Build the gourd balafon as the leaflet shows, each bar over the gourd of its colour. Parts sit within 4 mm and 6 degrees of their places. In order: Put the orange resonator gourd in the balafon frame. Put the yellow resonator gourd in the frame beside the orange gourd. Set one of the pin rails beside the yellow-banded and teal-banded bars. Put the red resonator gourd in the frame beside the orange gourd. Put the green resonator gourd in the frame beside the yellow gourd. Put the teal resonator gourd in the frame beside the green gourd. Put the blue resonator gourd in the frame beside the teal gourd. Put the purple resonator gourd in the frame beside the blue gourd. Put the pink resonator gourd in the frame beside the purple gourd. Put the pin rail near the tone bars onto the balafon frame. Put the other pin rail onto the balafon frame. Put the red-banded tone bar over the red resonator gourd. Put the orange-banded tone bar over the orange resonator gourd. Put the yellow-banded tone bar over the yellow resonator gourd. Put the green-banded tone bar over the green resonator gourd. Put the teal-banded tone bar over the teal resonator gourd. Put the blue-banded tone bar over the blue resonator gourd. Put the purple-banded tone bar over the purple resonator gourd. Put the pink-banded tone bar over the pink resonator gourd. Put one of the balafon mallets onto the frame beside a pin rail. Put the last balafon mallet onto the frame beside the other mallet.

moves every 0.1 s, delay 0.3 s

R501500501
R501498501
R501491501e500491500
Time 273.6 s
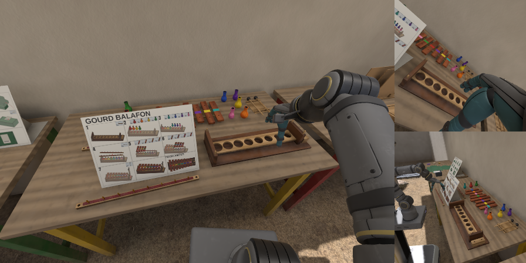C545 R558581334500600500504500600081t513490603i518589604m503590605e541554234 E502545

R500482501e500482500
R500473501e500474500
R501468501e500472501
R501468501e500472501
R501470501e500473501
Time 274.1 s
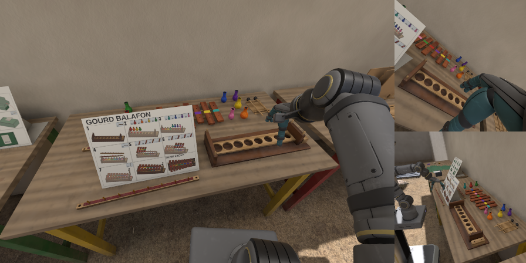C545 R558579334500600500504500600081t513490603i518589604m503590605e541550235 E502545

R500473501e500474500
R500476501e500474499
R501483501e500476498
R501491501
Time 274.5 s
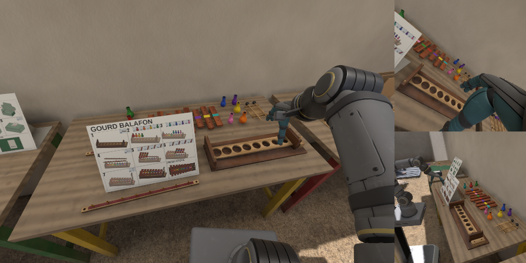C545 R557578337500600500503500600081t513490603i518589604m503590605e540551237 E502545

hold
hold
hold
E497505
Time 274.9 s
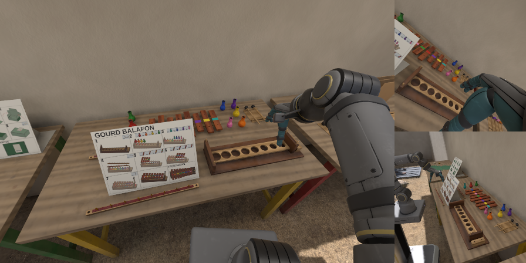C544 R557576336500600500504500600081t513490603i518589604m503590605e540548237 E502545

E485521
E471539
E466546
E474536
hold
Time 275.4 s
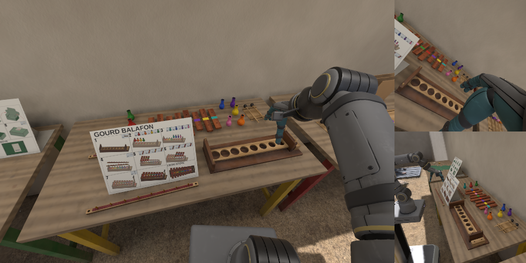C545 R550578336500600500503500600081t513490603i518589604m503590605e534550237 E501547

hold
hold
hold
hold
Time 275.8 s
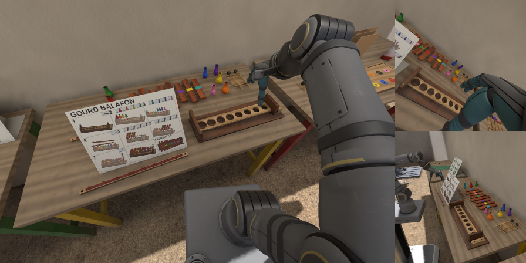C554 R544577341500600500492500600081t513490603i518589604m503590605e538549241 E495555

hold
hold
hold
Ri501500500m501500500
Ri502500500
Rm502500500
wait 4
B501500501
B508499506
B521497516
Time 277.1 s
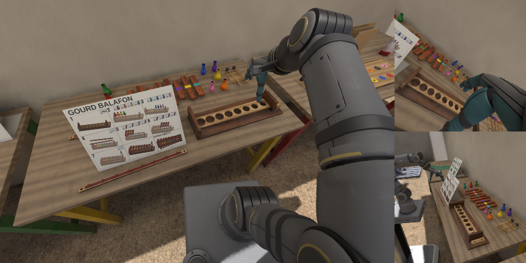C555 R542576342500600500491500600081t513490603i520589604m506590605e538549241 E494556

B535494528
B547493538
B556492544
B560492547
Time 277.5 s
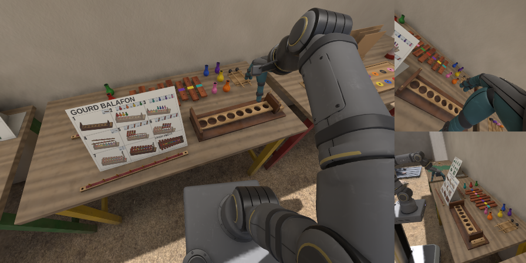C556 R545574346500600500487500599081t513490603i520589604m506590605e545546246 E494556

B559492547
B553493543
B544494535
B531496525
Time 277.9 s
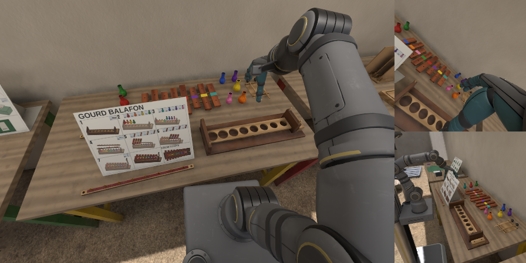C555 R541575350500600500486500599081t513490603i520589604m506590605e541547249 E494556

B516498513
hold
hold
hold
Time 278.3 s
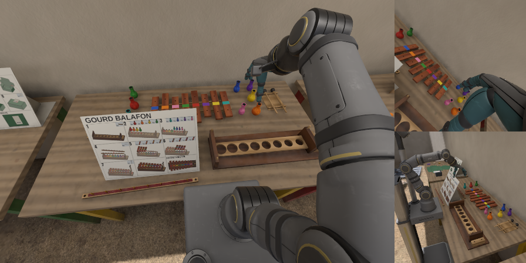C556 R541578343500600500489500599081t513490603i520589604m506590605e538550241 E494556

hold
R501501503i500499501
R503504508500499500500t500506501i500491501m500494500
R506508515500498500500t500511501i500486501m500488500
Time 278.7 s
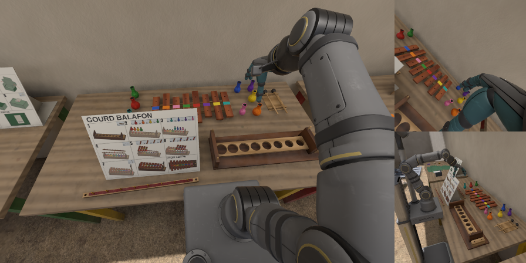C556 R542577342500600500490500600081t513490603i520589604m506590605e538550241 E494556

R511516528500497500500t500512501m500488500
R516523538500496500500t500512500i500490499m500488500
R521529547500494500500t500511500i500490500m500488500
R524534552500493500500t500510500i500495500m500490500
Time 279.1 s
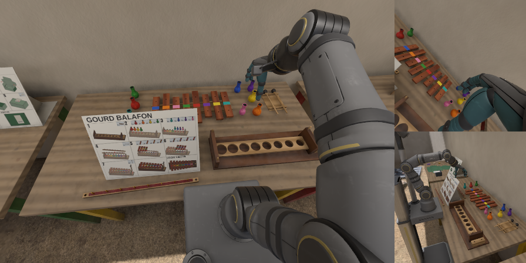C556 R543580346500600500488500599066t513499605i520576606m505579605e539548244 E494556

R527538553500492500500t500505500i500495500m500495500
R530541552501492500500t500504500m500497500
R533542549501492500500t500505499i500496499m500497499
R536541547501492500500t500501500i500499500m500499500
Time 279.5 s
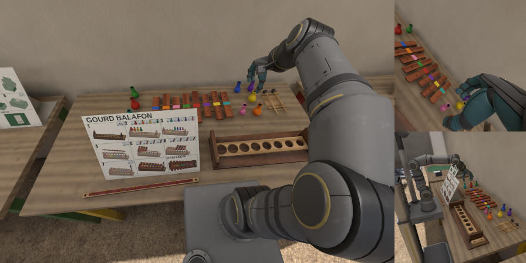C556 R550590362500600499480501598044t513511605i520568605m505567605e540545261 E494556

R538540546501492500500
R540540546501492500500t500499500
R542540544501492500500
R544540542501492500500
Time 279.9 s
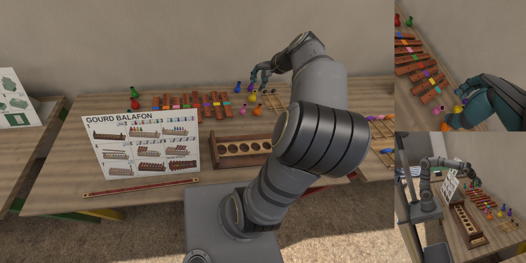C556 R562604378500600499471501596040t513513604i520565605m505566605e540547284 E494556

R543543538501492500500
R540547534501493500500
R532555526501495500500
R523561519501496500500
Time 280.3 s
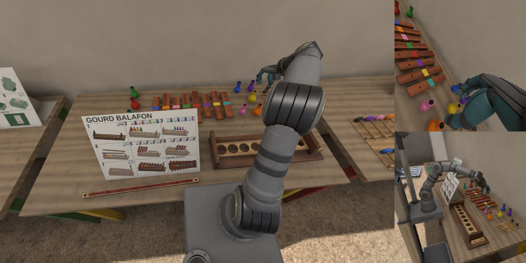C556 R576618392500600499462501593040t513513604i520565605m505566605e546559304 E494556

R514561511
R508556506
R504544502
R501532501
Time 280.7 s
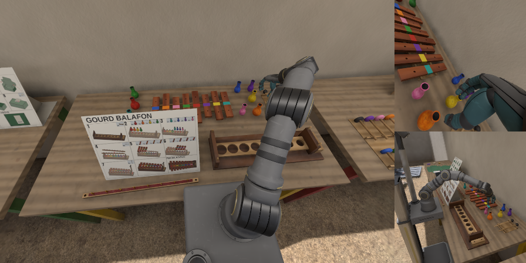C556 R585637399500600500457500590040t513513604i520565605m505566605e555572315 E494556

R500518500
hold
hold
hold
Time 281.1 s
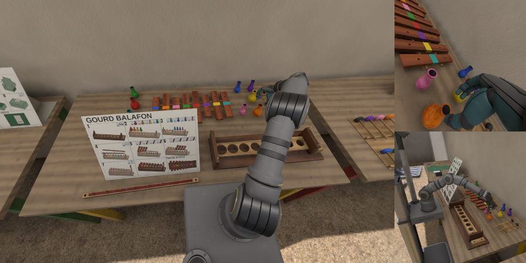C556 R586650400500600500457500590040t513513604i520565605m505566605e557577317 E494556

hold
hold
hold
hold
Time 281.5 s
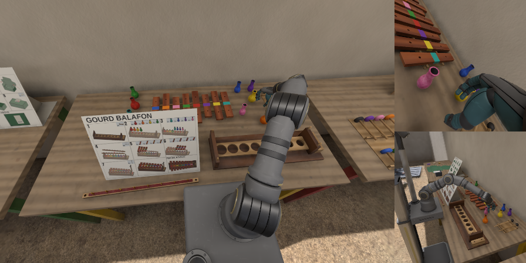C556 R586651400500600500457500590040t513513604i520565605m505566605e557577318 E494556

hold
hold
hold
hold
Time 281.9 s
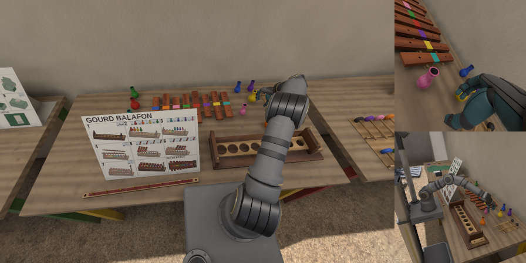C556 R586651400500600500457500590040t513513604i520565605m505566605e557577318 E494556

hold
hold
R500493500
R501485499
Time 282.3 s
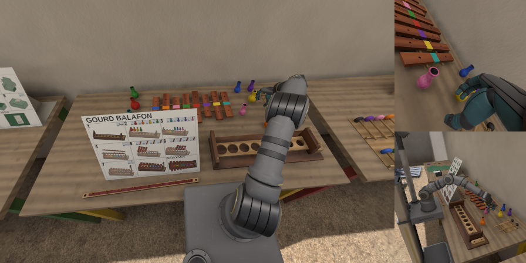C556 R586651400500600500457500590040t513513604i520565605m505566605e557577318 E494556

R502474496
R505467489
R513469475
R520478460
R525492450
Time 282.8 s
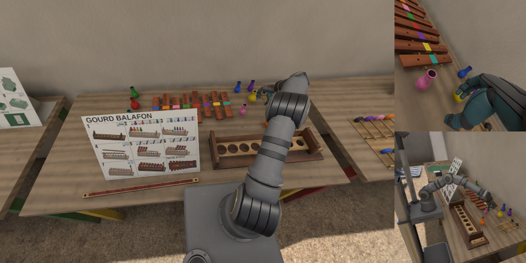C556 R586645399500600500457500590040t513513604i520565605m505566605e557573316 E494556

R525506449
R519520459
R513529472e506501497
R507530485
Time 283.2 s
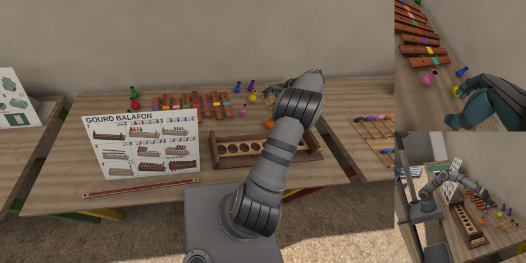C556 R592639386500600501457500590040t513513604i520565605m505566605e558565308 E494556

R504524493
R501514498
R500506500
hold
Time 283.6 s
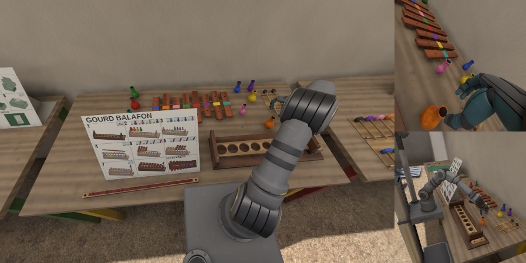C556 R597647377500600500457500590040t513513604i520565605m505566605e560566307 E494556

hold
hold
R500505500
R500510500
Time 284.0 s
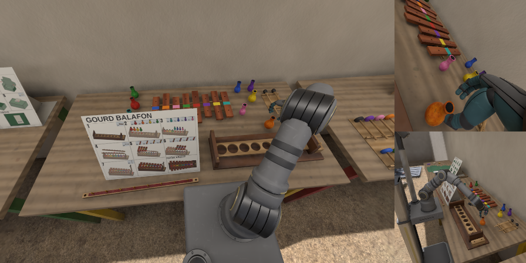C556 R597650377500600500457500590040t513513604i520565605m505566605e560566308 E494556

R500517500
R499521501
R499520501
R499517500
R500510500
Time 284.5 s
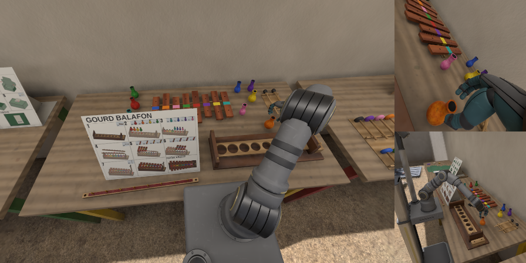C556 R597654377500600500457500590040t513513604i520565605m505566605e561568309 E494556

hold
hold
hold
Rt501506500i498493500m498494500
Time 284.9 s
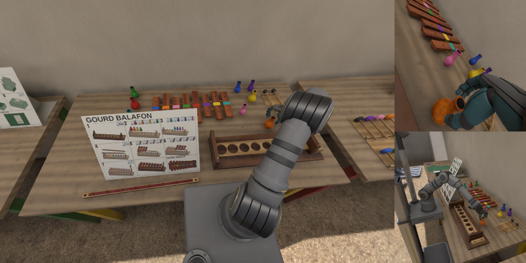C556 R597659377500600500457500590040t513513604i520565605m505566605e562570310 E494556

Rt502516501i498491501m498490501
Ri499490500m498490500
Rt501511500i500492500m500490500
hold
Rt500505499i499496500m500493499
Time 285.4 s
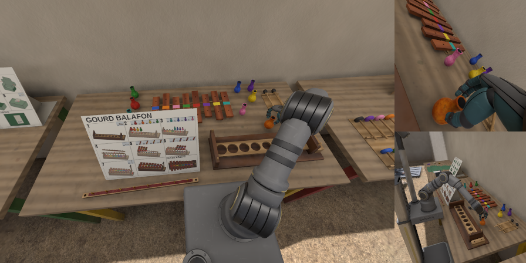C556 R597659377500600500457500590025t514522605i518559606m504559606e563570310 E494556

Rt499508498i499495499m500491497
Rt499510497i499494498m500489496
Rt498510496i499494497m501488494
Rt498512496m501488493
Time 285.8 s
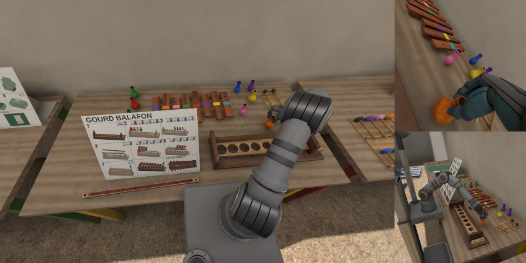C556 R597659377500600500457500590015t515526606i518553606m503553606e563570310 E494556

Rt497515495i500496498
hold
hold
R500493500
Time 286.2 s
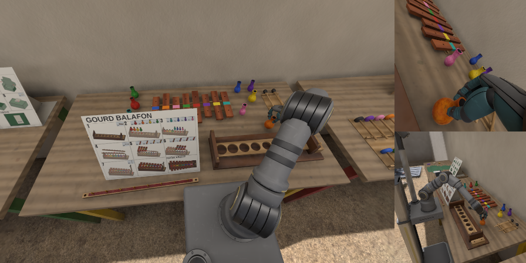C556 R597659377500600500457500590014t514524605i517550604m503551605e563570310 E494556

R500484500
R499472499
R495462497500498500500
R487455491500494500500
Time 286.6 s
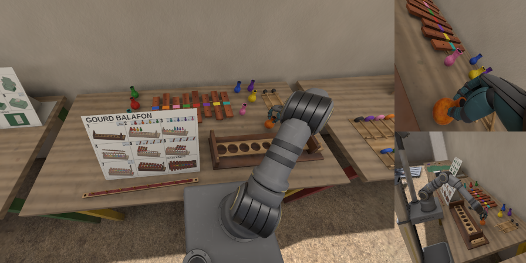C556 R597658377500600500457500590013t514525605i517551604m503551605e562569309 E494556

R476454484500490500500
R465464475500486499500
R456476468500482499500
R450488465500480499500
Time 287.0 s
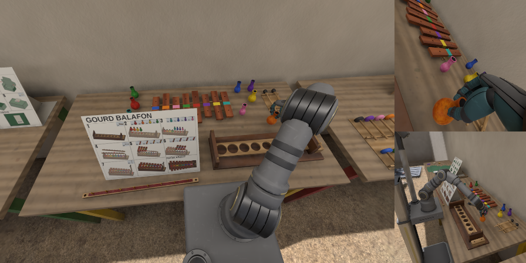C556 R594645375500600500454500589013t514525605i517551604m503551605e558562304 E494556

R448495463500479499500
R447499462500478499500
R446500462500478499500
R447500462500478499500
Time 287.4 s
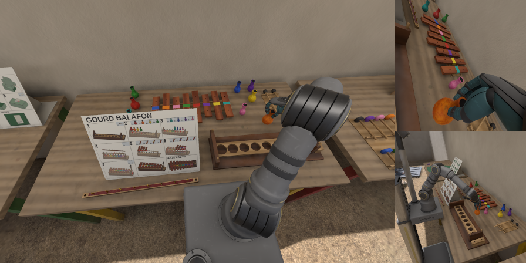C556 R580637365502600501437500578013t514525605i517551604m503551605e551553294 E494556

R447501462500478500500
R447503463501478500500
R449507464501479500500
R456514469500482500500
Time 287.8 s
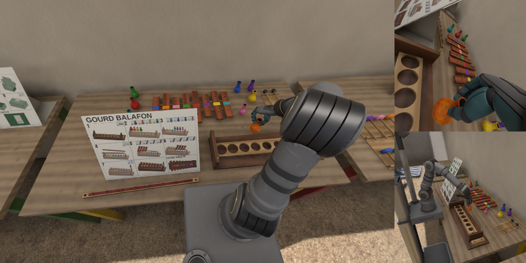C556 R562637352503600502420501560013t514525605i517551604m503551605e545548283 E494556

R466521476500486500500
R479523485500491500500
R490521493500495500500
R497514497
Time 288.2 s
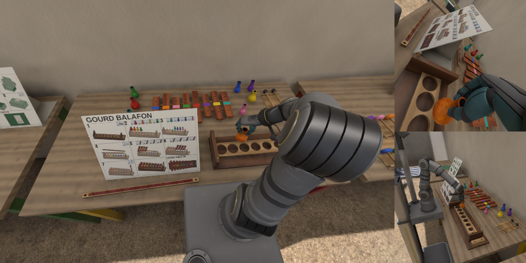C556 R546640340503600504408501540013t514525605i517551604m503551605e541546276 E494556

hold
hold
hold
hold
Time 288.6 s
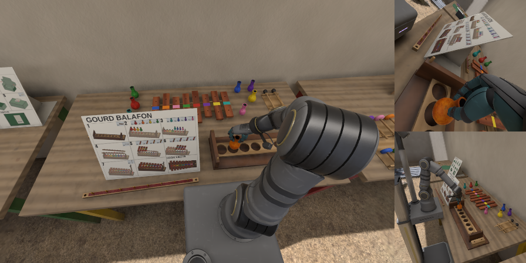C556 R542647337503600505406501534013t514525605i517551604m503551605e542546278 E494556

R500506501
R500512501501500501500
R500518501
R500519500
R500519500
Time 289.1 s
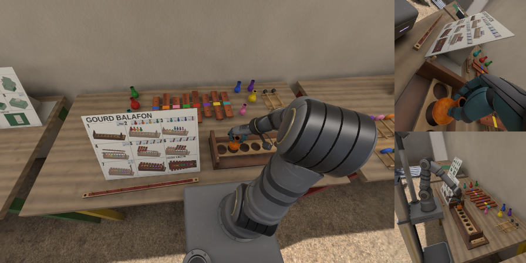C556 R542648337503600505406501534013t514525605i517551604m503551605e542547280 E494556

R500516500
R500511500
hold
hold
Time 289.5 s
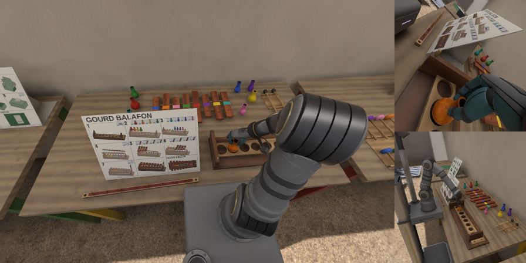C556 R542654337502600505406500534013t514525605i517551604m503551605e544548285 E494556

hold
hold
Rt498503499i500501500m500500501
Rt501500500i500499500m500499500
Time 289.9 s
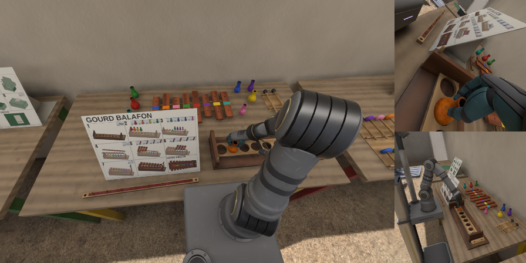C556 R542656337502600505406500534013t514525605i517551604m503551605e544548286 E494556

Rt500499500i500501500m500501500
R501500501t500499500i500501500m500501499
Rt500498500i500502500m500502499
R502500500t500498500i500503500m500502500
Rt500492499i500509500m500508500
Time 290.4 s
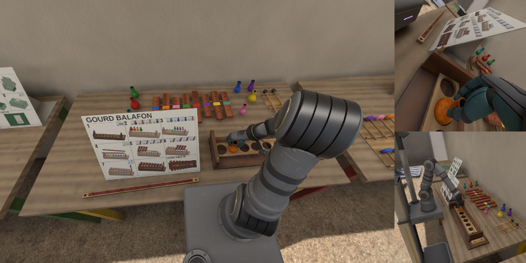C556 R542656337502600505406500534017t514523605i517552604m503553605e544548286 E494556

Rt499494499i501508500m501508500
Ri502506501m502506500
hold
hold
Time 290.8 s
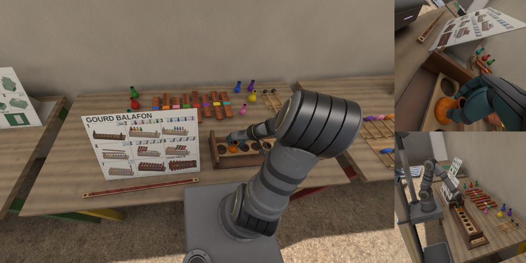C556 R542656337502600505406500534027t514518605i518558604m503558605e544548286 E494556

R500492501t500498500i501503500m501503500
R501483502500501500500t500497500i501504500m500504500
R504475511500504500500
R508472522499509500500i500502500
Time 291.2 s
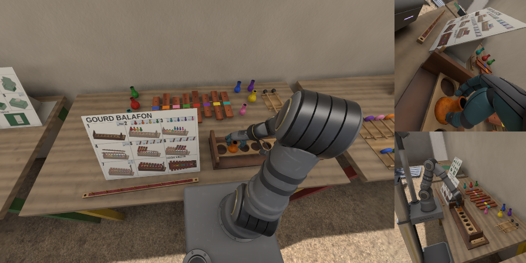C556 R542656337502600505406500534034t513516604i520562605m505563605e544548285 E494556

R514478536499515500500
R518487548499520501500
R521494554499523501500
R522498557500524501500
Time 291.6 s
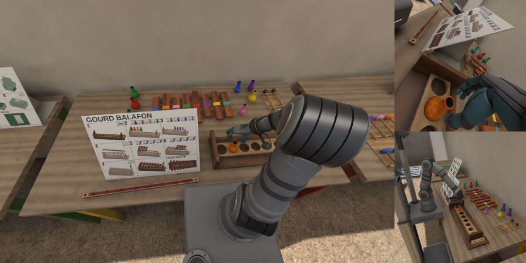C556 R545647343502600505409500542040t513513604i520566605m505566605e543547282 E494556

R523499557500524500500
R523500557500524500500
R524499556500524500500
R524500555500524500500e500516530
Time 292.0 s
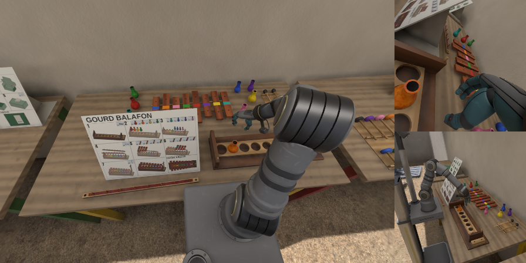C556 R552646361502600503424500565040t513513604i520566605m505566605e545551291 E494556

R525499554500525500500
R525500553500525500500
R526500552500525501500
R526500551501524501500
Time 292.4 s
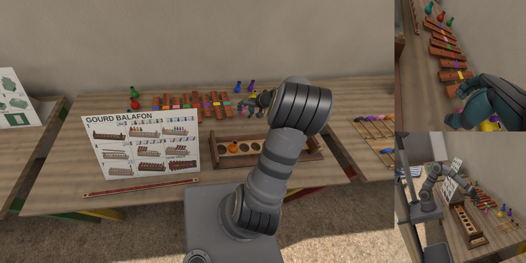C556 R560646380502600501445501583040t513513604i520566605m505566605e545556301 E494556

R526499550501524500500
R525499549501524500500
R526499548500525500500
R525500547500525500500
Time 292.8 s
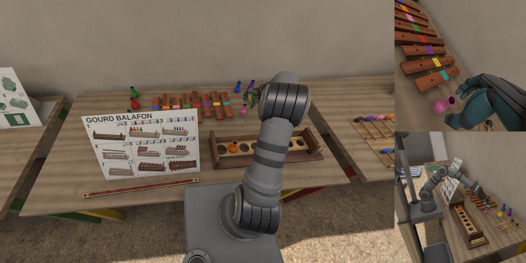C556 R568646397501600500470500595040t513513604i520566605m505566605e545564311 E494556

R526500546500525500500
R524501544501524500500
R522503540501522500500
R519507535501519500500
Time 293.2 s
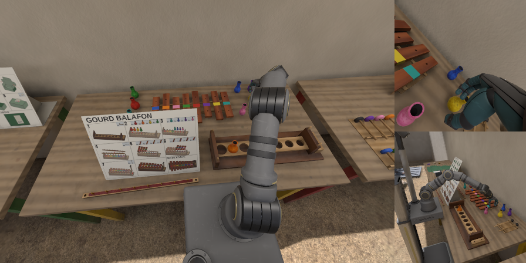C556 R577645413501600499499501600040t513513604i520566605m505566605e545576321 E494556

R513512524501514500500
R507516515501509500500
R503512507
hold
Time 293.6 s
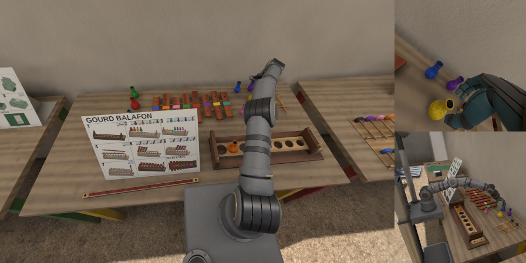C556 R583647425500600499521501598040t513513604i520566605m505566605e549594328 E494556

R501502500
hold
hold
hold
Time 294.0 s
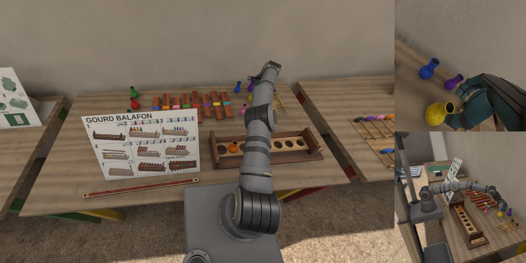C556 R584650427500600500525500597040t513513604i520566605m505566605e550599328 E494556

R500504501
R500510501
R500516500
R500520500
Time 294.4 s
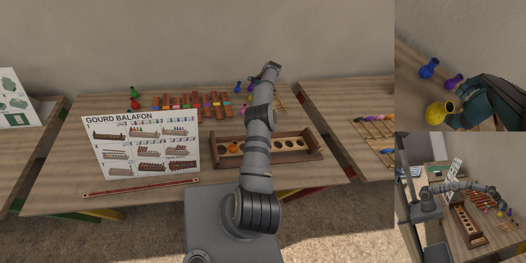C556 R584651427500600500525500597040t513513604i520566605m505566605e550599328 E494556

R500519500
R500516500
hold
hold
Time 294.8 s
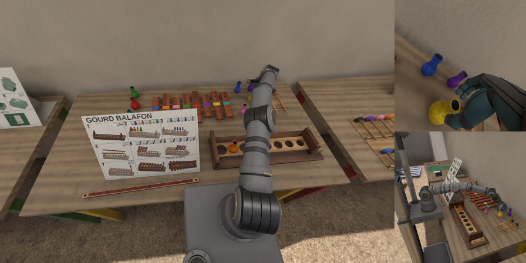C556 R584657427500600500525500597040t513513604i520566605m505566605e550601329 E494556

R500501500
hold
hold
hold
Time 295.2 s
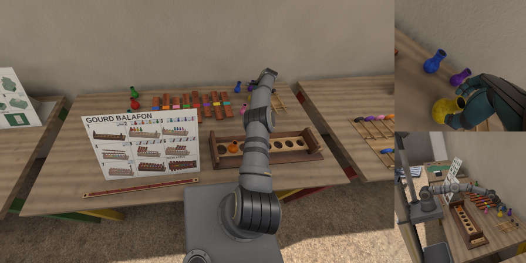C556 R584659427500600500525500597040t513513604i520566605m505566605e550602329 E494556

Rt501513500i498490500m498489500
Rt502516500m498490501
Ri498490500m499490500
Ri499493500m500493500
Rt500504500m500494499
Rt500507499i500492499m500492498
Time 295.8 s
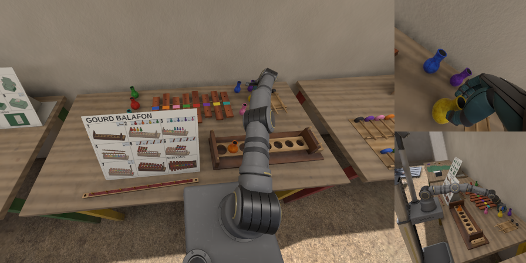C556 R584659427500600500525500597020t514525605i518557605m503557606e550602329 E494556

Rt500512498i500491498m501490497
Rt500516496i500490497m501489497
Rt500519494i499490496m501489496
Rt499520494i499492497
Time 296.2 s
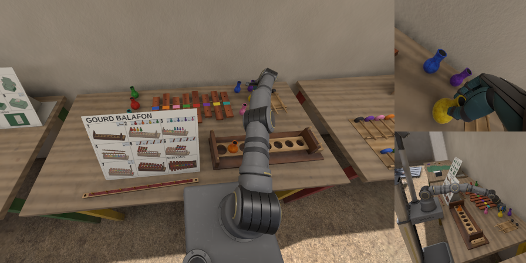C556 R584659427500600500525500597015t514525606i518553606m503552606e550602329 E494556

Rt499521493m500490494
hold
hold
R501491500
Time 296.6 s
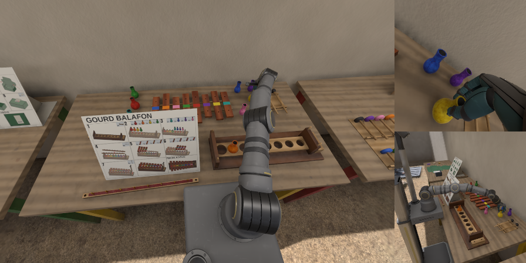C556 R584659427500600500525500597014t514525606i518552605m504551606e550602329 E494556

R501481500
R500466499
R499455497500499500500
R498443493500498500500
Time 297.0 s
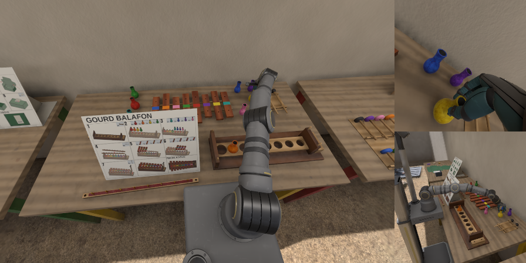C556 R584658427500600500525500597013t514526606i518552605m503551605e551601329 E494556

R496437487499495500500
R493439475499491500500e483447484
R488446462500486500500e477435475
R484463449500482500500
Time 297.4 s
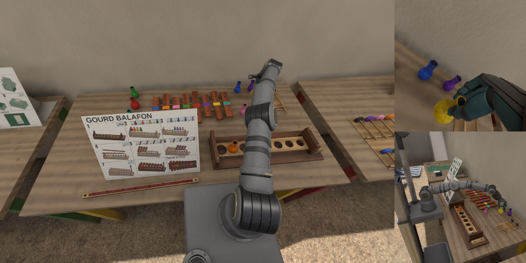C556 R584643426500600500524500597013t514526606i518552605m503551605e549592327 E494556

R481479440500478500500
R479493435499476500500
R477498434499475500500
R477500433499475500500
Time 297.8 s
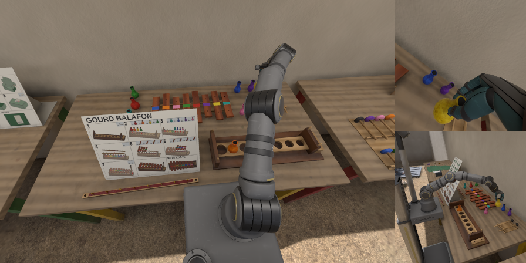C556 R580626413500600500508500600013t514526606i518552605m503551605e542570316 E494556

R478500433499475499500
R479500434499475499500
R479500434499475499500
R479501434499475500500
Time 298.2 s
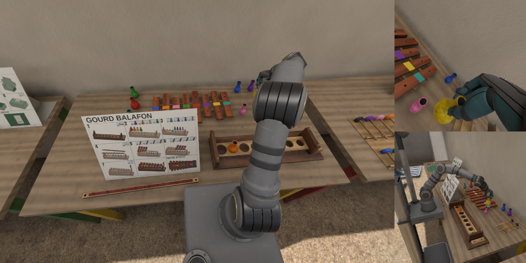C556 R573625391501600500480500598013t514526606i518552605m503551605e541554299 E494556

R479501434499475500500
R479503434499475500500
R480506435499475500500
R482519441499478500500
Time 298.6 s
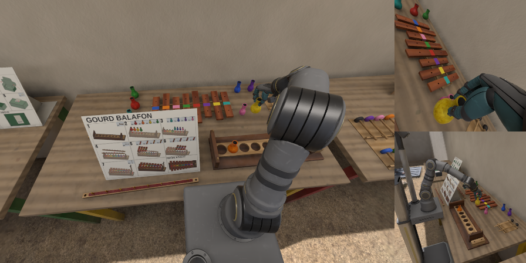C556 R565625368502600501453500588013t513526606i518552605m503551605e541547283 E494556

R485533449499481500500
R489545464499486500500
R494549478499491500500
R497542490
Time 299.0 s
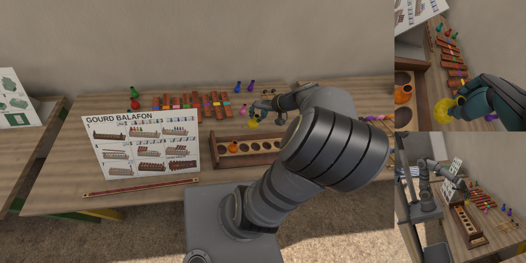C556 R559628347502600502431500572013t513526606i518552605m503551605e541545271 E494556

R499531496
R500518499
hold
hold
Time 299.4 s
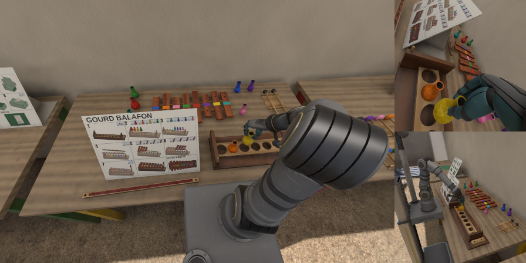C556 R556643339502600501423501564013t513526606i518552605m503551605e542546278 E494556

hold
hold
R501506501499500501500
R501512501499500502500
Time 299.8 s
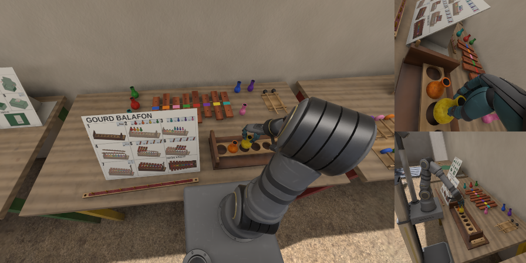C556 R556647339502600501423501564013t513526606i518552605m503551605e542546279 E494556

R501518501499500503500
R500520501
R500519501
R500517500e501506518
R500511500e499504512
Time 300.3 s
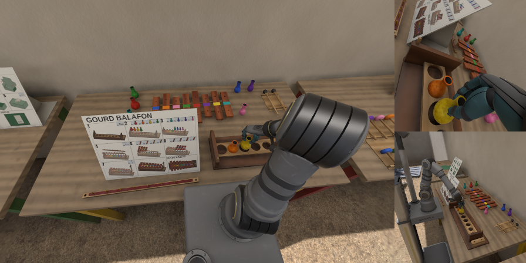C556 R556651339500600500423500564013t513526606i518552605m503551605e543548285 E494556

hold
hold
hold
Rt498503499i499500500m501500500
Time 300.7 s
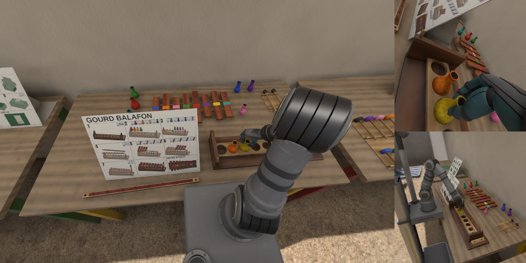C556 R556656339499600500423499564013t514526606i518552605m503551605e544550289 E494556

Rt499501500i499500500m501500500
R500500501t500499500i501500500m499500500
Ri500501500m499500500
Rt501499500i500502500m499501500
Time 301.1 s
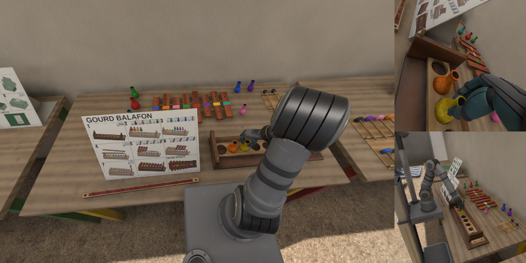C556 R556656339499600500423499564015t513525606i518553606m503553606e543550289 E494556

Rt500498500i500502500m500502500
Rt500494499i500505499m500505499
Rt500491499i501509500m501510500
Rt500494499i501507500m502507500
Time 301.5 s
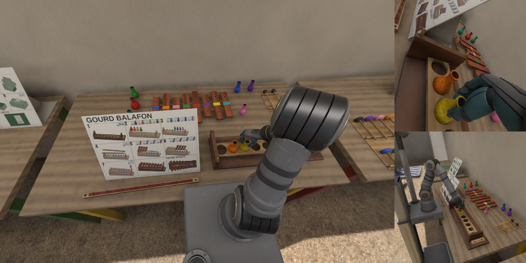C556 R556656339499600500423499564018t513523606i518555606m502554606e543550289 E494556

Ri502503500m502504500
Rt500502500i501498500m502499500
R500495501t500500499i501501500m501501500
R500487501
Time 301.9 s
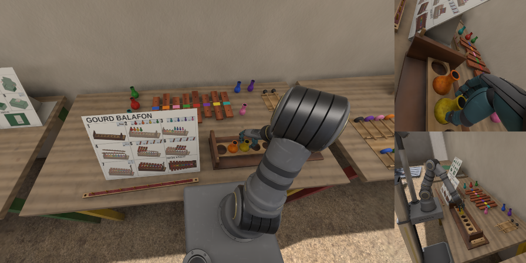C556 R556656339499600500423499564034t513516605i519563606m504562606e543550289 E494556

R499474500500499500500
R497461499500498500500
R488456495500493500500
R477459491500486500500
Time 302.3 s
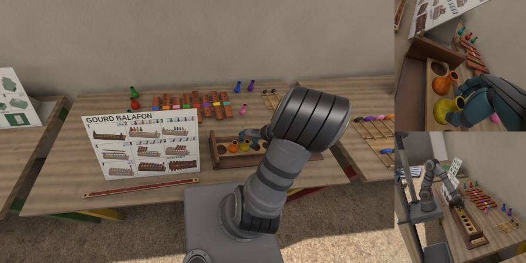C556 R556654339499600500423499564034t513516604i520563606m505563606e543548286 E494556

R467471487499480500500
R462484486499477500500
R461494485499476500500
R460498485500476501500
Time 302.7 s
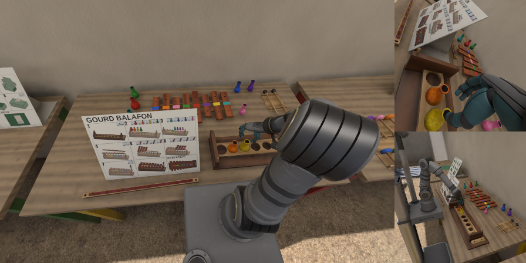C556 R551640337500600500417499556035t513516604i520563606m505563606e541545273 E494556

R460499485500476501500
R460500485500475501500
R460500485500475500500
R460500485500476500500
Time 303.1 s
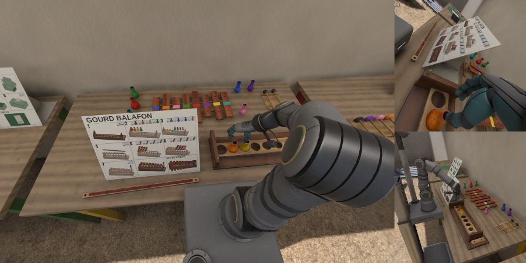C556 R538638332500600500405500531035t513516604i520563606m505563606e540545269 E494556

R460500485500476500500
R461500485500476501500
R461500485500476501500
R460500485499476501500
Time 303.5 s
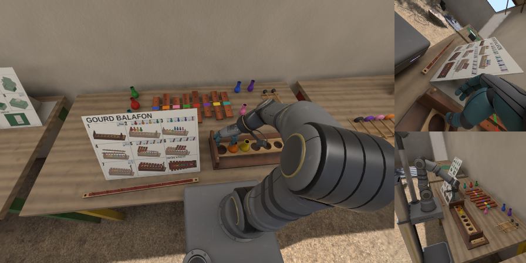C556 R524638327500600500400500503035t513516604i520563606m505563606e539545267 E494556

R460499485500476500500
R460499484500476500500
R460500484500476500500
R460500485500476501500
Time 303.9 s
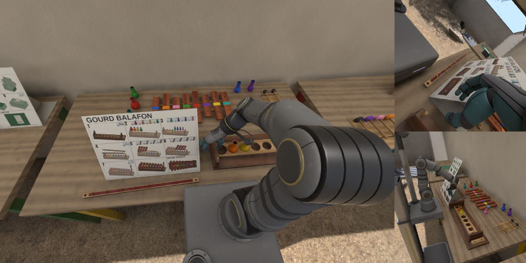C556 R511638322500600500403500475035t513516604i520563606m505563606e537545269 E494556

R461500485500476501500
R461500485500476501500
R461500484500476500500
R460499485500476500500
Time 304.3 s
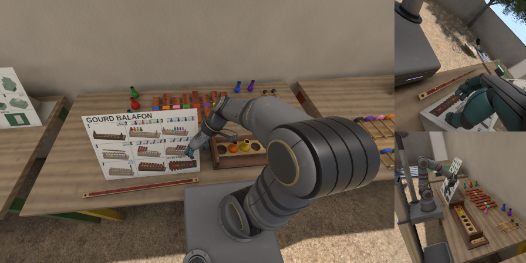C556 R497638316500600500414500449035t513516604i520563606m505563606e534545272 E494556

R460499485500476501500
R460499485499476501500
R461500485499476501500
R461500485500476500500
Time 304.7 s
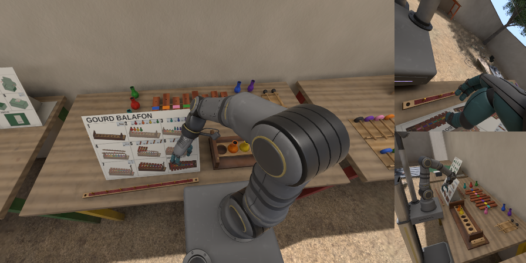C556 R483638311501600500432501426035t513516604i520563606m505563606e530546277 E494556

R461500485500476501500
R461499484500476501500
R461499484500476501500
R461500484500476500500
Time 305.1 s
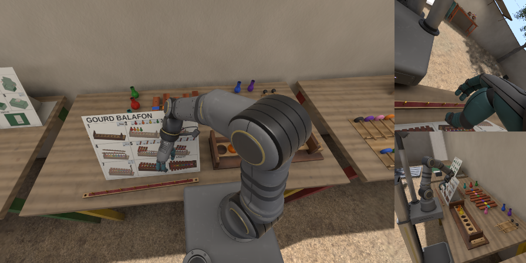C556 R470638306501600500456500410035t513516604i520563606m505563606e522549284 E494556

R461502485500476500500
R461506485500476501500
R464519486500478501500
R468536488500481501500e461531512
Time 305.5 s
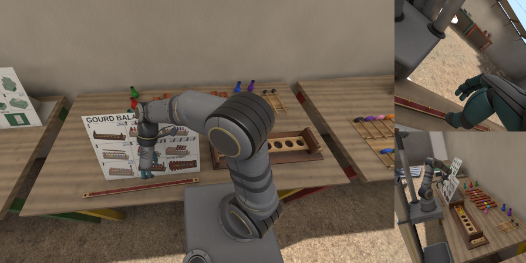C556 R456638300501600500483500401035t513516604i520563606m505563606e513554289 E494556

R477549491500486501500
R486554494500491500500
R494547497
R498535499
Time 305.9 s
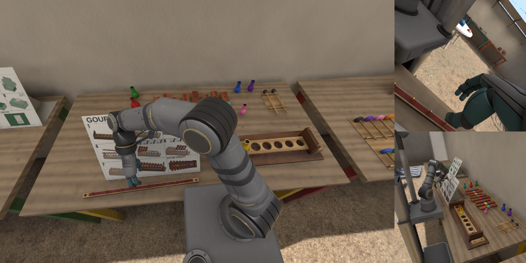C556 R444645296500600500508500400035t513516604i520563606m505563606e500564294 E494556

R501522500
hold
hold
R501500501
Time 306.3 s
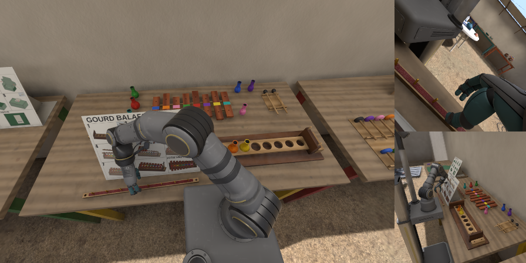C556 R441660294501600499514499401035t513516604i520563606m505563606e495571297 E494556

hold
hold
hold
hold
hold
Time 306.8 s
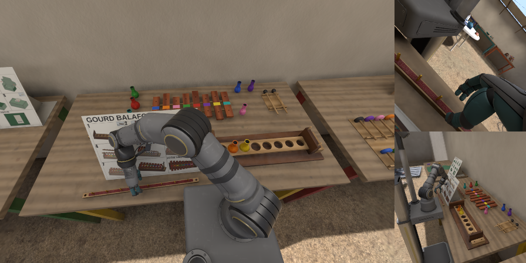C556 R441662294500600500514500401035t513516604i520563606m505563606e495571297 E494556

hold
R501504500
R501510500
R501518500
R501523500
R501522500
R501518500
R501511500
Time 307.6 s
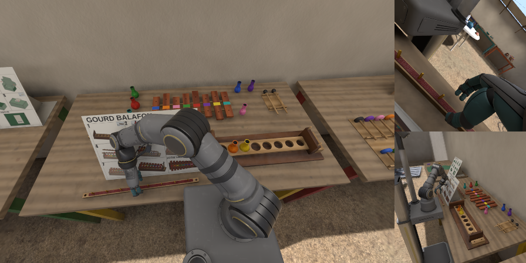C556 R441666294500600500514500401035t513516604i520563606m505563606e493573298 E494556

hold
hold
hold
hold
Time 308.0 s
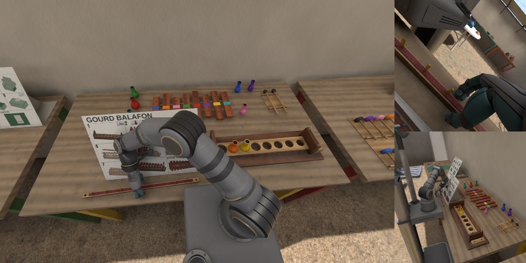C556 R442672294501600500514500401035t513516604i520563606m505563606e492576299 E494556

Rt501511501i498491501m499489500
Rt501514501i498491500
Rt501514500i498489499m499490499
hold
Rt500511499m499496499
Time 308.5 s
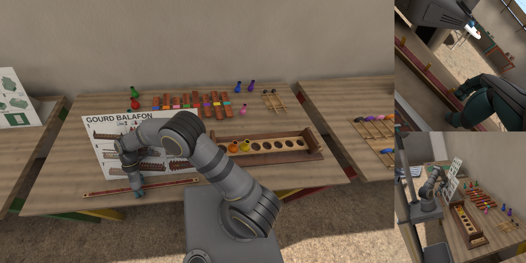C556 R442672294500600500514500401026t514520605i519559606m504558606e492576299 E494556

Rt501516496i500494499m500493498
Rt501521494i500492499m500491498
Rt501520493i500489498m501488496
Rt500519493i499487496m501486494
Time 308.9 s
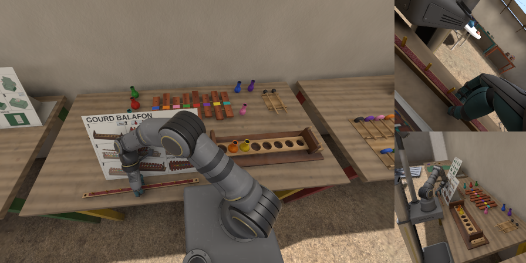C556 R442672294500600500514500401014t514527606i518554606m503554606e492576299 E494556

Rt499518493i499487496
hold
hold
R501491501
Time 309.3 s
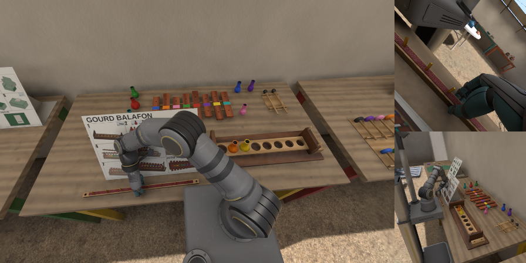C556 R442672294500600500514500401012t513527606i518553606m504552606e492576299 E494556

R501481501
R501465500
R501452500
R501441500e516472486
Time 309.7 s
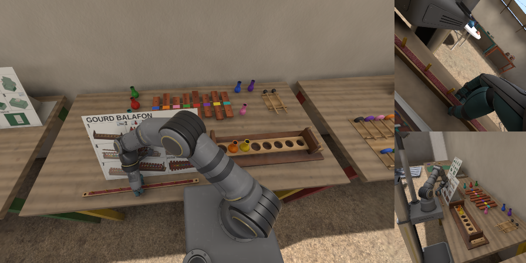C556 R442670294500600500514500401013t513526606i518552606m504552606e493575299 E494556

R501434501e517472484
R501430502500501500500e518474484
R502428502
R502428503499502500500
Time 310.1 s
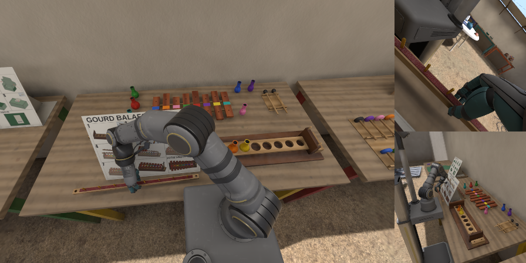C556 R442652294500600500513500401013t513526606i518552606m504552606e498566295 E494556

R502428504499503500500
R502428505499504500500
R503428506500505499500
R504429509500507500500
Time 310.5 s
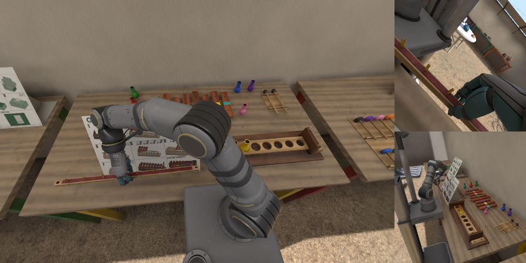C556 R442628295500600500511500401013t513526606i518552606m504552606e504559290 E494556

R505433513500510500500
R507448519500515500500
R508465524499520500500
R509482528499523500500
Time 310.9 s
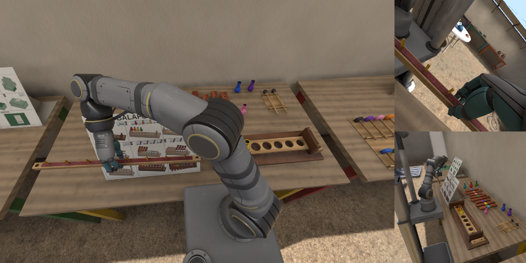C556 R443604298500600500503500400013t513526606i518552606m504552606e508556288 E494556

R510492529499524500500
R511497530500525500500
R512500530500525500500
R513499530500525500500
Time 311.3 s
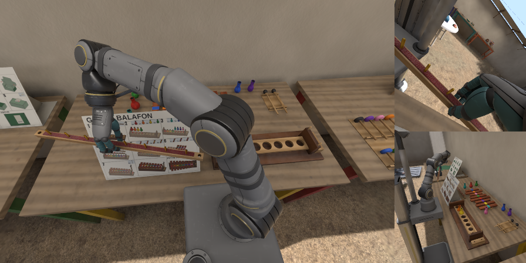C556 R445595306500600499479499402013t513526606i518552606m504552606e512554289 E494556

R514500530500524500500
R514499530500524500500
R515500530500524500500
R516499531500525500500
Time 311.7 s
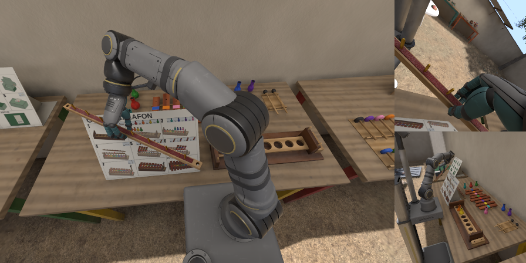C556 R449595316500600499452499413013t513526606i518552606m504552606e517552289 E494556

R517499531500525500500
R518499531501525500500
R519500531500524500500
R521499531500524500500
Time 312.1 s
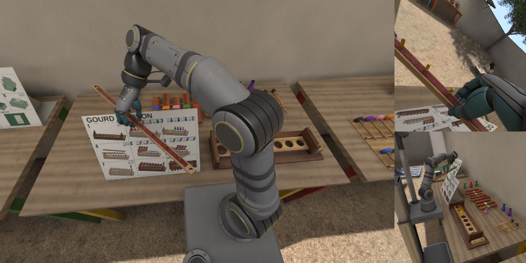C556 R454595326499600499429499430013t513526606i518552606m504552606e521551288 E494556

R523499531500524500500
R524499530500525500500
R525499530500525500500
R527499529500525500500
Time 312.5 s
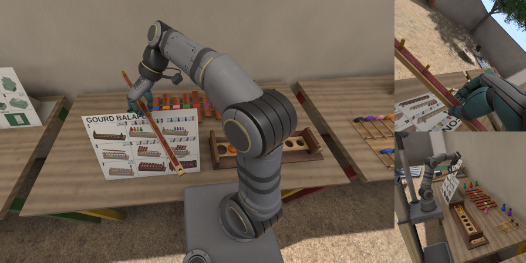C556 R460595337499600499412499453013t513526606i518552606m504552606e524549286 E494556

R528500529500525500500
R530499528501524500500
R531500527500524499500
R533499526500524499500
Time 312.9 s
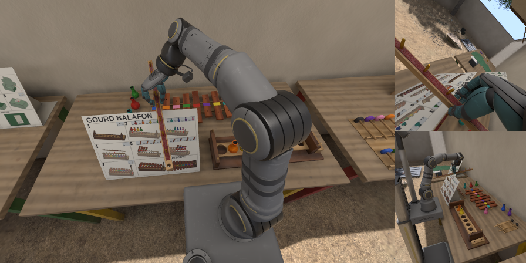C556 R469595346499600499402499481013t513526606i518552606m504552606e528548284 E494556

R534500525500525500500
R536499525501525500500
R538499524501525500500
R539499522500525500500
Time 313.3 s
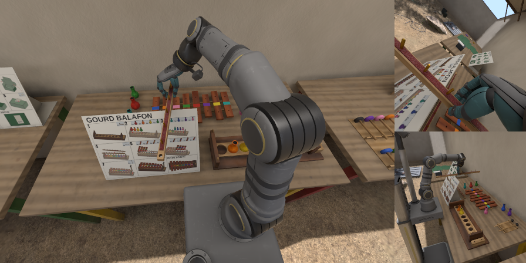C556 R479595355499600499400499509013t513526606i518551606m504552606e530547282 E494556

R540499521500525500500
R540500519500524500500
R541500518500524500500
R542500516500524500500
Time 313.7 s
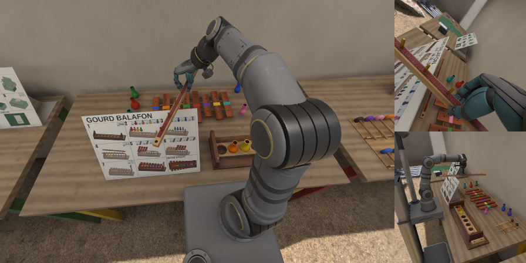C556 R492595363499600500407499538013t513526606i518551606m504552606e533546279 E494556

R544499514500525500500
R545499512500525499500
R546499510500525499500
R546499509500524500500
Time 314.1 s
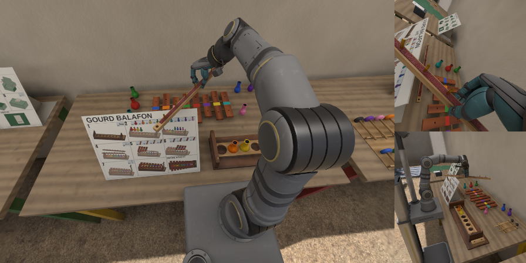C556 R506595369499600500422499562013t513526606i518551606m504552606e535546277 E494556

R547500507500524500500
R548500506500525500500
R548502505500525499500
R547511505500524499500
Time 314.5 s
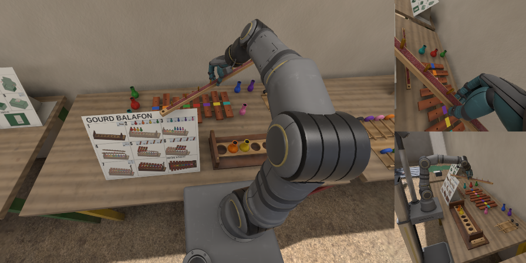C556 R521595372499600500443499582013t513526606i518551606m504552606e537545274 E494556

R544525505500522500500
R536542503500518500500
R527556502500513500500
R518566501500509499500
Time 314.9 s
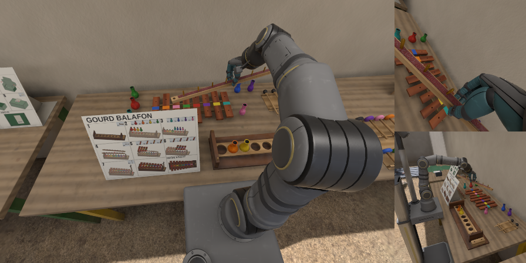C556 R537599373499600500468499595013t513526606i518551606m504552606e538545272 E494556

R513570501500506499500
R508571501500504500500
R506570501500503500500
R504571500e498511537
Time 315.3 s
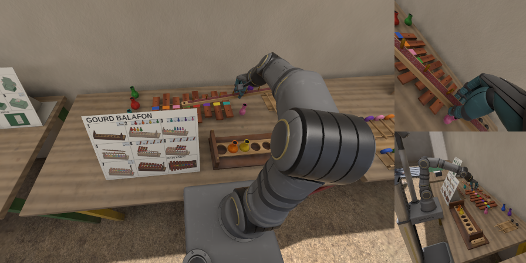C556 R544619374499600500481499598013t513526606i518551606m504552606e538546277 E494556

R503570500500502499500
R503566500
R502558500
R501545499
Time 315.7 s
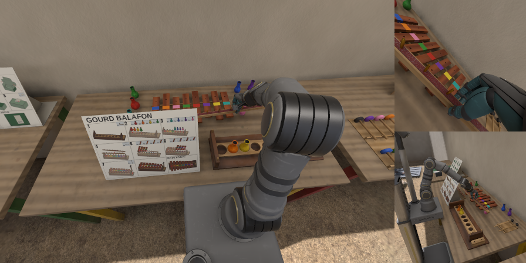C556 R546643374499600500483499599013t513526606i518551606m504551606e537549289 E494556

R501531499
R501517500
hold
hold
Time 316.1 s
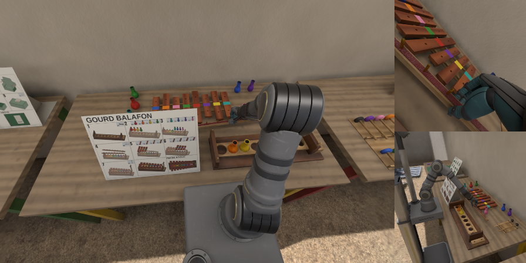C556 R546660374500600500484500599013t513526606i518551606m504551606e541554299 E494556

hold
hold
hold
hold
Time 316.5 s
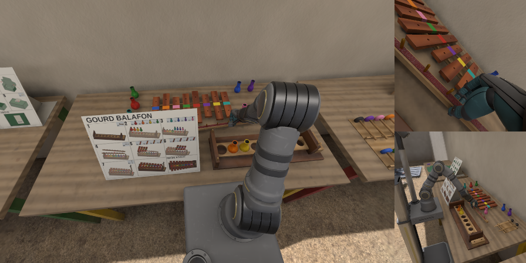C556 R546662374500600500484500599013t513526606i518551606m504551606e541555300 E494556

R499500500
hold
R499500500
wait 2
R500506501499501501500
R500513501498501502500
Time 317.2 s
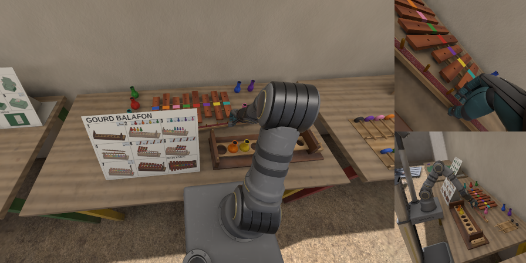C556 R546662374500600500484500599013t513526606i518551606m504551606e541555300 E494556

R500519501497501502500
R500520501
R500519500499501501500
R500516500
R500510500
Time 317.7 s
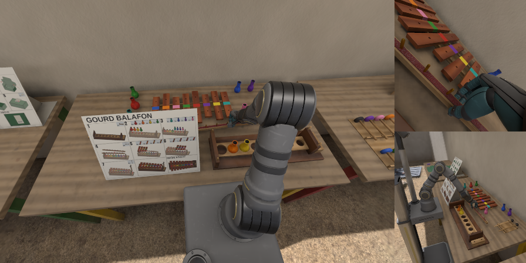C556 R546667374498600498485502599013t513526606i518551606m504551606e542558304 E494556

R500505501
hold
hold
hold
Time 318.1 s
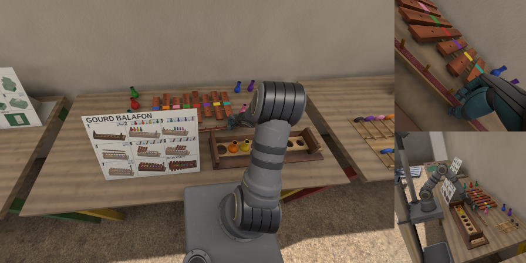C556 R545672374497600498486502599013t513526606i518551606m504551606e541560307 E494556

Rt498505499i500492498m500491497
Rt499502500i500497500m500497499
Rt500501500i500501500m500501500
Rt500501499i500503500m500503500
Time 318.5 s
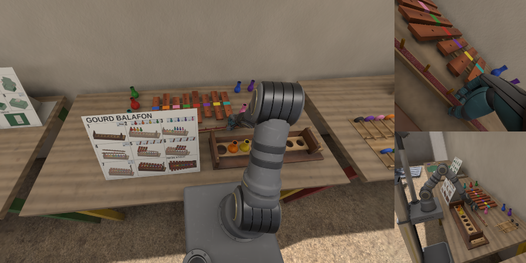C556 R545672374498600498486502599013t513525606i518551606m504551606e541560307 E494556

Rt500500499i499503500m500503500
Rt500499500i499503500m500503500
Rt500495500i500505500m500505500
Rt500493499i501507500m501508500
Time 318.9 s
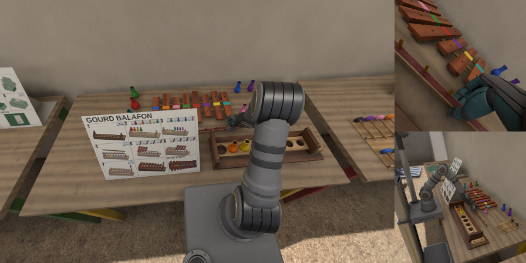C556 R545672374498600498486502599017t513523606i518553606m503553606e541560307 E494556

Rt500496498i502505499m501505499
Rm501502499
Rt500502499i501499499m501498499
R500495500t500497500i501504500m501503500
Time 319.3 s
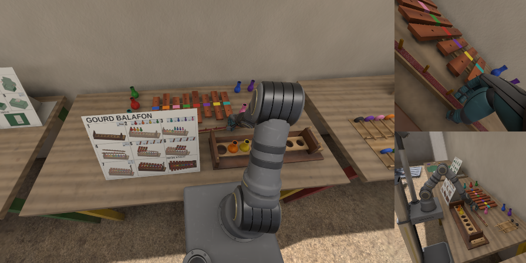C556 R545672374498600498486502599029t513518605i518559606m504560606e541560307 E494556

R500488500t500494500i501506500m501506500
R497477503500499500500
R493468508500498500500
R483464518500495500500
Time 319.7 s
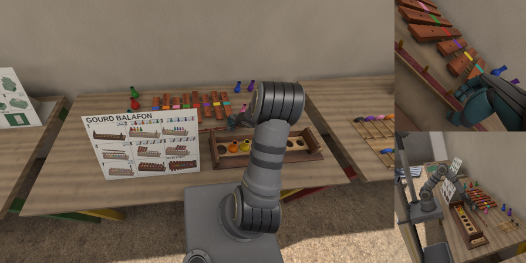C556 R545671374498600498486502599034t513516604i520563605m505563605e541559306 E494556

R472467529500492499500
R461472537500489499500
R454475540501488499500
R451477539501488499500
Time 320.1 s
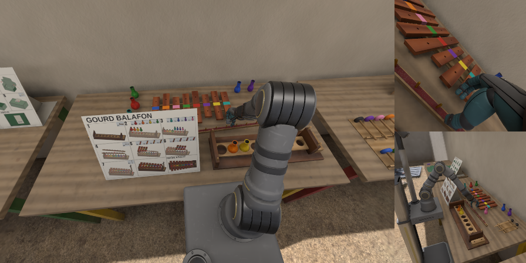C556 R541660379498600498481502598040t513513604i520565605m506566605e540556302 E494556

R449477536501488499500
R451479532501489499500
R454481527501490500500
R462485521501492500500
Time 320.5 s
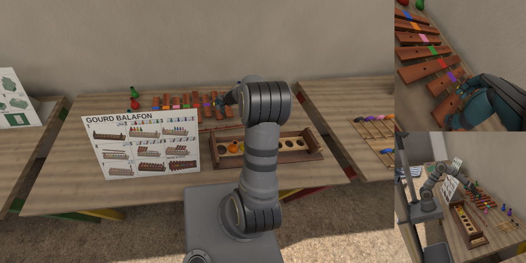C556 R525652392499600498467501594040t513513604i520565605m506566605e531559306 E494556

R472489516501494500500
R483493510
hold
hold
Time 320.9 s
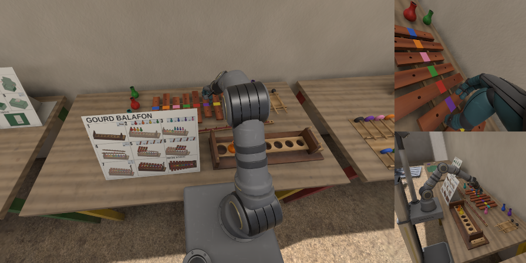C556 R511646400500600499458501591040t513513604i520565605m506566605e525563309 E494556

hold
hold
hold
hold
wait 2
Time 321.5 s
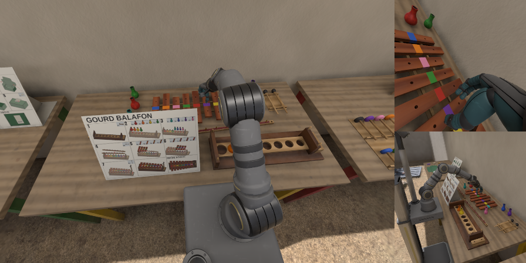C556 R509645402500600500457500590040t513513604i520565605m506566605e524563309 E494556

B500501500
B501506500
B503514500
B505524500
R499500500 B507534500
B509543499
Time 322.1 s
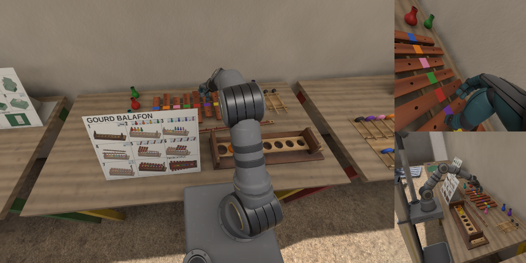C556 R507645402500600500457500590040t513513604i520565605m506566605e521563310 E494556

B510550499
B511556499
B513562500
B514566500
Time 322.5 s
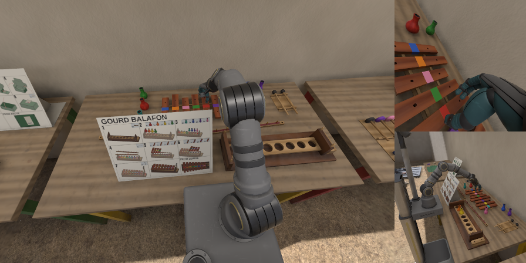C555 R505643403500600500456500590040t513513604i520565605m506566605e521561311 E494556

B514568499
B514568499
B514567499
B513565500
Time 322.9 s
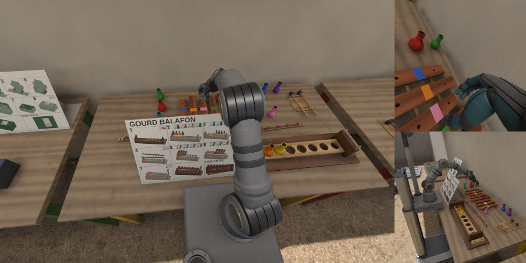C556 R501648406500600500457500590040t513513604i520565605m506566605e516566313 E494556

B512562500
B512557499
B511551499
B509544500
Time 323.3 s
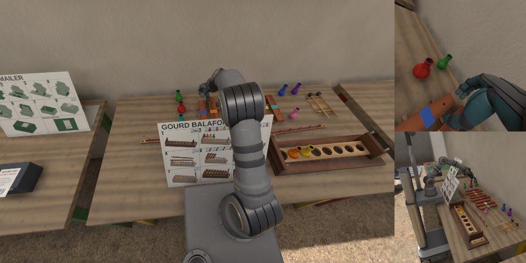C555 R501642402500600500456500590040t513513604i520565605m506566605e517559310 E494556

B507535500
B505526499
B503516500
B501507500
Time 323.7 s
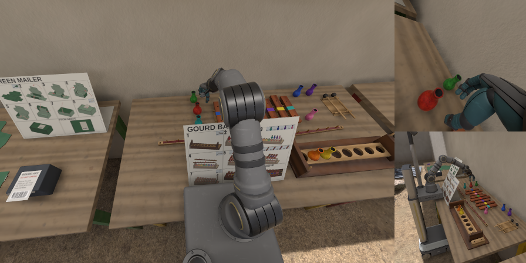C556 R505648403500600500457500590040t513513604i520565605m506566605e520566311 E494556

hold
hold
hold
hold
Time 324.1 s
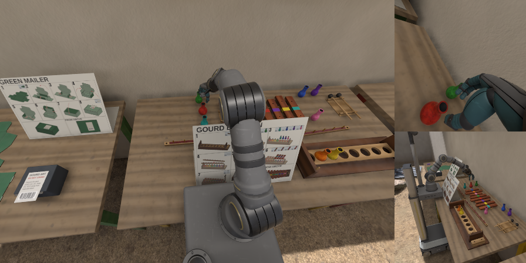C555 R511648405500600500455500589040t513513604i520565605m506566605e527566313 E494556

R499507500
R498515499
R496526499
R495531499
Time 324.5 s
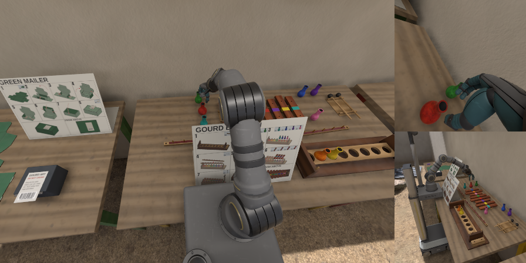C555 R509648405500600500455500589040t513513604i520565605m506566605e526566313 E494556

R495531499
R498525500
R500516500
hold
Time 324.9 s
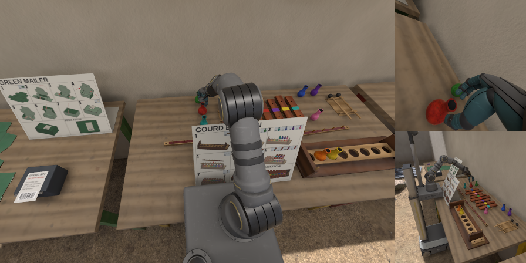C555 R508658405500600500455500589040t513513604i520565605m506566605e526569317 E494556

hold
hold
hold
Rt502512500i498490500m498489500
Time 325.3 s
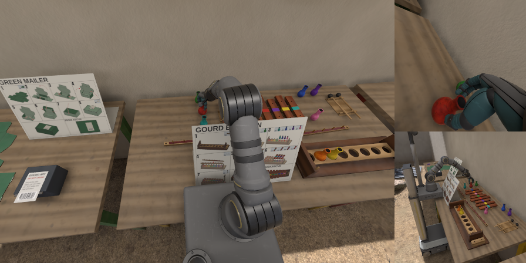C555 R508662405500600500455500589040t513513604i520565605m506566605e527571318 E494556

Rt502517500m498490501
Ri498490500m498490500
Ri499494500m499493500
Rt500504500i499495500m500494499
Rt500507499i499493499m500491498
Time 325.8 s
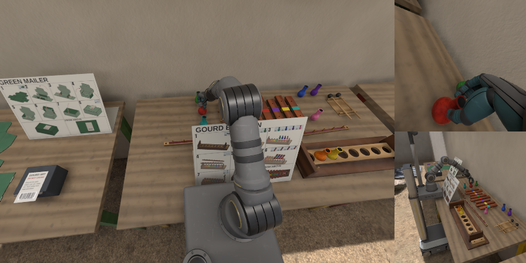C555 R508662405500600500455500589018t514526605i518556605m504556606e527571318 E494556

Rt500511498i500492498m501489497
Rt500515497i500491498m501488497
Rt499519495m501488496
Rt499521493m501489494
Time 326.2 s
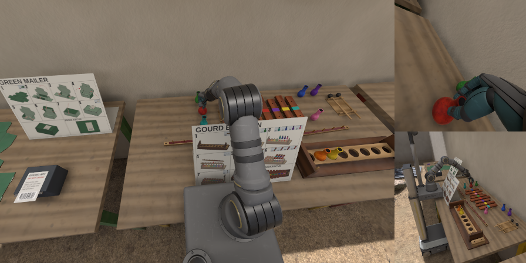C555 R508662405500600500455500589014t515525606i517552606m503552606e527571318 E494556

Rt497520493i499495497m501490494
hold
hold
hold
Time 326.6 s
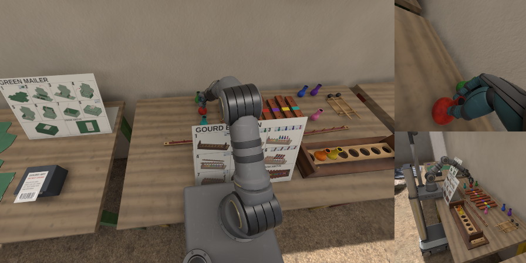C555 R508662405500600500455500589013t515526606i518552606m504552606e527571318 E494556

R500491500
R500482500
R501467500
R503455500
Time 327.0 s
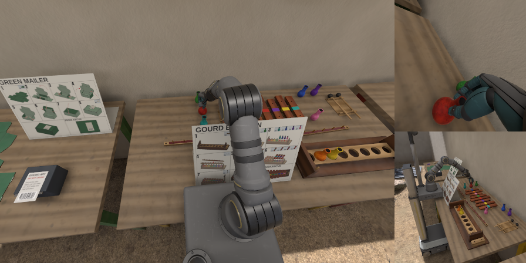C555 R508661405500600500455500589014t513527606i518552605m504554606e527571318 E494556

R507444499500501500500
R514438499500502500500
R526440498499503500500
R538447497499504500500
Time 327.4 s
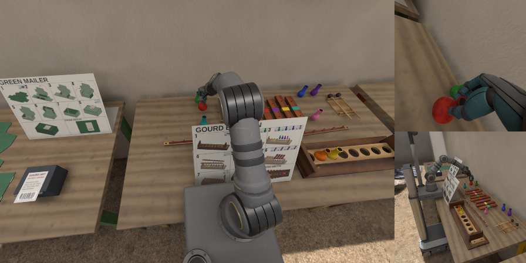C555 R508648405500600500455500589014t513527606i518552605m505554606e526566313 E494556

R552463495500505500500
R562478493500506500500e515491490
R568490492500507499500e516493494
R569497490500508499500e517495496
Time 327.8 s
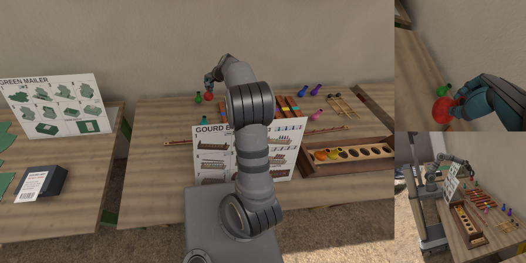C555 R519630404500600500459500591014t513527606i518552605m505554606e529560307 E494556

R569499487500508500500e519495496
R569500484500508500500
R567500481500508500500
R566500478500508499500
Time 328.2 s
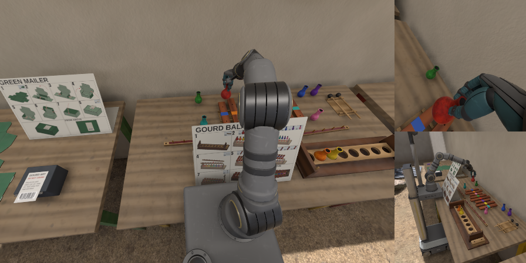C555 R542628401501600500467500595014t513527606i518552605m505554606e535558305 E494556

R565499475500508499500
R564499472500508499500
R563500469500508500500
R561500466500508500500
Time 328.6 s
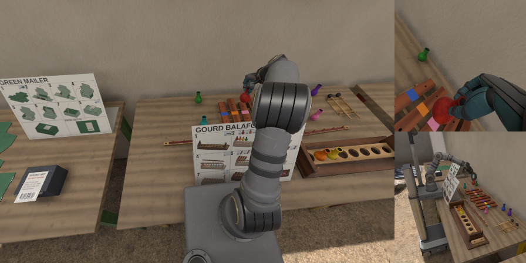C555 R565628395501600500476500597014t513527606i518552605m505554606e541556303 E494556

R558500462500508500500
R557500459500508499500
R554499457500508499500
R552499454499508499500
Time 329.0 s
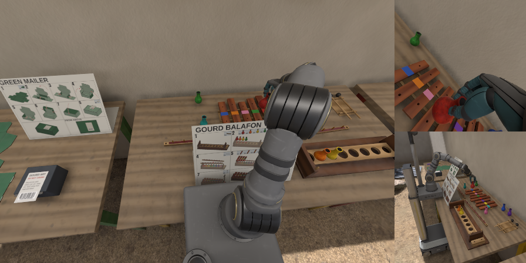C555 R586628384501600500486500599014t513527606i518552605m505554606e547555300 E494556

R550499452499508500500
R547500449500508500500
R544500447500509500500
R541500444500509499500
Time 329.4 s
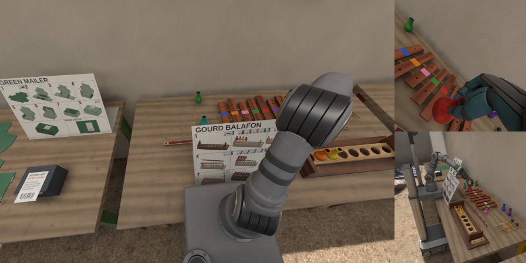C555 R604628369502600500495500600014t513527606i518552605m505554606e551554296 E494556

R538502442500509499500
R535507442500508499500
R531520447500507500500e512504499
R525534455499506500500
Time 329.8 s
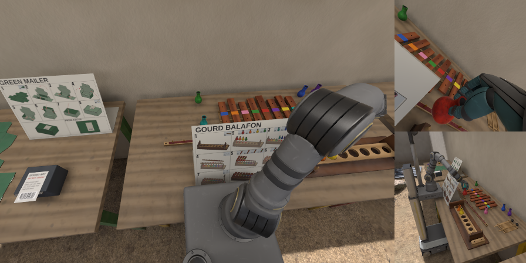C555 R619628350502600500505500600014t513527606i518552605m505554606e554553291 E494556

R518545469499505500500
R511548481
R505541492
R501531497
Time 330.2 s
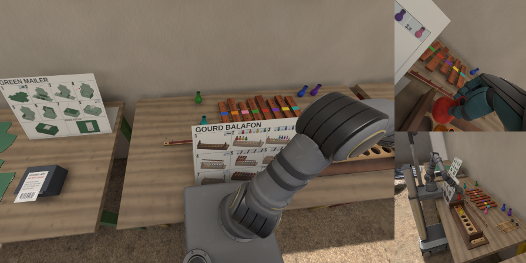C555 R628637335502600500513500599014t513527606i518552605m505554606e559555292 E494556

R500517500
hold
hold
hold
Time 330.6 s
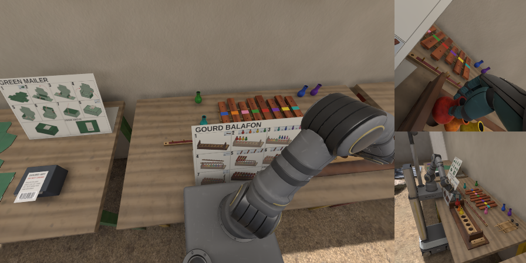C555 R628645328502600500515500599014t513527606i518552605m505554606e562554291 E494556

hold
hold
hold
R499500501
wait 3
R499506501499500499500
R499512502498500497500
R499518502
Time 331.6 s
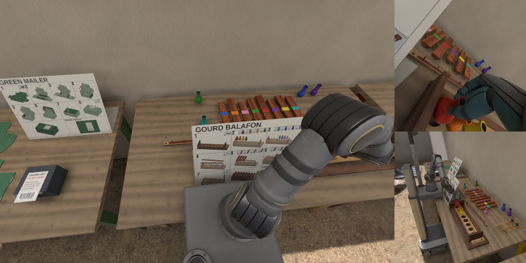C555 R629649332502600500514500599014t513527606i518552605m505554606e564558295 E494556

R499520502498500498500
R500520501
R500517500499500499500
R500511500
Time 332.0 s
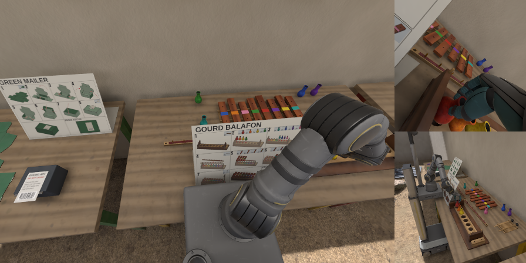C555 R629654333505600498514501599014t513527606i518552605m505554606e565559297 E494556

hold
hold
hold
Rt498503499i500500501m499498499
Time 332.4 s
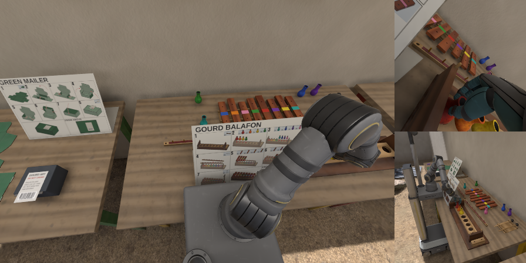C555 R628655328506600497515502599014t513527606i518552605m505554606e565557294 E494556

Rt499501500i500500501m500499500
Rt500499500i500500499m501500500
R500500501i500501499m501501500
Rt501499499i500502499
Rt500499499i500503500m499502499
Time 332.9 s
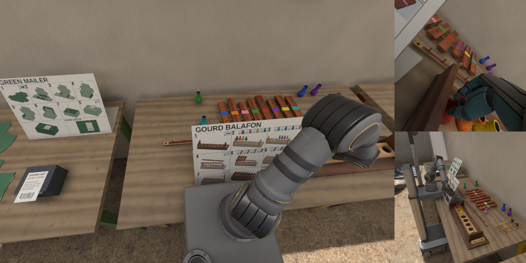C555 R628655328506600497515502599016t512525606i518553606m504555607e565557294 E494556

Rt500494499i500506500m499505499
Rt500490499i501510500m500509499
Rt500492500i501508501m501506500
Rt500496500i502503501m501502500
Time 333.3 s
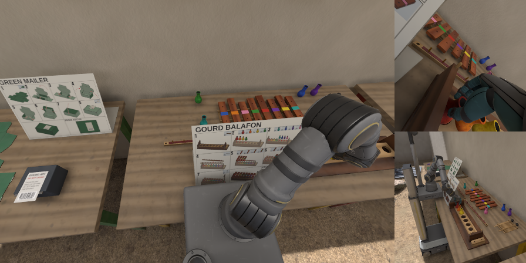C555 R628655328506600497515502599020t513524605i518556605m504557606e565557295 E494556

Ri501499500
R500495501t500497500i501502500m500503500
R500487501
R499474501
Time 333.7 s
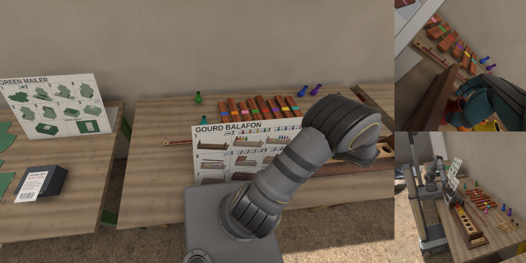C555 R629659333506600497514502599035t512515605i519563606m505563606e567561298 E494556

R499462502
R498450506
R496442512
R492442523500499500500
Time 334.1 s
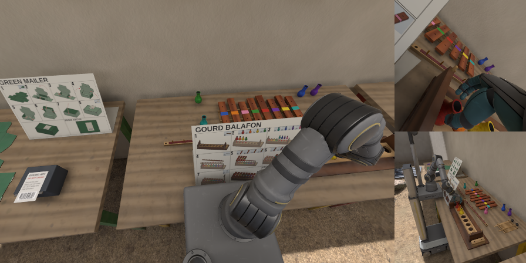C555 R628648329506600497515502599040t512513605i520566606m505566606e562554292 E494556

R487449535500498501500
R483464548500497501500
R479479557500497501500
R475491562500497501500
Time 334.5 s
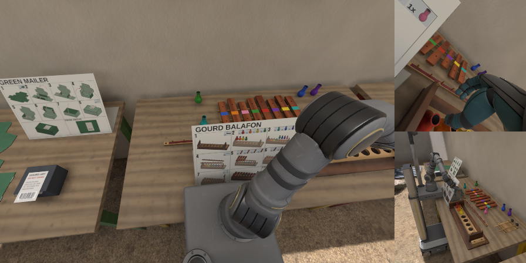C555 R627633339506600497513502599041t512513605i520566606m505566606e556553291 E494556

R472497563500497501500e493508523
R469500562501496501500e492509524
R466500561501496500500
R463500559501497500500
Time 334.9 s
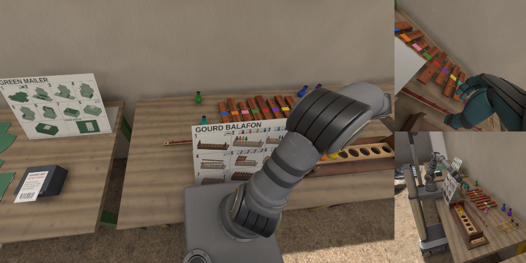C555 R619628359505600497510503600041t512513605i520566606m505566606e554555296 E494556

R460500557501497501500
R457500554501497501500
R455501551501497501500
R452500549501497501500
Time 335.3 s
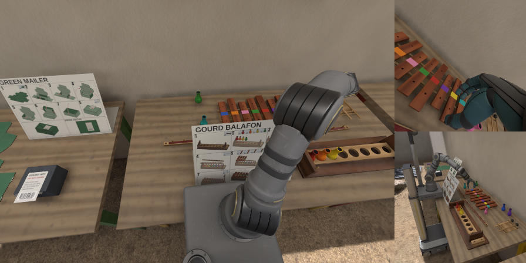C555 R606628379504600498505502600041t512513605i520566606m505566606e550558303 E494556

R450500547501497501500
R447500544500497500500
R445500542500497500500
R443500539500497500500
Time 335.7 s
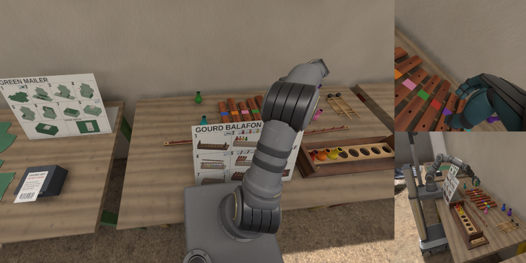C555 R590628395503600499502501600041t512513605i520566606m505566606e546561309 E494556

R442500536501497501500
R440500534501497501500e477513514
R439500531501497501500e476514513
R437500528501497501500e475514512
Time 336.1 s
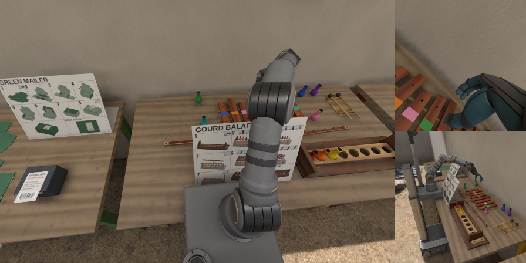C555 R571628409503600498498502600041t512513605i520566606m505566606e539565314 E494556

R436500525501497501500
R436500522500497501500
R435500519500497501500
R434500517500497501500
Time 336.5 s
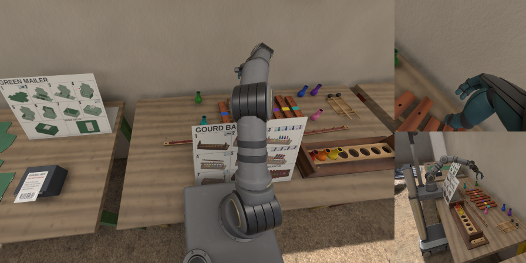C555 R550628418502600499495501600041t512513605i520566606m505566606e531570318 E494556

R433500514501497501500
R434504512501497501500
R435510511
R443523510500498501500
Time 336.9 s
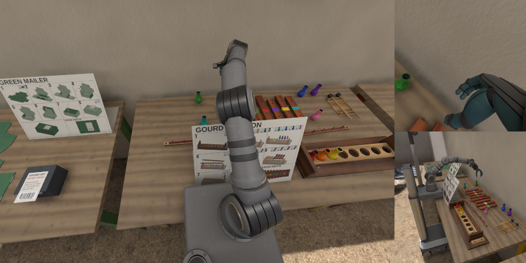C555 R527628424501600499492501600041t512513605i520566606m505566606e524575321 E494556

R453538508500498501500
R467548506
R480551504
R491545502
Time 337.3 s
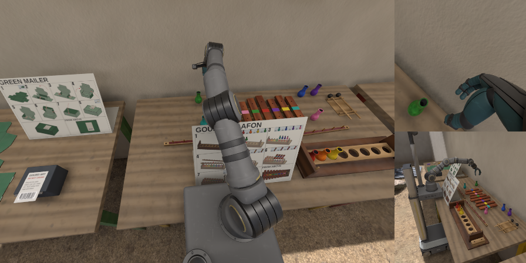C555 R507635427500600499489501599041t512513605i520566606m505566606e517583324 E494556

R498535500
R500522500
hold
hold
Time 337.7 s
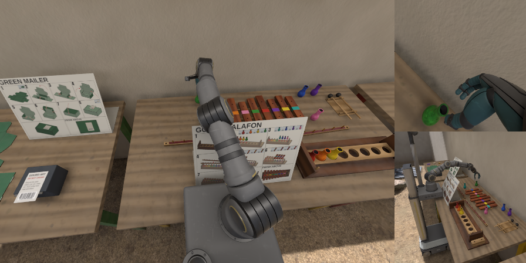C555 R502651428500600499488501599041t512513605i520566606m505566606e515590325 E494556

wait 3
R501500499
R502500499
hold
hold
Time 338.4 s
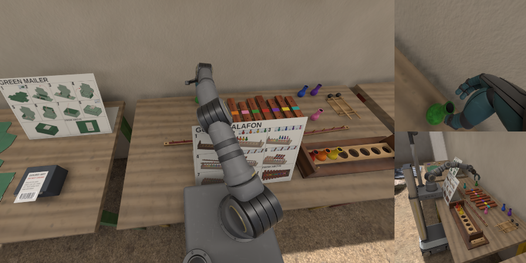C555 R502653428500600500488500599041t512513605i520566606m505566606e514591326 E494556

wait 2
R500503500
R500509500
R500515499
R500519499e496509502
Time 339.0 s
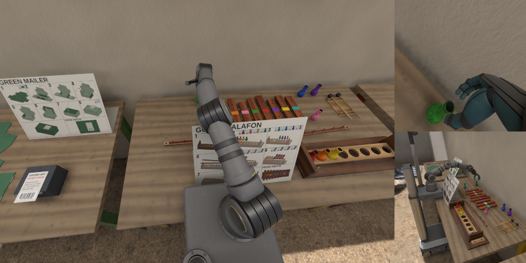C555 R502654428500600500488500599041t512513605i520566606m505566606e514590326 E494556

R500518499
R500515500
hold
R501504500
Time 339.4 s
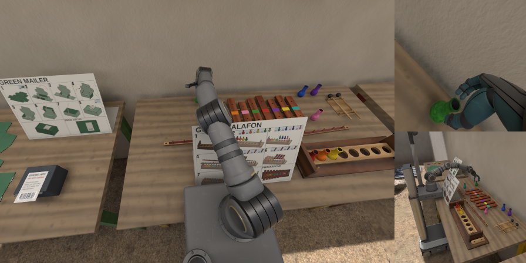C555 R501659428500600499488500599041t512513605i520566606m505566606e513593326 E494556

hold
hold
hold
Rt501508500i498494500m498494500
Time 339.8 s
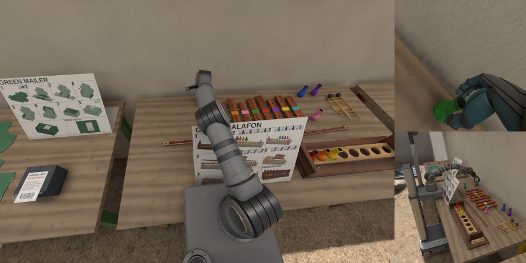C555 R502662427500600500488500599041t512513605i520566606m505566606e513594327 E494556

Rt502517500i498490500m498489500
Ri498489500m499489500
Ri499491500m500490500
hold
Rt500506499i500493499m500492499
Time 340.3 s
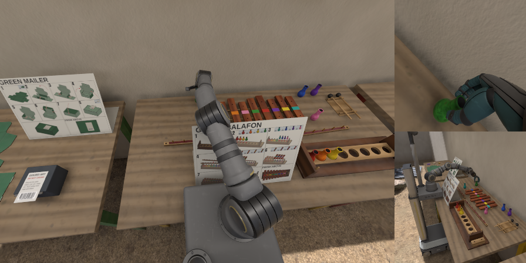C555 R502662427500600500488500599019t514525605i518557606m503557606e513594327 E494556

Rt500509497i500493498m501491496
Rt500511496m501490495
Rt499513496m501490494
Rt499517495
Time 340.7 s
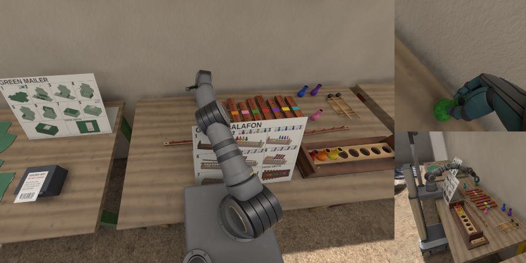C555 R502662428500600500488500599015t514525606i518553606m503552606e513594327 E494556

Rt499521493
hold
hold
R501491500
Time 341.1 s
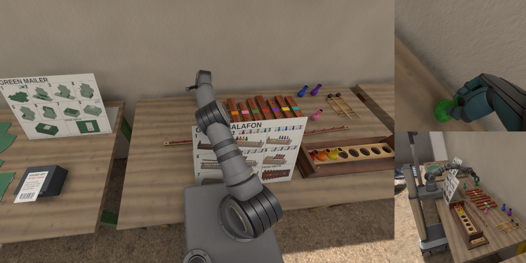C555 R502662427500600500488500599014t515526605i518553606m504552605e513594327 E494556

R501481500
R502466500
R503453498
R507442496500501500500
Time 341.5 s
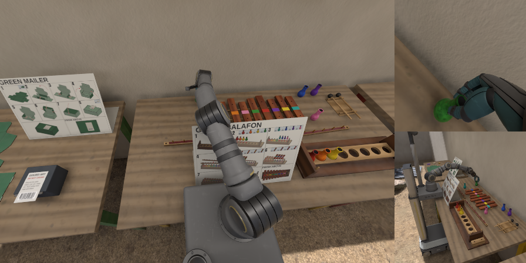C555 R502659428500600500488500599014t514527605i518554606m504552605e513593326 E494556

R514436492499502500500
R526440486499503500500
R537448480500505500500
R549465473500506500500
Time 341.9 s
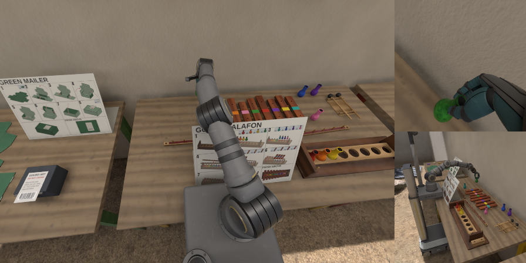C555 R504642427500600500489500599014t515527605i518554606m504552605e515585323 E494556

R556480469500507500500e510462473
R561492466499507500500e512467474
R563497465499508500500
R563499465500508500500
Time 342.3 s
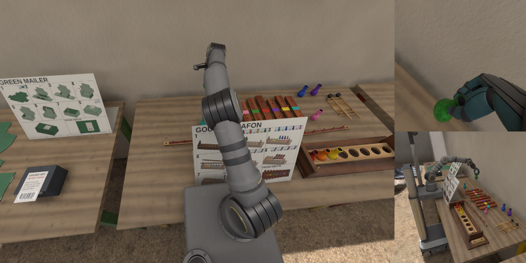C555 R518628419500600500495500600014t515527605i518554606m504552605e518571315 E494556

R563500465500508500500
R563500465500508500500
R563500465499508500500
R563500465499508500500
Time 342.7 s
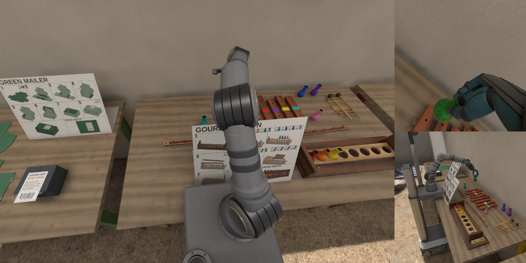C555 R539627408499600500505500600014t514527605i518554606m504552605e524562307 E494556

R563500466499508500500
R563500466500508500500
R563500466500508500500
R563499465500507500500
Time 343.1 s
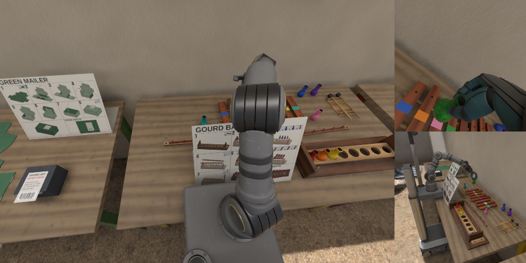C555 R561628396499600500514500599014t514527605i518554606m504552605e532556301 E494556

R563499465500507500500
R563499465499508500500e516499497
R563500466499508500500e515501500
R563500466500508499500e516502503
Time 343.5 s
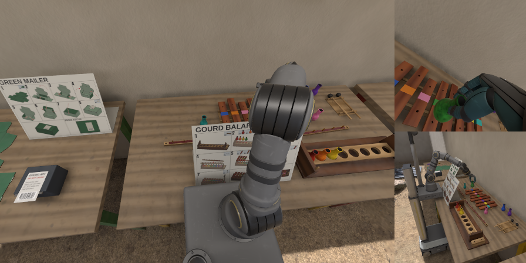C555 R582627385499600500522500597014t514527605i518554606m504552605e539554298 E494556

R563500466500508499500
R563499465500508500500
R563500466500508500500
R562500466500508500500
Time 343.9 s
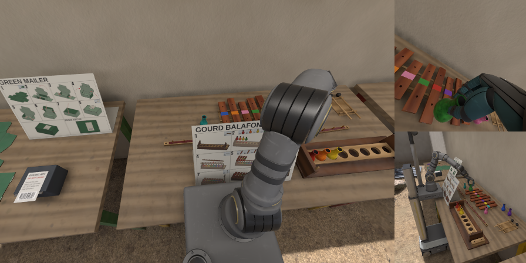C555 R604627373499600500531500595014t514527605i518554606m504552605e544554298 E494556

R562500466500508500500
R563499465500508500500
R563500465500508499500
R563500465500508499500
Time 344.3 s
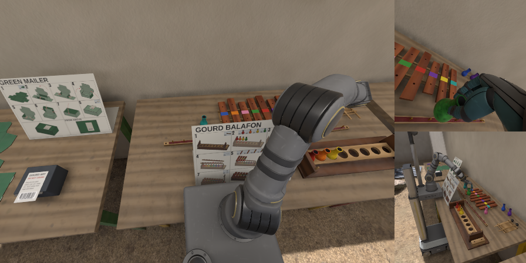C555 R625628362499600500540501592014t514527605i518554606m504552605e552557301 E494556

R562500466500507499500
R562502466500507500500
R561506467500507500500e543530502
R556519469500507500500e542533500
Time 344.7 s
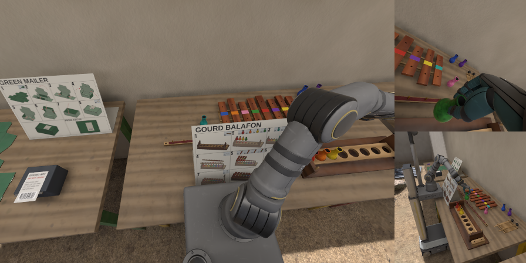C555 R646627351499600500548500588014t514527605i518554606m504552605e564563304 E494556

R548533473500506500500e539535498
R534544481500505499500
R521548488
R509541495
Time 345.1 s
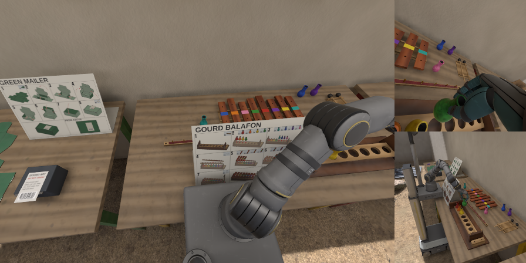C555 R665629336498600500556501583014t514527605i518554606m504552605e577570300 E494556

R503531498
R500518500501500500500
hold
hold
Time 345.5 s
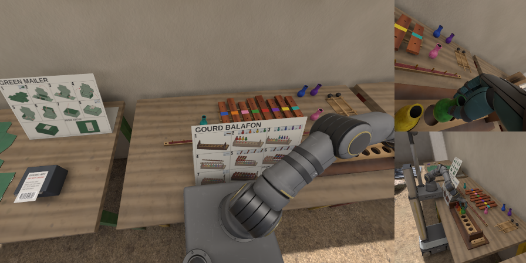C555 R670643332499600500558501581014t514527605i518554606m504552605e583576300 E494556

hold
R500500500
hold
R500503500
R499509500501500499500
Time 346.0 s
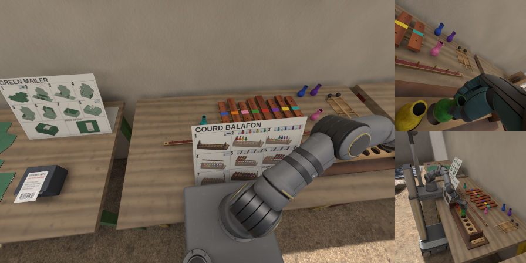C555 R670645333499600501558500582014t514527605i518554606m504552605e583577300 E494556

R499515500501500498500
R499519500501500498500
R499520500
R499519501
R499514500
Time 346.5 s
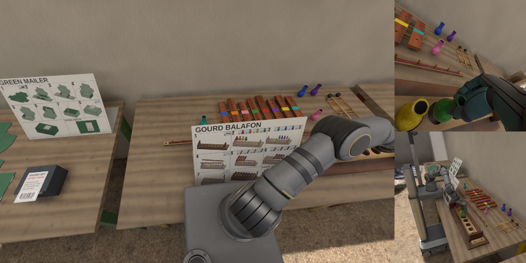C555 R670648332500600502558498582014t514527605i518554606m504552605e584578300 E494556

R499508501
hold
hold
hold
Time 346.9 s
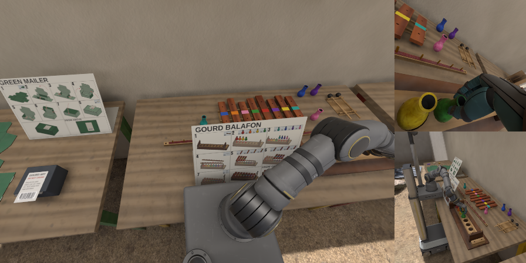C555 R670654332501600502558498582014t514527605i518554606m504552605e585579300 E494556

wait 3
R499499501
hold
hold
Rt498502500i500497499m500499500
Rt500499500i500499500m500499500
Ri500501500m500501500
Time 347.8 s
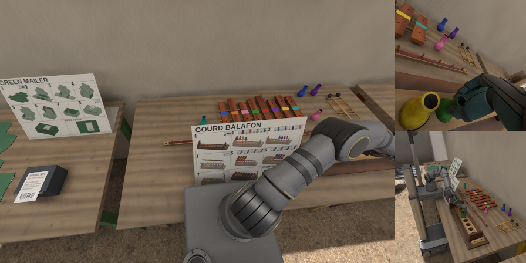C555 R670655333501600502558498582014t514527605i518554606m504552605e585579300 E494556

Rt501500499i500502500m500502499
Rt500499500i500503500m500502500
Rt500498500i499503500m500503500
Rt499492500i500508500m500508500
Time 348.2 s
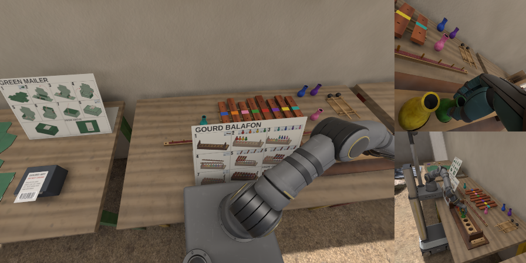C555 R670655333501600502558498582017t514524605i518555606m504554606e585579300 E494556

Ri501506500m501507500
hold
Rt499498499i502501499
Rt499501500i501498500m501499500
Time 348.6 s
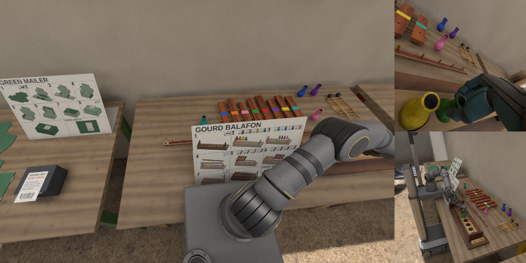C555 R670655333501600502558498582028t514520605i518561606m504559605e585579300 E494556

R499495501t499496500i501503500m501504500
R499487501
R497473503
R495461505500498500500
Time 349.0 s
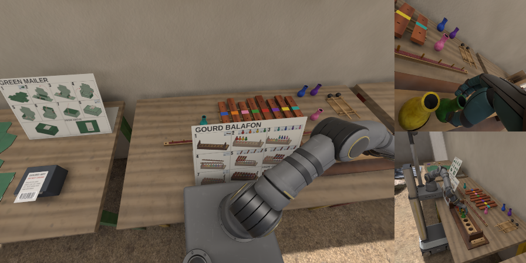C555 R670654333501600502558498582033t513516605i520562606m505562605e585579300 E494556

R485457515500495500500
R473460526499490500500e479480507
R462472538499486500500e475482510
R455483545500484500500e475485511
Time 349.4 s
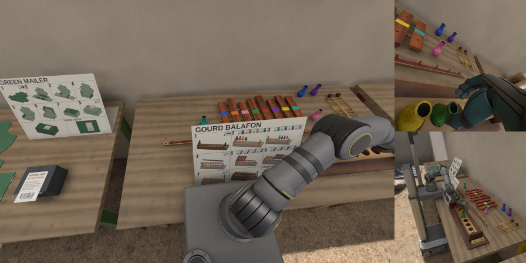C555 R668644334501600502556498583040t512513605i520565606m506566605e582574300 E494556

R452493547500483500500
R449497547500482501500
R448499546500482501500
R447500545500482500500
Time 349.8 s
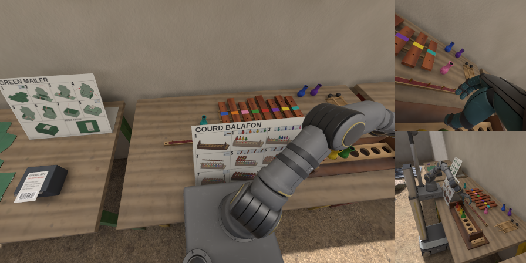C555 R655636348501600502541498591040t512513605i520565606m506566605e573568303 E494556

R445501543500481500500
R444500541499481500500
R442500539499481500500
R441499537500481500500
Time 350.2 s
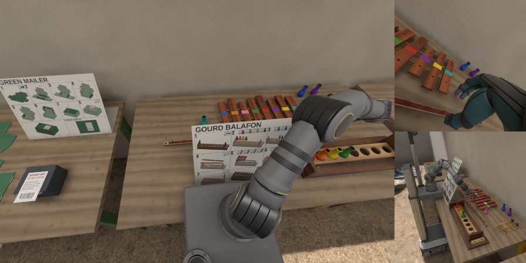C555 R637636363500600502521498598040t512513605i520565606m506566605e566565305 E494556

R440500533500481501500
R438499530500481501500e479494505
R437500527500481500500
R435500525500481500500
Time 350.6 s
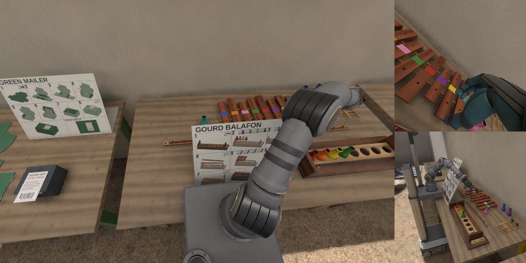C555 R617636375500600501499499600040t512513605i520565606m506566605e560563307 E494556

R435500521500481500500
R434500519499480500500
R433499515499480500500
R432499513499480500500
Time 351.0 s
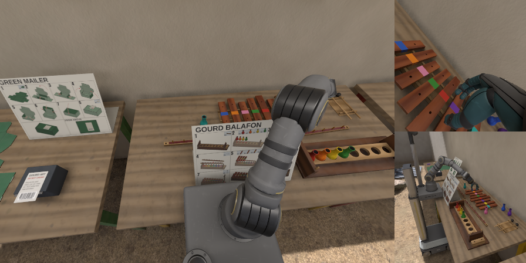C555 R596641388500600501476499597040t512513605i520565606m506566605e554565311 E494556

R431500509500480501500
R432500506500480501500
R431500502500480501500
R432499499500479500500
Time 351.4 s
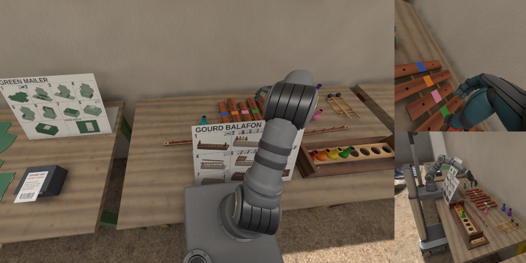C555 R573640392500600500454500589040t512513605i520565606m506566605e548562310 E494556

R432500495500479500500e481495495
R432500492500479500500
R432500489499479500500
R433499486500479500500
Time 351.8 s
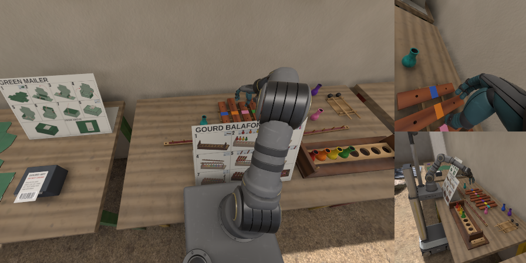C555 R550640392500600500434500575040t512513605i520565606m506566605e543560309 E494556

R434503484500479500500
R435508483500479500500
R444517485499482500500
R457527488499486500500
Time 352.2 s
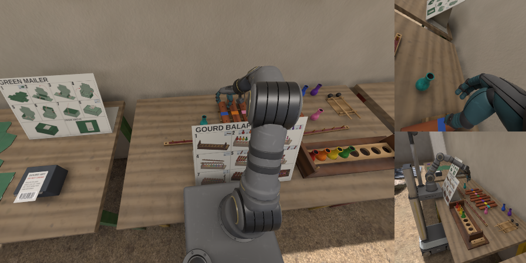C555 R527641387500600500418500557040t512513605i520565606m506566605e537558306 E494556

R473530492500491500500
R486527495500495501500
R495518498
hold
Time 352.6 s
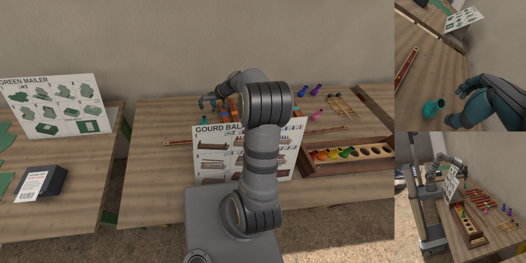C555 R511648382501600500409501541040t512513605i520565606m506566605e534560308 E494556

hold
hold
R501500500
hold
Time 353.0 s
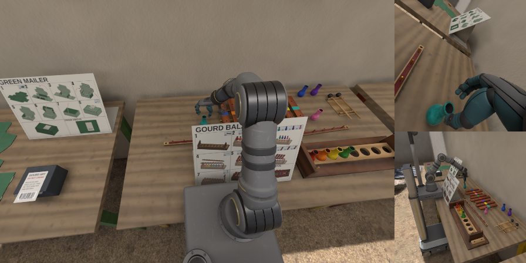C555 R509653382500600500408500539040t512513605i520565606m506566605e534562310 E494556

hold
hold
R501500500
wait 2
R502505500
R502510500
R502516500
R501520500
R500519500
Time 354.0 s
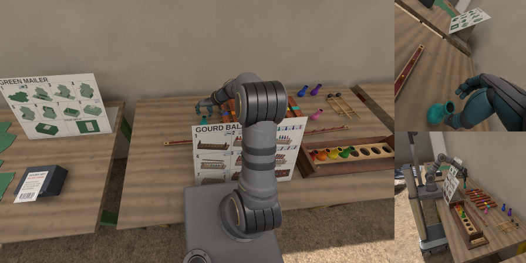C555 R510654382500600500408500539040t512513605i520565606m506566605e534562311 E494556

R500516500
R500509500
hold
R501501500
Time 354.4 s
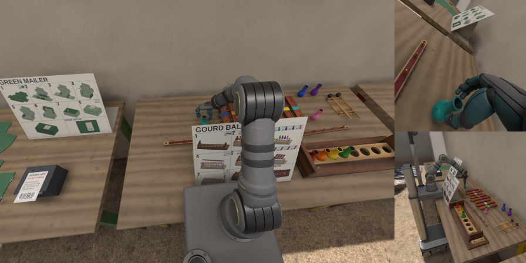C555 R510661382500600500408500539040t512513605i520565606m506566605e534565314 E494556

hold
hold
Rt502514500i498489500m498489500
Rt502517500i498490500
Ri498489500m498489500
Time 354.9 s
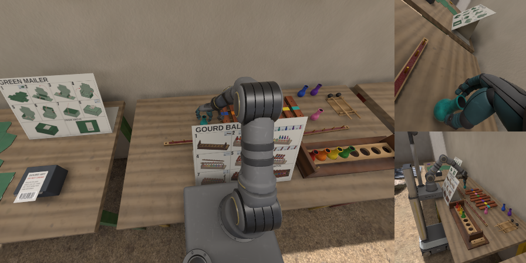C555 R510662382500600500408500539040t512513605i520565606m506566605e534565314 E494556

Rm499493500
Rt500505499i499494499m500494499
Rt500507498i499493498m500492498
Rt500510497m501490497
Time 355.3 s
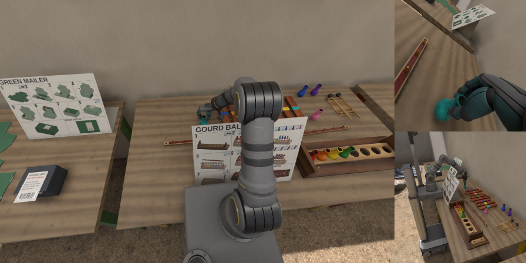C555 R510662382500600500408500539016t514526605i518555606m503555606e534565314 E494556

Rm501490496
Rt499513496m501490496
Rt499516495m501491495
hold
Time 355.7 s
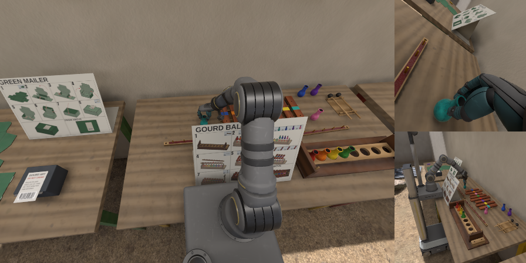C555 R510662382500600500408500539014t514525606i517553606m504551606e534565314 E494556

hold
R501493500
R501485500
R501473500
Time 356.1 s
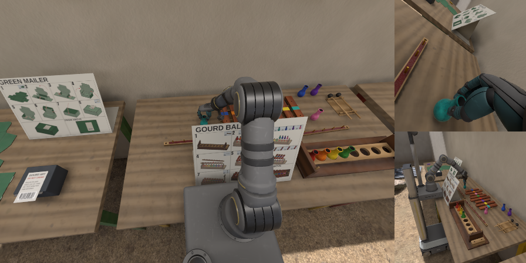C555 R510662382500600500408500539014t514526605i518553606m504552605e534565314 E494556

R500463500
R500457500e495485482
R500457500
R501464500
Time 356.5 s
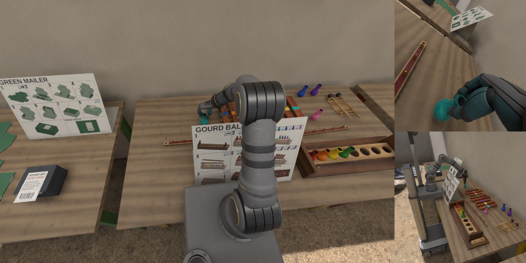C555 R510654382500600500408500539014t514526605i518553606m504552605e534562311 E494556

R501474500
R501485500
hold
hold
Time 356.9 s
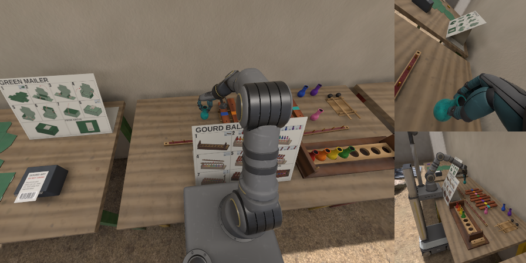C555 R510642382500600500408500539014t514526605i518553606m504552605e533558305 E494556

hold
hold
B500498500
B499492500
B498484500
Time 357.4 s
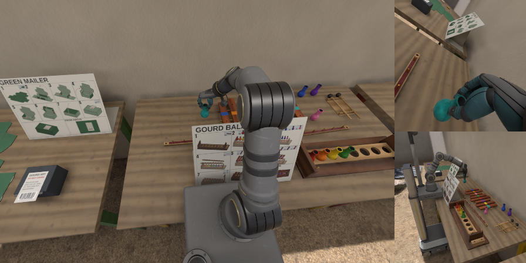C555 R510640381500600500408500539014t514526605i518553606m504552605e533558305 E494556

B497475500
B496467500
B495460500
B494453500
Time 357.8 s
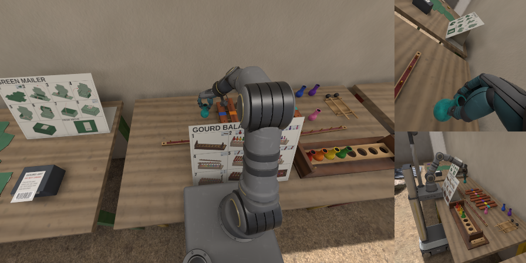C555 R513636378500600500408500540014t514526605i518553606m504552605e536554301 E494556

B493446500
B492441500
B492437500
B492433500
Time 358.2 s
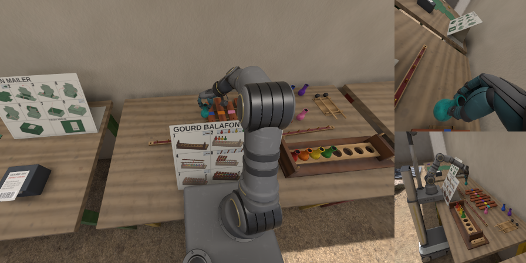C556 R517637380500600500409500541014t514526605i518553606m504552605e540554303 E494556

B491430500
B491429500
B491429500
B491430500
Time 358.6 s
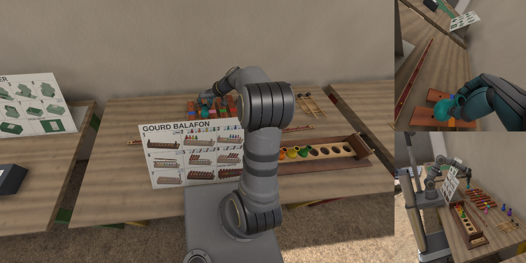C555 R518635382500600500409500542014t514526605i518553606m504552605e539553304 E494556

B491431499
B492434499
B493438500
B493443500
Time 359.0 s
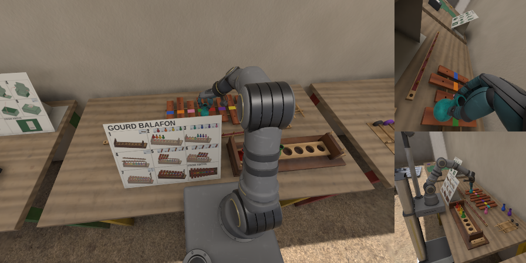C556 R515639378500600500408500540014t514526605i518553606m504552605e538556301 E494556

B493449500
B494455500
B495462500
B496470500
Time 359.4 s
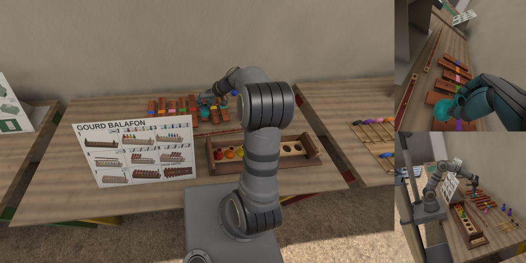C556 R515637379500600500409500541014t514526605i518553606m504552605e537554302 E494556

B498478500
B499487500
hold
hold
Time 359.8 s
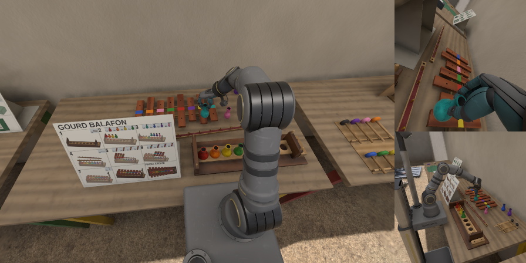C556 R509638378500600500408500540014t514526605i518553606m504552605e531555301 E494556

hold
hold
hold
hold
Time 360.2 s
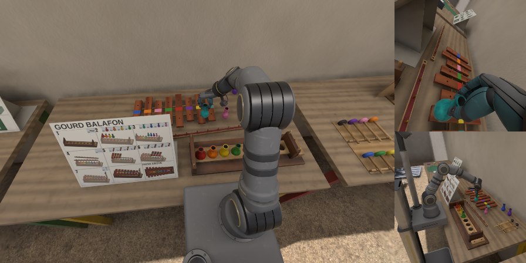C556 R509641378500600500409500541014t514526605i518553606m504552605e531558301 E494556

R502500500
R508500497
R517500493
R530499487500501500500
R542499481
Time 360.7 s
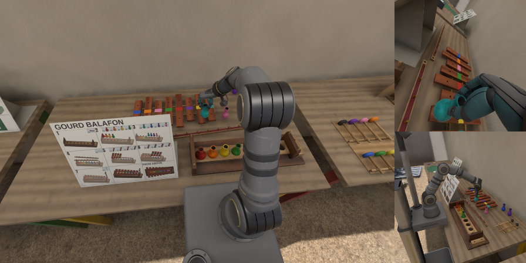C556 R509641378500600500409500541014t514526605i518553606m504552605e531558301 E494556

R552499474500502500500
R557499469500502500500
R559500464500502500500
R557500460500502500500
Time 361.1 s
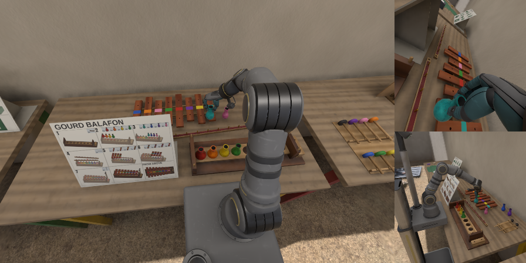C556 R520641374500600500409500542014t514526605i518553606m504552605e535556297 E494556

R554500456500502499500
R551500452500502499500
R547500448500502499500
R542502446500502500500
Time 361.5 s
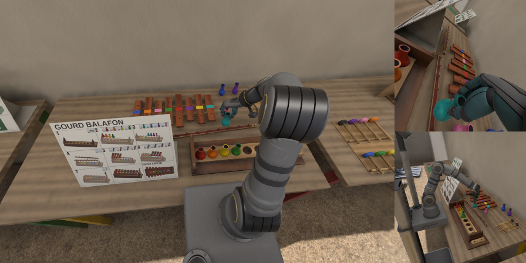C556 R539641361500600501410499544014t514526605i518553606m504552605e540552290 E494556

R533511452500502500500
R525521462
R514526477
R507524489
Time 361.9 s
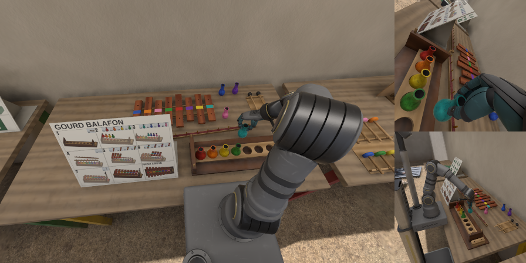C556 R554641344500600502412499547014t514526605i518553606m504552605e542550281 E494556

R502516497
hold
hold
hold
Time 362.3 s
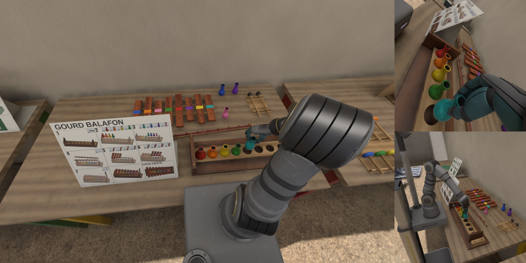C556 R559649336500600502412499547014t514526605i518553606m504552605e544551284 E494556

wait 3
R500500501
hold
hold
R500506501
R500512501
R500517500
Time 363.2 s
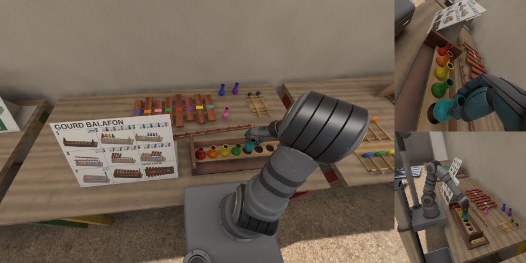C556 R559650336500600501412500547014t514526605i518553606m504552605e544551284 E494556

R501519500499500501500
R501518500
R500516501
R500511501
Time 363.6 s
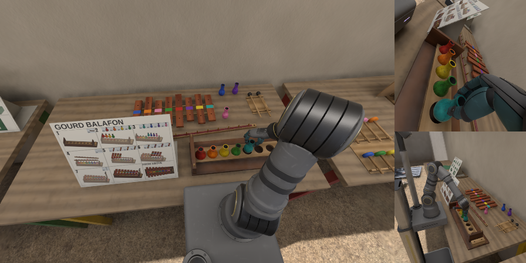C556 R559655336500600501412500547014t514526605i518553606m504552605e545552288 E494556

hold
hold
R500500500
hold
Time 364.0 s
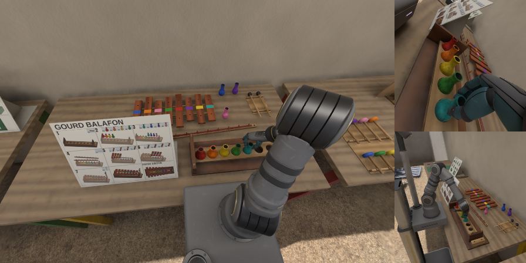C556 R559659336499600501412499547014t514526605i518553606m504552605e546554292 E494556

hold
Rt499502499i500498499m499500500
R500500501t500499500i500499500m500499500
Ri500501500m500501500
Rt500499500i500502500m500501500
Rt500499500i500503500m500502500
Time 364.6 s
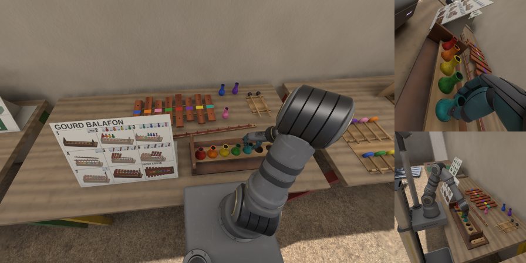C556 R559660336500600501412499547016t514524605i518553605m504552606e546554292 E494556

Rt500498500i499503500m500503500
Rt500492499i500508500m501508499
Rt499493499i501507500m501508500
Ri502504500m501506500
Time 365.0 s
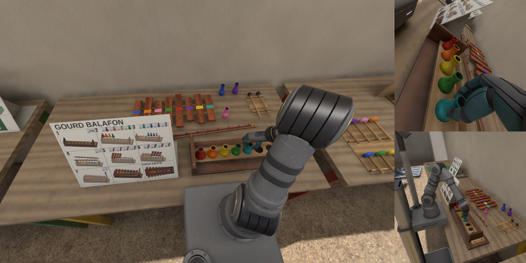C556 R559660336500600501412499547020t514523605i517556606m504554606e546554292 E494556

Ri502501500
R500496501t499497500i501503500m500504500
R500488501t499497500m500504500
R500477502i501503500
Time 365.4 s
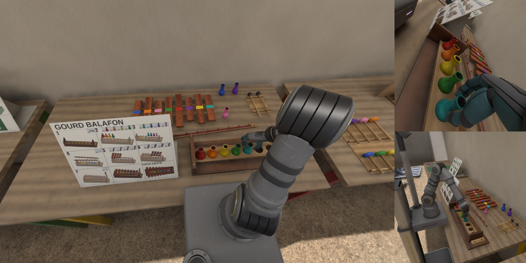C556 R559660336500600501412499547034t513516605i519562606m505562605e546554292 E494556

R499465504500501500500
R497459515500504501500
R494459531501508502500
R491468546501512503500
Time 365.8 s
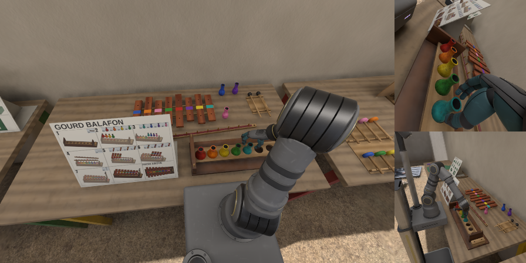C556 R559653337500600501412499547040t513513605i520566606m505566606e545552287 E494556

R489480558502515504500
R488490563503517504500
R487496566503518504500
R487499567504518503500e495512530
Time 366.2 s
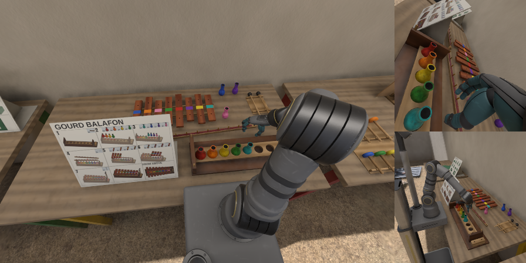C556 R557642350497600502418497558040t513513605i520566606m505566606e543551285 E494556

R487500567504518503500e494514531
R487501567504518503500e493515531
R487501566504519503500
R487501566504519503500
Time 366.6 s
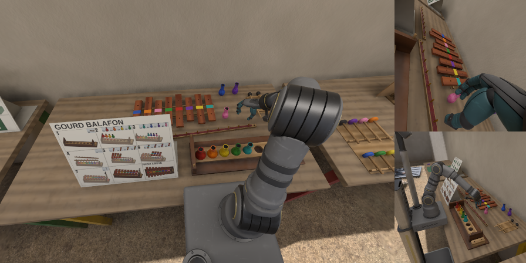C556 R552641372494600506432492573040t513513605i520566606m505566606e542555295 E494556

R487501566505519502500
R487500566505518502500
R487500566505518502500
R487500567505518502500
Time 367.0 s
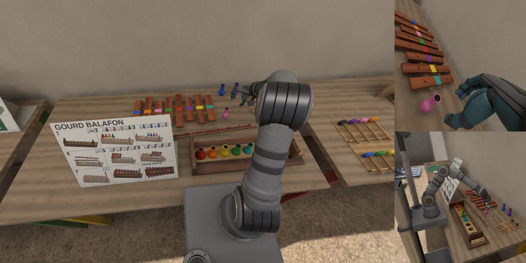C556 R548641394493599511449487585040t513513605i520566606m505566606e540561305 E494556

R487501567505518501500
R487504566505518501500
R488508565505518501500
R488517558505516501500
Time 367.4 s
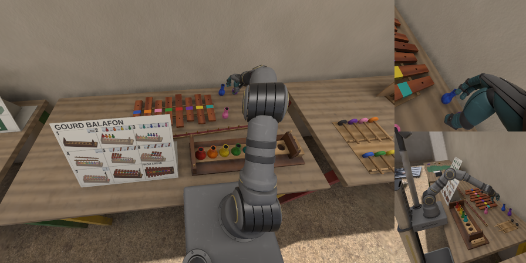C556 R543641417493598517468482593040t513513605i520566606m505566606e536571316 E494556

R490527546505513500500
R493531531504509500500
R497529516
R499521507
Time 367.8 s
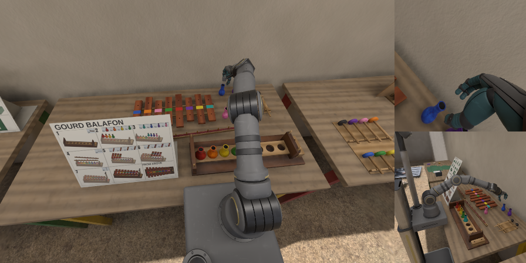C556 R540645437496597523486477596040t513513605i520566606m505566606e532588326 E494556

R501512502
hold
hold
hold
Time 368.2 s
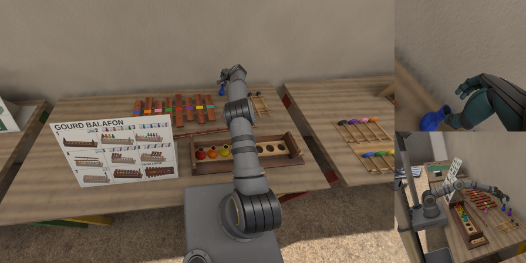C556 R539653441497597525491475596040t513513605i520566606m505566606e532597329 E494556

hold
hold
hold
R501499499
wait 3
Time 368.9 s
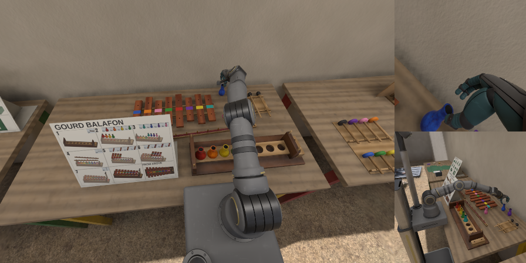C556 R539653441497597525490475596040t513513605i520566606m505566606e532597329 E494556

R500504499
R500510499
R500517500
R500521500
R500520500
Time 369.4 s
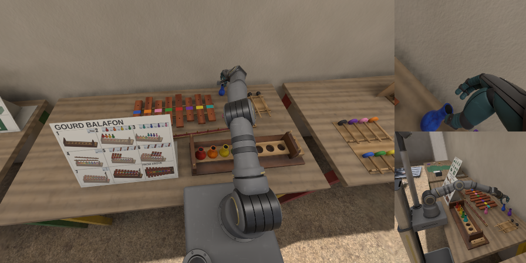C556 R539654441497597525490475596040t513513605i520566606m505566606e532597329 E494556

R501516500
hold
hold
R500501500
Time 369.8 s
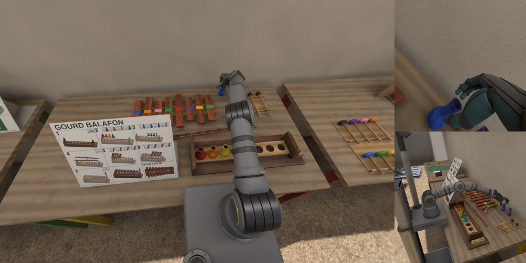C556 R539660441497597525490475596040t513513605i520566606m505566606e533600330 E494556

hold
hold
hold
Rt502513500i498489500m498489500
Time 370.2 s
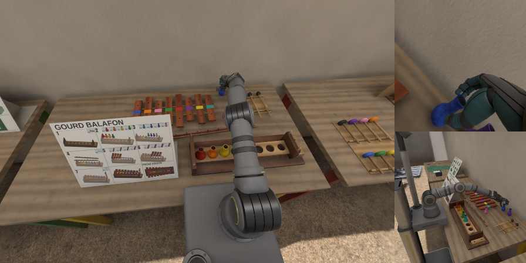C556 R539662441497597525490475596040t513513605i520566606m505566606e533601330 E494556

Rt502516500
Ri498489500m499489500
Rm500493500
Rt500506499i499495499m500493499
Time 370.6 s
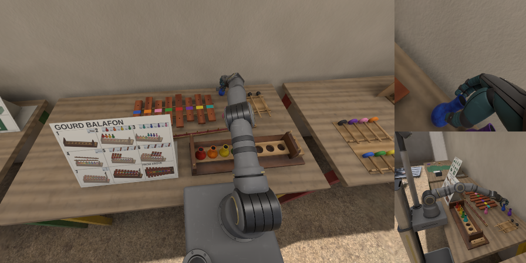C556 R539663441497597525490475596024t514522605i519558606m503558606e533601330 E494556

Rt500509498i499494498m500491497
Rt500513497i499492497m501491497
Rt500516495i499492497
Rt499519494
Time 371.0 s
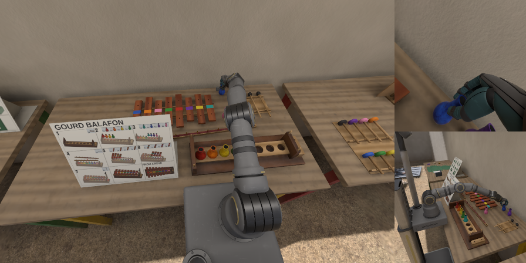C556 R539662441497597525490475596015t515526605i518553606m503553606e533601330 E494556

Rt499521493i500493498
hold
hold
hold
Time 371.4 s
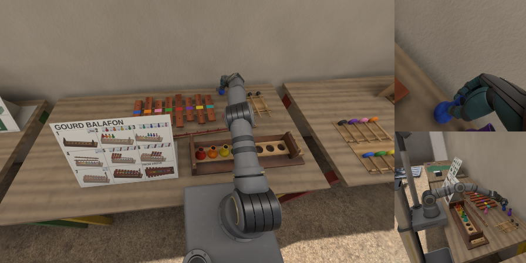C556 R539663441497597525490475596013t515527605i517552605m504553606e533601330 E494556

R500491499
R501481499e494491498
R502466498
R505456494500499500500
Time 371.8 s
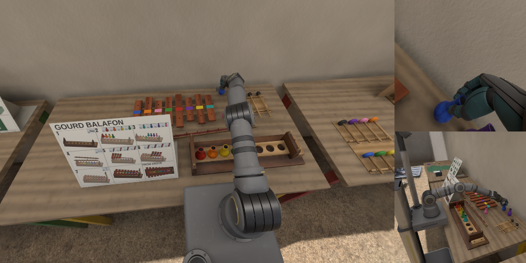C556 R539662441497597525490475596013t515528605i518553605m504554607e533601330 E494556

R514451484499496500500
R525454471499493500500
R535467459498491499500
R539481450498489499500
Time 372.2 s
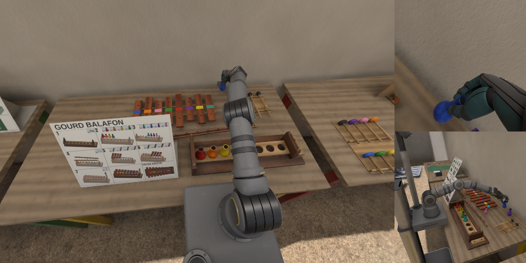C556 R540649439497597525489475596013t515528605i518553605m504554607e532592328 E494556

R540493444497487499500
R539498441497486499500
R536500439497486499500e520470473
R533500437498487499500e516473473
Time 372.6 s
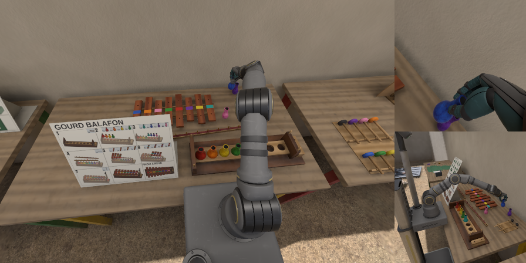C556 R552641424495597523478477595013t515528605i518553605m504554607e539575319 E494556

R530500435498487499500
R528500433497487499500
R524500432497487499500
R521500432497487499500
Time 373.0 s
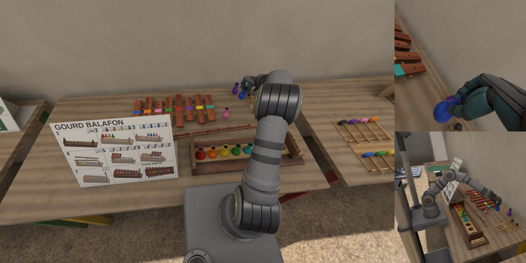C556 R563641403494598520463479591013t515528605i518553605m504554607e545565310 E494556

R517501431497487499500
R514501430497487498500
R510501429497487498500
R507501429498487498500
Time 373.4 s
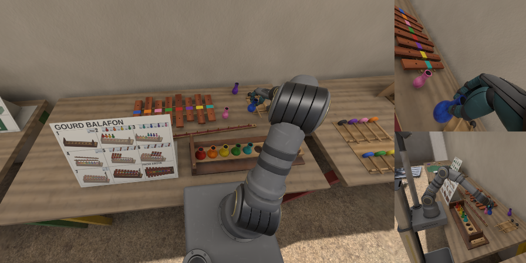C556 R571641380492598516450482585013t515528605i518553605m504554607e548559300 E494556

R504502429498487499500
R501504431497487499500
R500512439497488499500
R499521451498490499500
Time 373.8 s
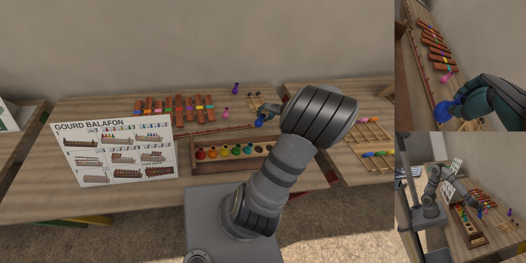C556 R573641356493599514437485576013t515528605i518553605m504554607e548553289 E494556

R500526468498494499500
R500524484
R500516494
hold
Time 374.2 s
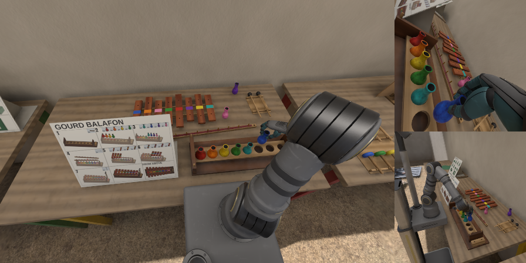C556 R573646338492599511429487569013t515528605i518553605m504554607e549552285 E494556

hold
hold
hold
hold
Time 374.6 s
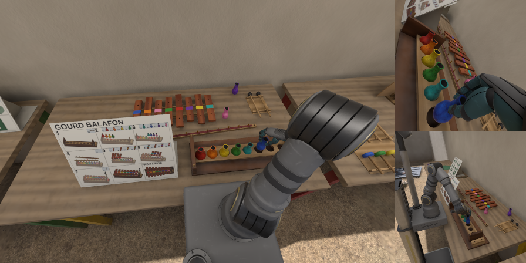C556 R573650336493599510428488568013t515528605i518553605m504554607e550553286 E494556

hold
R500500502
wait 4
R500506500501500500500
R500512500502500500500
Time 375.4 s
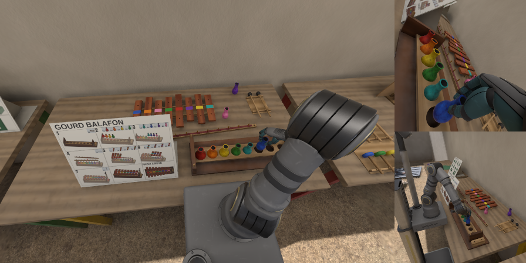C556 R573650337493599510428488568013t515528605i518553605m504554607e550553287 E494556

R500518500503500500500
R501520500
R501519500
R500516500
R500510501
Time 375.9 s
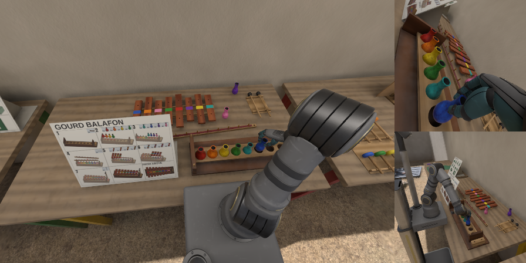C556 R573654337493599512428486568013t515528605i518553605m504554607e552554290 E494556

R500505501
R500502501500500499500
R500500500
hold
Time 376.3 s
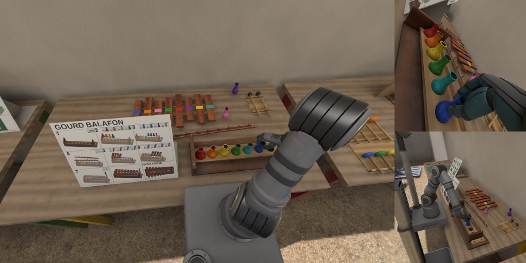C556 R573659337493599513428486568013t515528605i518553605m504554607e554556292 E494556

hold
Rt498501500i500499500m500495499
R500500501t501500500i500499500m500499500
Rt500499500i500501500m500501500
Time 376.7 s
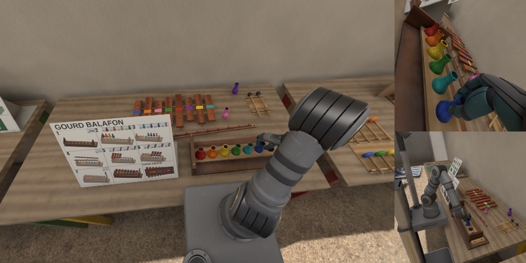C556 R573660337493599513428486568013t515528605i518553605m504554607e554556292 E494556

Ri500502500m500502500
R499500501t500499500i500503500m500503500
Rt500498500i500503500m500503500
Rt499491499i500508500m500507499
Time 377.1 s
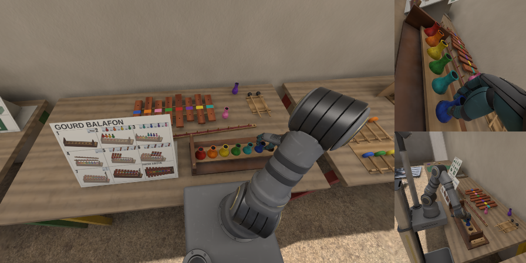C556 R573660337493599513428486568016t515525606i518554606m503555607e554556292 E494556

Rt499491499i501508500m501506499
Rt499493499i501505500
Ri501501500m501501499
Rt499499500i501499500m501500499
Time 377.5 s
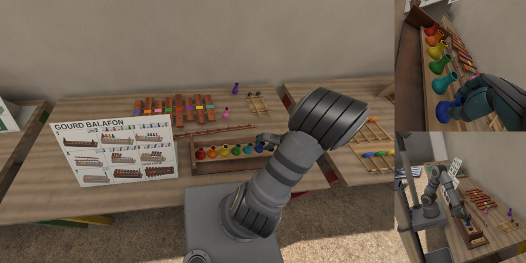C556 R573660337493599513428486568027t514521605i518560606m503560607e554556292 E494556

Rt499500500
R500496501t499497500i501503500m501503500
R500488501
R500475502
R500462505500501501500
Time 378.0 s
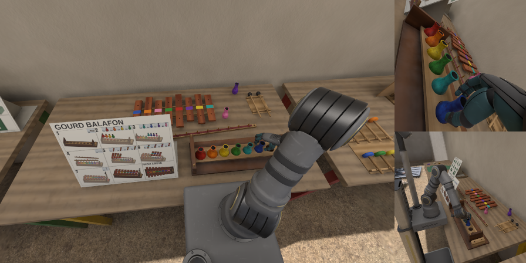C556 R573660337493599513428486568034t513516605i520562606m505563605e554556292 E494556

R502456516499506502500t500499500m500501500
R503458532498512504500
R505469546496517506500
R505482555496520508500
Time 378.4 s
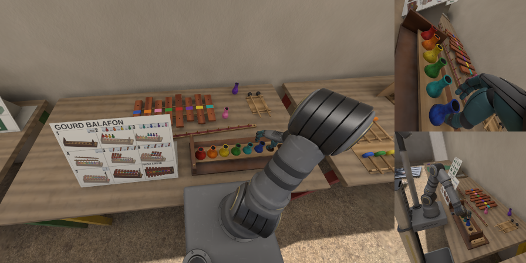C556 R573651338493599513429486569039t513513605i520566606m506565605e550552286 E494556

R505493559497521509500
R504498561498522509500e501513530
R502500562498522509500
R500501563499522508500
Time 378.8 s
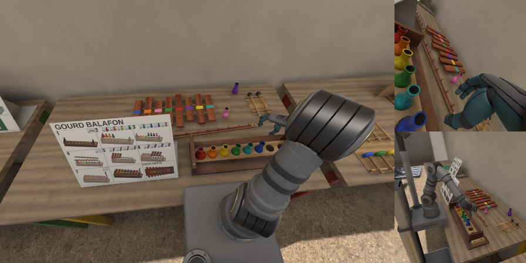C556 R574641353489599510444485582040t513513605i520566606m506566605e549553289 E494556

R499501563499522508500
R497501564500523509500
R496501564501523509500
R494501563501523509500
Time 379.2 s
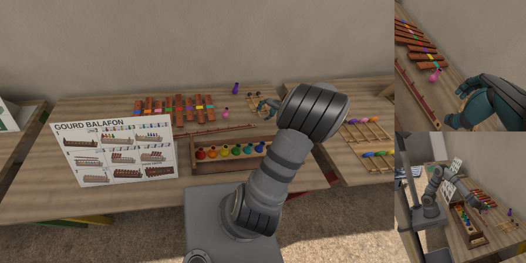C556 R575641373481598511468483593040t513513605i520566606m506566605e549558299 E494556

R492501562502523508500
R491501562502523508500
R489501562503522508500
R488501561504523508500
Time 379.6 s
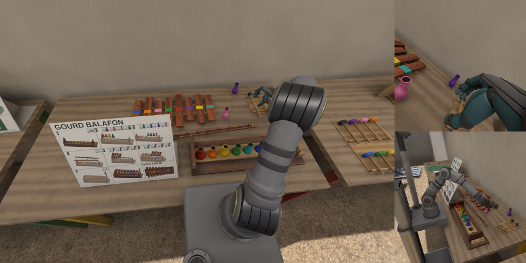C556 R573641395475595517495481598040t513513605i520566606m506566605e548564308 E494556

R486501559505523508500
R485501557505523508500
R484503555505522508500
R484506554505523507500
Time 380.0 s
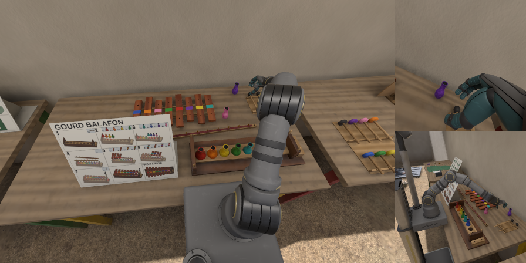C556 R569641415471592526522480595040t513513605i520566606m506566605e545572316 E494556

R483515549506521506500
R485526541506517504500
R489532528504511503500
R494531516503506501500
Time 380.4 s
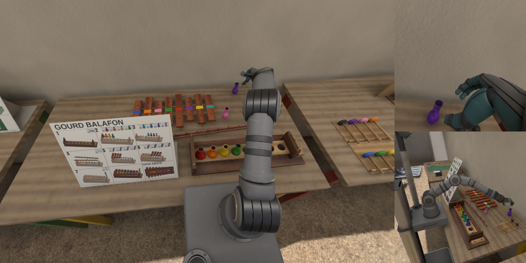C556 R564642434471588538548479585040t513513605i520566606m506566605e539585325 E494556

R498523507
hold
R500505500500501500500
hold
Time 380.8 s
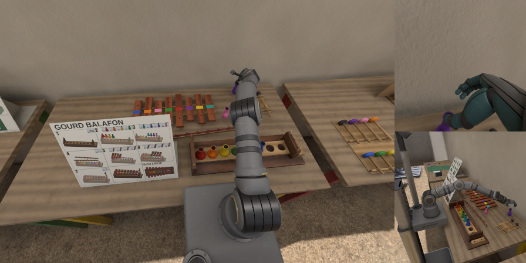C556 R561651444474585546559477577040t513513605i520566606m506566605e537597329 E494556

hold
hold
R501505499
R501510499
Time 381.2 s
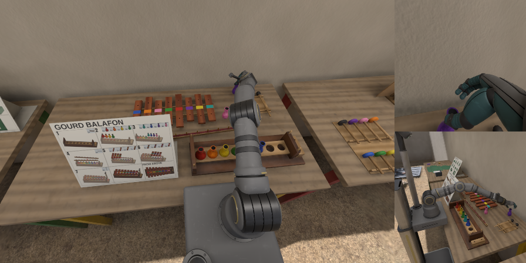C556 R561653444474585546560476577040t513513605i520566606m506566605e536598329 E494556

R501517499
R501520500
R501519500
R501515500
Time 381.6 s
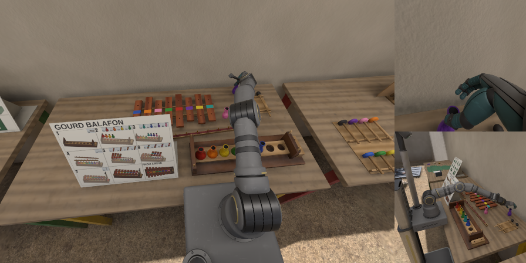C556 R561655444474585546560476577040t513513605i520566606m506566605e537599330 E494556

R500509500
hold
hold
hold
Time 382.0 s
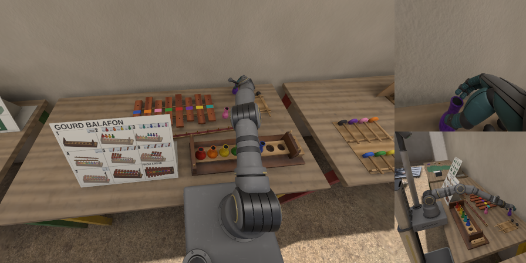C556 R561661444474585546560476577040t513513605i520566606m506566605e539602330 E494556

hold
hold
hold
R501499499
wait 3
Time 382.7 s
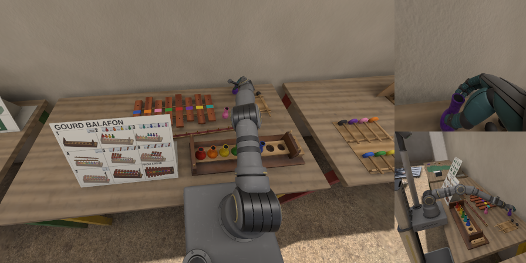C556 R561662444474585546560476577040t513513605i520566606m506566605e539602330 E494556

Rt501507500i497494500m498494500
Rt502517500i498490500m498490501
Ri498489500m498489500
Rt501510500i499492500m499490500
Rt500505499i500494499m500494499
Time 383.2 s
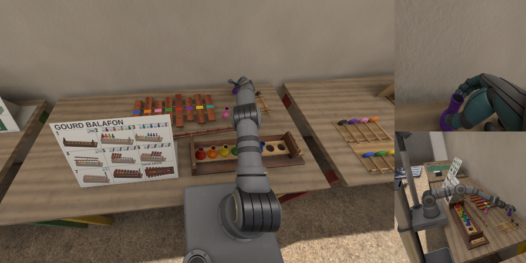C556 R561662444474585546560476577034t513516605i519563606m504563606e539602330 E494556

Rt500507498i500492498m500493498
Rt500511497m501491497
Rt500515495m501489496
Rt500518494m501488496
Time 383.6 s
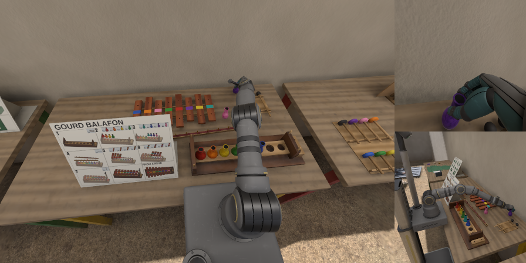C556 R561662444474585546560476577016t514526605i518554606m503554606e539602330 E494556

Rt500520493m501488495
Rt499523492m500487494
hold
hold
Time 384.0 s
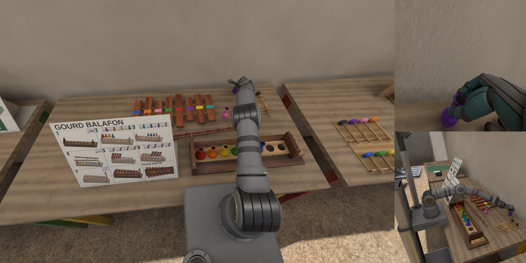C556 R561662444474585546560476577013t515527605i518553605m504552606e539602330 E494556

hold
R500491499
R500482499
R502467497e491480496
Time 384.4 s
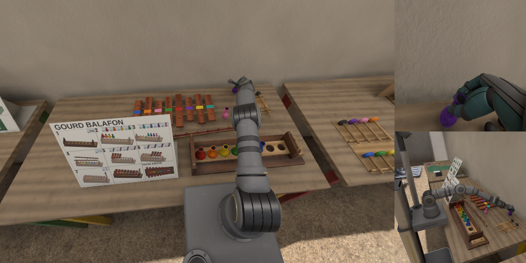C556 R561662444474585546560476577012t516529605i518553606m502553606e539602330 E494556

R505456494500499500500e491473493
R514451483499496500500
R523454470498493499500
R533467457497491499500
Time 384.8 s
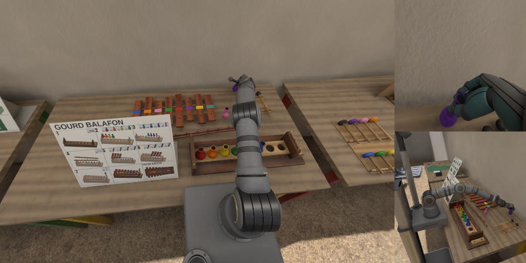C556 R561656443474585546560476577012t516529605i518554606m502553606e537596329 E494556

R536482449497488498500
R537493443497487498500e527461472
R535497440497487498500
R532499437497487498500
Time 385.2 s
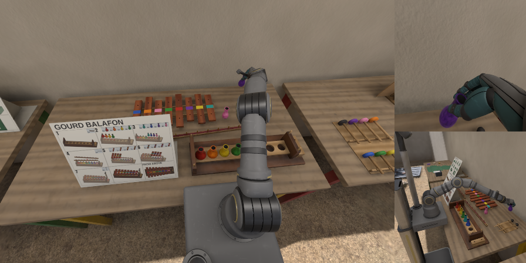C556 R569642433472586543554477581012t516529605i518554606m502553606e543580321 E494556

R529500436497487498500
R525501434497487498500
R522500433497487498500
R518500431497487498500
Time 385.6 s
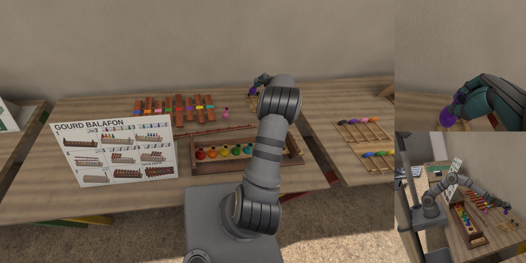C556 R580641413468588535540479589012t516529605i518554606m502553606e550569312 E494556

R515500431497487498500
R510501430497487498500
R507501430496487498500
R503501429496487497500
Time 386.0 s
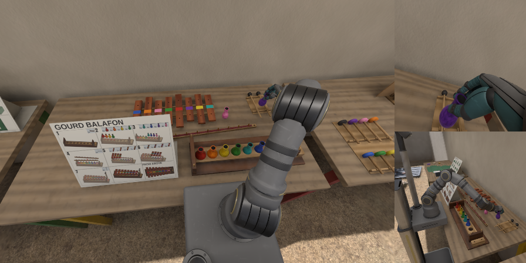C556 R587641390466590528526480594012t516529605i518554606m502553606e553562303 E494556

R500501430497487497500
R497502430497486497500
R495504432497487498500
R494512440497488498500
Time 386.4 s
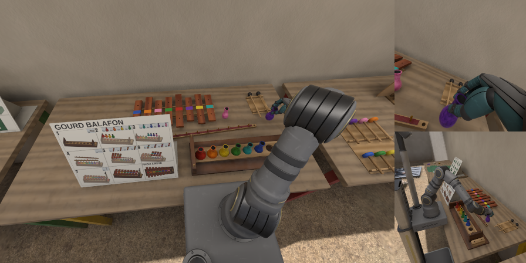C556 R589641366466592520512482598012t516529605i518554606m502553606e554556293 E494556

R495520451498491499500
R496524468498494499500
R499523483
R500516494
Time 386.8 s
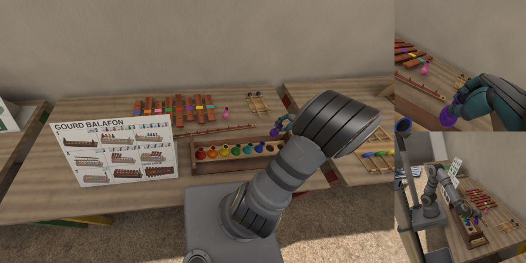C556 R587643344466593514497484599012t516529605i518554606m502553606e554554287 E494556

hold
R500503500500499500500
hold
hold
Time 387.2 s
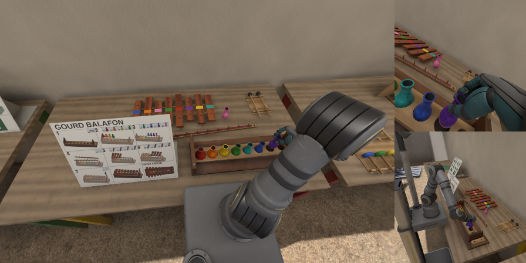C556 R587650338466593512493485599012t516529605i518554606m502553606e556555288 E494556

hold
R499505501501500499500
R499512502501501497500
R499517502502501497500
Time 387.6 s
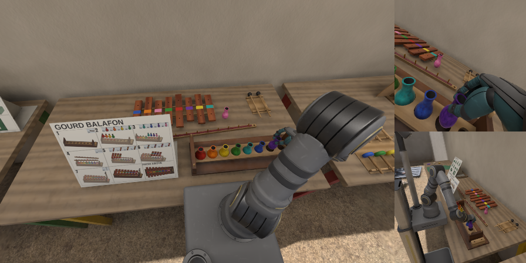C556 R587650338466593511493485599012t516529605i518554606m502553606e556555289 E494556

R499519502
R500519501501500499500
R500516501
R500511500
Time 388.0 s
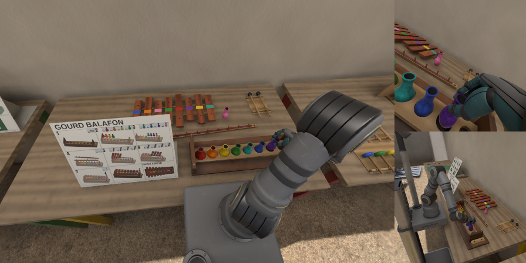C556 R586655338469594513493484598012t516529605i518554606m502553606e558557291 E494556

hold
hold
hold
hold
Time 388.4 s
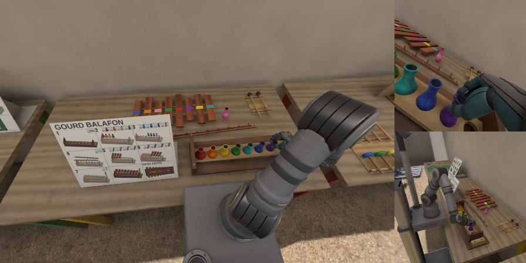C556 R586659338469594514493483598012t516529605i518554606m502553606e560559293 E494556

Rt497500499i500497499m501499499
Rt500499500i500499500m500499500
Ri500501500m500501500
R500499501t501500500i500503500
R500499502t500499500i500503500m500502500
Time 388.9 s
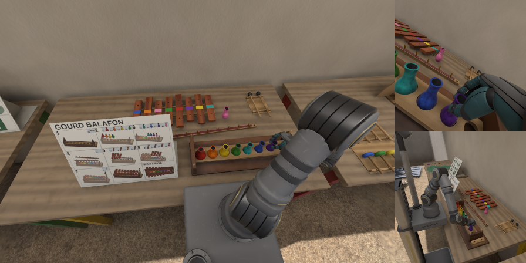C556 R586659338469594514493483598014t515527605i518553606m502554606e560559293 E494556

Rt500498500i499503500m499502500
Rt499490499i500508500m501508499
Rt498490500i501507500m502508499
Rt498493500i502504500m503505499
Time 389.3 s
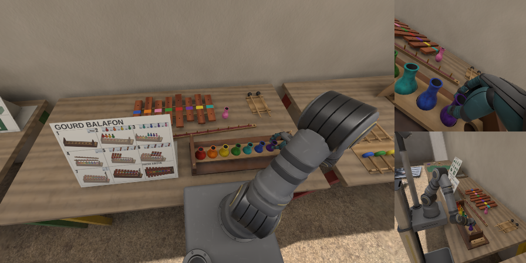C556 R586659338469594514493483598018t516526605i518556606m502556607e560559293 E494556

Rt498497500
hold
Rm501500500
R500496501t499496500i500503500m501503500
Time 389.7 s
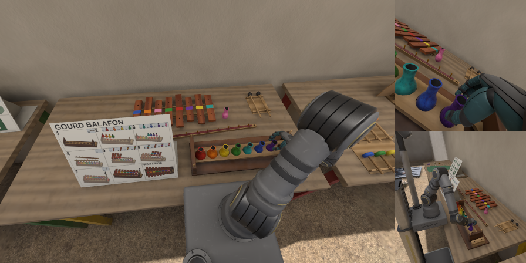C556 R586659339469594514493483598033t514517605i519563606m504563606e560559293 E494556

R500489501
R499477502
R497465504
R490459512499498498500
R478460524498495496500
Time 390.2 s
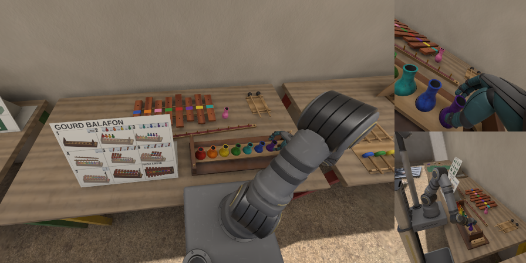C556 R586657339469594514493483598039t513513605i520565606m505565605e558557291 E494556

R467469537497493494500
R460480546497492493500
R457490550498491492500
R455496552498491491500
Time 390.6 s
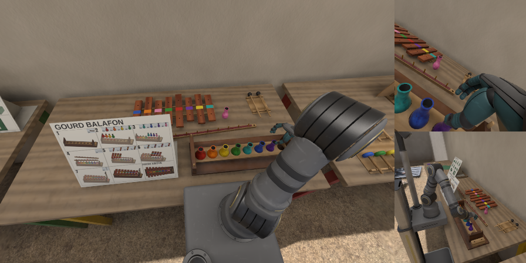C556 R582644344471595511489485598040t513513605i520566606m505566605e550552284 E494556

R455498552498491491500
R454499552498491491500
R454499551499491491500
R454500551499490491500
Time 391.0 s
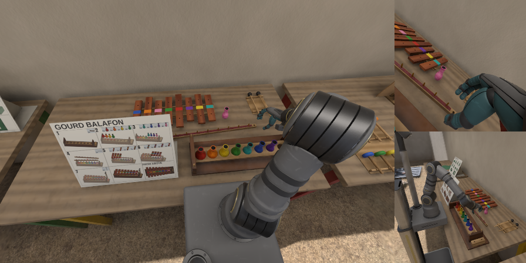C556 R568641360480598505478490597040t513513605i520566606m505566605e545552286 E494556

R455503551499490491500e485513529
R455507550499491491500e483516533
R460516545500492492500
R469525535500494494500
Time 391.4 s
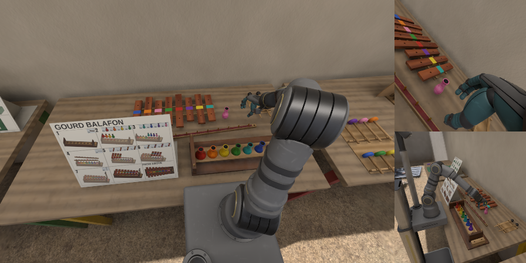C556 R553641377490599501466495594040t513513605i520566606m505566605e542554294 E494556

R480530523500496496500
R490528512
R496520505
hold
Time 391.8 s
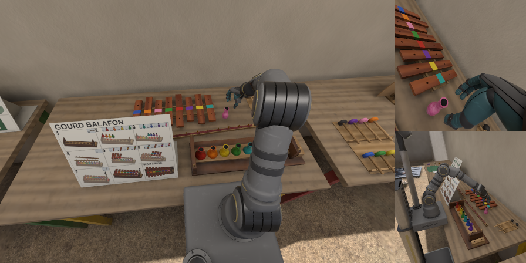C556 R541647391499600500458500591040t513513605i520566606m505566605e537561305 E494556

hold
hold
hold
R501505500
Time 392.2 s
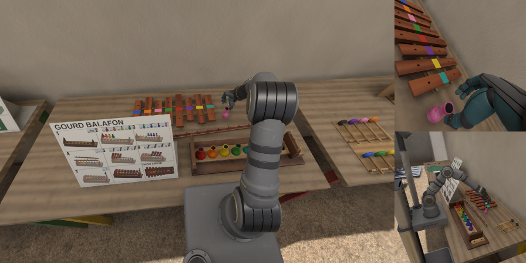C556 R539653393500600500457500590040t513513605i520566606m505566605e538563308 E494556

R501510500
R501517500
R501521500
R500520500
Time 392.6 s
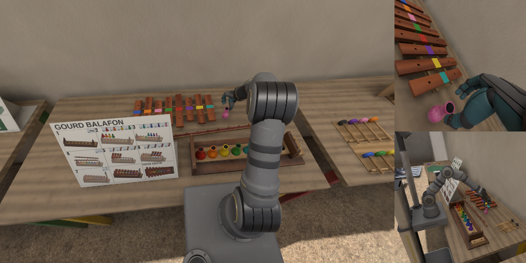C556 R539655393500600500457500590040t513513605i520566606m505566605e538563308 E494556

R500517500
R500510500
hold
hold
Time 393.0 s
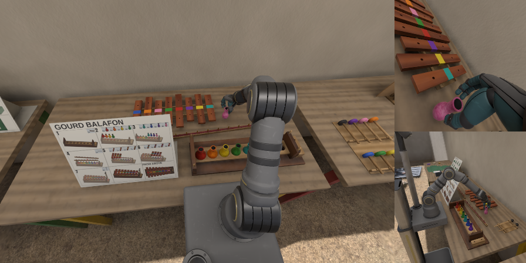C556 R539661393500600500457500590040t513513605i520566606m505566605e540566311 E494556

hold
Rt501508500i498494500m498494500
Rt502517500i498489500m498489501
Ri498489500m498489501
Ri499492499m500491499
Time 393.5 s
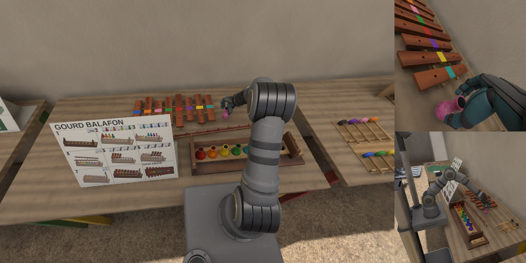C556 R539662393500600500457500590038t513514605i519564606m505565605e540566312 E494556

hold
Rt500506499i500494499m500493498
Rt500509497m500491497
Rt499510496m500489496
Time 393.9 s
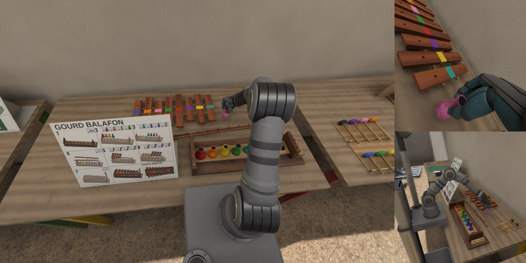C556 R539662393500600500457500590016t515526606i518555606m504554606e540566312 E494556

Rt499511496m500489496
Rt498515495m501489496
Rt498519494
hold
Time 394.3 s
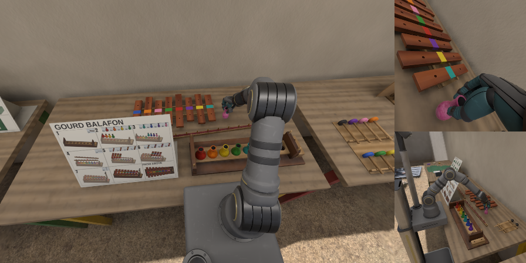C556 R539662393500600500457500590014t515525605i518553606m503551605e540566312 E494556

hold
Rt496505499m500500499
R500496500t495507499m500499498
R500488500t496511498m500498497
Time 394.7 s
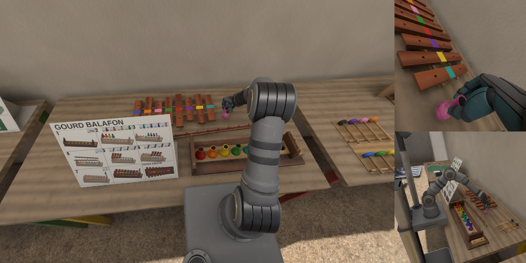C556 R539662393500600500457500590013t514527605i518553606m503552606e540566312 E494556

R501475500t498515497m501495496
R502461499t501517495m501492496
R504448497500501500500t502519493m501489495
R508439493500502500500
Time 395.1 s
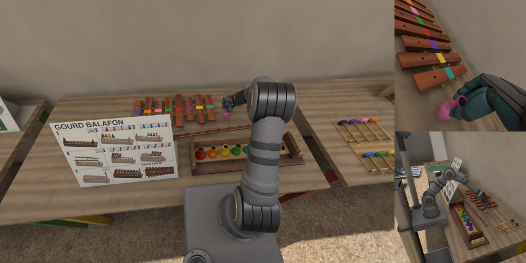C556 R539659393500600500457500590014t509527606i518553606m503555605e539565310 E494556

R516438487500504500500
R526443478500506500500t500503499m500494500
R536456470501508500500t500504498m499491500
R545472462501509500500t501506497
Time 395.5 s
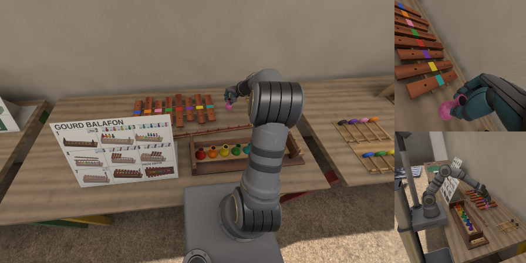C556 R541640391500600500458500591014t510528605i518554606m504555605e537558301 E494556

R550486457501510500500t502511496m500489498
R553495455500511500500t503515494m501487495
R554499454501512500500t503518494m502487493
R553500454501512500500
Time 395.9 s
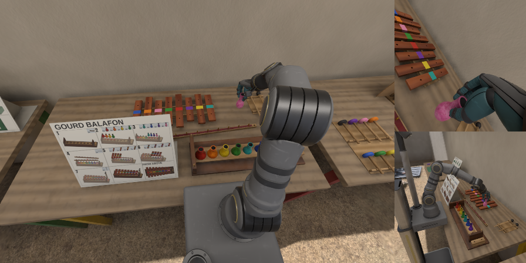C556 R555629380500600502468498595014t510526605i518552606m502553607e539552288 E494556

R554500454501512500500
R553500454500512500500t498506500m500499497
R553502455500512500500t497508500
R553504455500511500500t498512499m500498496
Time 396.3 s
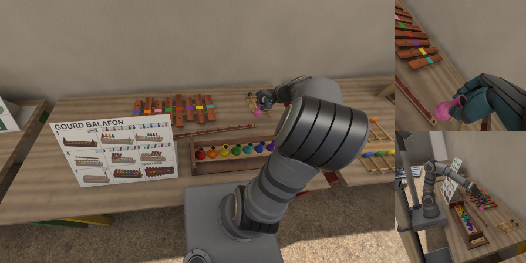C556 R573628364500600503481497598013t513527604i518553606m504552606e541549279 E494556

R550513457501511500500t500515498m500495497
R545527462501510499500t501518495m501491497
R535541471500508499500t502517494m501489498
R524548481500505499500
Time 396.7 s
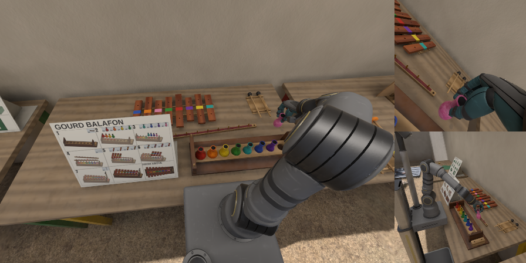C556 R591630349500600504495496600014t510527606i518554606m503555604e543549275 E494556

R513546490
R506537496t499502497m500493498
R501524499
R500513500t499502496
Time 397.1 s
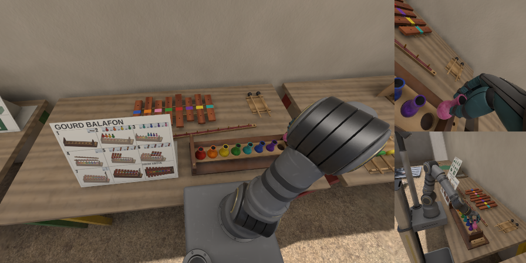C556 R600644341501600505502495600014t511529606i518555606m503555606e548551282 E494556

Rt500508495
Rt502513495i500498499m501495498
Rt502515497
hold
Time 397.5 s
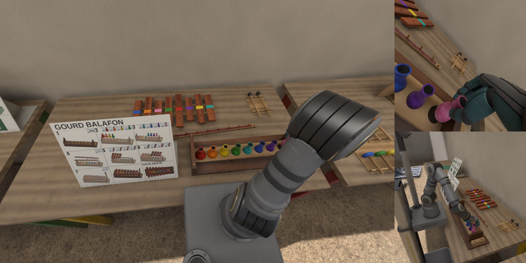C556 R601650340501600505502495600015t510525603i518552606m503553606e550553286 E494556

hold
hold
hold
R500499501
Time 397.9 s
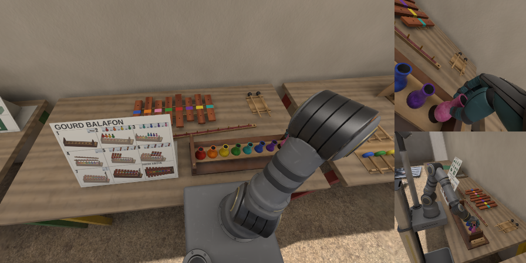C556 R601651340502600505502495600014t512528604i519554606m503555606e550553286 E494556

hold
hold
R500500501
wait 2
R499505500502500501500e501502506
R499510499504500501500
R500516499505500501500
R500520499505500500500
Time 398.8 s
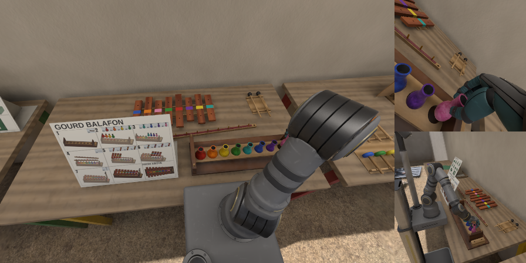C556 R601650340502600505502495600014t512528604i519555606m503555606e550553287 E494556

R500520499
R500518500
R500512500
hold
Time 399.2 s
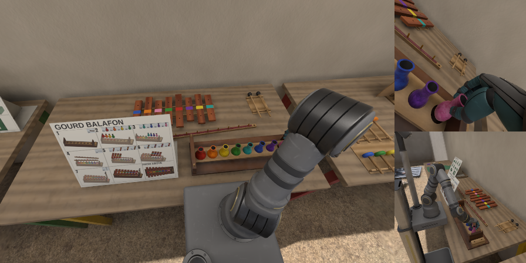C556 R600656340501599510502490599014t512528604i519555606m503555606e553555291 E494556

hold
hold
Rt501509497i500497499m500495498
R500500501t500503499i500499499m500498499
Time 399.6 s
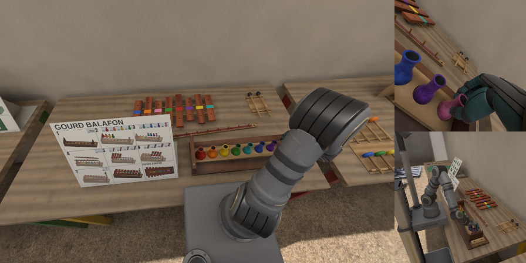C556 R600660340501599511502489599014t512528604i519555606m503555606e555556293 E494556

Rt500499500i500501500m500501500
Rt500499500m500501500
R500500502t500498500i500502500m500502500
Rt500498500i499502500m500502500
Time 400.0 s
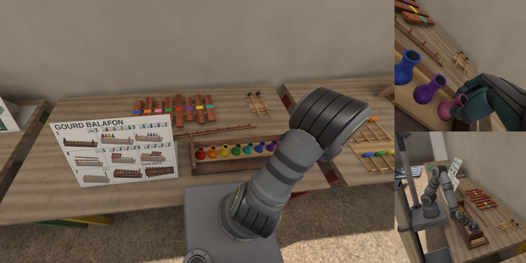C556 R600660340501599511502489599016t512527604i519556606m503556607e555557293 E494556

Rt500494500i500505500m500505499
Rt501492500i500506500m501506499
Rt501493500i501504499m502504499
Ri501502500
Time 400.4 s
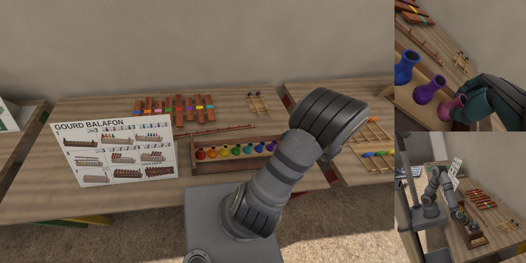C556 R600660340501599511502489599022t511524604i518558606m503559606e555557293 E494556

Rt501497501
Ri501500500
R500495501t500498500i501500500m500501500
R500488501
R499475501i500501500
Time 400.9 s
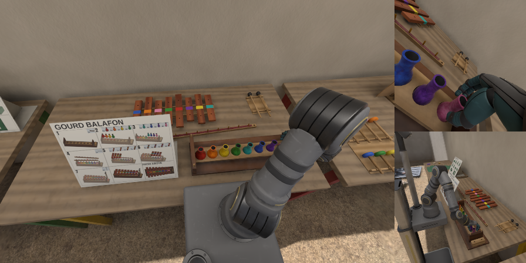C556 R600660340501599511502489599033t513517604i519563606m505563605e555557293 E494556

R497462503
R490456510499499500500
R478457522497498500500
R465468534495497500500
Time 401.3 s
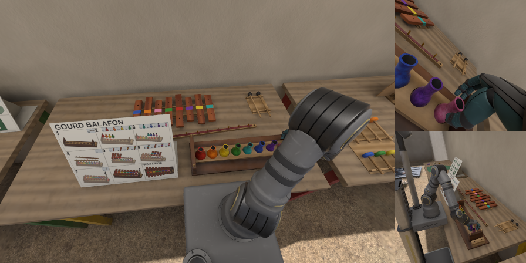C556 R600655341501599511502489599035t513515604i520563606m505563605e552554288 E494556

R455481542494497500500
R448492543494496500500
R443497541494496500500
R439500537494496500500
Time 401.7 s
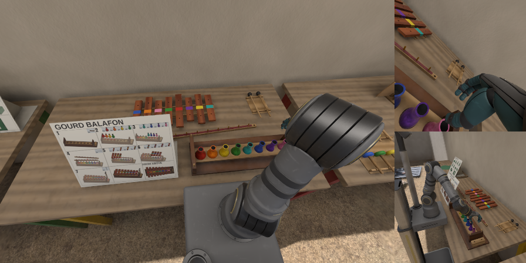C556 R592642348501600507499493600036t513515604i520563605m505563605e545550281 E494556

R436500532494496500500
R434500527495496500500
R433499522495497500500
R432499517495497500500
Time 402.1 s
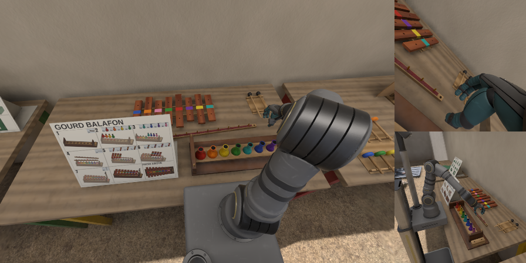C556 R573641361501600500495500600036t513515604i520563605m505563605e541550282 E494556

R431499512494497500500
R430501507494496500500
R431504502494497500500
R437516499495497500500
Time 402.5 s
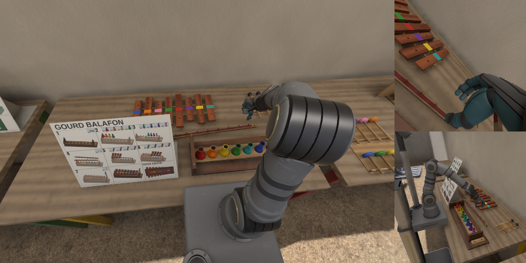C556 R551641368501600494491507599036t513515604i520563605m505563605e536550283 E494556

R449533498496498500500
R464547498
R479553499498499501500
R490548499
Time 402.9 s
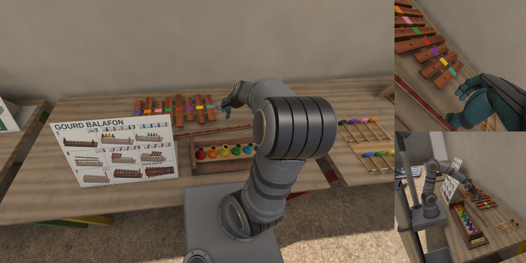C556 R528644369502599487487513598036t513515604i520563605m505563605e531551286 E494556

R497537500
R500524500
R501512500
hold
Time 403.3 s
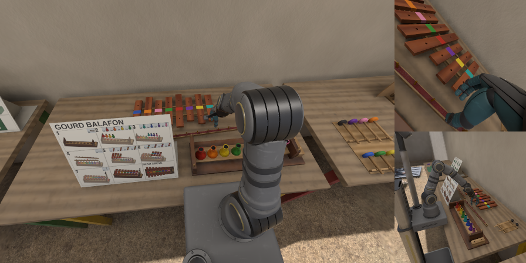C556 R521660369502599485485515598036t513515604i520563605m505563605e528555296 E494556

hold
R500500500
hold
R500501500
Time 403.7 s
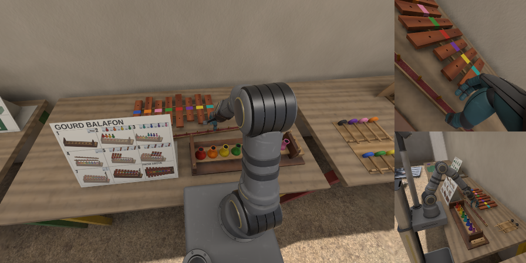C556 R520665368502599485485515598036t513515604i520563605m505563605e529556298 E494556

R500505500
R501511500500499500500
R501518500
R501523500
R501522500
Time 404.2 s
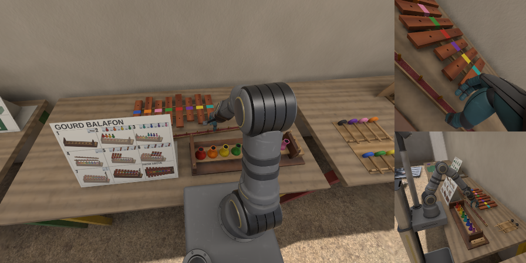C556 R520666368502599485485515598036t513515604i520563605m505563605e530557299 E494556

R500518500
R500511501
hold
hold
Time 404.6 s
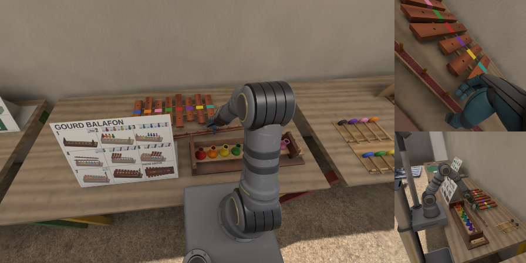C556 R521674368502599485485515598036t513515604i520563605m505563605e532560304 E494556

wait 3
R501500499
hold
hold
R501501500
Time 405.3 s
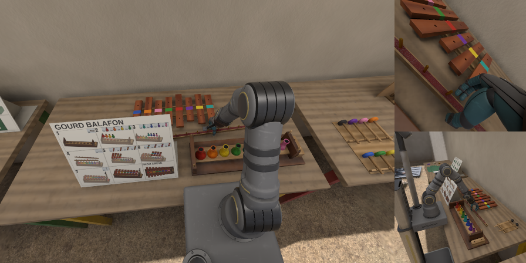C556 R520675368502599485484515598036t513515604i520563605m505563605e533561305 E494556

hold
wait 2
Rt501512500i498501500m498490500
Rt501515501i498493500m497491502
Rt501514500i498492500m498490500
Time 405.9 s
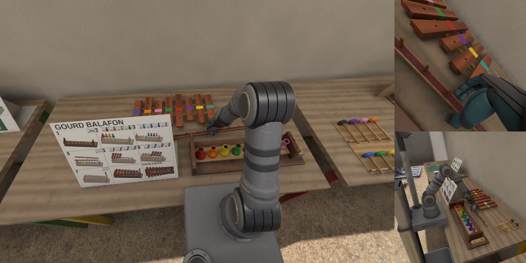C556 R520675368502599485484515598035t513515604i520563605m505563605e533561305 E494556

Rt501508500i499492501m500493499
Rt501510498m501492497
Rt501515496
Rt502520494
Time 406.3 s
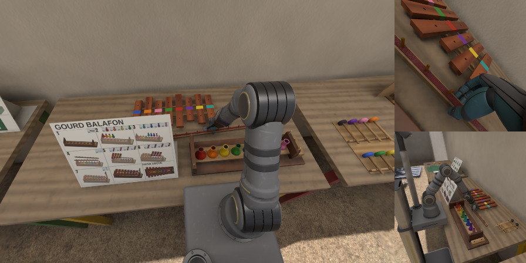C556 R521675368502599485484515598016t513527605i518556606m502555607e533561305 E494556

Rt501522493
R501501500500500500500t501521492
Rt500520492
R501501501t499517493i500497499
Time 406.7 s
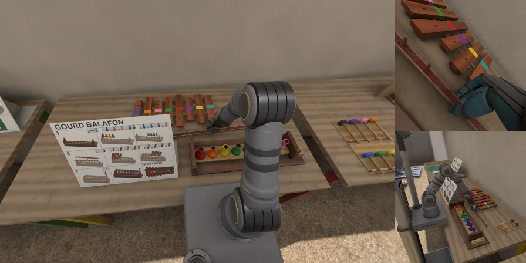C556 R521675368502599485484515598013t514530605i518556607m503556607e533561305 E494556

hold
hold
hold
R501493500t496500499
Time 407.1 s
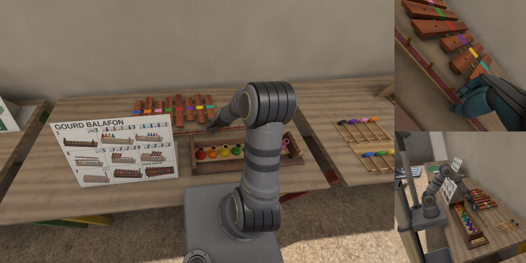C556 R521675368502599485484515598013t513532605i518558607m503557607e534561305 E494556

R501484500
R501471500t495502499
R500463500t497507498i499496500
R500465500t498512497i499495500
R500472500t500517495i499495500
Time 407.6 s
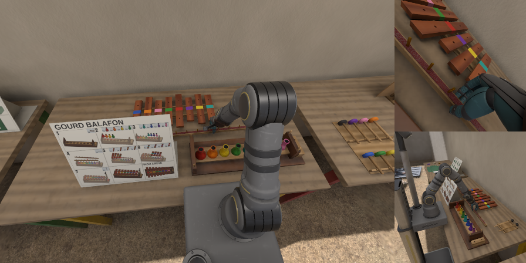C556 R521672368502599485484515598015t511527605i518556606m503554606e532559302 E494556

R501483500
hold
Rt500506498
Rt501509497
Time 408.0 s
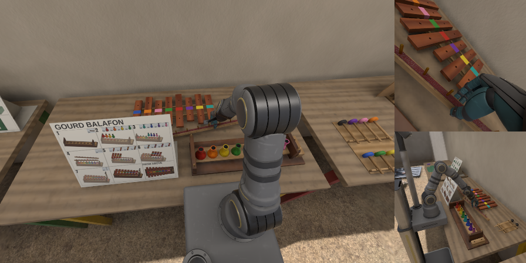C556 R521661368502599485484515598013t509529605i517555607m503555606e529555295 E494556

Rt502512496
Rt503516494
R504498501t503518494
R510495501501501501500t503520493
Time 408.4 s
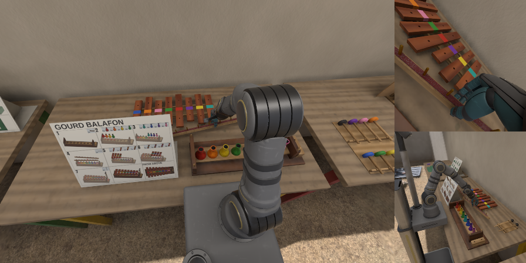C556 R521660368502599485484515598014t509528605i517554607m503554606e529554294 E494556

R521490502502502502500
R532485503503504503500
R543479503504505503500e518494486
R551475501505506504500e518493483
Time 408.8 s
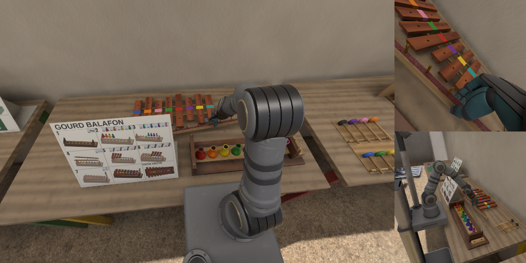C556 R523659368501599486485514598013t511531604i517557608m503556607e531554294 E494556

R556472498505507504500
R559471495506507505500
R556472492506507504500
R551475490505506504500
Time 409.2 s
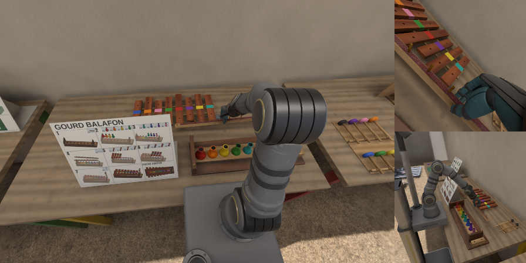C556 R537652369497600491490509599013t512532604i517557608m503556607e537552288 E494556

R541479490504505503500
R530484492503503502500
R519490495502502501500
R510495498
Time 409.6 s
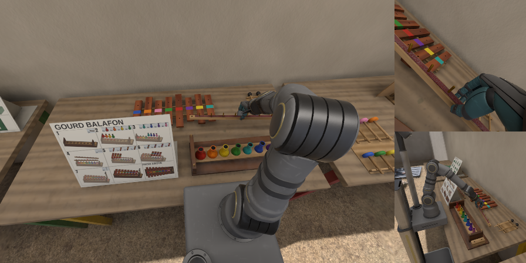C556 R555643366491600497498502600013t512532604i517557608m503556607e541550282 E494556

hold
hold
hold
hold
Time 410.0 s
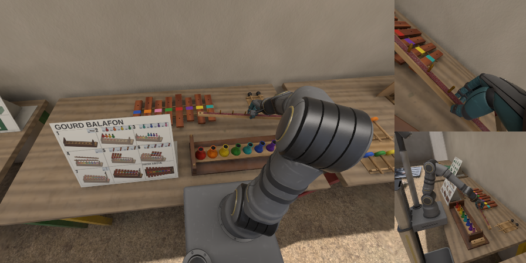C556 R561640365490599500500500600013t512532604i517557608m503556607e541549280 E494556

B497503500
B487511501
R499499499 B475521502
B468526502
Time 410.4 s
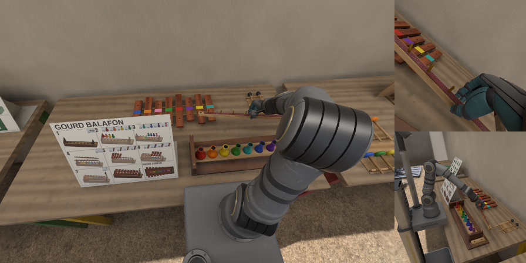C556 R561640365490599500500500600013t512532604i517557608m503556607e541549280 E494556

B470525501
B480517501
hold
hold
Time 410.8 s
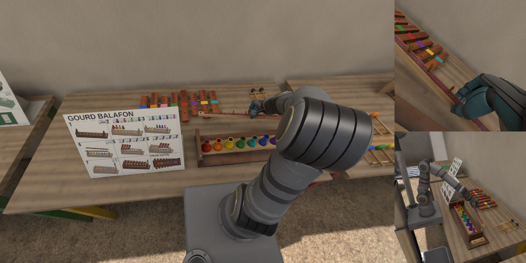C556 R556640362490600500499500600013t512532604i517557608m503556607e537550278 E494556

hold
hold
hold
hold
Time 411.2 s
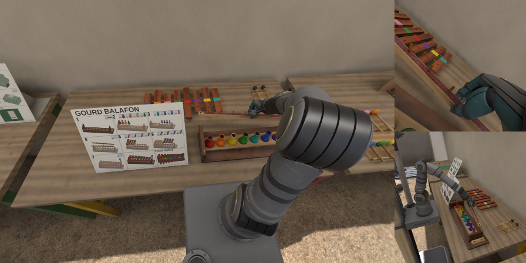C556 R563637365490599500499500600013t512532604i517557608m503556607e544546280 E494556

hold
R500504500
R500508499
R499510499
R499510499
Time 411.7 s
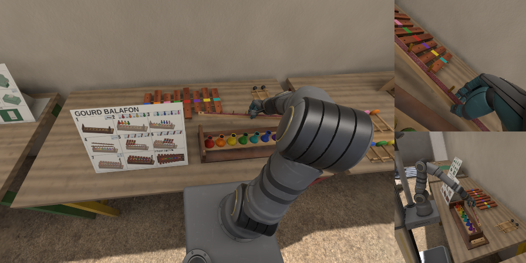C556 R563637365490599500499500600013t512532604i517557608m503556607e544546280 E494556

hold
R500503500
hold
hold
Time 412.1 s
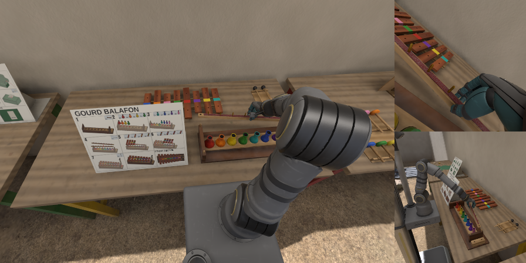C556 R562640364490599500499500600013t512532604i517557608m503556607e544547282 E494556

hold
R500502500501499500500
R500504500502497500500
R501506499504496500500
R502507499505495500500
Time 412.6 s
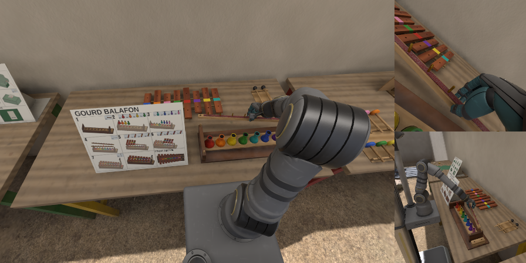C556 R562641364490599500499500600013t512532604i517557608m503556607e545547282 E494556

R502507498505495500500
R501507498505495501500
R501506499505495501500
R501505499505496500500
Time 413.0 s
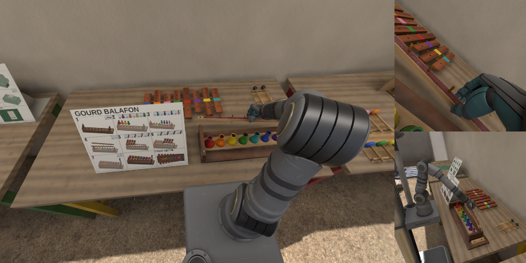C556 R563643364490599504494496600013t512532604i517557608m503556607e546547283 E494556

R501503500
hold
hold
hold
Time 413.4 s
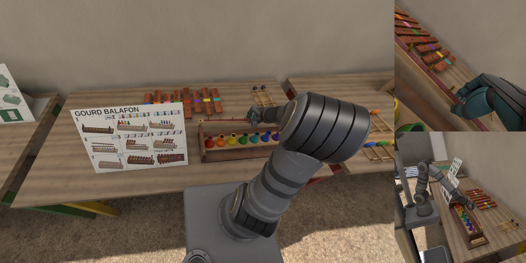C556 R563645364489599509489490599013t512532604i517557608m503556607e547548284 E494556

R500499500499500501500
hold
hold
hold
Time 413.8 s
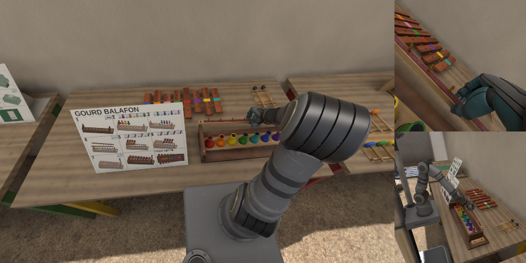C556 R563645364489599510488489599013t512532604i517557608m503556607e547548284 E494556

hold
hold
hold
R500501500
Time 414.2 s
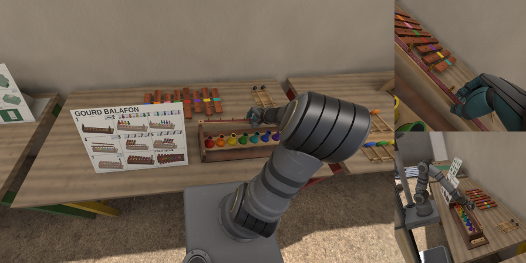C556 R563645364488599509488490599013t512532604i517558608m503556607e547548284 E494556

R500502500499500499500
R500503500
R500504500
R501504500
R501505500
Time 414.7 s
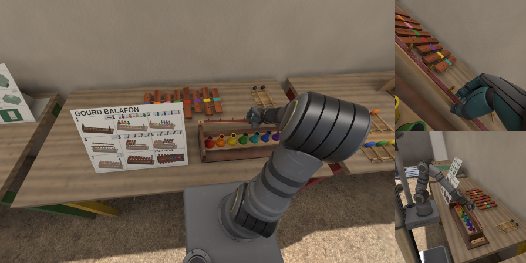C556 R563645363489599508488490599013t512532604i517558608m503556607e547548284 E494556

R501506500
R500507500
R500507501
R500507500
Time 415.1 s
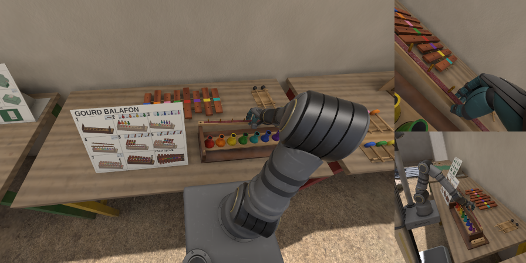C556 R563647363489599508488491599013t512532604i517558608m503556607e548548286 E494556

R500507500
R500507500
hold
hold
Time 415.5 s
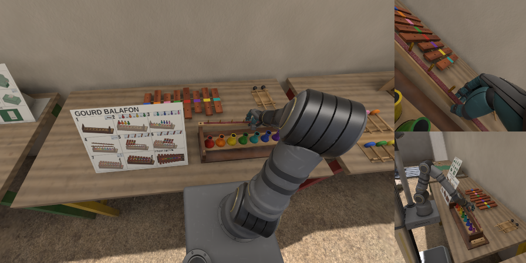C556 R563649363489599508488491599013t512532604i517558608m503556607e548549287 E494556

hold
hold
Rt499500500i500496499m500495498
Rt500501500i500500501m500499500
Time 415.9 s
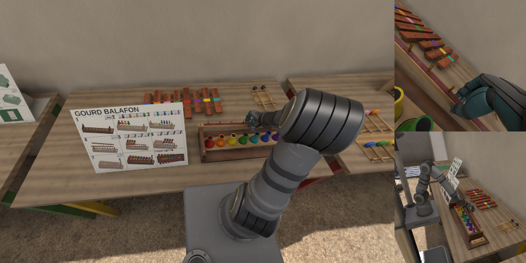C556 R563651363489599508488491599013t512531605i517558608m503557607e549549288 E494556

R500500501t500499500i500501500m500501500
R500500502i499502500m500502500
R500500503t500499499i499504499m500502499
R500500504t500498499i499507499m500503499
Rt501490499i501509497m501507499
Rt501488500i503504497m502504499
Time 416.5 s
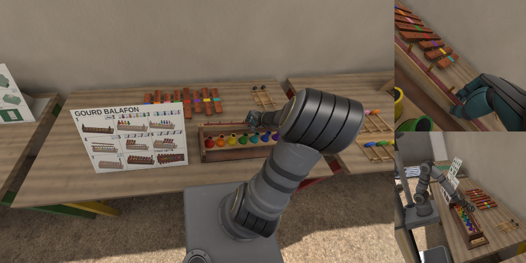C556 R563651364489599508488491599017t512529605i516558608m503558607e549549288 E494556

Rt501491500i503502497m502500499
Rt500497500i503498498m501497499
Ri501497500m501497500
Ri501497500
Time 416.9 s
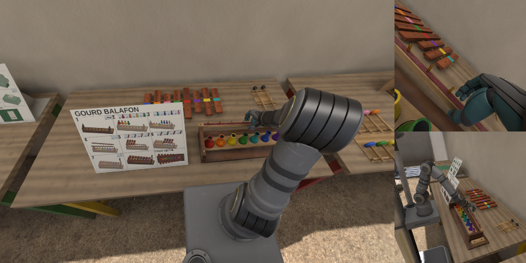C556 R563651364489599508488491599032t512519604i518563606m504563606e549550289 E494556

R500496501t500497500i500502500m500502500
R500489500m500503500
R500478500i500502500
R500466501
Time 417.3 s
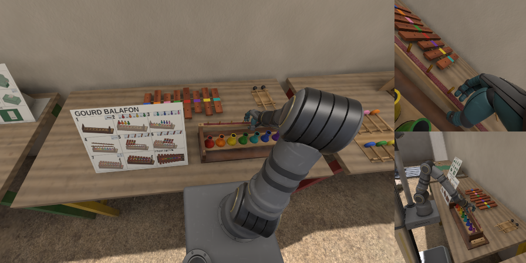C556 R563651364489599508488491599030t512518604i520561605m505561605e549549288 E494556

R498455503
R493447506
R483449513499500499500
R470460523498500498500
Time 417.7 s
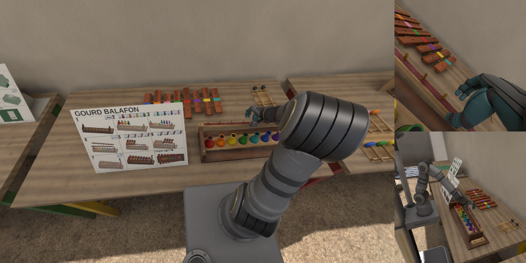C556 R563641365489599508488491599035t512516604i520563605m505563605e546547282 E494556

R458475530498500498500
R450488533498500498500
R445496532498501498500
R441499528498501498500
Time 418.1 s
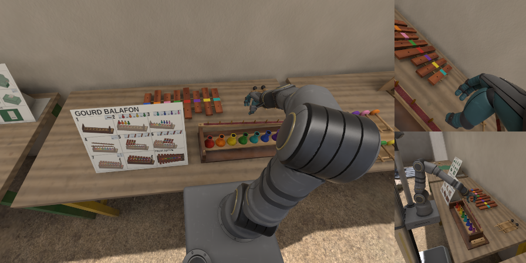C556 R554626371491599506488493599035t512515604i520563605m505563605e542546277 E494556

R438500524498501498500
R436499519499501498500
R436499514499501498500
R435500508499501498500
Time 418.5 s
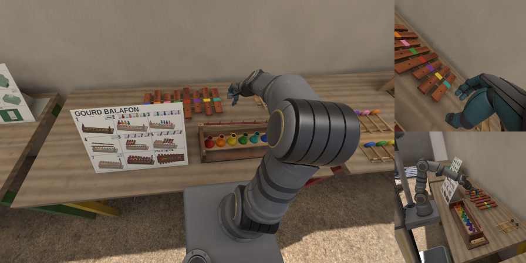C556 R535626380494600504488496599035t512515604i520563605m505563605e540547282 E494556

R435500504498501498500
R436500500498501498500
R440499497499501498500
R445499495499500498500
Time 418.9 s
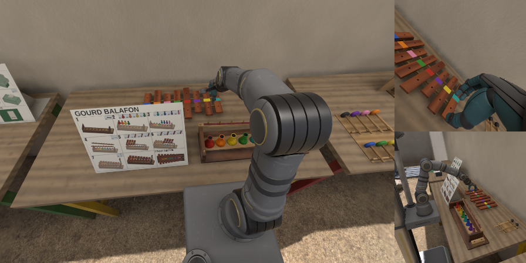C556 R513626383497600502489498599035t512515604i520563605m505563605e534548286 E494556

R455499495
R467500496499500499500
R480500497
hold
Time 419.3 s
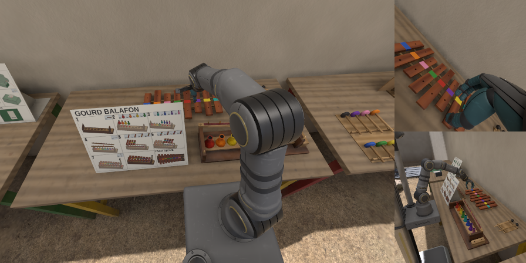C556 R494625382500600500489499599035t512515604i520563605m505563605e527550288 E494556

R497500500
hold
hold
hold
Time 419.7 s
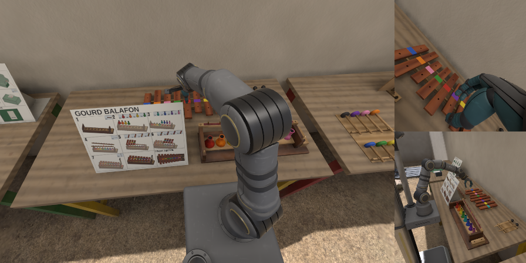C556 R489625381500600500489500599035t512515604i520563605m505563605e525550289 E494556

hold
hold
R501499500
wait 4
B500504500
B500512500
B500521500
B500529500
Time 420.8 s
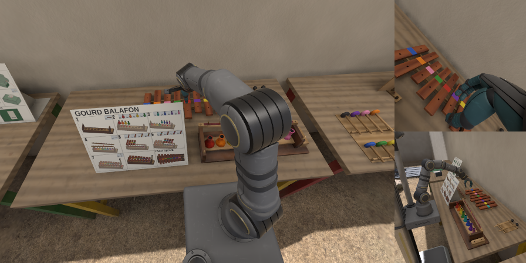C556 R488625381500600500489500599035t512515604i520563605m505563605e524550289 E494556

B500537500
B500545500
B500551500
B500557500
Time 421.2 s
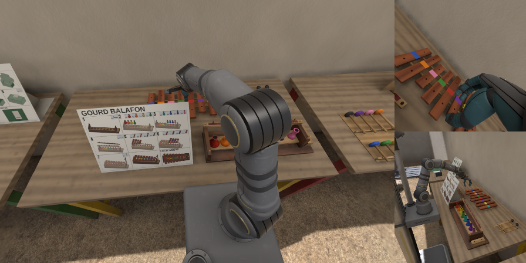C556 R482625382500600500491500600035t512515604i520563605m505563605e514550289 E494556

B500562499
B500566499
B499569500
B499571500
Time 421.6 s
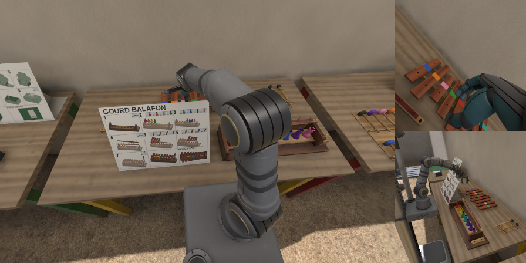C555 R481623382500600500489500599035t512515604i520563605m505563605e513548289 E494556

B500572500
B500571500
B500570500
B500567500
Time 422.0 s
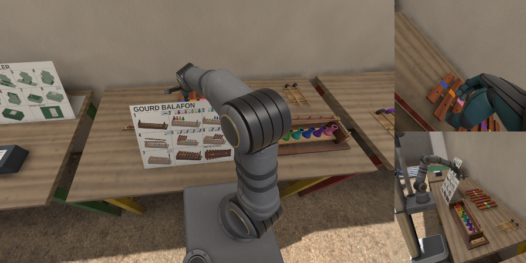C556 R480623380500600500491500600035t512515604i520563605m505563605e510549286 E494556

B500564500
B499560499
B499555499
B500548500
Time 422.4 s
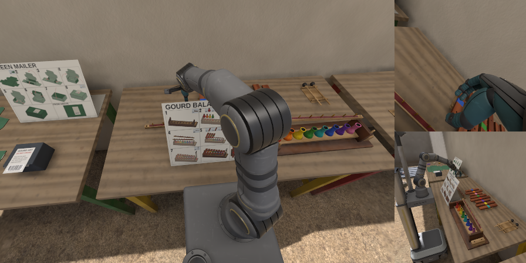C555 R483623383500600500489500599035t512515604i520563605m505563605e516548290 E494556

B500541500
B500533500
B500525500
B500517500
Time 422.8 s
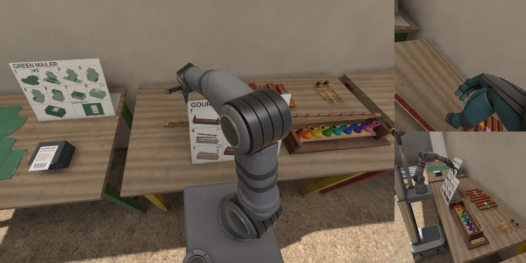C556 R479623382500600500488500599035t512515604i520563605m505563605e514549290 E494556

B500509500
hold
hold
hold
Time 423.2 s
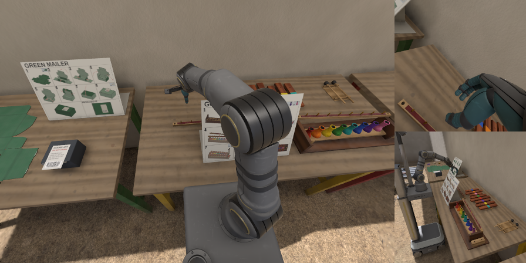C556 R485626382500600500493500600035t512515604i520563605m505563605e518551288 E494556

hold
hold
hold
R500507500
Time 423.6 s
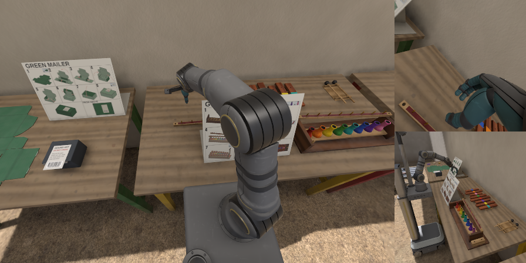C556 R486626382500600500493500600035t512515604i520563605m505563605e518551288 E494556

R500517500
R499532500
R500544500
R500555500
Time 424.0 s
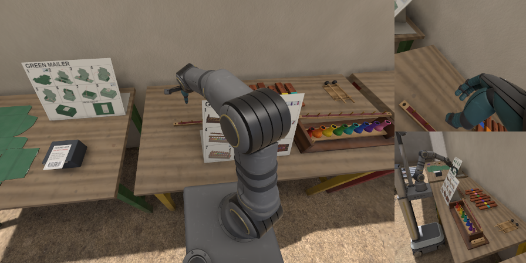C555 R491624385500600500489500599035t512515604i520563605m505563605e526547293 E494556

R499562500
R499561500
R499556499
R500543499
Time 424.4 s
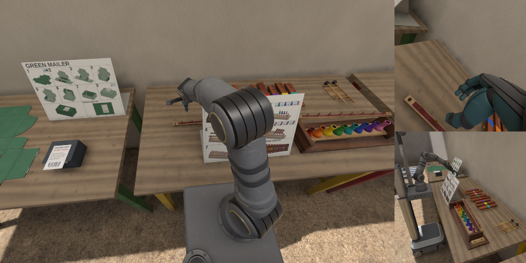C555 R490641385500600500489500599035t512515604i520563605m505563605e521551298 E494556

R500530500
R500517500
hold
hold
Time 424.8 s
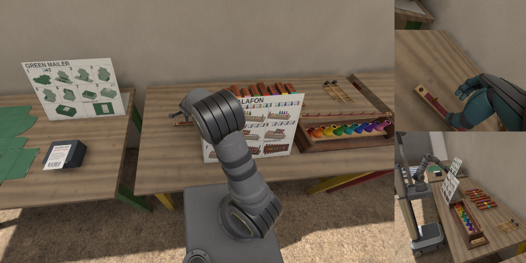C555 R490657384500600499489501599035t512515604i520563605m505563605e513558303 E494556

hold
hold
R501505501
R501511501
R501518501
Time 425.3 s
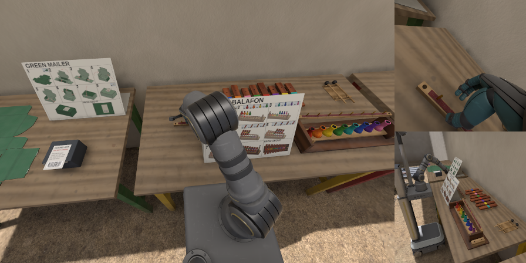C555 R490659384500600500489500599035t512515604i520563605m505563605e512559304 E494556

R501522501
R501521501
R501517501
R501511500
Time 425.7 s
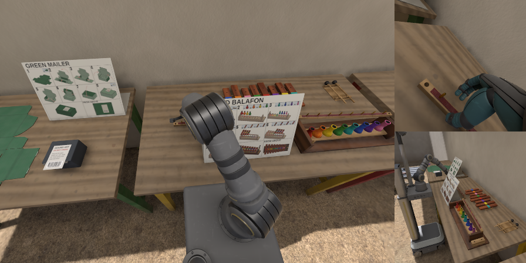C555 R490664385500600500489500599035t512515604i520563605m505563605e510562305 E494556

hold
hold
hold
hold
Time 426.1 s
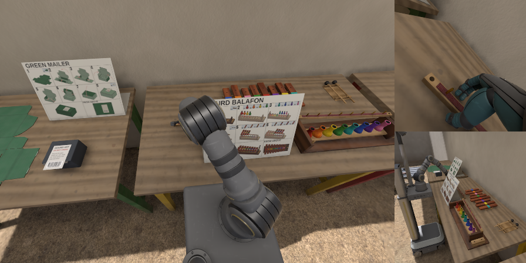C555 R490669385500600500489500599035t512515604i520563605m505563605e507565307 E494556

Rt502513500i498491500m498489500
Rt502515501
Rt502514501i498490500m499490500
Rt501508500
Rt500510498i500495499m500495498
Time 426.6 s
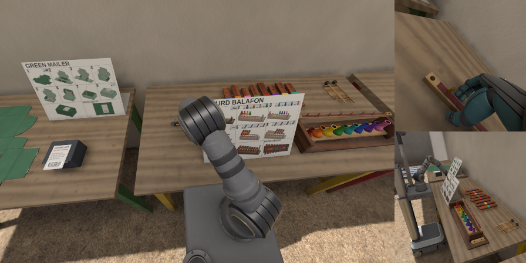C555 R490669385500600500489500599019t514524605i518557606m504556606e507565307 E494556

Rt501515495i500493498m500492497
Rt500517494
Rt500518494
Rt500520493
Rt500522492
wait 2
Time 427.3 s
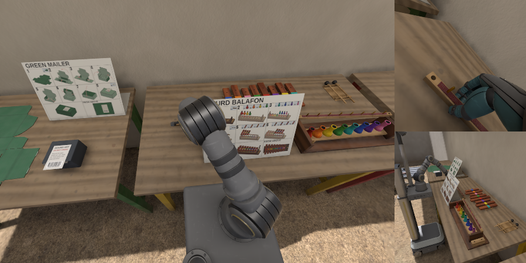C555 R490669385500600500489500599013t513528605i518554606m503554606e507565307 E494556

R493499499
R485499499
R475499504500502500500
R468499511500503500500
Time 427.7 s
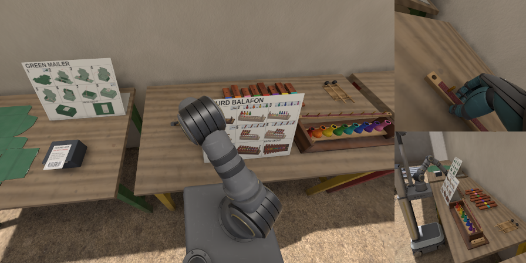C555 R490669385500600500489500599013t513530605i518555606m503555607e507565307 E494556

R464499516500505501500
R462499517500505501500
R462499518500506500500
R462499518500505500500
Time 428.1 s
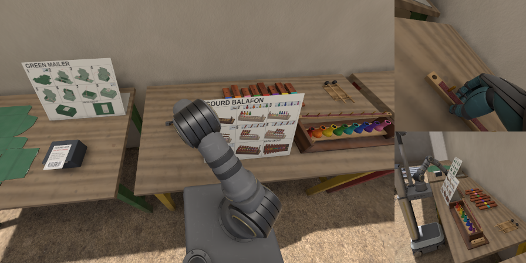C555 R481669387500600500491500600013t513530605i518556606m503555607e503569307 E494556

R462500517500505500500
R463500517501505501500
R462499515501504501500
R463499514501503500500
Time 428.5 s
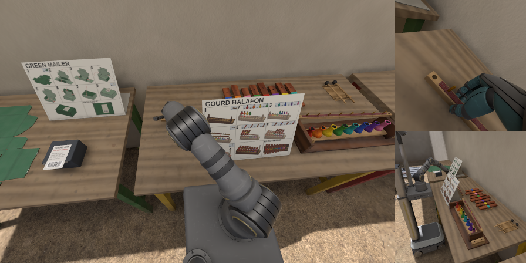C555 R468669392500600499498501600013t513530605i518556606m503555607e498577309 E494556

R468500511500503500500
R476500508
R486500505
hold
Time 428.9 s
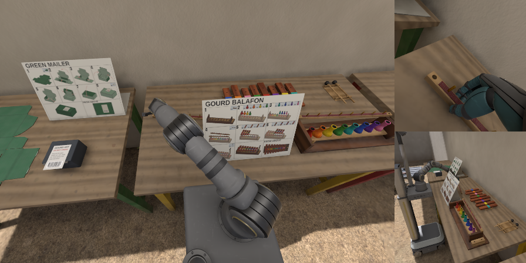C555 R455669397500600500503500600013t513530605i518556606m503555607e495589312 E494556

hold
R500500500
hold
hold
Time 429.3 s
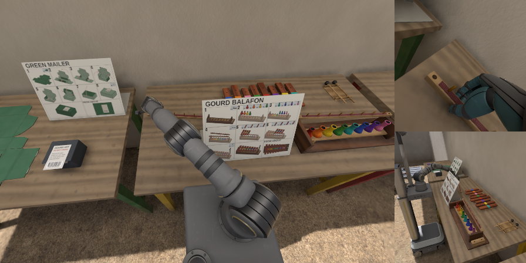C555 R450669399500600500504500600013t513530605i518556606m503555607e494593313 E494556

Rt498501499i500496499m500495498
R501500501t499500500i500499500m500499500
Rt500499500i500501500m500501500
R501499502i500503500m500503500
R501499502t500500499i500503500m500503500
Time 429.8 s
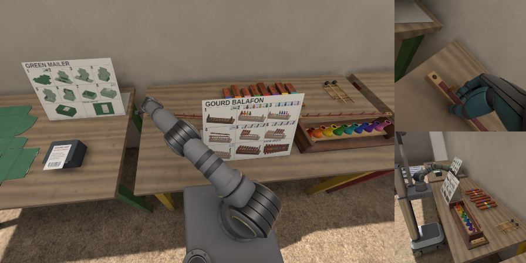C555 R450669399500600500504500600014t513528605i518555606m503555606e494593313 E494556

R501499503t500498500i499503500m500503500
Rt500490499i500507499m501508499
Rt500491499i501504499m502507499
R501499500500499500500t500494499i502500499m502502499
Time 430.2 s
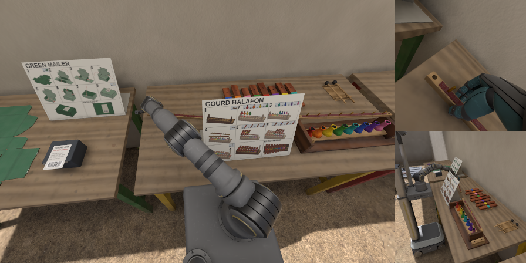C555 R450669399500600500504500600018t513527605i518558606m503557606e495594314 E494556

Rm502497500
Ri501498500
hold
hold
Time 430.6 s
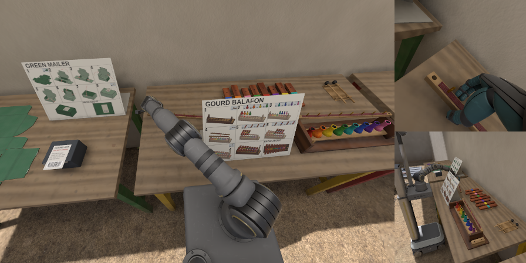C555 R450669400500600500504500600031t513519604i519561605m505563605e495594314 E494556

R501493500t500497500i501503500m500503499
R502485500
R506475500
R514469501i500501500m500501500
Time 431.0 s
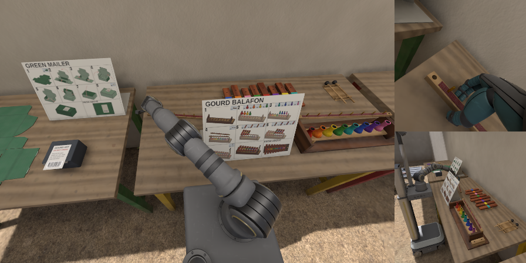C555 R450668400500600500503500600030t513518604i520561605m506561605e495593314 E494556

R531472502
R548480502500501500500
R559488500500502500500
R564491498
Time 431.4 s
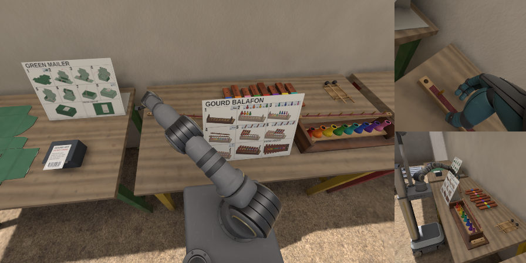C555 R454660400500600500503500600034t513516604i520563605m506563605e497585312 E494556

R564492495500502500500
R562493493499502500500
R556497492499503500500
R547502492
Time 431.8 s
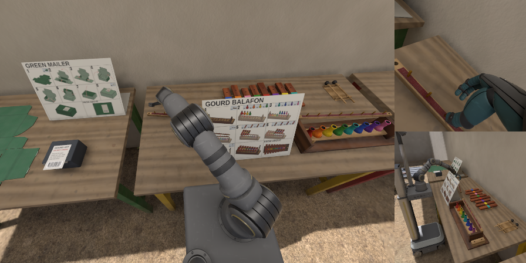C555 R474656400500600500505500600034t513516604i520563605m506563605e504572310 E494556

R531508494
R517512497
R507511499
hold
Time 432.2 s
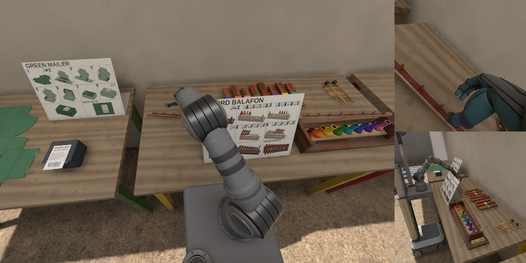C555 R490656398499600500507500600034t513516604i520563605m506563605e509565309 E494556

hold
hold
hold
hold
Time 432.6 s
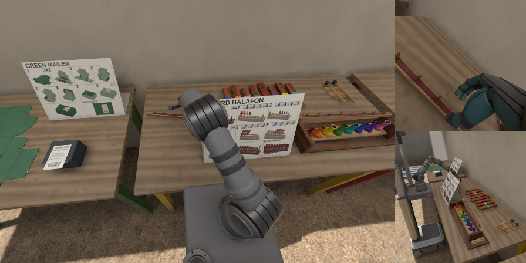C555 R492659397500600499507501600034t513516604i520563605m506563605e509566310 E494556

R500505500
R500511500
R500518500
R500522500
R501522499
R501518500
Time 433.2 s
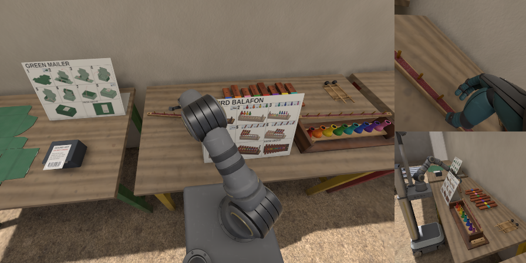C555 R492662397500600499507501600034t513516604i520563605m506563605e508568310 E494556

R501511500
hold
hold
hold
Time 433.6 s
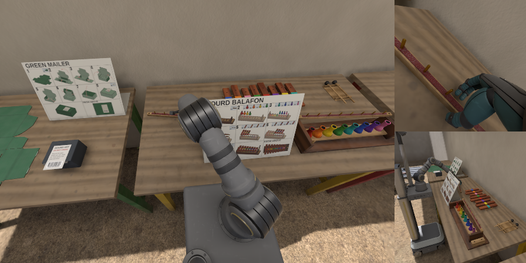C555 R492669397500600499507501600034t513516604i520563605m506563605e506572312 E494556

Rt501505500i498495500m498493500
Rt501515501i498491501m498490501
Ri498491500m498490500
Rt501511500i499492500
Rt501509498m500496499
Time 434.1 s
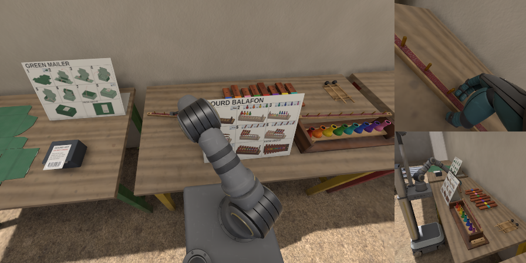C555 R492669397500600499507501600025t513521605i519559606m504558605e506572312 E494556

Rt501513497i500494499m501493499
Rt501517495i499492498m501490498
Rt501519494m501488497
Rt500519494m500486495
Ri500492498m500485493
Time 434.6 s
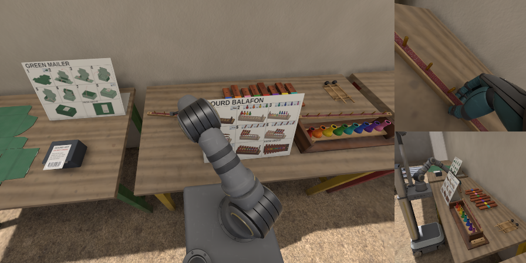C555 R492669397500600499507501600013t514528606i518554606m504554606e506572312 E494556

Rt499520493
hold
hold
R501492500
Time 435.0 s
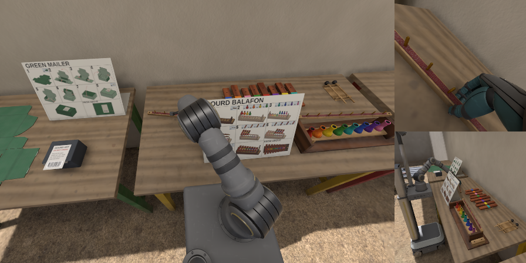C555 R492669397500600500507500600013t513528606i518553606m503552607e506572312 E494556

R501483500
R500468500
R501457500
R500445501
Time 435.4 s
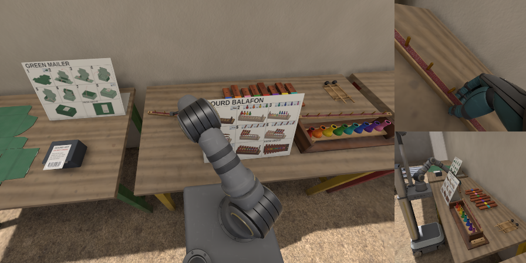C555 R492668397500600499507501600012t513528606i518553606m503552606e506570312 E494556

R501438501
R501433500
R501433500
R501438500
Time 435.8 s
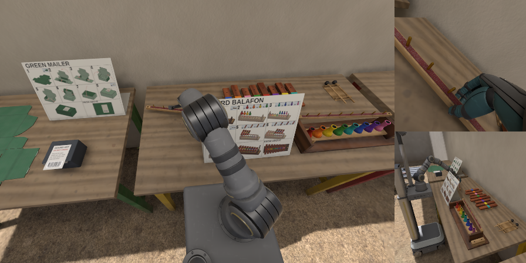C555 R492653397500600500507500600012t513528606i518553606m503552606e511562307 E494556

R501446500
R501458500
R501470500
R501482500
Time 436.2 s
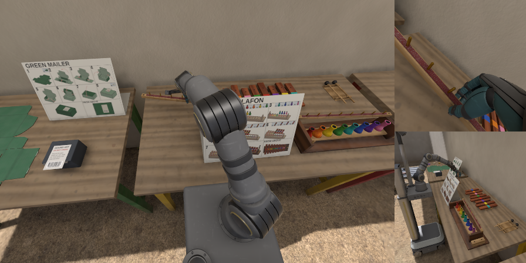C555 R492632397500600500507500600012t513528606i518553606m503552606e517555302 E494556

hold
R500497501500499500500
hold
hold
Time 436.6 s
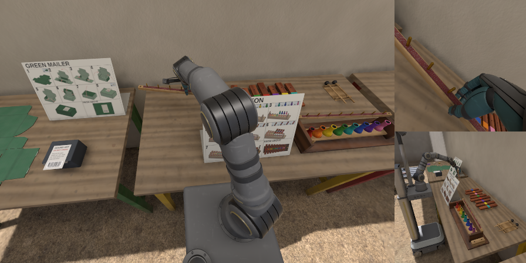C555 R492622397500600500508500600012t513528606i518553606m503552606e519553300 E494556

hold
B501497500
B505490500
B511479500
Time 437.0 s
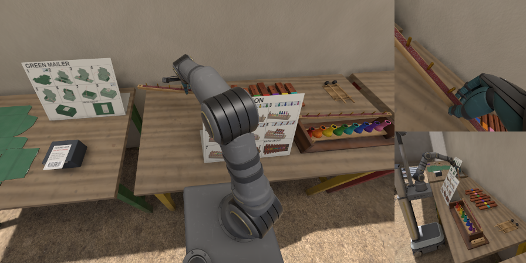C555 R492622397500600500507500600012t513528606i518553606m503552606e519553300 E494556

B516467500
B521458500
B525451500
B527445501
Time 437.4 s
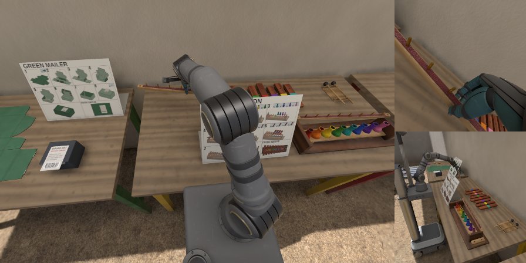C556 R490624395500600500508500600012t513528606i518553606m503552606e519556299 E494556

B528442501
R502499500 B529442500
B528444500
B526447500
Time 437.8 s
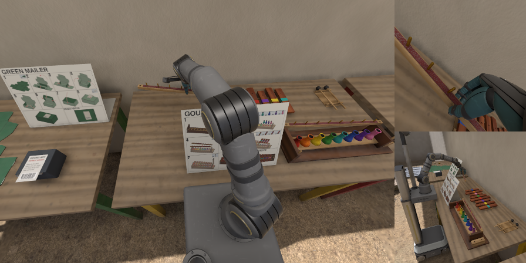C556 R494626398500600500508501600012t513528606i518553606m503552606e524557302 E494556

B523454500
B519462500
B514472501
B508483501
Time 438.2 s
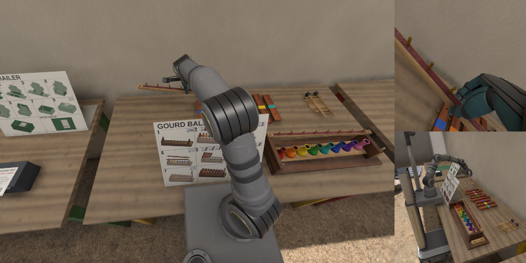C556 R494623396500600499507501600012t513528606i518553606m503552606e523555301 E494556

hold
R498499498
hold
hold
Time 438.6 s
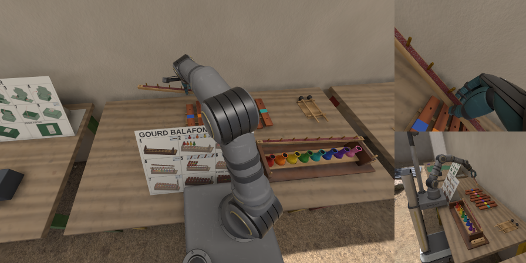C556 R490625392499600499507501600012t513528606i518553606m503552606e517556295 E494556

hold
hold
hold
R509500501
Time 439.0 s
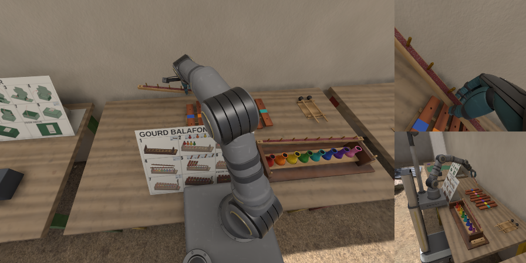C556 R490624392500600500507500600012t513528606i518553606m503552606e517556295 E494556

R519500503500499500500
R534500505500498500500
R547499507
R559499508500497500500
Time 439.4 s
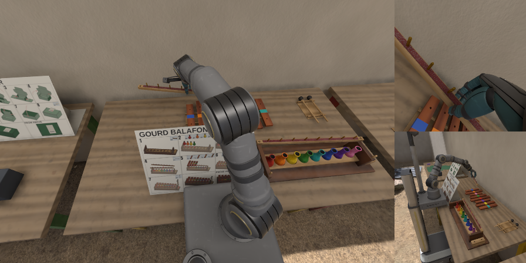C556 R492625392500600500507500600012t513528606i518553606m503552606e518555295 E494556

R566499508
R570499508500497500500
R571499506500497500500
R572499504500497500500
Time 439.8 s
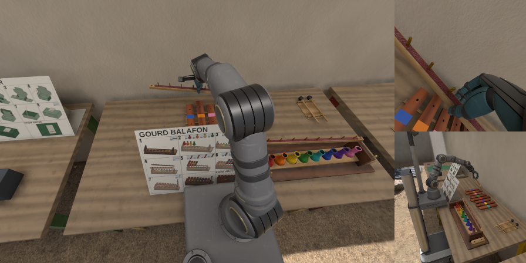C556 R509625395500600500504501600012t513528606i518553606m503552606e526553296 E494556

R572499501500497500500
R572500498500497500500
R572500495500497500500
R571500491500497500500
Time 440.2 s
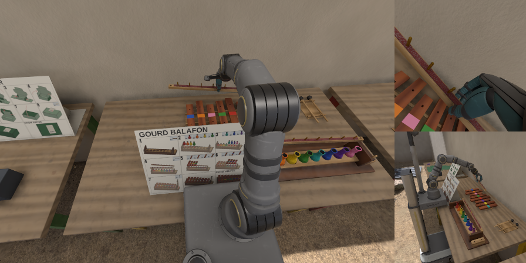C556 R533625396500600499500501600012t513528606i518553606m503552606e536552296 E494556

R570499486500497500500
R569499481500497500500
R567499476500497500500
R565500471500497500500
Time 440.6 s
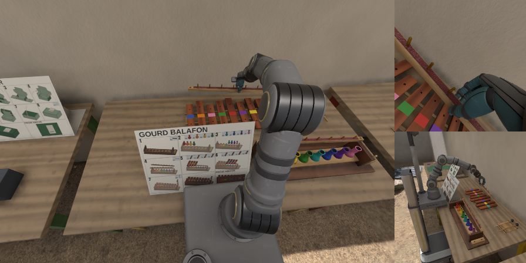C556 R557625394500600499497501600012t513528606i518553606m503552606e546552296 E494556

R563500467500497500500
R561500463500497500500
R559499460500497499500
R556499456500497499500
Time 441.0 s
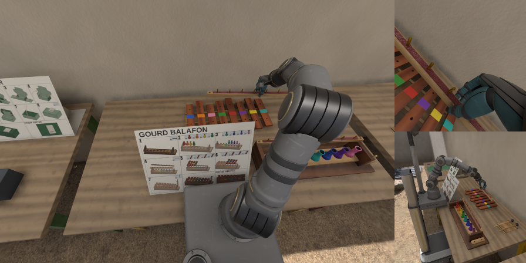C556 R579625385499600499494501600012t513528606i518553606m503552606e554552292 E494556

R554499453500497500500
R551500450500497500500
R548500448500497500500
R543500445500497500500
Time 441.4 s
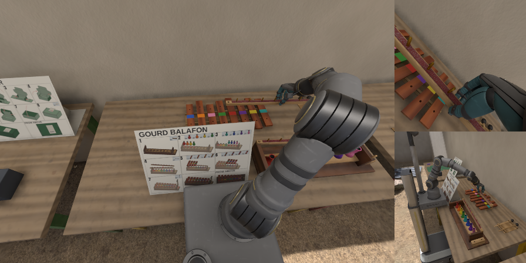C556 R599625371500600500490500599012t513528606i518553606m503552606e559551287 E494556

R540500442500497500500
R536500439500497500500
R534500437499497500500
R530500436499497500500
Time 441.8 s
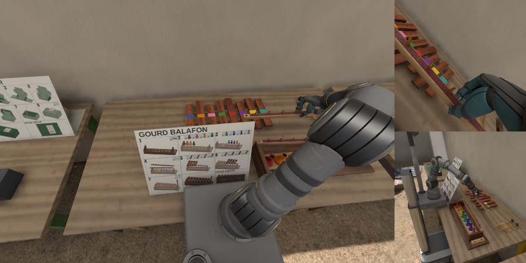C556 R614625352500600500486500599012t513528606i518553606m503552606e563551282 E494556

R527501435499497500500
R525508436500497500500
R522516440
R517529452500498500500
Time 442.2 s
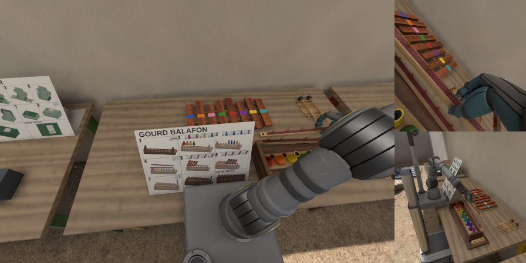C556 R625625331500600500483500599012t513528606i518553606m503552606e566551276 E494556

R512537467
R507537482
R503529492
R500517498
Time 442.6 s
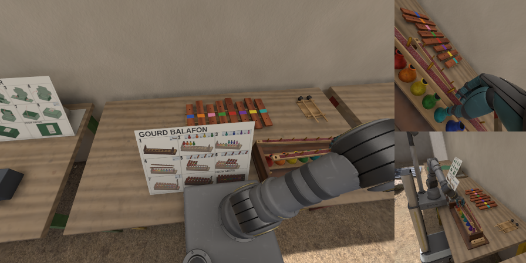C556 R632633313500600500480500598012t513528606i518553606m503552606e571553273 E494556

hold
hold
hold
hold
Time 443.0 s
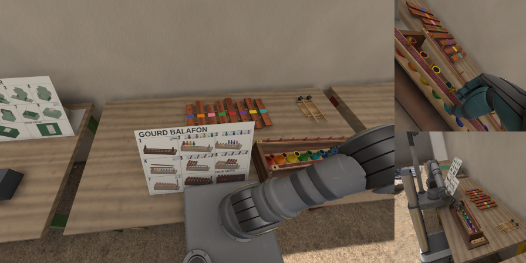C556 R632641311500600500480500598012t513528606i518553606m503552606e574555274 E494556

hold
hold
R499500501
hold
hold
R499499501
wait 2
R499503501499499500500
R499507500499498500500
R499510500499497501500
R499510500
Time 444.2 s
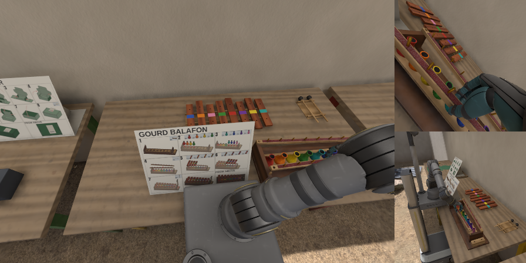C556 R632641311500600500480500598012t513528606i518553606m503552606e574555274 E494556

hold
R499503500499499500500
hold
hold
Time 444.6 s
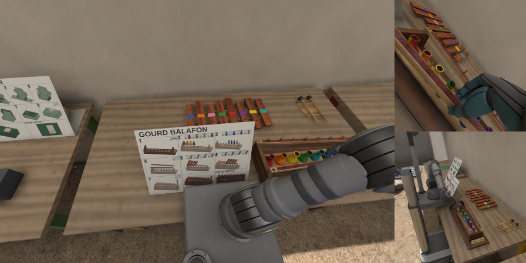C556 R632644311499600499478501597012t513528606i518553606m503552606e576556274 E494556

hold
R500500501
R500501501
R500502501499501500500
R500503501
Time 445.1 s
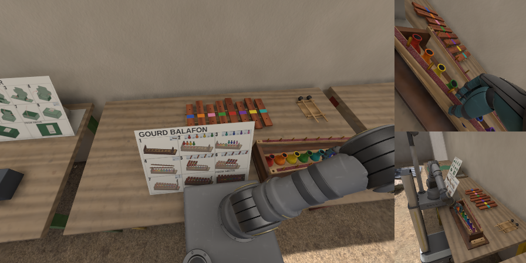C556 R632645311499600498477502597012t513528606i518553606m503552606e576556274 E494556

R499504501
R499504501
R499504501
R500504500
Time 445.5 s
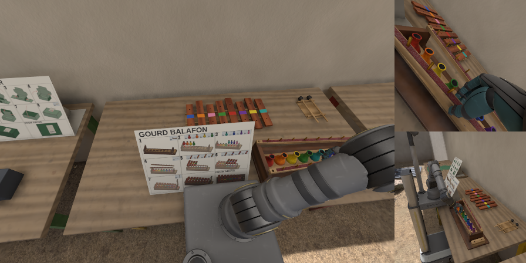C556 R632646311499600497478502597012t513528606i518553606m503552606e576557274 E494556

R500505500
R500506500
R500506501
R499506501
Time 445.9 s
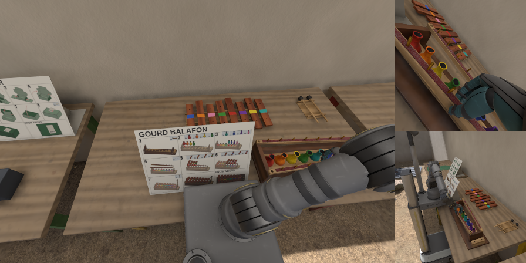C556 R632647311499600497478502597012t513528606i518553606m503552606e577557275 E494556

R500505501
R500505501
R500504501
hold
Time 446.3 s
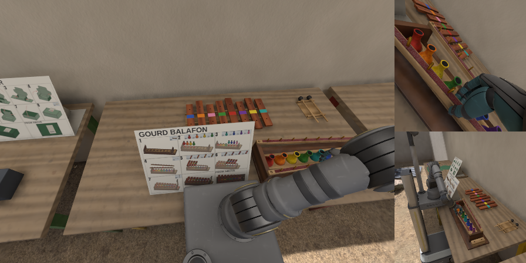C556 R632650311499600497478502597012t513528606i518553606m503552606e578558275 E494556

R499501500
hold
hold
hold
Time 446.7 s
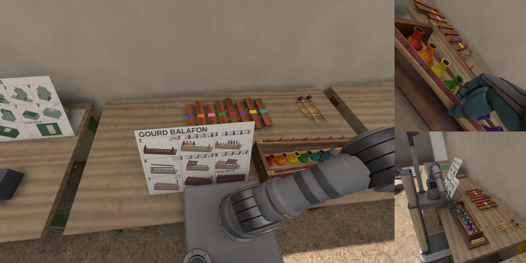C556 R632651311499600498478502597012t513528606i518553606m503552606e578558275 E494556

Rt497504498i500494498m500499499
Rt499501500i500498500m500499500
Rt501500500i500501500m500501500
Rt501500500i500502500m500501500
R499500501t500499500i500502500m500502500
Ri499503500m500502500
Rt500494499i500505500m500505500
Rt500492498i501507499m501508499
Rt500494498i502504499m502505499
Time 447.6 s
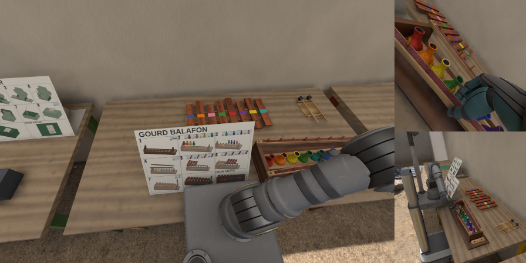C556 R632651311499600497478502597018t513524606i518556606m503555606e578558275 E494556

Rt499498499i502501499m502501499
Ri501499500
R500496501t500495500i501504500m501505500
R500488501t500492500i500508500m500508500
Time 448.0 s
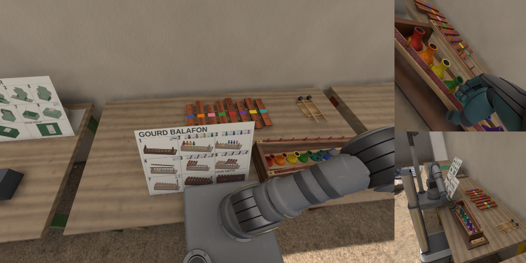C556 R632651311499600497478502597030t513518604i519561605m505560605e578558275 E494556

R499476501500499500500i500507500m500507500
R498462502
R494452507500497500500
R487445514501494499500
R477449524501488499500
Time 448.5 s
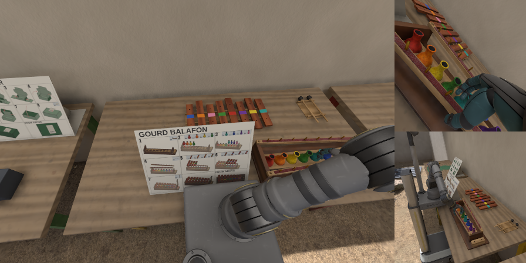C556 R631646311499600498477502597043t513511604i520568605m505567605e575556274 E494556

R467461534502483498500
R460476542502479498500
R456489547502477498500
R454496548502476498500
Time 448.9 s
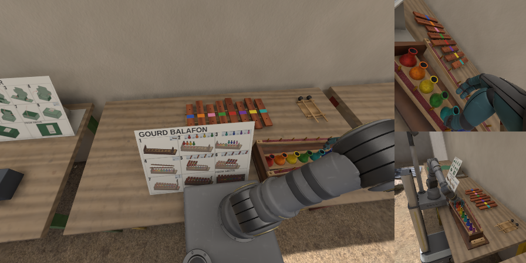C556 R627629316501600499469502595045t513510604i520568605m505568605e567551274 E494556

R454499548503476499500
R454500548503476499500
R454500548503476499500
R454500548503477499500
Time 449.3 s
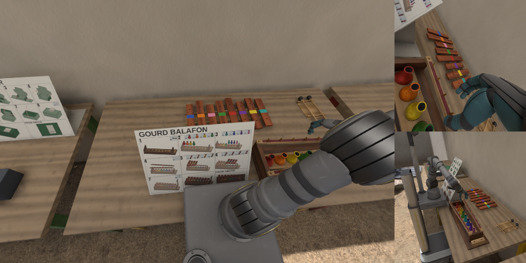C556 R612624331504600501445501583045t513510604i520568605m505568605e563550277 E494556

R455500548504477499500
R455499548504477499500
R455500547504476499500
R454500547504476500500
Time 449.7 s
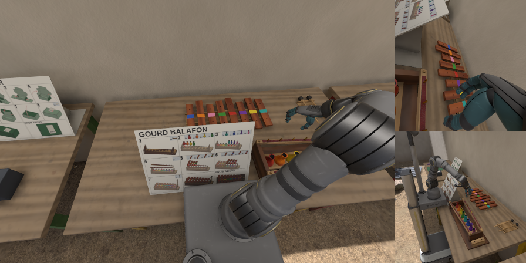C556 R597624347504600506424499565045t513510604i520568605m505568605e562551282 E494556

R454500547504476500500
R455500548504476500500
R455500548504477500500
R455502548503477501500
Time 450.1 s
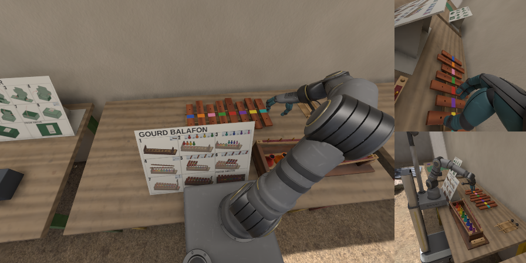C556 R581624364502599511409498541045t513510604i520568605m505568605e564555290 E494556

R455506547503477501500
R459517544503478501500
R465533537503481501500
R473549529503486501500
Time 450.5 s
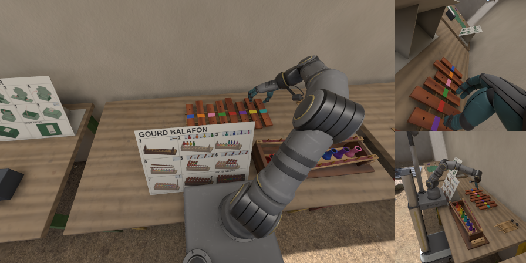C556 R566625380498599515401496515045t513510604i520568605m505568605e565564303 E494556

R481559520502491501500
R489562512502494500500
R494559506
R497549503
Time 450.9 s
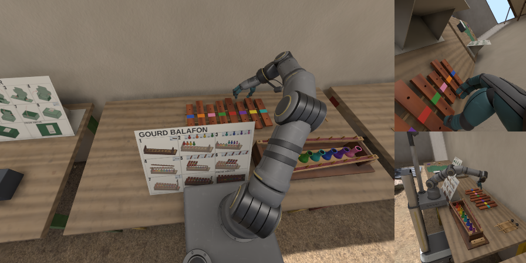C556 R554636392494598516400495493045t513510604i520568605m505568605e564578316 E494556

R499537501
R500523500
R501512500
hold
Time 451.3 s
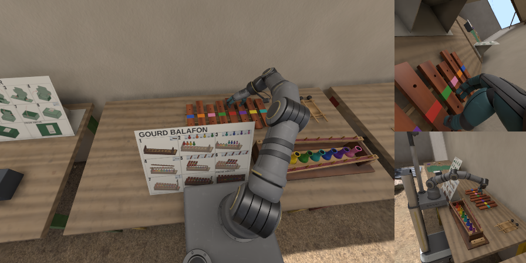C556 R552655394493598517401495489045t513510604i520568605m505568605e565587320 E494556

hold
hold
hold
hold
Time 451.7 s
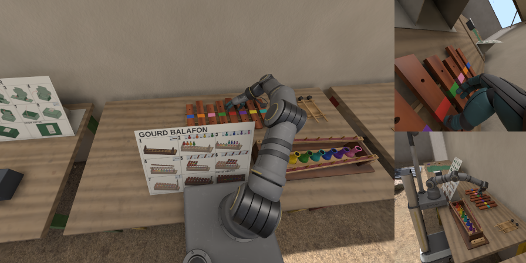C556 R552660394493598518401495489045t513510604i520568605m505568605e565588320 E494556

R500499499
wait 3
R500505500
R501510500
R501517500
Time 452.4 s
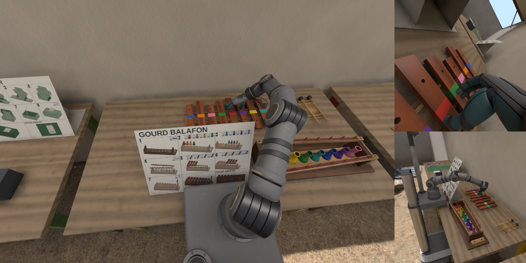C556 R552660394493598518401495489045t513510604i520568605m505568605e565588320 E494556

R501520501
R500519500
R500516500
R500510500
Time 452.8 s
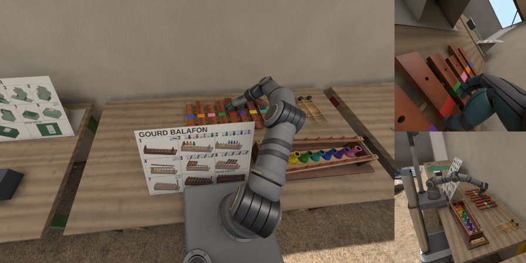C556 R552664394493598518401495489045t513510604i520568605m505568605e565591321 E494556

hold
hold
hold
Rt501509500i498494500m498494500
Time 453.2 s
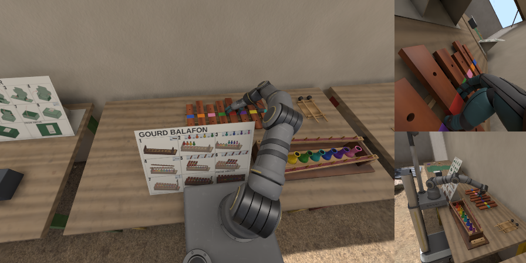C556 R552669394493598518401495489045t513510604i520568605m505568605e566593322 E494556

Rt501511500i498492500m498492500
Rt501510500
Rt502512499i499493499m500493499
Rt502517498i499490499m500490498
Rm500489498
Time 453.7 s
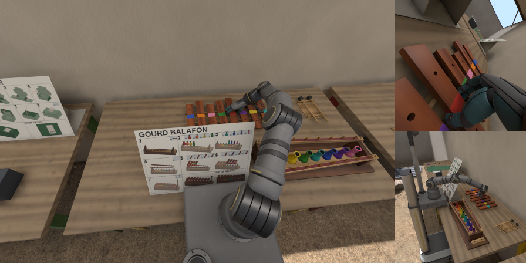C556 R552669394493598518401495489036t513515605i518564606m503564606e566593322 E494556

hold
hold
hold
R500493500
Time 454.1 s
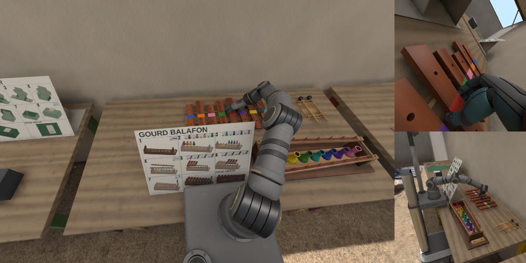C556 R552669394493598518401495489035t514515606i517563606m503562606e566593322 E494556

R500484500
R500469499
R501458498
R502446496
R503440493500499500500
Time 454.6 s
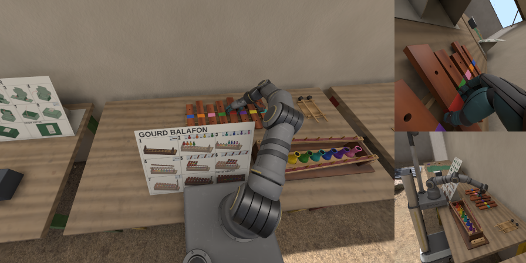C556 R552664394493598518401495489035t515515606i517562606m503561606e565590321 E494556

R505437485
R509440477
R514450465
R518463455
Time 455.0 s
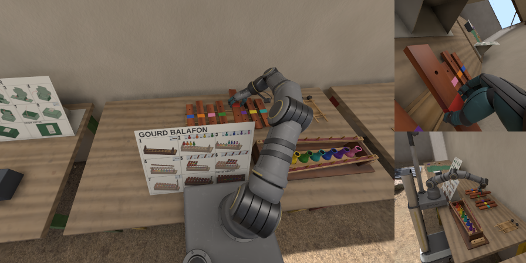C556 R553645392493598518401495489035t515515606i517562606m503561606e565580316 E494556

R521478446
R523490441500499500500
R525497438
R525500438
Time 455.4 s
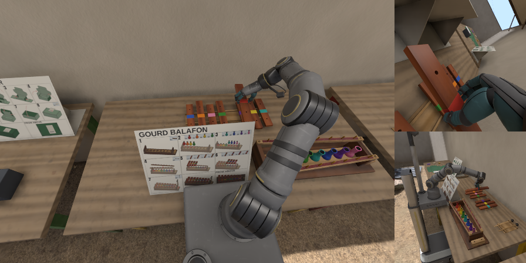C556 R558631379493598518401495489035t515515606i517562606m503561606e566565304 E494556

R525500438499499500500
R525500438
R525500438
R525501438499499500500
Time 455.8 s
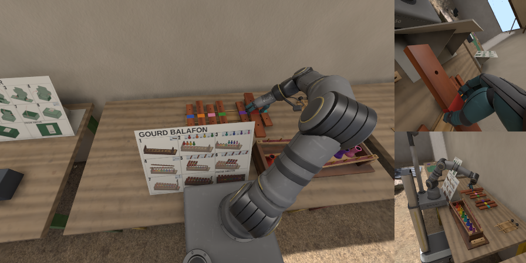C556 R567631358494598519401496488035t515515606i517562606m503561606e565555290 E494556

R525502438
R525505440499498500500
R522511447
R518517456
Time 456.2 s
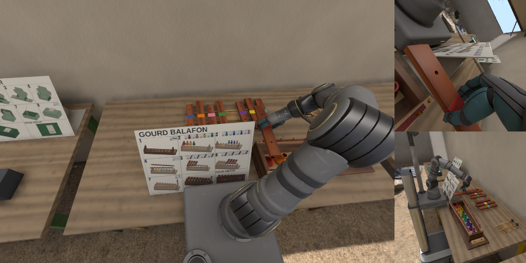C556 R575631337493598518401496487035t515515606i517562606m503561606e561550281 E494556

R511520472
R506519485
R503513495
R501507499500500500500
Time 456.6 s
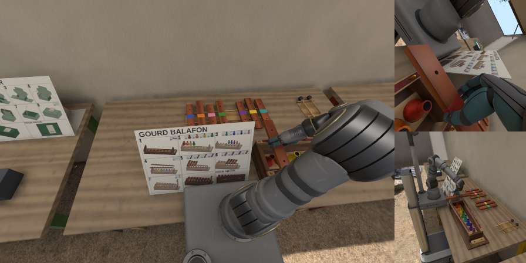C556 R582635321493598518401496486035t515515606i517562606m503561606e560549277 E494556

hold
hold
hold
hold
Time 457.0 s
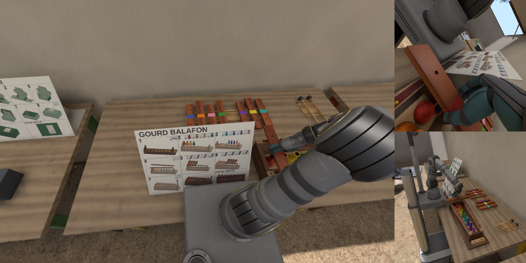C556 R582639320493598518401495486035t515515606i517562606m503561606e562549277 E494556

hold
hold
R500500501
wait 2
R500500501
R500501501500499500500
R500502501500498499500
R499502501
R499502501500498499500
R499502500500498499500
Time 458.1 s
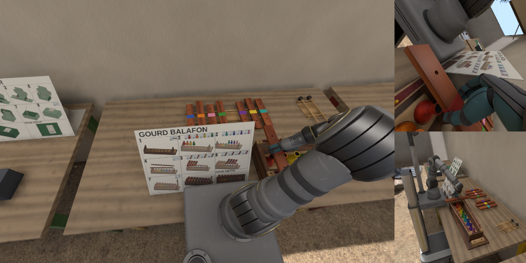C556 R582639320493598518401496485035t515515606i517562606m503561606e562550277 E494556

R499503500501498499500
R499504500501498499500
R499504501
R500504501
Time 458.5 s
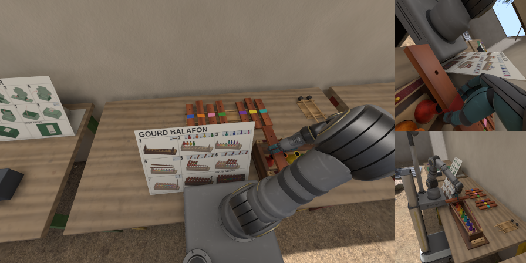C556 R582640320494598518402497483035t515515606i517562606m503561606e562550278 E494556

R500505501
R500505500
R500505500
R500505500
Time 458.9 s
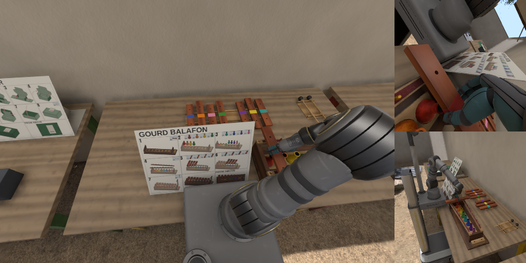C556 R582642320494598518402498481035t515515606i517562606m503561606e563550278 E494556

R500506501
R500507501
R500507501
R500506500
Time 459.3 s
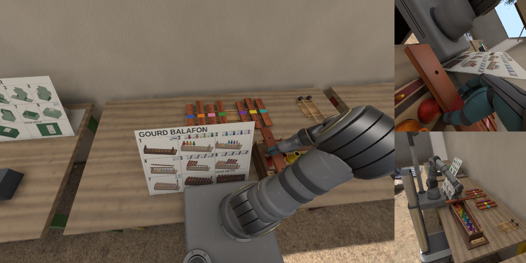C556 R582644320494598518402498481035t515515606i517562606m503561606e564550278 E494556

R500505500
hold
hold
hold
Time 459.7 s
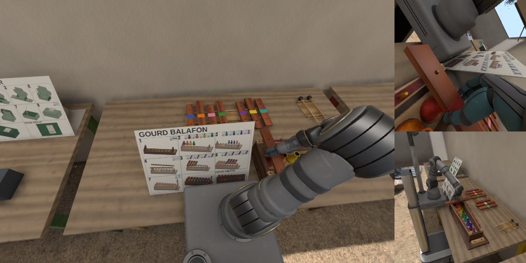C556 R582646320494598518402498481035t515515606i517562606m503561606e565551279 E494556

Rt500509499i500496499m500496499
Rt501500500i500499500m500499500
Rt500499500i500501500m500501500
Rt500499500i500502500m500502500
R500500501t500499500i500503500m500503500
Rt500498500i500503500m500503500
Rt499496499i501504499m501504499
Rt498499499i502501500m502502499
Ri502500500m502501499
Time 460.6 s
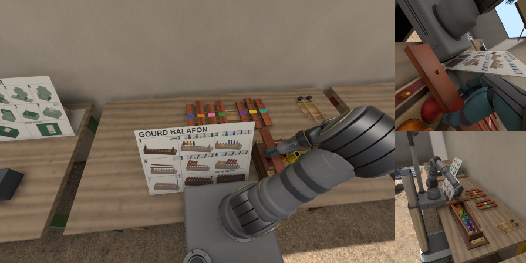C556 R582647320494598518402498481040t515512606i517565606m502564607e565551279 E494556

Rt498502500
R500497501t499502500m501500500
R500490501
R500480501
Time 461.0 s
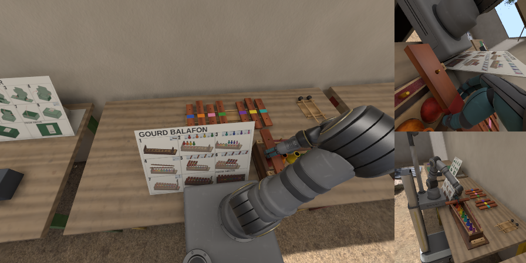C556 R582647320494598518402498481043t514511605i519567606m505567605e565551279 E494556

R500469501
R500458500
R500449500
R500442500
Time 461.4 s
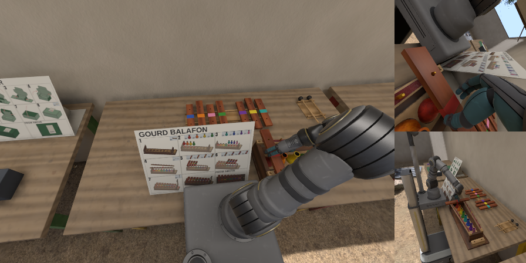C556 R582641320494598518402498481042t513512605i519567606m505567606e562550278 E494556

R500439501
R500438501
R500439501
R500442500
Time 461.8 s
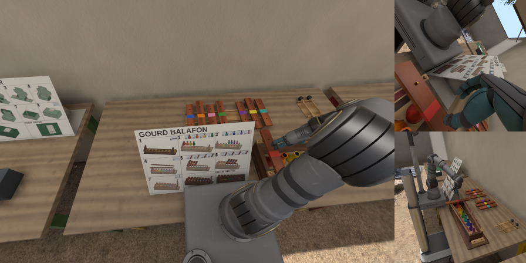C556 R582623320495598519402498481042t513512605i519567606m505567606e554546274 E494556

R500448500
R500458501
R500469501
R500481501
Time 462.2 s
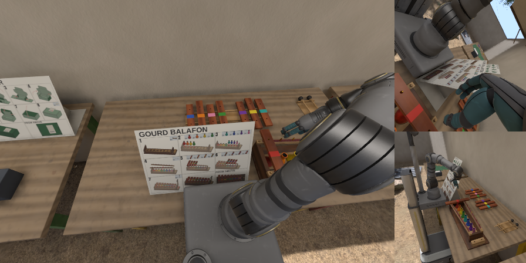C556 R582603320495598519402498482042t513512605i519567606m505567606e550545272 E494556

R500490501
hold
hold
hold
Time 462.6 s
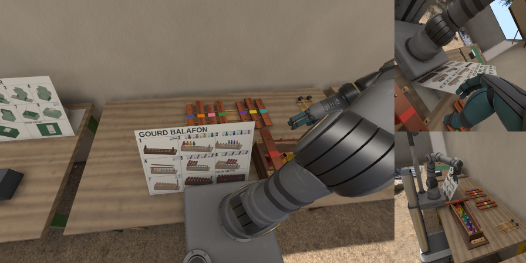C556 R582595320494598518402498482042t513512605i519567606m505567606e549545271 E494556

B500501500
B500507500
B500518500
B500531500
B501544501
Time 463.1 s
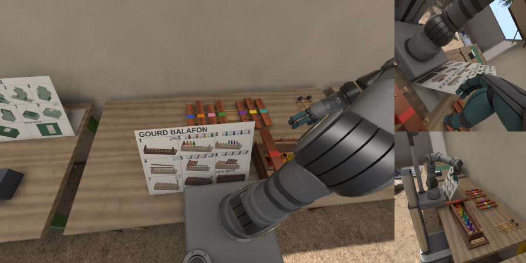C556 R582595320494598518402498482042t513512605i519567606m505567606e548545271 E494556

B501553501
B501560501
B501563500
B501564500
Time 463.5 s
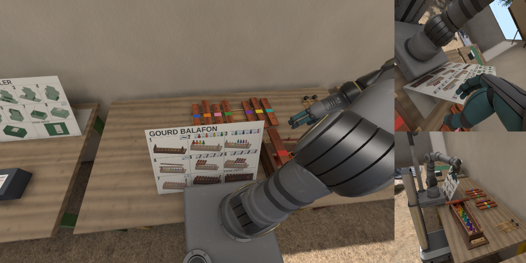C556 R573594323494598518402497482042t513512605i519567606m505567606e537544274 E494556

B501562501
B501558501
B501550500
B500539500
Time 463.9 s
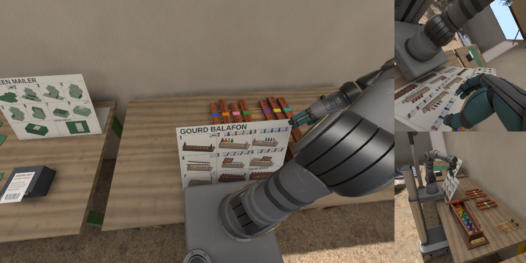C556 R572594323494598518402498480042t513512605i519567606m505567606e537544273 E494556

B500527500
B500514500
hold
hold
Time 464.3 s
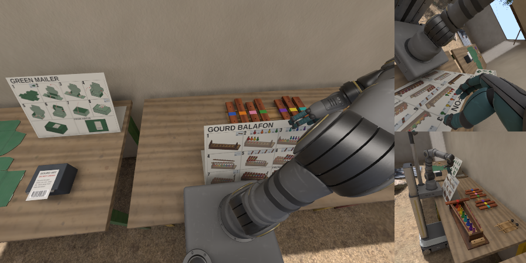C555 R579595324494598518402498481042t513512605i519567606m505567606e546546275 E494556

hold
hold
hold
hold
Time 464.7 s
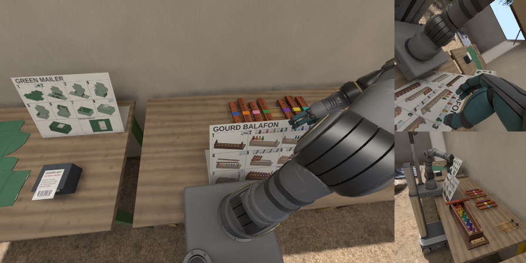C556 R581600319494598518402498483042t513512605i519567606m505567606e548550270 E494556

R500500502
R500500506500503500500
R500500512500506500500
R501500521500511500500
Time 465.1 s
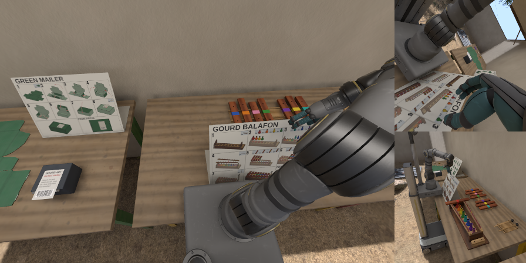C557 R581594316495598518401498483042t513512605i519567606m505567606e547545267 E494556

R502500529500515500500
R502500536500519500500
R502500541500522500500
R502500544500524501500
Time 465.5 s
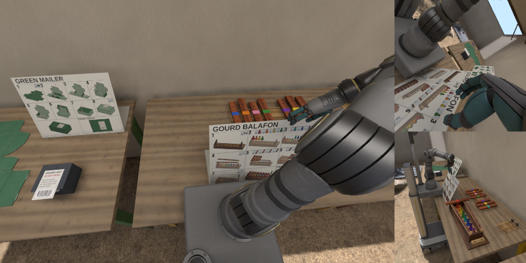C557 R581594322497598519400498493042t513512605i519567606m505567606e549545268 E494556

R502500544500524501500
R502500544500524500500
R503499543500524500500
R503500543501525500500
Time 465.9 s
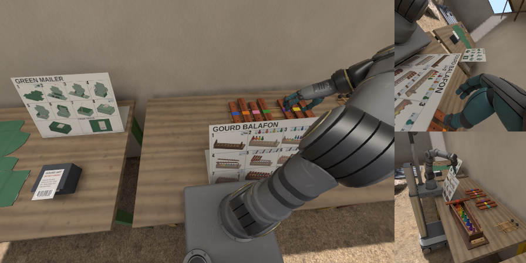C557 R582594335501598518402497520042t513512605i519567606m505567606e551546271 E494556

R504500542501525500500
R504500541501525500500
R504500540500524500500
R504500539500524500500
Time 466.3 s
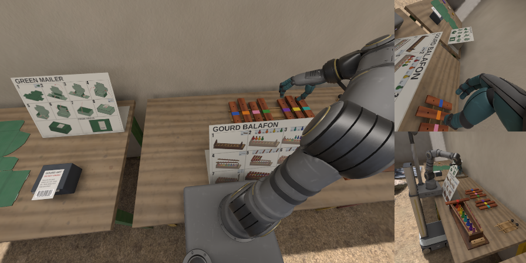C557 R583594350506598517411497546042t513512605i519567606m505567606e553547274 E494556

R505500538501524500500
R505500537501524500500
R506499535501524499500
R507500534500524499500
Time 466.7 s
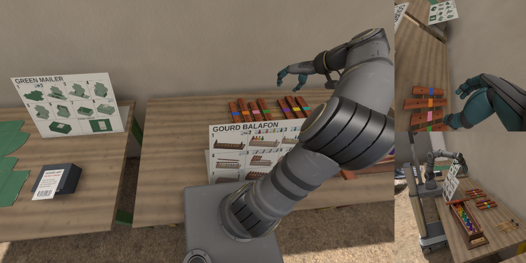C557 R585594363510598515428497569042t513512605i519567606m505567606e554548278 E494556

R507499533501525499500
R506500531501525500500
R506500529501524500500
R505500527500524500500
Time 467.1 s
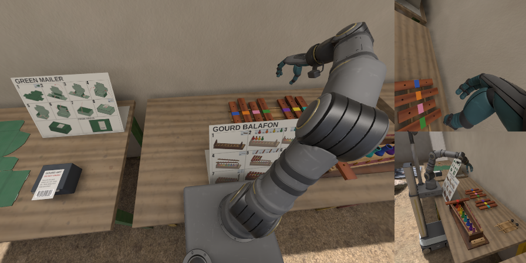C557 R587594374515598511450497587042t513512605i519567606m505567606e555550282 E494556

R505500525500524500500
R504499523501524500500
R503500521501524500500
R503500520501524499500
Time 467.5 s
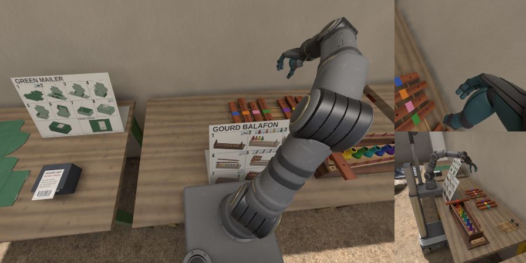C557 R589594383517598507476497597042t513512605i519567606m505567606e554551286 E494556

R502500518500524499500
R501500516500524500500
R501499514500525500500
R500499512501525500500
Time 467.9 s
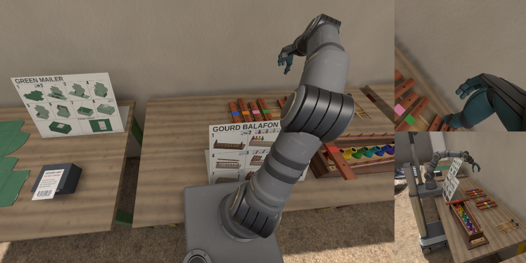C557 R590595390519598502504497600042t513512605i519567606m505567606e551553291 E494556

R499500511501524499500
R497500509501524499500
R496500508500524500500
R494499506500524500500
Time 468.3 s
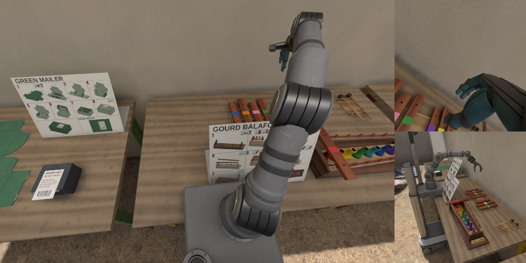C557 R591594394518598498532496595042t513512605i519567606m505567606e548556297 E494556

R492499505500524500500
R490500503500524499500
R489500501500524499500
R487500499500524500500
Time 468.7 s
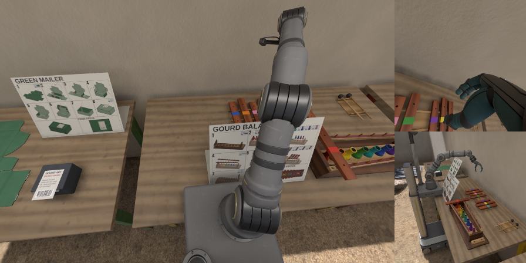C557 R589594396517598493557496582042t513512605i519567606m505567606e544560303 E494556

R486500498500524500500
R484500497500525500500
R482500496500524499500
R481500494500524499500
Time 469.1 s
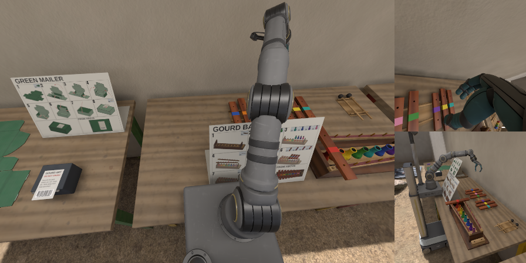C556 R581596402515598488577496563042t513512605i519567606m505567606e538566314 E494556

R480502493500524500500
R481511493500524500500
R482524493500523500500
R485542494500518500500
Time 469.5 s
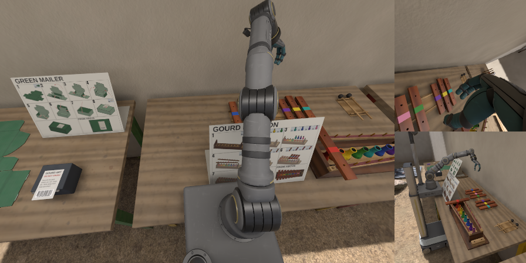C556 R575596401511598485592495539042t513512605i519567606m505567606e536574321 E494556

R489556495500514500500
R493565496500509500500
R496568497500506500500
R497569498500504500500
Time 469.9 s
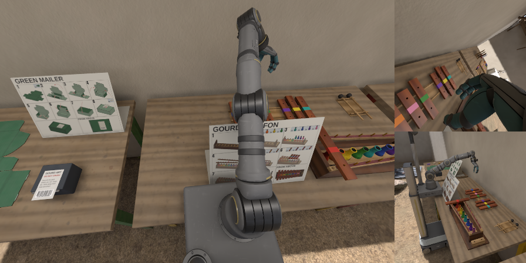C556 R569608399508598483598495517042t513512605i519567606m505567606e532578323 E494556

R498569499500503500500
R499569499
R499569499
R500563499
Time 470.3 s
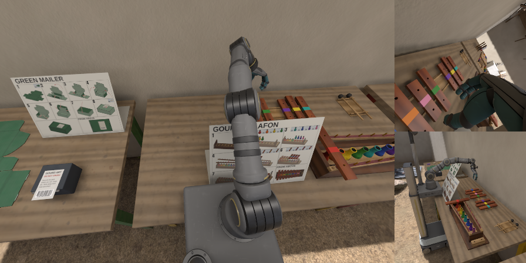C556 R568631398507598482599495510042t513512605i519567606m505567606e528579323 E494556

R501556499
R501543500
R501531500
R501517500
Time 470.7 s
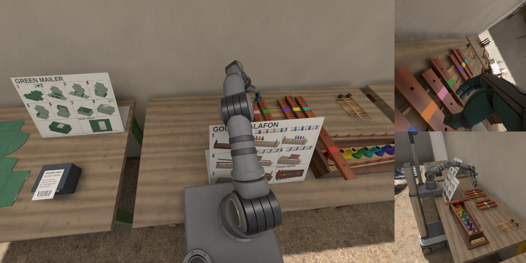C556 R568653398507598482599495510042t513512605i519567606m505567606e526586326 E494556

hold
hold
R500500500
hold
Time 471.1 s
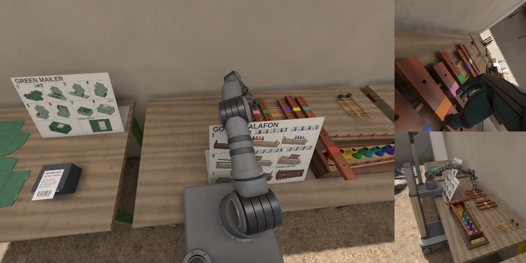C556 R568661398507598482599495510042t513512605i519567606m505567606e526590328 E494556

hold
R500504500t500499500i501501500m500501500
R500509500
R500516500
R501519500
R501518500
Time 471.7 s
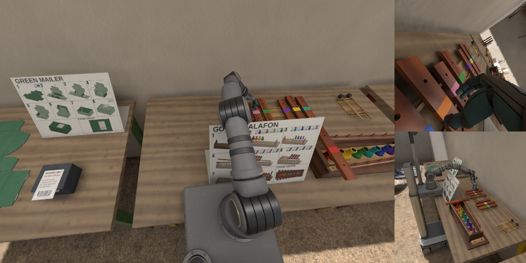C556 R568663398507598483599495510043t513512605i520568606m505567606e526591328 E494556

R501515500
hold
R500504500
hold
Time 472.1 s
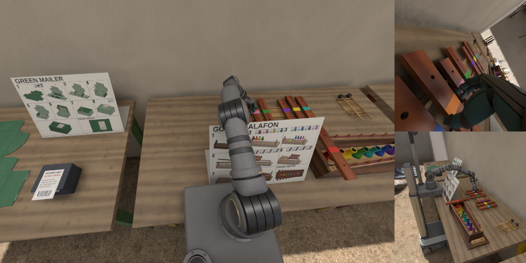C556 R568669398507598482599495510044t513511605i520568606m505568606e526594329 E494556

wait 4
R501500499
hold
hold
hold
Rt501509500i497494500m498495500
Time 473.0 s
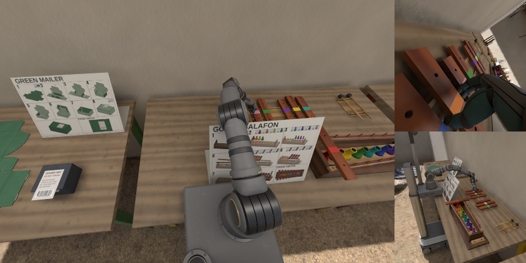C556 R568670398507598483599495510044t513511605i520568606m505568606e526594329 E494556

Rt501510500i497492500m498492500
hold
Rt501513498i499492499m500492499
Rt502519496i500490498m500490498
Rt502521495m500489497
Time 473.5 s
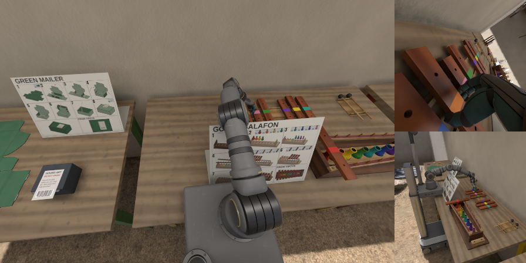C556 R568670398507598483599495510036t514515605i518564606m503564606e526594329 E494556

Rt502523495
Rt501526494
Rt501528493m501490497
hold
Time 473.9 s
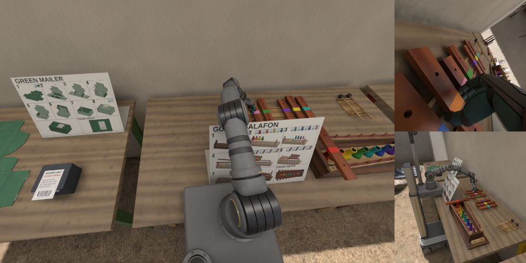C556 R568670398507598483599495510034t514516605i518563606m503563606e526594329 E494556

hold
R501492500
R501483500
R501469500
R501457499
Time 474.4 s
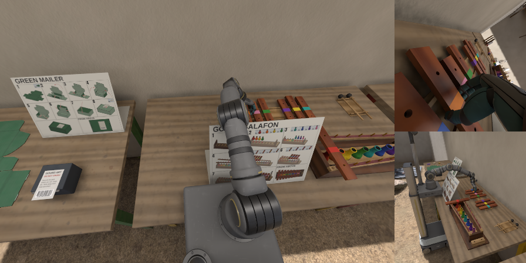C556 R568670398507598483599495510034t515518606i518565606m503564606e526594329 E494556

R502446499
R505438498
R509434497
R514435495
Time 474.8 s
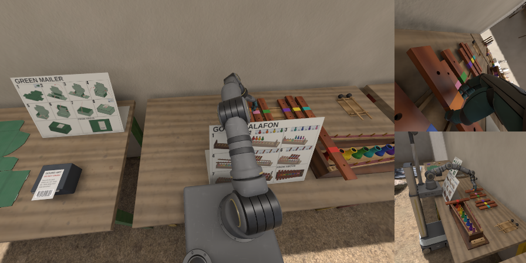C556 R568659397507598483599495510034t515518606i518565606m503564606e526587327 E494556

R523439492
R534447489
R546462485
R555479481499499500500
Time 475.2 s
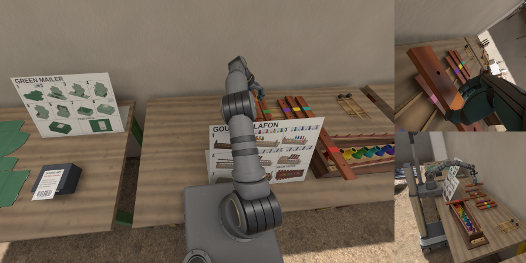C556 R571638397507598483599495510034t515518606i518565606m503564606e528578323 E494556

R560491477
R562497474
R561498471500499500500e524486488
R560499469
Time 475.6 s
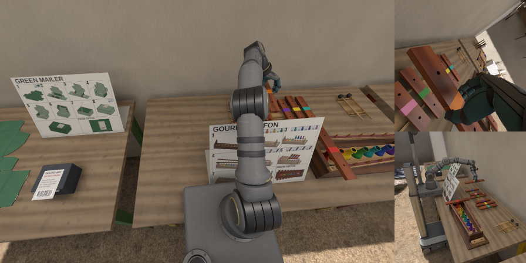C556 R586626391507598482599495511034t515518606i518565606m503564606e535572319 E494556

R558499466
R557499464500499500500
R555499461
R553500459500499500500
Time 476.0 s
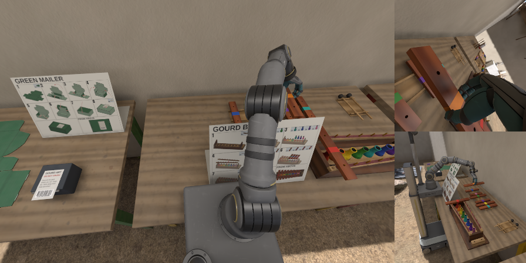C556 R607625382507598482599495511034t515518606i518565606m503564606e542568315 E494556

R550499456
R548499453
R546499451500499499500
R544499449
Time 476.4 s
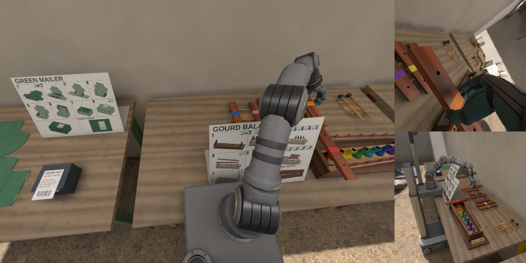C556 R625625368506598482599496513034t515518606i518565606m503564606e549565311 E494556

R540499447500499500500
R538500445500499500500
R534506445
R531514448500499500500
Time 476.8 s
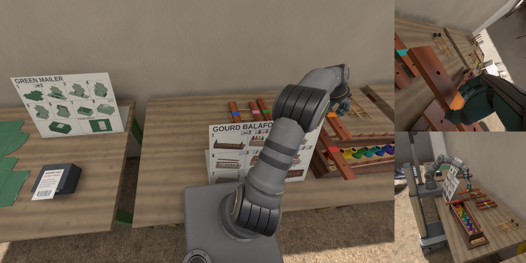C557 R644624345507598482599495513034t515518606i518565606m503564606e556560298 E494556

R523525459
R516533472
R508533486
R503526494
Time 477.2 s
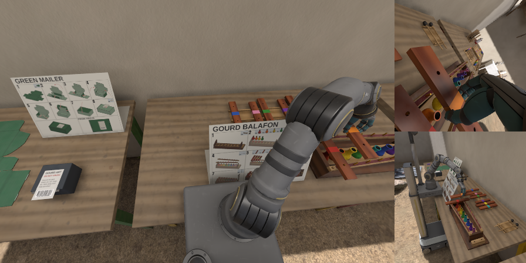C557 R655627327507598482599496514034t515518606i518565606m503564606e561558293 E494556

R501516498
hold
hold
hold
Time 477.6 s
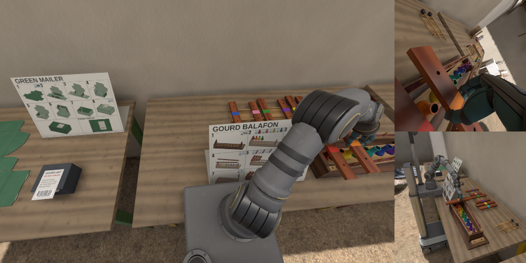C557 R658637321507598482599496514034t515518606i518565606m503564606e563560295 E494556

hold
hold
R499499501
hold
R499499501
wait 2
R499500501
R499503501499500500500
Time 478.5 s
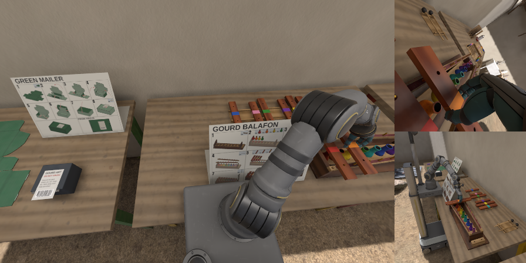C557 R658638321507598482599496514034t515518606i518565606m503564606e564560295 E494556

R499505501498500500500
R499506502498499500500
R499506502
R499506501
R499506500
R499505500
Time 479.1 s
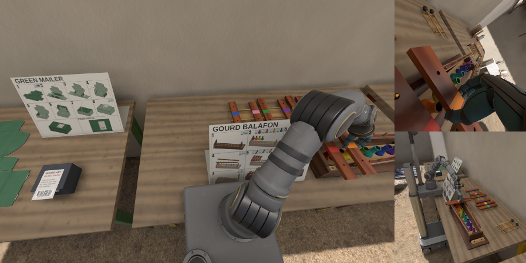C557 R658640322507598480599496514034t515518606i518565606m503564606e564561296 E494556

R500505501
R500505501
R500506501
R500506500
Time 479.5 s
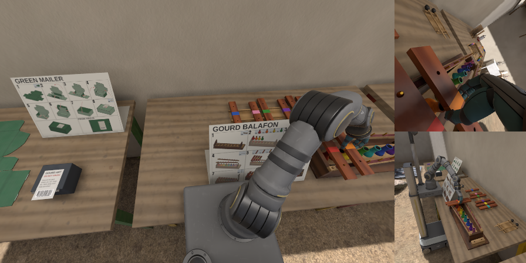C557 R658642322507598480599496515034t515518606i518565606m503564606e564562297 E494556

R500507500
R500507500
R499506500
hold
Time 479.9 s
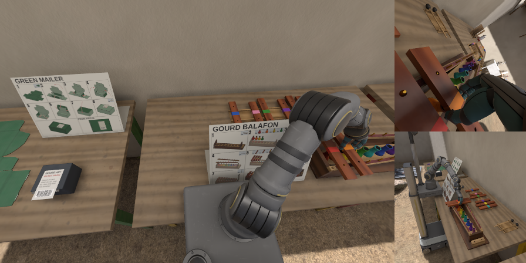C557 R658644322507598480599496515034t515518606i518565606m503564606e564563298 E494556

hold
hold
Rt498502499i500494499m500494498
Rt500499500i500499500m500499500
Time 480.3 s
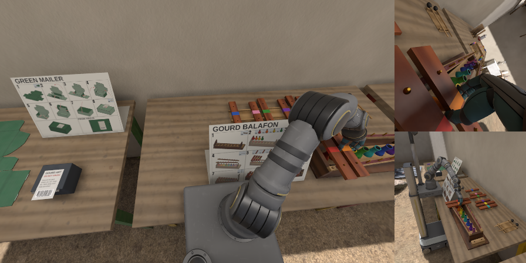C557 R658646322507598480599496515034t515518606i518565606m503564606e565564298 E494556

R500500501i500501500m500501500
Rt501500500i500502500m500502500
R501500501t500499500i500503500m500503500
Rt500498500i500503500m500503500
Rt499494499i501504500m501503500
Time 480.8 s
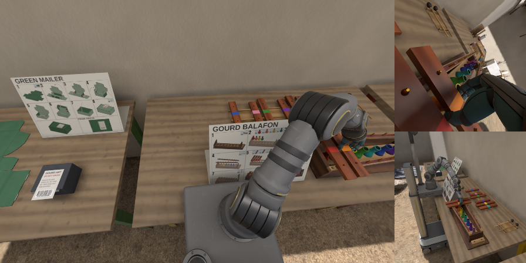C557 R658646322507598480599496515038t515515606i518567606m503566606e565564298 E494556

Rt499496499i501501499m501500499
Rt498498499i502498499m502498499
Ri501496499
Rt498499499i501497500
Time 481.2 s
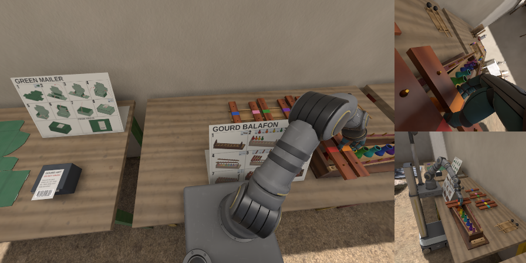C557 R658646322507598480599496515044t514512605i519569605m504568606e565564298 E494556

hold
R500497500t498499500
R500492501
R500485501
R500478501t501500500
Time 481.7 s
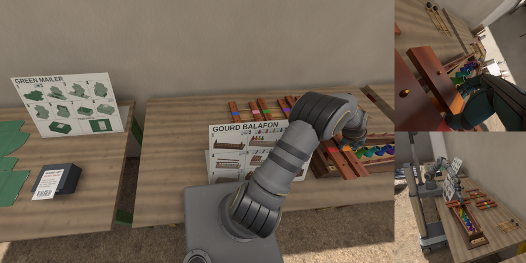C557 R658646322507598480599496515041t513513604i520566605m505567605e565564298 E494556

R500477500
R500479500
R499485500
hold
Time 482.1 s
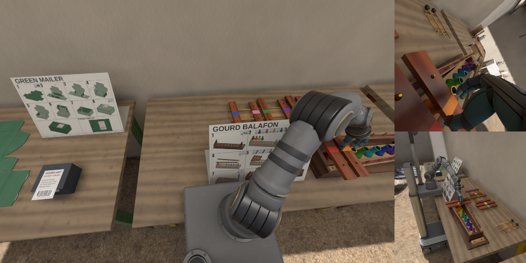C557 R658640322507598480599496515042t512512604i520566605m505567605e564562296 E494556

hold
hold
hold
B500498500
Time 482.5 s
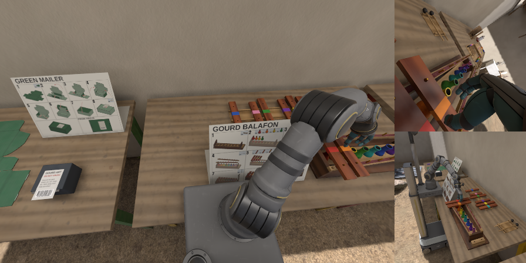C557 R658636322507598480599496515042t513512604i520566605m505567605e563560295 E494556

B499492500
B497483500
B496474500
B495465500
B494457500
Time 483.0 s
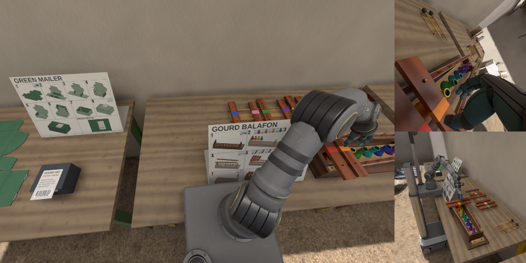C557 R660636322507598480599496515042t513512604i520566605m505567605e566560295 E494556

B493450499
B492445499
B491439500
B490435500
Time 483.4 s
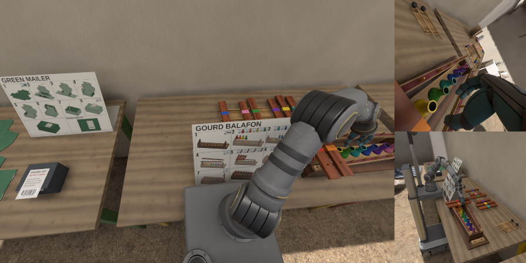C555 R663636329507598480599496517042t513512604i520566605m505567605e569560301 E494556

B490432500
B490431500
B489430500
B489430499
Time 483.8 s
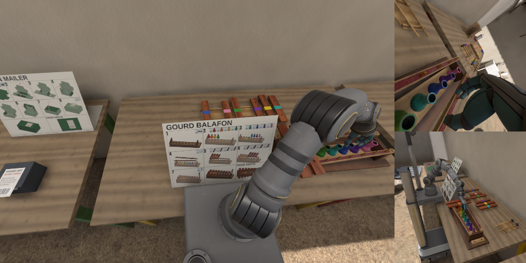C556 R666638327507598480599496516042t513512604i520566605m505567605e571562300 E494556

B490432499
B491435500
B491440500
B492445500
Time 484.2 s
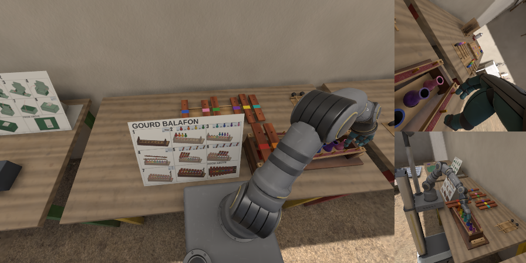C555 R663639330507598480599496515042t513512604i520566605m505567605e568563303 E494556

R499499500 B493451499
B494458500
B495466500
B496474500
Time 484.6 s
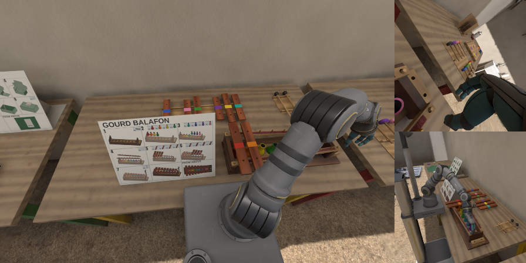C555 R663638335507598481598496518042t513512604i520566605m505567605e569562306 E494556

B497483500
B499492500
hold
hold
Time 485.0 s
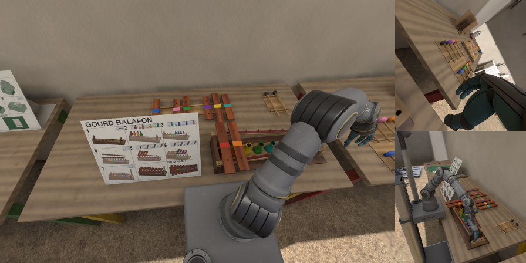C556 R655634323507598480599496515042t513512604i520566605m505567605e560557297 E494556

hold
hold
R498500505500497500500
R495499511499494500500
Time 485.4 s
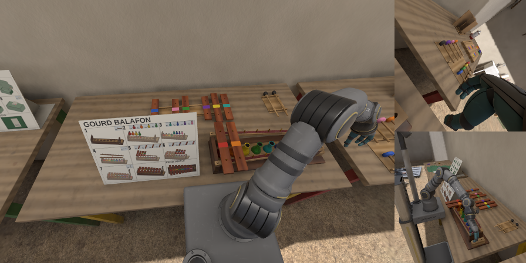C556 R654633323507598480599496515042t513512604i520566605m505567605e559557297 E494556

R491499520499489500500
R488500528499485500500
R485500535499481500500
R483500540499478499500
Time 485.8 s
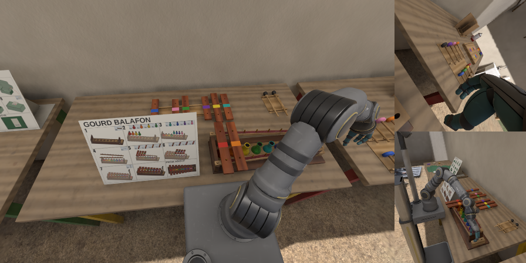C556 R653633326508598480598496521042t513512604i520566605m505567605e559557297 E494556

R481499542499477499500
R480499543500476499500
R479500542500476500500
R479500542499476500500
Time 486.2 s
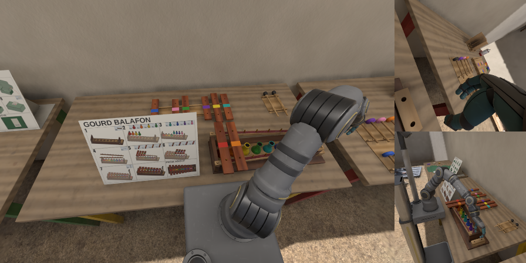C556 R648633339513597481590496543042t513512604i520566605m505567605e558556296 E494556

R478500541499476500500
R476500541499476499500
R475500539500476499500
R474500539500477499500
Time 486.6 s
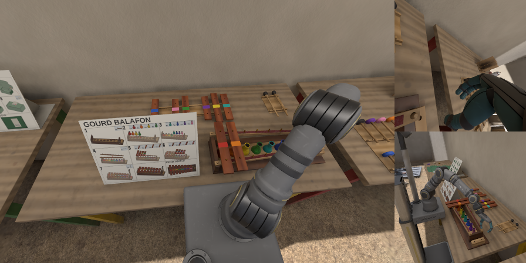C556 R641633353519597485575496567042t513512604i520566605m505567605e560556295 E494556

R473500538500476499500
R472500537500476499500
R470500535500476499500
R468500534500476500500
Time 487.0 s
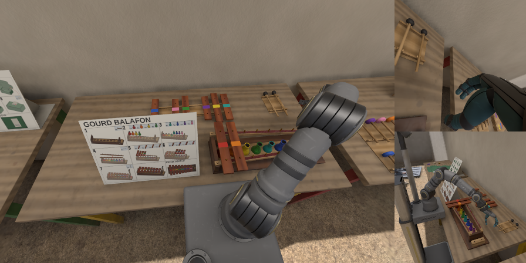C556 R633634367523597490553496584042t513512604i520566605m505567605e562557295 E494556

R466499534500476500500
R465499532500476499500
R464500531500476499500
R463500529500476499500
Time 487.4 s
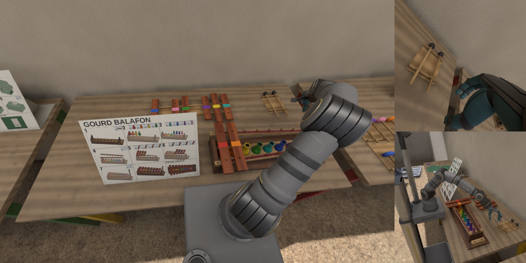C556 R622634379526596496527496596042t513512604i520566605m505567605e566559294 E494556

R462500527500477499500
R461500525500477499500
R460500523500476499500
R460500522501476500500
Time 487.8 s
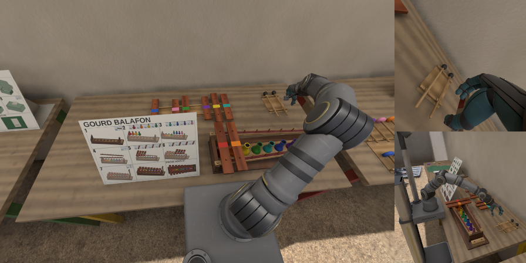C556 R610634389528596504500496600042t513512604i520566605m505567605e569562295 E494556

R459499520501476500500
R459499519501476499500
R457500517500476499500
R457500515501476499500
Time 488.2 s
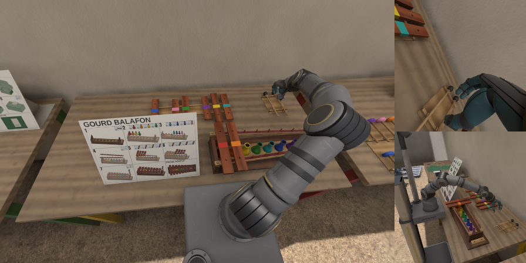C556 R597634397527596512472496596042t513512604i520566605m505567605e572566296 E494556

R457500513501476500500
R457500512501476500500
R457500510501476500500
R457500509501476499500
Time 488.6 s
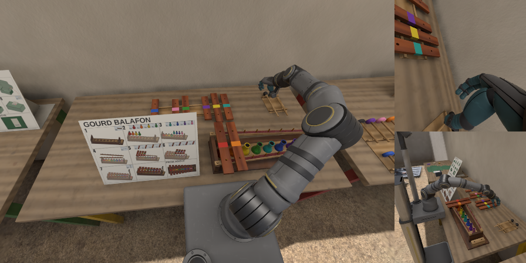C556 R582634403524595519447496584042t513512604i520566605m505567605e573570299 E494556

R457500506501476499500
R457500505501476499500
R458500503501476500500
R459500502501477500500
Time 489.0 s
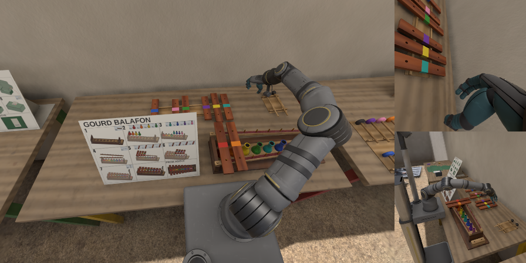C556 R568634406518595526425496566042t513512604i520566605m505567605e573574302 E494556

R459500500501477500500
R459500498501476500500
R460500497501476500500
R460500496501476500500
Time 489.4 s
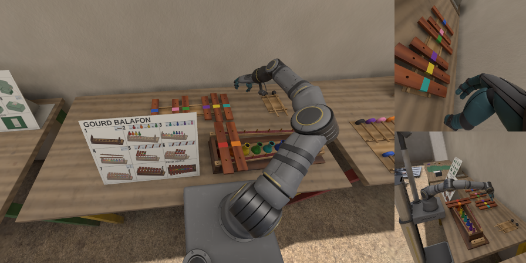C556 R553634407511594531410496543042t513512604i520566605m505567605e572578307 E494556

R460502496501476500500
R460508495501477500500
R463523496501479500500
R468539497501481500500
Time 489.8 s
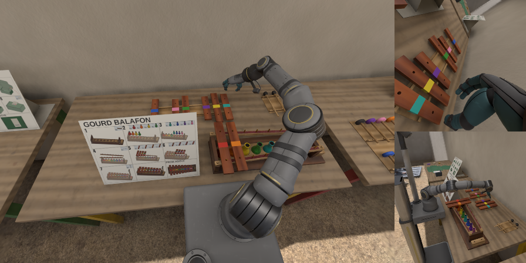C556 R539634407502594534401496516042t513512604i520566605m505567605e568582311 E494556

R478549498501487500500e494530513
R487550498500492500500e497530510
R494541499
R498530499
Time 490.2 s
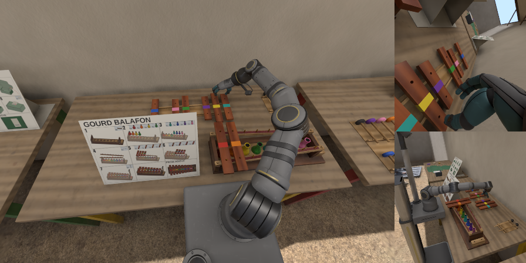C556 R528645406494594535400496493042t513512604i520566605m505567605e564590317 E494556

R500517500
hold
hold
R500500500
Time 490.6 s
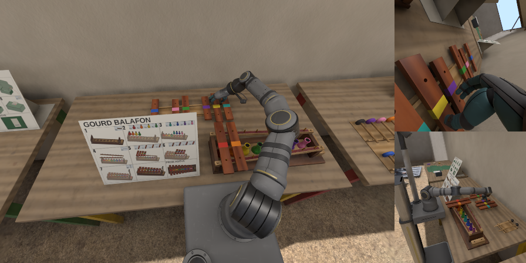C556 R526656405493594534401496491042t513512604i520566605m505567605e564597318 E494556

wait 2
R500504500t500498500i500502500m500502500
R500510500
R500516500t500499500m500501500
R500519501
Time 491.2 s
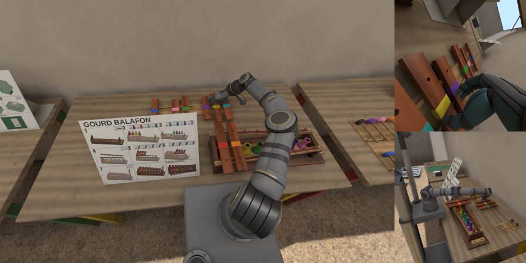C556 R526657405493594534401496491042t513512604i520566605m505567605e564597319 E494556

R500518501
R500516500
hold
hold
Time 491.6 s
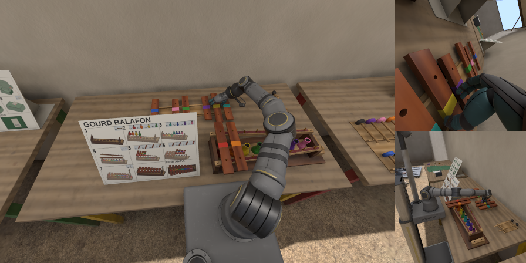C556 R526663406493594534401496491044t513511604i520568605m505568605e563600319 E494556

hold
hold
R500500500t502511500i498492500m498489499
Rm496488499
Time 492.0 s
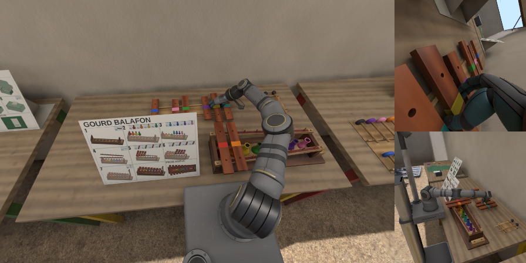C556 R526665405493594534401496491044t513511604i520568605m505568605e563602320 E494556

Rt501509500m497488499
Rt502514499i498494500m499488498
Rt502518498i498491499m501487497
Ri499489499m503487496
Ri500488498m504487495
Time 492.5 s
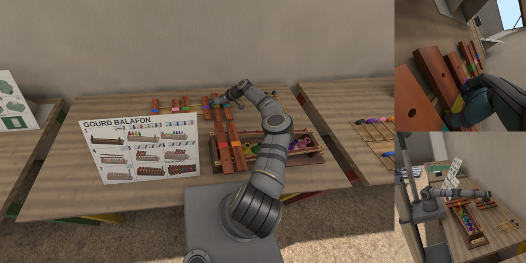C556 R526665405493594534401496491036t513513605i518563605m501561606e563602320 E494556

Ri501487497
Rm502488495
R501501500
hold
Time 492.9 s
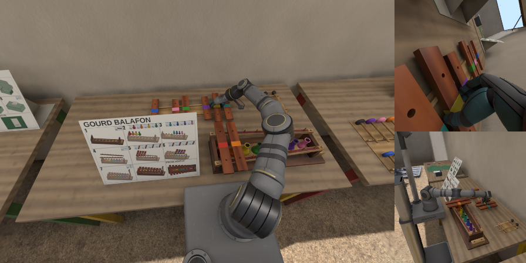C556 R526665406493594535401496491035t514513606i517560606m505560606e563601320 E494556

hold
R500493500
R500482500
R500466500
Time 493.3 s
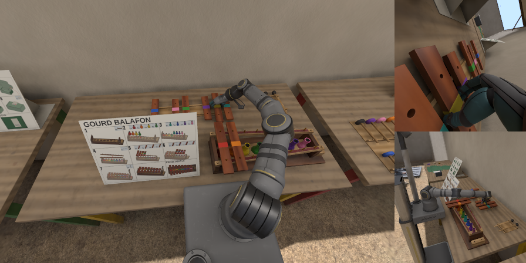C556 R526665406493594535400496491034t514512606i518559606m506559605e563601320 E494556

R500452500500501500500
R501440500500504500500
R502435501500507500500
R503442502500513500500
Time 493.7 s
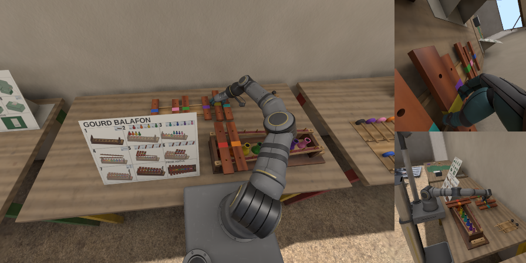C556 R526656405493594534400496491035t515511606i518559606m506558605e564596318 E494556

R504455504500519500500
R505472505500523500500
R506486505500524500500
R507495504500524500500
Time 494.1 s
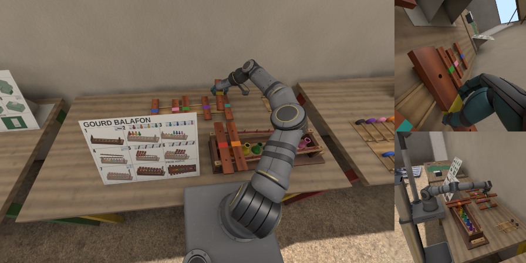C556 R527637406498594535400497504035t515511606i518559606m506558605e565584315 E494556

R508498503500525500500
R508499502500525500500
R508499502500525500500
R509499501500525500500
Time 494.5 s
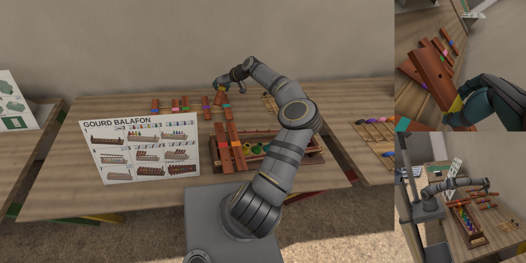C556 R530634408508594534405497532035t515511606i518559606m506558605e565576310 E494556

R509499500500525500500
R510499498500524499500
R511499496500524499500
R512498494500525499500
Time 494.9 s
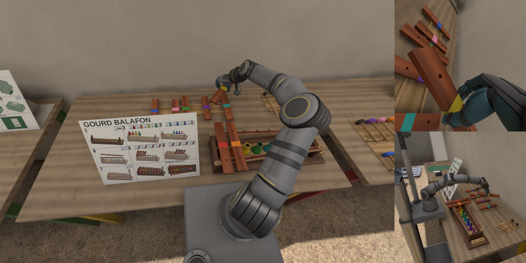C556 R533634408518594530419497558035t515511606i518559605m506558605e561568307 E494556

R513498493500525500500
R515498492500525500500
R516498490500525500500
R516498488500525500500
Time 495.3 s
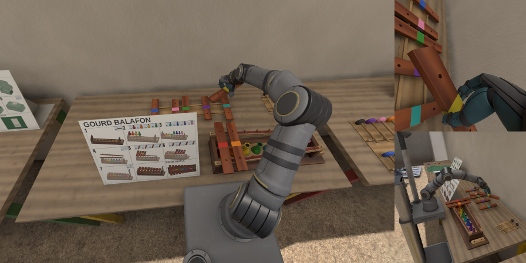C556 R537634406526594523439497579035t515511606i518559605m506558605e552560304 E494556

R515498486500525500500
R515498483500525499500
R516498482500525499500
R516498480500525500500
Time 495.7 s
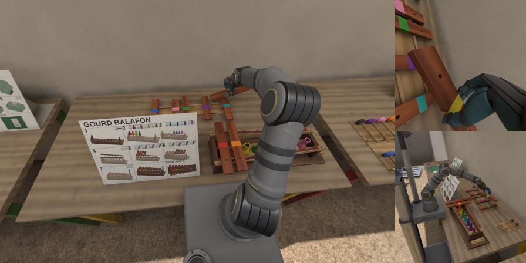C556 R542633402531594515464497593035t515511606i518559605m506558605e540554301 E494556

R516498479500525500500
R515498477500525500500e476495490
R514498475500526499500
R514498473500526499500
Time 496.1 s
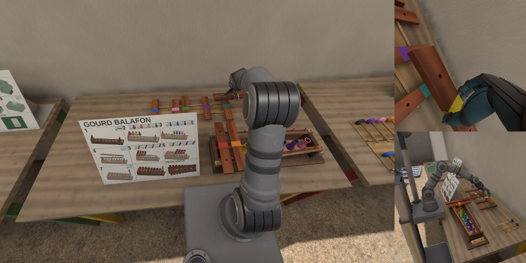C556 R547633395534594505492497600035t515511606i518559605m506558605e529552298 E494556

R513499471500526500500
R513499470500525500500
R512499469499525500500
R510499468499525500500
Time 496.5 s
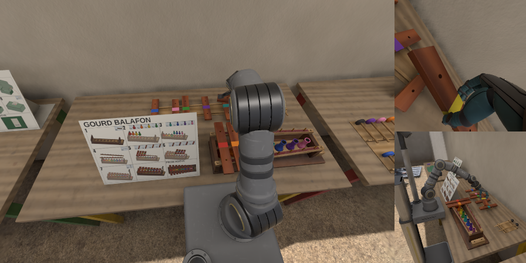C556 R552633386535594495522497598035t515511606i518559605m506558605e522550294 E494556

R509499467499525500500
R508499466500525500500
R507499465500525500500
R505499464499525500500
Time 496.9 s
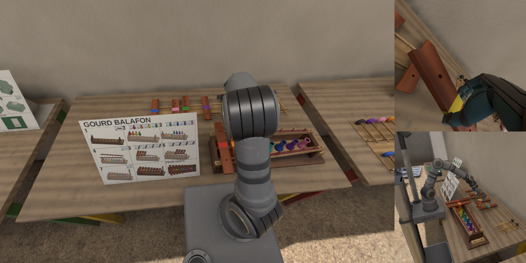C556 R555633375531594485549498587035t515511606i518559605m506558605e519549291 E494556

R503499463499525500500
R501499463499525500500
R500499462499525500500
R499499461499525500500
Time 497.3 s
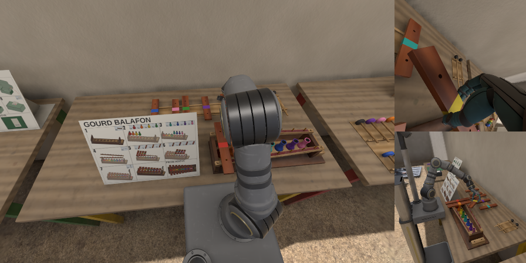C556 R556632362525594476572498569035t515511606i518559605m506558605e518547287 E494556

R498499460499524500500
R498499460500524500500
R498500460500524500500
R498502463499523500500
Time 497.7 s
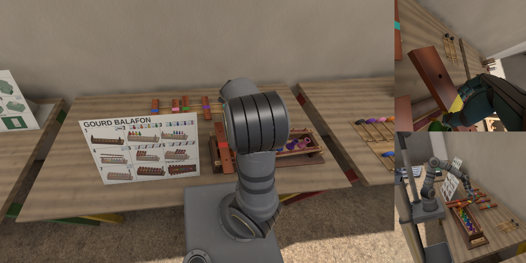C556 R556632349517594470589498546035t515511606i518559605m506558605e519545283 E494556

R498504467499521500500
R498507477499515500500
R499510485500510500500
R500509493
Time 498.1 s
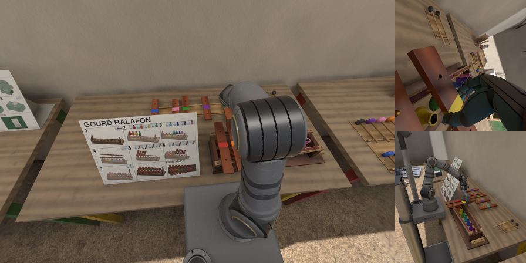C556 R554633336509594466598498521035t515511606i518559605m506558605e522544279 E494556

hold
hold
hold
hold
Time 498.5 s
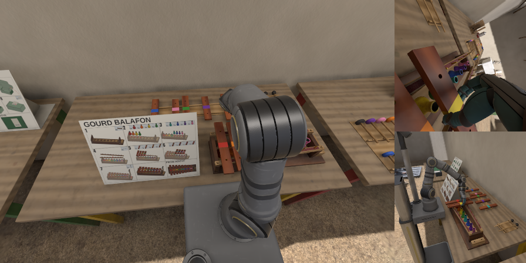C556 R554636332506594466599498512035t515511606i518559605m506558605e521544280 E494556

hold
R501501500500500501500
R501502500501500502500
R502502500
R502502501501500502500
R502503501501500502500
R501503500501500502500
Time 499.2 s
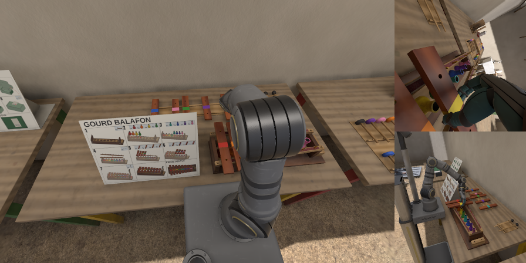C556 R554636332505594466599499512035t515511606i518559605m506558605e522544280 E494556

R501504500
R501504500
R501505501
R501505500
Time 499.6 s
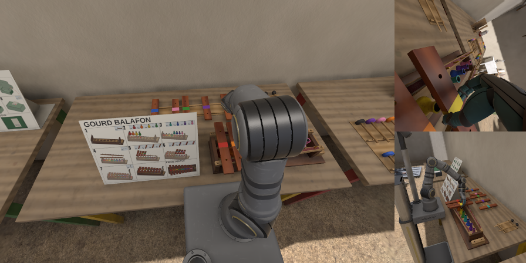C556 R554637332503594467599501512035t515511606i518559605m506558605e522544280 E494556

R500505500
R500505500
R500506501
R501506501
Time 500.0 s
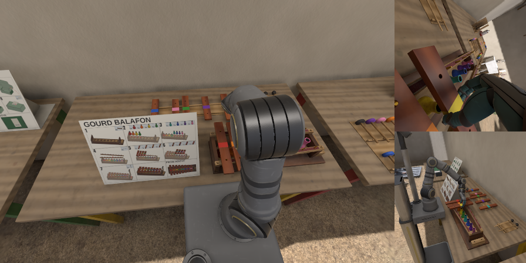C556 R554639332503595468599501512035t515511606i518559605m506558605e521544281 E494556

R501506501
R501506500
R500506500
R500505500
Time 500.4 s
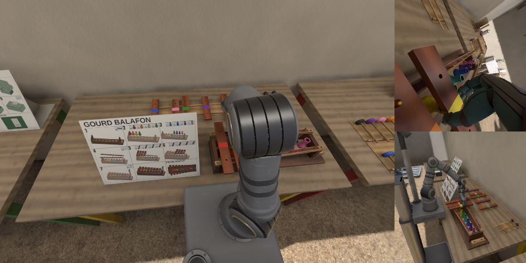C556 R554641332503595468599501512035t515511606i518559605m506558605e520545282 E494556

hold
R501501501
hold
hold
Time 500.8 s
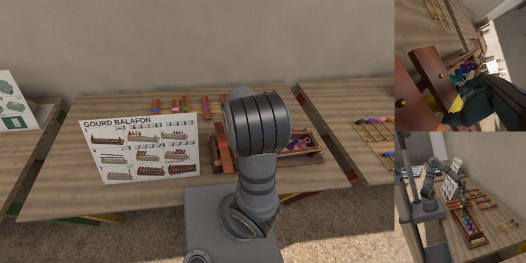C556 R554643332503595468599501512035t515511606i518559605m506558605e519546283 E494556

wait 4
R501501500
hold
hold
Rt500515498i499501500m499501500
Rt500505500i500501500
Rt500499500m501500500
R501500501t500498500i500499500m501499500
R500500501t500498500i500501500m501500500
R499500501t498494499i501498500m499499500
Rt499505499i501493498m498494498
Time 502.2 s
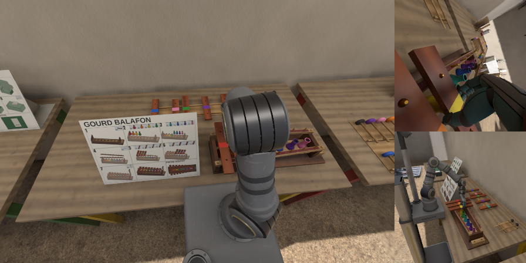C556 R555644332503595468599501512038t515510606i518561606m506560605e519546284 E494556

Rt500517497i500494498m499495497
R500500500t500521497i499489497m499489496
Rt500511499i500493498m500493498
Ri500489499m500490499
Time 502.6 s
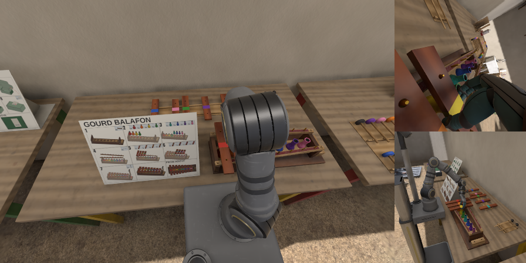C556 R554644332503595468599501512037t514509605i519558605m505558604e518546284 E494556

Rt500506499i500491499m500492499
Rt499503500i500493500m500494500
Rt499503499i500495499m500496499
R499499500t500502499i500496499
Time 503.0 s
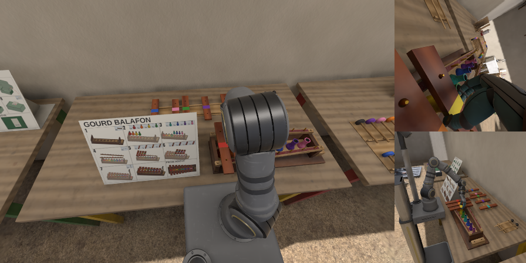C556 R554644332503595468599501512035t514509605i520557605m506557605e518546284 E494556

Ri499497499m499497499
Rt500501500
hold
hold
R498500500t500501500
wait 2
R497500501t499500500i500498500m500499500
Rt500499500i500499500m500499500
Ri500501500m500501500
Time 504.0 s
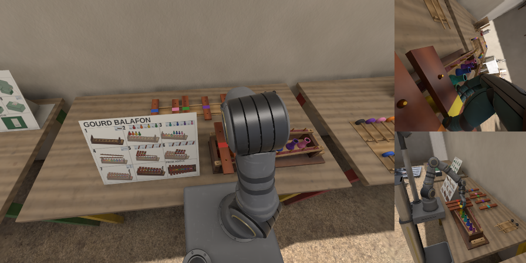C556 R554644332503595468599501512037t513507604i520557606m505557606e518546283 E494556

R498500500t500498500i500501500
Rt500497500i500501500m500501500
Rt500495500i500502500m500502500
Rt500493499i500503499m500503499
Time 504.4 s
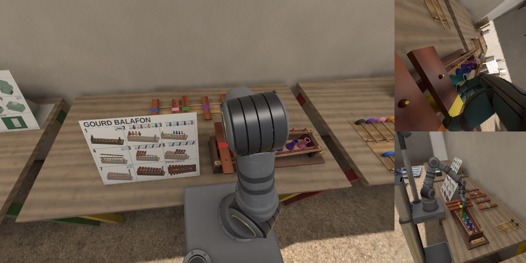C556 R554643332503595468599501512040t513507604i520560606m505560606e518546283 E494556

Rt500492499
Rt500493500i500499500m500499500
Rt500492500m500498500
Rt501492499
R498500501t501491499
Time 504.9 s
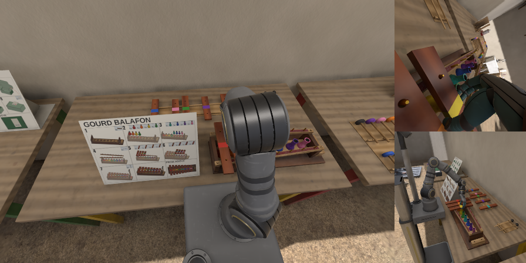C556 R554643332502595468599501512043t513507604i520563605m505562605e518546283 E494556

hold
Rt501490499
Rt501489499
R498500500
Rt501488498
R498498500
R498491501t501488498
R498480502t501490498
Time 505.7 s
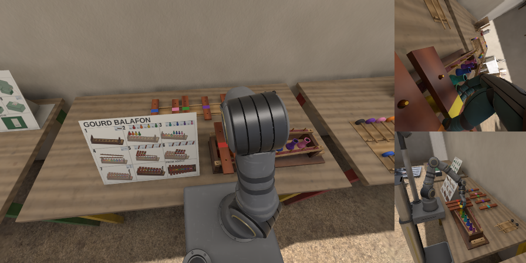C556 R554643332503595468599501512042t513506604i520561606m505560605e518546283 E494556

R498466503500499500500
R498455507500496500500t501494498
R498450516500490500500t499506501i500504500m500505500
R496454526500485500500t499511502i500505500m500506500
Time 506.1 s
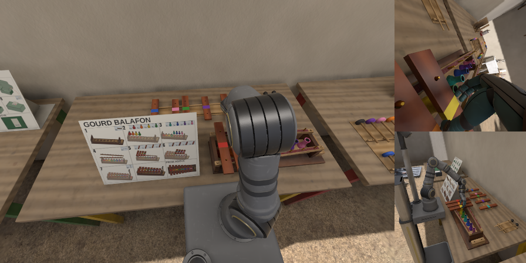C556 R553638332503595468599501512049t514498603i520561606m505560605e521544280 E494556

R494468534501480500500t499512502
R493483538501478500500t499509501i500502499
R493494540501476499500t499506500
R492498540501476500500
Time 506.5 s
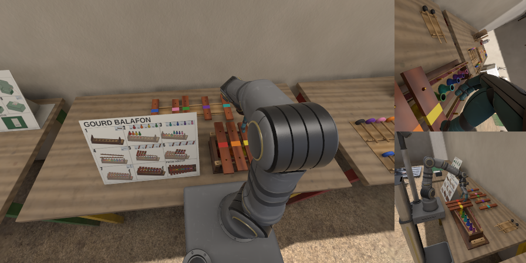C556 R552623340507595469596502527046t514506604i520565606m505565605e527542275 E494556

R491500540502476500500
R491500539502476501500t500501500
R490500538502476500500
R489500537502475500500
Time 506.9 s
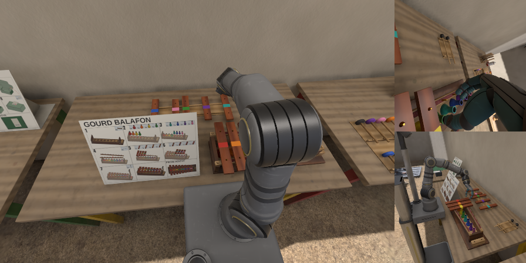C556 R550621353515595473585501552041t513512604i520566605m505566605e523543278 E494556

R487500537502475501500
R486500536501476501500
R485499535501476501500
R483500534501476501500
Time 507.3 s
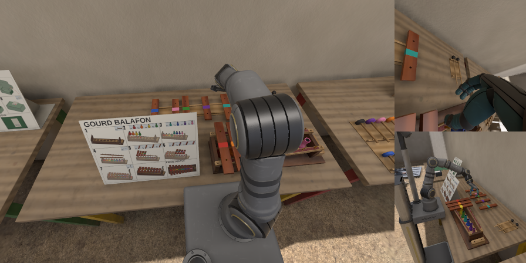C556 R546621366522596480567500574041t513512604i520566605m505566605e521545282 E494556

R482500533502476501500
R480500532502476501500
R478499531502476501500
R477500530501476502500
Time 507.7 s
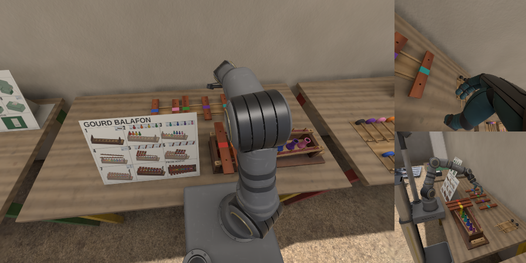C556 R541621378526596488544500590041t513512604i520566605m505566605e520546286 E494556

R476500528501476502500
R476500526501476502500
R475499524501475501500
R474499522501475501500
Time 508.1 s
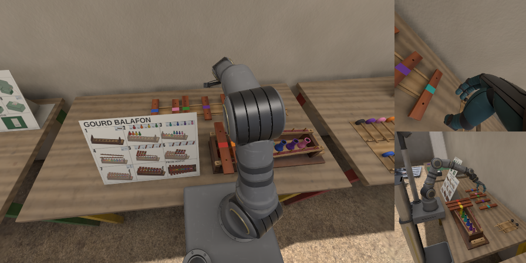C556 R533621388527596496517499599041t513512604i520566605m505566605e520548290 E494556

R474500520501476502500
R474500519501476502500
R474500517500476502500
R473499515500476502500
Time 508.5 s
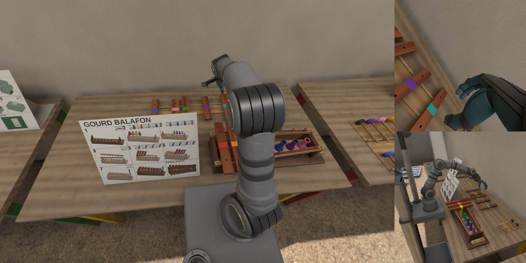C556 R524621396525597504488499599041t513512604i520566605m505566605e523550295 E494556

R472499513500476502500
R472499511500476502500
R473500509500475502500
R473499508500475502500
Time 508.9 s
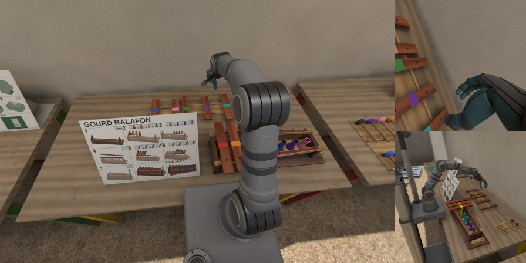C556 R515621402521597511462498592041t513512604i520566605m505566605e528553300 E494556

R474499507500475502500
R475499505500476502500
R476500503500476502500
R477500502500476502500
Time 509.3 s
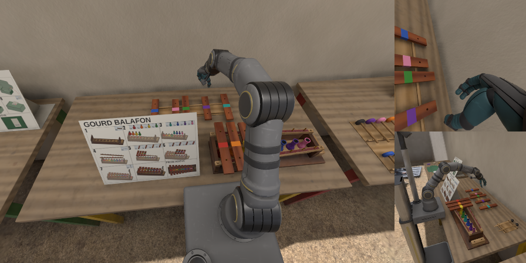C556 R505621405516597516437498578041t513512604i520566605m505566605e533557305 E494556

R478500500500476501500
R480500499500476501500
R481500497499476501500
R482500496499476501500
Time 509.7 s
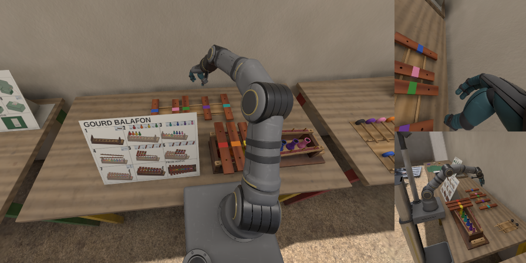C556 R497621406509598519418497557041t513512604i520566605m505566605e536562310 E494556

R482500495499476501500
R482500494499476501500
R483502494499476501500
R484509494499476501500
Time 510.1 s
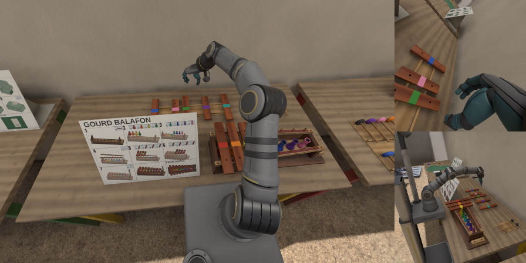C556 R490621405503598520405496532041t513512604i520566605m505566605e536569315 E494556

R485527494499478501500
R487545495499481501500
R491559496499487501500
R494564497499492500500
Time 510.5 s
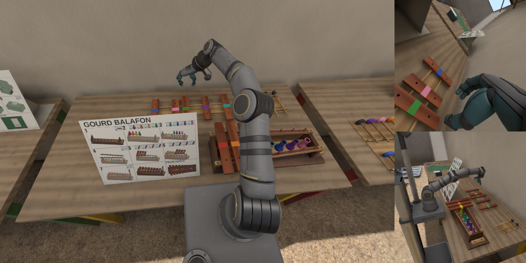C556 R484624403497598519400496504041t513512604i520566605m505566605e534578321 E494556

R497561498499496500500
R499554499500498500500
R500541499
R501528499
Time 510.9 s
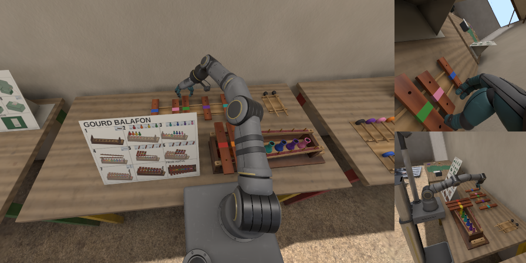C556 R481645402494598517400495492041t513512604i520566605m505566605e532589325 E494556

hold
R501506500
hold
hold
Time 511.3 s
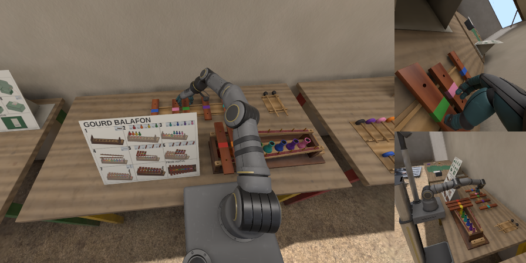C556 R481656402493598517401495491041t513512604i520566605m505566605e533594326 E494556

R500499500
hold
hold
hold
R500498499
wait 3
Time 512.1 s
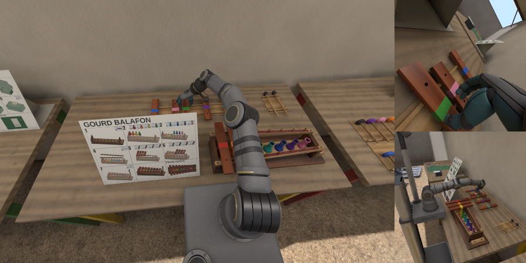C556 R481657402494598517401495491041t513512604i520566605m505566605e532594326 E494556

R501504500t500499500i500502500m500501500
R502510500t500498500m500502500
R502517501
R502520501
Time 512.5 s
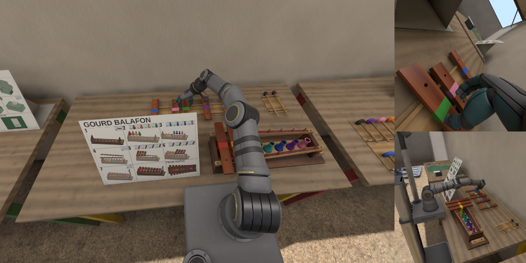C556 R481657402494598517401495491041t513512604i520566605m505566605e533594326 E494556

R501519500
R501515500
R501509500
R501504500
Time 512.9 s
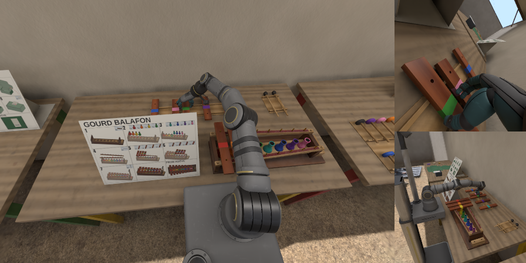C556 R482663402494598517401495491044t513511604i520567605m505568605e532598327 E494556

hold
hold
hold
Rt501507500i498494500m498494500
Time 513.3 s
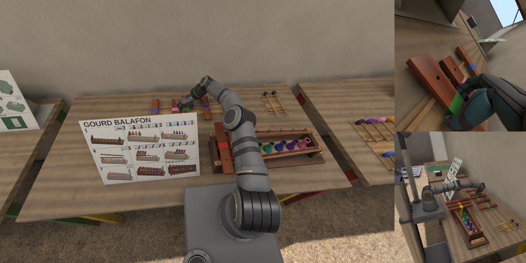C556 R482665402494598517401495491044t513511604i520567605m505568605e532599327 E494556

Rt501511500i498492500m498492500
hold
Rt501512500i498492500m499494499
R500500500t502518498i498489499m500491498
Rt503524496i498488499
Rt503528494i499488499
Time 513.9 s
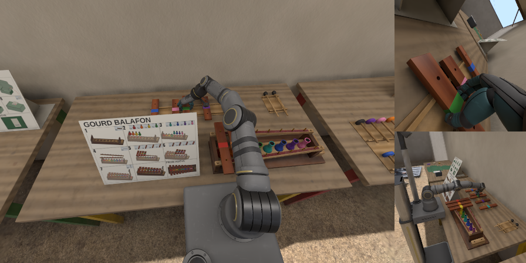C556 R482665402494598517401495491036t513515605i518563605m503563606e532599327 E494556

Rt503529493
Ri500487498
hold
hold
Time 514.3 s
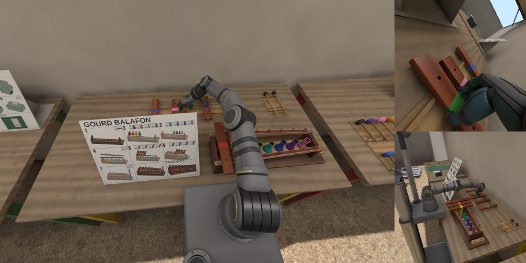C556 R482665402494598518400495491034t514517606i516564607m503564606e532599327 E494556

R500492500
R501482500
R501466500
R502453500500501500500
R504441500500504500500
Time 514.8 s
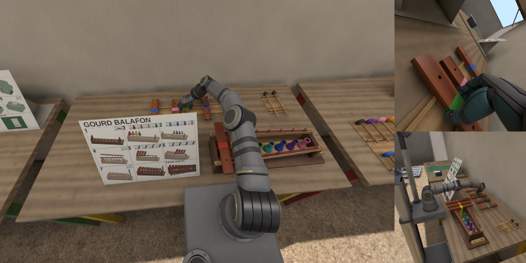C556 R481664402494598517401495491034t515518606i516565607m503564606e532598327 E494556

R507435501500507500500
R512442502500513500500
R517454503500519500500
R520472503500523500500
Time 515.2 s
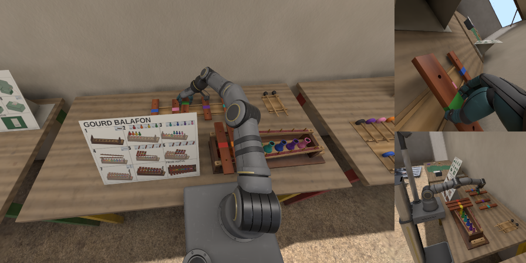C556 R482648402494598518400495494034t515518606i516565607m503564606e534587324 E494556

R522486503500524500500
R523495503500524500500
R523498503500524500500
R524499502500525500500
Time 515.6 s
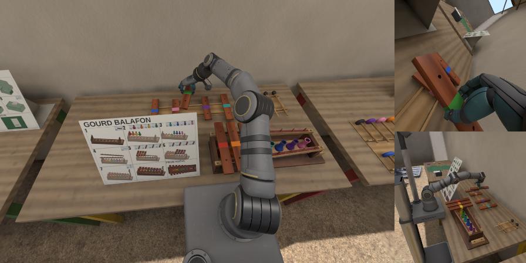C556 R488634403498598519401496515034t515518606i516565607m503564606e538575319 E494556

R524499501500525500500
R525499500500525500500
R525498500500524500500
R526498499500524500500
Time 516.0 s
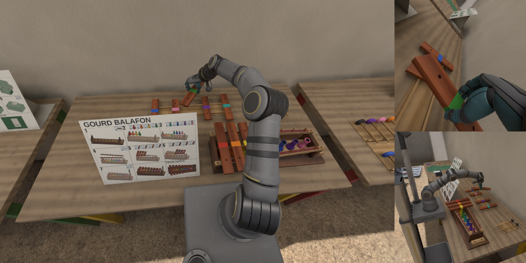C556 R496634404504598518410495543034t515518606i516565607m503564606e540567314 E494556

R527498497500524500500
R528499496500525500500
R528499495500525500500
R529498493500525500500
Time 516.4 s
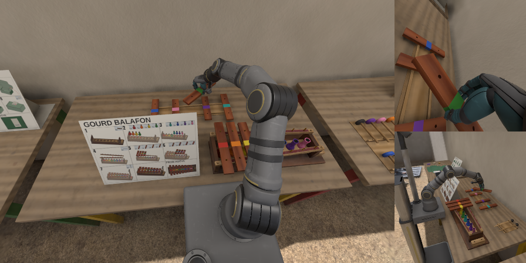C556 R504633404508598516425495566034t515518606i516565607m503564606e539561309 E494556

R530498492500524500500
R531498490500524500500
R532499488500525499500
R531499486500525499500
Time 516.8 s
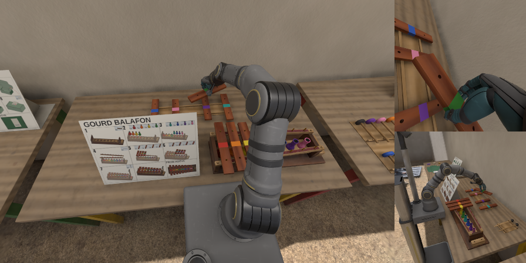C556 R514633402513598513448495585034t515518606i516565607m503564606e534555303 E494556

R531499485500525499500
R531498483500525500500
R531498482500525500500
R530498480500525500500
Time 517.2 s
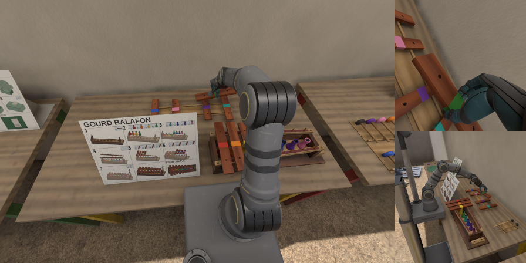C556 R524633397516598509474495597034t515518606i516565607m503564606e528552298 E494556

R530498478500524500500
R530498476500525500500
R530498475500525500500
R529498473500525499500
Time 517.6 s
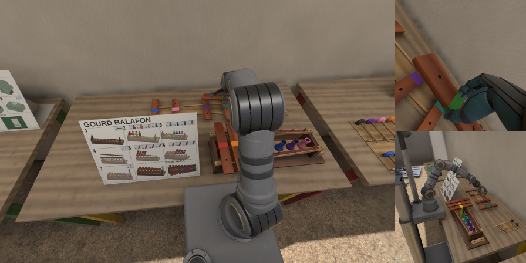C556 R534633391518598504503495600034t515518606i516565607m503564606e520550293 E494556

R528499472500525499500
R527499470500525499500
R526499469500525500500e478504489
R524499468499525500500
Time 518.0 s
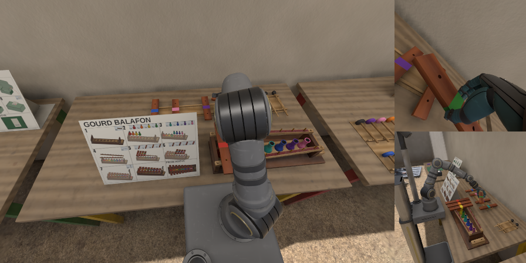C556 R544632382518598499531495595034t516518606i516565607m503564606e514549289 E494556

R522499467499525500500
R521499466499525499500
R520498464500524499500
R518499463500524500500
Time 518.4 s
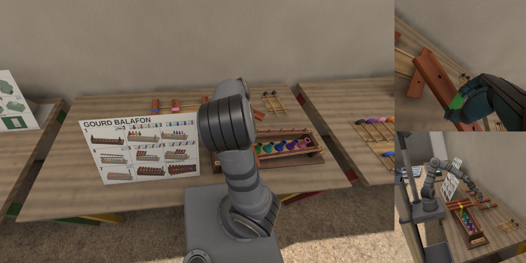C556 R552632371517598494557495582034t516518606i516565607m503564606e507551285 E494556

R517499462500525500500
R516499461499525500500
R515499460499525500500
R514499460500524500500
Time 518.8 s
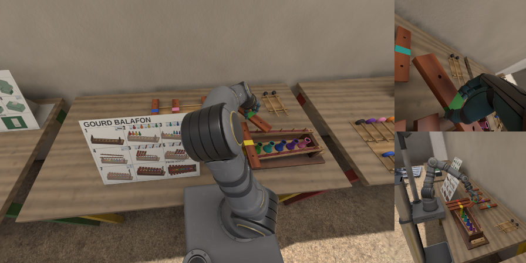C556 R559632358515598489578495562034t516518606i516565607m503564606e501552281 E494556

R513500460500524500500
R513501462499523500500
R511504467499520500500
R509508476499515499500
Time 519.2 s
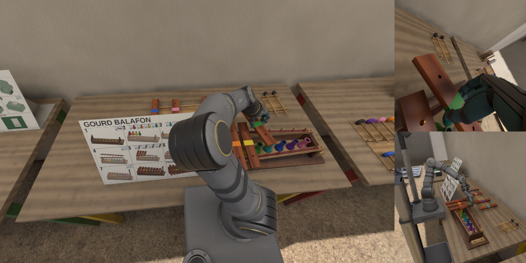C556 R563632344511598486593495537034t516518606i516565607m503564606e497554278 E494556

R506511485500509499500
R503509493500505500500
hold
hold
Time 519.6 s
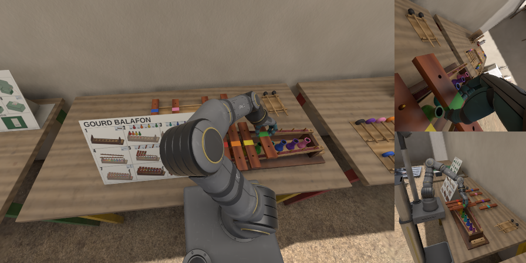C556 R566634334508598483599495516034t516518606i516565607m503564606e494556278 E494556

R501500500499500500500
hold
hold
hold
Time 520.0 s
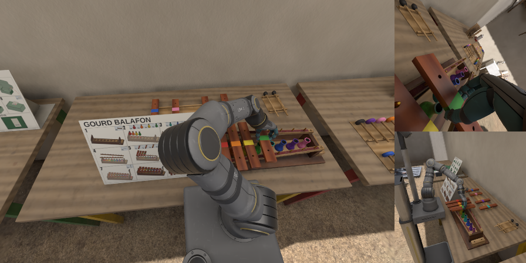C556 R567635333507598483599495513034t516518606i516565607m503564606e494556279 E494556

R501501501501499500500
R501501501501498501500
R501502500502498501500
R501502500501498501500
R500502500501498501500
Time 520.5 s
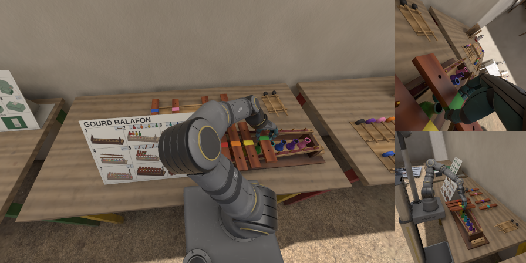C556 R567636333507598483599495514034t516518606i516565607m503564606e494556279 E494556

R500503500501498500500
R500504500501498500500
R501504500
R501504500
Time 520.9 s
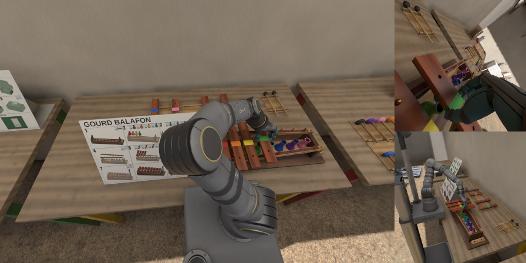C556 R567637332506599485599496517034t516518606i516565607m503564606e494555278 E494556

R501505500
R501505501
R501506501
R501506501
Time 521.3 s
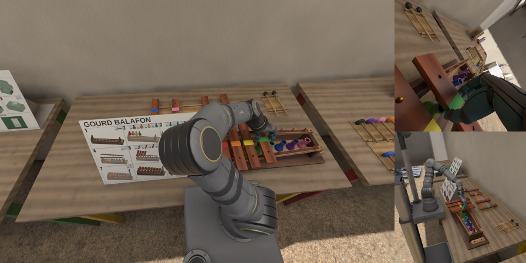C556 R567638332507599485598496518034t516518606i516565607m503564606e494556279 E494556

R501506500
R501506500
R501507500
R501507500
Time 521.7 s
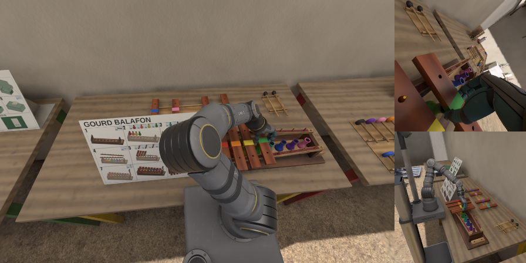C556 R567640332507599485598496518034t515518606i516565607m503564607e494556280 E494556

R501506500
hold
hold
hold
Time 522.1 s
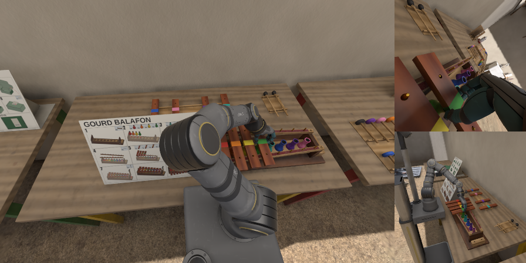C556 R567643332507599485598496518034t515518606i516565607m503564607e494557281 E494556

Rt498503499i500489499m500493498
Rt499501500i500496500m500497500
Rt500501500i500501500m500501500
Rt500501500i500503500m500503500
R501500501t500501500i500503500m500503500
R502500501t500499500i499503500m500503500
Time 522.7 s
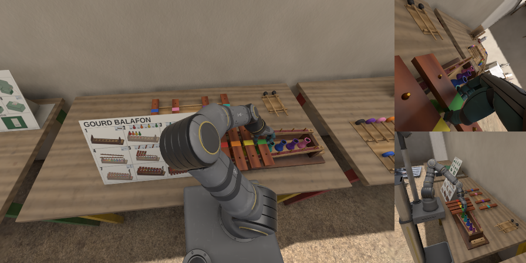C556 R567643332507599485598496518038t515515606i516566607m503565607e494557282 E494556

Rt500495499i500504499m500505500
Rt499493498i502502499m501504499
Rt498496498i503499499m502501499
Rt498500499i503498499m502498499
Rt498501500i502498500m502497500
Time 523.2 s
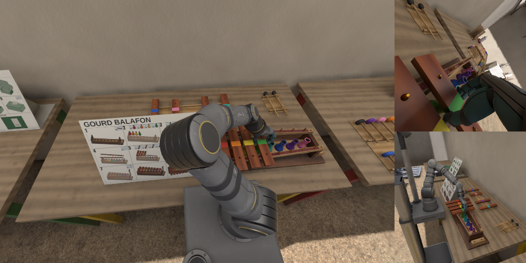C556 R567643332507599485598496518046t515511605i517570606m503570606e494557282 E494556

Ri501499500m501497500
Rt499501500
Ri500499500
R501501501t500501500
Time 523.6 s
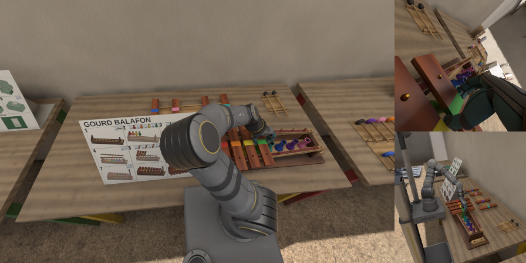C556 R567643332507599485598496518043t513511605i520567606m505567606e494557282 E494556

hold
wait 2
R501493500
R500486502
R497478511
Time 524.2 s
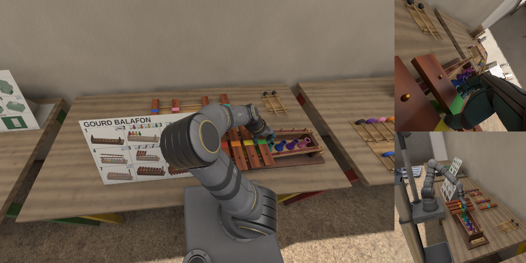C556 R567643333507599485598496518042t513512605i520567606m505566606e494557282 E494556

R493475523501501500500
R487479539502501500500
R482486551503502500500
R479494559504502501500
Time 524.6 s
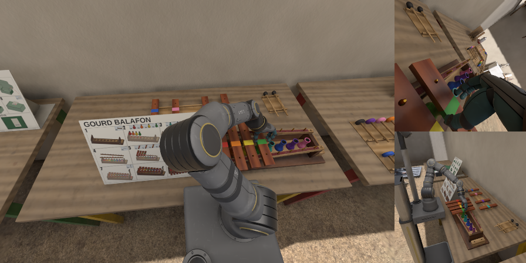C556 R566637336507599486598496518042t513512605i520567606m505566606e494556280 E494556

R478498561504502501500
R478500562504502501500
R478500561504502501500
R478500562504502501500
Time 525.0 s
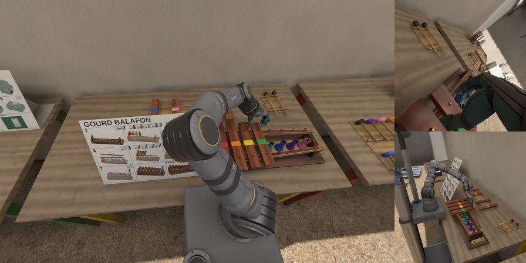C556 R560634354506599489599495515042t513512605i520567606m505566606e494560289 E494556

R478500562504502501500
R478500562504501501500
R478501561505501500500
R479505561505501500500
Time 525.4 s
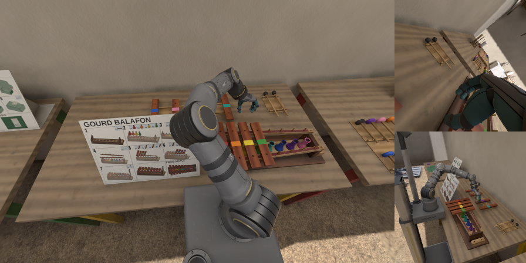C556 R553633375506600493599495512042t513512605i520567606m505566606e496569302 E494556

R480512558505502500500
R482527551
R486540541503501501500
R491547527
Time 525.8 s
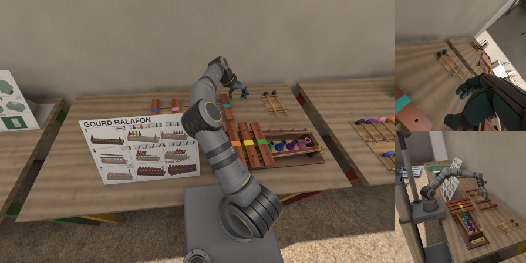C556 R545635396506600497599494510042t513512605i520567606m505566606e503581315 E494556

R495546515
R497537507
R499527503
R500515501
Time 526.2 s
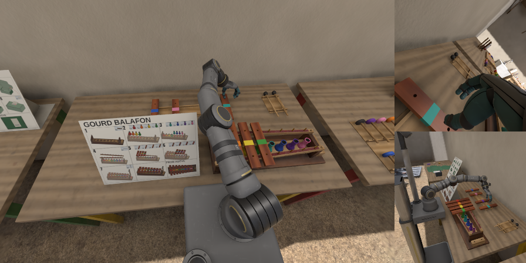C556 R542649406505600499599495509042t513512605i520567606m505566606e512597323 E494556

R501507500
hold
hold
hold
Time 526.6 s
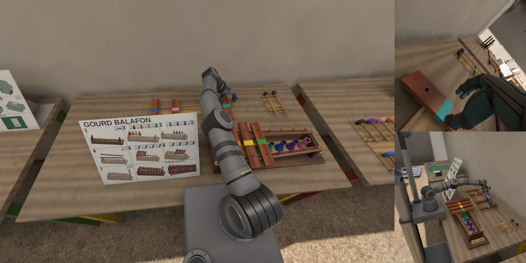C556 R541656407505600500599495509042t513512605i520567606m505566606e513601324 E494556

R501504500t500498500i500502500m500502500
R501509500
R501516500
R501519499
R501518499
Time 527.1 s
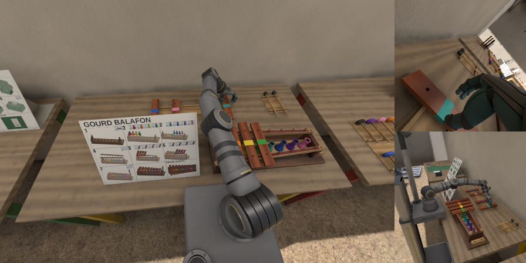C556 R541657407505600500599495509043t513512605i520567606m505567606e513602324 E494556

R501515500
R500509500
hold
hold
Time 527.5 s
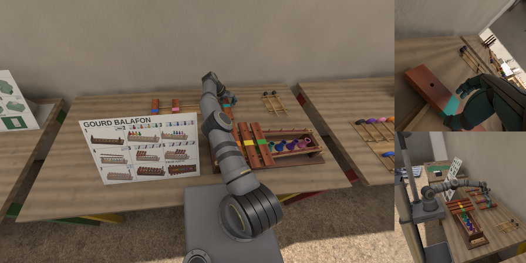C556 R541663407505600500599495509045t513511604i520568606m505568606e514605325 E494556

hold
R501500500
hold
hold
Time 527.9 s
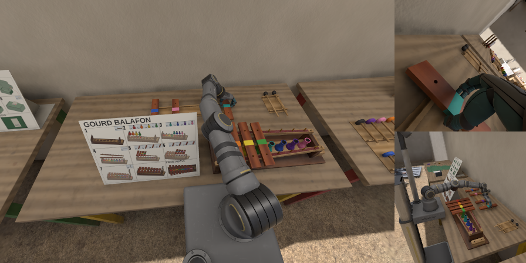C556 R541665407505600500599495509045t513511604i520568606m505568606e514606325 E494556

Rt502511500i498492500m498492500
hold
Rt501509500
Rt501512499i499492499m499493499
Rt502517498i499490498m500490498
Rm500489497
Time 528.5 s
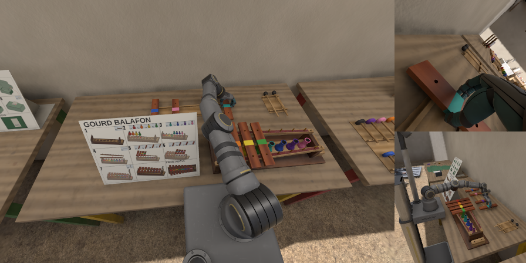C556 R541665407505600500599495509036t514515605i518564606m503564606e514606325 E494556

hold
Rt501517497m500491497
hold
hold
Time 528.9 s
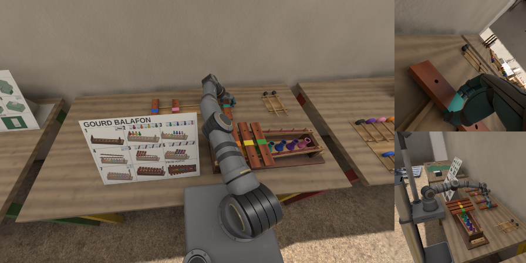C556 R541665407505600500599495509035t514515606i517563606m503562606e514606325 E494556

R501492500
R501482500
R501467499
R502454497
R505443492
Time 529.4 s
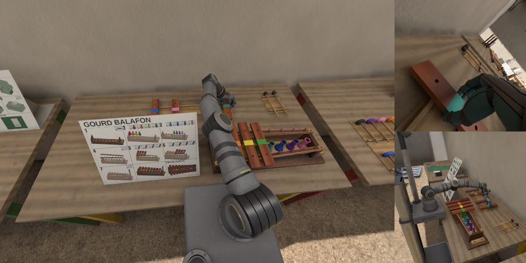C556 R541663407505600500599495509035t515515606i517563606m502561606e514604325 E494556

R509438485
R516442473e475451476
R522452461500499500500
R529469450
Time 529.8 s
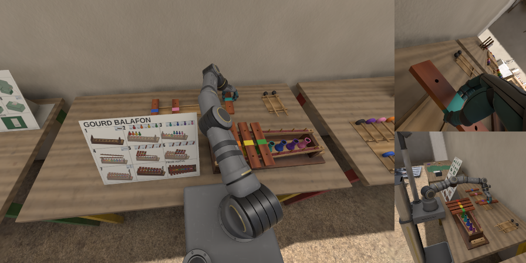C556 R543646405505600500599495509035t515515606i517563606m502561606e510593322 E494556

R532483442
R535493439499499500500
R535497438
R536498437499499500500
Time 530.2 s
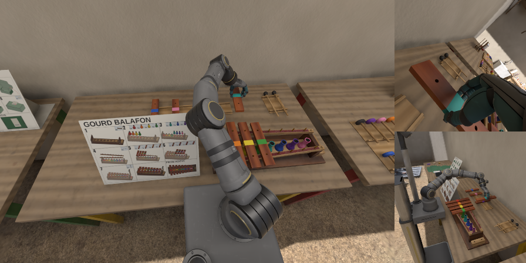C556 R551633390505600501599495510035t515515606i517563606m502561606e501576310 E494556

R535499437499499500500
R535499437
R535499438499499500500
R535499438
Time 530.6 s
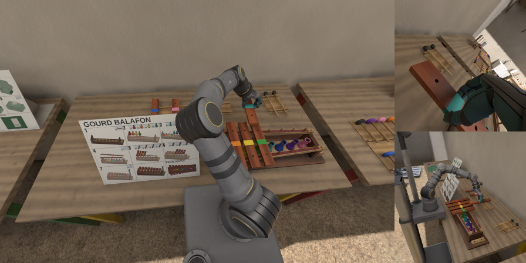C556 R562632369504600501599495512035t515515606i517563606m502561606e498563298 E494556

R534499439499499501500
R532501444
R528504451
R520508465
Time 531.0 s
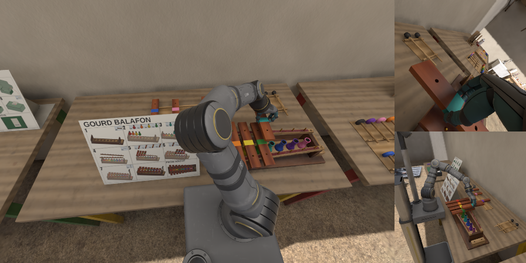C556 R574631348504600501599496513035t515515606i517563606m502561606e501554286 E494556

R512511478
R506508490
hold
hold
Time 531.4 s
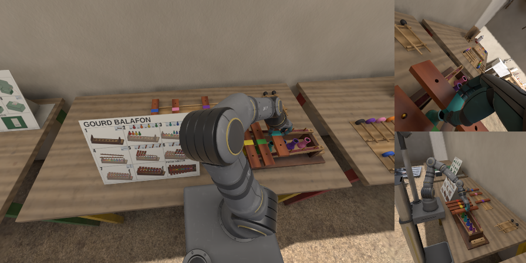C556 R581634335503600500599497513035t515515606i517563606m502561606e503551281 E494556

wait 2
R500502501500499500500
R501503501500498501500
R501504500
R501504500500498501500
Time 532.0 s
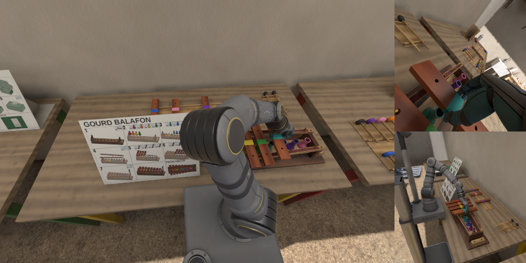C556 R581635334504600500599497513035t515515606i517563606m502561606e503551282 E494556

R500505500501498501500
R500505501
R501505501500499501500
R501505501
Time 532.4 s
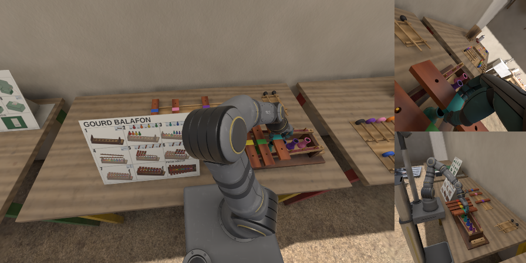C556 R581636334503600500599497515035t515515606i517563606m502561606e504550282 E494556

R501505501
R500505500
R500506500
R500507500
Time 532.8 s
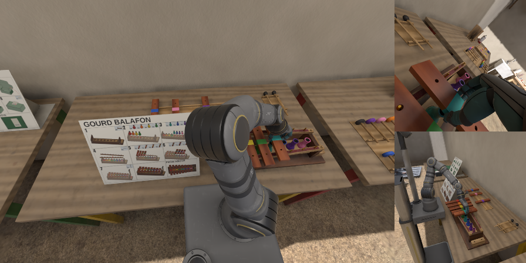C556 R581638334502600500599498517035t515515606i517563606m502561606e505550283 E494556

R501507500
R501507500
R501507501
R500506501
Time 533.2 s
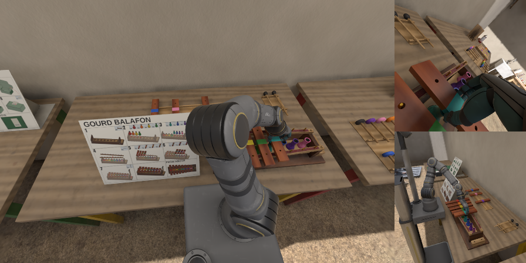C556 R581640334502600500599498517035t515515606i517563606m502561606e505551284 E494556

R500504501
R500502500
hold
hold
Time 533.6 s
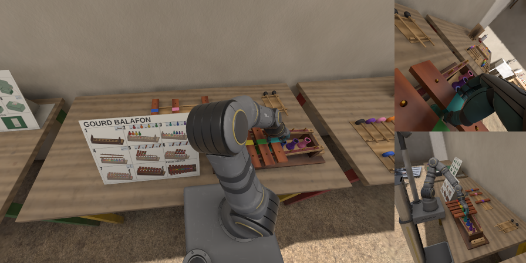C556 R581643334502600500599498517035t515515606i517562606m502561606e505551286 E494556

Rt500513498i500494499m500494498
Rt500504500i500498500m500498500
Rt500499500i500501500m500501500
Rt500499500i500501500m500501500
Rt500498500i500502500m500502500
R501500501t500498500i500502500m500502500
R501500501t500495499i500504500m500504500
Rt499498499i501503500m502503500
Rt498500499i502500500
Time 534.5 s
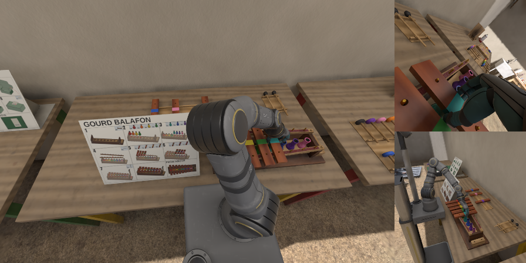C556 R581643334502600500599498517039t515512606i517565606m502564606e505551286 E494556

Rt498502499m502500499
R501497500i502499499m502500499
R501492500
R500486500i501500500m501500500
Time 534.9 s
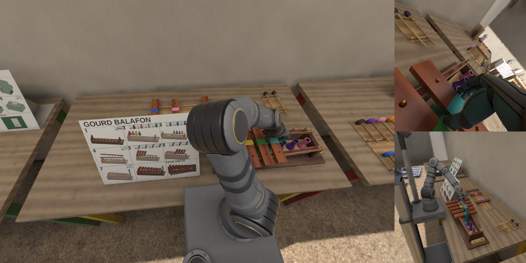C556 R581643334502600500599498517044t514510605i518567606m504567606e505552286 E494556

R500479501
R500477501
R500479500t500501500
R500485500
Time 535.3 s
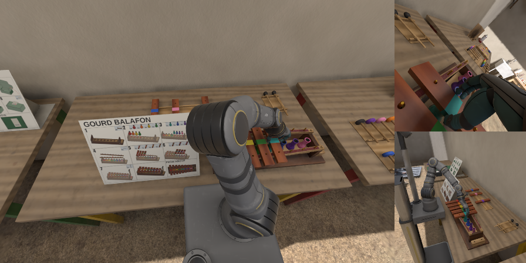C556 R581640334502600500599498517042t513512604i520566605m505567605e505550283 E494556

hold
hold
hold
hold
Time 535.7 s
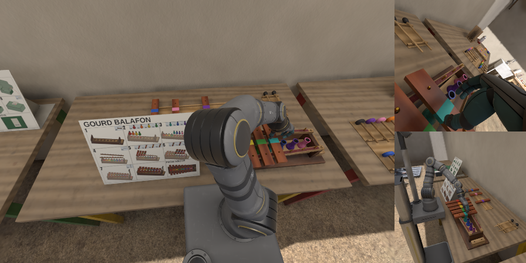C556 R581634334502600500599498517042t513512604i520566606m505566605e505549280 E494556

R501499502
R500497507500500499500
R499493516499499497500
R496488528498499494500
R491485542496498492500e491512520
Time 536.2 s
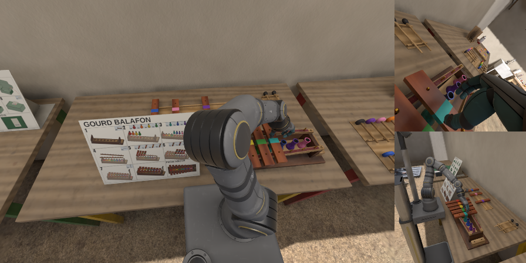C556 R581633334502600500599498517041t513512604i520566606m505566605e505549280 E494556

R484486553495497491500e491516526
R476491562494497490500e492520531
R467501567494497490500e493525536
R459513568493498491500e497529540
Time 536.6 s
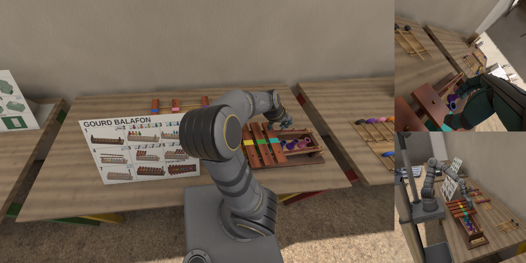C556 R579628346510599496598491519041t513512604i520566606m505566605e502553286 E494556

R452526566493499493500e502532543
R448537560494500497500e507534543
R446545552495501500500e512535542
R448548543497503504500e517534539
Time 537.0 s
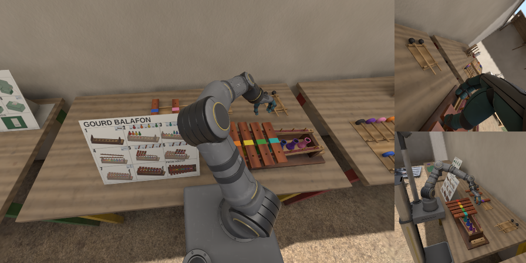C556 R567631368521597488596482522041t513512604i520566606m505566605e501563299 E494556

R452546535498505506500e520533535
R459539527500507508500e522530530
R467531520501508508500e521526524
R475523514501508508500e519521517
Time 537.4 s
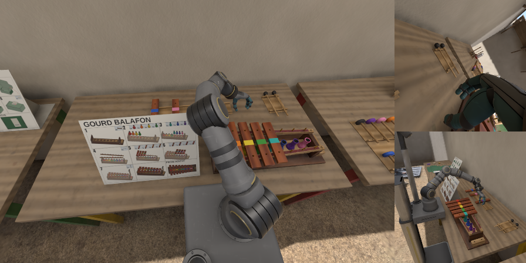C556 R550646384519597482597484520041t513512604i520566606m505566605e505575312 E494556

R482515510501506507500e515516513
R489509506501504505500e510510508
R495504503501502503500
hold
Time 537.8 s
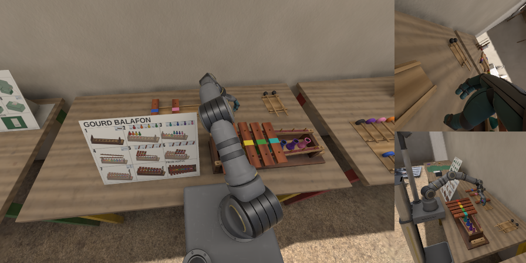C556 R539656390510598482599492511041t513512604i520566606m505566605e512583319 E494556

hold
hold
R501499500 B500502500
B502510500
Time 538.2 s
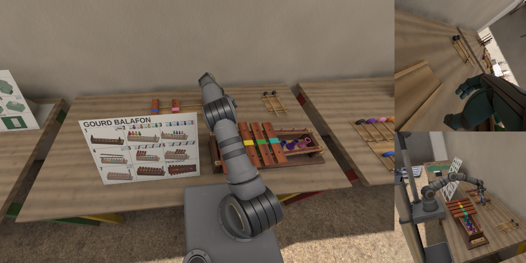C556 R538657391507598482599495509041t513512604i520566606m505566605e513584320 E494556

B503521500
B505533499
B507544499
B508552499
B509559500
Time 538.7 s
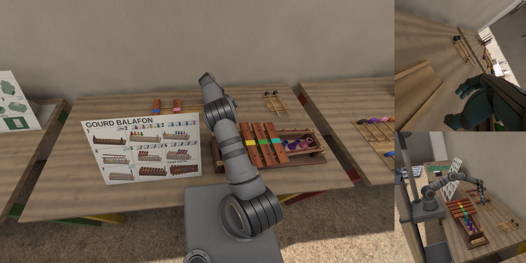C556 R534657391506598482599495509041t513512604i520566606m505566605e507584321 E494556

B510563499
B510565499
B510565499
B510563499
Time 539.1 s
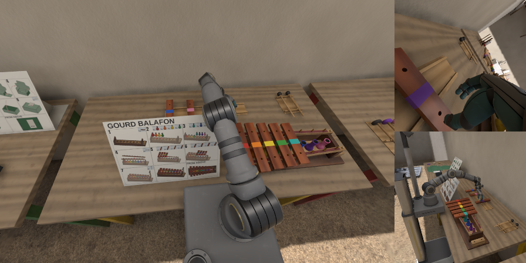C555 R531658399507598483599495511041t513512604i520566606m505566605e503586328 E494556

B509558499
B507550499
B506541500
B505531500
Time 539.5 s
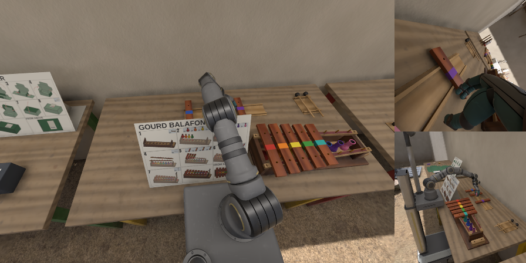C556 R528658399507598483599495511041t513512604i520566606m505566605e502585328 E494556

B503520500
B502510500
B502511500
B505523500
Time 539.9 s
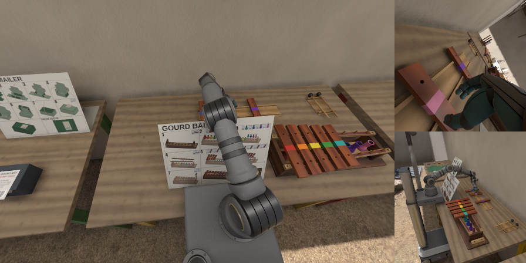C555 R537657395507598483599495511041t513512604i520566606m505566605e513584324 E494556

B508539500
B510547500
B509546500
B507537500
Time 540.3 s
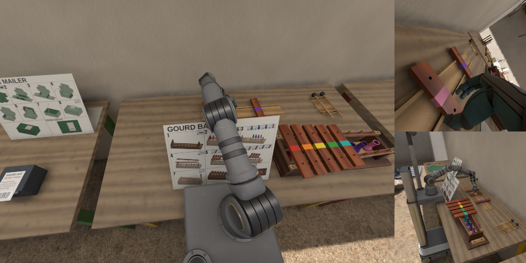C556 R536659396506598483599495510041t513512604i520566606m505566605e508587326 E494556

B504522500
hold
hold
hold
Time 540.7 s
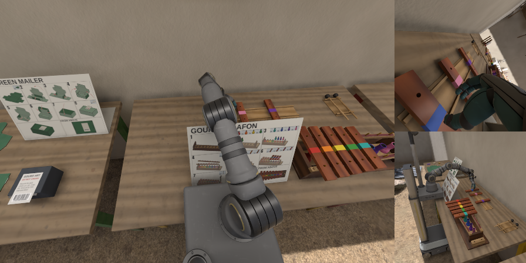C556 R538660396507598483599495511041t513512604i520566606m505566605e515587325 E494556

hold
hold
hold
hold
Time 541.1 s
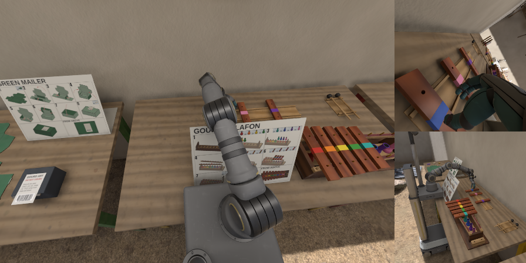C556 R540661399507598483599495511041t513512604i520566606m505566605e516588328 E494556

R497504500t499498500i500502500m500502500
R494508499
R492515499
R493520499t500499500
R495520499
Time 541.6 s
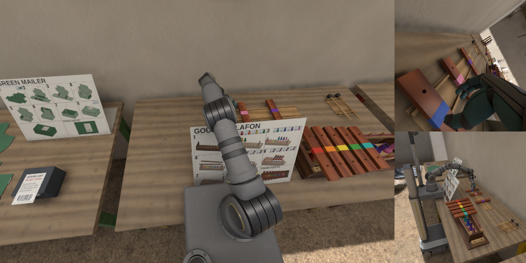C556 R540661399507598483599495511043t513512604i520567606m506567605e516589328 E494556

R498516499
R499510500
hold
hold
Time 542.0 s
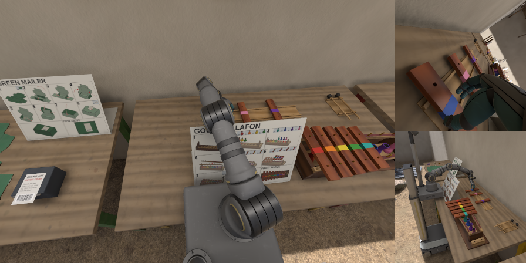C556 R537668399507598482599495511045t513511604i520568606m506568605e515592329 E494556

R501500500
hold
hold
hold
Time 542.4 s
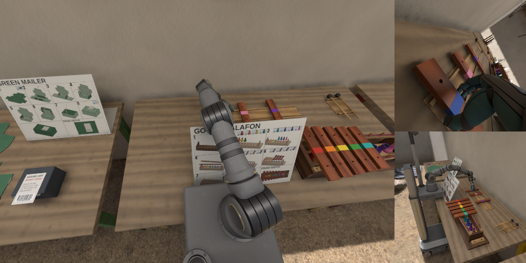C556 R537670399507598483599495511045t513511604i520568606m506568605e515593329 E494556

Rt501507500i498494500m498494500
Rt501511500i498492500m498492500
Rt501510500i498493500
Rt501511500i499494500m499493500
Rt502517498i499491498m499490499
Rt503523496m500488498
Rt503527494
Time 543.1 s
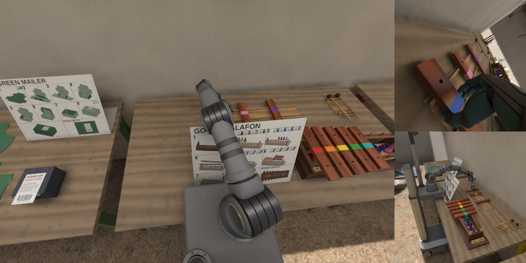C556 R537669399507598483599495511036t513515605i518564606m504564606e515593329 E494556

Rt503528494i499491499
Rt502529493
hold
hold
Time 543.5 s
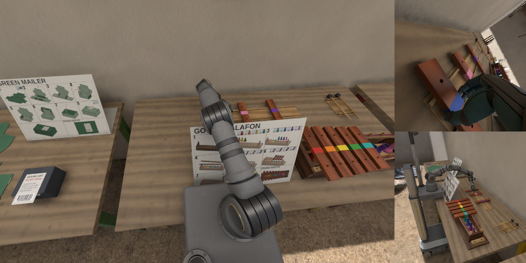C556 R537669399507598483599495511034t514517606i518564606m503563607e515593329 E494556

R501493500
R501485500
R501473500
R500462500
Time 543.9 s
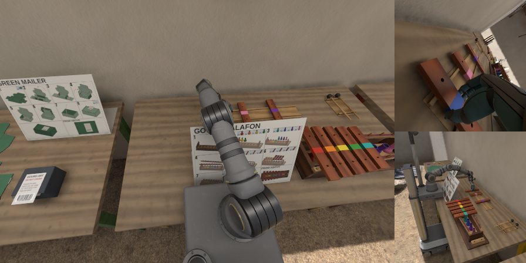C556 R537669399507598483599495511034t514518606i517566606m503564607e515593329 E494556

R500452499
R501445500
R501446500
R501452500
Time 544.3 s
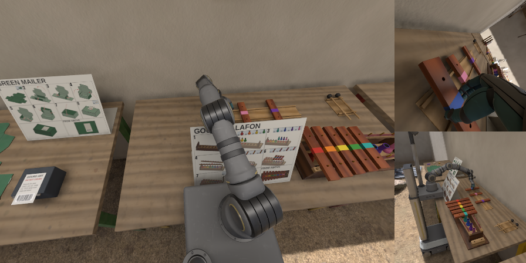C556 R537660399507598483599495511034t516519606i517566606m503564607e515587327 E494556

R501463499
R501473500
R501485500
R501493500
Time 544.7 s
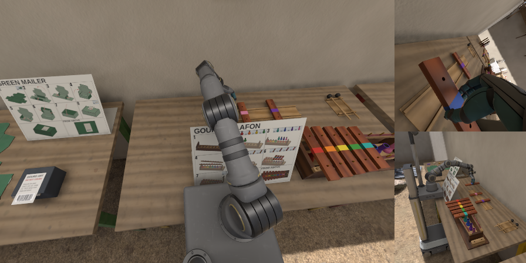C556 R537643399507598483599495511034t516519606i517566606m502564607e516580325 E494556

hold
hold
hold
B500497500
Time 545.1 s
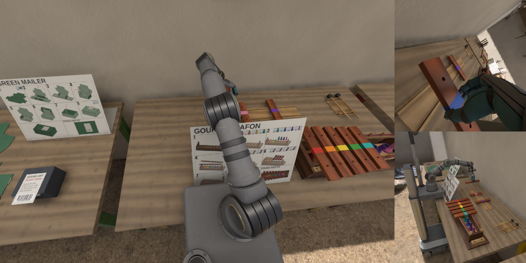C556 R537638399507598483599495511034t516519606i517566606m502564607e517579324 E494556

B498490500
B496480500
R503499499500500501500 B494468500
B493458500
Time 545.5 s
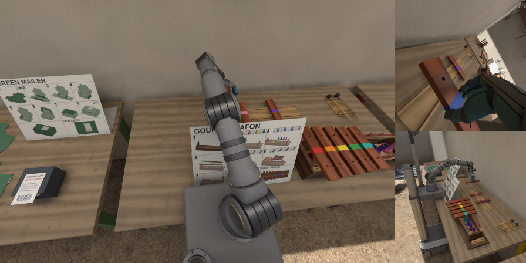C556 R538638399507598483599495511034t516519606i517566606m503564607e518579324 E494556

B491450500
B490443500
B489438500
B488435501
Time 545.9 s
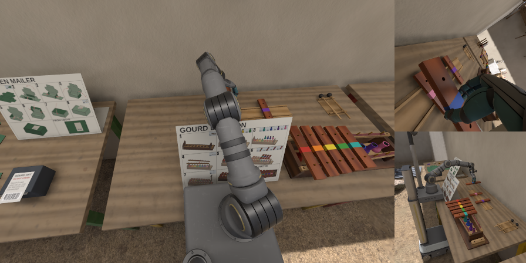C556 R542636395507598483599495512034t516519606i517566606m503564607e522578320 E494556

B488433501
B488433500
B488436500
B489441500
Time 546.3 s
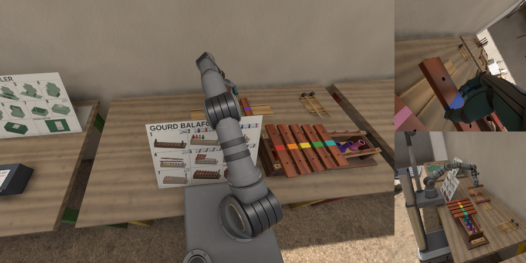C556 R545633389506598483599495511034t516519606i517566606m502564607e525575315 E494556

B491446500
B492454500
B493463500
B495473500
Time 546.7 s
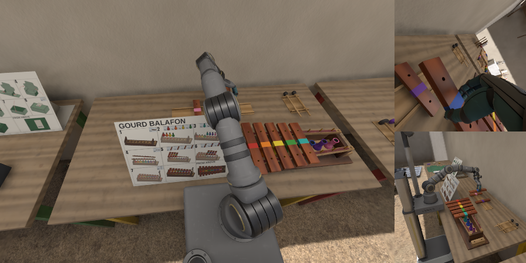C556 R542636394506598483599496511034t516519606i517566606m502564607e522578320 E494556

B497484500
B499492500
B500487500
B501473500
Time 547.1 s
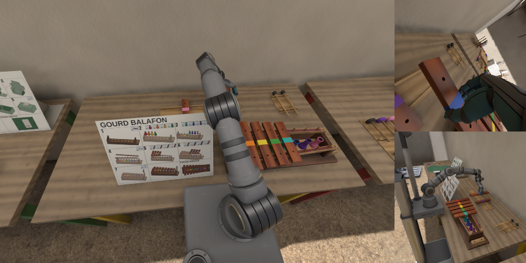C555 R538638399506598483599496512034t516519606i517566606m503564607e518579324 E494556

B502458500
B502450500
B502450500
B502459500
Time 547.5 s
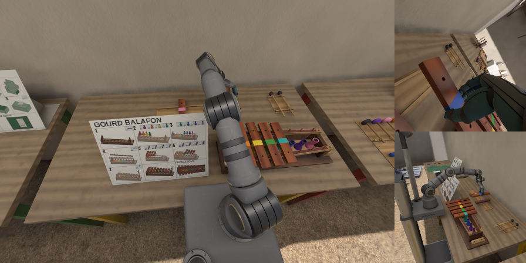C557 R544639392507598483599495512034t516519606i517566606m502564607e524580317 E494556

B501473500
hold
hold
hold
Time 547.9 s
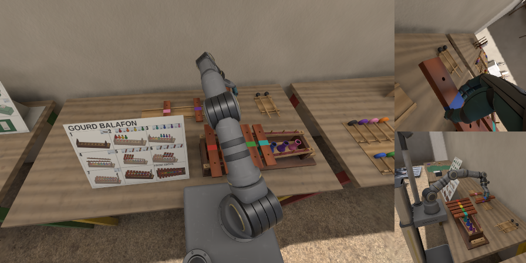C556 R540635394506598483599496511034t516519606i517566606m503564607e519576319 E494556

hold
hold
hold
hold
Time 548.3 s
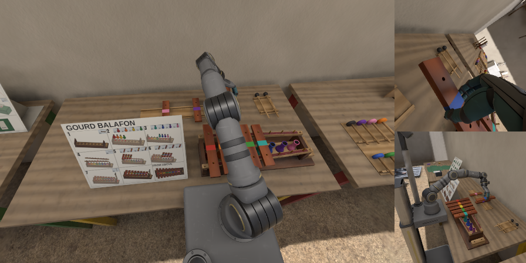C556 R538635393507598483599495511034t516519606i517566606m502564607e518576319 E494556

R506499496
R513499491
R523498483
R532498476500499500500
R541498469
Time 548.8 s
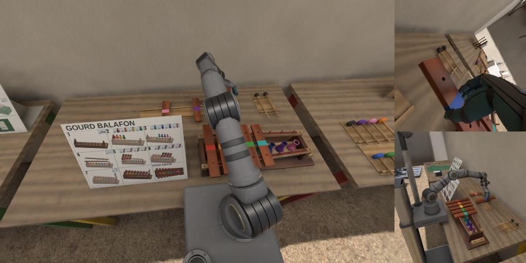C556 R538639393506598482599495511034t516519606i517566606m503564607e517579318 E494556

R547498463
R549498459500499500500
R548498456500498500500
R546498453
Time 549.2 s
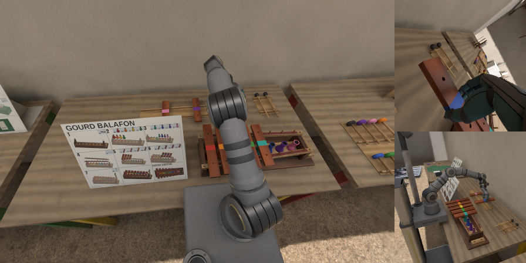C556 R548639385507598483599495512034t516519606i517566606m503564607e519569311 E494556

R543498450499498500500
R540498448
R537498446499499500500
R533498444499499500500
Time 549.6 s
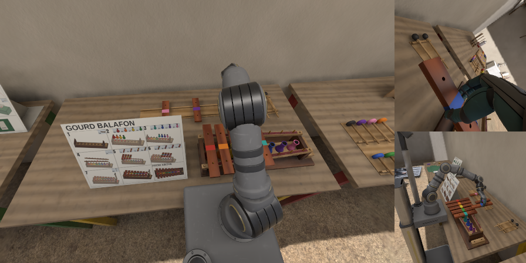C556 R564638370507598483599495513034t516519606i517566606m502564607e524558300 E494556

R529498443
R524500447500499499500
R519503454500499499500
R512508468
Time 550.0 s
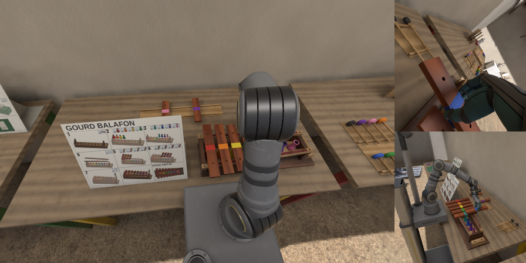C556 R577638352507598483599496515034t516519606i517566606m502564607e531550287 E494556

R506511481499499500500
R502509492
hold
hold
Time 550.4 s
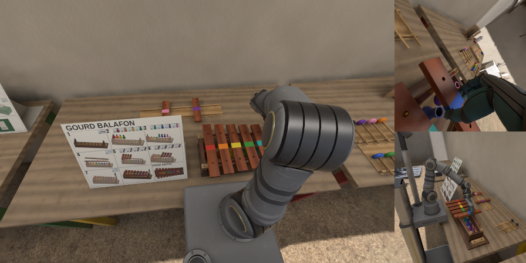C556 R583639337508598483599495516034t516519606i517566606m502564607e536548278 E494556

R501500500
hold
hold
hold
R500501501499499501500
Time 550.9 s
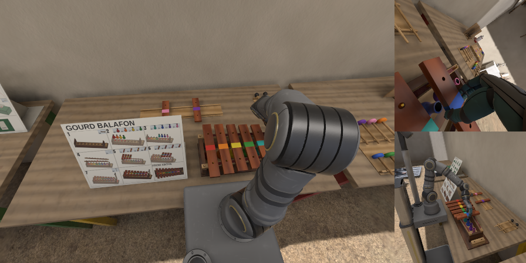C556 R583641336508598482598495517034t516519606i517566606m502564607e536548278 E494556

hold
R500502501498498501500
hold
R500502501498498501500
R500502501
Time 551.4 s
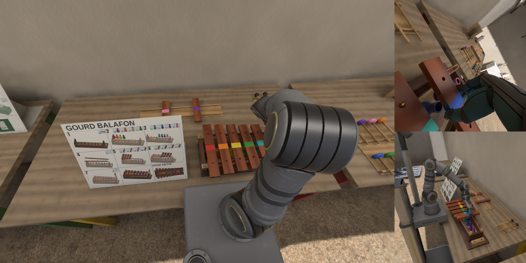C556 R583642336507598481598496518034t516519606i517566606m502564607e536548278 E494556

R501502501499498501500
R501502501
R500503501499499501500
R500504501499499500500
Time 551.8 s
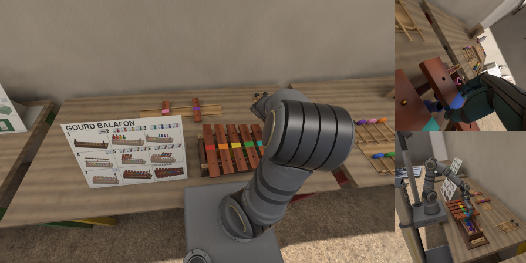C556 R583642336507598480598497520034t516519606i517566606m502564607e536548279 E494556

R500504501
R500505500
R500505500
R500506501
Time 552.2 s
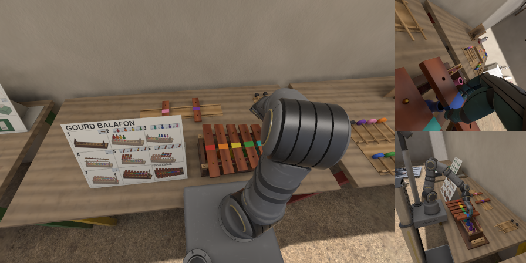C556 R583644336507598479598498521034t516519606i517566606m502564607e535548280 E494556

R500506501
R500506501
R500506500
R500507500
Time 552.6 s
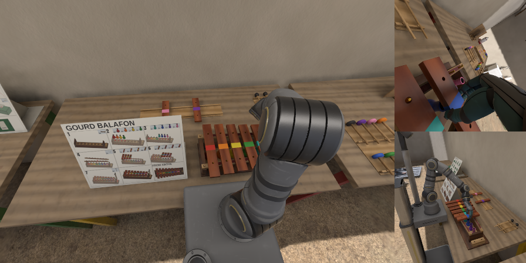C556 R583646336507598479598498522034t516519606i517566606m502564607e534549282 E494556

R501507500
R501506500
hold
R500501501
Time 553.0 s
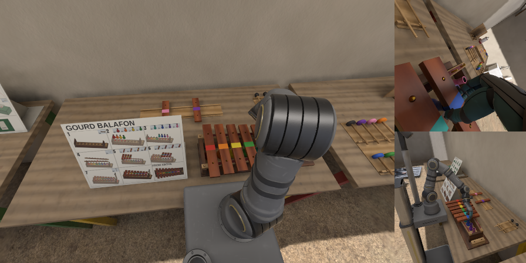C556 R583648336507598479598498522034t516519606i517566606m502564607e534549284 E494556

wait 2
Rt498502499i500494499m500493498
Rt499500500i500499500m500499500
R501500500t500499500i500501500m500501500
R502500500i500503500m500503500
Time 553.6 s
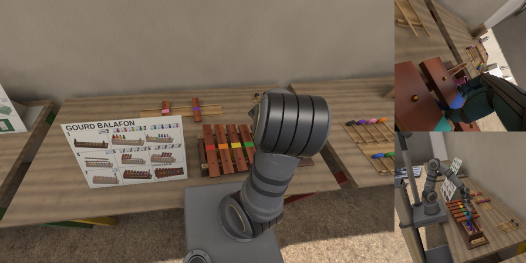C556 R583649336507598479598498522034t516519606i517566606m502564607e533549285 E494556

R503500501t501500500i500503500m500503500
R503500501t500499500i500503500m500503500
Rt499492498i501506499m501505499
Rt498493498i502503500m502501499
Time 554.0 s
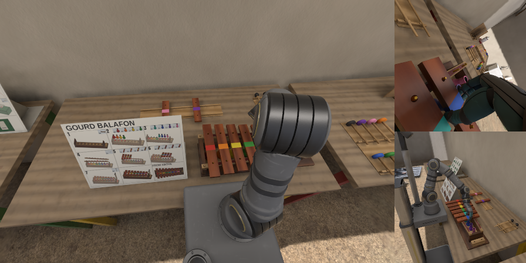C556 R583649336507598479598498522039t516515606i517568606m502566607e533549285 E494556

Rt497497498i502500499m502498498
Rt498500499i502497500m502497499
Rt498501500i501496500
Rt499502500i501496500
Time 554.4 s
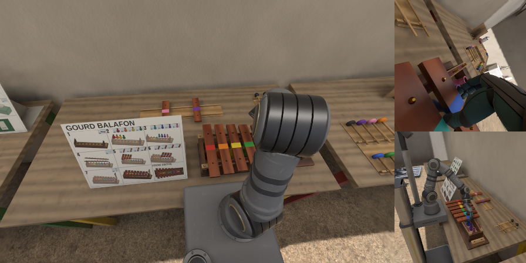C556 R584649336507598479598498522048t515510605i518572606m504569606e533549285 E494556

R501495501
R501488501
R500475502
R499462504500498501500
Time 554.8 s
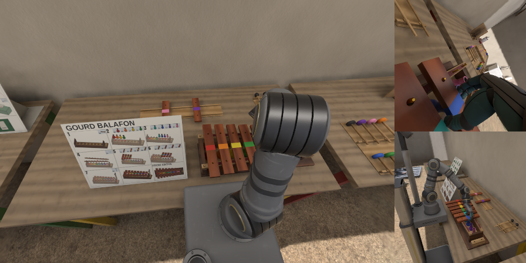C556 R584649336507598479598498522043t513511604i520567606m505567605e533549285 E494556

R497453510500494501500
R495451520500488500500
R492459530500482500500
R490474537500478500500
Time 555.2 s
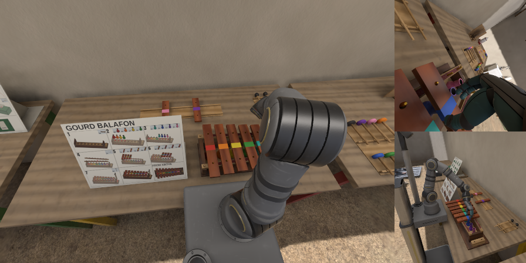C556 R584640337507598479597498523042t512512604i520567605m505567605e537547276 E494556

R488488540500476500500
R487496541500476500500
R487499541501476500500
R486500540501476500500
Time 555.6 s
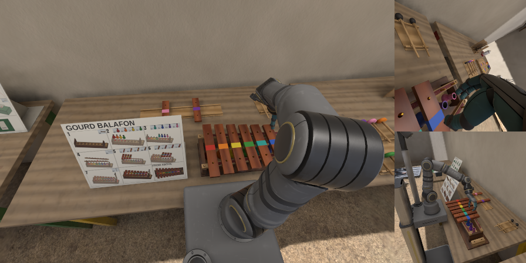C556 R581627347511598481591498542042t512512604i520567605m505567605e538547274 E494556

R485500539501475500500
R484500538501475500500
R483500538501475500500
R482500537501476500500
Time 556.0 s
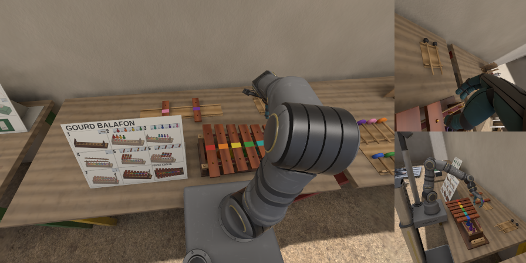C556 R576627360515598485575498566042t512512604i520567605m505567605e535548280 E494556

R481500535501476500500
R480500534501476501500
R478500533501475501500
R476500532501475501500
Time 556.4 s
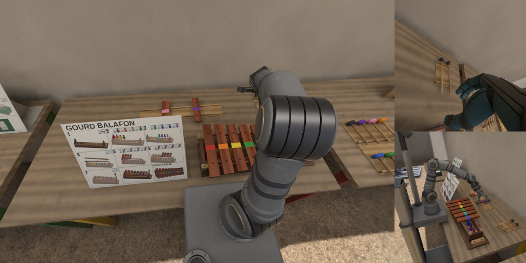C556 R570627373519598490553498585042t512512604i520567605m505567605e533550285 E494556

R474500530501475501500
R473500528501475501500
R473499527501475500500
R472499525501475500500
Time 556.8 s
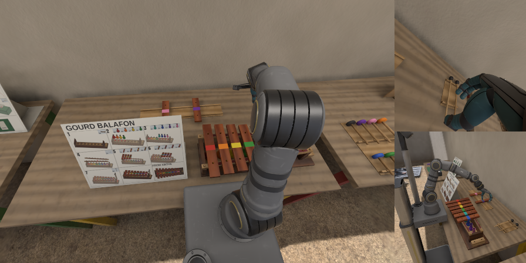C556 R563627384520598497527498596042t512512604i520567605m505567605e534551290 E494556

R471500523501475501500
R471500521501476501500
R471500520501476501500
R470499518500475501500
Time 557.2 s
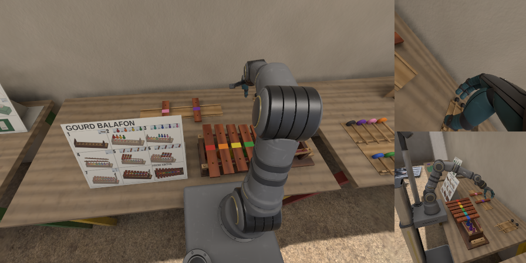C556 R553627394520598503498497600042t512512604i520567605m505567605e537553294 E494556

R470500516500475501500
R469499514500475501500
R469500512501475501500
R469500511501475501500
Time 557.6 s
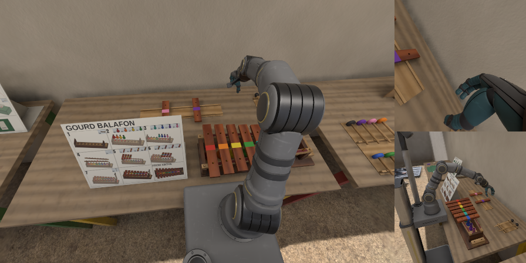C556 R543627400518598509470497595042t512512604i520567605m505567605e542556299 E494556

R470500509501475501500
R470500508500476500500
R471499506500476501500
R472500505500476501500
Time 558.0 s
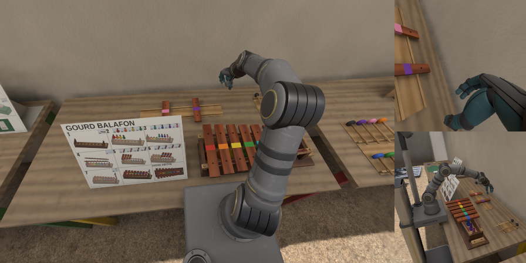C556 R532627404514598514444496583042t512512604i520567605m505567605e546560304 E494556

R473499504500475501500
R474500502500475501500
R475500501500475500500
R476500499500476501500
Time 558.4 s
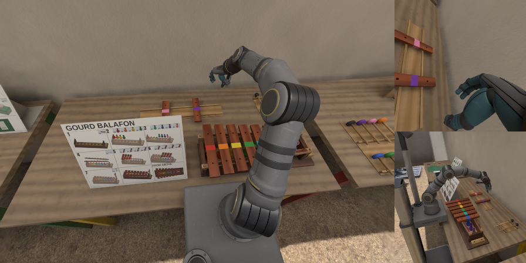C556 R522627407509598517423496564042t512512604i520567605m505567605e548565309 E494556

R476500498500476501500
R477499497500476501500
R477500496500476500500
R477502495500475500500
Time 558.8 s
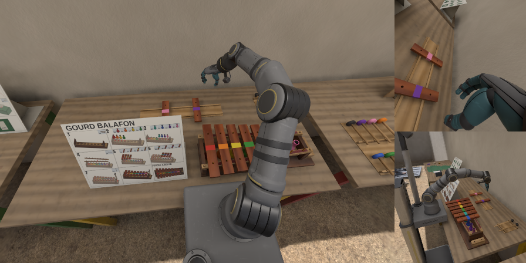C556 R513627407503598519408496539042t512512604i520567605m505567605e548571315 E494556

R479513495500476500500
R480531496499478501500
R484549497499482501500
R488562498499488500500
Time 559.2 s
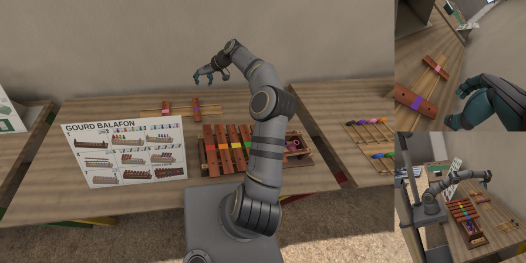C556 R505627405498598519401495511042t512512604i520567605m505567605e546579321 E494556

R493564498500493500500
R497561498
R499551499501498500500
R500538500
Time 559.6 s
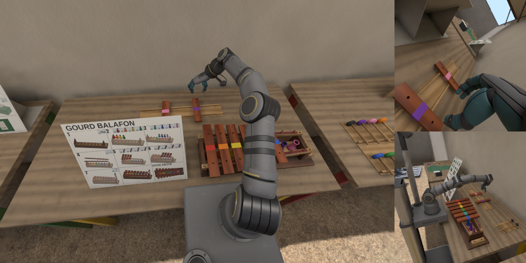C556 R500643405493598517400495492042t512512604i520567605m505567605e544590326 E494556

R500524500
R501512500500500500500
hold
hold
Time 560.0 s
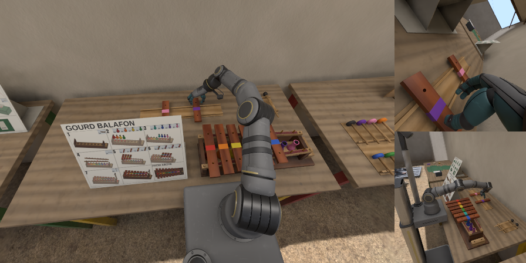C556 R499660404493598517401495489042t512512604i520567605m505567605e544596328 E494556

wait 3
R500498500
hold
hold
R500499499
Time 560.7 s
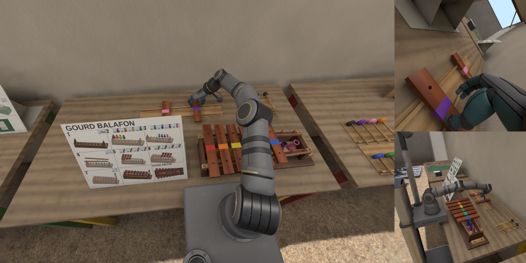C556 R499662404493598517401495489042t512512604i520567605m505567605e544597328 E494556

hold
hold
hold
R500505500
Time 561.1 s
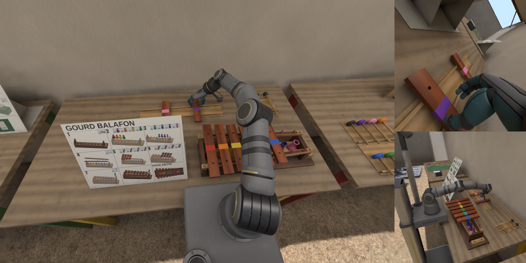C556 R499662404493598517401495489042t512512604i520567605m505567605e544596328 E494556

R500510500
R500517500
R500520500
R500520499
R500516499
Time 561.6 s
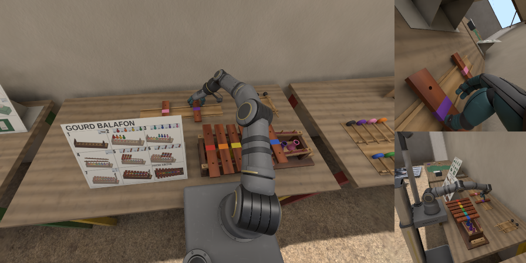C556 R499664404493598517401495489042t512512604i520567605m505567605e544598329 E494556

R500510499
hold
R501501500
hold
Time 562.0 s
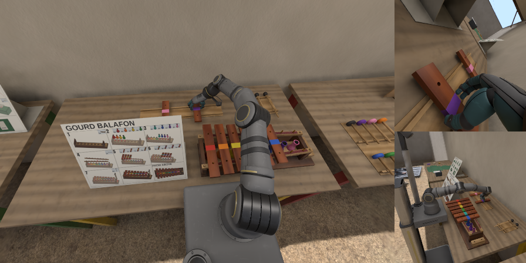C556 R499670404493598517401495489042t512512604i520567605m505567605e544601329 E494556

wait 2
Rt501506500i498494500m498494500
Rt501510500i498493500m498493500
hold
Rt502514499i499493499m500493499
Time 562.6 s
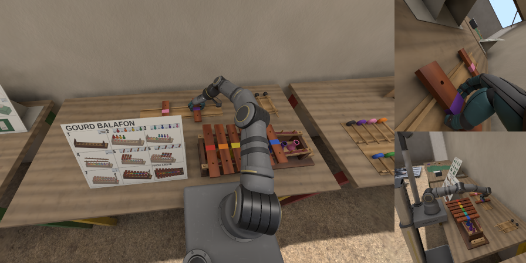C556 R499671404493598517401495489042t512512604i520566605m505567605e544601329 E494556

Rt503520498i499490499m500490498
Rt503525496
R500500500t503528494
Rt503529493
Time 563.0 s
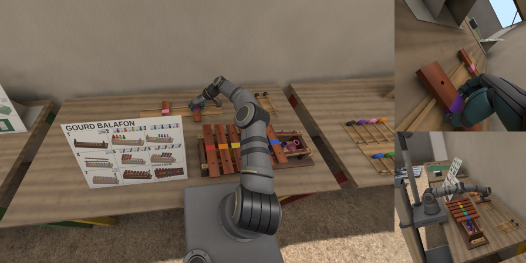C556 R499671404493598517401495489035t513515605i518563606m503563606e544601329 E494556

Rt503527493
hold
hold
R500492500
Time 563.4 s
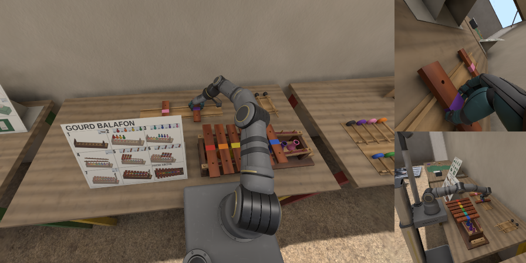C556 R499671404493598517401495489034t514518606i517565606m503564607e544601329 E494556

R500482500
R501466501
R502453500500501500500
R505441501500504500500
R509436501500507500500
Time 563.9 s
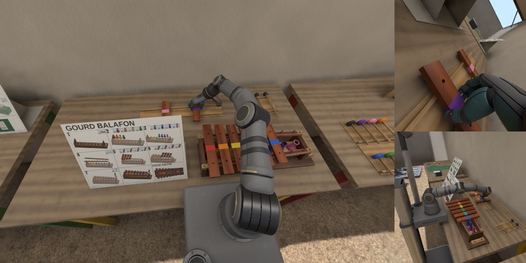C556 R499668404493598517401495489034t516518606i517565607m503564607e544598329 E494556

R515442503500513500500
R521454504500518500500
R526472505500522500500
R527486505500524501500
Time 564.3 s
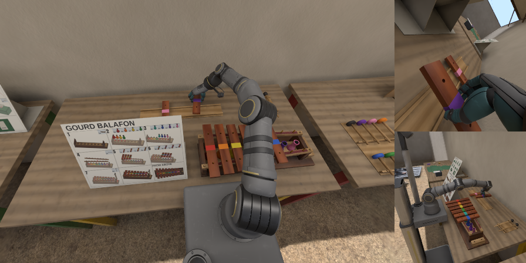C556 R501649404494598518400495494034t516518606i517566607m503564607e546587325 E494556

R528495504500525500500
R529498504500525500500
R530499503500524500500
R529499502500524500500
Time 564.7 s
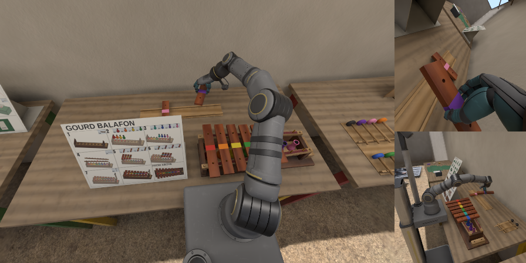C556 R509639406498598519402495519034t516518606i517566607m503564607e550578319 E494556

R530499501500524500500
R530499500500525500500
R531499499500525500500
R532499498500525500500
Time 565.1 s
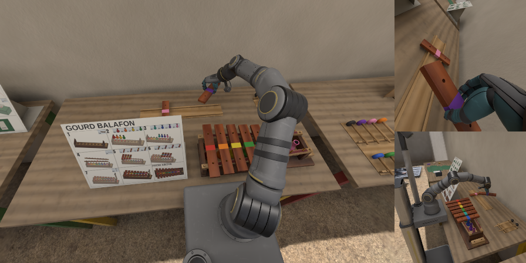C556 R519639407504598518412495546034t516518606i517566607m503564607e552571314 E494556

R532499497500524500500
R533499496500524500500
R533498494499524500500
R534498493500524500500
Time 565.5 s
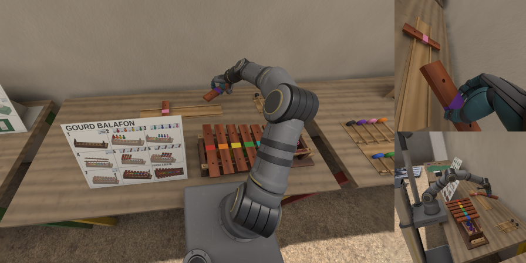C556 R529639407509598516429495570034t516518606i517566607m503564607e551566309 E494556

R535498491500525500500
R535499489500525499500
R535499487500525499500
R534499485500524500500
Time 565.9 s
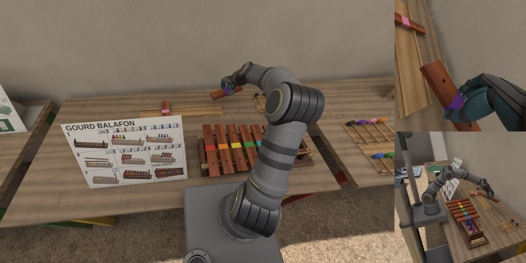C556 R541639405513598513451495587034t516518606i517566607m503564607e548562305 E494556

R534499483500524500500
R534499482499524500500
R533499480499525499500
R533499478500525500500
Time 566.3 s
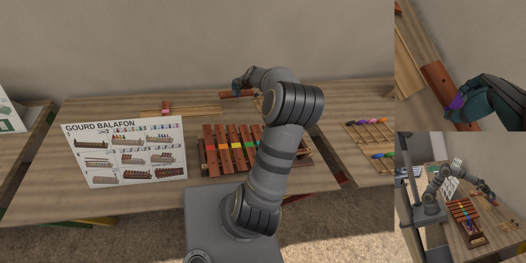C556 R553639400516598509478495597034t516518606i517566607m503564607e544558301 E494556

R532498476500525500500
R532498475500524500500
R531498473500524499500
R530499472500525499500
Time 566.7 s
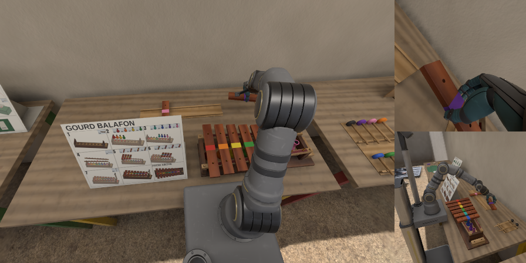C556 R564639393518598504507495600034t516518606i517566607m503564607e537556299 E494556

R529499470499525499500
R528499469499525500500
R527499468500525500500
R525499467500525500500
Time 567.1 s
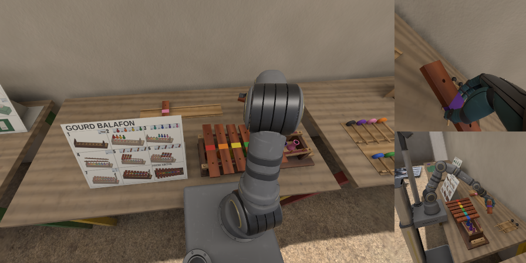C556 R574638384518598499535495594034t516518606i517566607m503564607e530555297 E494556

R523499466500525499500
R521498465499525499500
R520498463499524499500
R518499462499524500500e478507500
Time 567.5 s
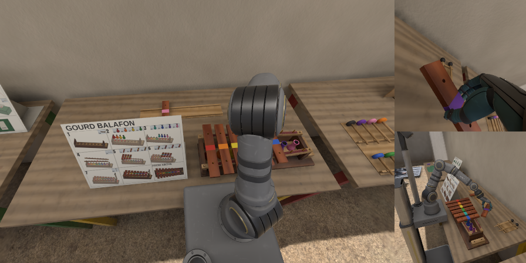C556 R583638373516598493560495580034t516518606i517566607m503564607e523555296 E494556

R517499461500524500500e479508501
R515499460500525500500e480508501
R515499459500525500500
R515500460499525500500
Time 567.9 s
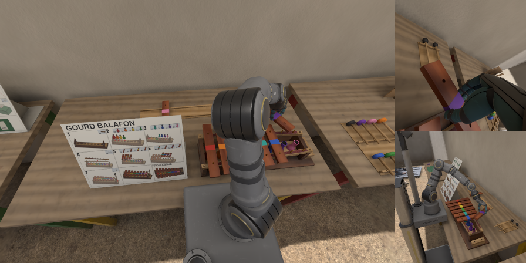C556 R589638360514598488580496560034t516518606i517566607m503564607e516557295 E494556

R514502462499523500500
R512504467499520499500
R508508476500514499500
R506510485500509500500
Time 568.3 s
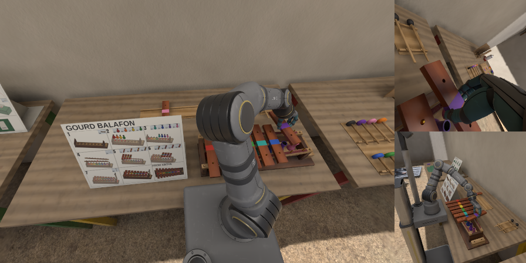C556 R594638346510598485594496534034t516518606i517566607m503564607e511560296 E494556

R503509493
R502505497499502500500
hold
hold
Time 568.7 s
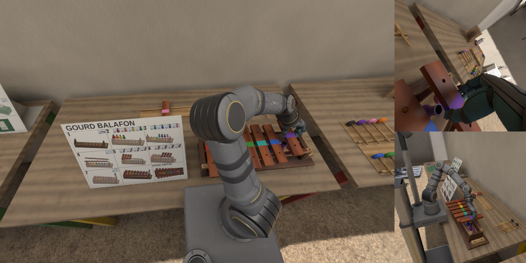C556 R597641338508598484598495518034t516518606i517566607m503564607e510562298 E494556

hold
hold
hold
R500500501
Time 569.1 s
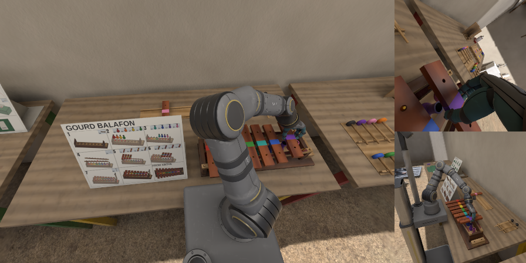C556 R597641338508598483598495517034t516518606i517566607m503564607e510562299 E494556

R500500502
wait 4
R501501500500499501500
hold
R501502500500498501500
R500502500499498501500
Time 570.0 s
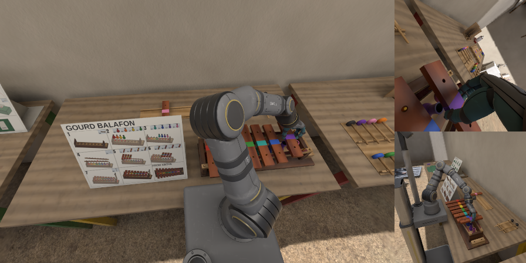C556 R597642338508598483598495518034t516518606i517566607m503564607e510562299 E494556

R500502499499498501500
R500502499499498501500
R501503499500498500500
R501504500500498500500
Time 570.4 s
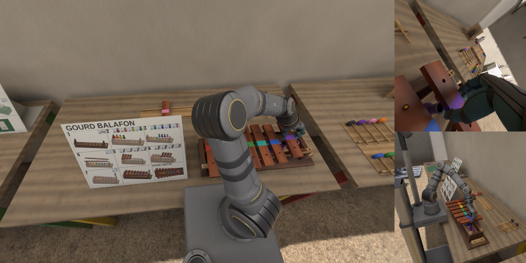C556 R597642338507598482598497520034t516518606i517566607m503564607e511561298 E494556

R500504500
R500505500
R500505500
R501505501
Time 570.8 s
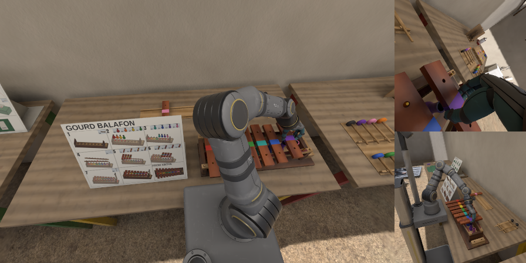C556 R597644337507598482598497522034t516518606i517566607m503564607e511561299 E494556

R501506501
R501506501
R500507500
R500507500
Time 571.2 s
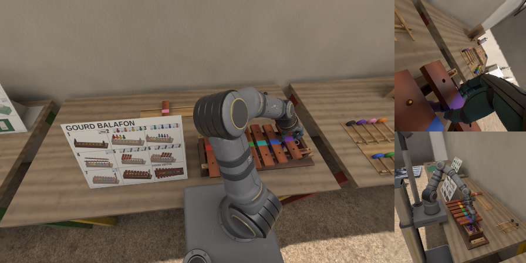C556 R597645337507598482598497522034t516518606i517566607m503564607e512562300 E494556

R500507500
R501506500
hold
hold
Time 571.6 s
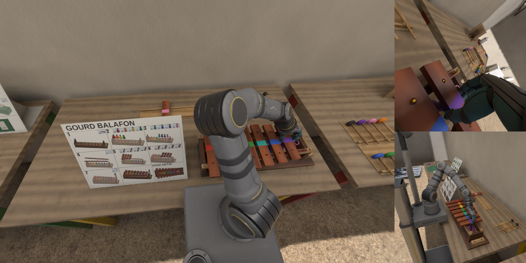C556 R597648337507598482598497522034t516518606i517566607m503564607e512563301 E494556

hold
Rt498503499i500491499m500492498
Rt499501500i500497500m500497500
R501501501t500501500i500501500m500501500
Rt501501500i500503500m500503500
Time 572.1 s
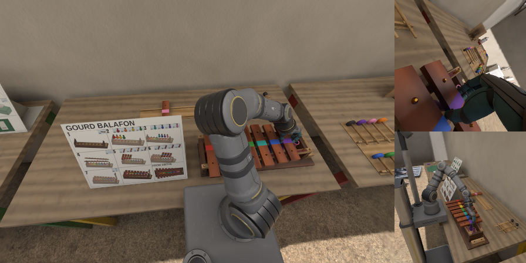C556 R597649337507598482598497522035t516517606i517565607m502564607e512563301 E494556

R502500501t501501500i500503500m500503500
Rt500499500i500503500m500503500
Rt500495499i500505499m500505499
Rt498493498i501503499m502504499
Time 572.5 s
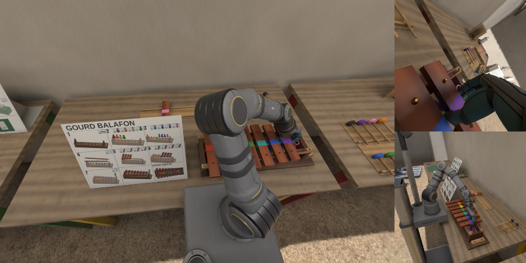C556 R597649338507598482598497522039t516515606i517567607m502566607e512563302 E494556

Rt497496498i502499499m502500499
Rt497499499i502496500m502497500
Rt498501500m501497500
Rt498501500
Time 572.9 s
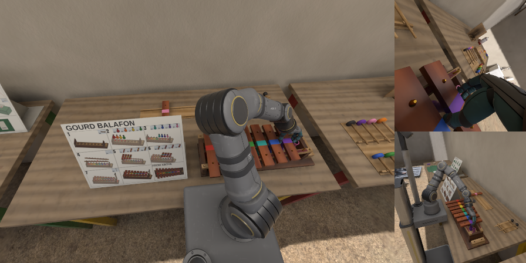C556 R598649338507598482598497522047t515511605i518570606m504570606e512563302 E494556

R501496500t499501500
R501488501t500501500
R500475502m501499499
R498461504500498500500
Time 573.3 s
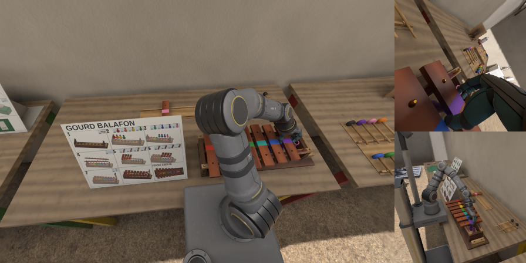C556 R598649338507598482598497522043t512512604i520567606m505567606e512563302 E494556

R495453510499494500500
R490451520499488500500
R485460531499482500500
R481475538499478500500
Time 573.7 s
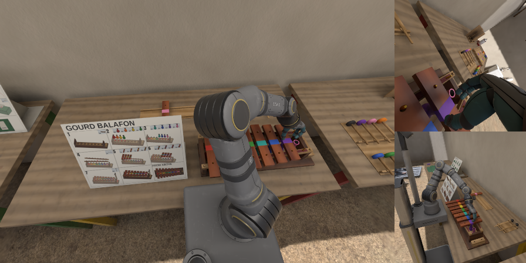C556 R597638339508598482597497524042t512512605i520567606m506566605e511559295 E494556

R479488541499476499500
R477496541499476499500
R477499541499476499500
R476500540499476499500
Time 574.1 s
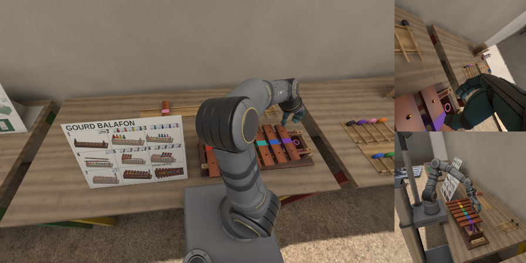C556 R591627350512598483589497546042t512512605i520567606m506566605e513556290 E494556

R475500539499475499500
R473500538499475500500
R472500538499475500500
R471500537500475500500
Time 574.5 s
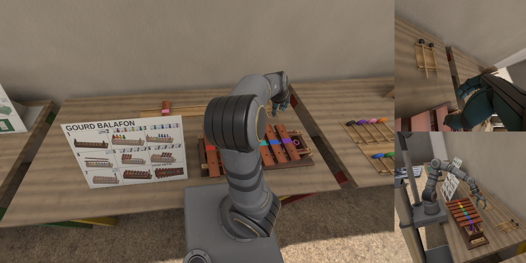C556 R583627364518597486572497569042t512512605i520567606m506566605e516554290 E494556

R469500536500476499500
R468500534500476499500
R466499533500476499500
R464500532500475499500
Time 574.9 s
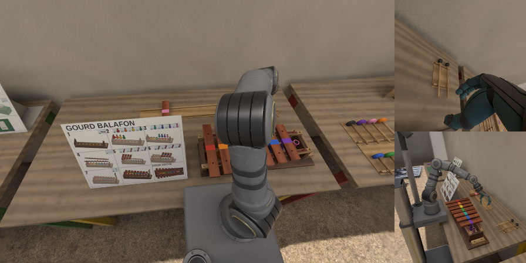C556 R573627376522597491550497587042t512512605i520567606m506566605e521554291 E494556

R462500530500475499500
R460500529500475499500
R459499527501475499500
R458500525501475499500
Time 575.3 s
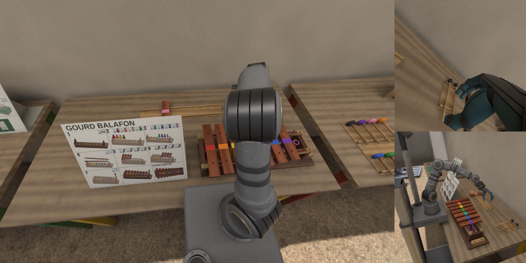C556 R561627387525597497523497597042t512512605i520567606m506566605e524554293 E494556

R457500523501476500500
R456500521500476500500
R455499519500476499500
R454499517501475499500
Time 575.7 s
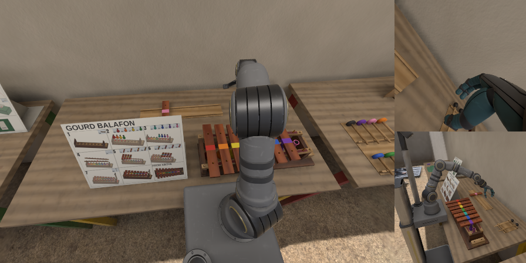C556 R547627396527596505494497600042t512512605i520567606m506566605e526555296 E494556

R453500515501475499500
R452500513501475500500
R451500511501475500500
R451499510501476500500
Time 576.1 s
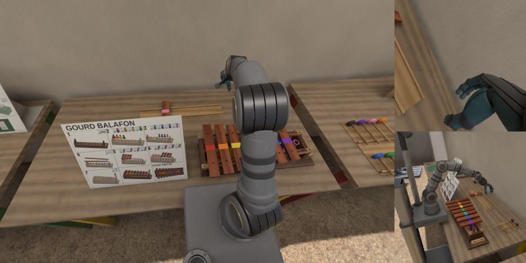C556 R531627403526596513466497594042t512512605i520567606m506566605e529556299 E494556

R451500508501476499500
R451499506501476499500
R451500503501475499500
R451500501501475500500
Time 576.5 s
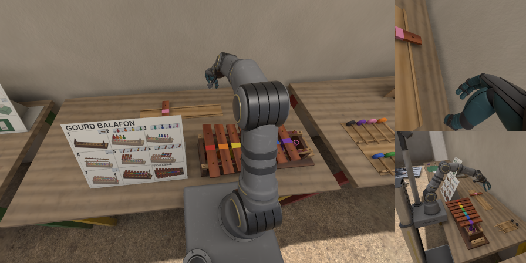C556 R515627406522595520441497580042t512512605i520567606m506566605e530559303 E494556

R451499500501475500500
R452499498501475500500
R452499495501475500500
R452500493502476500500
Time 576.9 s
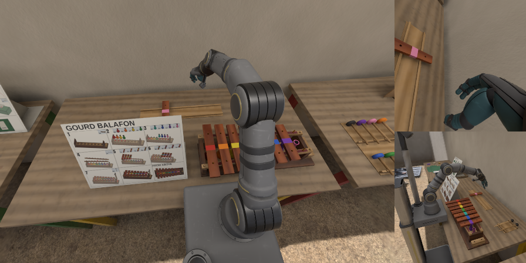C556 R498627407516595527420497560042t512512605i520567606m506566605e530562308 E494556

R452500491502476500500
R453500490502476500500
R453501489501475500500e487517513
R453503489501475501500e485520514
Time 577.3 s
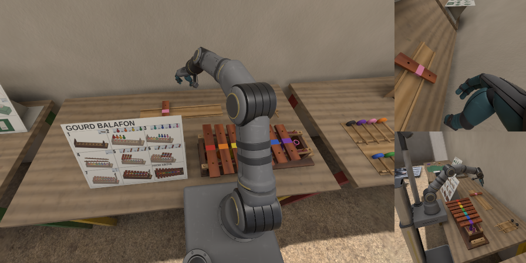C556 R481627405508594532406497535042t512512605i520567606m506566605e528567312 E494556

R455514489501477501500e485524515
R460531490501479501500
R468549491501483500500
R478561494501488500500
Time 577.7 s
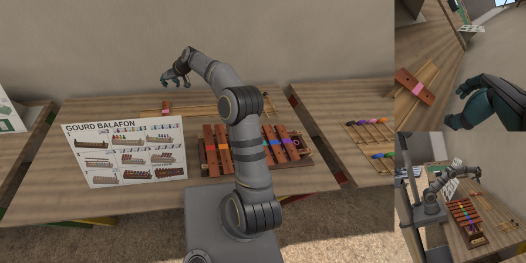C556 R464629402499594534400496507042t512512605i520567606m506566605e524573317 E494556

R487564496501493500500
R494561498
R498551499
R500538499
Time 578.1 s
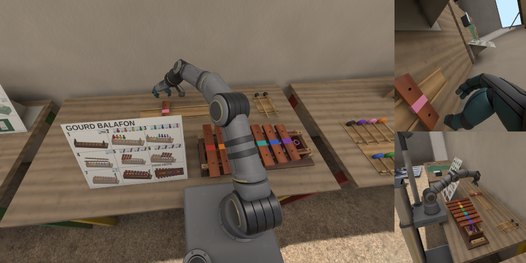C556 R455647399493594535401496490042t512512605i520567606m506566605e521584322 E494556

R500524500
R501512500
hold
hold
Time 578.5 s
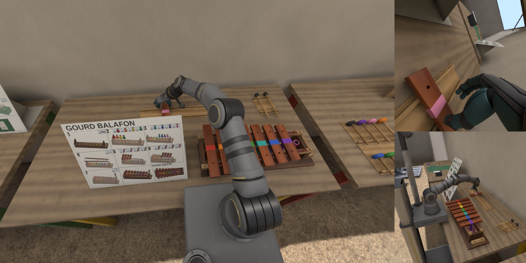C556 R454661399493593535401496489042t512512605i520567606m506566605e521591325 E494556

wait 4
R501498499
hold
hold
hold
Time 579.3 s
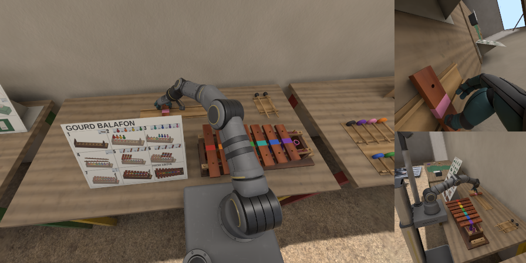C556 R454663399493593535401496489042t512512605i520567606m506566605e521591325 E494556

hold
R501505500t500498500i500501499m500502500
R500510500
R500517500
R500520500
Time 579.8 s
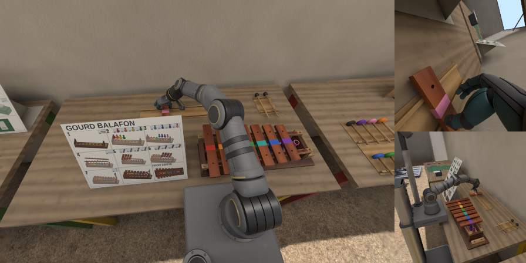C556 R454663399493593535401496489042t512512605i520567606m506566605e521591325 E494556

R500519500
R501515500
R501509500
hold
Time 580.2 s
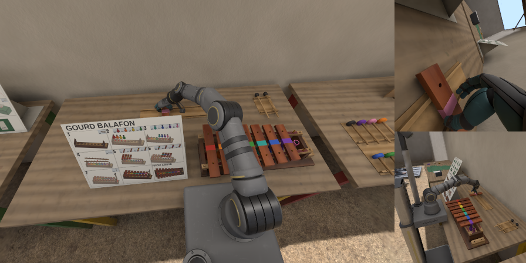C556 R454669399493593535401496489045t512511604i520568605m506568605e520595326 E494556

hold
hold
Rt501507500i498493500m498493500
Rt502511500i498492500m498492500
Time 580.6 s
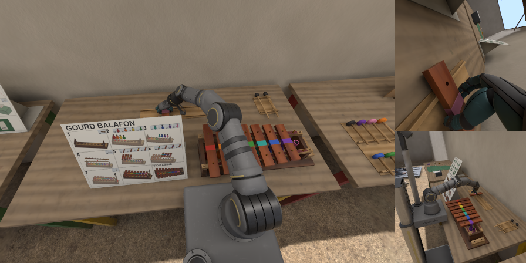C556 R454671399493593535401496489045t512511604i520568605m506568605e520596327 E494556

hold
Rt502513499i499494500m499494500
Rt502519498i499491500m499491499
Rt503525496i500489500m499489499
Rt503528494i500488499
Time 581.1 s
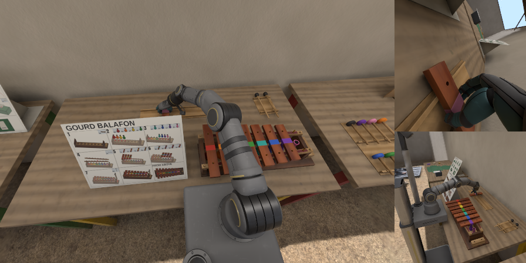C556 R454671399493593535401496489036t513515605i518563605m504563606e520596327 E494556

Rt503528493
Rt502527493i500487498
R500501500
hold
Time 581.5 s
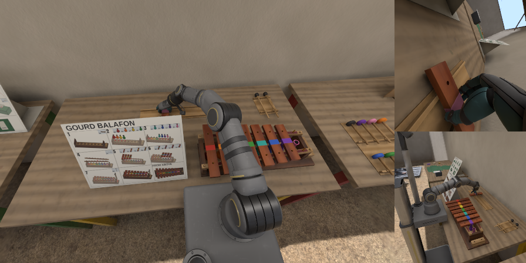C556 R454671399493593535401496489034t514517606i518564607m502564607e520596327 E494556

hold
R501493500
R501483500
R501467500
R502454500
R503442501500501500500
R506435502500502500500
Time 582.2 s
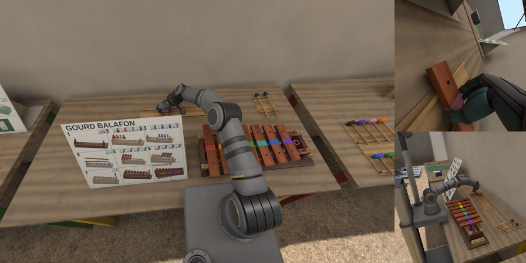C556 R454668399493593535401496489034t515517606i518565607m502564608e521593326 E494556

R509432503500504500500
R515433505500507500500
R524439508500512500500
R534449511500516500500
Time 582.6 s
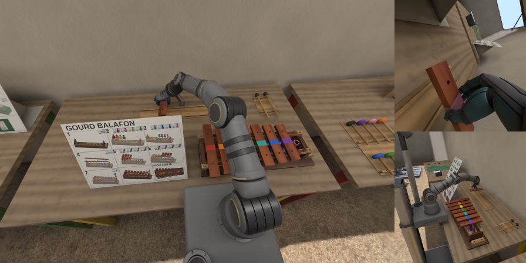C556 R455649399493593535401496491034t515517606i518565607m502564608e522583322 E494556

R542466514500520500500
R547483516500522501500
R550494516500524501500
R551498515500524500500
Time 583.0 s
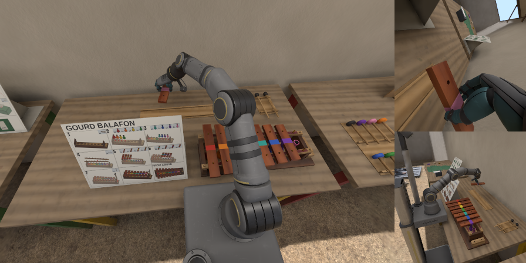C556 R464630402498593536400496505034t515517606i518565607m502564608e525573317 E494556

R551499514500524500500e504486488
R551500513500524500500e502488489
R551500512500524500500
R551499510500524499500
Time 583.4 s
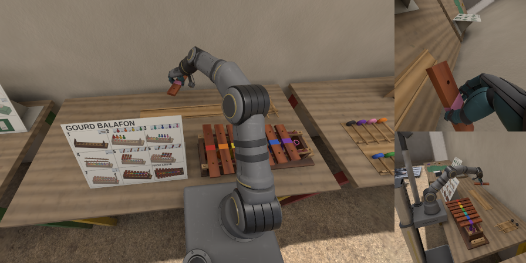C556 R480627408507593535405496532034t515517606i518565607m502564608e529568313 E494556

R552499508500524499500
R552499506500524500500
R553499504500524500500
R553499502500524500500
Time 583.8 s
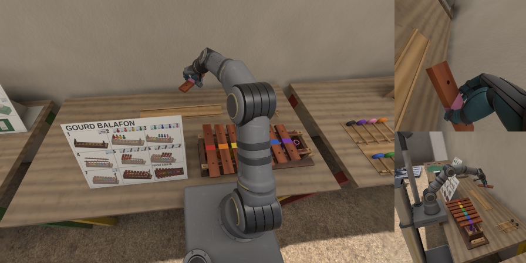C556 R498627412517593531418496557034t515517606i518565607m502564608e529564310 E494556

R554499500500524500500
R554500497500524500500
R554500495500524499500
R554499492500524499500
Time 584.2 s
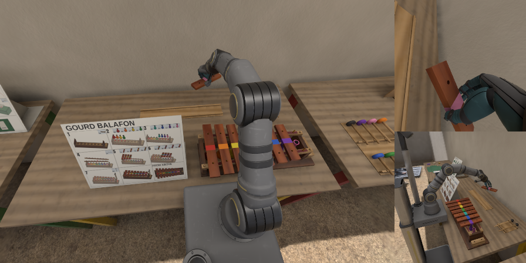C556 R515627413525594525437496577034t515517606i518565607m502564608e529562307 E494556

R553499490500524499500
R553499488500525500500
R551499486500525500500
R550499484500524500500
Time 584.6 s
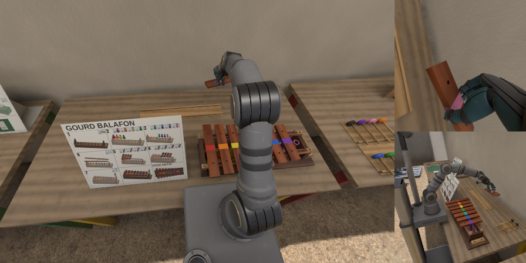C556 R534627411531593517461496592034t515517606i518565607m502564608e528560305 E494556

R549500481500524500500
R549499479500524499500
R548500476499524499500
R547499474499524499500
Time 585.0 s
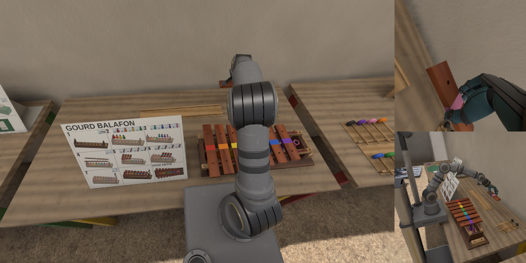C556 R551627406534594508488496599034t515517606i518565607m502564608e526559303 E494556

R545499472500524500500
R544500471500524500500
R542500469500524500500
R541500468500524500500e488505503
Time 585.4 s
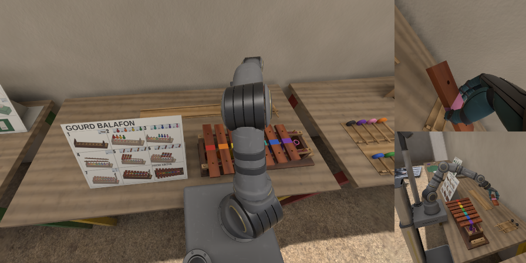C556 R567627397535593498517496599034t515517606i518565607m502564608e523559302 E494556

R539499466500524499500e488506503
R536499465500524499500
R534499464499524499500
R532499463499524500500
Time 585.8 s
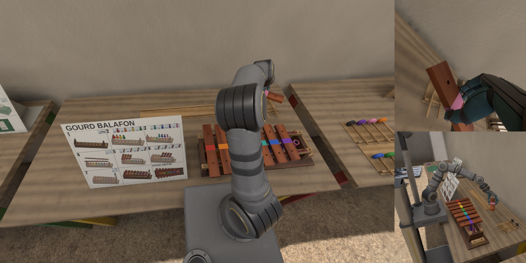C556 R582627386533594488543496590034t515517606i518565607m502564608e519560302 E494556

R530500462500524500500
R528500460500524500500
R526500458500524500500
R525499458499524500500
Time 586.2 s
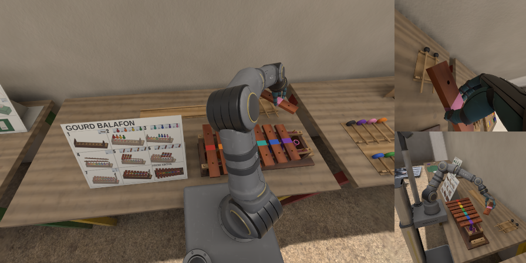C556 R593627374529593479567496574034t515517606i518565607m502564608e517562303 E494556

R524499457499525500500
R523500457499525499500
R522506456500524499500
R521513458500523500500
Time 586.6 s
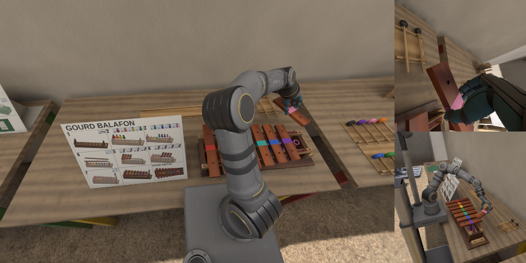C556 R602627359522594472585496553034t515517606i518565607m502564608e515564305 E494556

R517525465500519500500
R513534474499514500500
R507535485499508500500
R504528493
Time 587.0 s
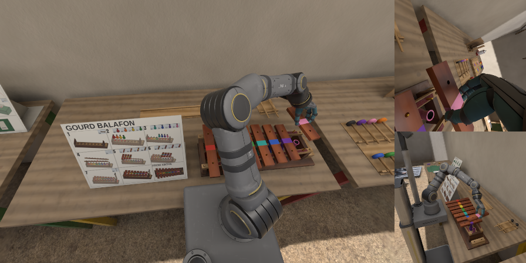C556 R609630345513594467596496527034t515517606i518565607m502564608e516567308 E494556

R502517498
hold
hold
hold
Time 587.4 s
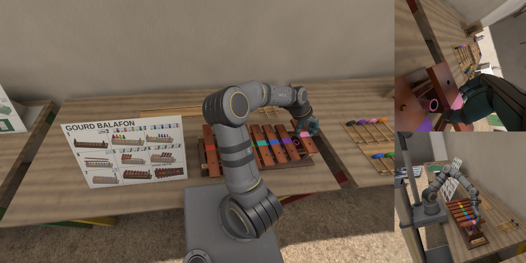C556 R611641339510593465598496518034t515517606i518565607m502564608e517571312 E494556

hold
R500500500
R499501500500499500500
R499502500499498500500
R499502501
R500503501499498500500
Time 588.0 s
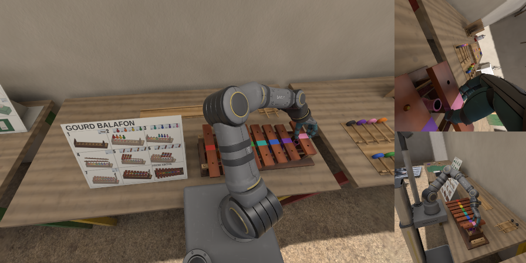C556 R611642339510593465598496518034t515517606i518565607m502564608e517571313 E494556

R500504500
R500505500
R500505500
R500505500
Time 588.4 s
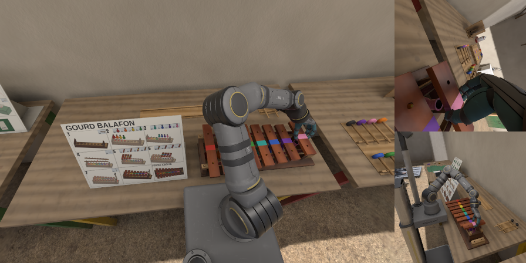C556 R611643339511593465598496520034t515517606i518565607m502564608e516571313 E494556

R500505500
R500505500
R500505501
R501505501
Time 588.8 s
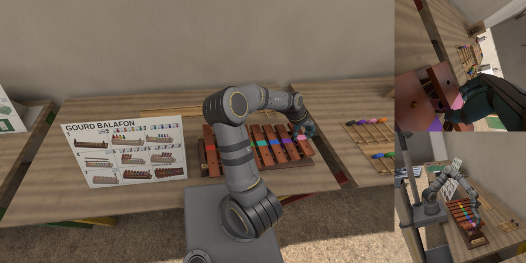C556 R611645339511593465598496520034t515517606i518565607m502564608e516572313 E494556

R501506500
R500506500
R500507500
R500505500
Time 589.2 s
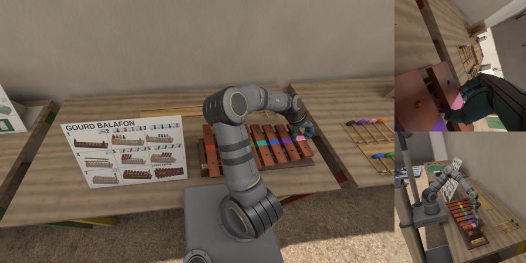C556 R611647339511593465598496520034t515517606i518565607m502564608e517573314 E494556

hold
hold
hold
Rt498504499i500490499m500491498
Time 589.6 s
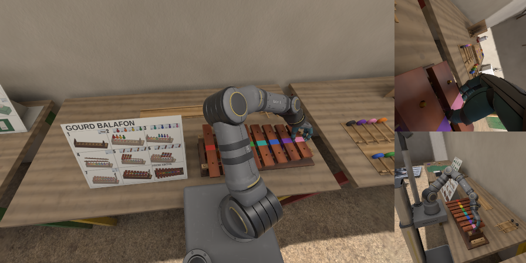C556 R611649339511593465598496520034t515517606i518565607m502564608e517574315 E494556

Rt499501500i500497500m500497500
Rt500501500i500501500m500501500
R500500501t500501500i500502500m500502500
R501500501t500500499i500503500m500503500
Rt500499500i500503500m500503500
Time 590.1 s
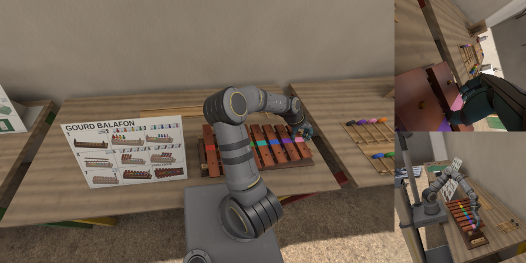C556 R611649339511593465598496520037t515515606i518565607m502564608e517574315 E494556

Rt500494499i500504499m500505499
Rt499494499i501502499m502504498
Rt499497499i502500499m503500498
Rt498499499i502498499m503498499
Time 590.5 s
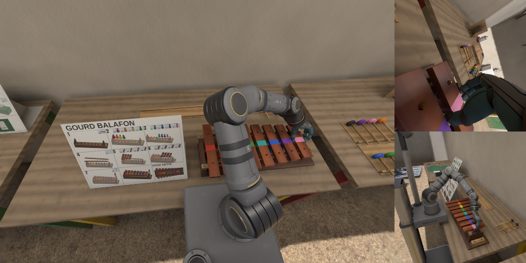C556 R611649339511593465598496520042t515513606i518569607m502568608e517574315 E494556

Ri501498499m502497499
Rt498499499
Ri500499500
hold
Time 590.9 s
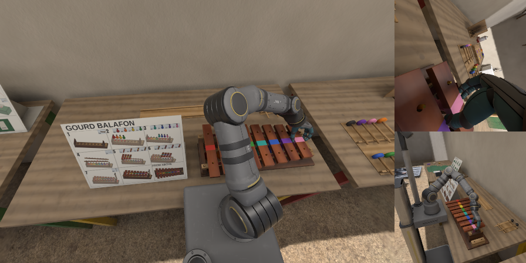C556 R611649339511593465598496520042t513513604i520567605m505567605e517574315 E494556

R500500500
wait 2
R500493500t500499501
R500485500
R500479500
R500480500
R500486501t501501500
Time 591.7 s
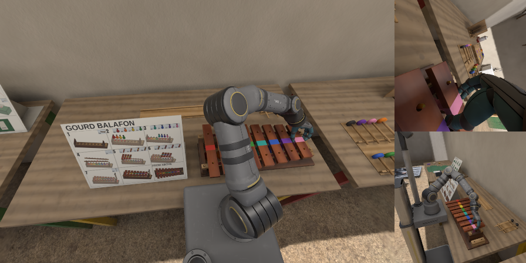C556 R611647339511593465598496520042t512512605i519567605m505567605e517573314 E494556

R500493500
hold
hold
hold
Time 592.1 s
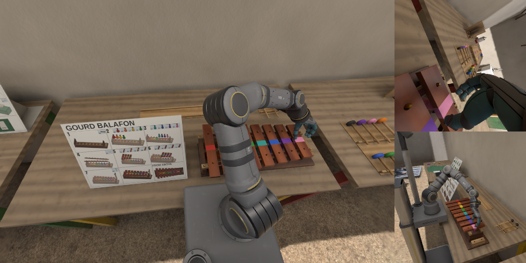C556 R611642339511593465598496520042t513512605i519567605m505567605e517571312 E494556

B500499500
B500491500
B500476500
B500460501
B499450501
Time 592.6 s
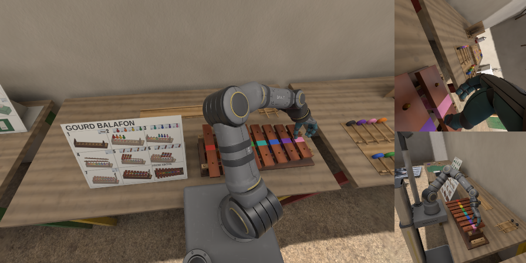C556 R611641339511593465598496520042t513512605i519567605m505567605e518571312 E494556

B499448501
B499453500
B500464500
B500480500
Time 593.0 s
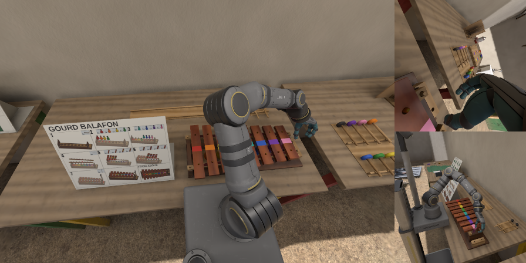C556 R618637341511593465598497520042t513512605i519567605m505567605e523566314 E494556

hold
hold
hold
hold
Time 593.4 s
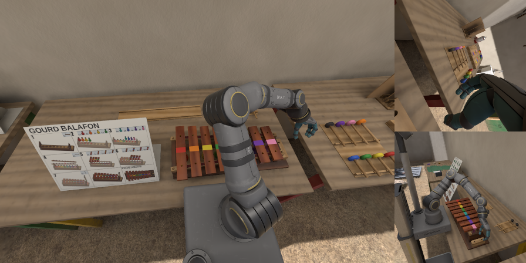C557 R611641338511593465598497521042t513512605i519567605m505567605e517569310 E494556

hold
hold
R500500501
R499501508502498500500
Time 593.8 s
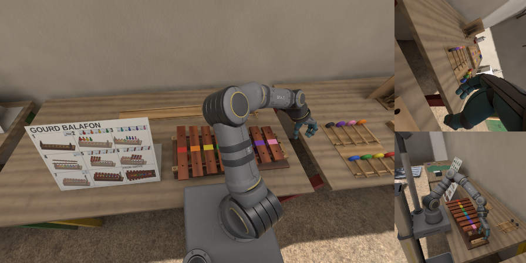C556 R609638338511593465598496520042t513512605i519567605m505567605e514567311 E494556

R497503517504496500500
R494505531507494500500
R491506543509491500500
R489508554512489500500
R486509561514487500500
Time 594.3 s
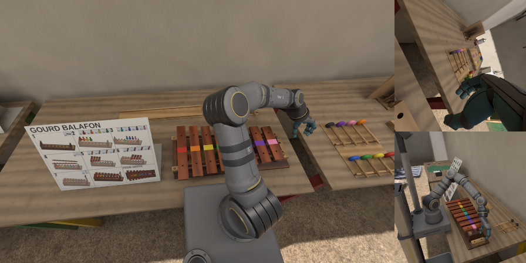C556 R608639343512594469597496523042t513512605i519567605m505567605e514568312 E494556

R484510565515486501500
R482510566515486501500
R478510565515486502500
R475510564515486502500
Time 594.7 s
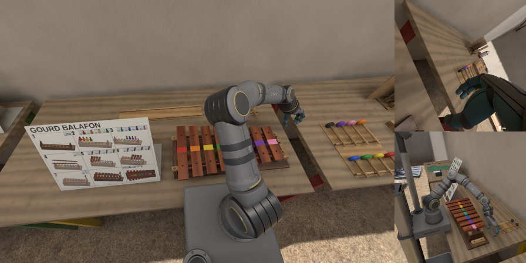C556 R603642363515598484593491535042t513512605i519567605m505567605e516569313 E494556

R472510563515486503500
R469510561514486504500
R466511559514486504500
R464510558514486505500
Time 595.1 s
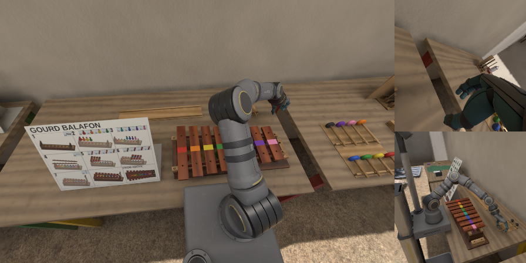C556 R596646385514599503587486548042t513512605i519567605m505567605e518572316 E494556

R461511556514486505500
R459510555514487506500
R456511553514487506500
R455511550513487506500
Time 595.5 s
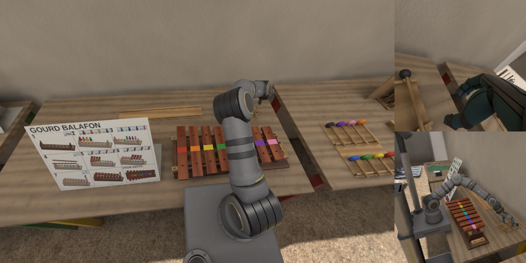C556 R584650405507598520579482559042t513512605i520567605m505567605e522576320 E494556

R458513545512487506500
R463515539510489506500
R474518527507492504500
R485518516
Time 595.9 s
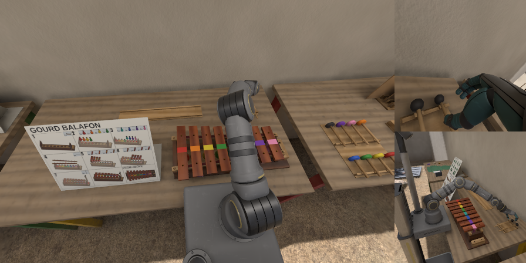C556 R568653423497594535571478567042t513512605i520567605m505567605e525581323 E494556

R493513507502498501500
hold
R500502500
hold
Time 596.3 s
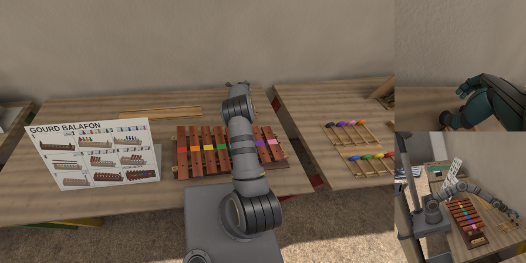C556 R561659431491591540567476571042t513512605i520567605m505567605e527588326 E494556

hold
hold
R500504500
R500509500500501500500
R500516500
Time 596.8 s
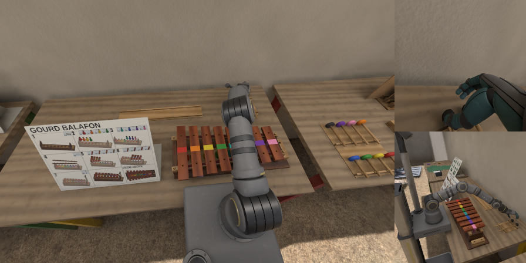C556 R561659431490591540567476571042t513512605i520567605m505567605e528588326 E494556

R500519500500502500500
R500519500
R500516500
hold
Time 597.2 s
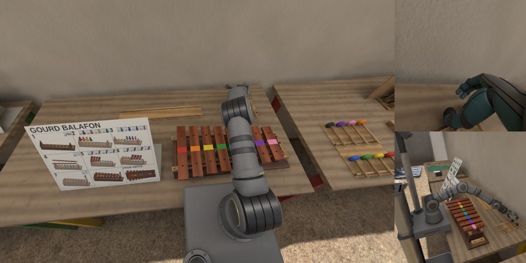C556 R561663431491591540567476570042t513512605i520567605m505567605e527591327 E494556

Rt498498500
Rt497497500
R501501499
Rt496496500
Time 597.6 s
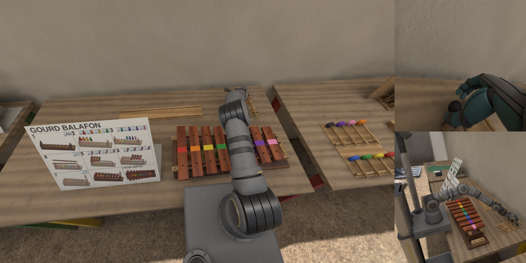C556 R561667431491591541568476569039t515515605i519567605m505567605e526594328 E494556

hold
Rt497499500i498489500m498489500
Rt499512500
Rt499513500i499490500m499490500
hold
Rt500506500
Rt500507499i500498499m499496499
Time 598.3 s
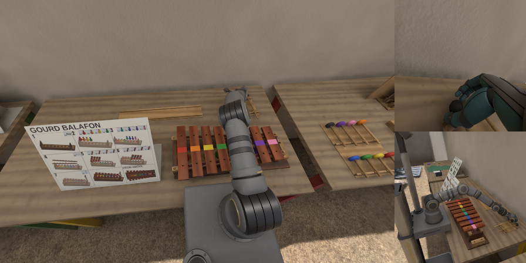C556 R561668431491591540568476569025t514519605i518557606m504557605e526594328 E494556

Rt500508499i499497499m499494499
Rt500509499i499496499m499493498
Ri499495499m500492497
Rm501491496
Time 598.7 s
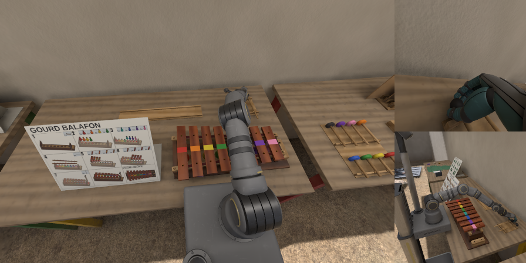C556 R561668431491591540568476569020t514523606i518555605m503556606e526594328 E494556

Rm502491495
hold
R500500500
hold
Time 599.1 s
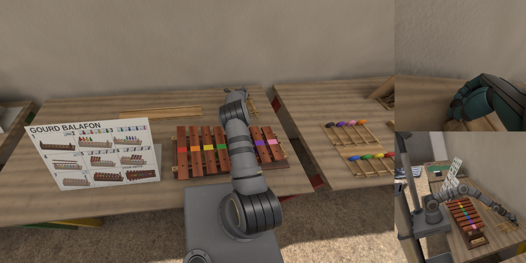C556 R561668431491591540568476569018t514523606i517554605m503554605e526594328 E494556

R500499500
R500492500
R499484499500499500500
R493473498500496501500
R485469497500492502500
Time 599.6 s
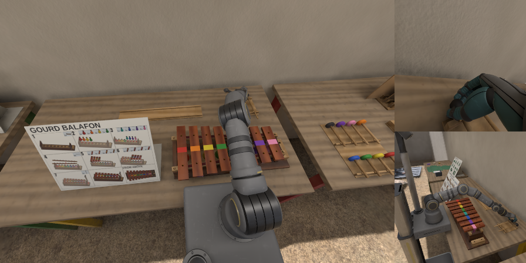C556 R561667431491591540568476569018t514522606i517553605m504554604e526594328 E494556

R479474496499489503500
R477484496499487503500
R476492497499487503500
R477495497500487503500
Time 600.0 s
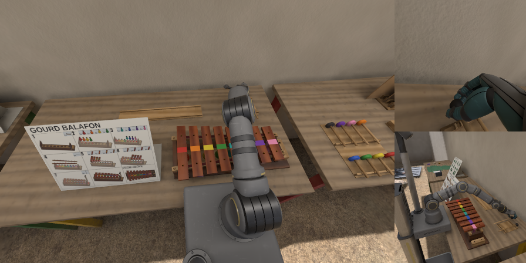C556 R557659430487591540563477574018t514522606i517553605m504554604e529585325 E494556

R477497496499487503500
R477497495499487503500
R477498495499487503500
R477498495499487503500
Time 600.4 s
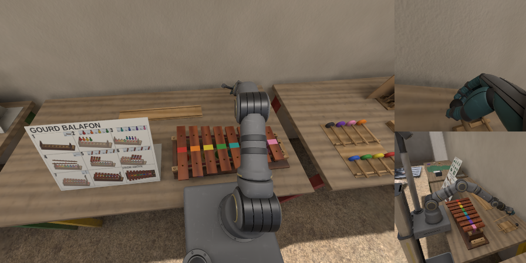C556 R549657429478591536552479583018t514522606i517553605m504554604e537580323 E494556

R478498494499487503500
R478499492499487503500
R479499491499488503500
R478499491499488503500
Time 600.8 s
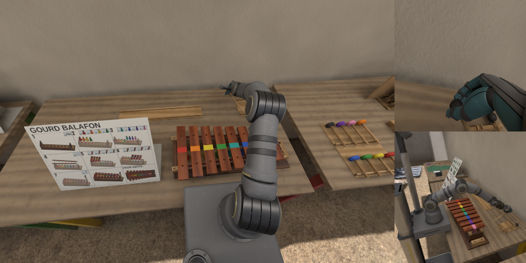C556 R541656427471590531540482590018t514522606i517553605m504554604e545578321 E494556

R479498490498488503500
R479498489498487503500
R480498488498487503500
R480499488499487503500
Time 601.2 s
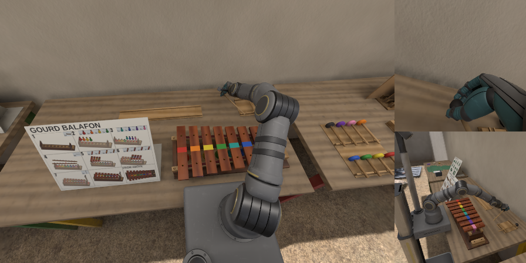C556 R533656424464590525527484595018t514522606i517553605m504554604e552579319 E494556

R480499487498487503500
R480499486498487503500
R481498485498488503500
R481498485498488503500
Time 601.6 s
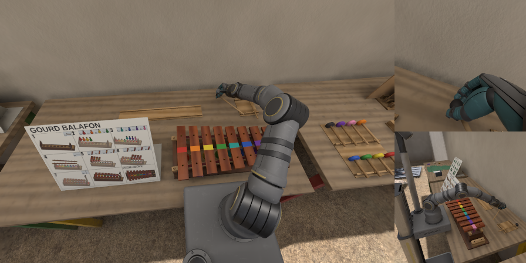C556 R526656419458589518513487598018t514522606i517553605m504554604e558581318 E494556

R482498484498488503500
R483499483498487502500
R483499483498487502500
R483499482498487502500
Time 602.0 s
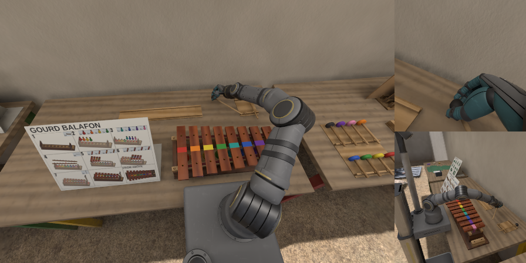C556 R519655414453588509499489599018t514522606i517553605m504554604e563582317 E494556

R484499482497488502500
R485499481497487502500
R486499481497487502500
R486499480497487502500
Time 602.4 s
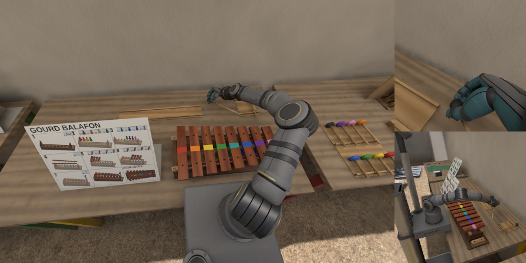C556 R513655408451587500485491598018t514522606i517553605m504554604e566584315 E494556

R487499480497488502500
R488499479497488502500
R488499479497488502500
R489499479497487501500
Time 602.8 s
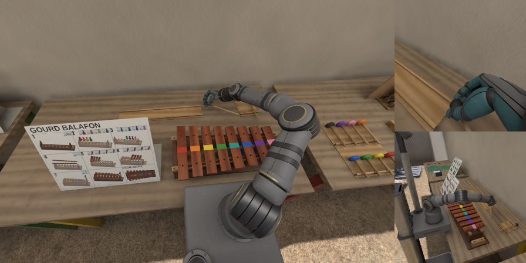C556 R508655401450586490470494595018t514522606i517553605m504554604e568586315 E494556

R490499479497487501500
R491499478497487501500
R491499477497488501500
R491499476497487501500
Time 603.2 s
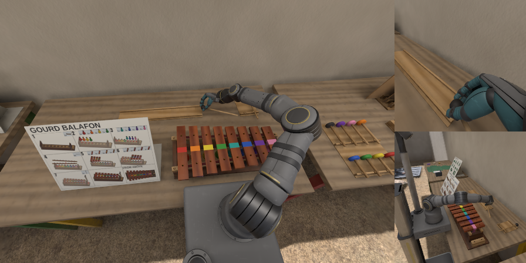C556 R504655393451585480457497590018t514522606i517553605m504554604e570587314 E494556

R491501473497486501500
R490503471496484501500
R492507476497487501500
R494510483498491500500
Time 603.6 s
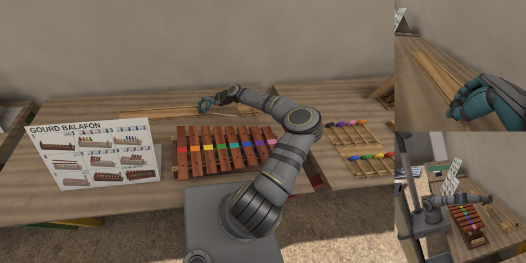C556 R501654385454583470444499583018t514522606i517553605m504554604e571588313 E494556

R497509492499495500500
hold
hold
hold
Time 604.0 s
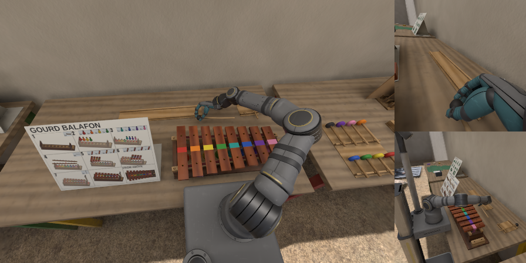C556 R499657378458582462434501575018t514522606i517553605m504554604e572590314 E494556

hold
R500505500500500498500
R500510500500500496500
R500515500501500494500
R500518500501500494500
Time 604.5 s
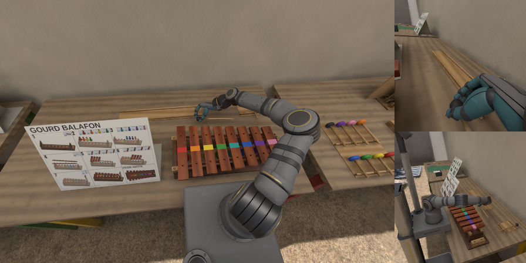C556 R499658378458582461433501575018t514522606i517553605m504554604e572591314 E494556

R499519500501500495500
R500518500500500496500
R500516500
R500514500
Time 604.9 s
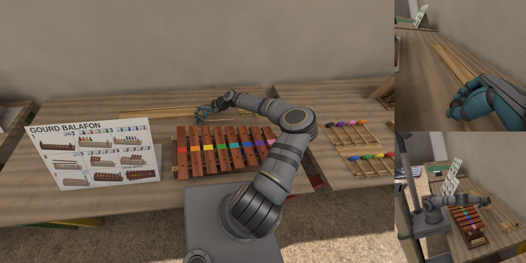C556 R499664378464585462434505575018t514522606i517553605m504554604e569591316 E494556

hold
hold
R500501500
hold
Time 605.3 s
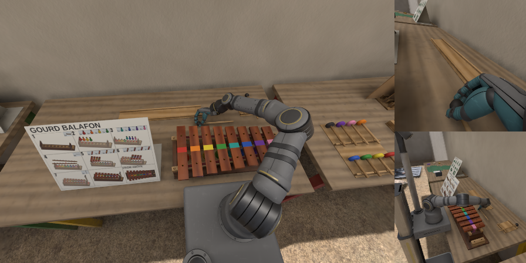C556 R499669378465586462434506575018t514522606i517553605m504554604e569593317 E494556

hold
Rt500505499i500501500m500500501
Rt500501500i500499500m500499500
Rt500499500i500501500m500501500
Rt500498500i500501500m500501499
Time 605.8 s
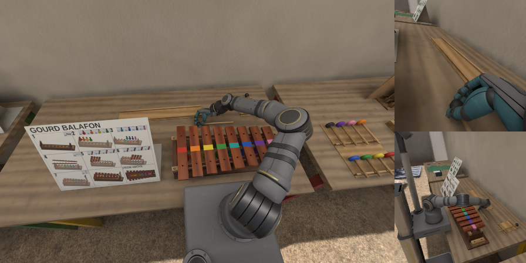C556 R499669378465586462434506575019t514522606i517554605m504554605e568593317 E494556

Rt500498500i500502500m500502499
Rt500497500i499503500m500503500
Rt499492498i500509500m500509500
Rt499490498i502513500m501513501
Rt499493498i503509500m501509501
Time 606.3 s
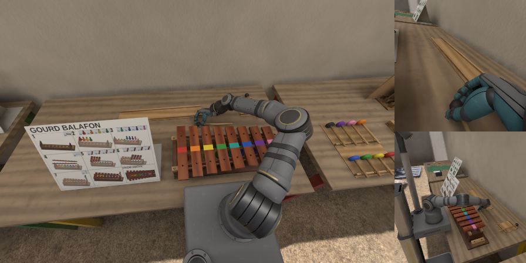C556 R499669378465586462434506575023t514520607i517555605m504556604e568593317 E494556

Rt499497499i502503500m501503500
Rt499500500m501499500
R500494500i501499500
R500487500t500501500
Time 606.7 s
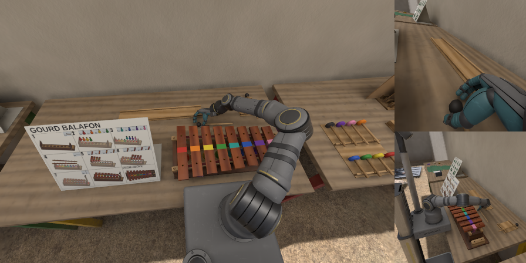C556 R499669378465586462434506575044t513511605i519567605m504568605e568593317 E494556

R501477501501502499500t500501500
R501470502502505498500
R502472504505510495500
R503481505507515493500
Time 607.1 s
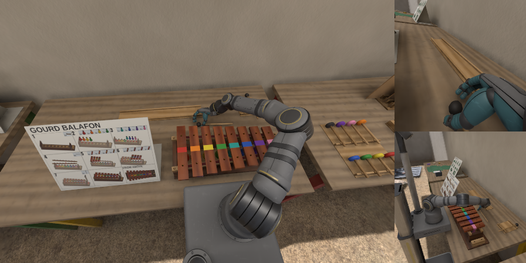C556 R499667378465586462434506575042t513512605i520566605m505567605e568590316 E494556

R505490506508518492500
R507495505508520491500
R510496503507520490500
R513496501507520489500
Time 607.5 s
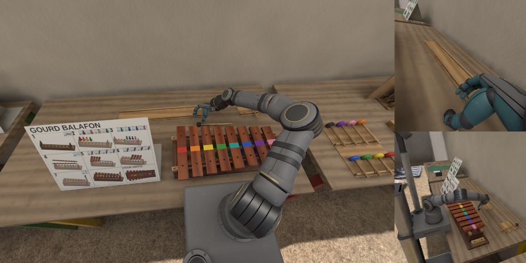C556 R500659379466590471444505583042t513512605i520566605m505567605e566579312 E494556

R517496498506520489500
R520496496506520489500
R521498495505519489500
R520501494505517490500
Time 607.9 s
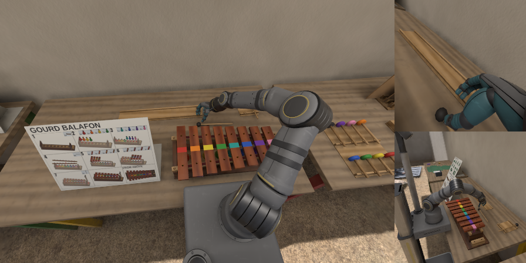C556 R503658381472595486465503594042t513512605i520566605m505567605e556565307 E494556

R515506495503513492500
R510511497502508495500
R505511499
R503508500
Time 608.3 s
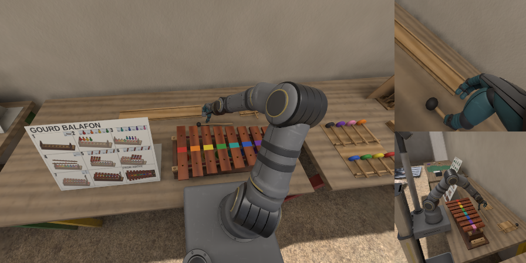C556 R510658379482598497486501599042t513512605i520566605m505567605e541556303 E494556

hold
hold
hold
Rt500501500i500499500m500499500
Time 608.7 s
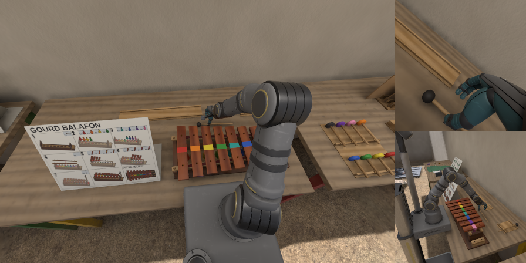C556 R512661379485599499491500600042t513512605i520566605m505567605e538557304 E494556

Rt500505500i500495500m500495500
Ri500495500
Rt500505500i500495500m500495500
Rt500504500i500496500m500496500
Rt500506499i499497499
Rt499500500i500499500m500499500
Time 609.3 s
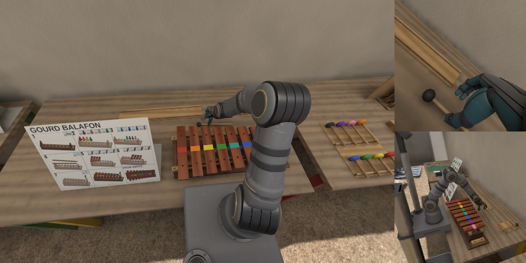C556 R512661379485599499491500600033t513516605i520562605m505562605e538557304 E494556

R500503500500501500500t500503500i500498500m500499500
R501508499t500499500i500500501
R500514498500502500500
R501519498t500499500i500501500
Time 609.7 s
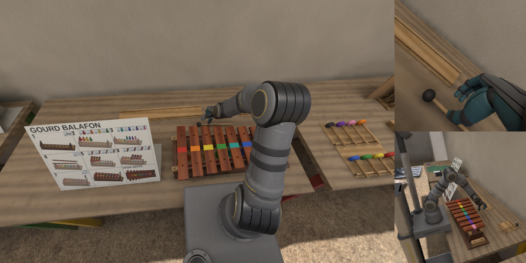C556 R512661379485599499491500600027t513520604i520559605m505559605e538557304 E494556

R500520498
R501517499500501500500
R501511500
hold
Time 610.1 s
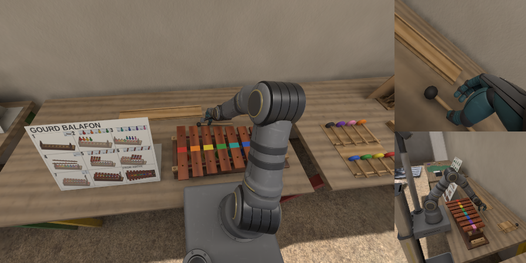C556 R512666378485599499493500600026t513520604i520559606m505559605e536559307 E494556

R500502500
hold
hold
hold
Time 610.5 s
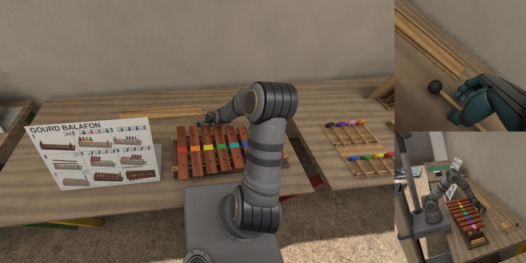C556 R512670378485599499494500600027t513519604i520559605m505559605e536560309 E494556

Rt501509500i498491500m498492500
Rt501515500i498492501m498491501
Ri499492500m499491500
Ri499492499
hold
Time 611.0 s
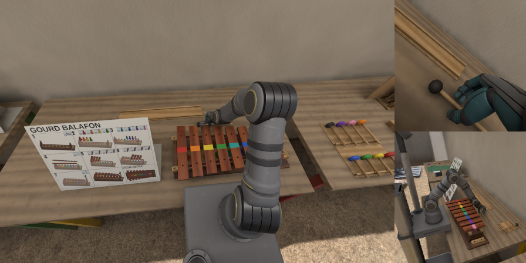C556 R512670378485599499494500600014t513526605i518553606m504553606e536561309 E494556

Rt500505498i499493498m500497499
Rt500509497i499491498m500496499
Rt500511495i499489497m500496498
Rt501513494i500489496m500496498
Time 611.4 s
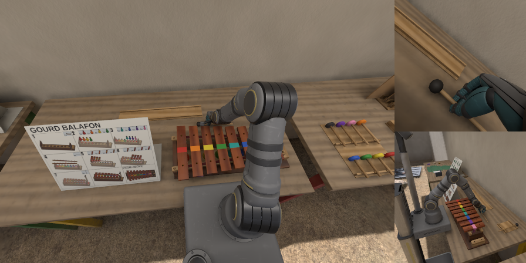C556 R512670378485599499494500600005t513531605i518548606m504549606e536561309 E494556

Rt501515494i500487495m500496498
Rt501519493
hold
hold
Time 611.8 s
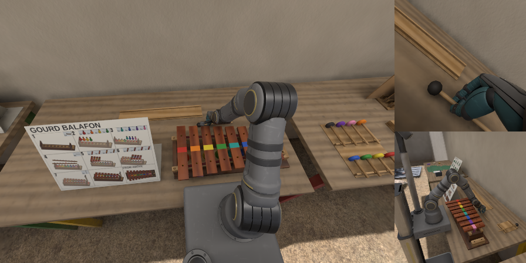C556 R512670378485599499494500600003t513531604i519546606m503548605e536561309 E494556

hold
R500492500
R500482500
R500467500
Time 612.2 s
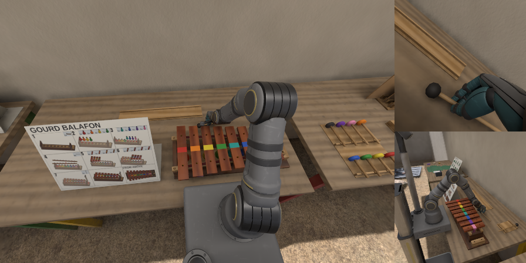C556 R512670378485599499494500600002t512532604i520546606m503549606e536561309 E494556

R501455500
R501443500
R502435500
R502431500500500501500
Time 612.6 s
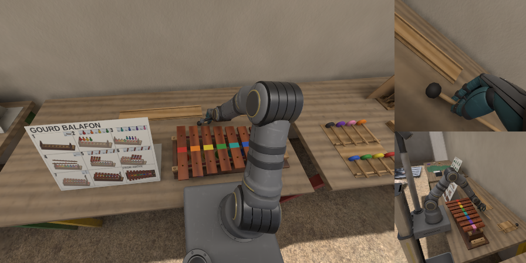C556 R512661378485599499494500600002t511532604i520546606m503549606e536556303 E494556

R503430499
R504430499499501502500
R505430498499501502500
R506430498499502503500
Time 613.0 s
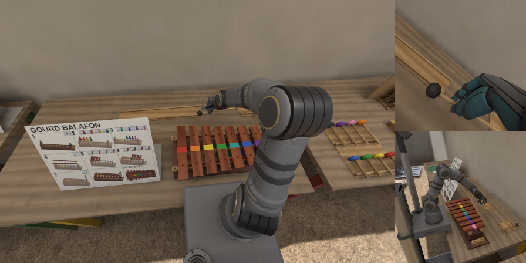C556 R513639378484599499494500600002t511532604i520546606m503549606e538548289 E494556

R508430497499502504500
R512431496498503506500
R517434494498504508500
R526447491497506512500
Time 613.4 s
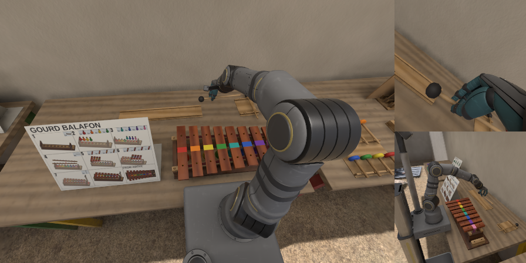C556 R514615377482598499496500600002t511533604i520546606m503549606e535545278 E494556

R534462487497508516500
R541479485497510519500
R544490484498511521500
R545498483498511521500t500503499i497500499m500498499
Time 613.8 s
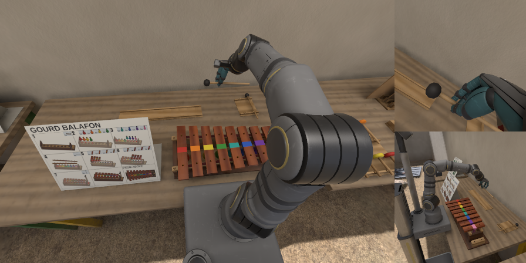C555 R522596374470595498502503600002t511533604i520546606m503549606e533544271 E494556

R545501483499512522500t501505499i497501499m500497499
R545502482499512522500t501508498i497501499m501495498
R545502482500512521500t502511497i497497498m501494498
R544502482501511521500t502513496i499494497m501493497
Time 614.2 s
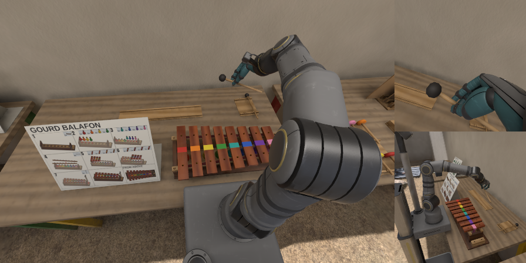C555 R535594368447585501514507599004t511532605i518548606m503549606e533543268 E494556

R544502482502511521500t502513495i500490497m500493497
R544502482503511521500
R544502482503511521500
R543502482504511521500
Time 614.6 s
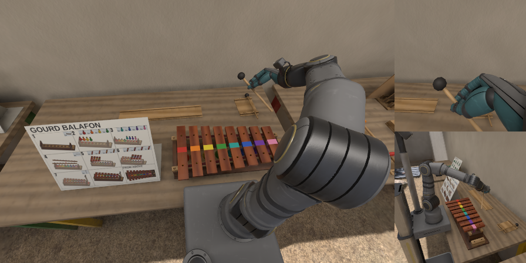C555 R550594362428569511525511596002t513534604i516549605m504548605e535543269 E494556

R543503482504511520500
R543503482505512520500
R543503481506512520500
R542503481507512520500
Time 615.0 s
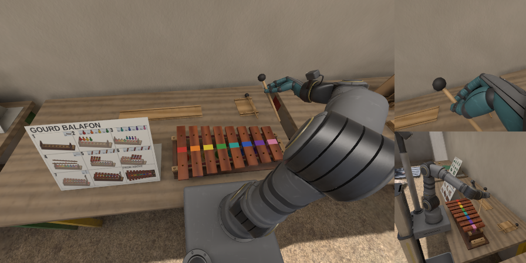C555 R564594356416549524534514593002t513533604i516549606m504547605e540544271 E494556

R542503481508511520500
R542503482508511519500
R542505482509511519500e530509504
R541515482509511518500
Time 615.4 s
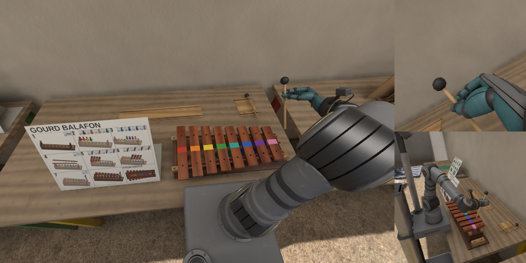C555 R578594350411526539543516589002t513533604i516549606m504547605e548545274 E494556

R538528483509511518500
R531544487508509514500
R522557491506507510500
R512560495504504506500
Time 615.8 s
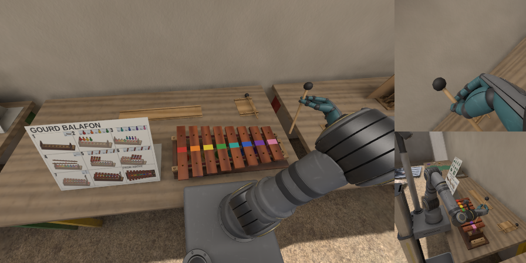C555 R592598344414502551551517584002t513533604i516549606m504547605e559550275 E494556

R506556497
R502544499
R500532500
R499518501
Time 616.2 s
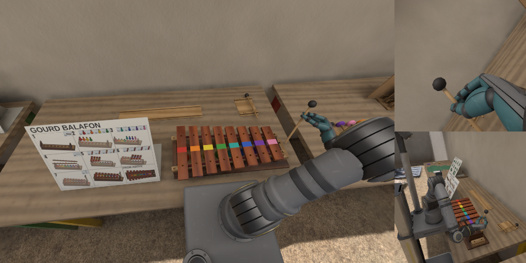C555 R598616342418490556554517582002t513533604i516549606m504547605e573559279 E494556

R499508501
hold
hold
hold
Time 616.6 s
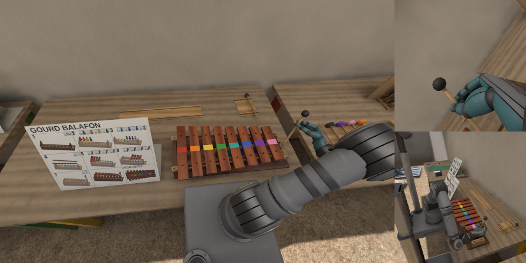C555 R598624341418490556554517582002t513533604i516549606m504547605e578564281 E494556

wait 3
R500499502
hold
hold
R499500501
hold
hold
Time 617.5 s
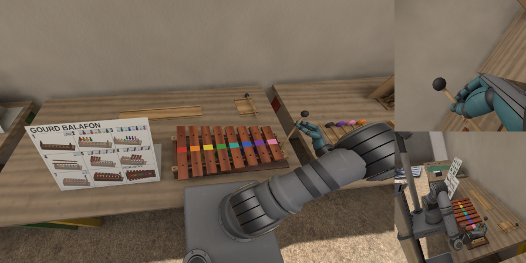C555 R598624342418491556554517582002t513533604i516549606m504547605e578564281 E494556

R500500501500500499500
R500500501501500497500
R500501501501500496500
R499501501502500495500
R499501501502500495500
R499501501502500495500
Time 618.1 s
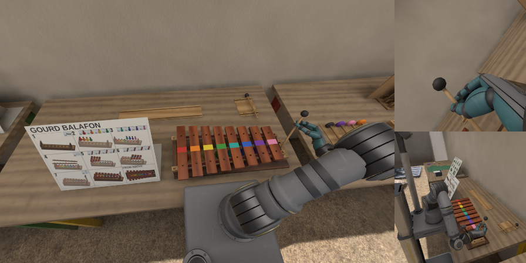C555 R598625342418492556555515582002t513533604i516549606m504547605e578564281 E494556

R499501501502500495500
R499501501502500495500
R499501502502500495500
R499501502502500495500
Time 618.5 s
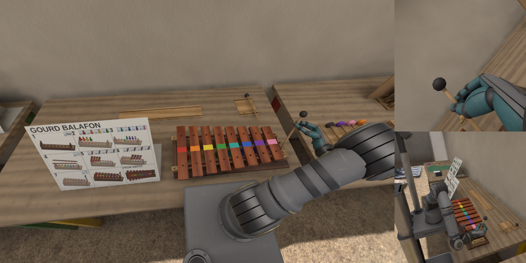C555 R598625342417496556555510583002t513533604i516549606m504547605e578564281 E494556

R499501502502500495500
R499501501502500495500
R499501501502500495500
R499501501503500495500
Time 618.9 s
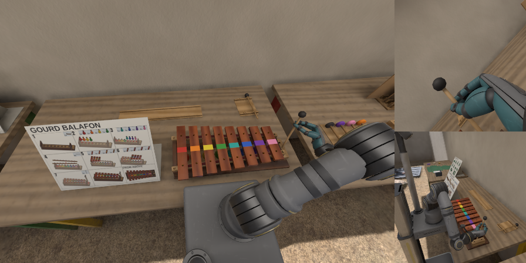C555 R597626342417499556556505583002t513533604i516549606m504547605e578564281 E494556

R499501501503500495500
R499501501
R499501501501500498500
hold
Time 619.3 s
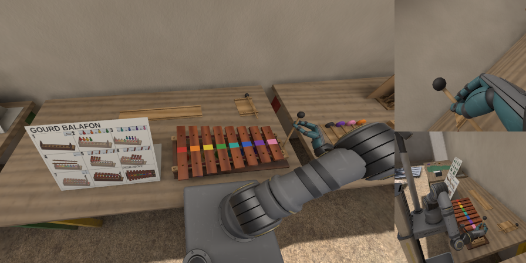C555 R597626343417502556556499583002t513533604i516549606m504547605e578565281 E494556

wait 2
R500500500501500500500
R500500500503500501500
R500501500505500501500
R500501501506500501500
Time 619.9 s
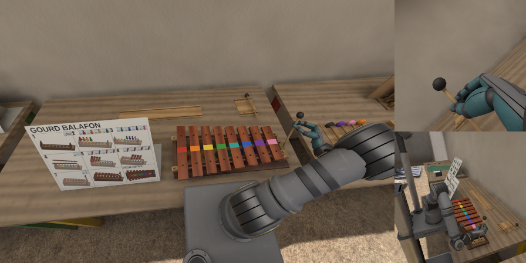C555 R597627343417503556556497583002t513533604i516549606m504547605e579565282 E494556

R500501501506500501500
R500501501506500502500
R499500500506500502500
R499501500506500502500
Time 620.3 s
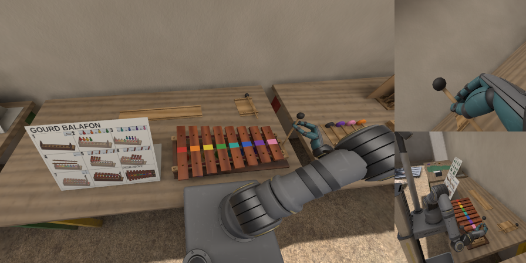C555 R597627343417499556556493583002t513533604i516549606m504547605e581567282 E494556

R499501500506500502500
R500501501505500502500
R500500501505500502500
R500500501504500502500
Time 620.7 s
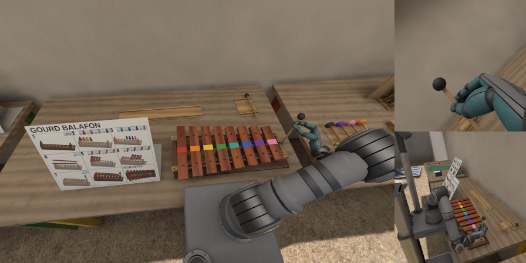C555 R597627342417493556556488582002t513533604i516549606m504547605e583570282 E494556

R500500501503500501500
hold
hold
hold
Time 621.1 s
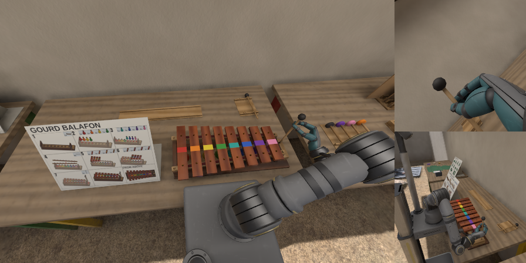C555 R597627343417488555556485581002t513533604i516549606m504547605e584572282 E494556

R499501500
R499503501
R499504501
R500505501
R500505501
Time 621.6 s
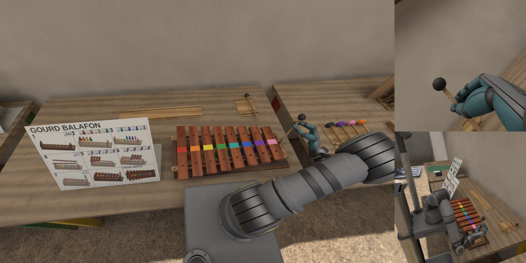C555 R597627342417488555556485581002t513533604i516549606m504547605e585572282 E494556

R500505501
R500505501
R499505501
R499505501
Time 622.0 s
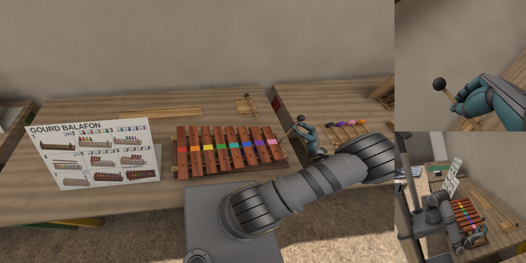C555 R597629343417488555556485581002t513533604i516549606m504547605e585573282 E494556

R499506501
R499506501
R499507501
R499507501
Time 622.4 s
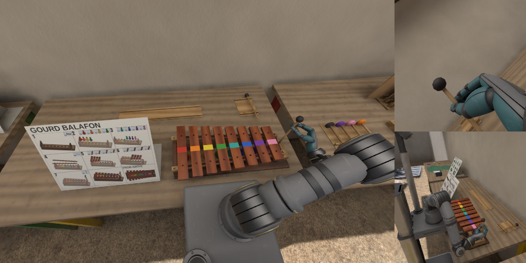C555 R597631343417488555556485581002t513533604i516549606m504547605e586575283 E494556

R499507501
R499507501
R499507501
R499507501
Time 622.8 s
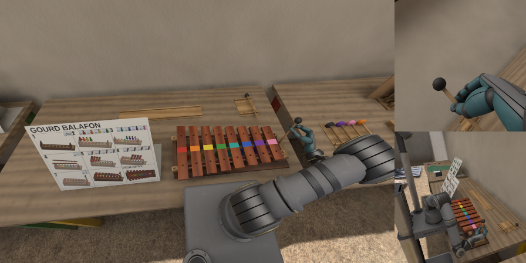C555 R597633343417488555556485581002t513533604i516549606m504547605e587577283 E494556

R499506501
R499505501
R499503501
hold
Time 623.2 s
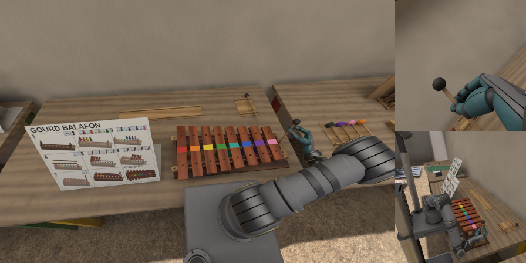C555 R596636343417488555556485581002t513533604i516549606m504547605e588578283 E494556

hold
Rt499501500i500493498m500501500
Ri500498499m500501500
Rt500500499i500501500
Rt500500499i500502500m500501500
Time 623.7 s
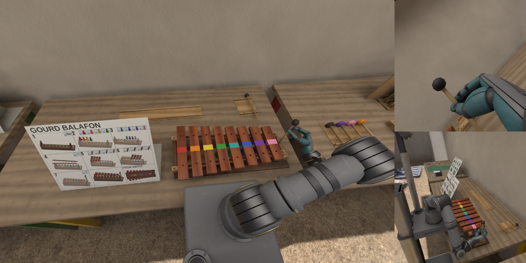C555 R596636343417488555556485581002t513533604i516549606m504547605e588579284 E494556

Rt500499499i500502500m500502500
Rt500498500i499502500m500502500
Rt500494500i500505500m500505500
Rt500488500i502510500m500511500
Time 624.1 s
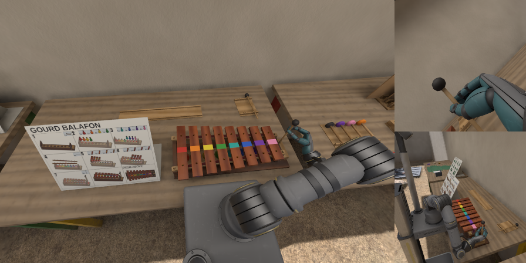C555 R596636343417488555556485581005t513531604i516551606m504549605e588579284 E494556

Ri503507500m501509500
hold
Ri503501499
Rm501500500
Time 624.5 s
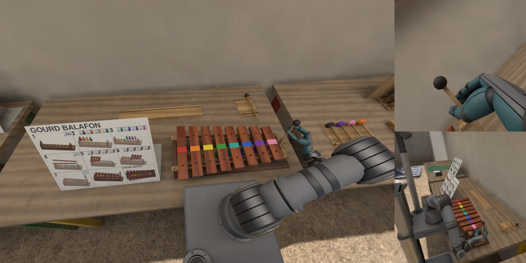C555 R596636343417488555556485581021t513524604i516558606m504557605e588579284 E494556

R502500499m501500500
R507500495i501500500
R514500491
R520499487
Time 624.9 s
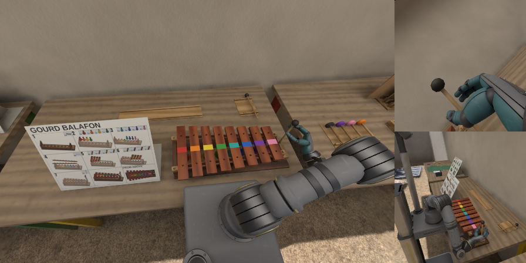C555 R596636343417488555556485581028t513519604i520559605m505560605e588579284 E494556

R521499487
R518499488
R513500491e505505491
hold
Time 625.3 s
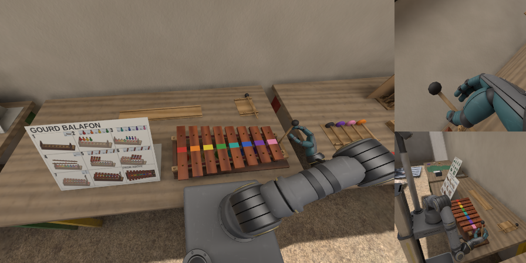C555 R601636340417488555556485581028t513519604i520559605m505560605e590581282 E494556

hold
hold
hold
R500492501t500502500m500499500
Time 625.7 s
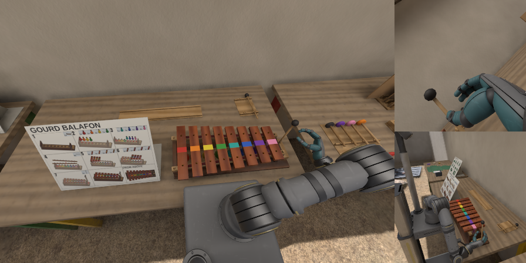C555 R605636337417488555556485581028t513519604i520559605m505560605e591582279 E494556

R500483501t500506499i499498500m500497499
R499468501t500501500i499500500m500499500
R499456501
R498444502500501499500
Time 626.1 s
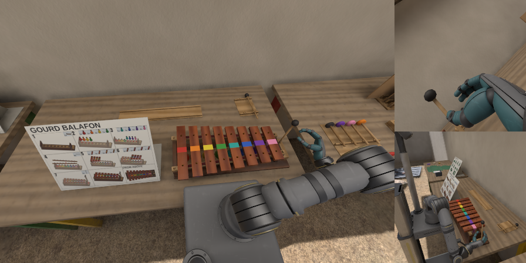C555 R606634337417488555556485581025t513521604i520559605m505559605e590580279 E494556

R498437503499501498500i501500500
R497433506498503496500
R495433510497505494500
R492441517495508491500
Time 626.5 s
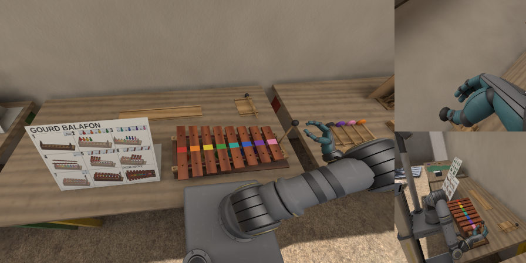C555 R605617337418489556557484581026t513521604i520559605m505558605e583568277 E494556

R489453523493511488500
R487470527490513485500
R487484529489515484500
R487493530488515484500
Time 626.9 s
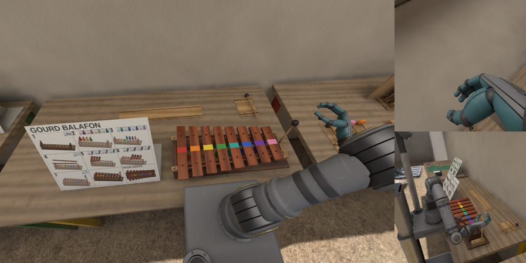C555 R603598342422500563562483577026t513520604i520559605m505558605e568554275 E494556

R486497530488516484500
R486497531487515485500
R485498531487515485500
R486497531486515486500
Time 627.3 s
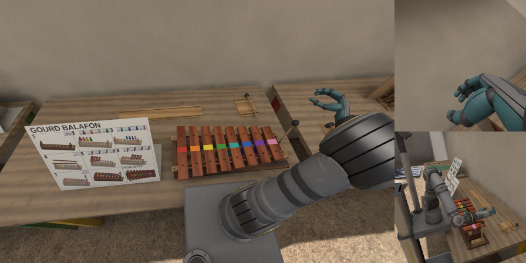C555 R600594352436523574571481568026t513520604i520559605m505558605e553547273 E494556

R486498531485516486500
R485498532485516487500
R485498532484516487500
R485498532484516487500
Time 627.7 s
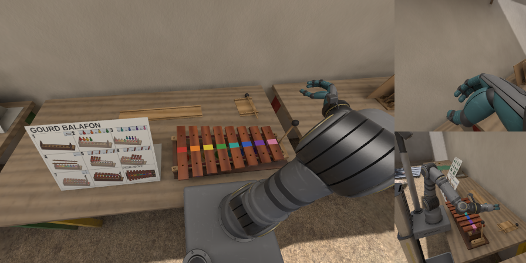C555 R595594363455544578579478558026t513520604i520559605m505558605e542544270 E494556

R486498532483516488500
R486498532483516489500
R486497532483516489500
R486498532483516490500
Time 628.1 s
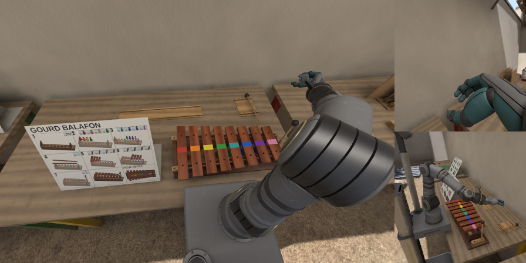C555 R591594374477563574585476547026t513520604i520559605m505558605e536543269 E494556

R486498533482516490500
R487499533481516491500
R487498533481516492500e514511541
R487499533482516493500e513516548
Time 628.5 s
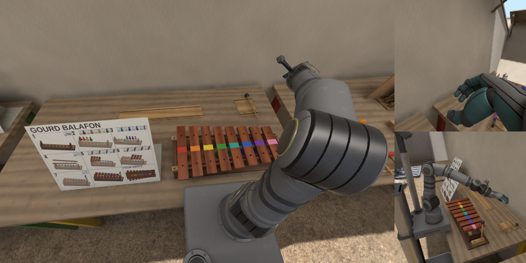C555 R587594384498578562589474536026t513520604i520559605m505558605e538544274 E494556

R486499533481515493500
R487500533481516493500
R487502533481516494500
R488513532481515495500
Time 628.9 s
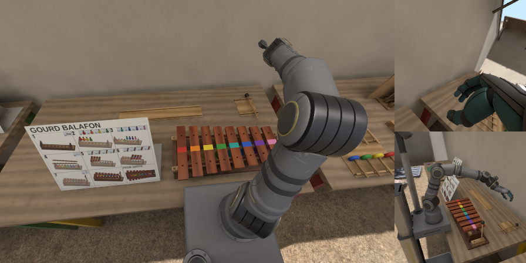C555 R583594395515589542593472526026t513520604i520559605m505558605e543549289 E494556

R488528530483514496500
R491545524486512496500
R493558517490509497500
R496565511493506498500
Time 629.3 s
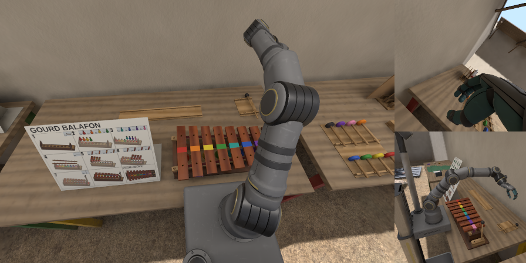C556 R579597405526595518595472516026t513520604i520559605m505558605e543564311 E494556

R498567507496504499500
R499568505497502500500
R499568504498501500500
R499569503499501500500
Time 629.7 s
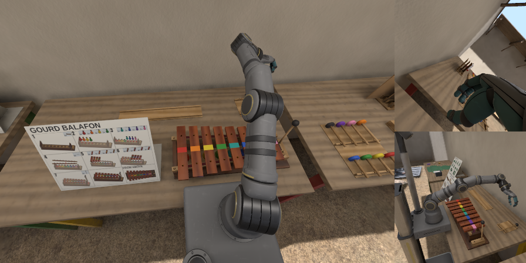C556 R577618409529595505595470510026t513520604i520559605m505558605e540580323 E494556

R500568501
R500563501
R500555500
R500542500500500500500
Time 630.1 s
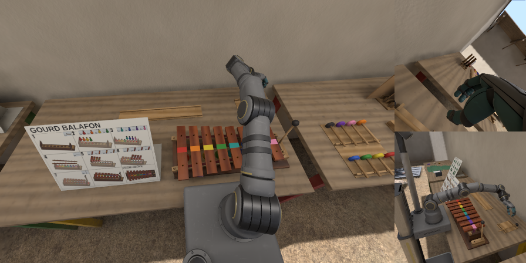C556 R577641411529596503595470509026t513520604i520559605m505558605e540590327 E494556

R500530500
R501517500
hold
hold
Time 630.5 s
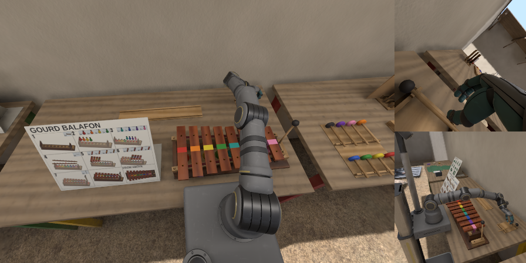C556 R577657411530595503595470509026t513520604i520559605m505558605e540598329 E494556

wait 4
R500499499
hold
R501499499
hold
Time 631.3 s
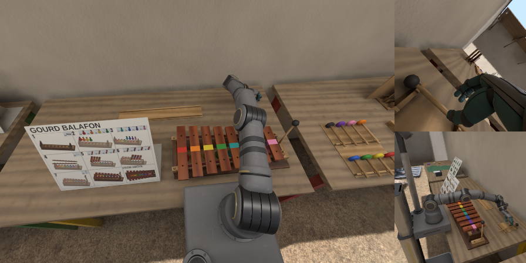C556 R577659411530595503595470509026t513520604i520559605m505558605e540600329 E494556

hold
hold
R502504499500499500500
R503509499500497500500
R504516499500496500500
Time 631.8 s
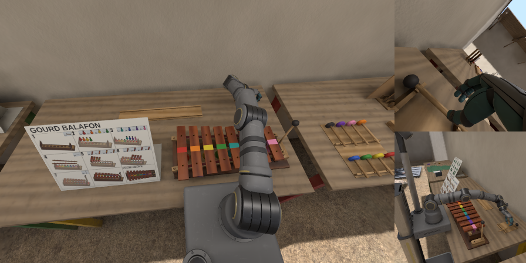C556 R577659410530595503595470509026t513520604i520559605m505558605e540599329 E494556

R504520500
R502519500500498500500
R501516500
R500509500
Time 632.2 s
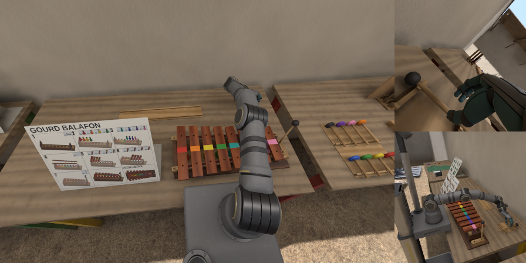C556 R578663410530595504595470512026t513520604i520559605m505558605e541600329 E494556

hold
hold
hold
Rt500505500i497494500m498494500
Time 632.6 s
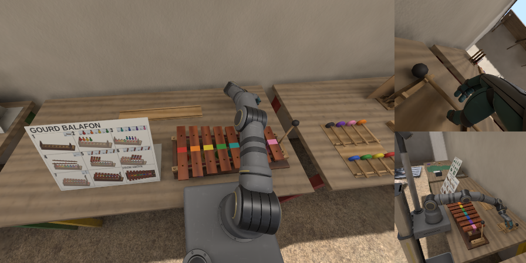C556 R578668410529595504595470513026t513520604i520559605m505558605e541602329 E494556

Rt501514500i498492500m498490500
Ri499492500
Ri499492500
Ri499492500
Rt500506499i499495500m500496499
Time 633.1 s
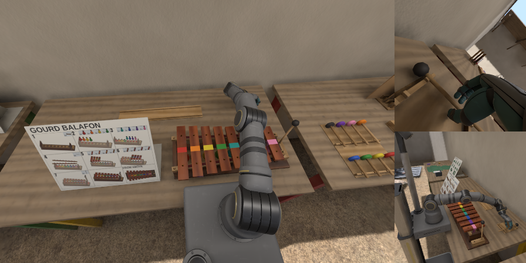C556 R578668410529595504595470513012t513528604i518553605m504552605e541602329 E494556

Rt500509498i500492499m500495499
Rt500511496i500490497m500494498
Rt500513495m500493498
Rt500514494m501493497
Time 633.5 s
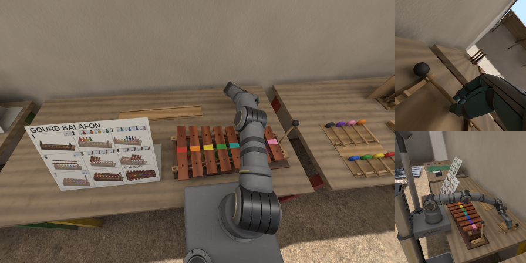C556 R578668410529595504595470513004t513532605i518549606m503549606e541602329 E494556

Rt500516493
hold
hold
R500492500
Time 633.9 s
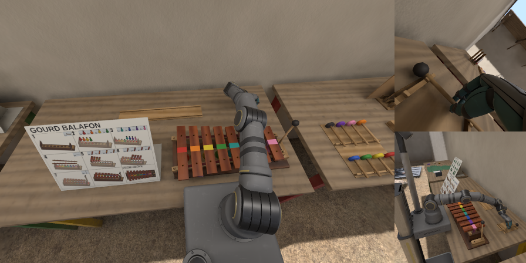C556 R578668410529595504595470513003t513532605i519547606m504548606e541602329 E494556

R500482500
R501467500
R501454499
R502443499
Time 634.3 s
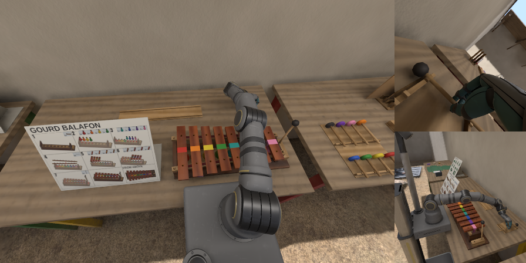C556 R578667410529595504595470513003t513532604i519547606m504548606e541601329 E494556

R503435499501500501500
R505432499502499501500
R508430498503499501500
R512431497504498501500e504464483
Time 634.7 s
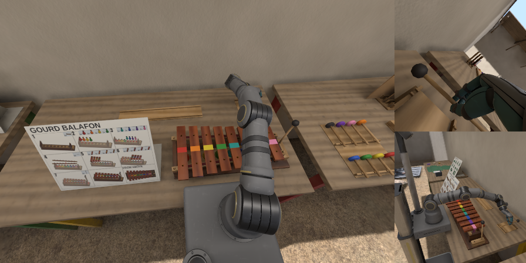C556 R578651410529595504595470513003t513532604i519547606m504548606e542590326 E494556

R518432496506497502500e506464480
R529438494509495503500
R539447492513493505500
R550465489516492507500
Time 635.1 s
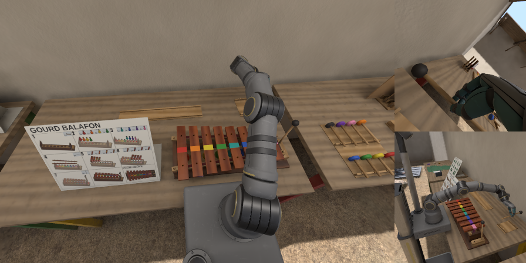C556 R581628410528596509595471514003t513532604i519547606m504548606e544577321 E494556

R555481486519490508500
R555494481520490509500
R551499477521489509500
R544500473521489510500
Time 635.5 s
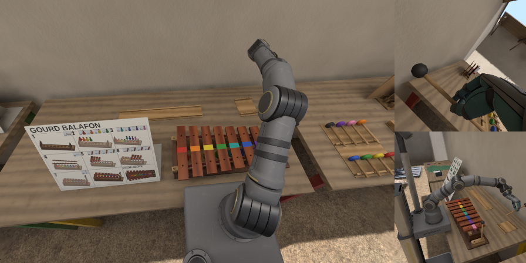C556 R594612408521595525595474517003t513532604i519547606m504548606e552565310 E494556

R538501469521489510500
R532501465520490511500
R526501461520489511500
R520501457520489512500
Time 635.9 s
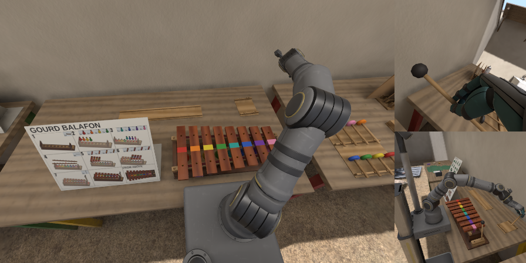C556 R611611401507587549595479524003t513532604i519547606m504548606e558557296 E494556

R514501454520489512500
R508501452520490512500e516495456
R502501450520489512500
R496502447519489513500
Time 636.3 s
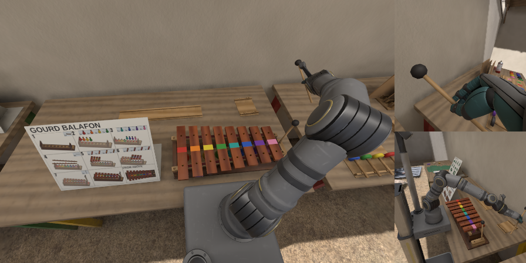C556 R619611388489573567594485531003t513532604i519547606m504548606e562553283 E494556

R491503445519489513500
R485503443518489514500
R482503442518489514500
R478503442518488515500
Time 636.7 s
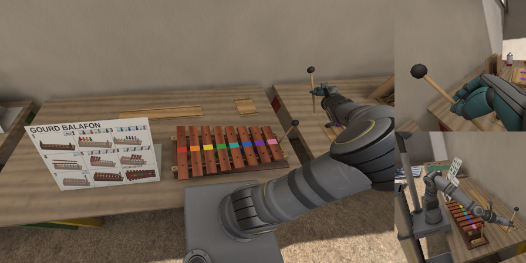C555 R619611371471553580591490539003t513532604i519547606m504548606e564551271 E494556

R475503441518488515500
R472506441517488515500e507504477
R470512442517489515500
R472525448515490514500
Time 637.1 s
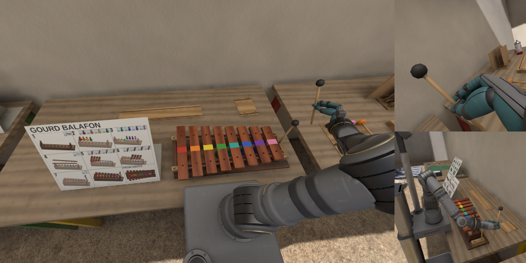C555 R613611351455530584587495549003t513532604i519547606m504548606e563550264 E494556

R476539457512492512500
R483549471508494508500
R489551483505496505500
R495543493
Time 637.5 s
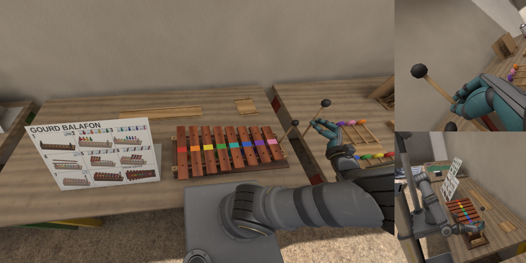C555 R603616332442505581582499558003t513533604i519547606m504548606e569555256 E494556

R497532498
R499519501
hold
hold
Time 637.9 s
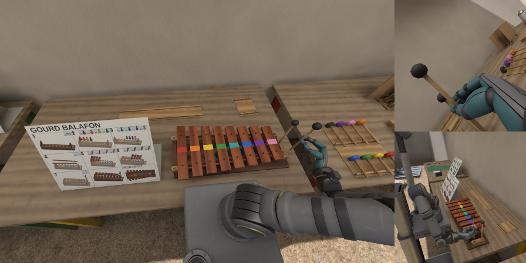C555 R599631326439496579579500561003t513533604i519547606m504548606e581566252 E494556

hold
hold
hold
hold
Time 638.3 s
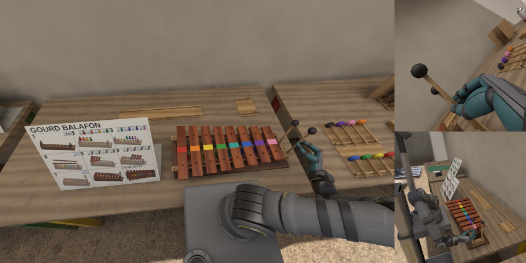C555 R599634326439497579579500561003t513533604i519547606m504548606e583568252 E494556

hold
R499500502
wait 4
R500500501
R500501502
R500502503499500501500
R500502504
R500502504499500501500
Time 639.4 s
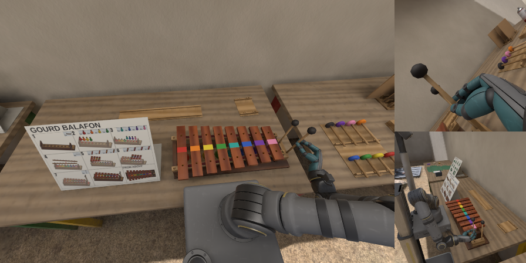C555 R599635326439497579579500561003t513533604i519547606m504548606e583568252 E494556

R500503504499500501500
R500503504
R500503503498500501500
R500502503
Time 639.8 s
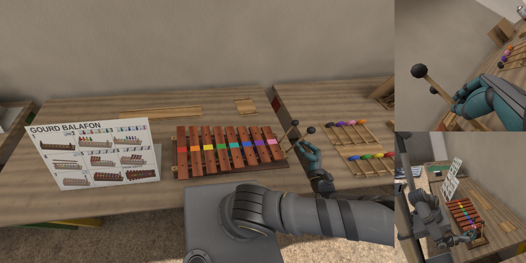C555 R599635327439497579579501561003t513533604i519547606m504548606e583568252 E494556

R500502503
R500503504499500501500
R499504503
R499505503
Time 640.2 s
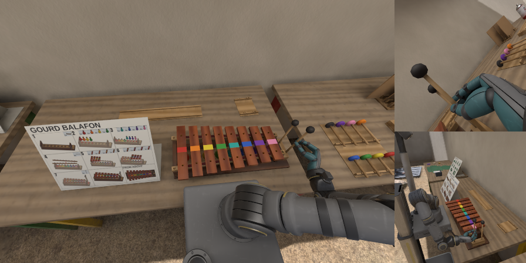C555 R599636328439497579579503561003t513533604i519547606m504548606e583568253 E494556

R499505502
R500505501
R500505501
R500505501
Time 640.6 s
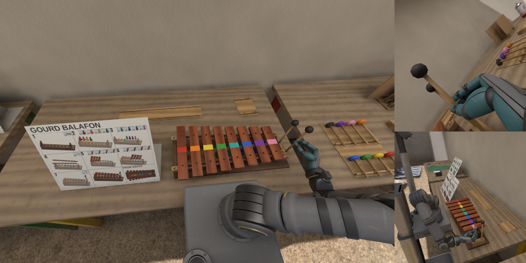C555 R599638328439497579579504561003t513533604i519547606m504548606e584570253 E494556

R500505501
R500506501
R499506501
R499507501
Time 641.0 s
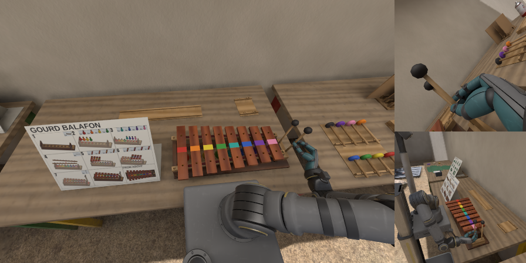C555 R599639329439497579579504562003t513533604i519547606m504548606e585571253 E494556

R499507501
R499507502
R499507502
R499507502e504507497
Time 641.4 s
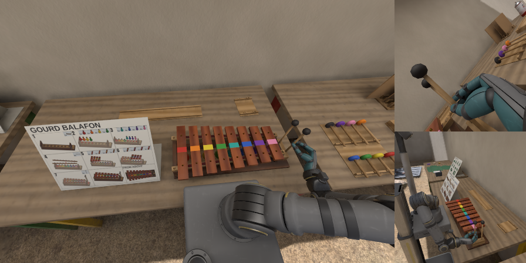C555 R598642329439497579579504562003t513533604i519547606m504548606e587573253 E494556

R500507501
R500507501
R499507501
R499506502
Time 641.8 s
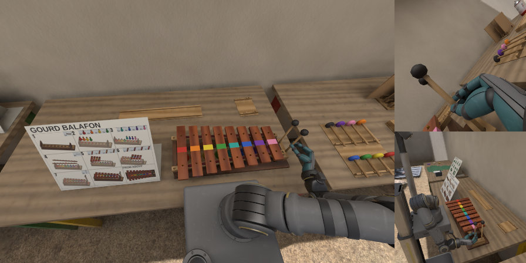C555 R598644329439497579579504562003t513533604i519547606m504548606e588575252 E494556

hold
hold
hold
Rt499501500i499496499m500500499
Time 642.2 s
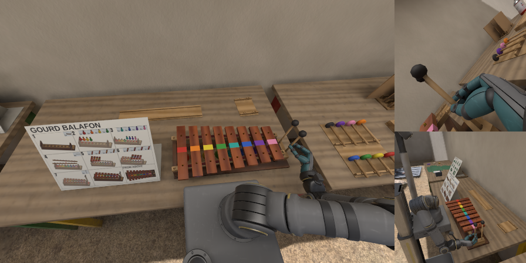C555 R598646329439497579579504561003t513533604i519547606m504548606e589577252 E494556

Rt499500500i500499500m500499500
Rt500499500i500501500m500501500
R500500501t500499500i500502500m500501500
Ri500502500m500502500
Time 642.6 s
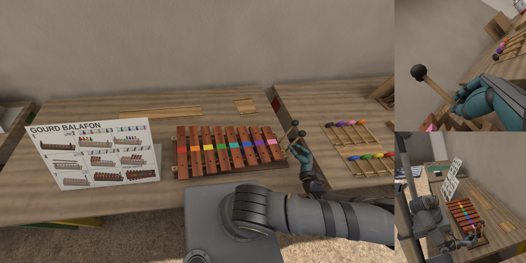C555 R598646329439497579579504561005t513531605i519548607m504549606e589577252 E494556

Rt500498500i499503500m500503500
Rt500492499i500509499m500508499
Rt500490500i501511499m501509499
Rt500491500i501508499
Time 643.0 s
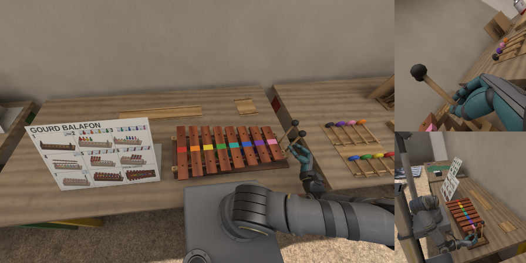C555 R598647329439497579579504561008t513530605i519550607m504551606e589577252 E494556

hold
hold
hold
R500500500i501500500
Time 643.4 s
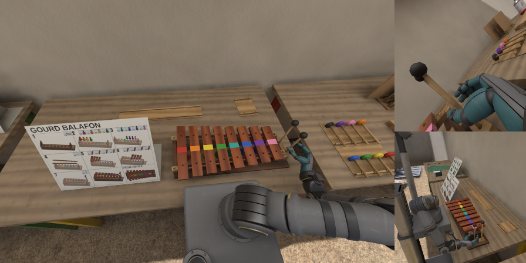C555 R598647329439497579579504561027t512520604i519560605m505560605e589577252 E494556

R504499496
R508498490
R513497484
R515497481
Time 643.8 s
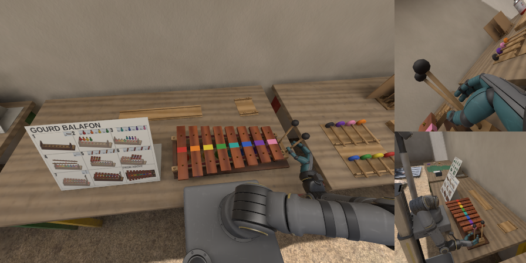C555 R599647329439497579579504562028t512519604i520560605m505560605e589577252 E494556

R514497482
R512498485
R508499491
hold
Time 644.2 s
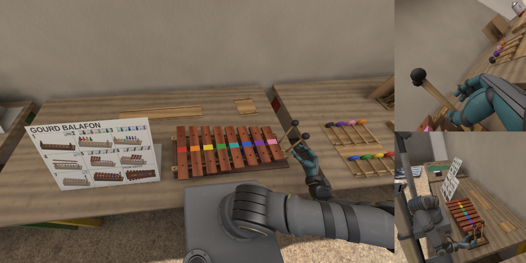C555 R603646323439498579579504561028t512519604i520560605m505560605e588576250 E494556

hold
hold
hold
R499493501t500494500i500505500m500505500
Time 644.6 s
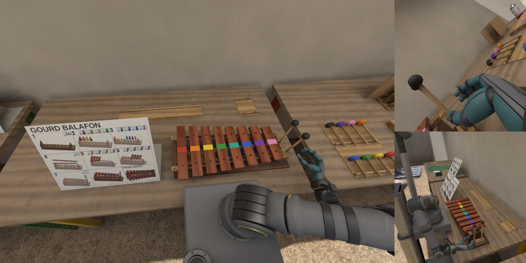C555 R605645320439497579579504561028t512519604i520560605m505560605e588577250 E494556

R500484501t500492500i500507500m500508500
R500472501
R500461501
R499449502499499499500
R498441503498498497500i500501500
R496439506495497495500
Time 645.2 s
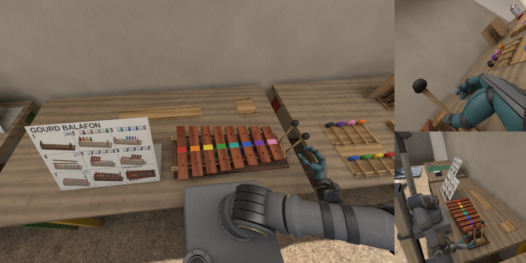C555 R605639320439498579579504561042t512512604i520566605m505567605e584570250 E494556

R494442508492495492500
R493457511489494490500
R493472512487492487500
R493486513487492486500
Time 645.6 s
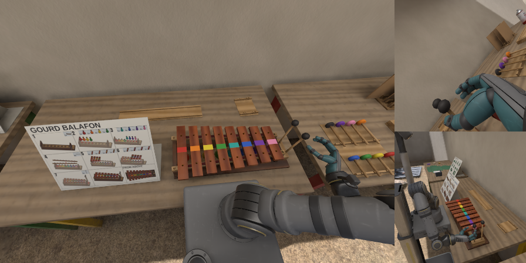C555 R605620321437503578578504563044t512511604i520567605m505568605e569555255 E494556

R492493513487492485500
R492497513487492485500
R492498513488492484500
R492499512489492485500
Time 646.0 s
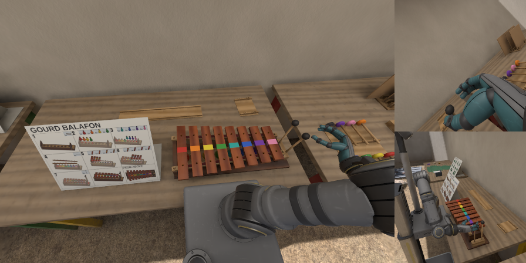C555 R602612324432524570572503569044t512511604i520567605m505568605e559549260 E494556

R493501511491493487500
R495504508493495491500
R497507505496497495500
R499506503498499497500
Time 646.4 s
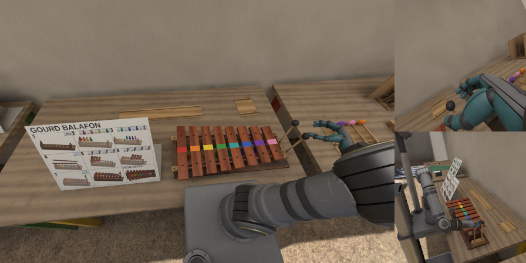C555 R599612328433545559566500575044t512511604i520567605m505568605e554547263 E494556

hold
hold
hold
R502504498
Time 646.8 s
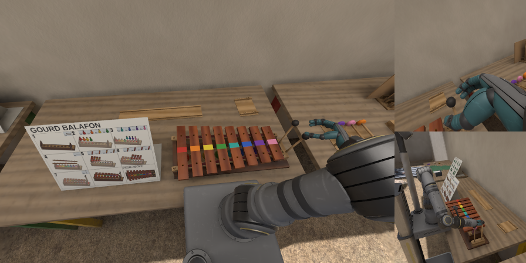C555 R599614329434552554563500578044t512511604i520567605m505568605e554547264 E494556

R504508496
R505512495
R505514496
R503515498
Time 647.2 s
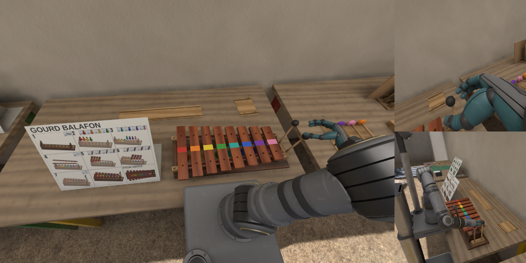C555 R599615329434552554563500577044t512511604i520567605m505568605e555547264 E494556

R502514499
R500513500
R500511500e508504495
R500508501
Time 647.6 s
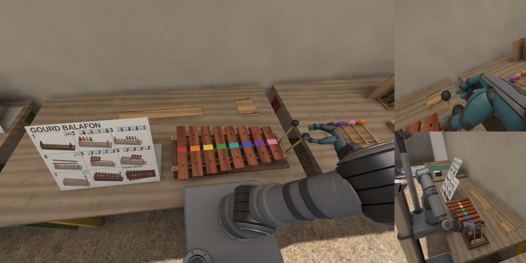C555 R600620327434552554563499577044t512511604i520567605m505568605e558548263 E494556

R500504501
hold
hold
Rt501506500i497495500m498494500
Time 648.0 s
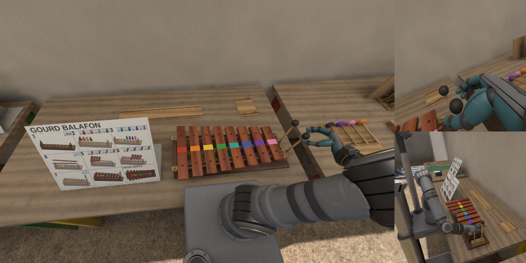C555 R600623327434552554563500577044t512511604i520567605m505568605e561549261 E494556

Rt502515500i497489500m498489500
Ri498489500m499489500
Ri500492500m500492500
hold
Rt500506499i500494499m500495499
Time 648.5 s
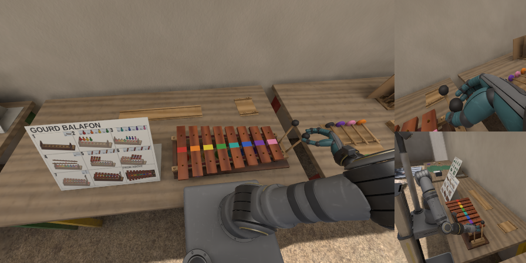C555 R600623327434552554563500577024t514522605i518559606m503559605e561549261 E494556

Rt500509499i500492499m500494499
Rt501513498i499491498m500493499
Rt501516496i499491497m500493498
Rt500517495
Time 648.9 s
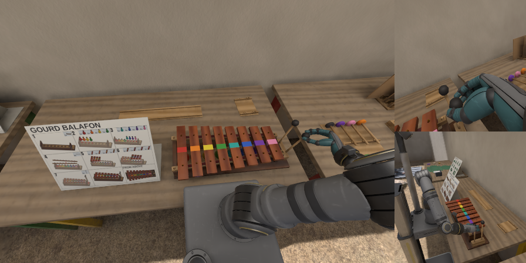C555 R600623327434552554563500577020t514523605i518555606m503555606e561549261 E494556

Rt499517495i499493497m501494496
hold
hold
hold
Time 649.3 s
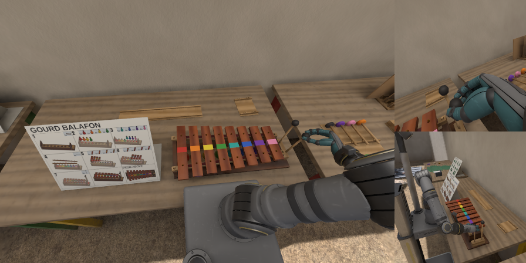C555 R600623327434552554563500577018t515524606i518555605m503554606e561549261 E494556

R498500503
R496500504
R494500506
R494500506
R494501506
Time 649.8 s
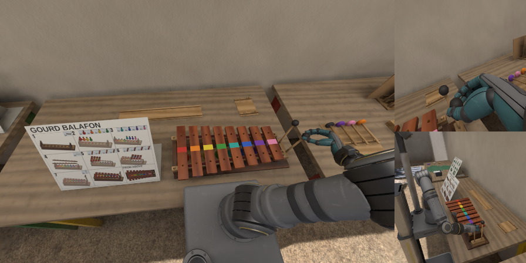C555 R600623328434552554563500577018t515524605i517555605m504555605e560549262 E494556

R495501505
R496501504
hold
hold
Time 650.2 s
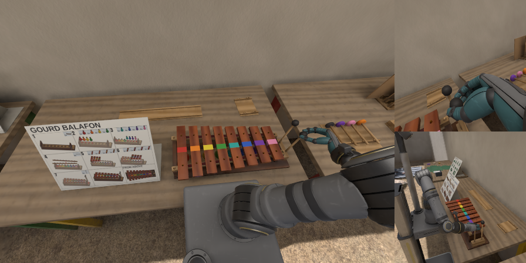C555 R598623329434552554563500577018t515524605i517555605m504555604e559549262 E494556

hold
Rt498505499i503501500m502501501
hold
R500500501
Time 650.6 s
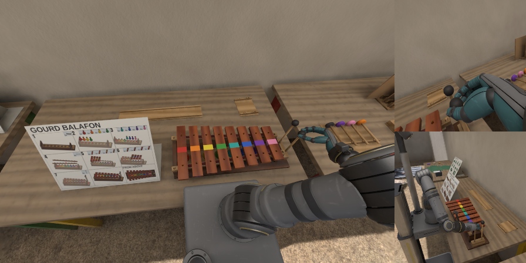C555 R597623330434552554563500577018t515524605i517555605m504554604e559549263 E494556

R501500500t499505499
R501500499
R502500498
R502500498
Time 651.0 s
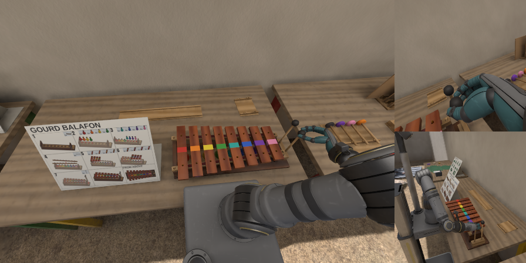C555 R597623330434552554563500577020t515524605i520557605m506557606e559549262 E494556

hold
R501500500
hold
hold
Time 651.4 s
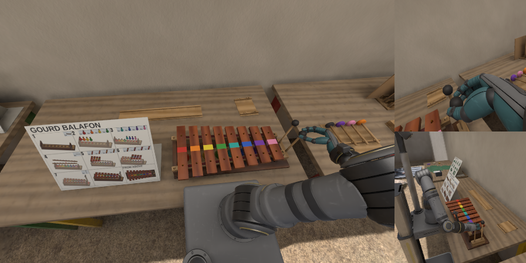C555 R598623329434552554563500577020t515524605i520557605m506558606e559549262 E494556

Rt499502500i500499500m500499500
Rt501500500i500499500m500499500
Rt500499500i500501500m500501500
Rt500498500i500502500m500502500
Rt499498500i500503500m500503500
Rt500497500i500504500m500503500
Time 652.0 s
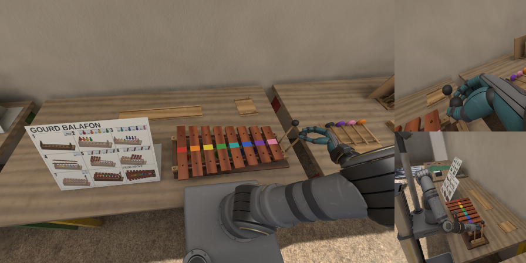C555 R598623329434552554563500577021t515523606i520557605m506558606e559549262 E494556

Rt499491499i500508500m500507499
Rt498490499i500508500m500508499
Ri500505500m500504499
Ri500501500
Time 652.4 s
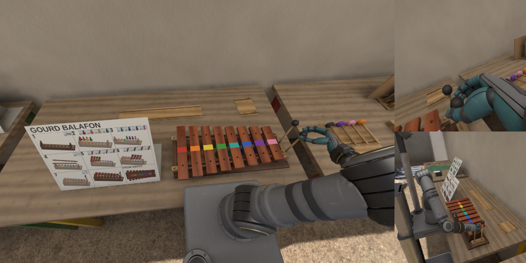C555 R598623329434552554563500577031t515519606i521563606m506562606e559549262 E494556

Rt499499500
hold
hold
hold
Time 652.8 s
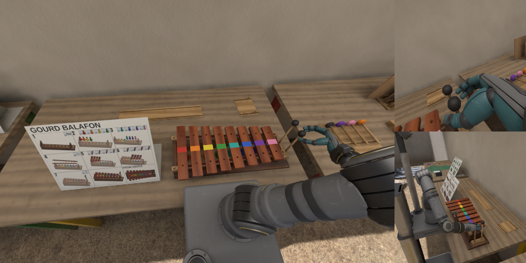C555 R598623329434552554563500577042t513512605i521567606m506567605e559549262 E494556

R497499503
R495499505
hold
hold
hold
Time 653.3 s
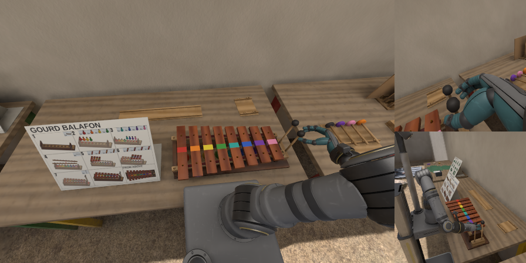C555 R597623329434552554563500577042t513512605i520567606m506567605e559549262 E494556

hold
Rt501514500i497489500m498489501
hold
Ri498490500m498490500
hold
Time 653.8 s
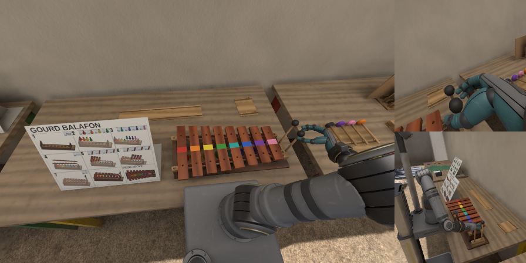C555 R597623330434552554563500577037t513514605i520564606m505564605e559548263 E494556

Rt501506499i500495499m500496499
Rt501509498i500494499m500495498
Rt501512497i500493498m500494498
Rt501512496i499492497m501493497
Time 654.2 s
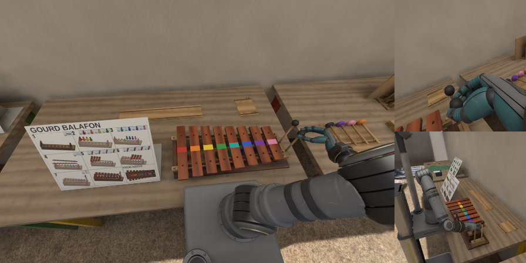C555 R597623330434552554563500577020t514523605i518556606m503556606e559548263 E494556

Rt500513496
Rt500514496m501493497
hold
hold
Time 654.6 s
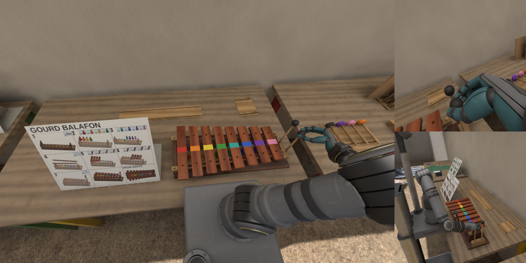C555 R597623330434552554563500577018t514523605i518554605m504554605e559548263 E494556

R502500500
R503500499
R505500498
R505500498
R504500498
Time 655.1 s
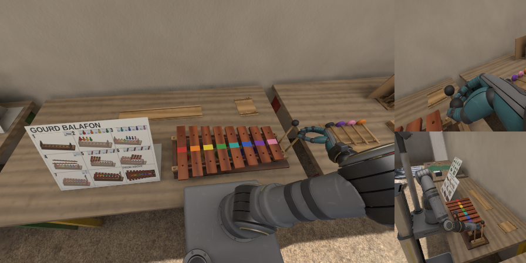C555 R597623330434552554563500577018t514523605i517554605m504554605e559549262 E494556

R504500498
hold
hold
hold
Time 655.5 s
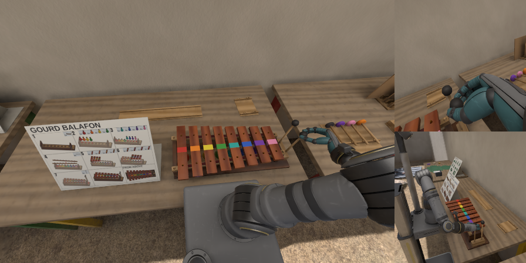C555 R599623329434552554563500577018t514523605i517554605m504554605e560549262 E494556

hold
Rt499503499i502502500m501500500
hold
R499500501
R498500501
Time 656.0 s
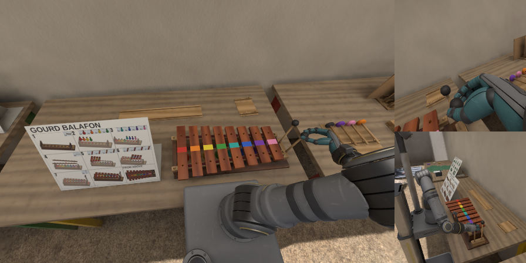C555 R599623328434552554563500577018t514523605i517554605m504554605e560549262 E494556

R497500502
R497500502
R497500502
hold
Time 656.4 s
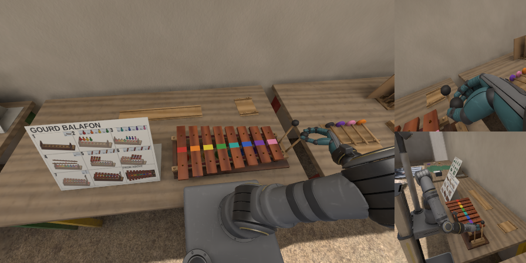C555 R599623328434552554563500577021t514523605i519557605m505556605e560549262 E494556

hold
hold
hold
Rt500501500m500499500
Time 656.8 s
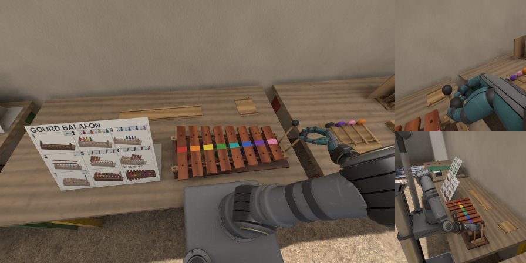C555 R598623329434552554563500577021t514523605i519557605m505557606e559549262 E494556

Rt500499500i500501500m500501500
Rt500498500i500502500m500502500
Rt500498500i500503500m500502500
Rt500497500i500503500m500503500
Rt499494500i500506500m500505500
Rt499491500i500508501m500508500
Rt499493500i500505501
Ri500502500
hold
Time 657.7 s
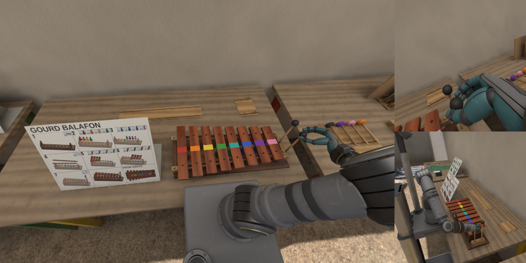C555 R598623329434552554563500577031t514518605i520562605m505562606e559549262 E494556

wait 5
R500492501t500495500i500505500m501504500
R501484500t500490500i500511500m501510500
R504472497
R510463492
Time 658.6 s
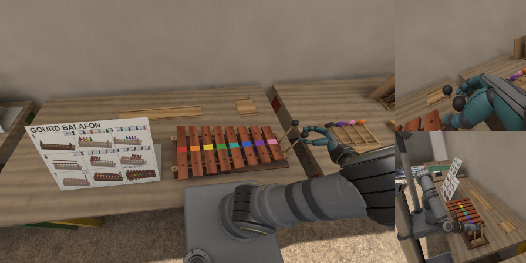C555 R598623329434552554563500577042t513512605i520566605m505567606e559549262 E494556

R521458484
R530458476
R534462473
R532467474
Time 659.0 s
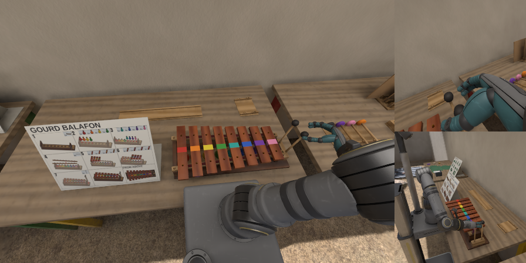C555 R600614327434552554563500577061t513503605i520576605m506576606e554547263 E494556

R525475480
R518482486
R510490493
hold
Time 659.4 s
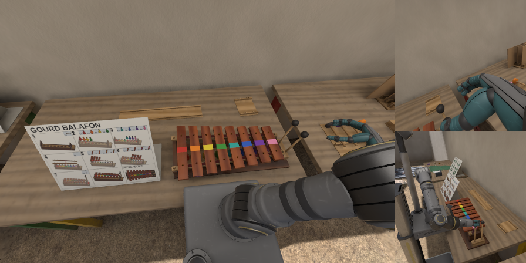C555 R611601318434552554563500577061t513502605i520576605m506577606e556547261 E494556

hold
R500500501
hold
hold
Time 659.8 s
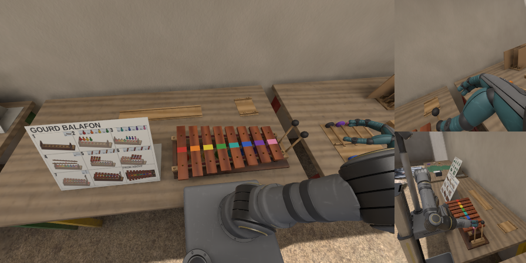C555 R614597315434552554563500577061t513502605i520576605m506577606e557548261 E494556

hold
hold
hold
hold
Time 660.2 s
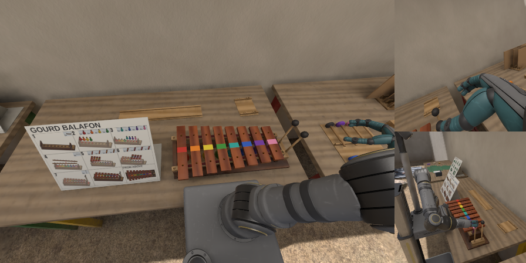C555 R614598315434552554563500577061t513502605i520576605m506577606e557548260 E494556

hold
hold
hold
hold
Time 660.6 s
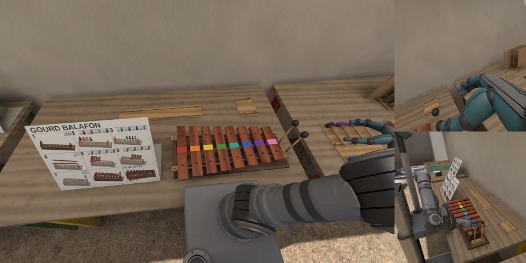C555 R614598315434552554563500577061t513502605i520576605m506577606e557548260 E494556

done
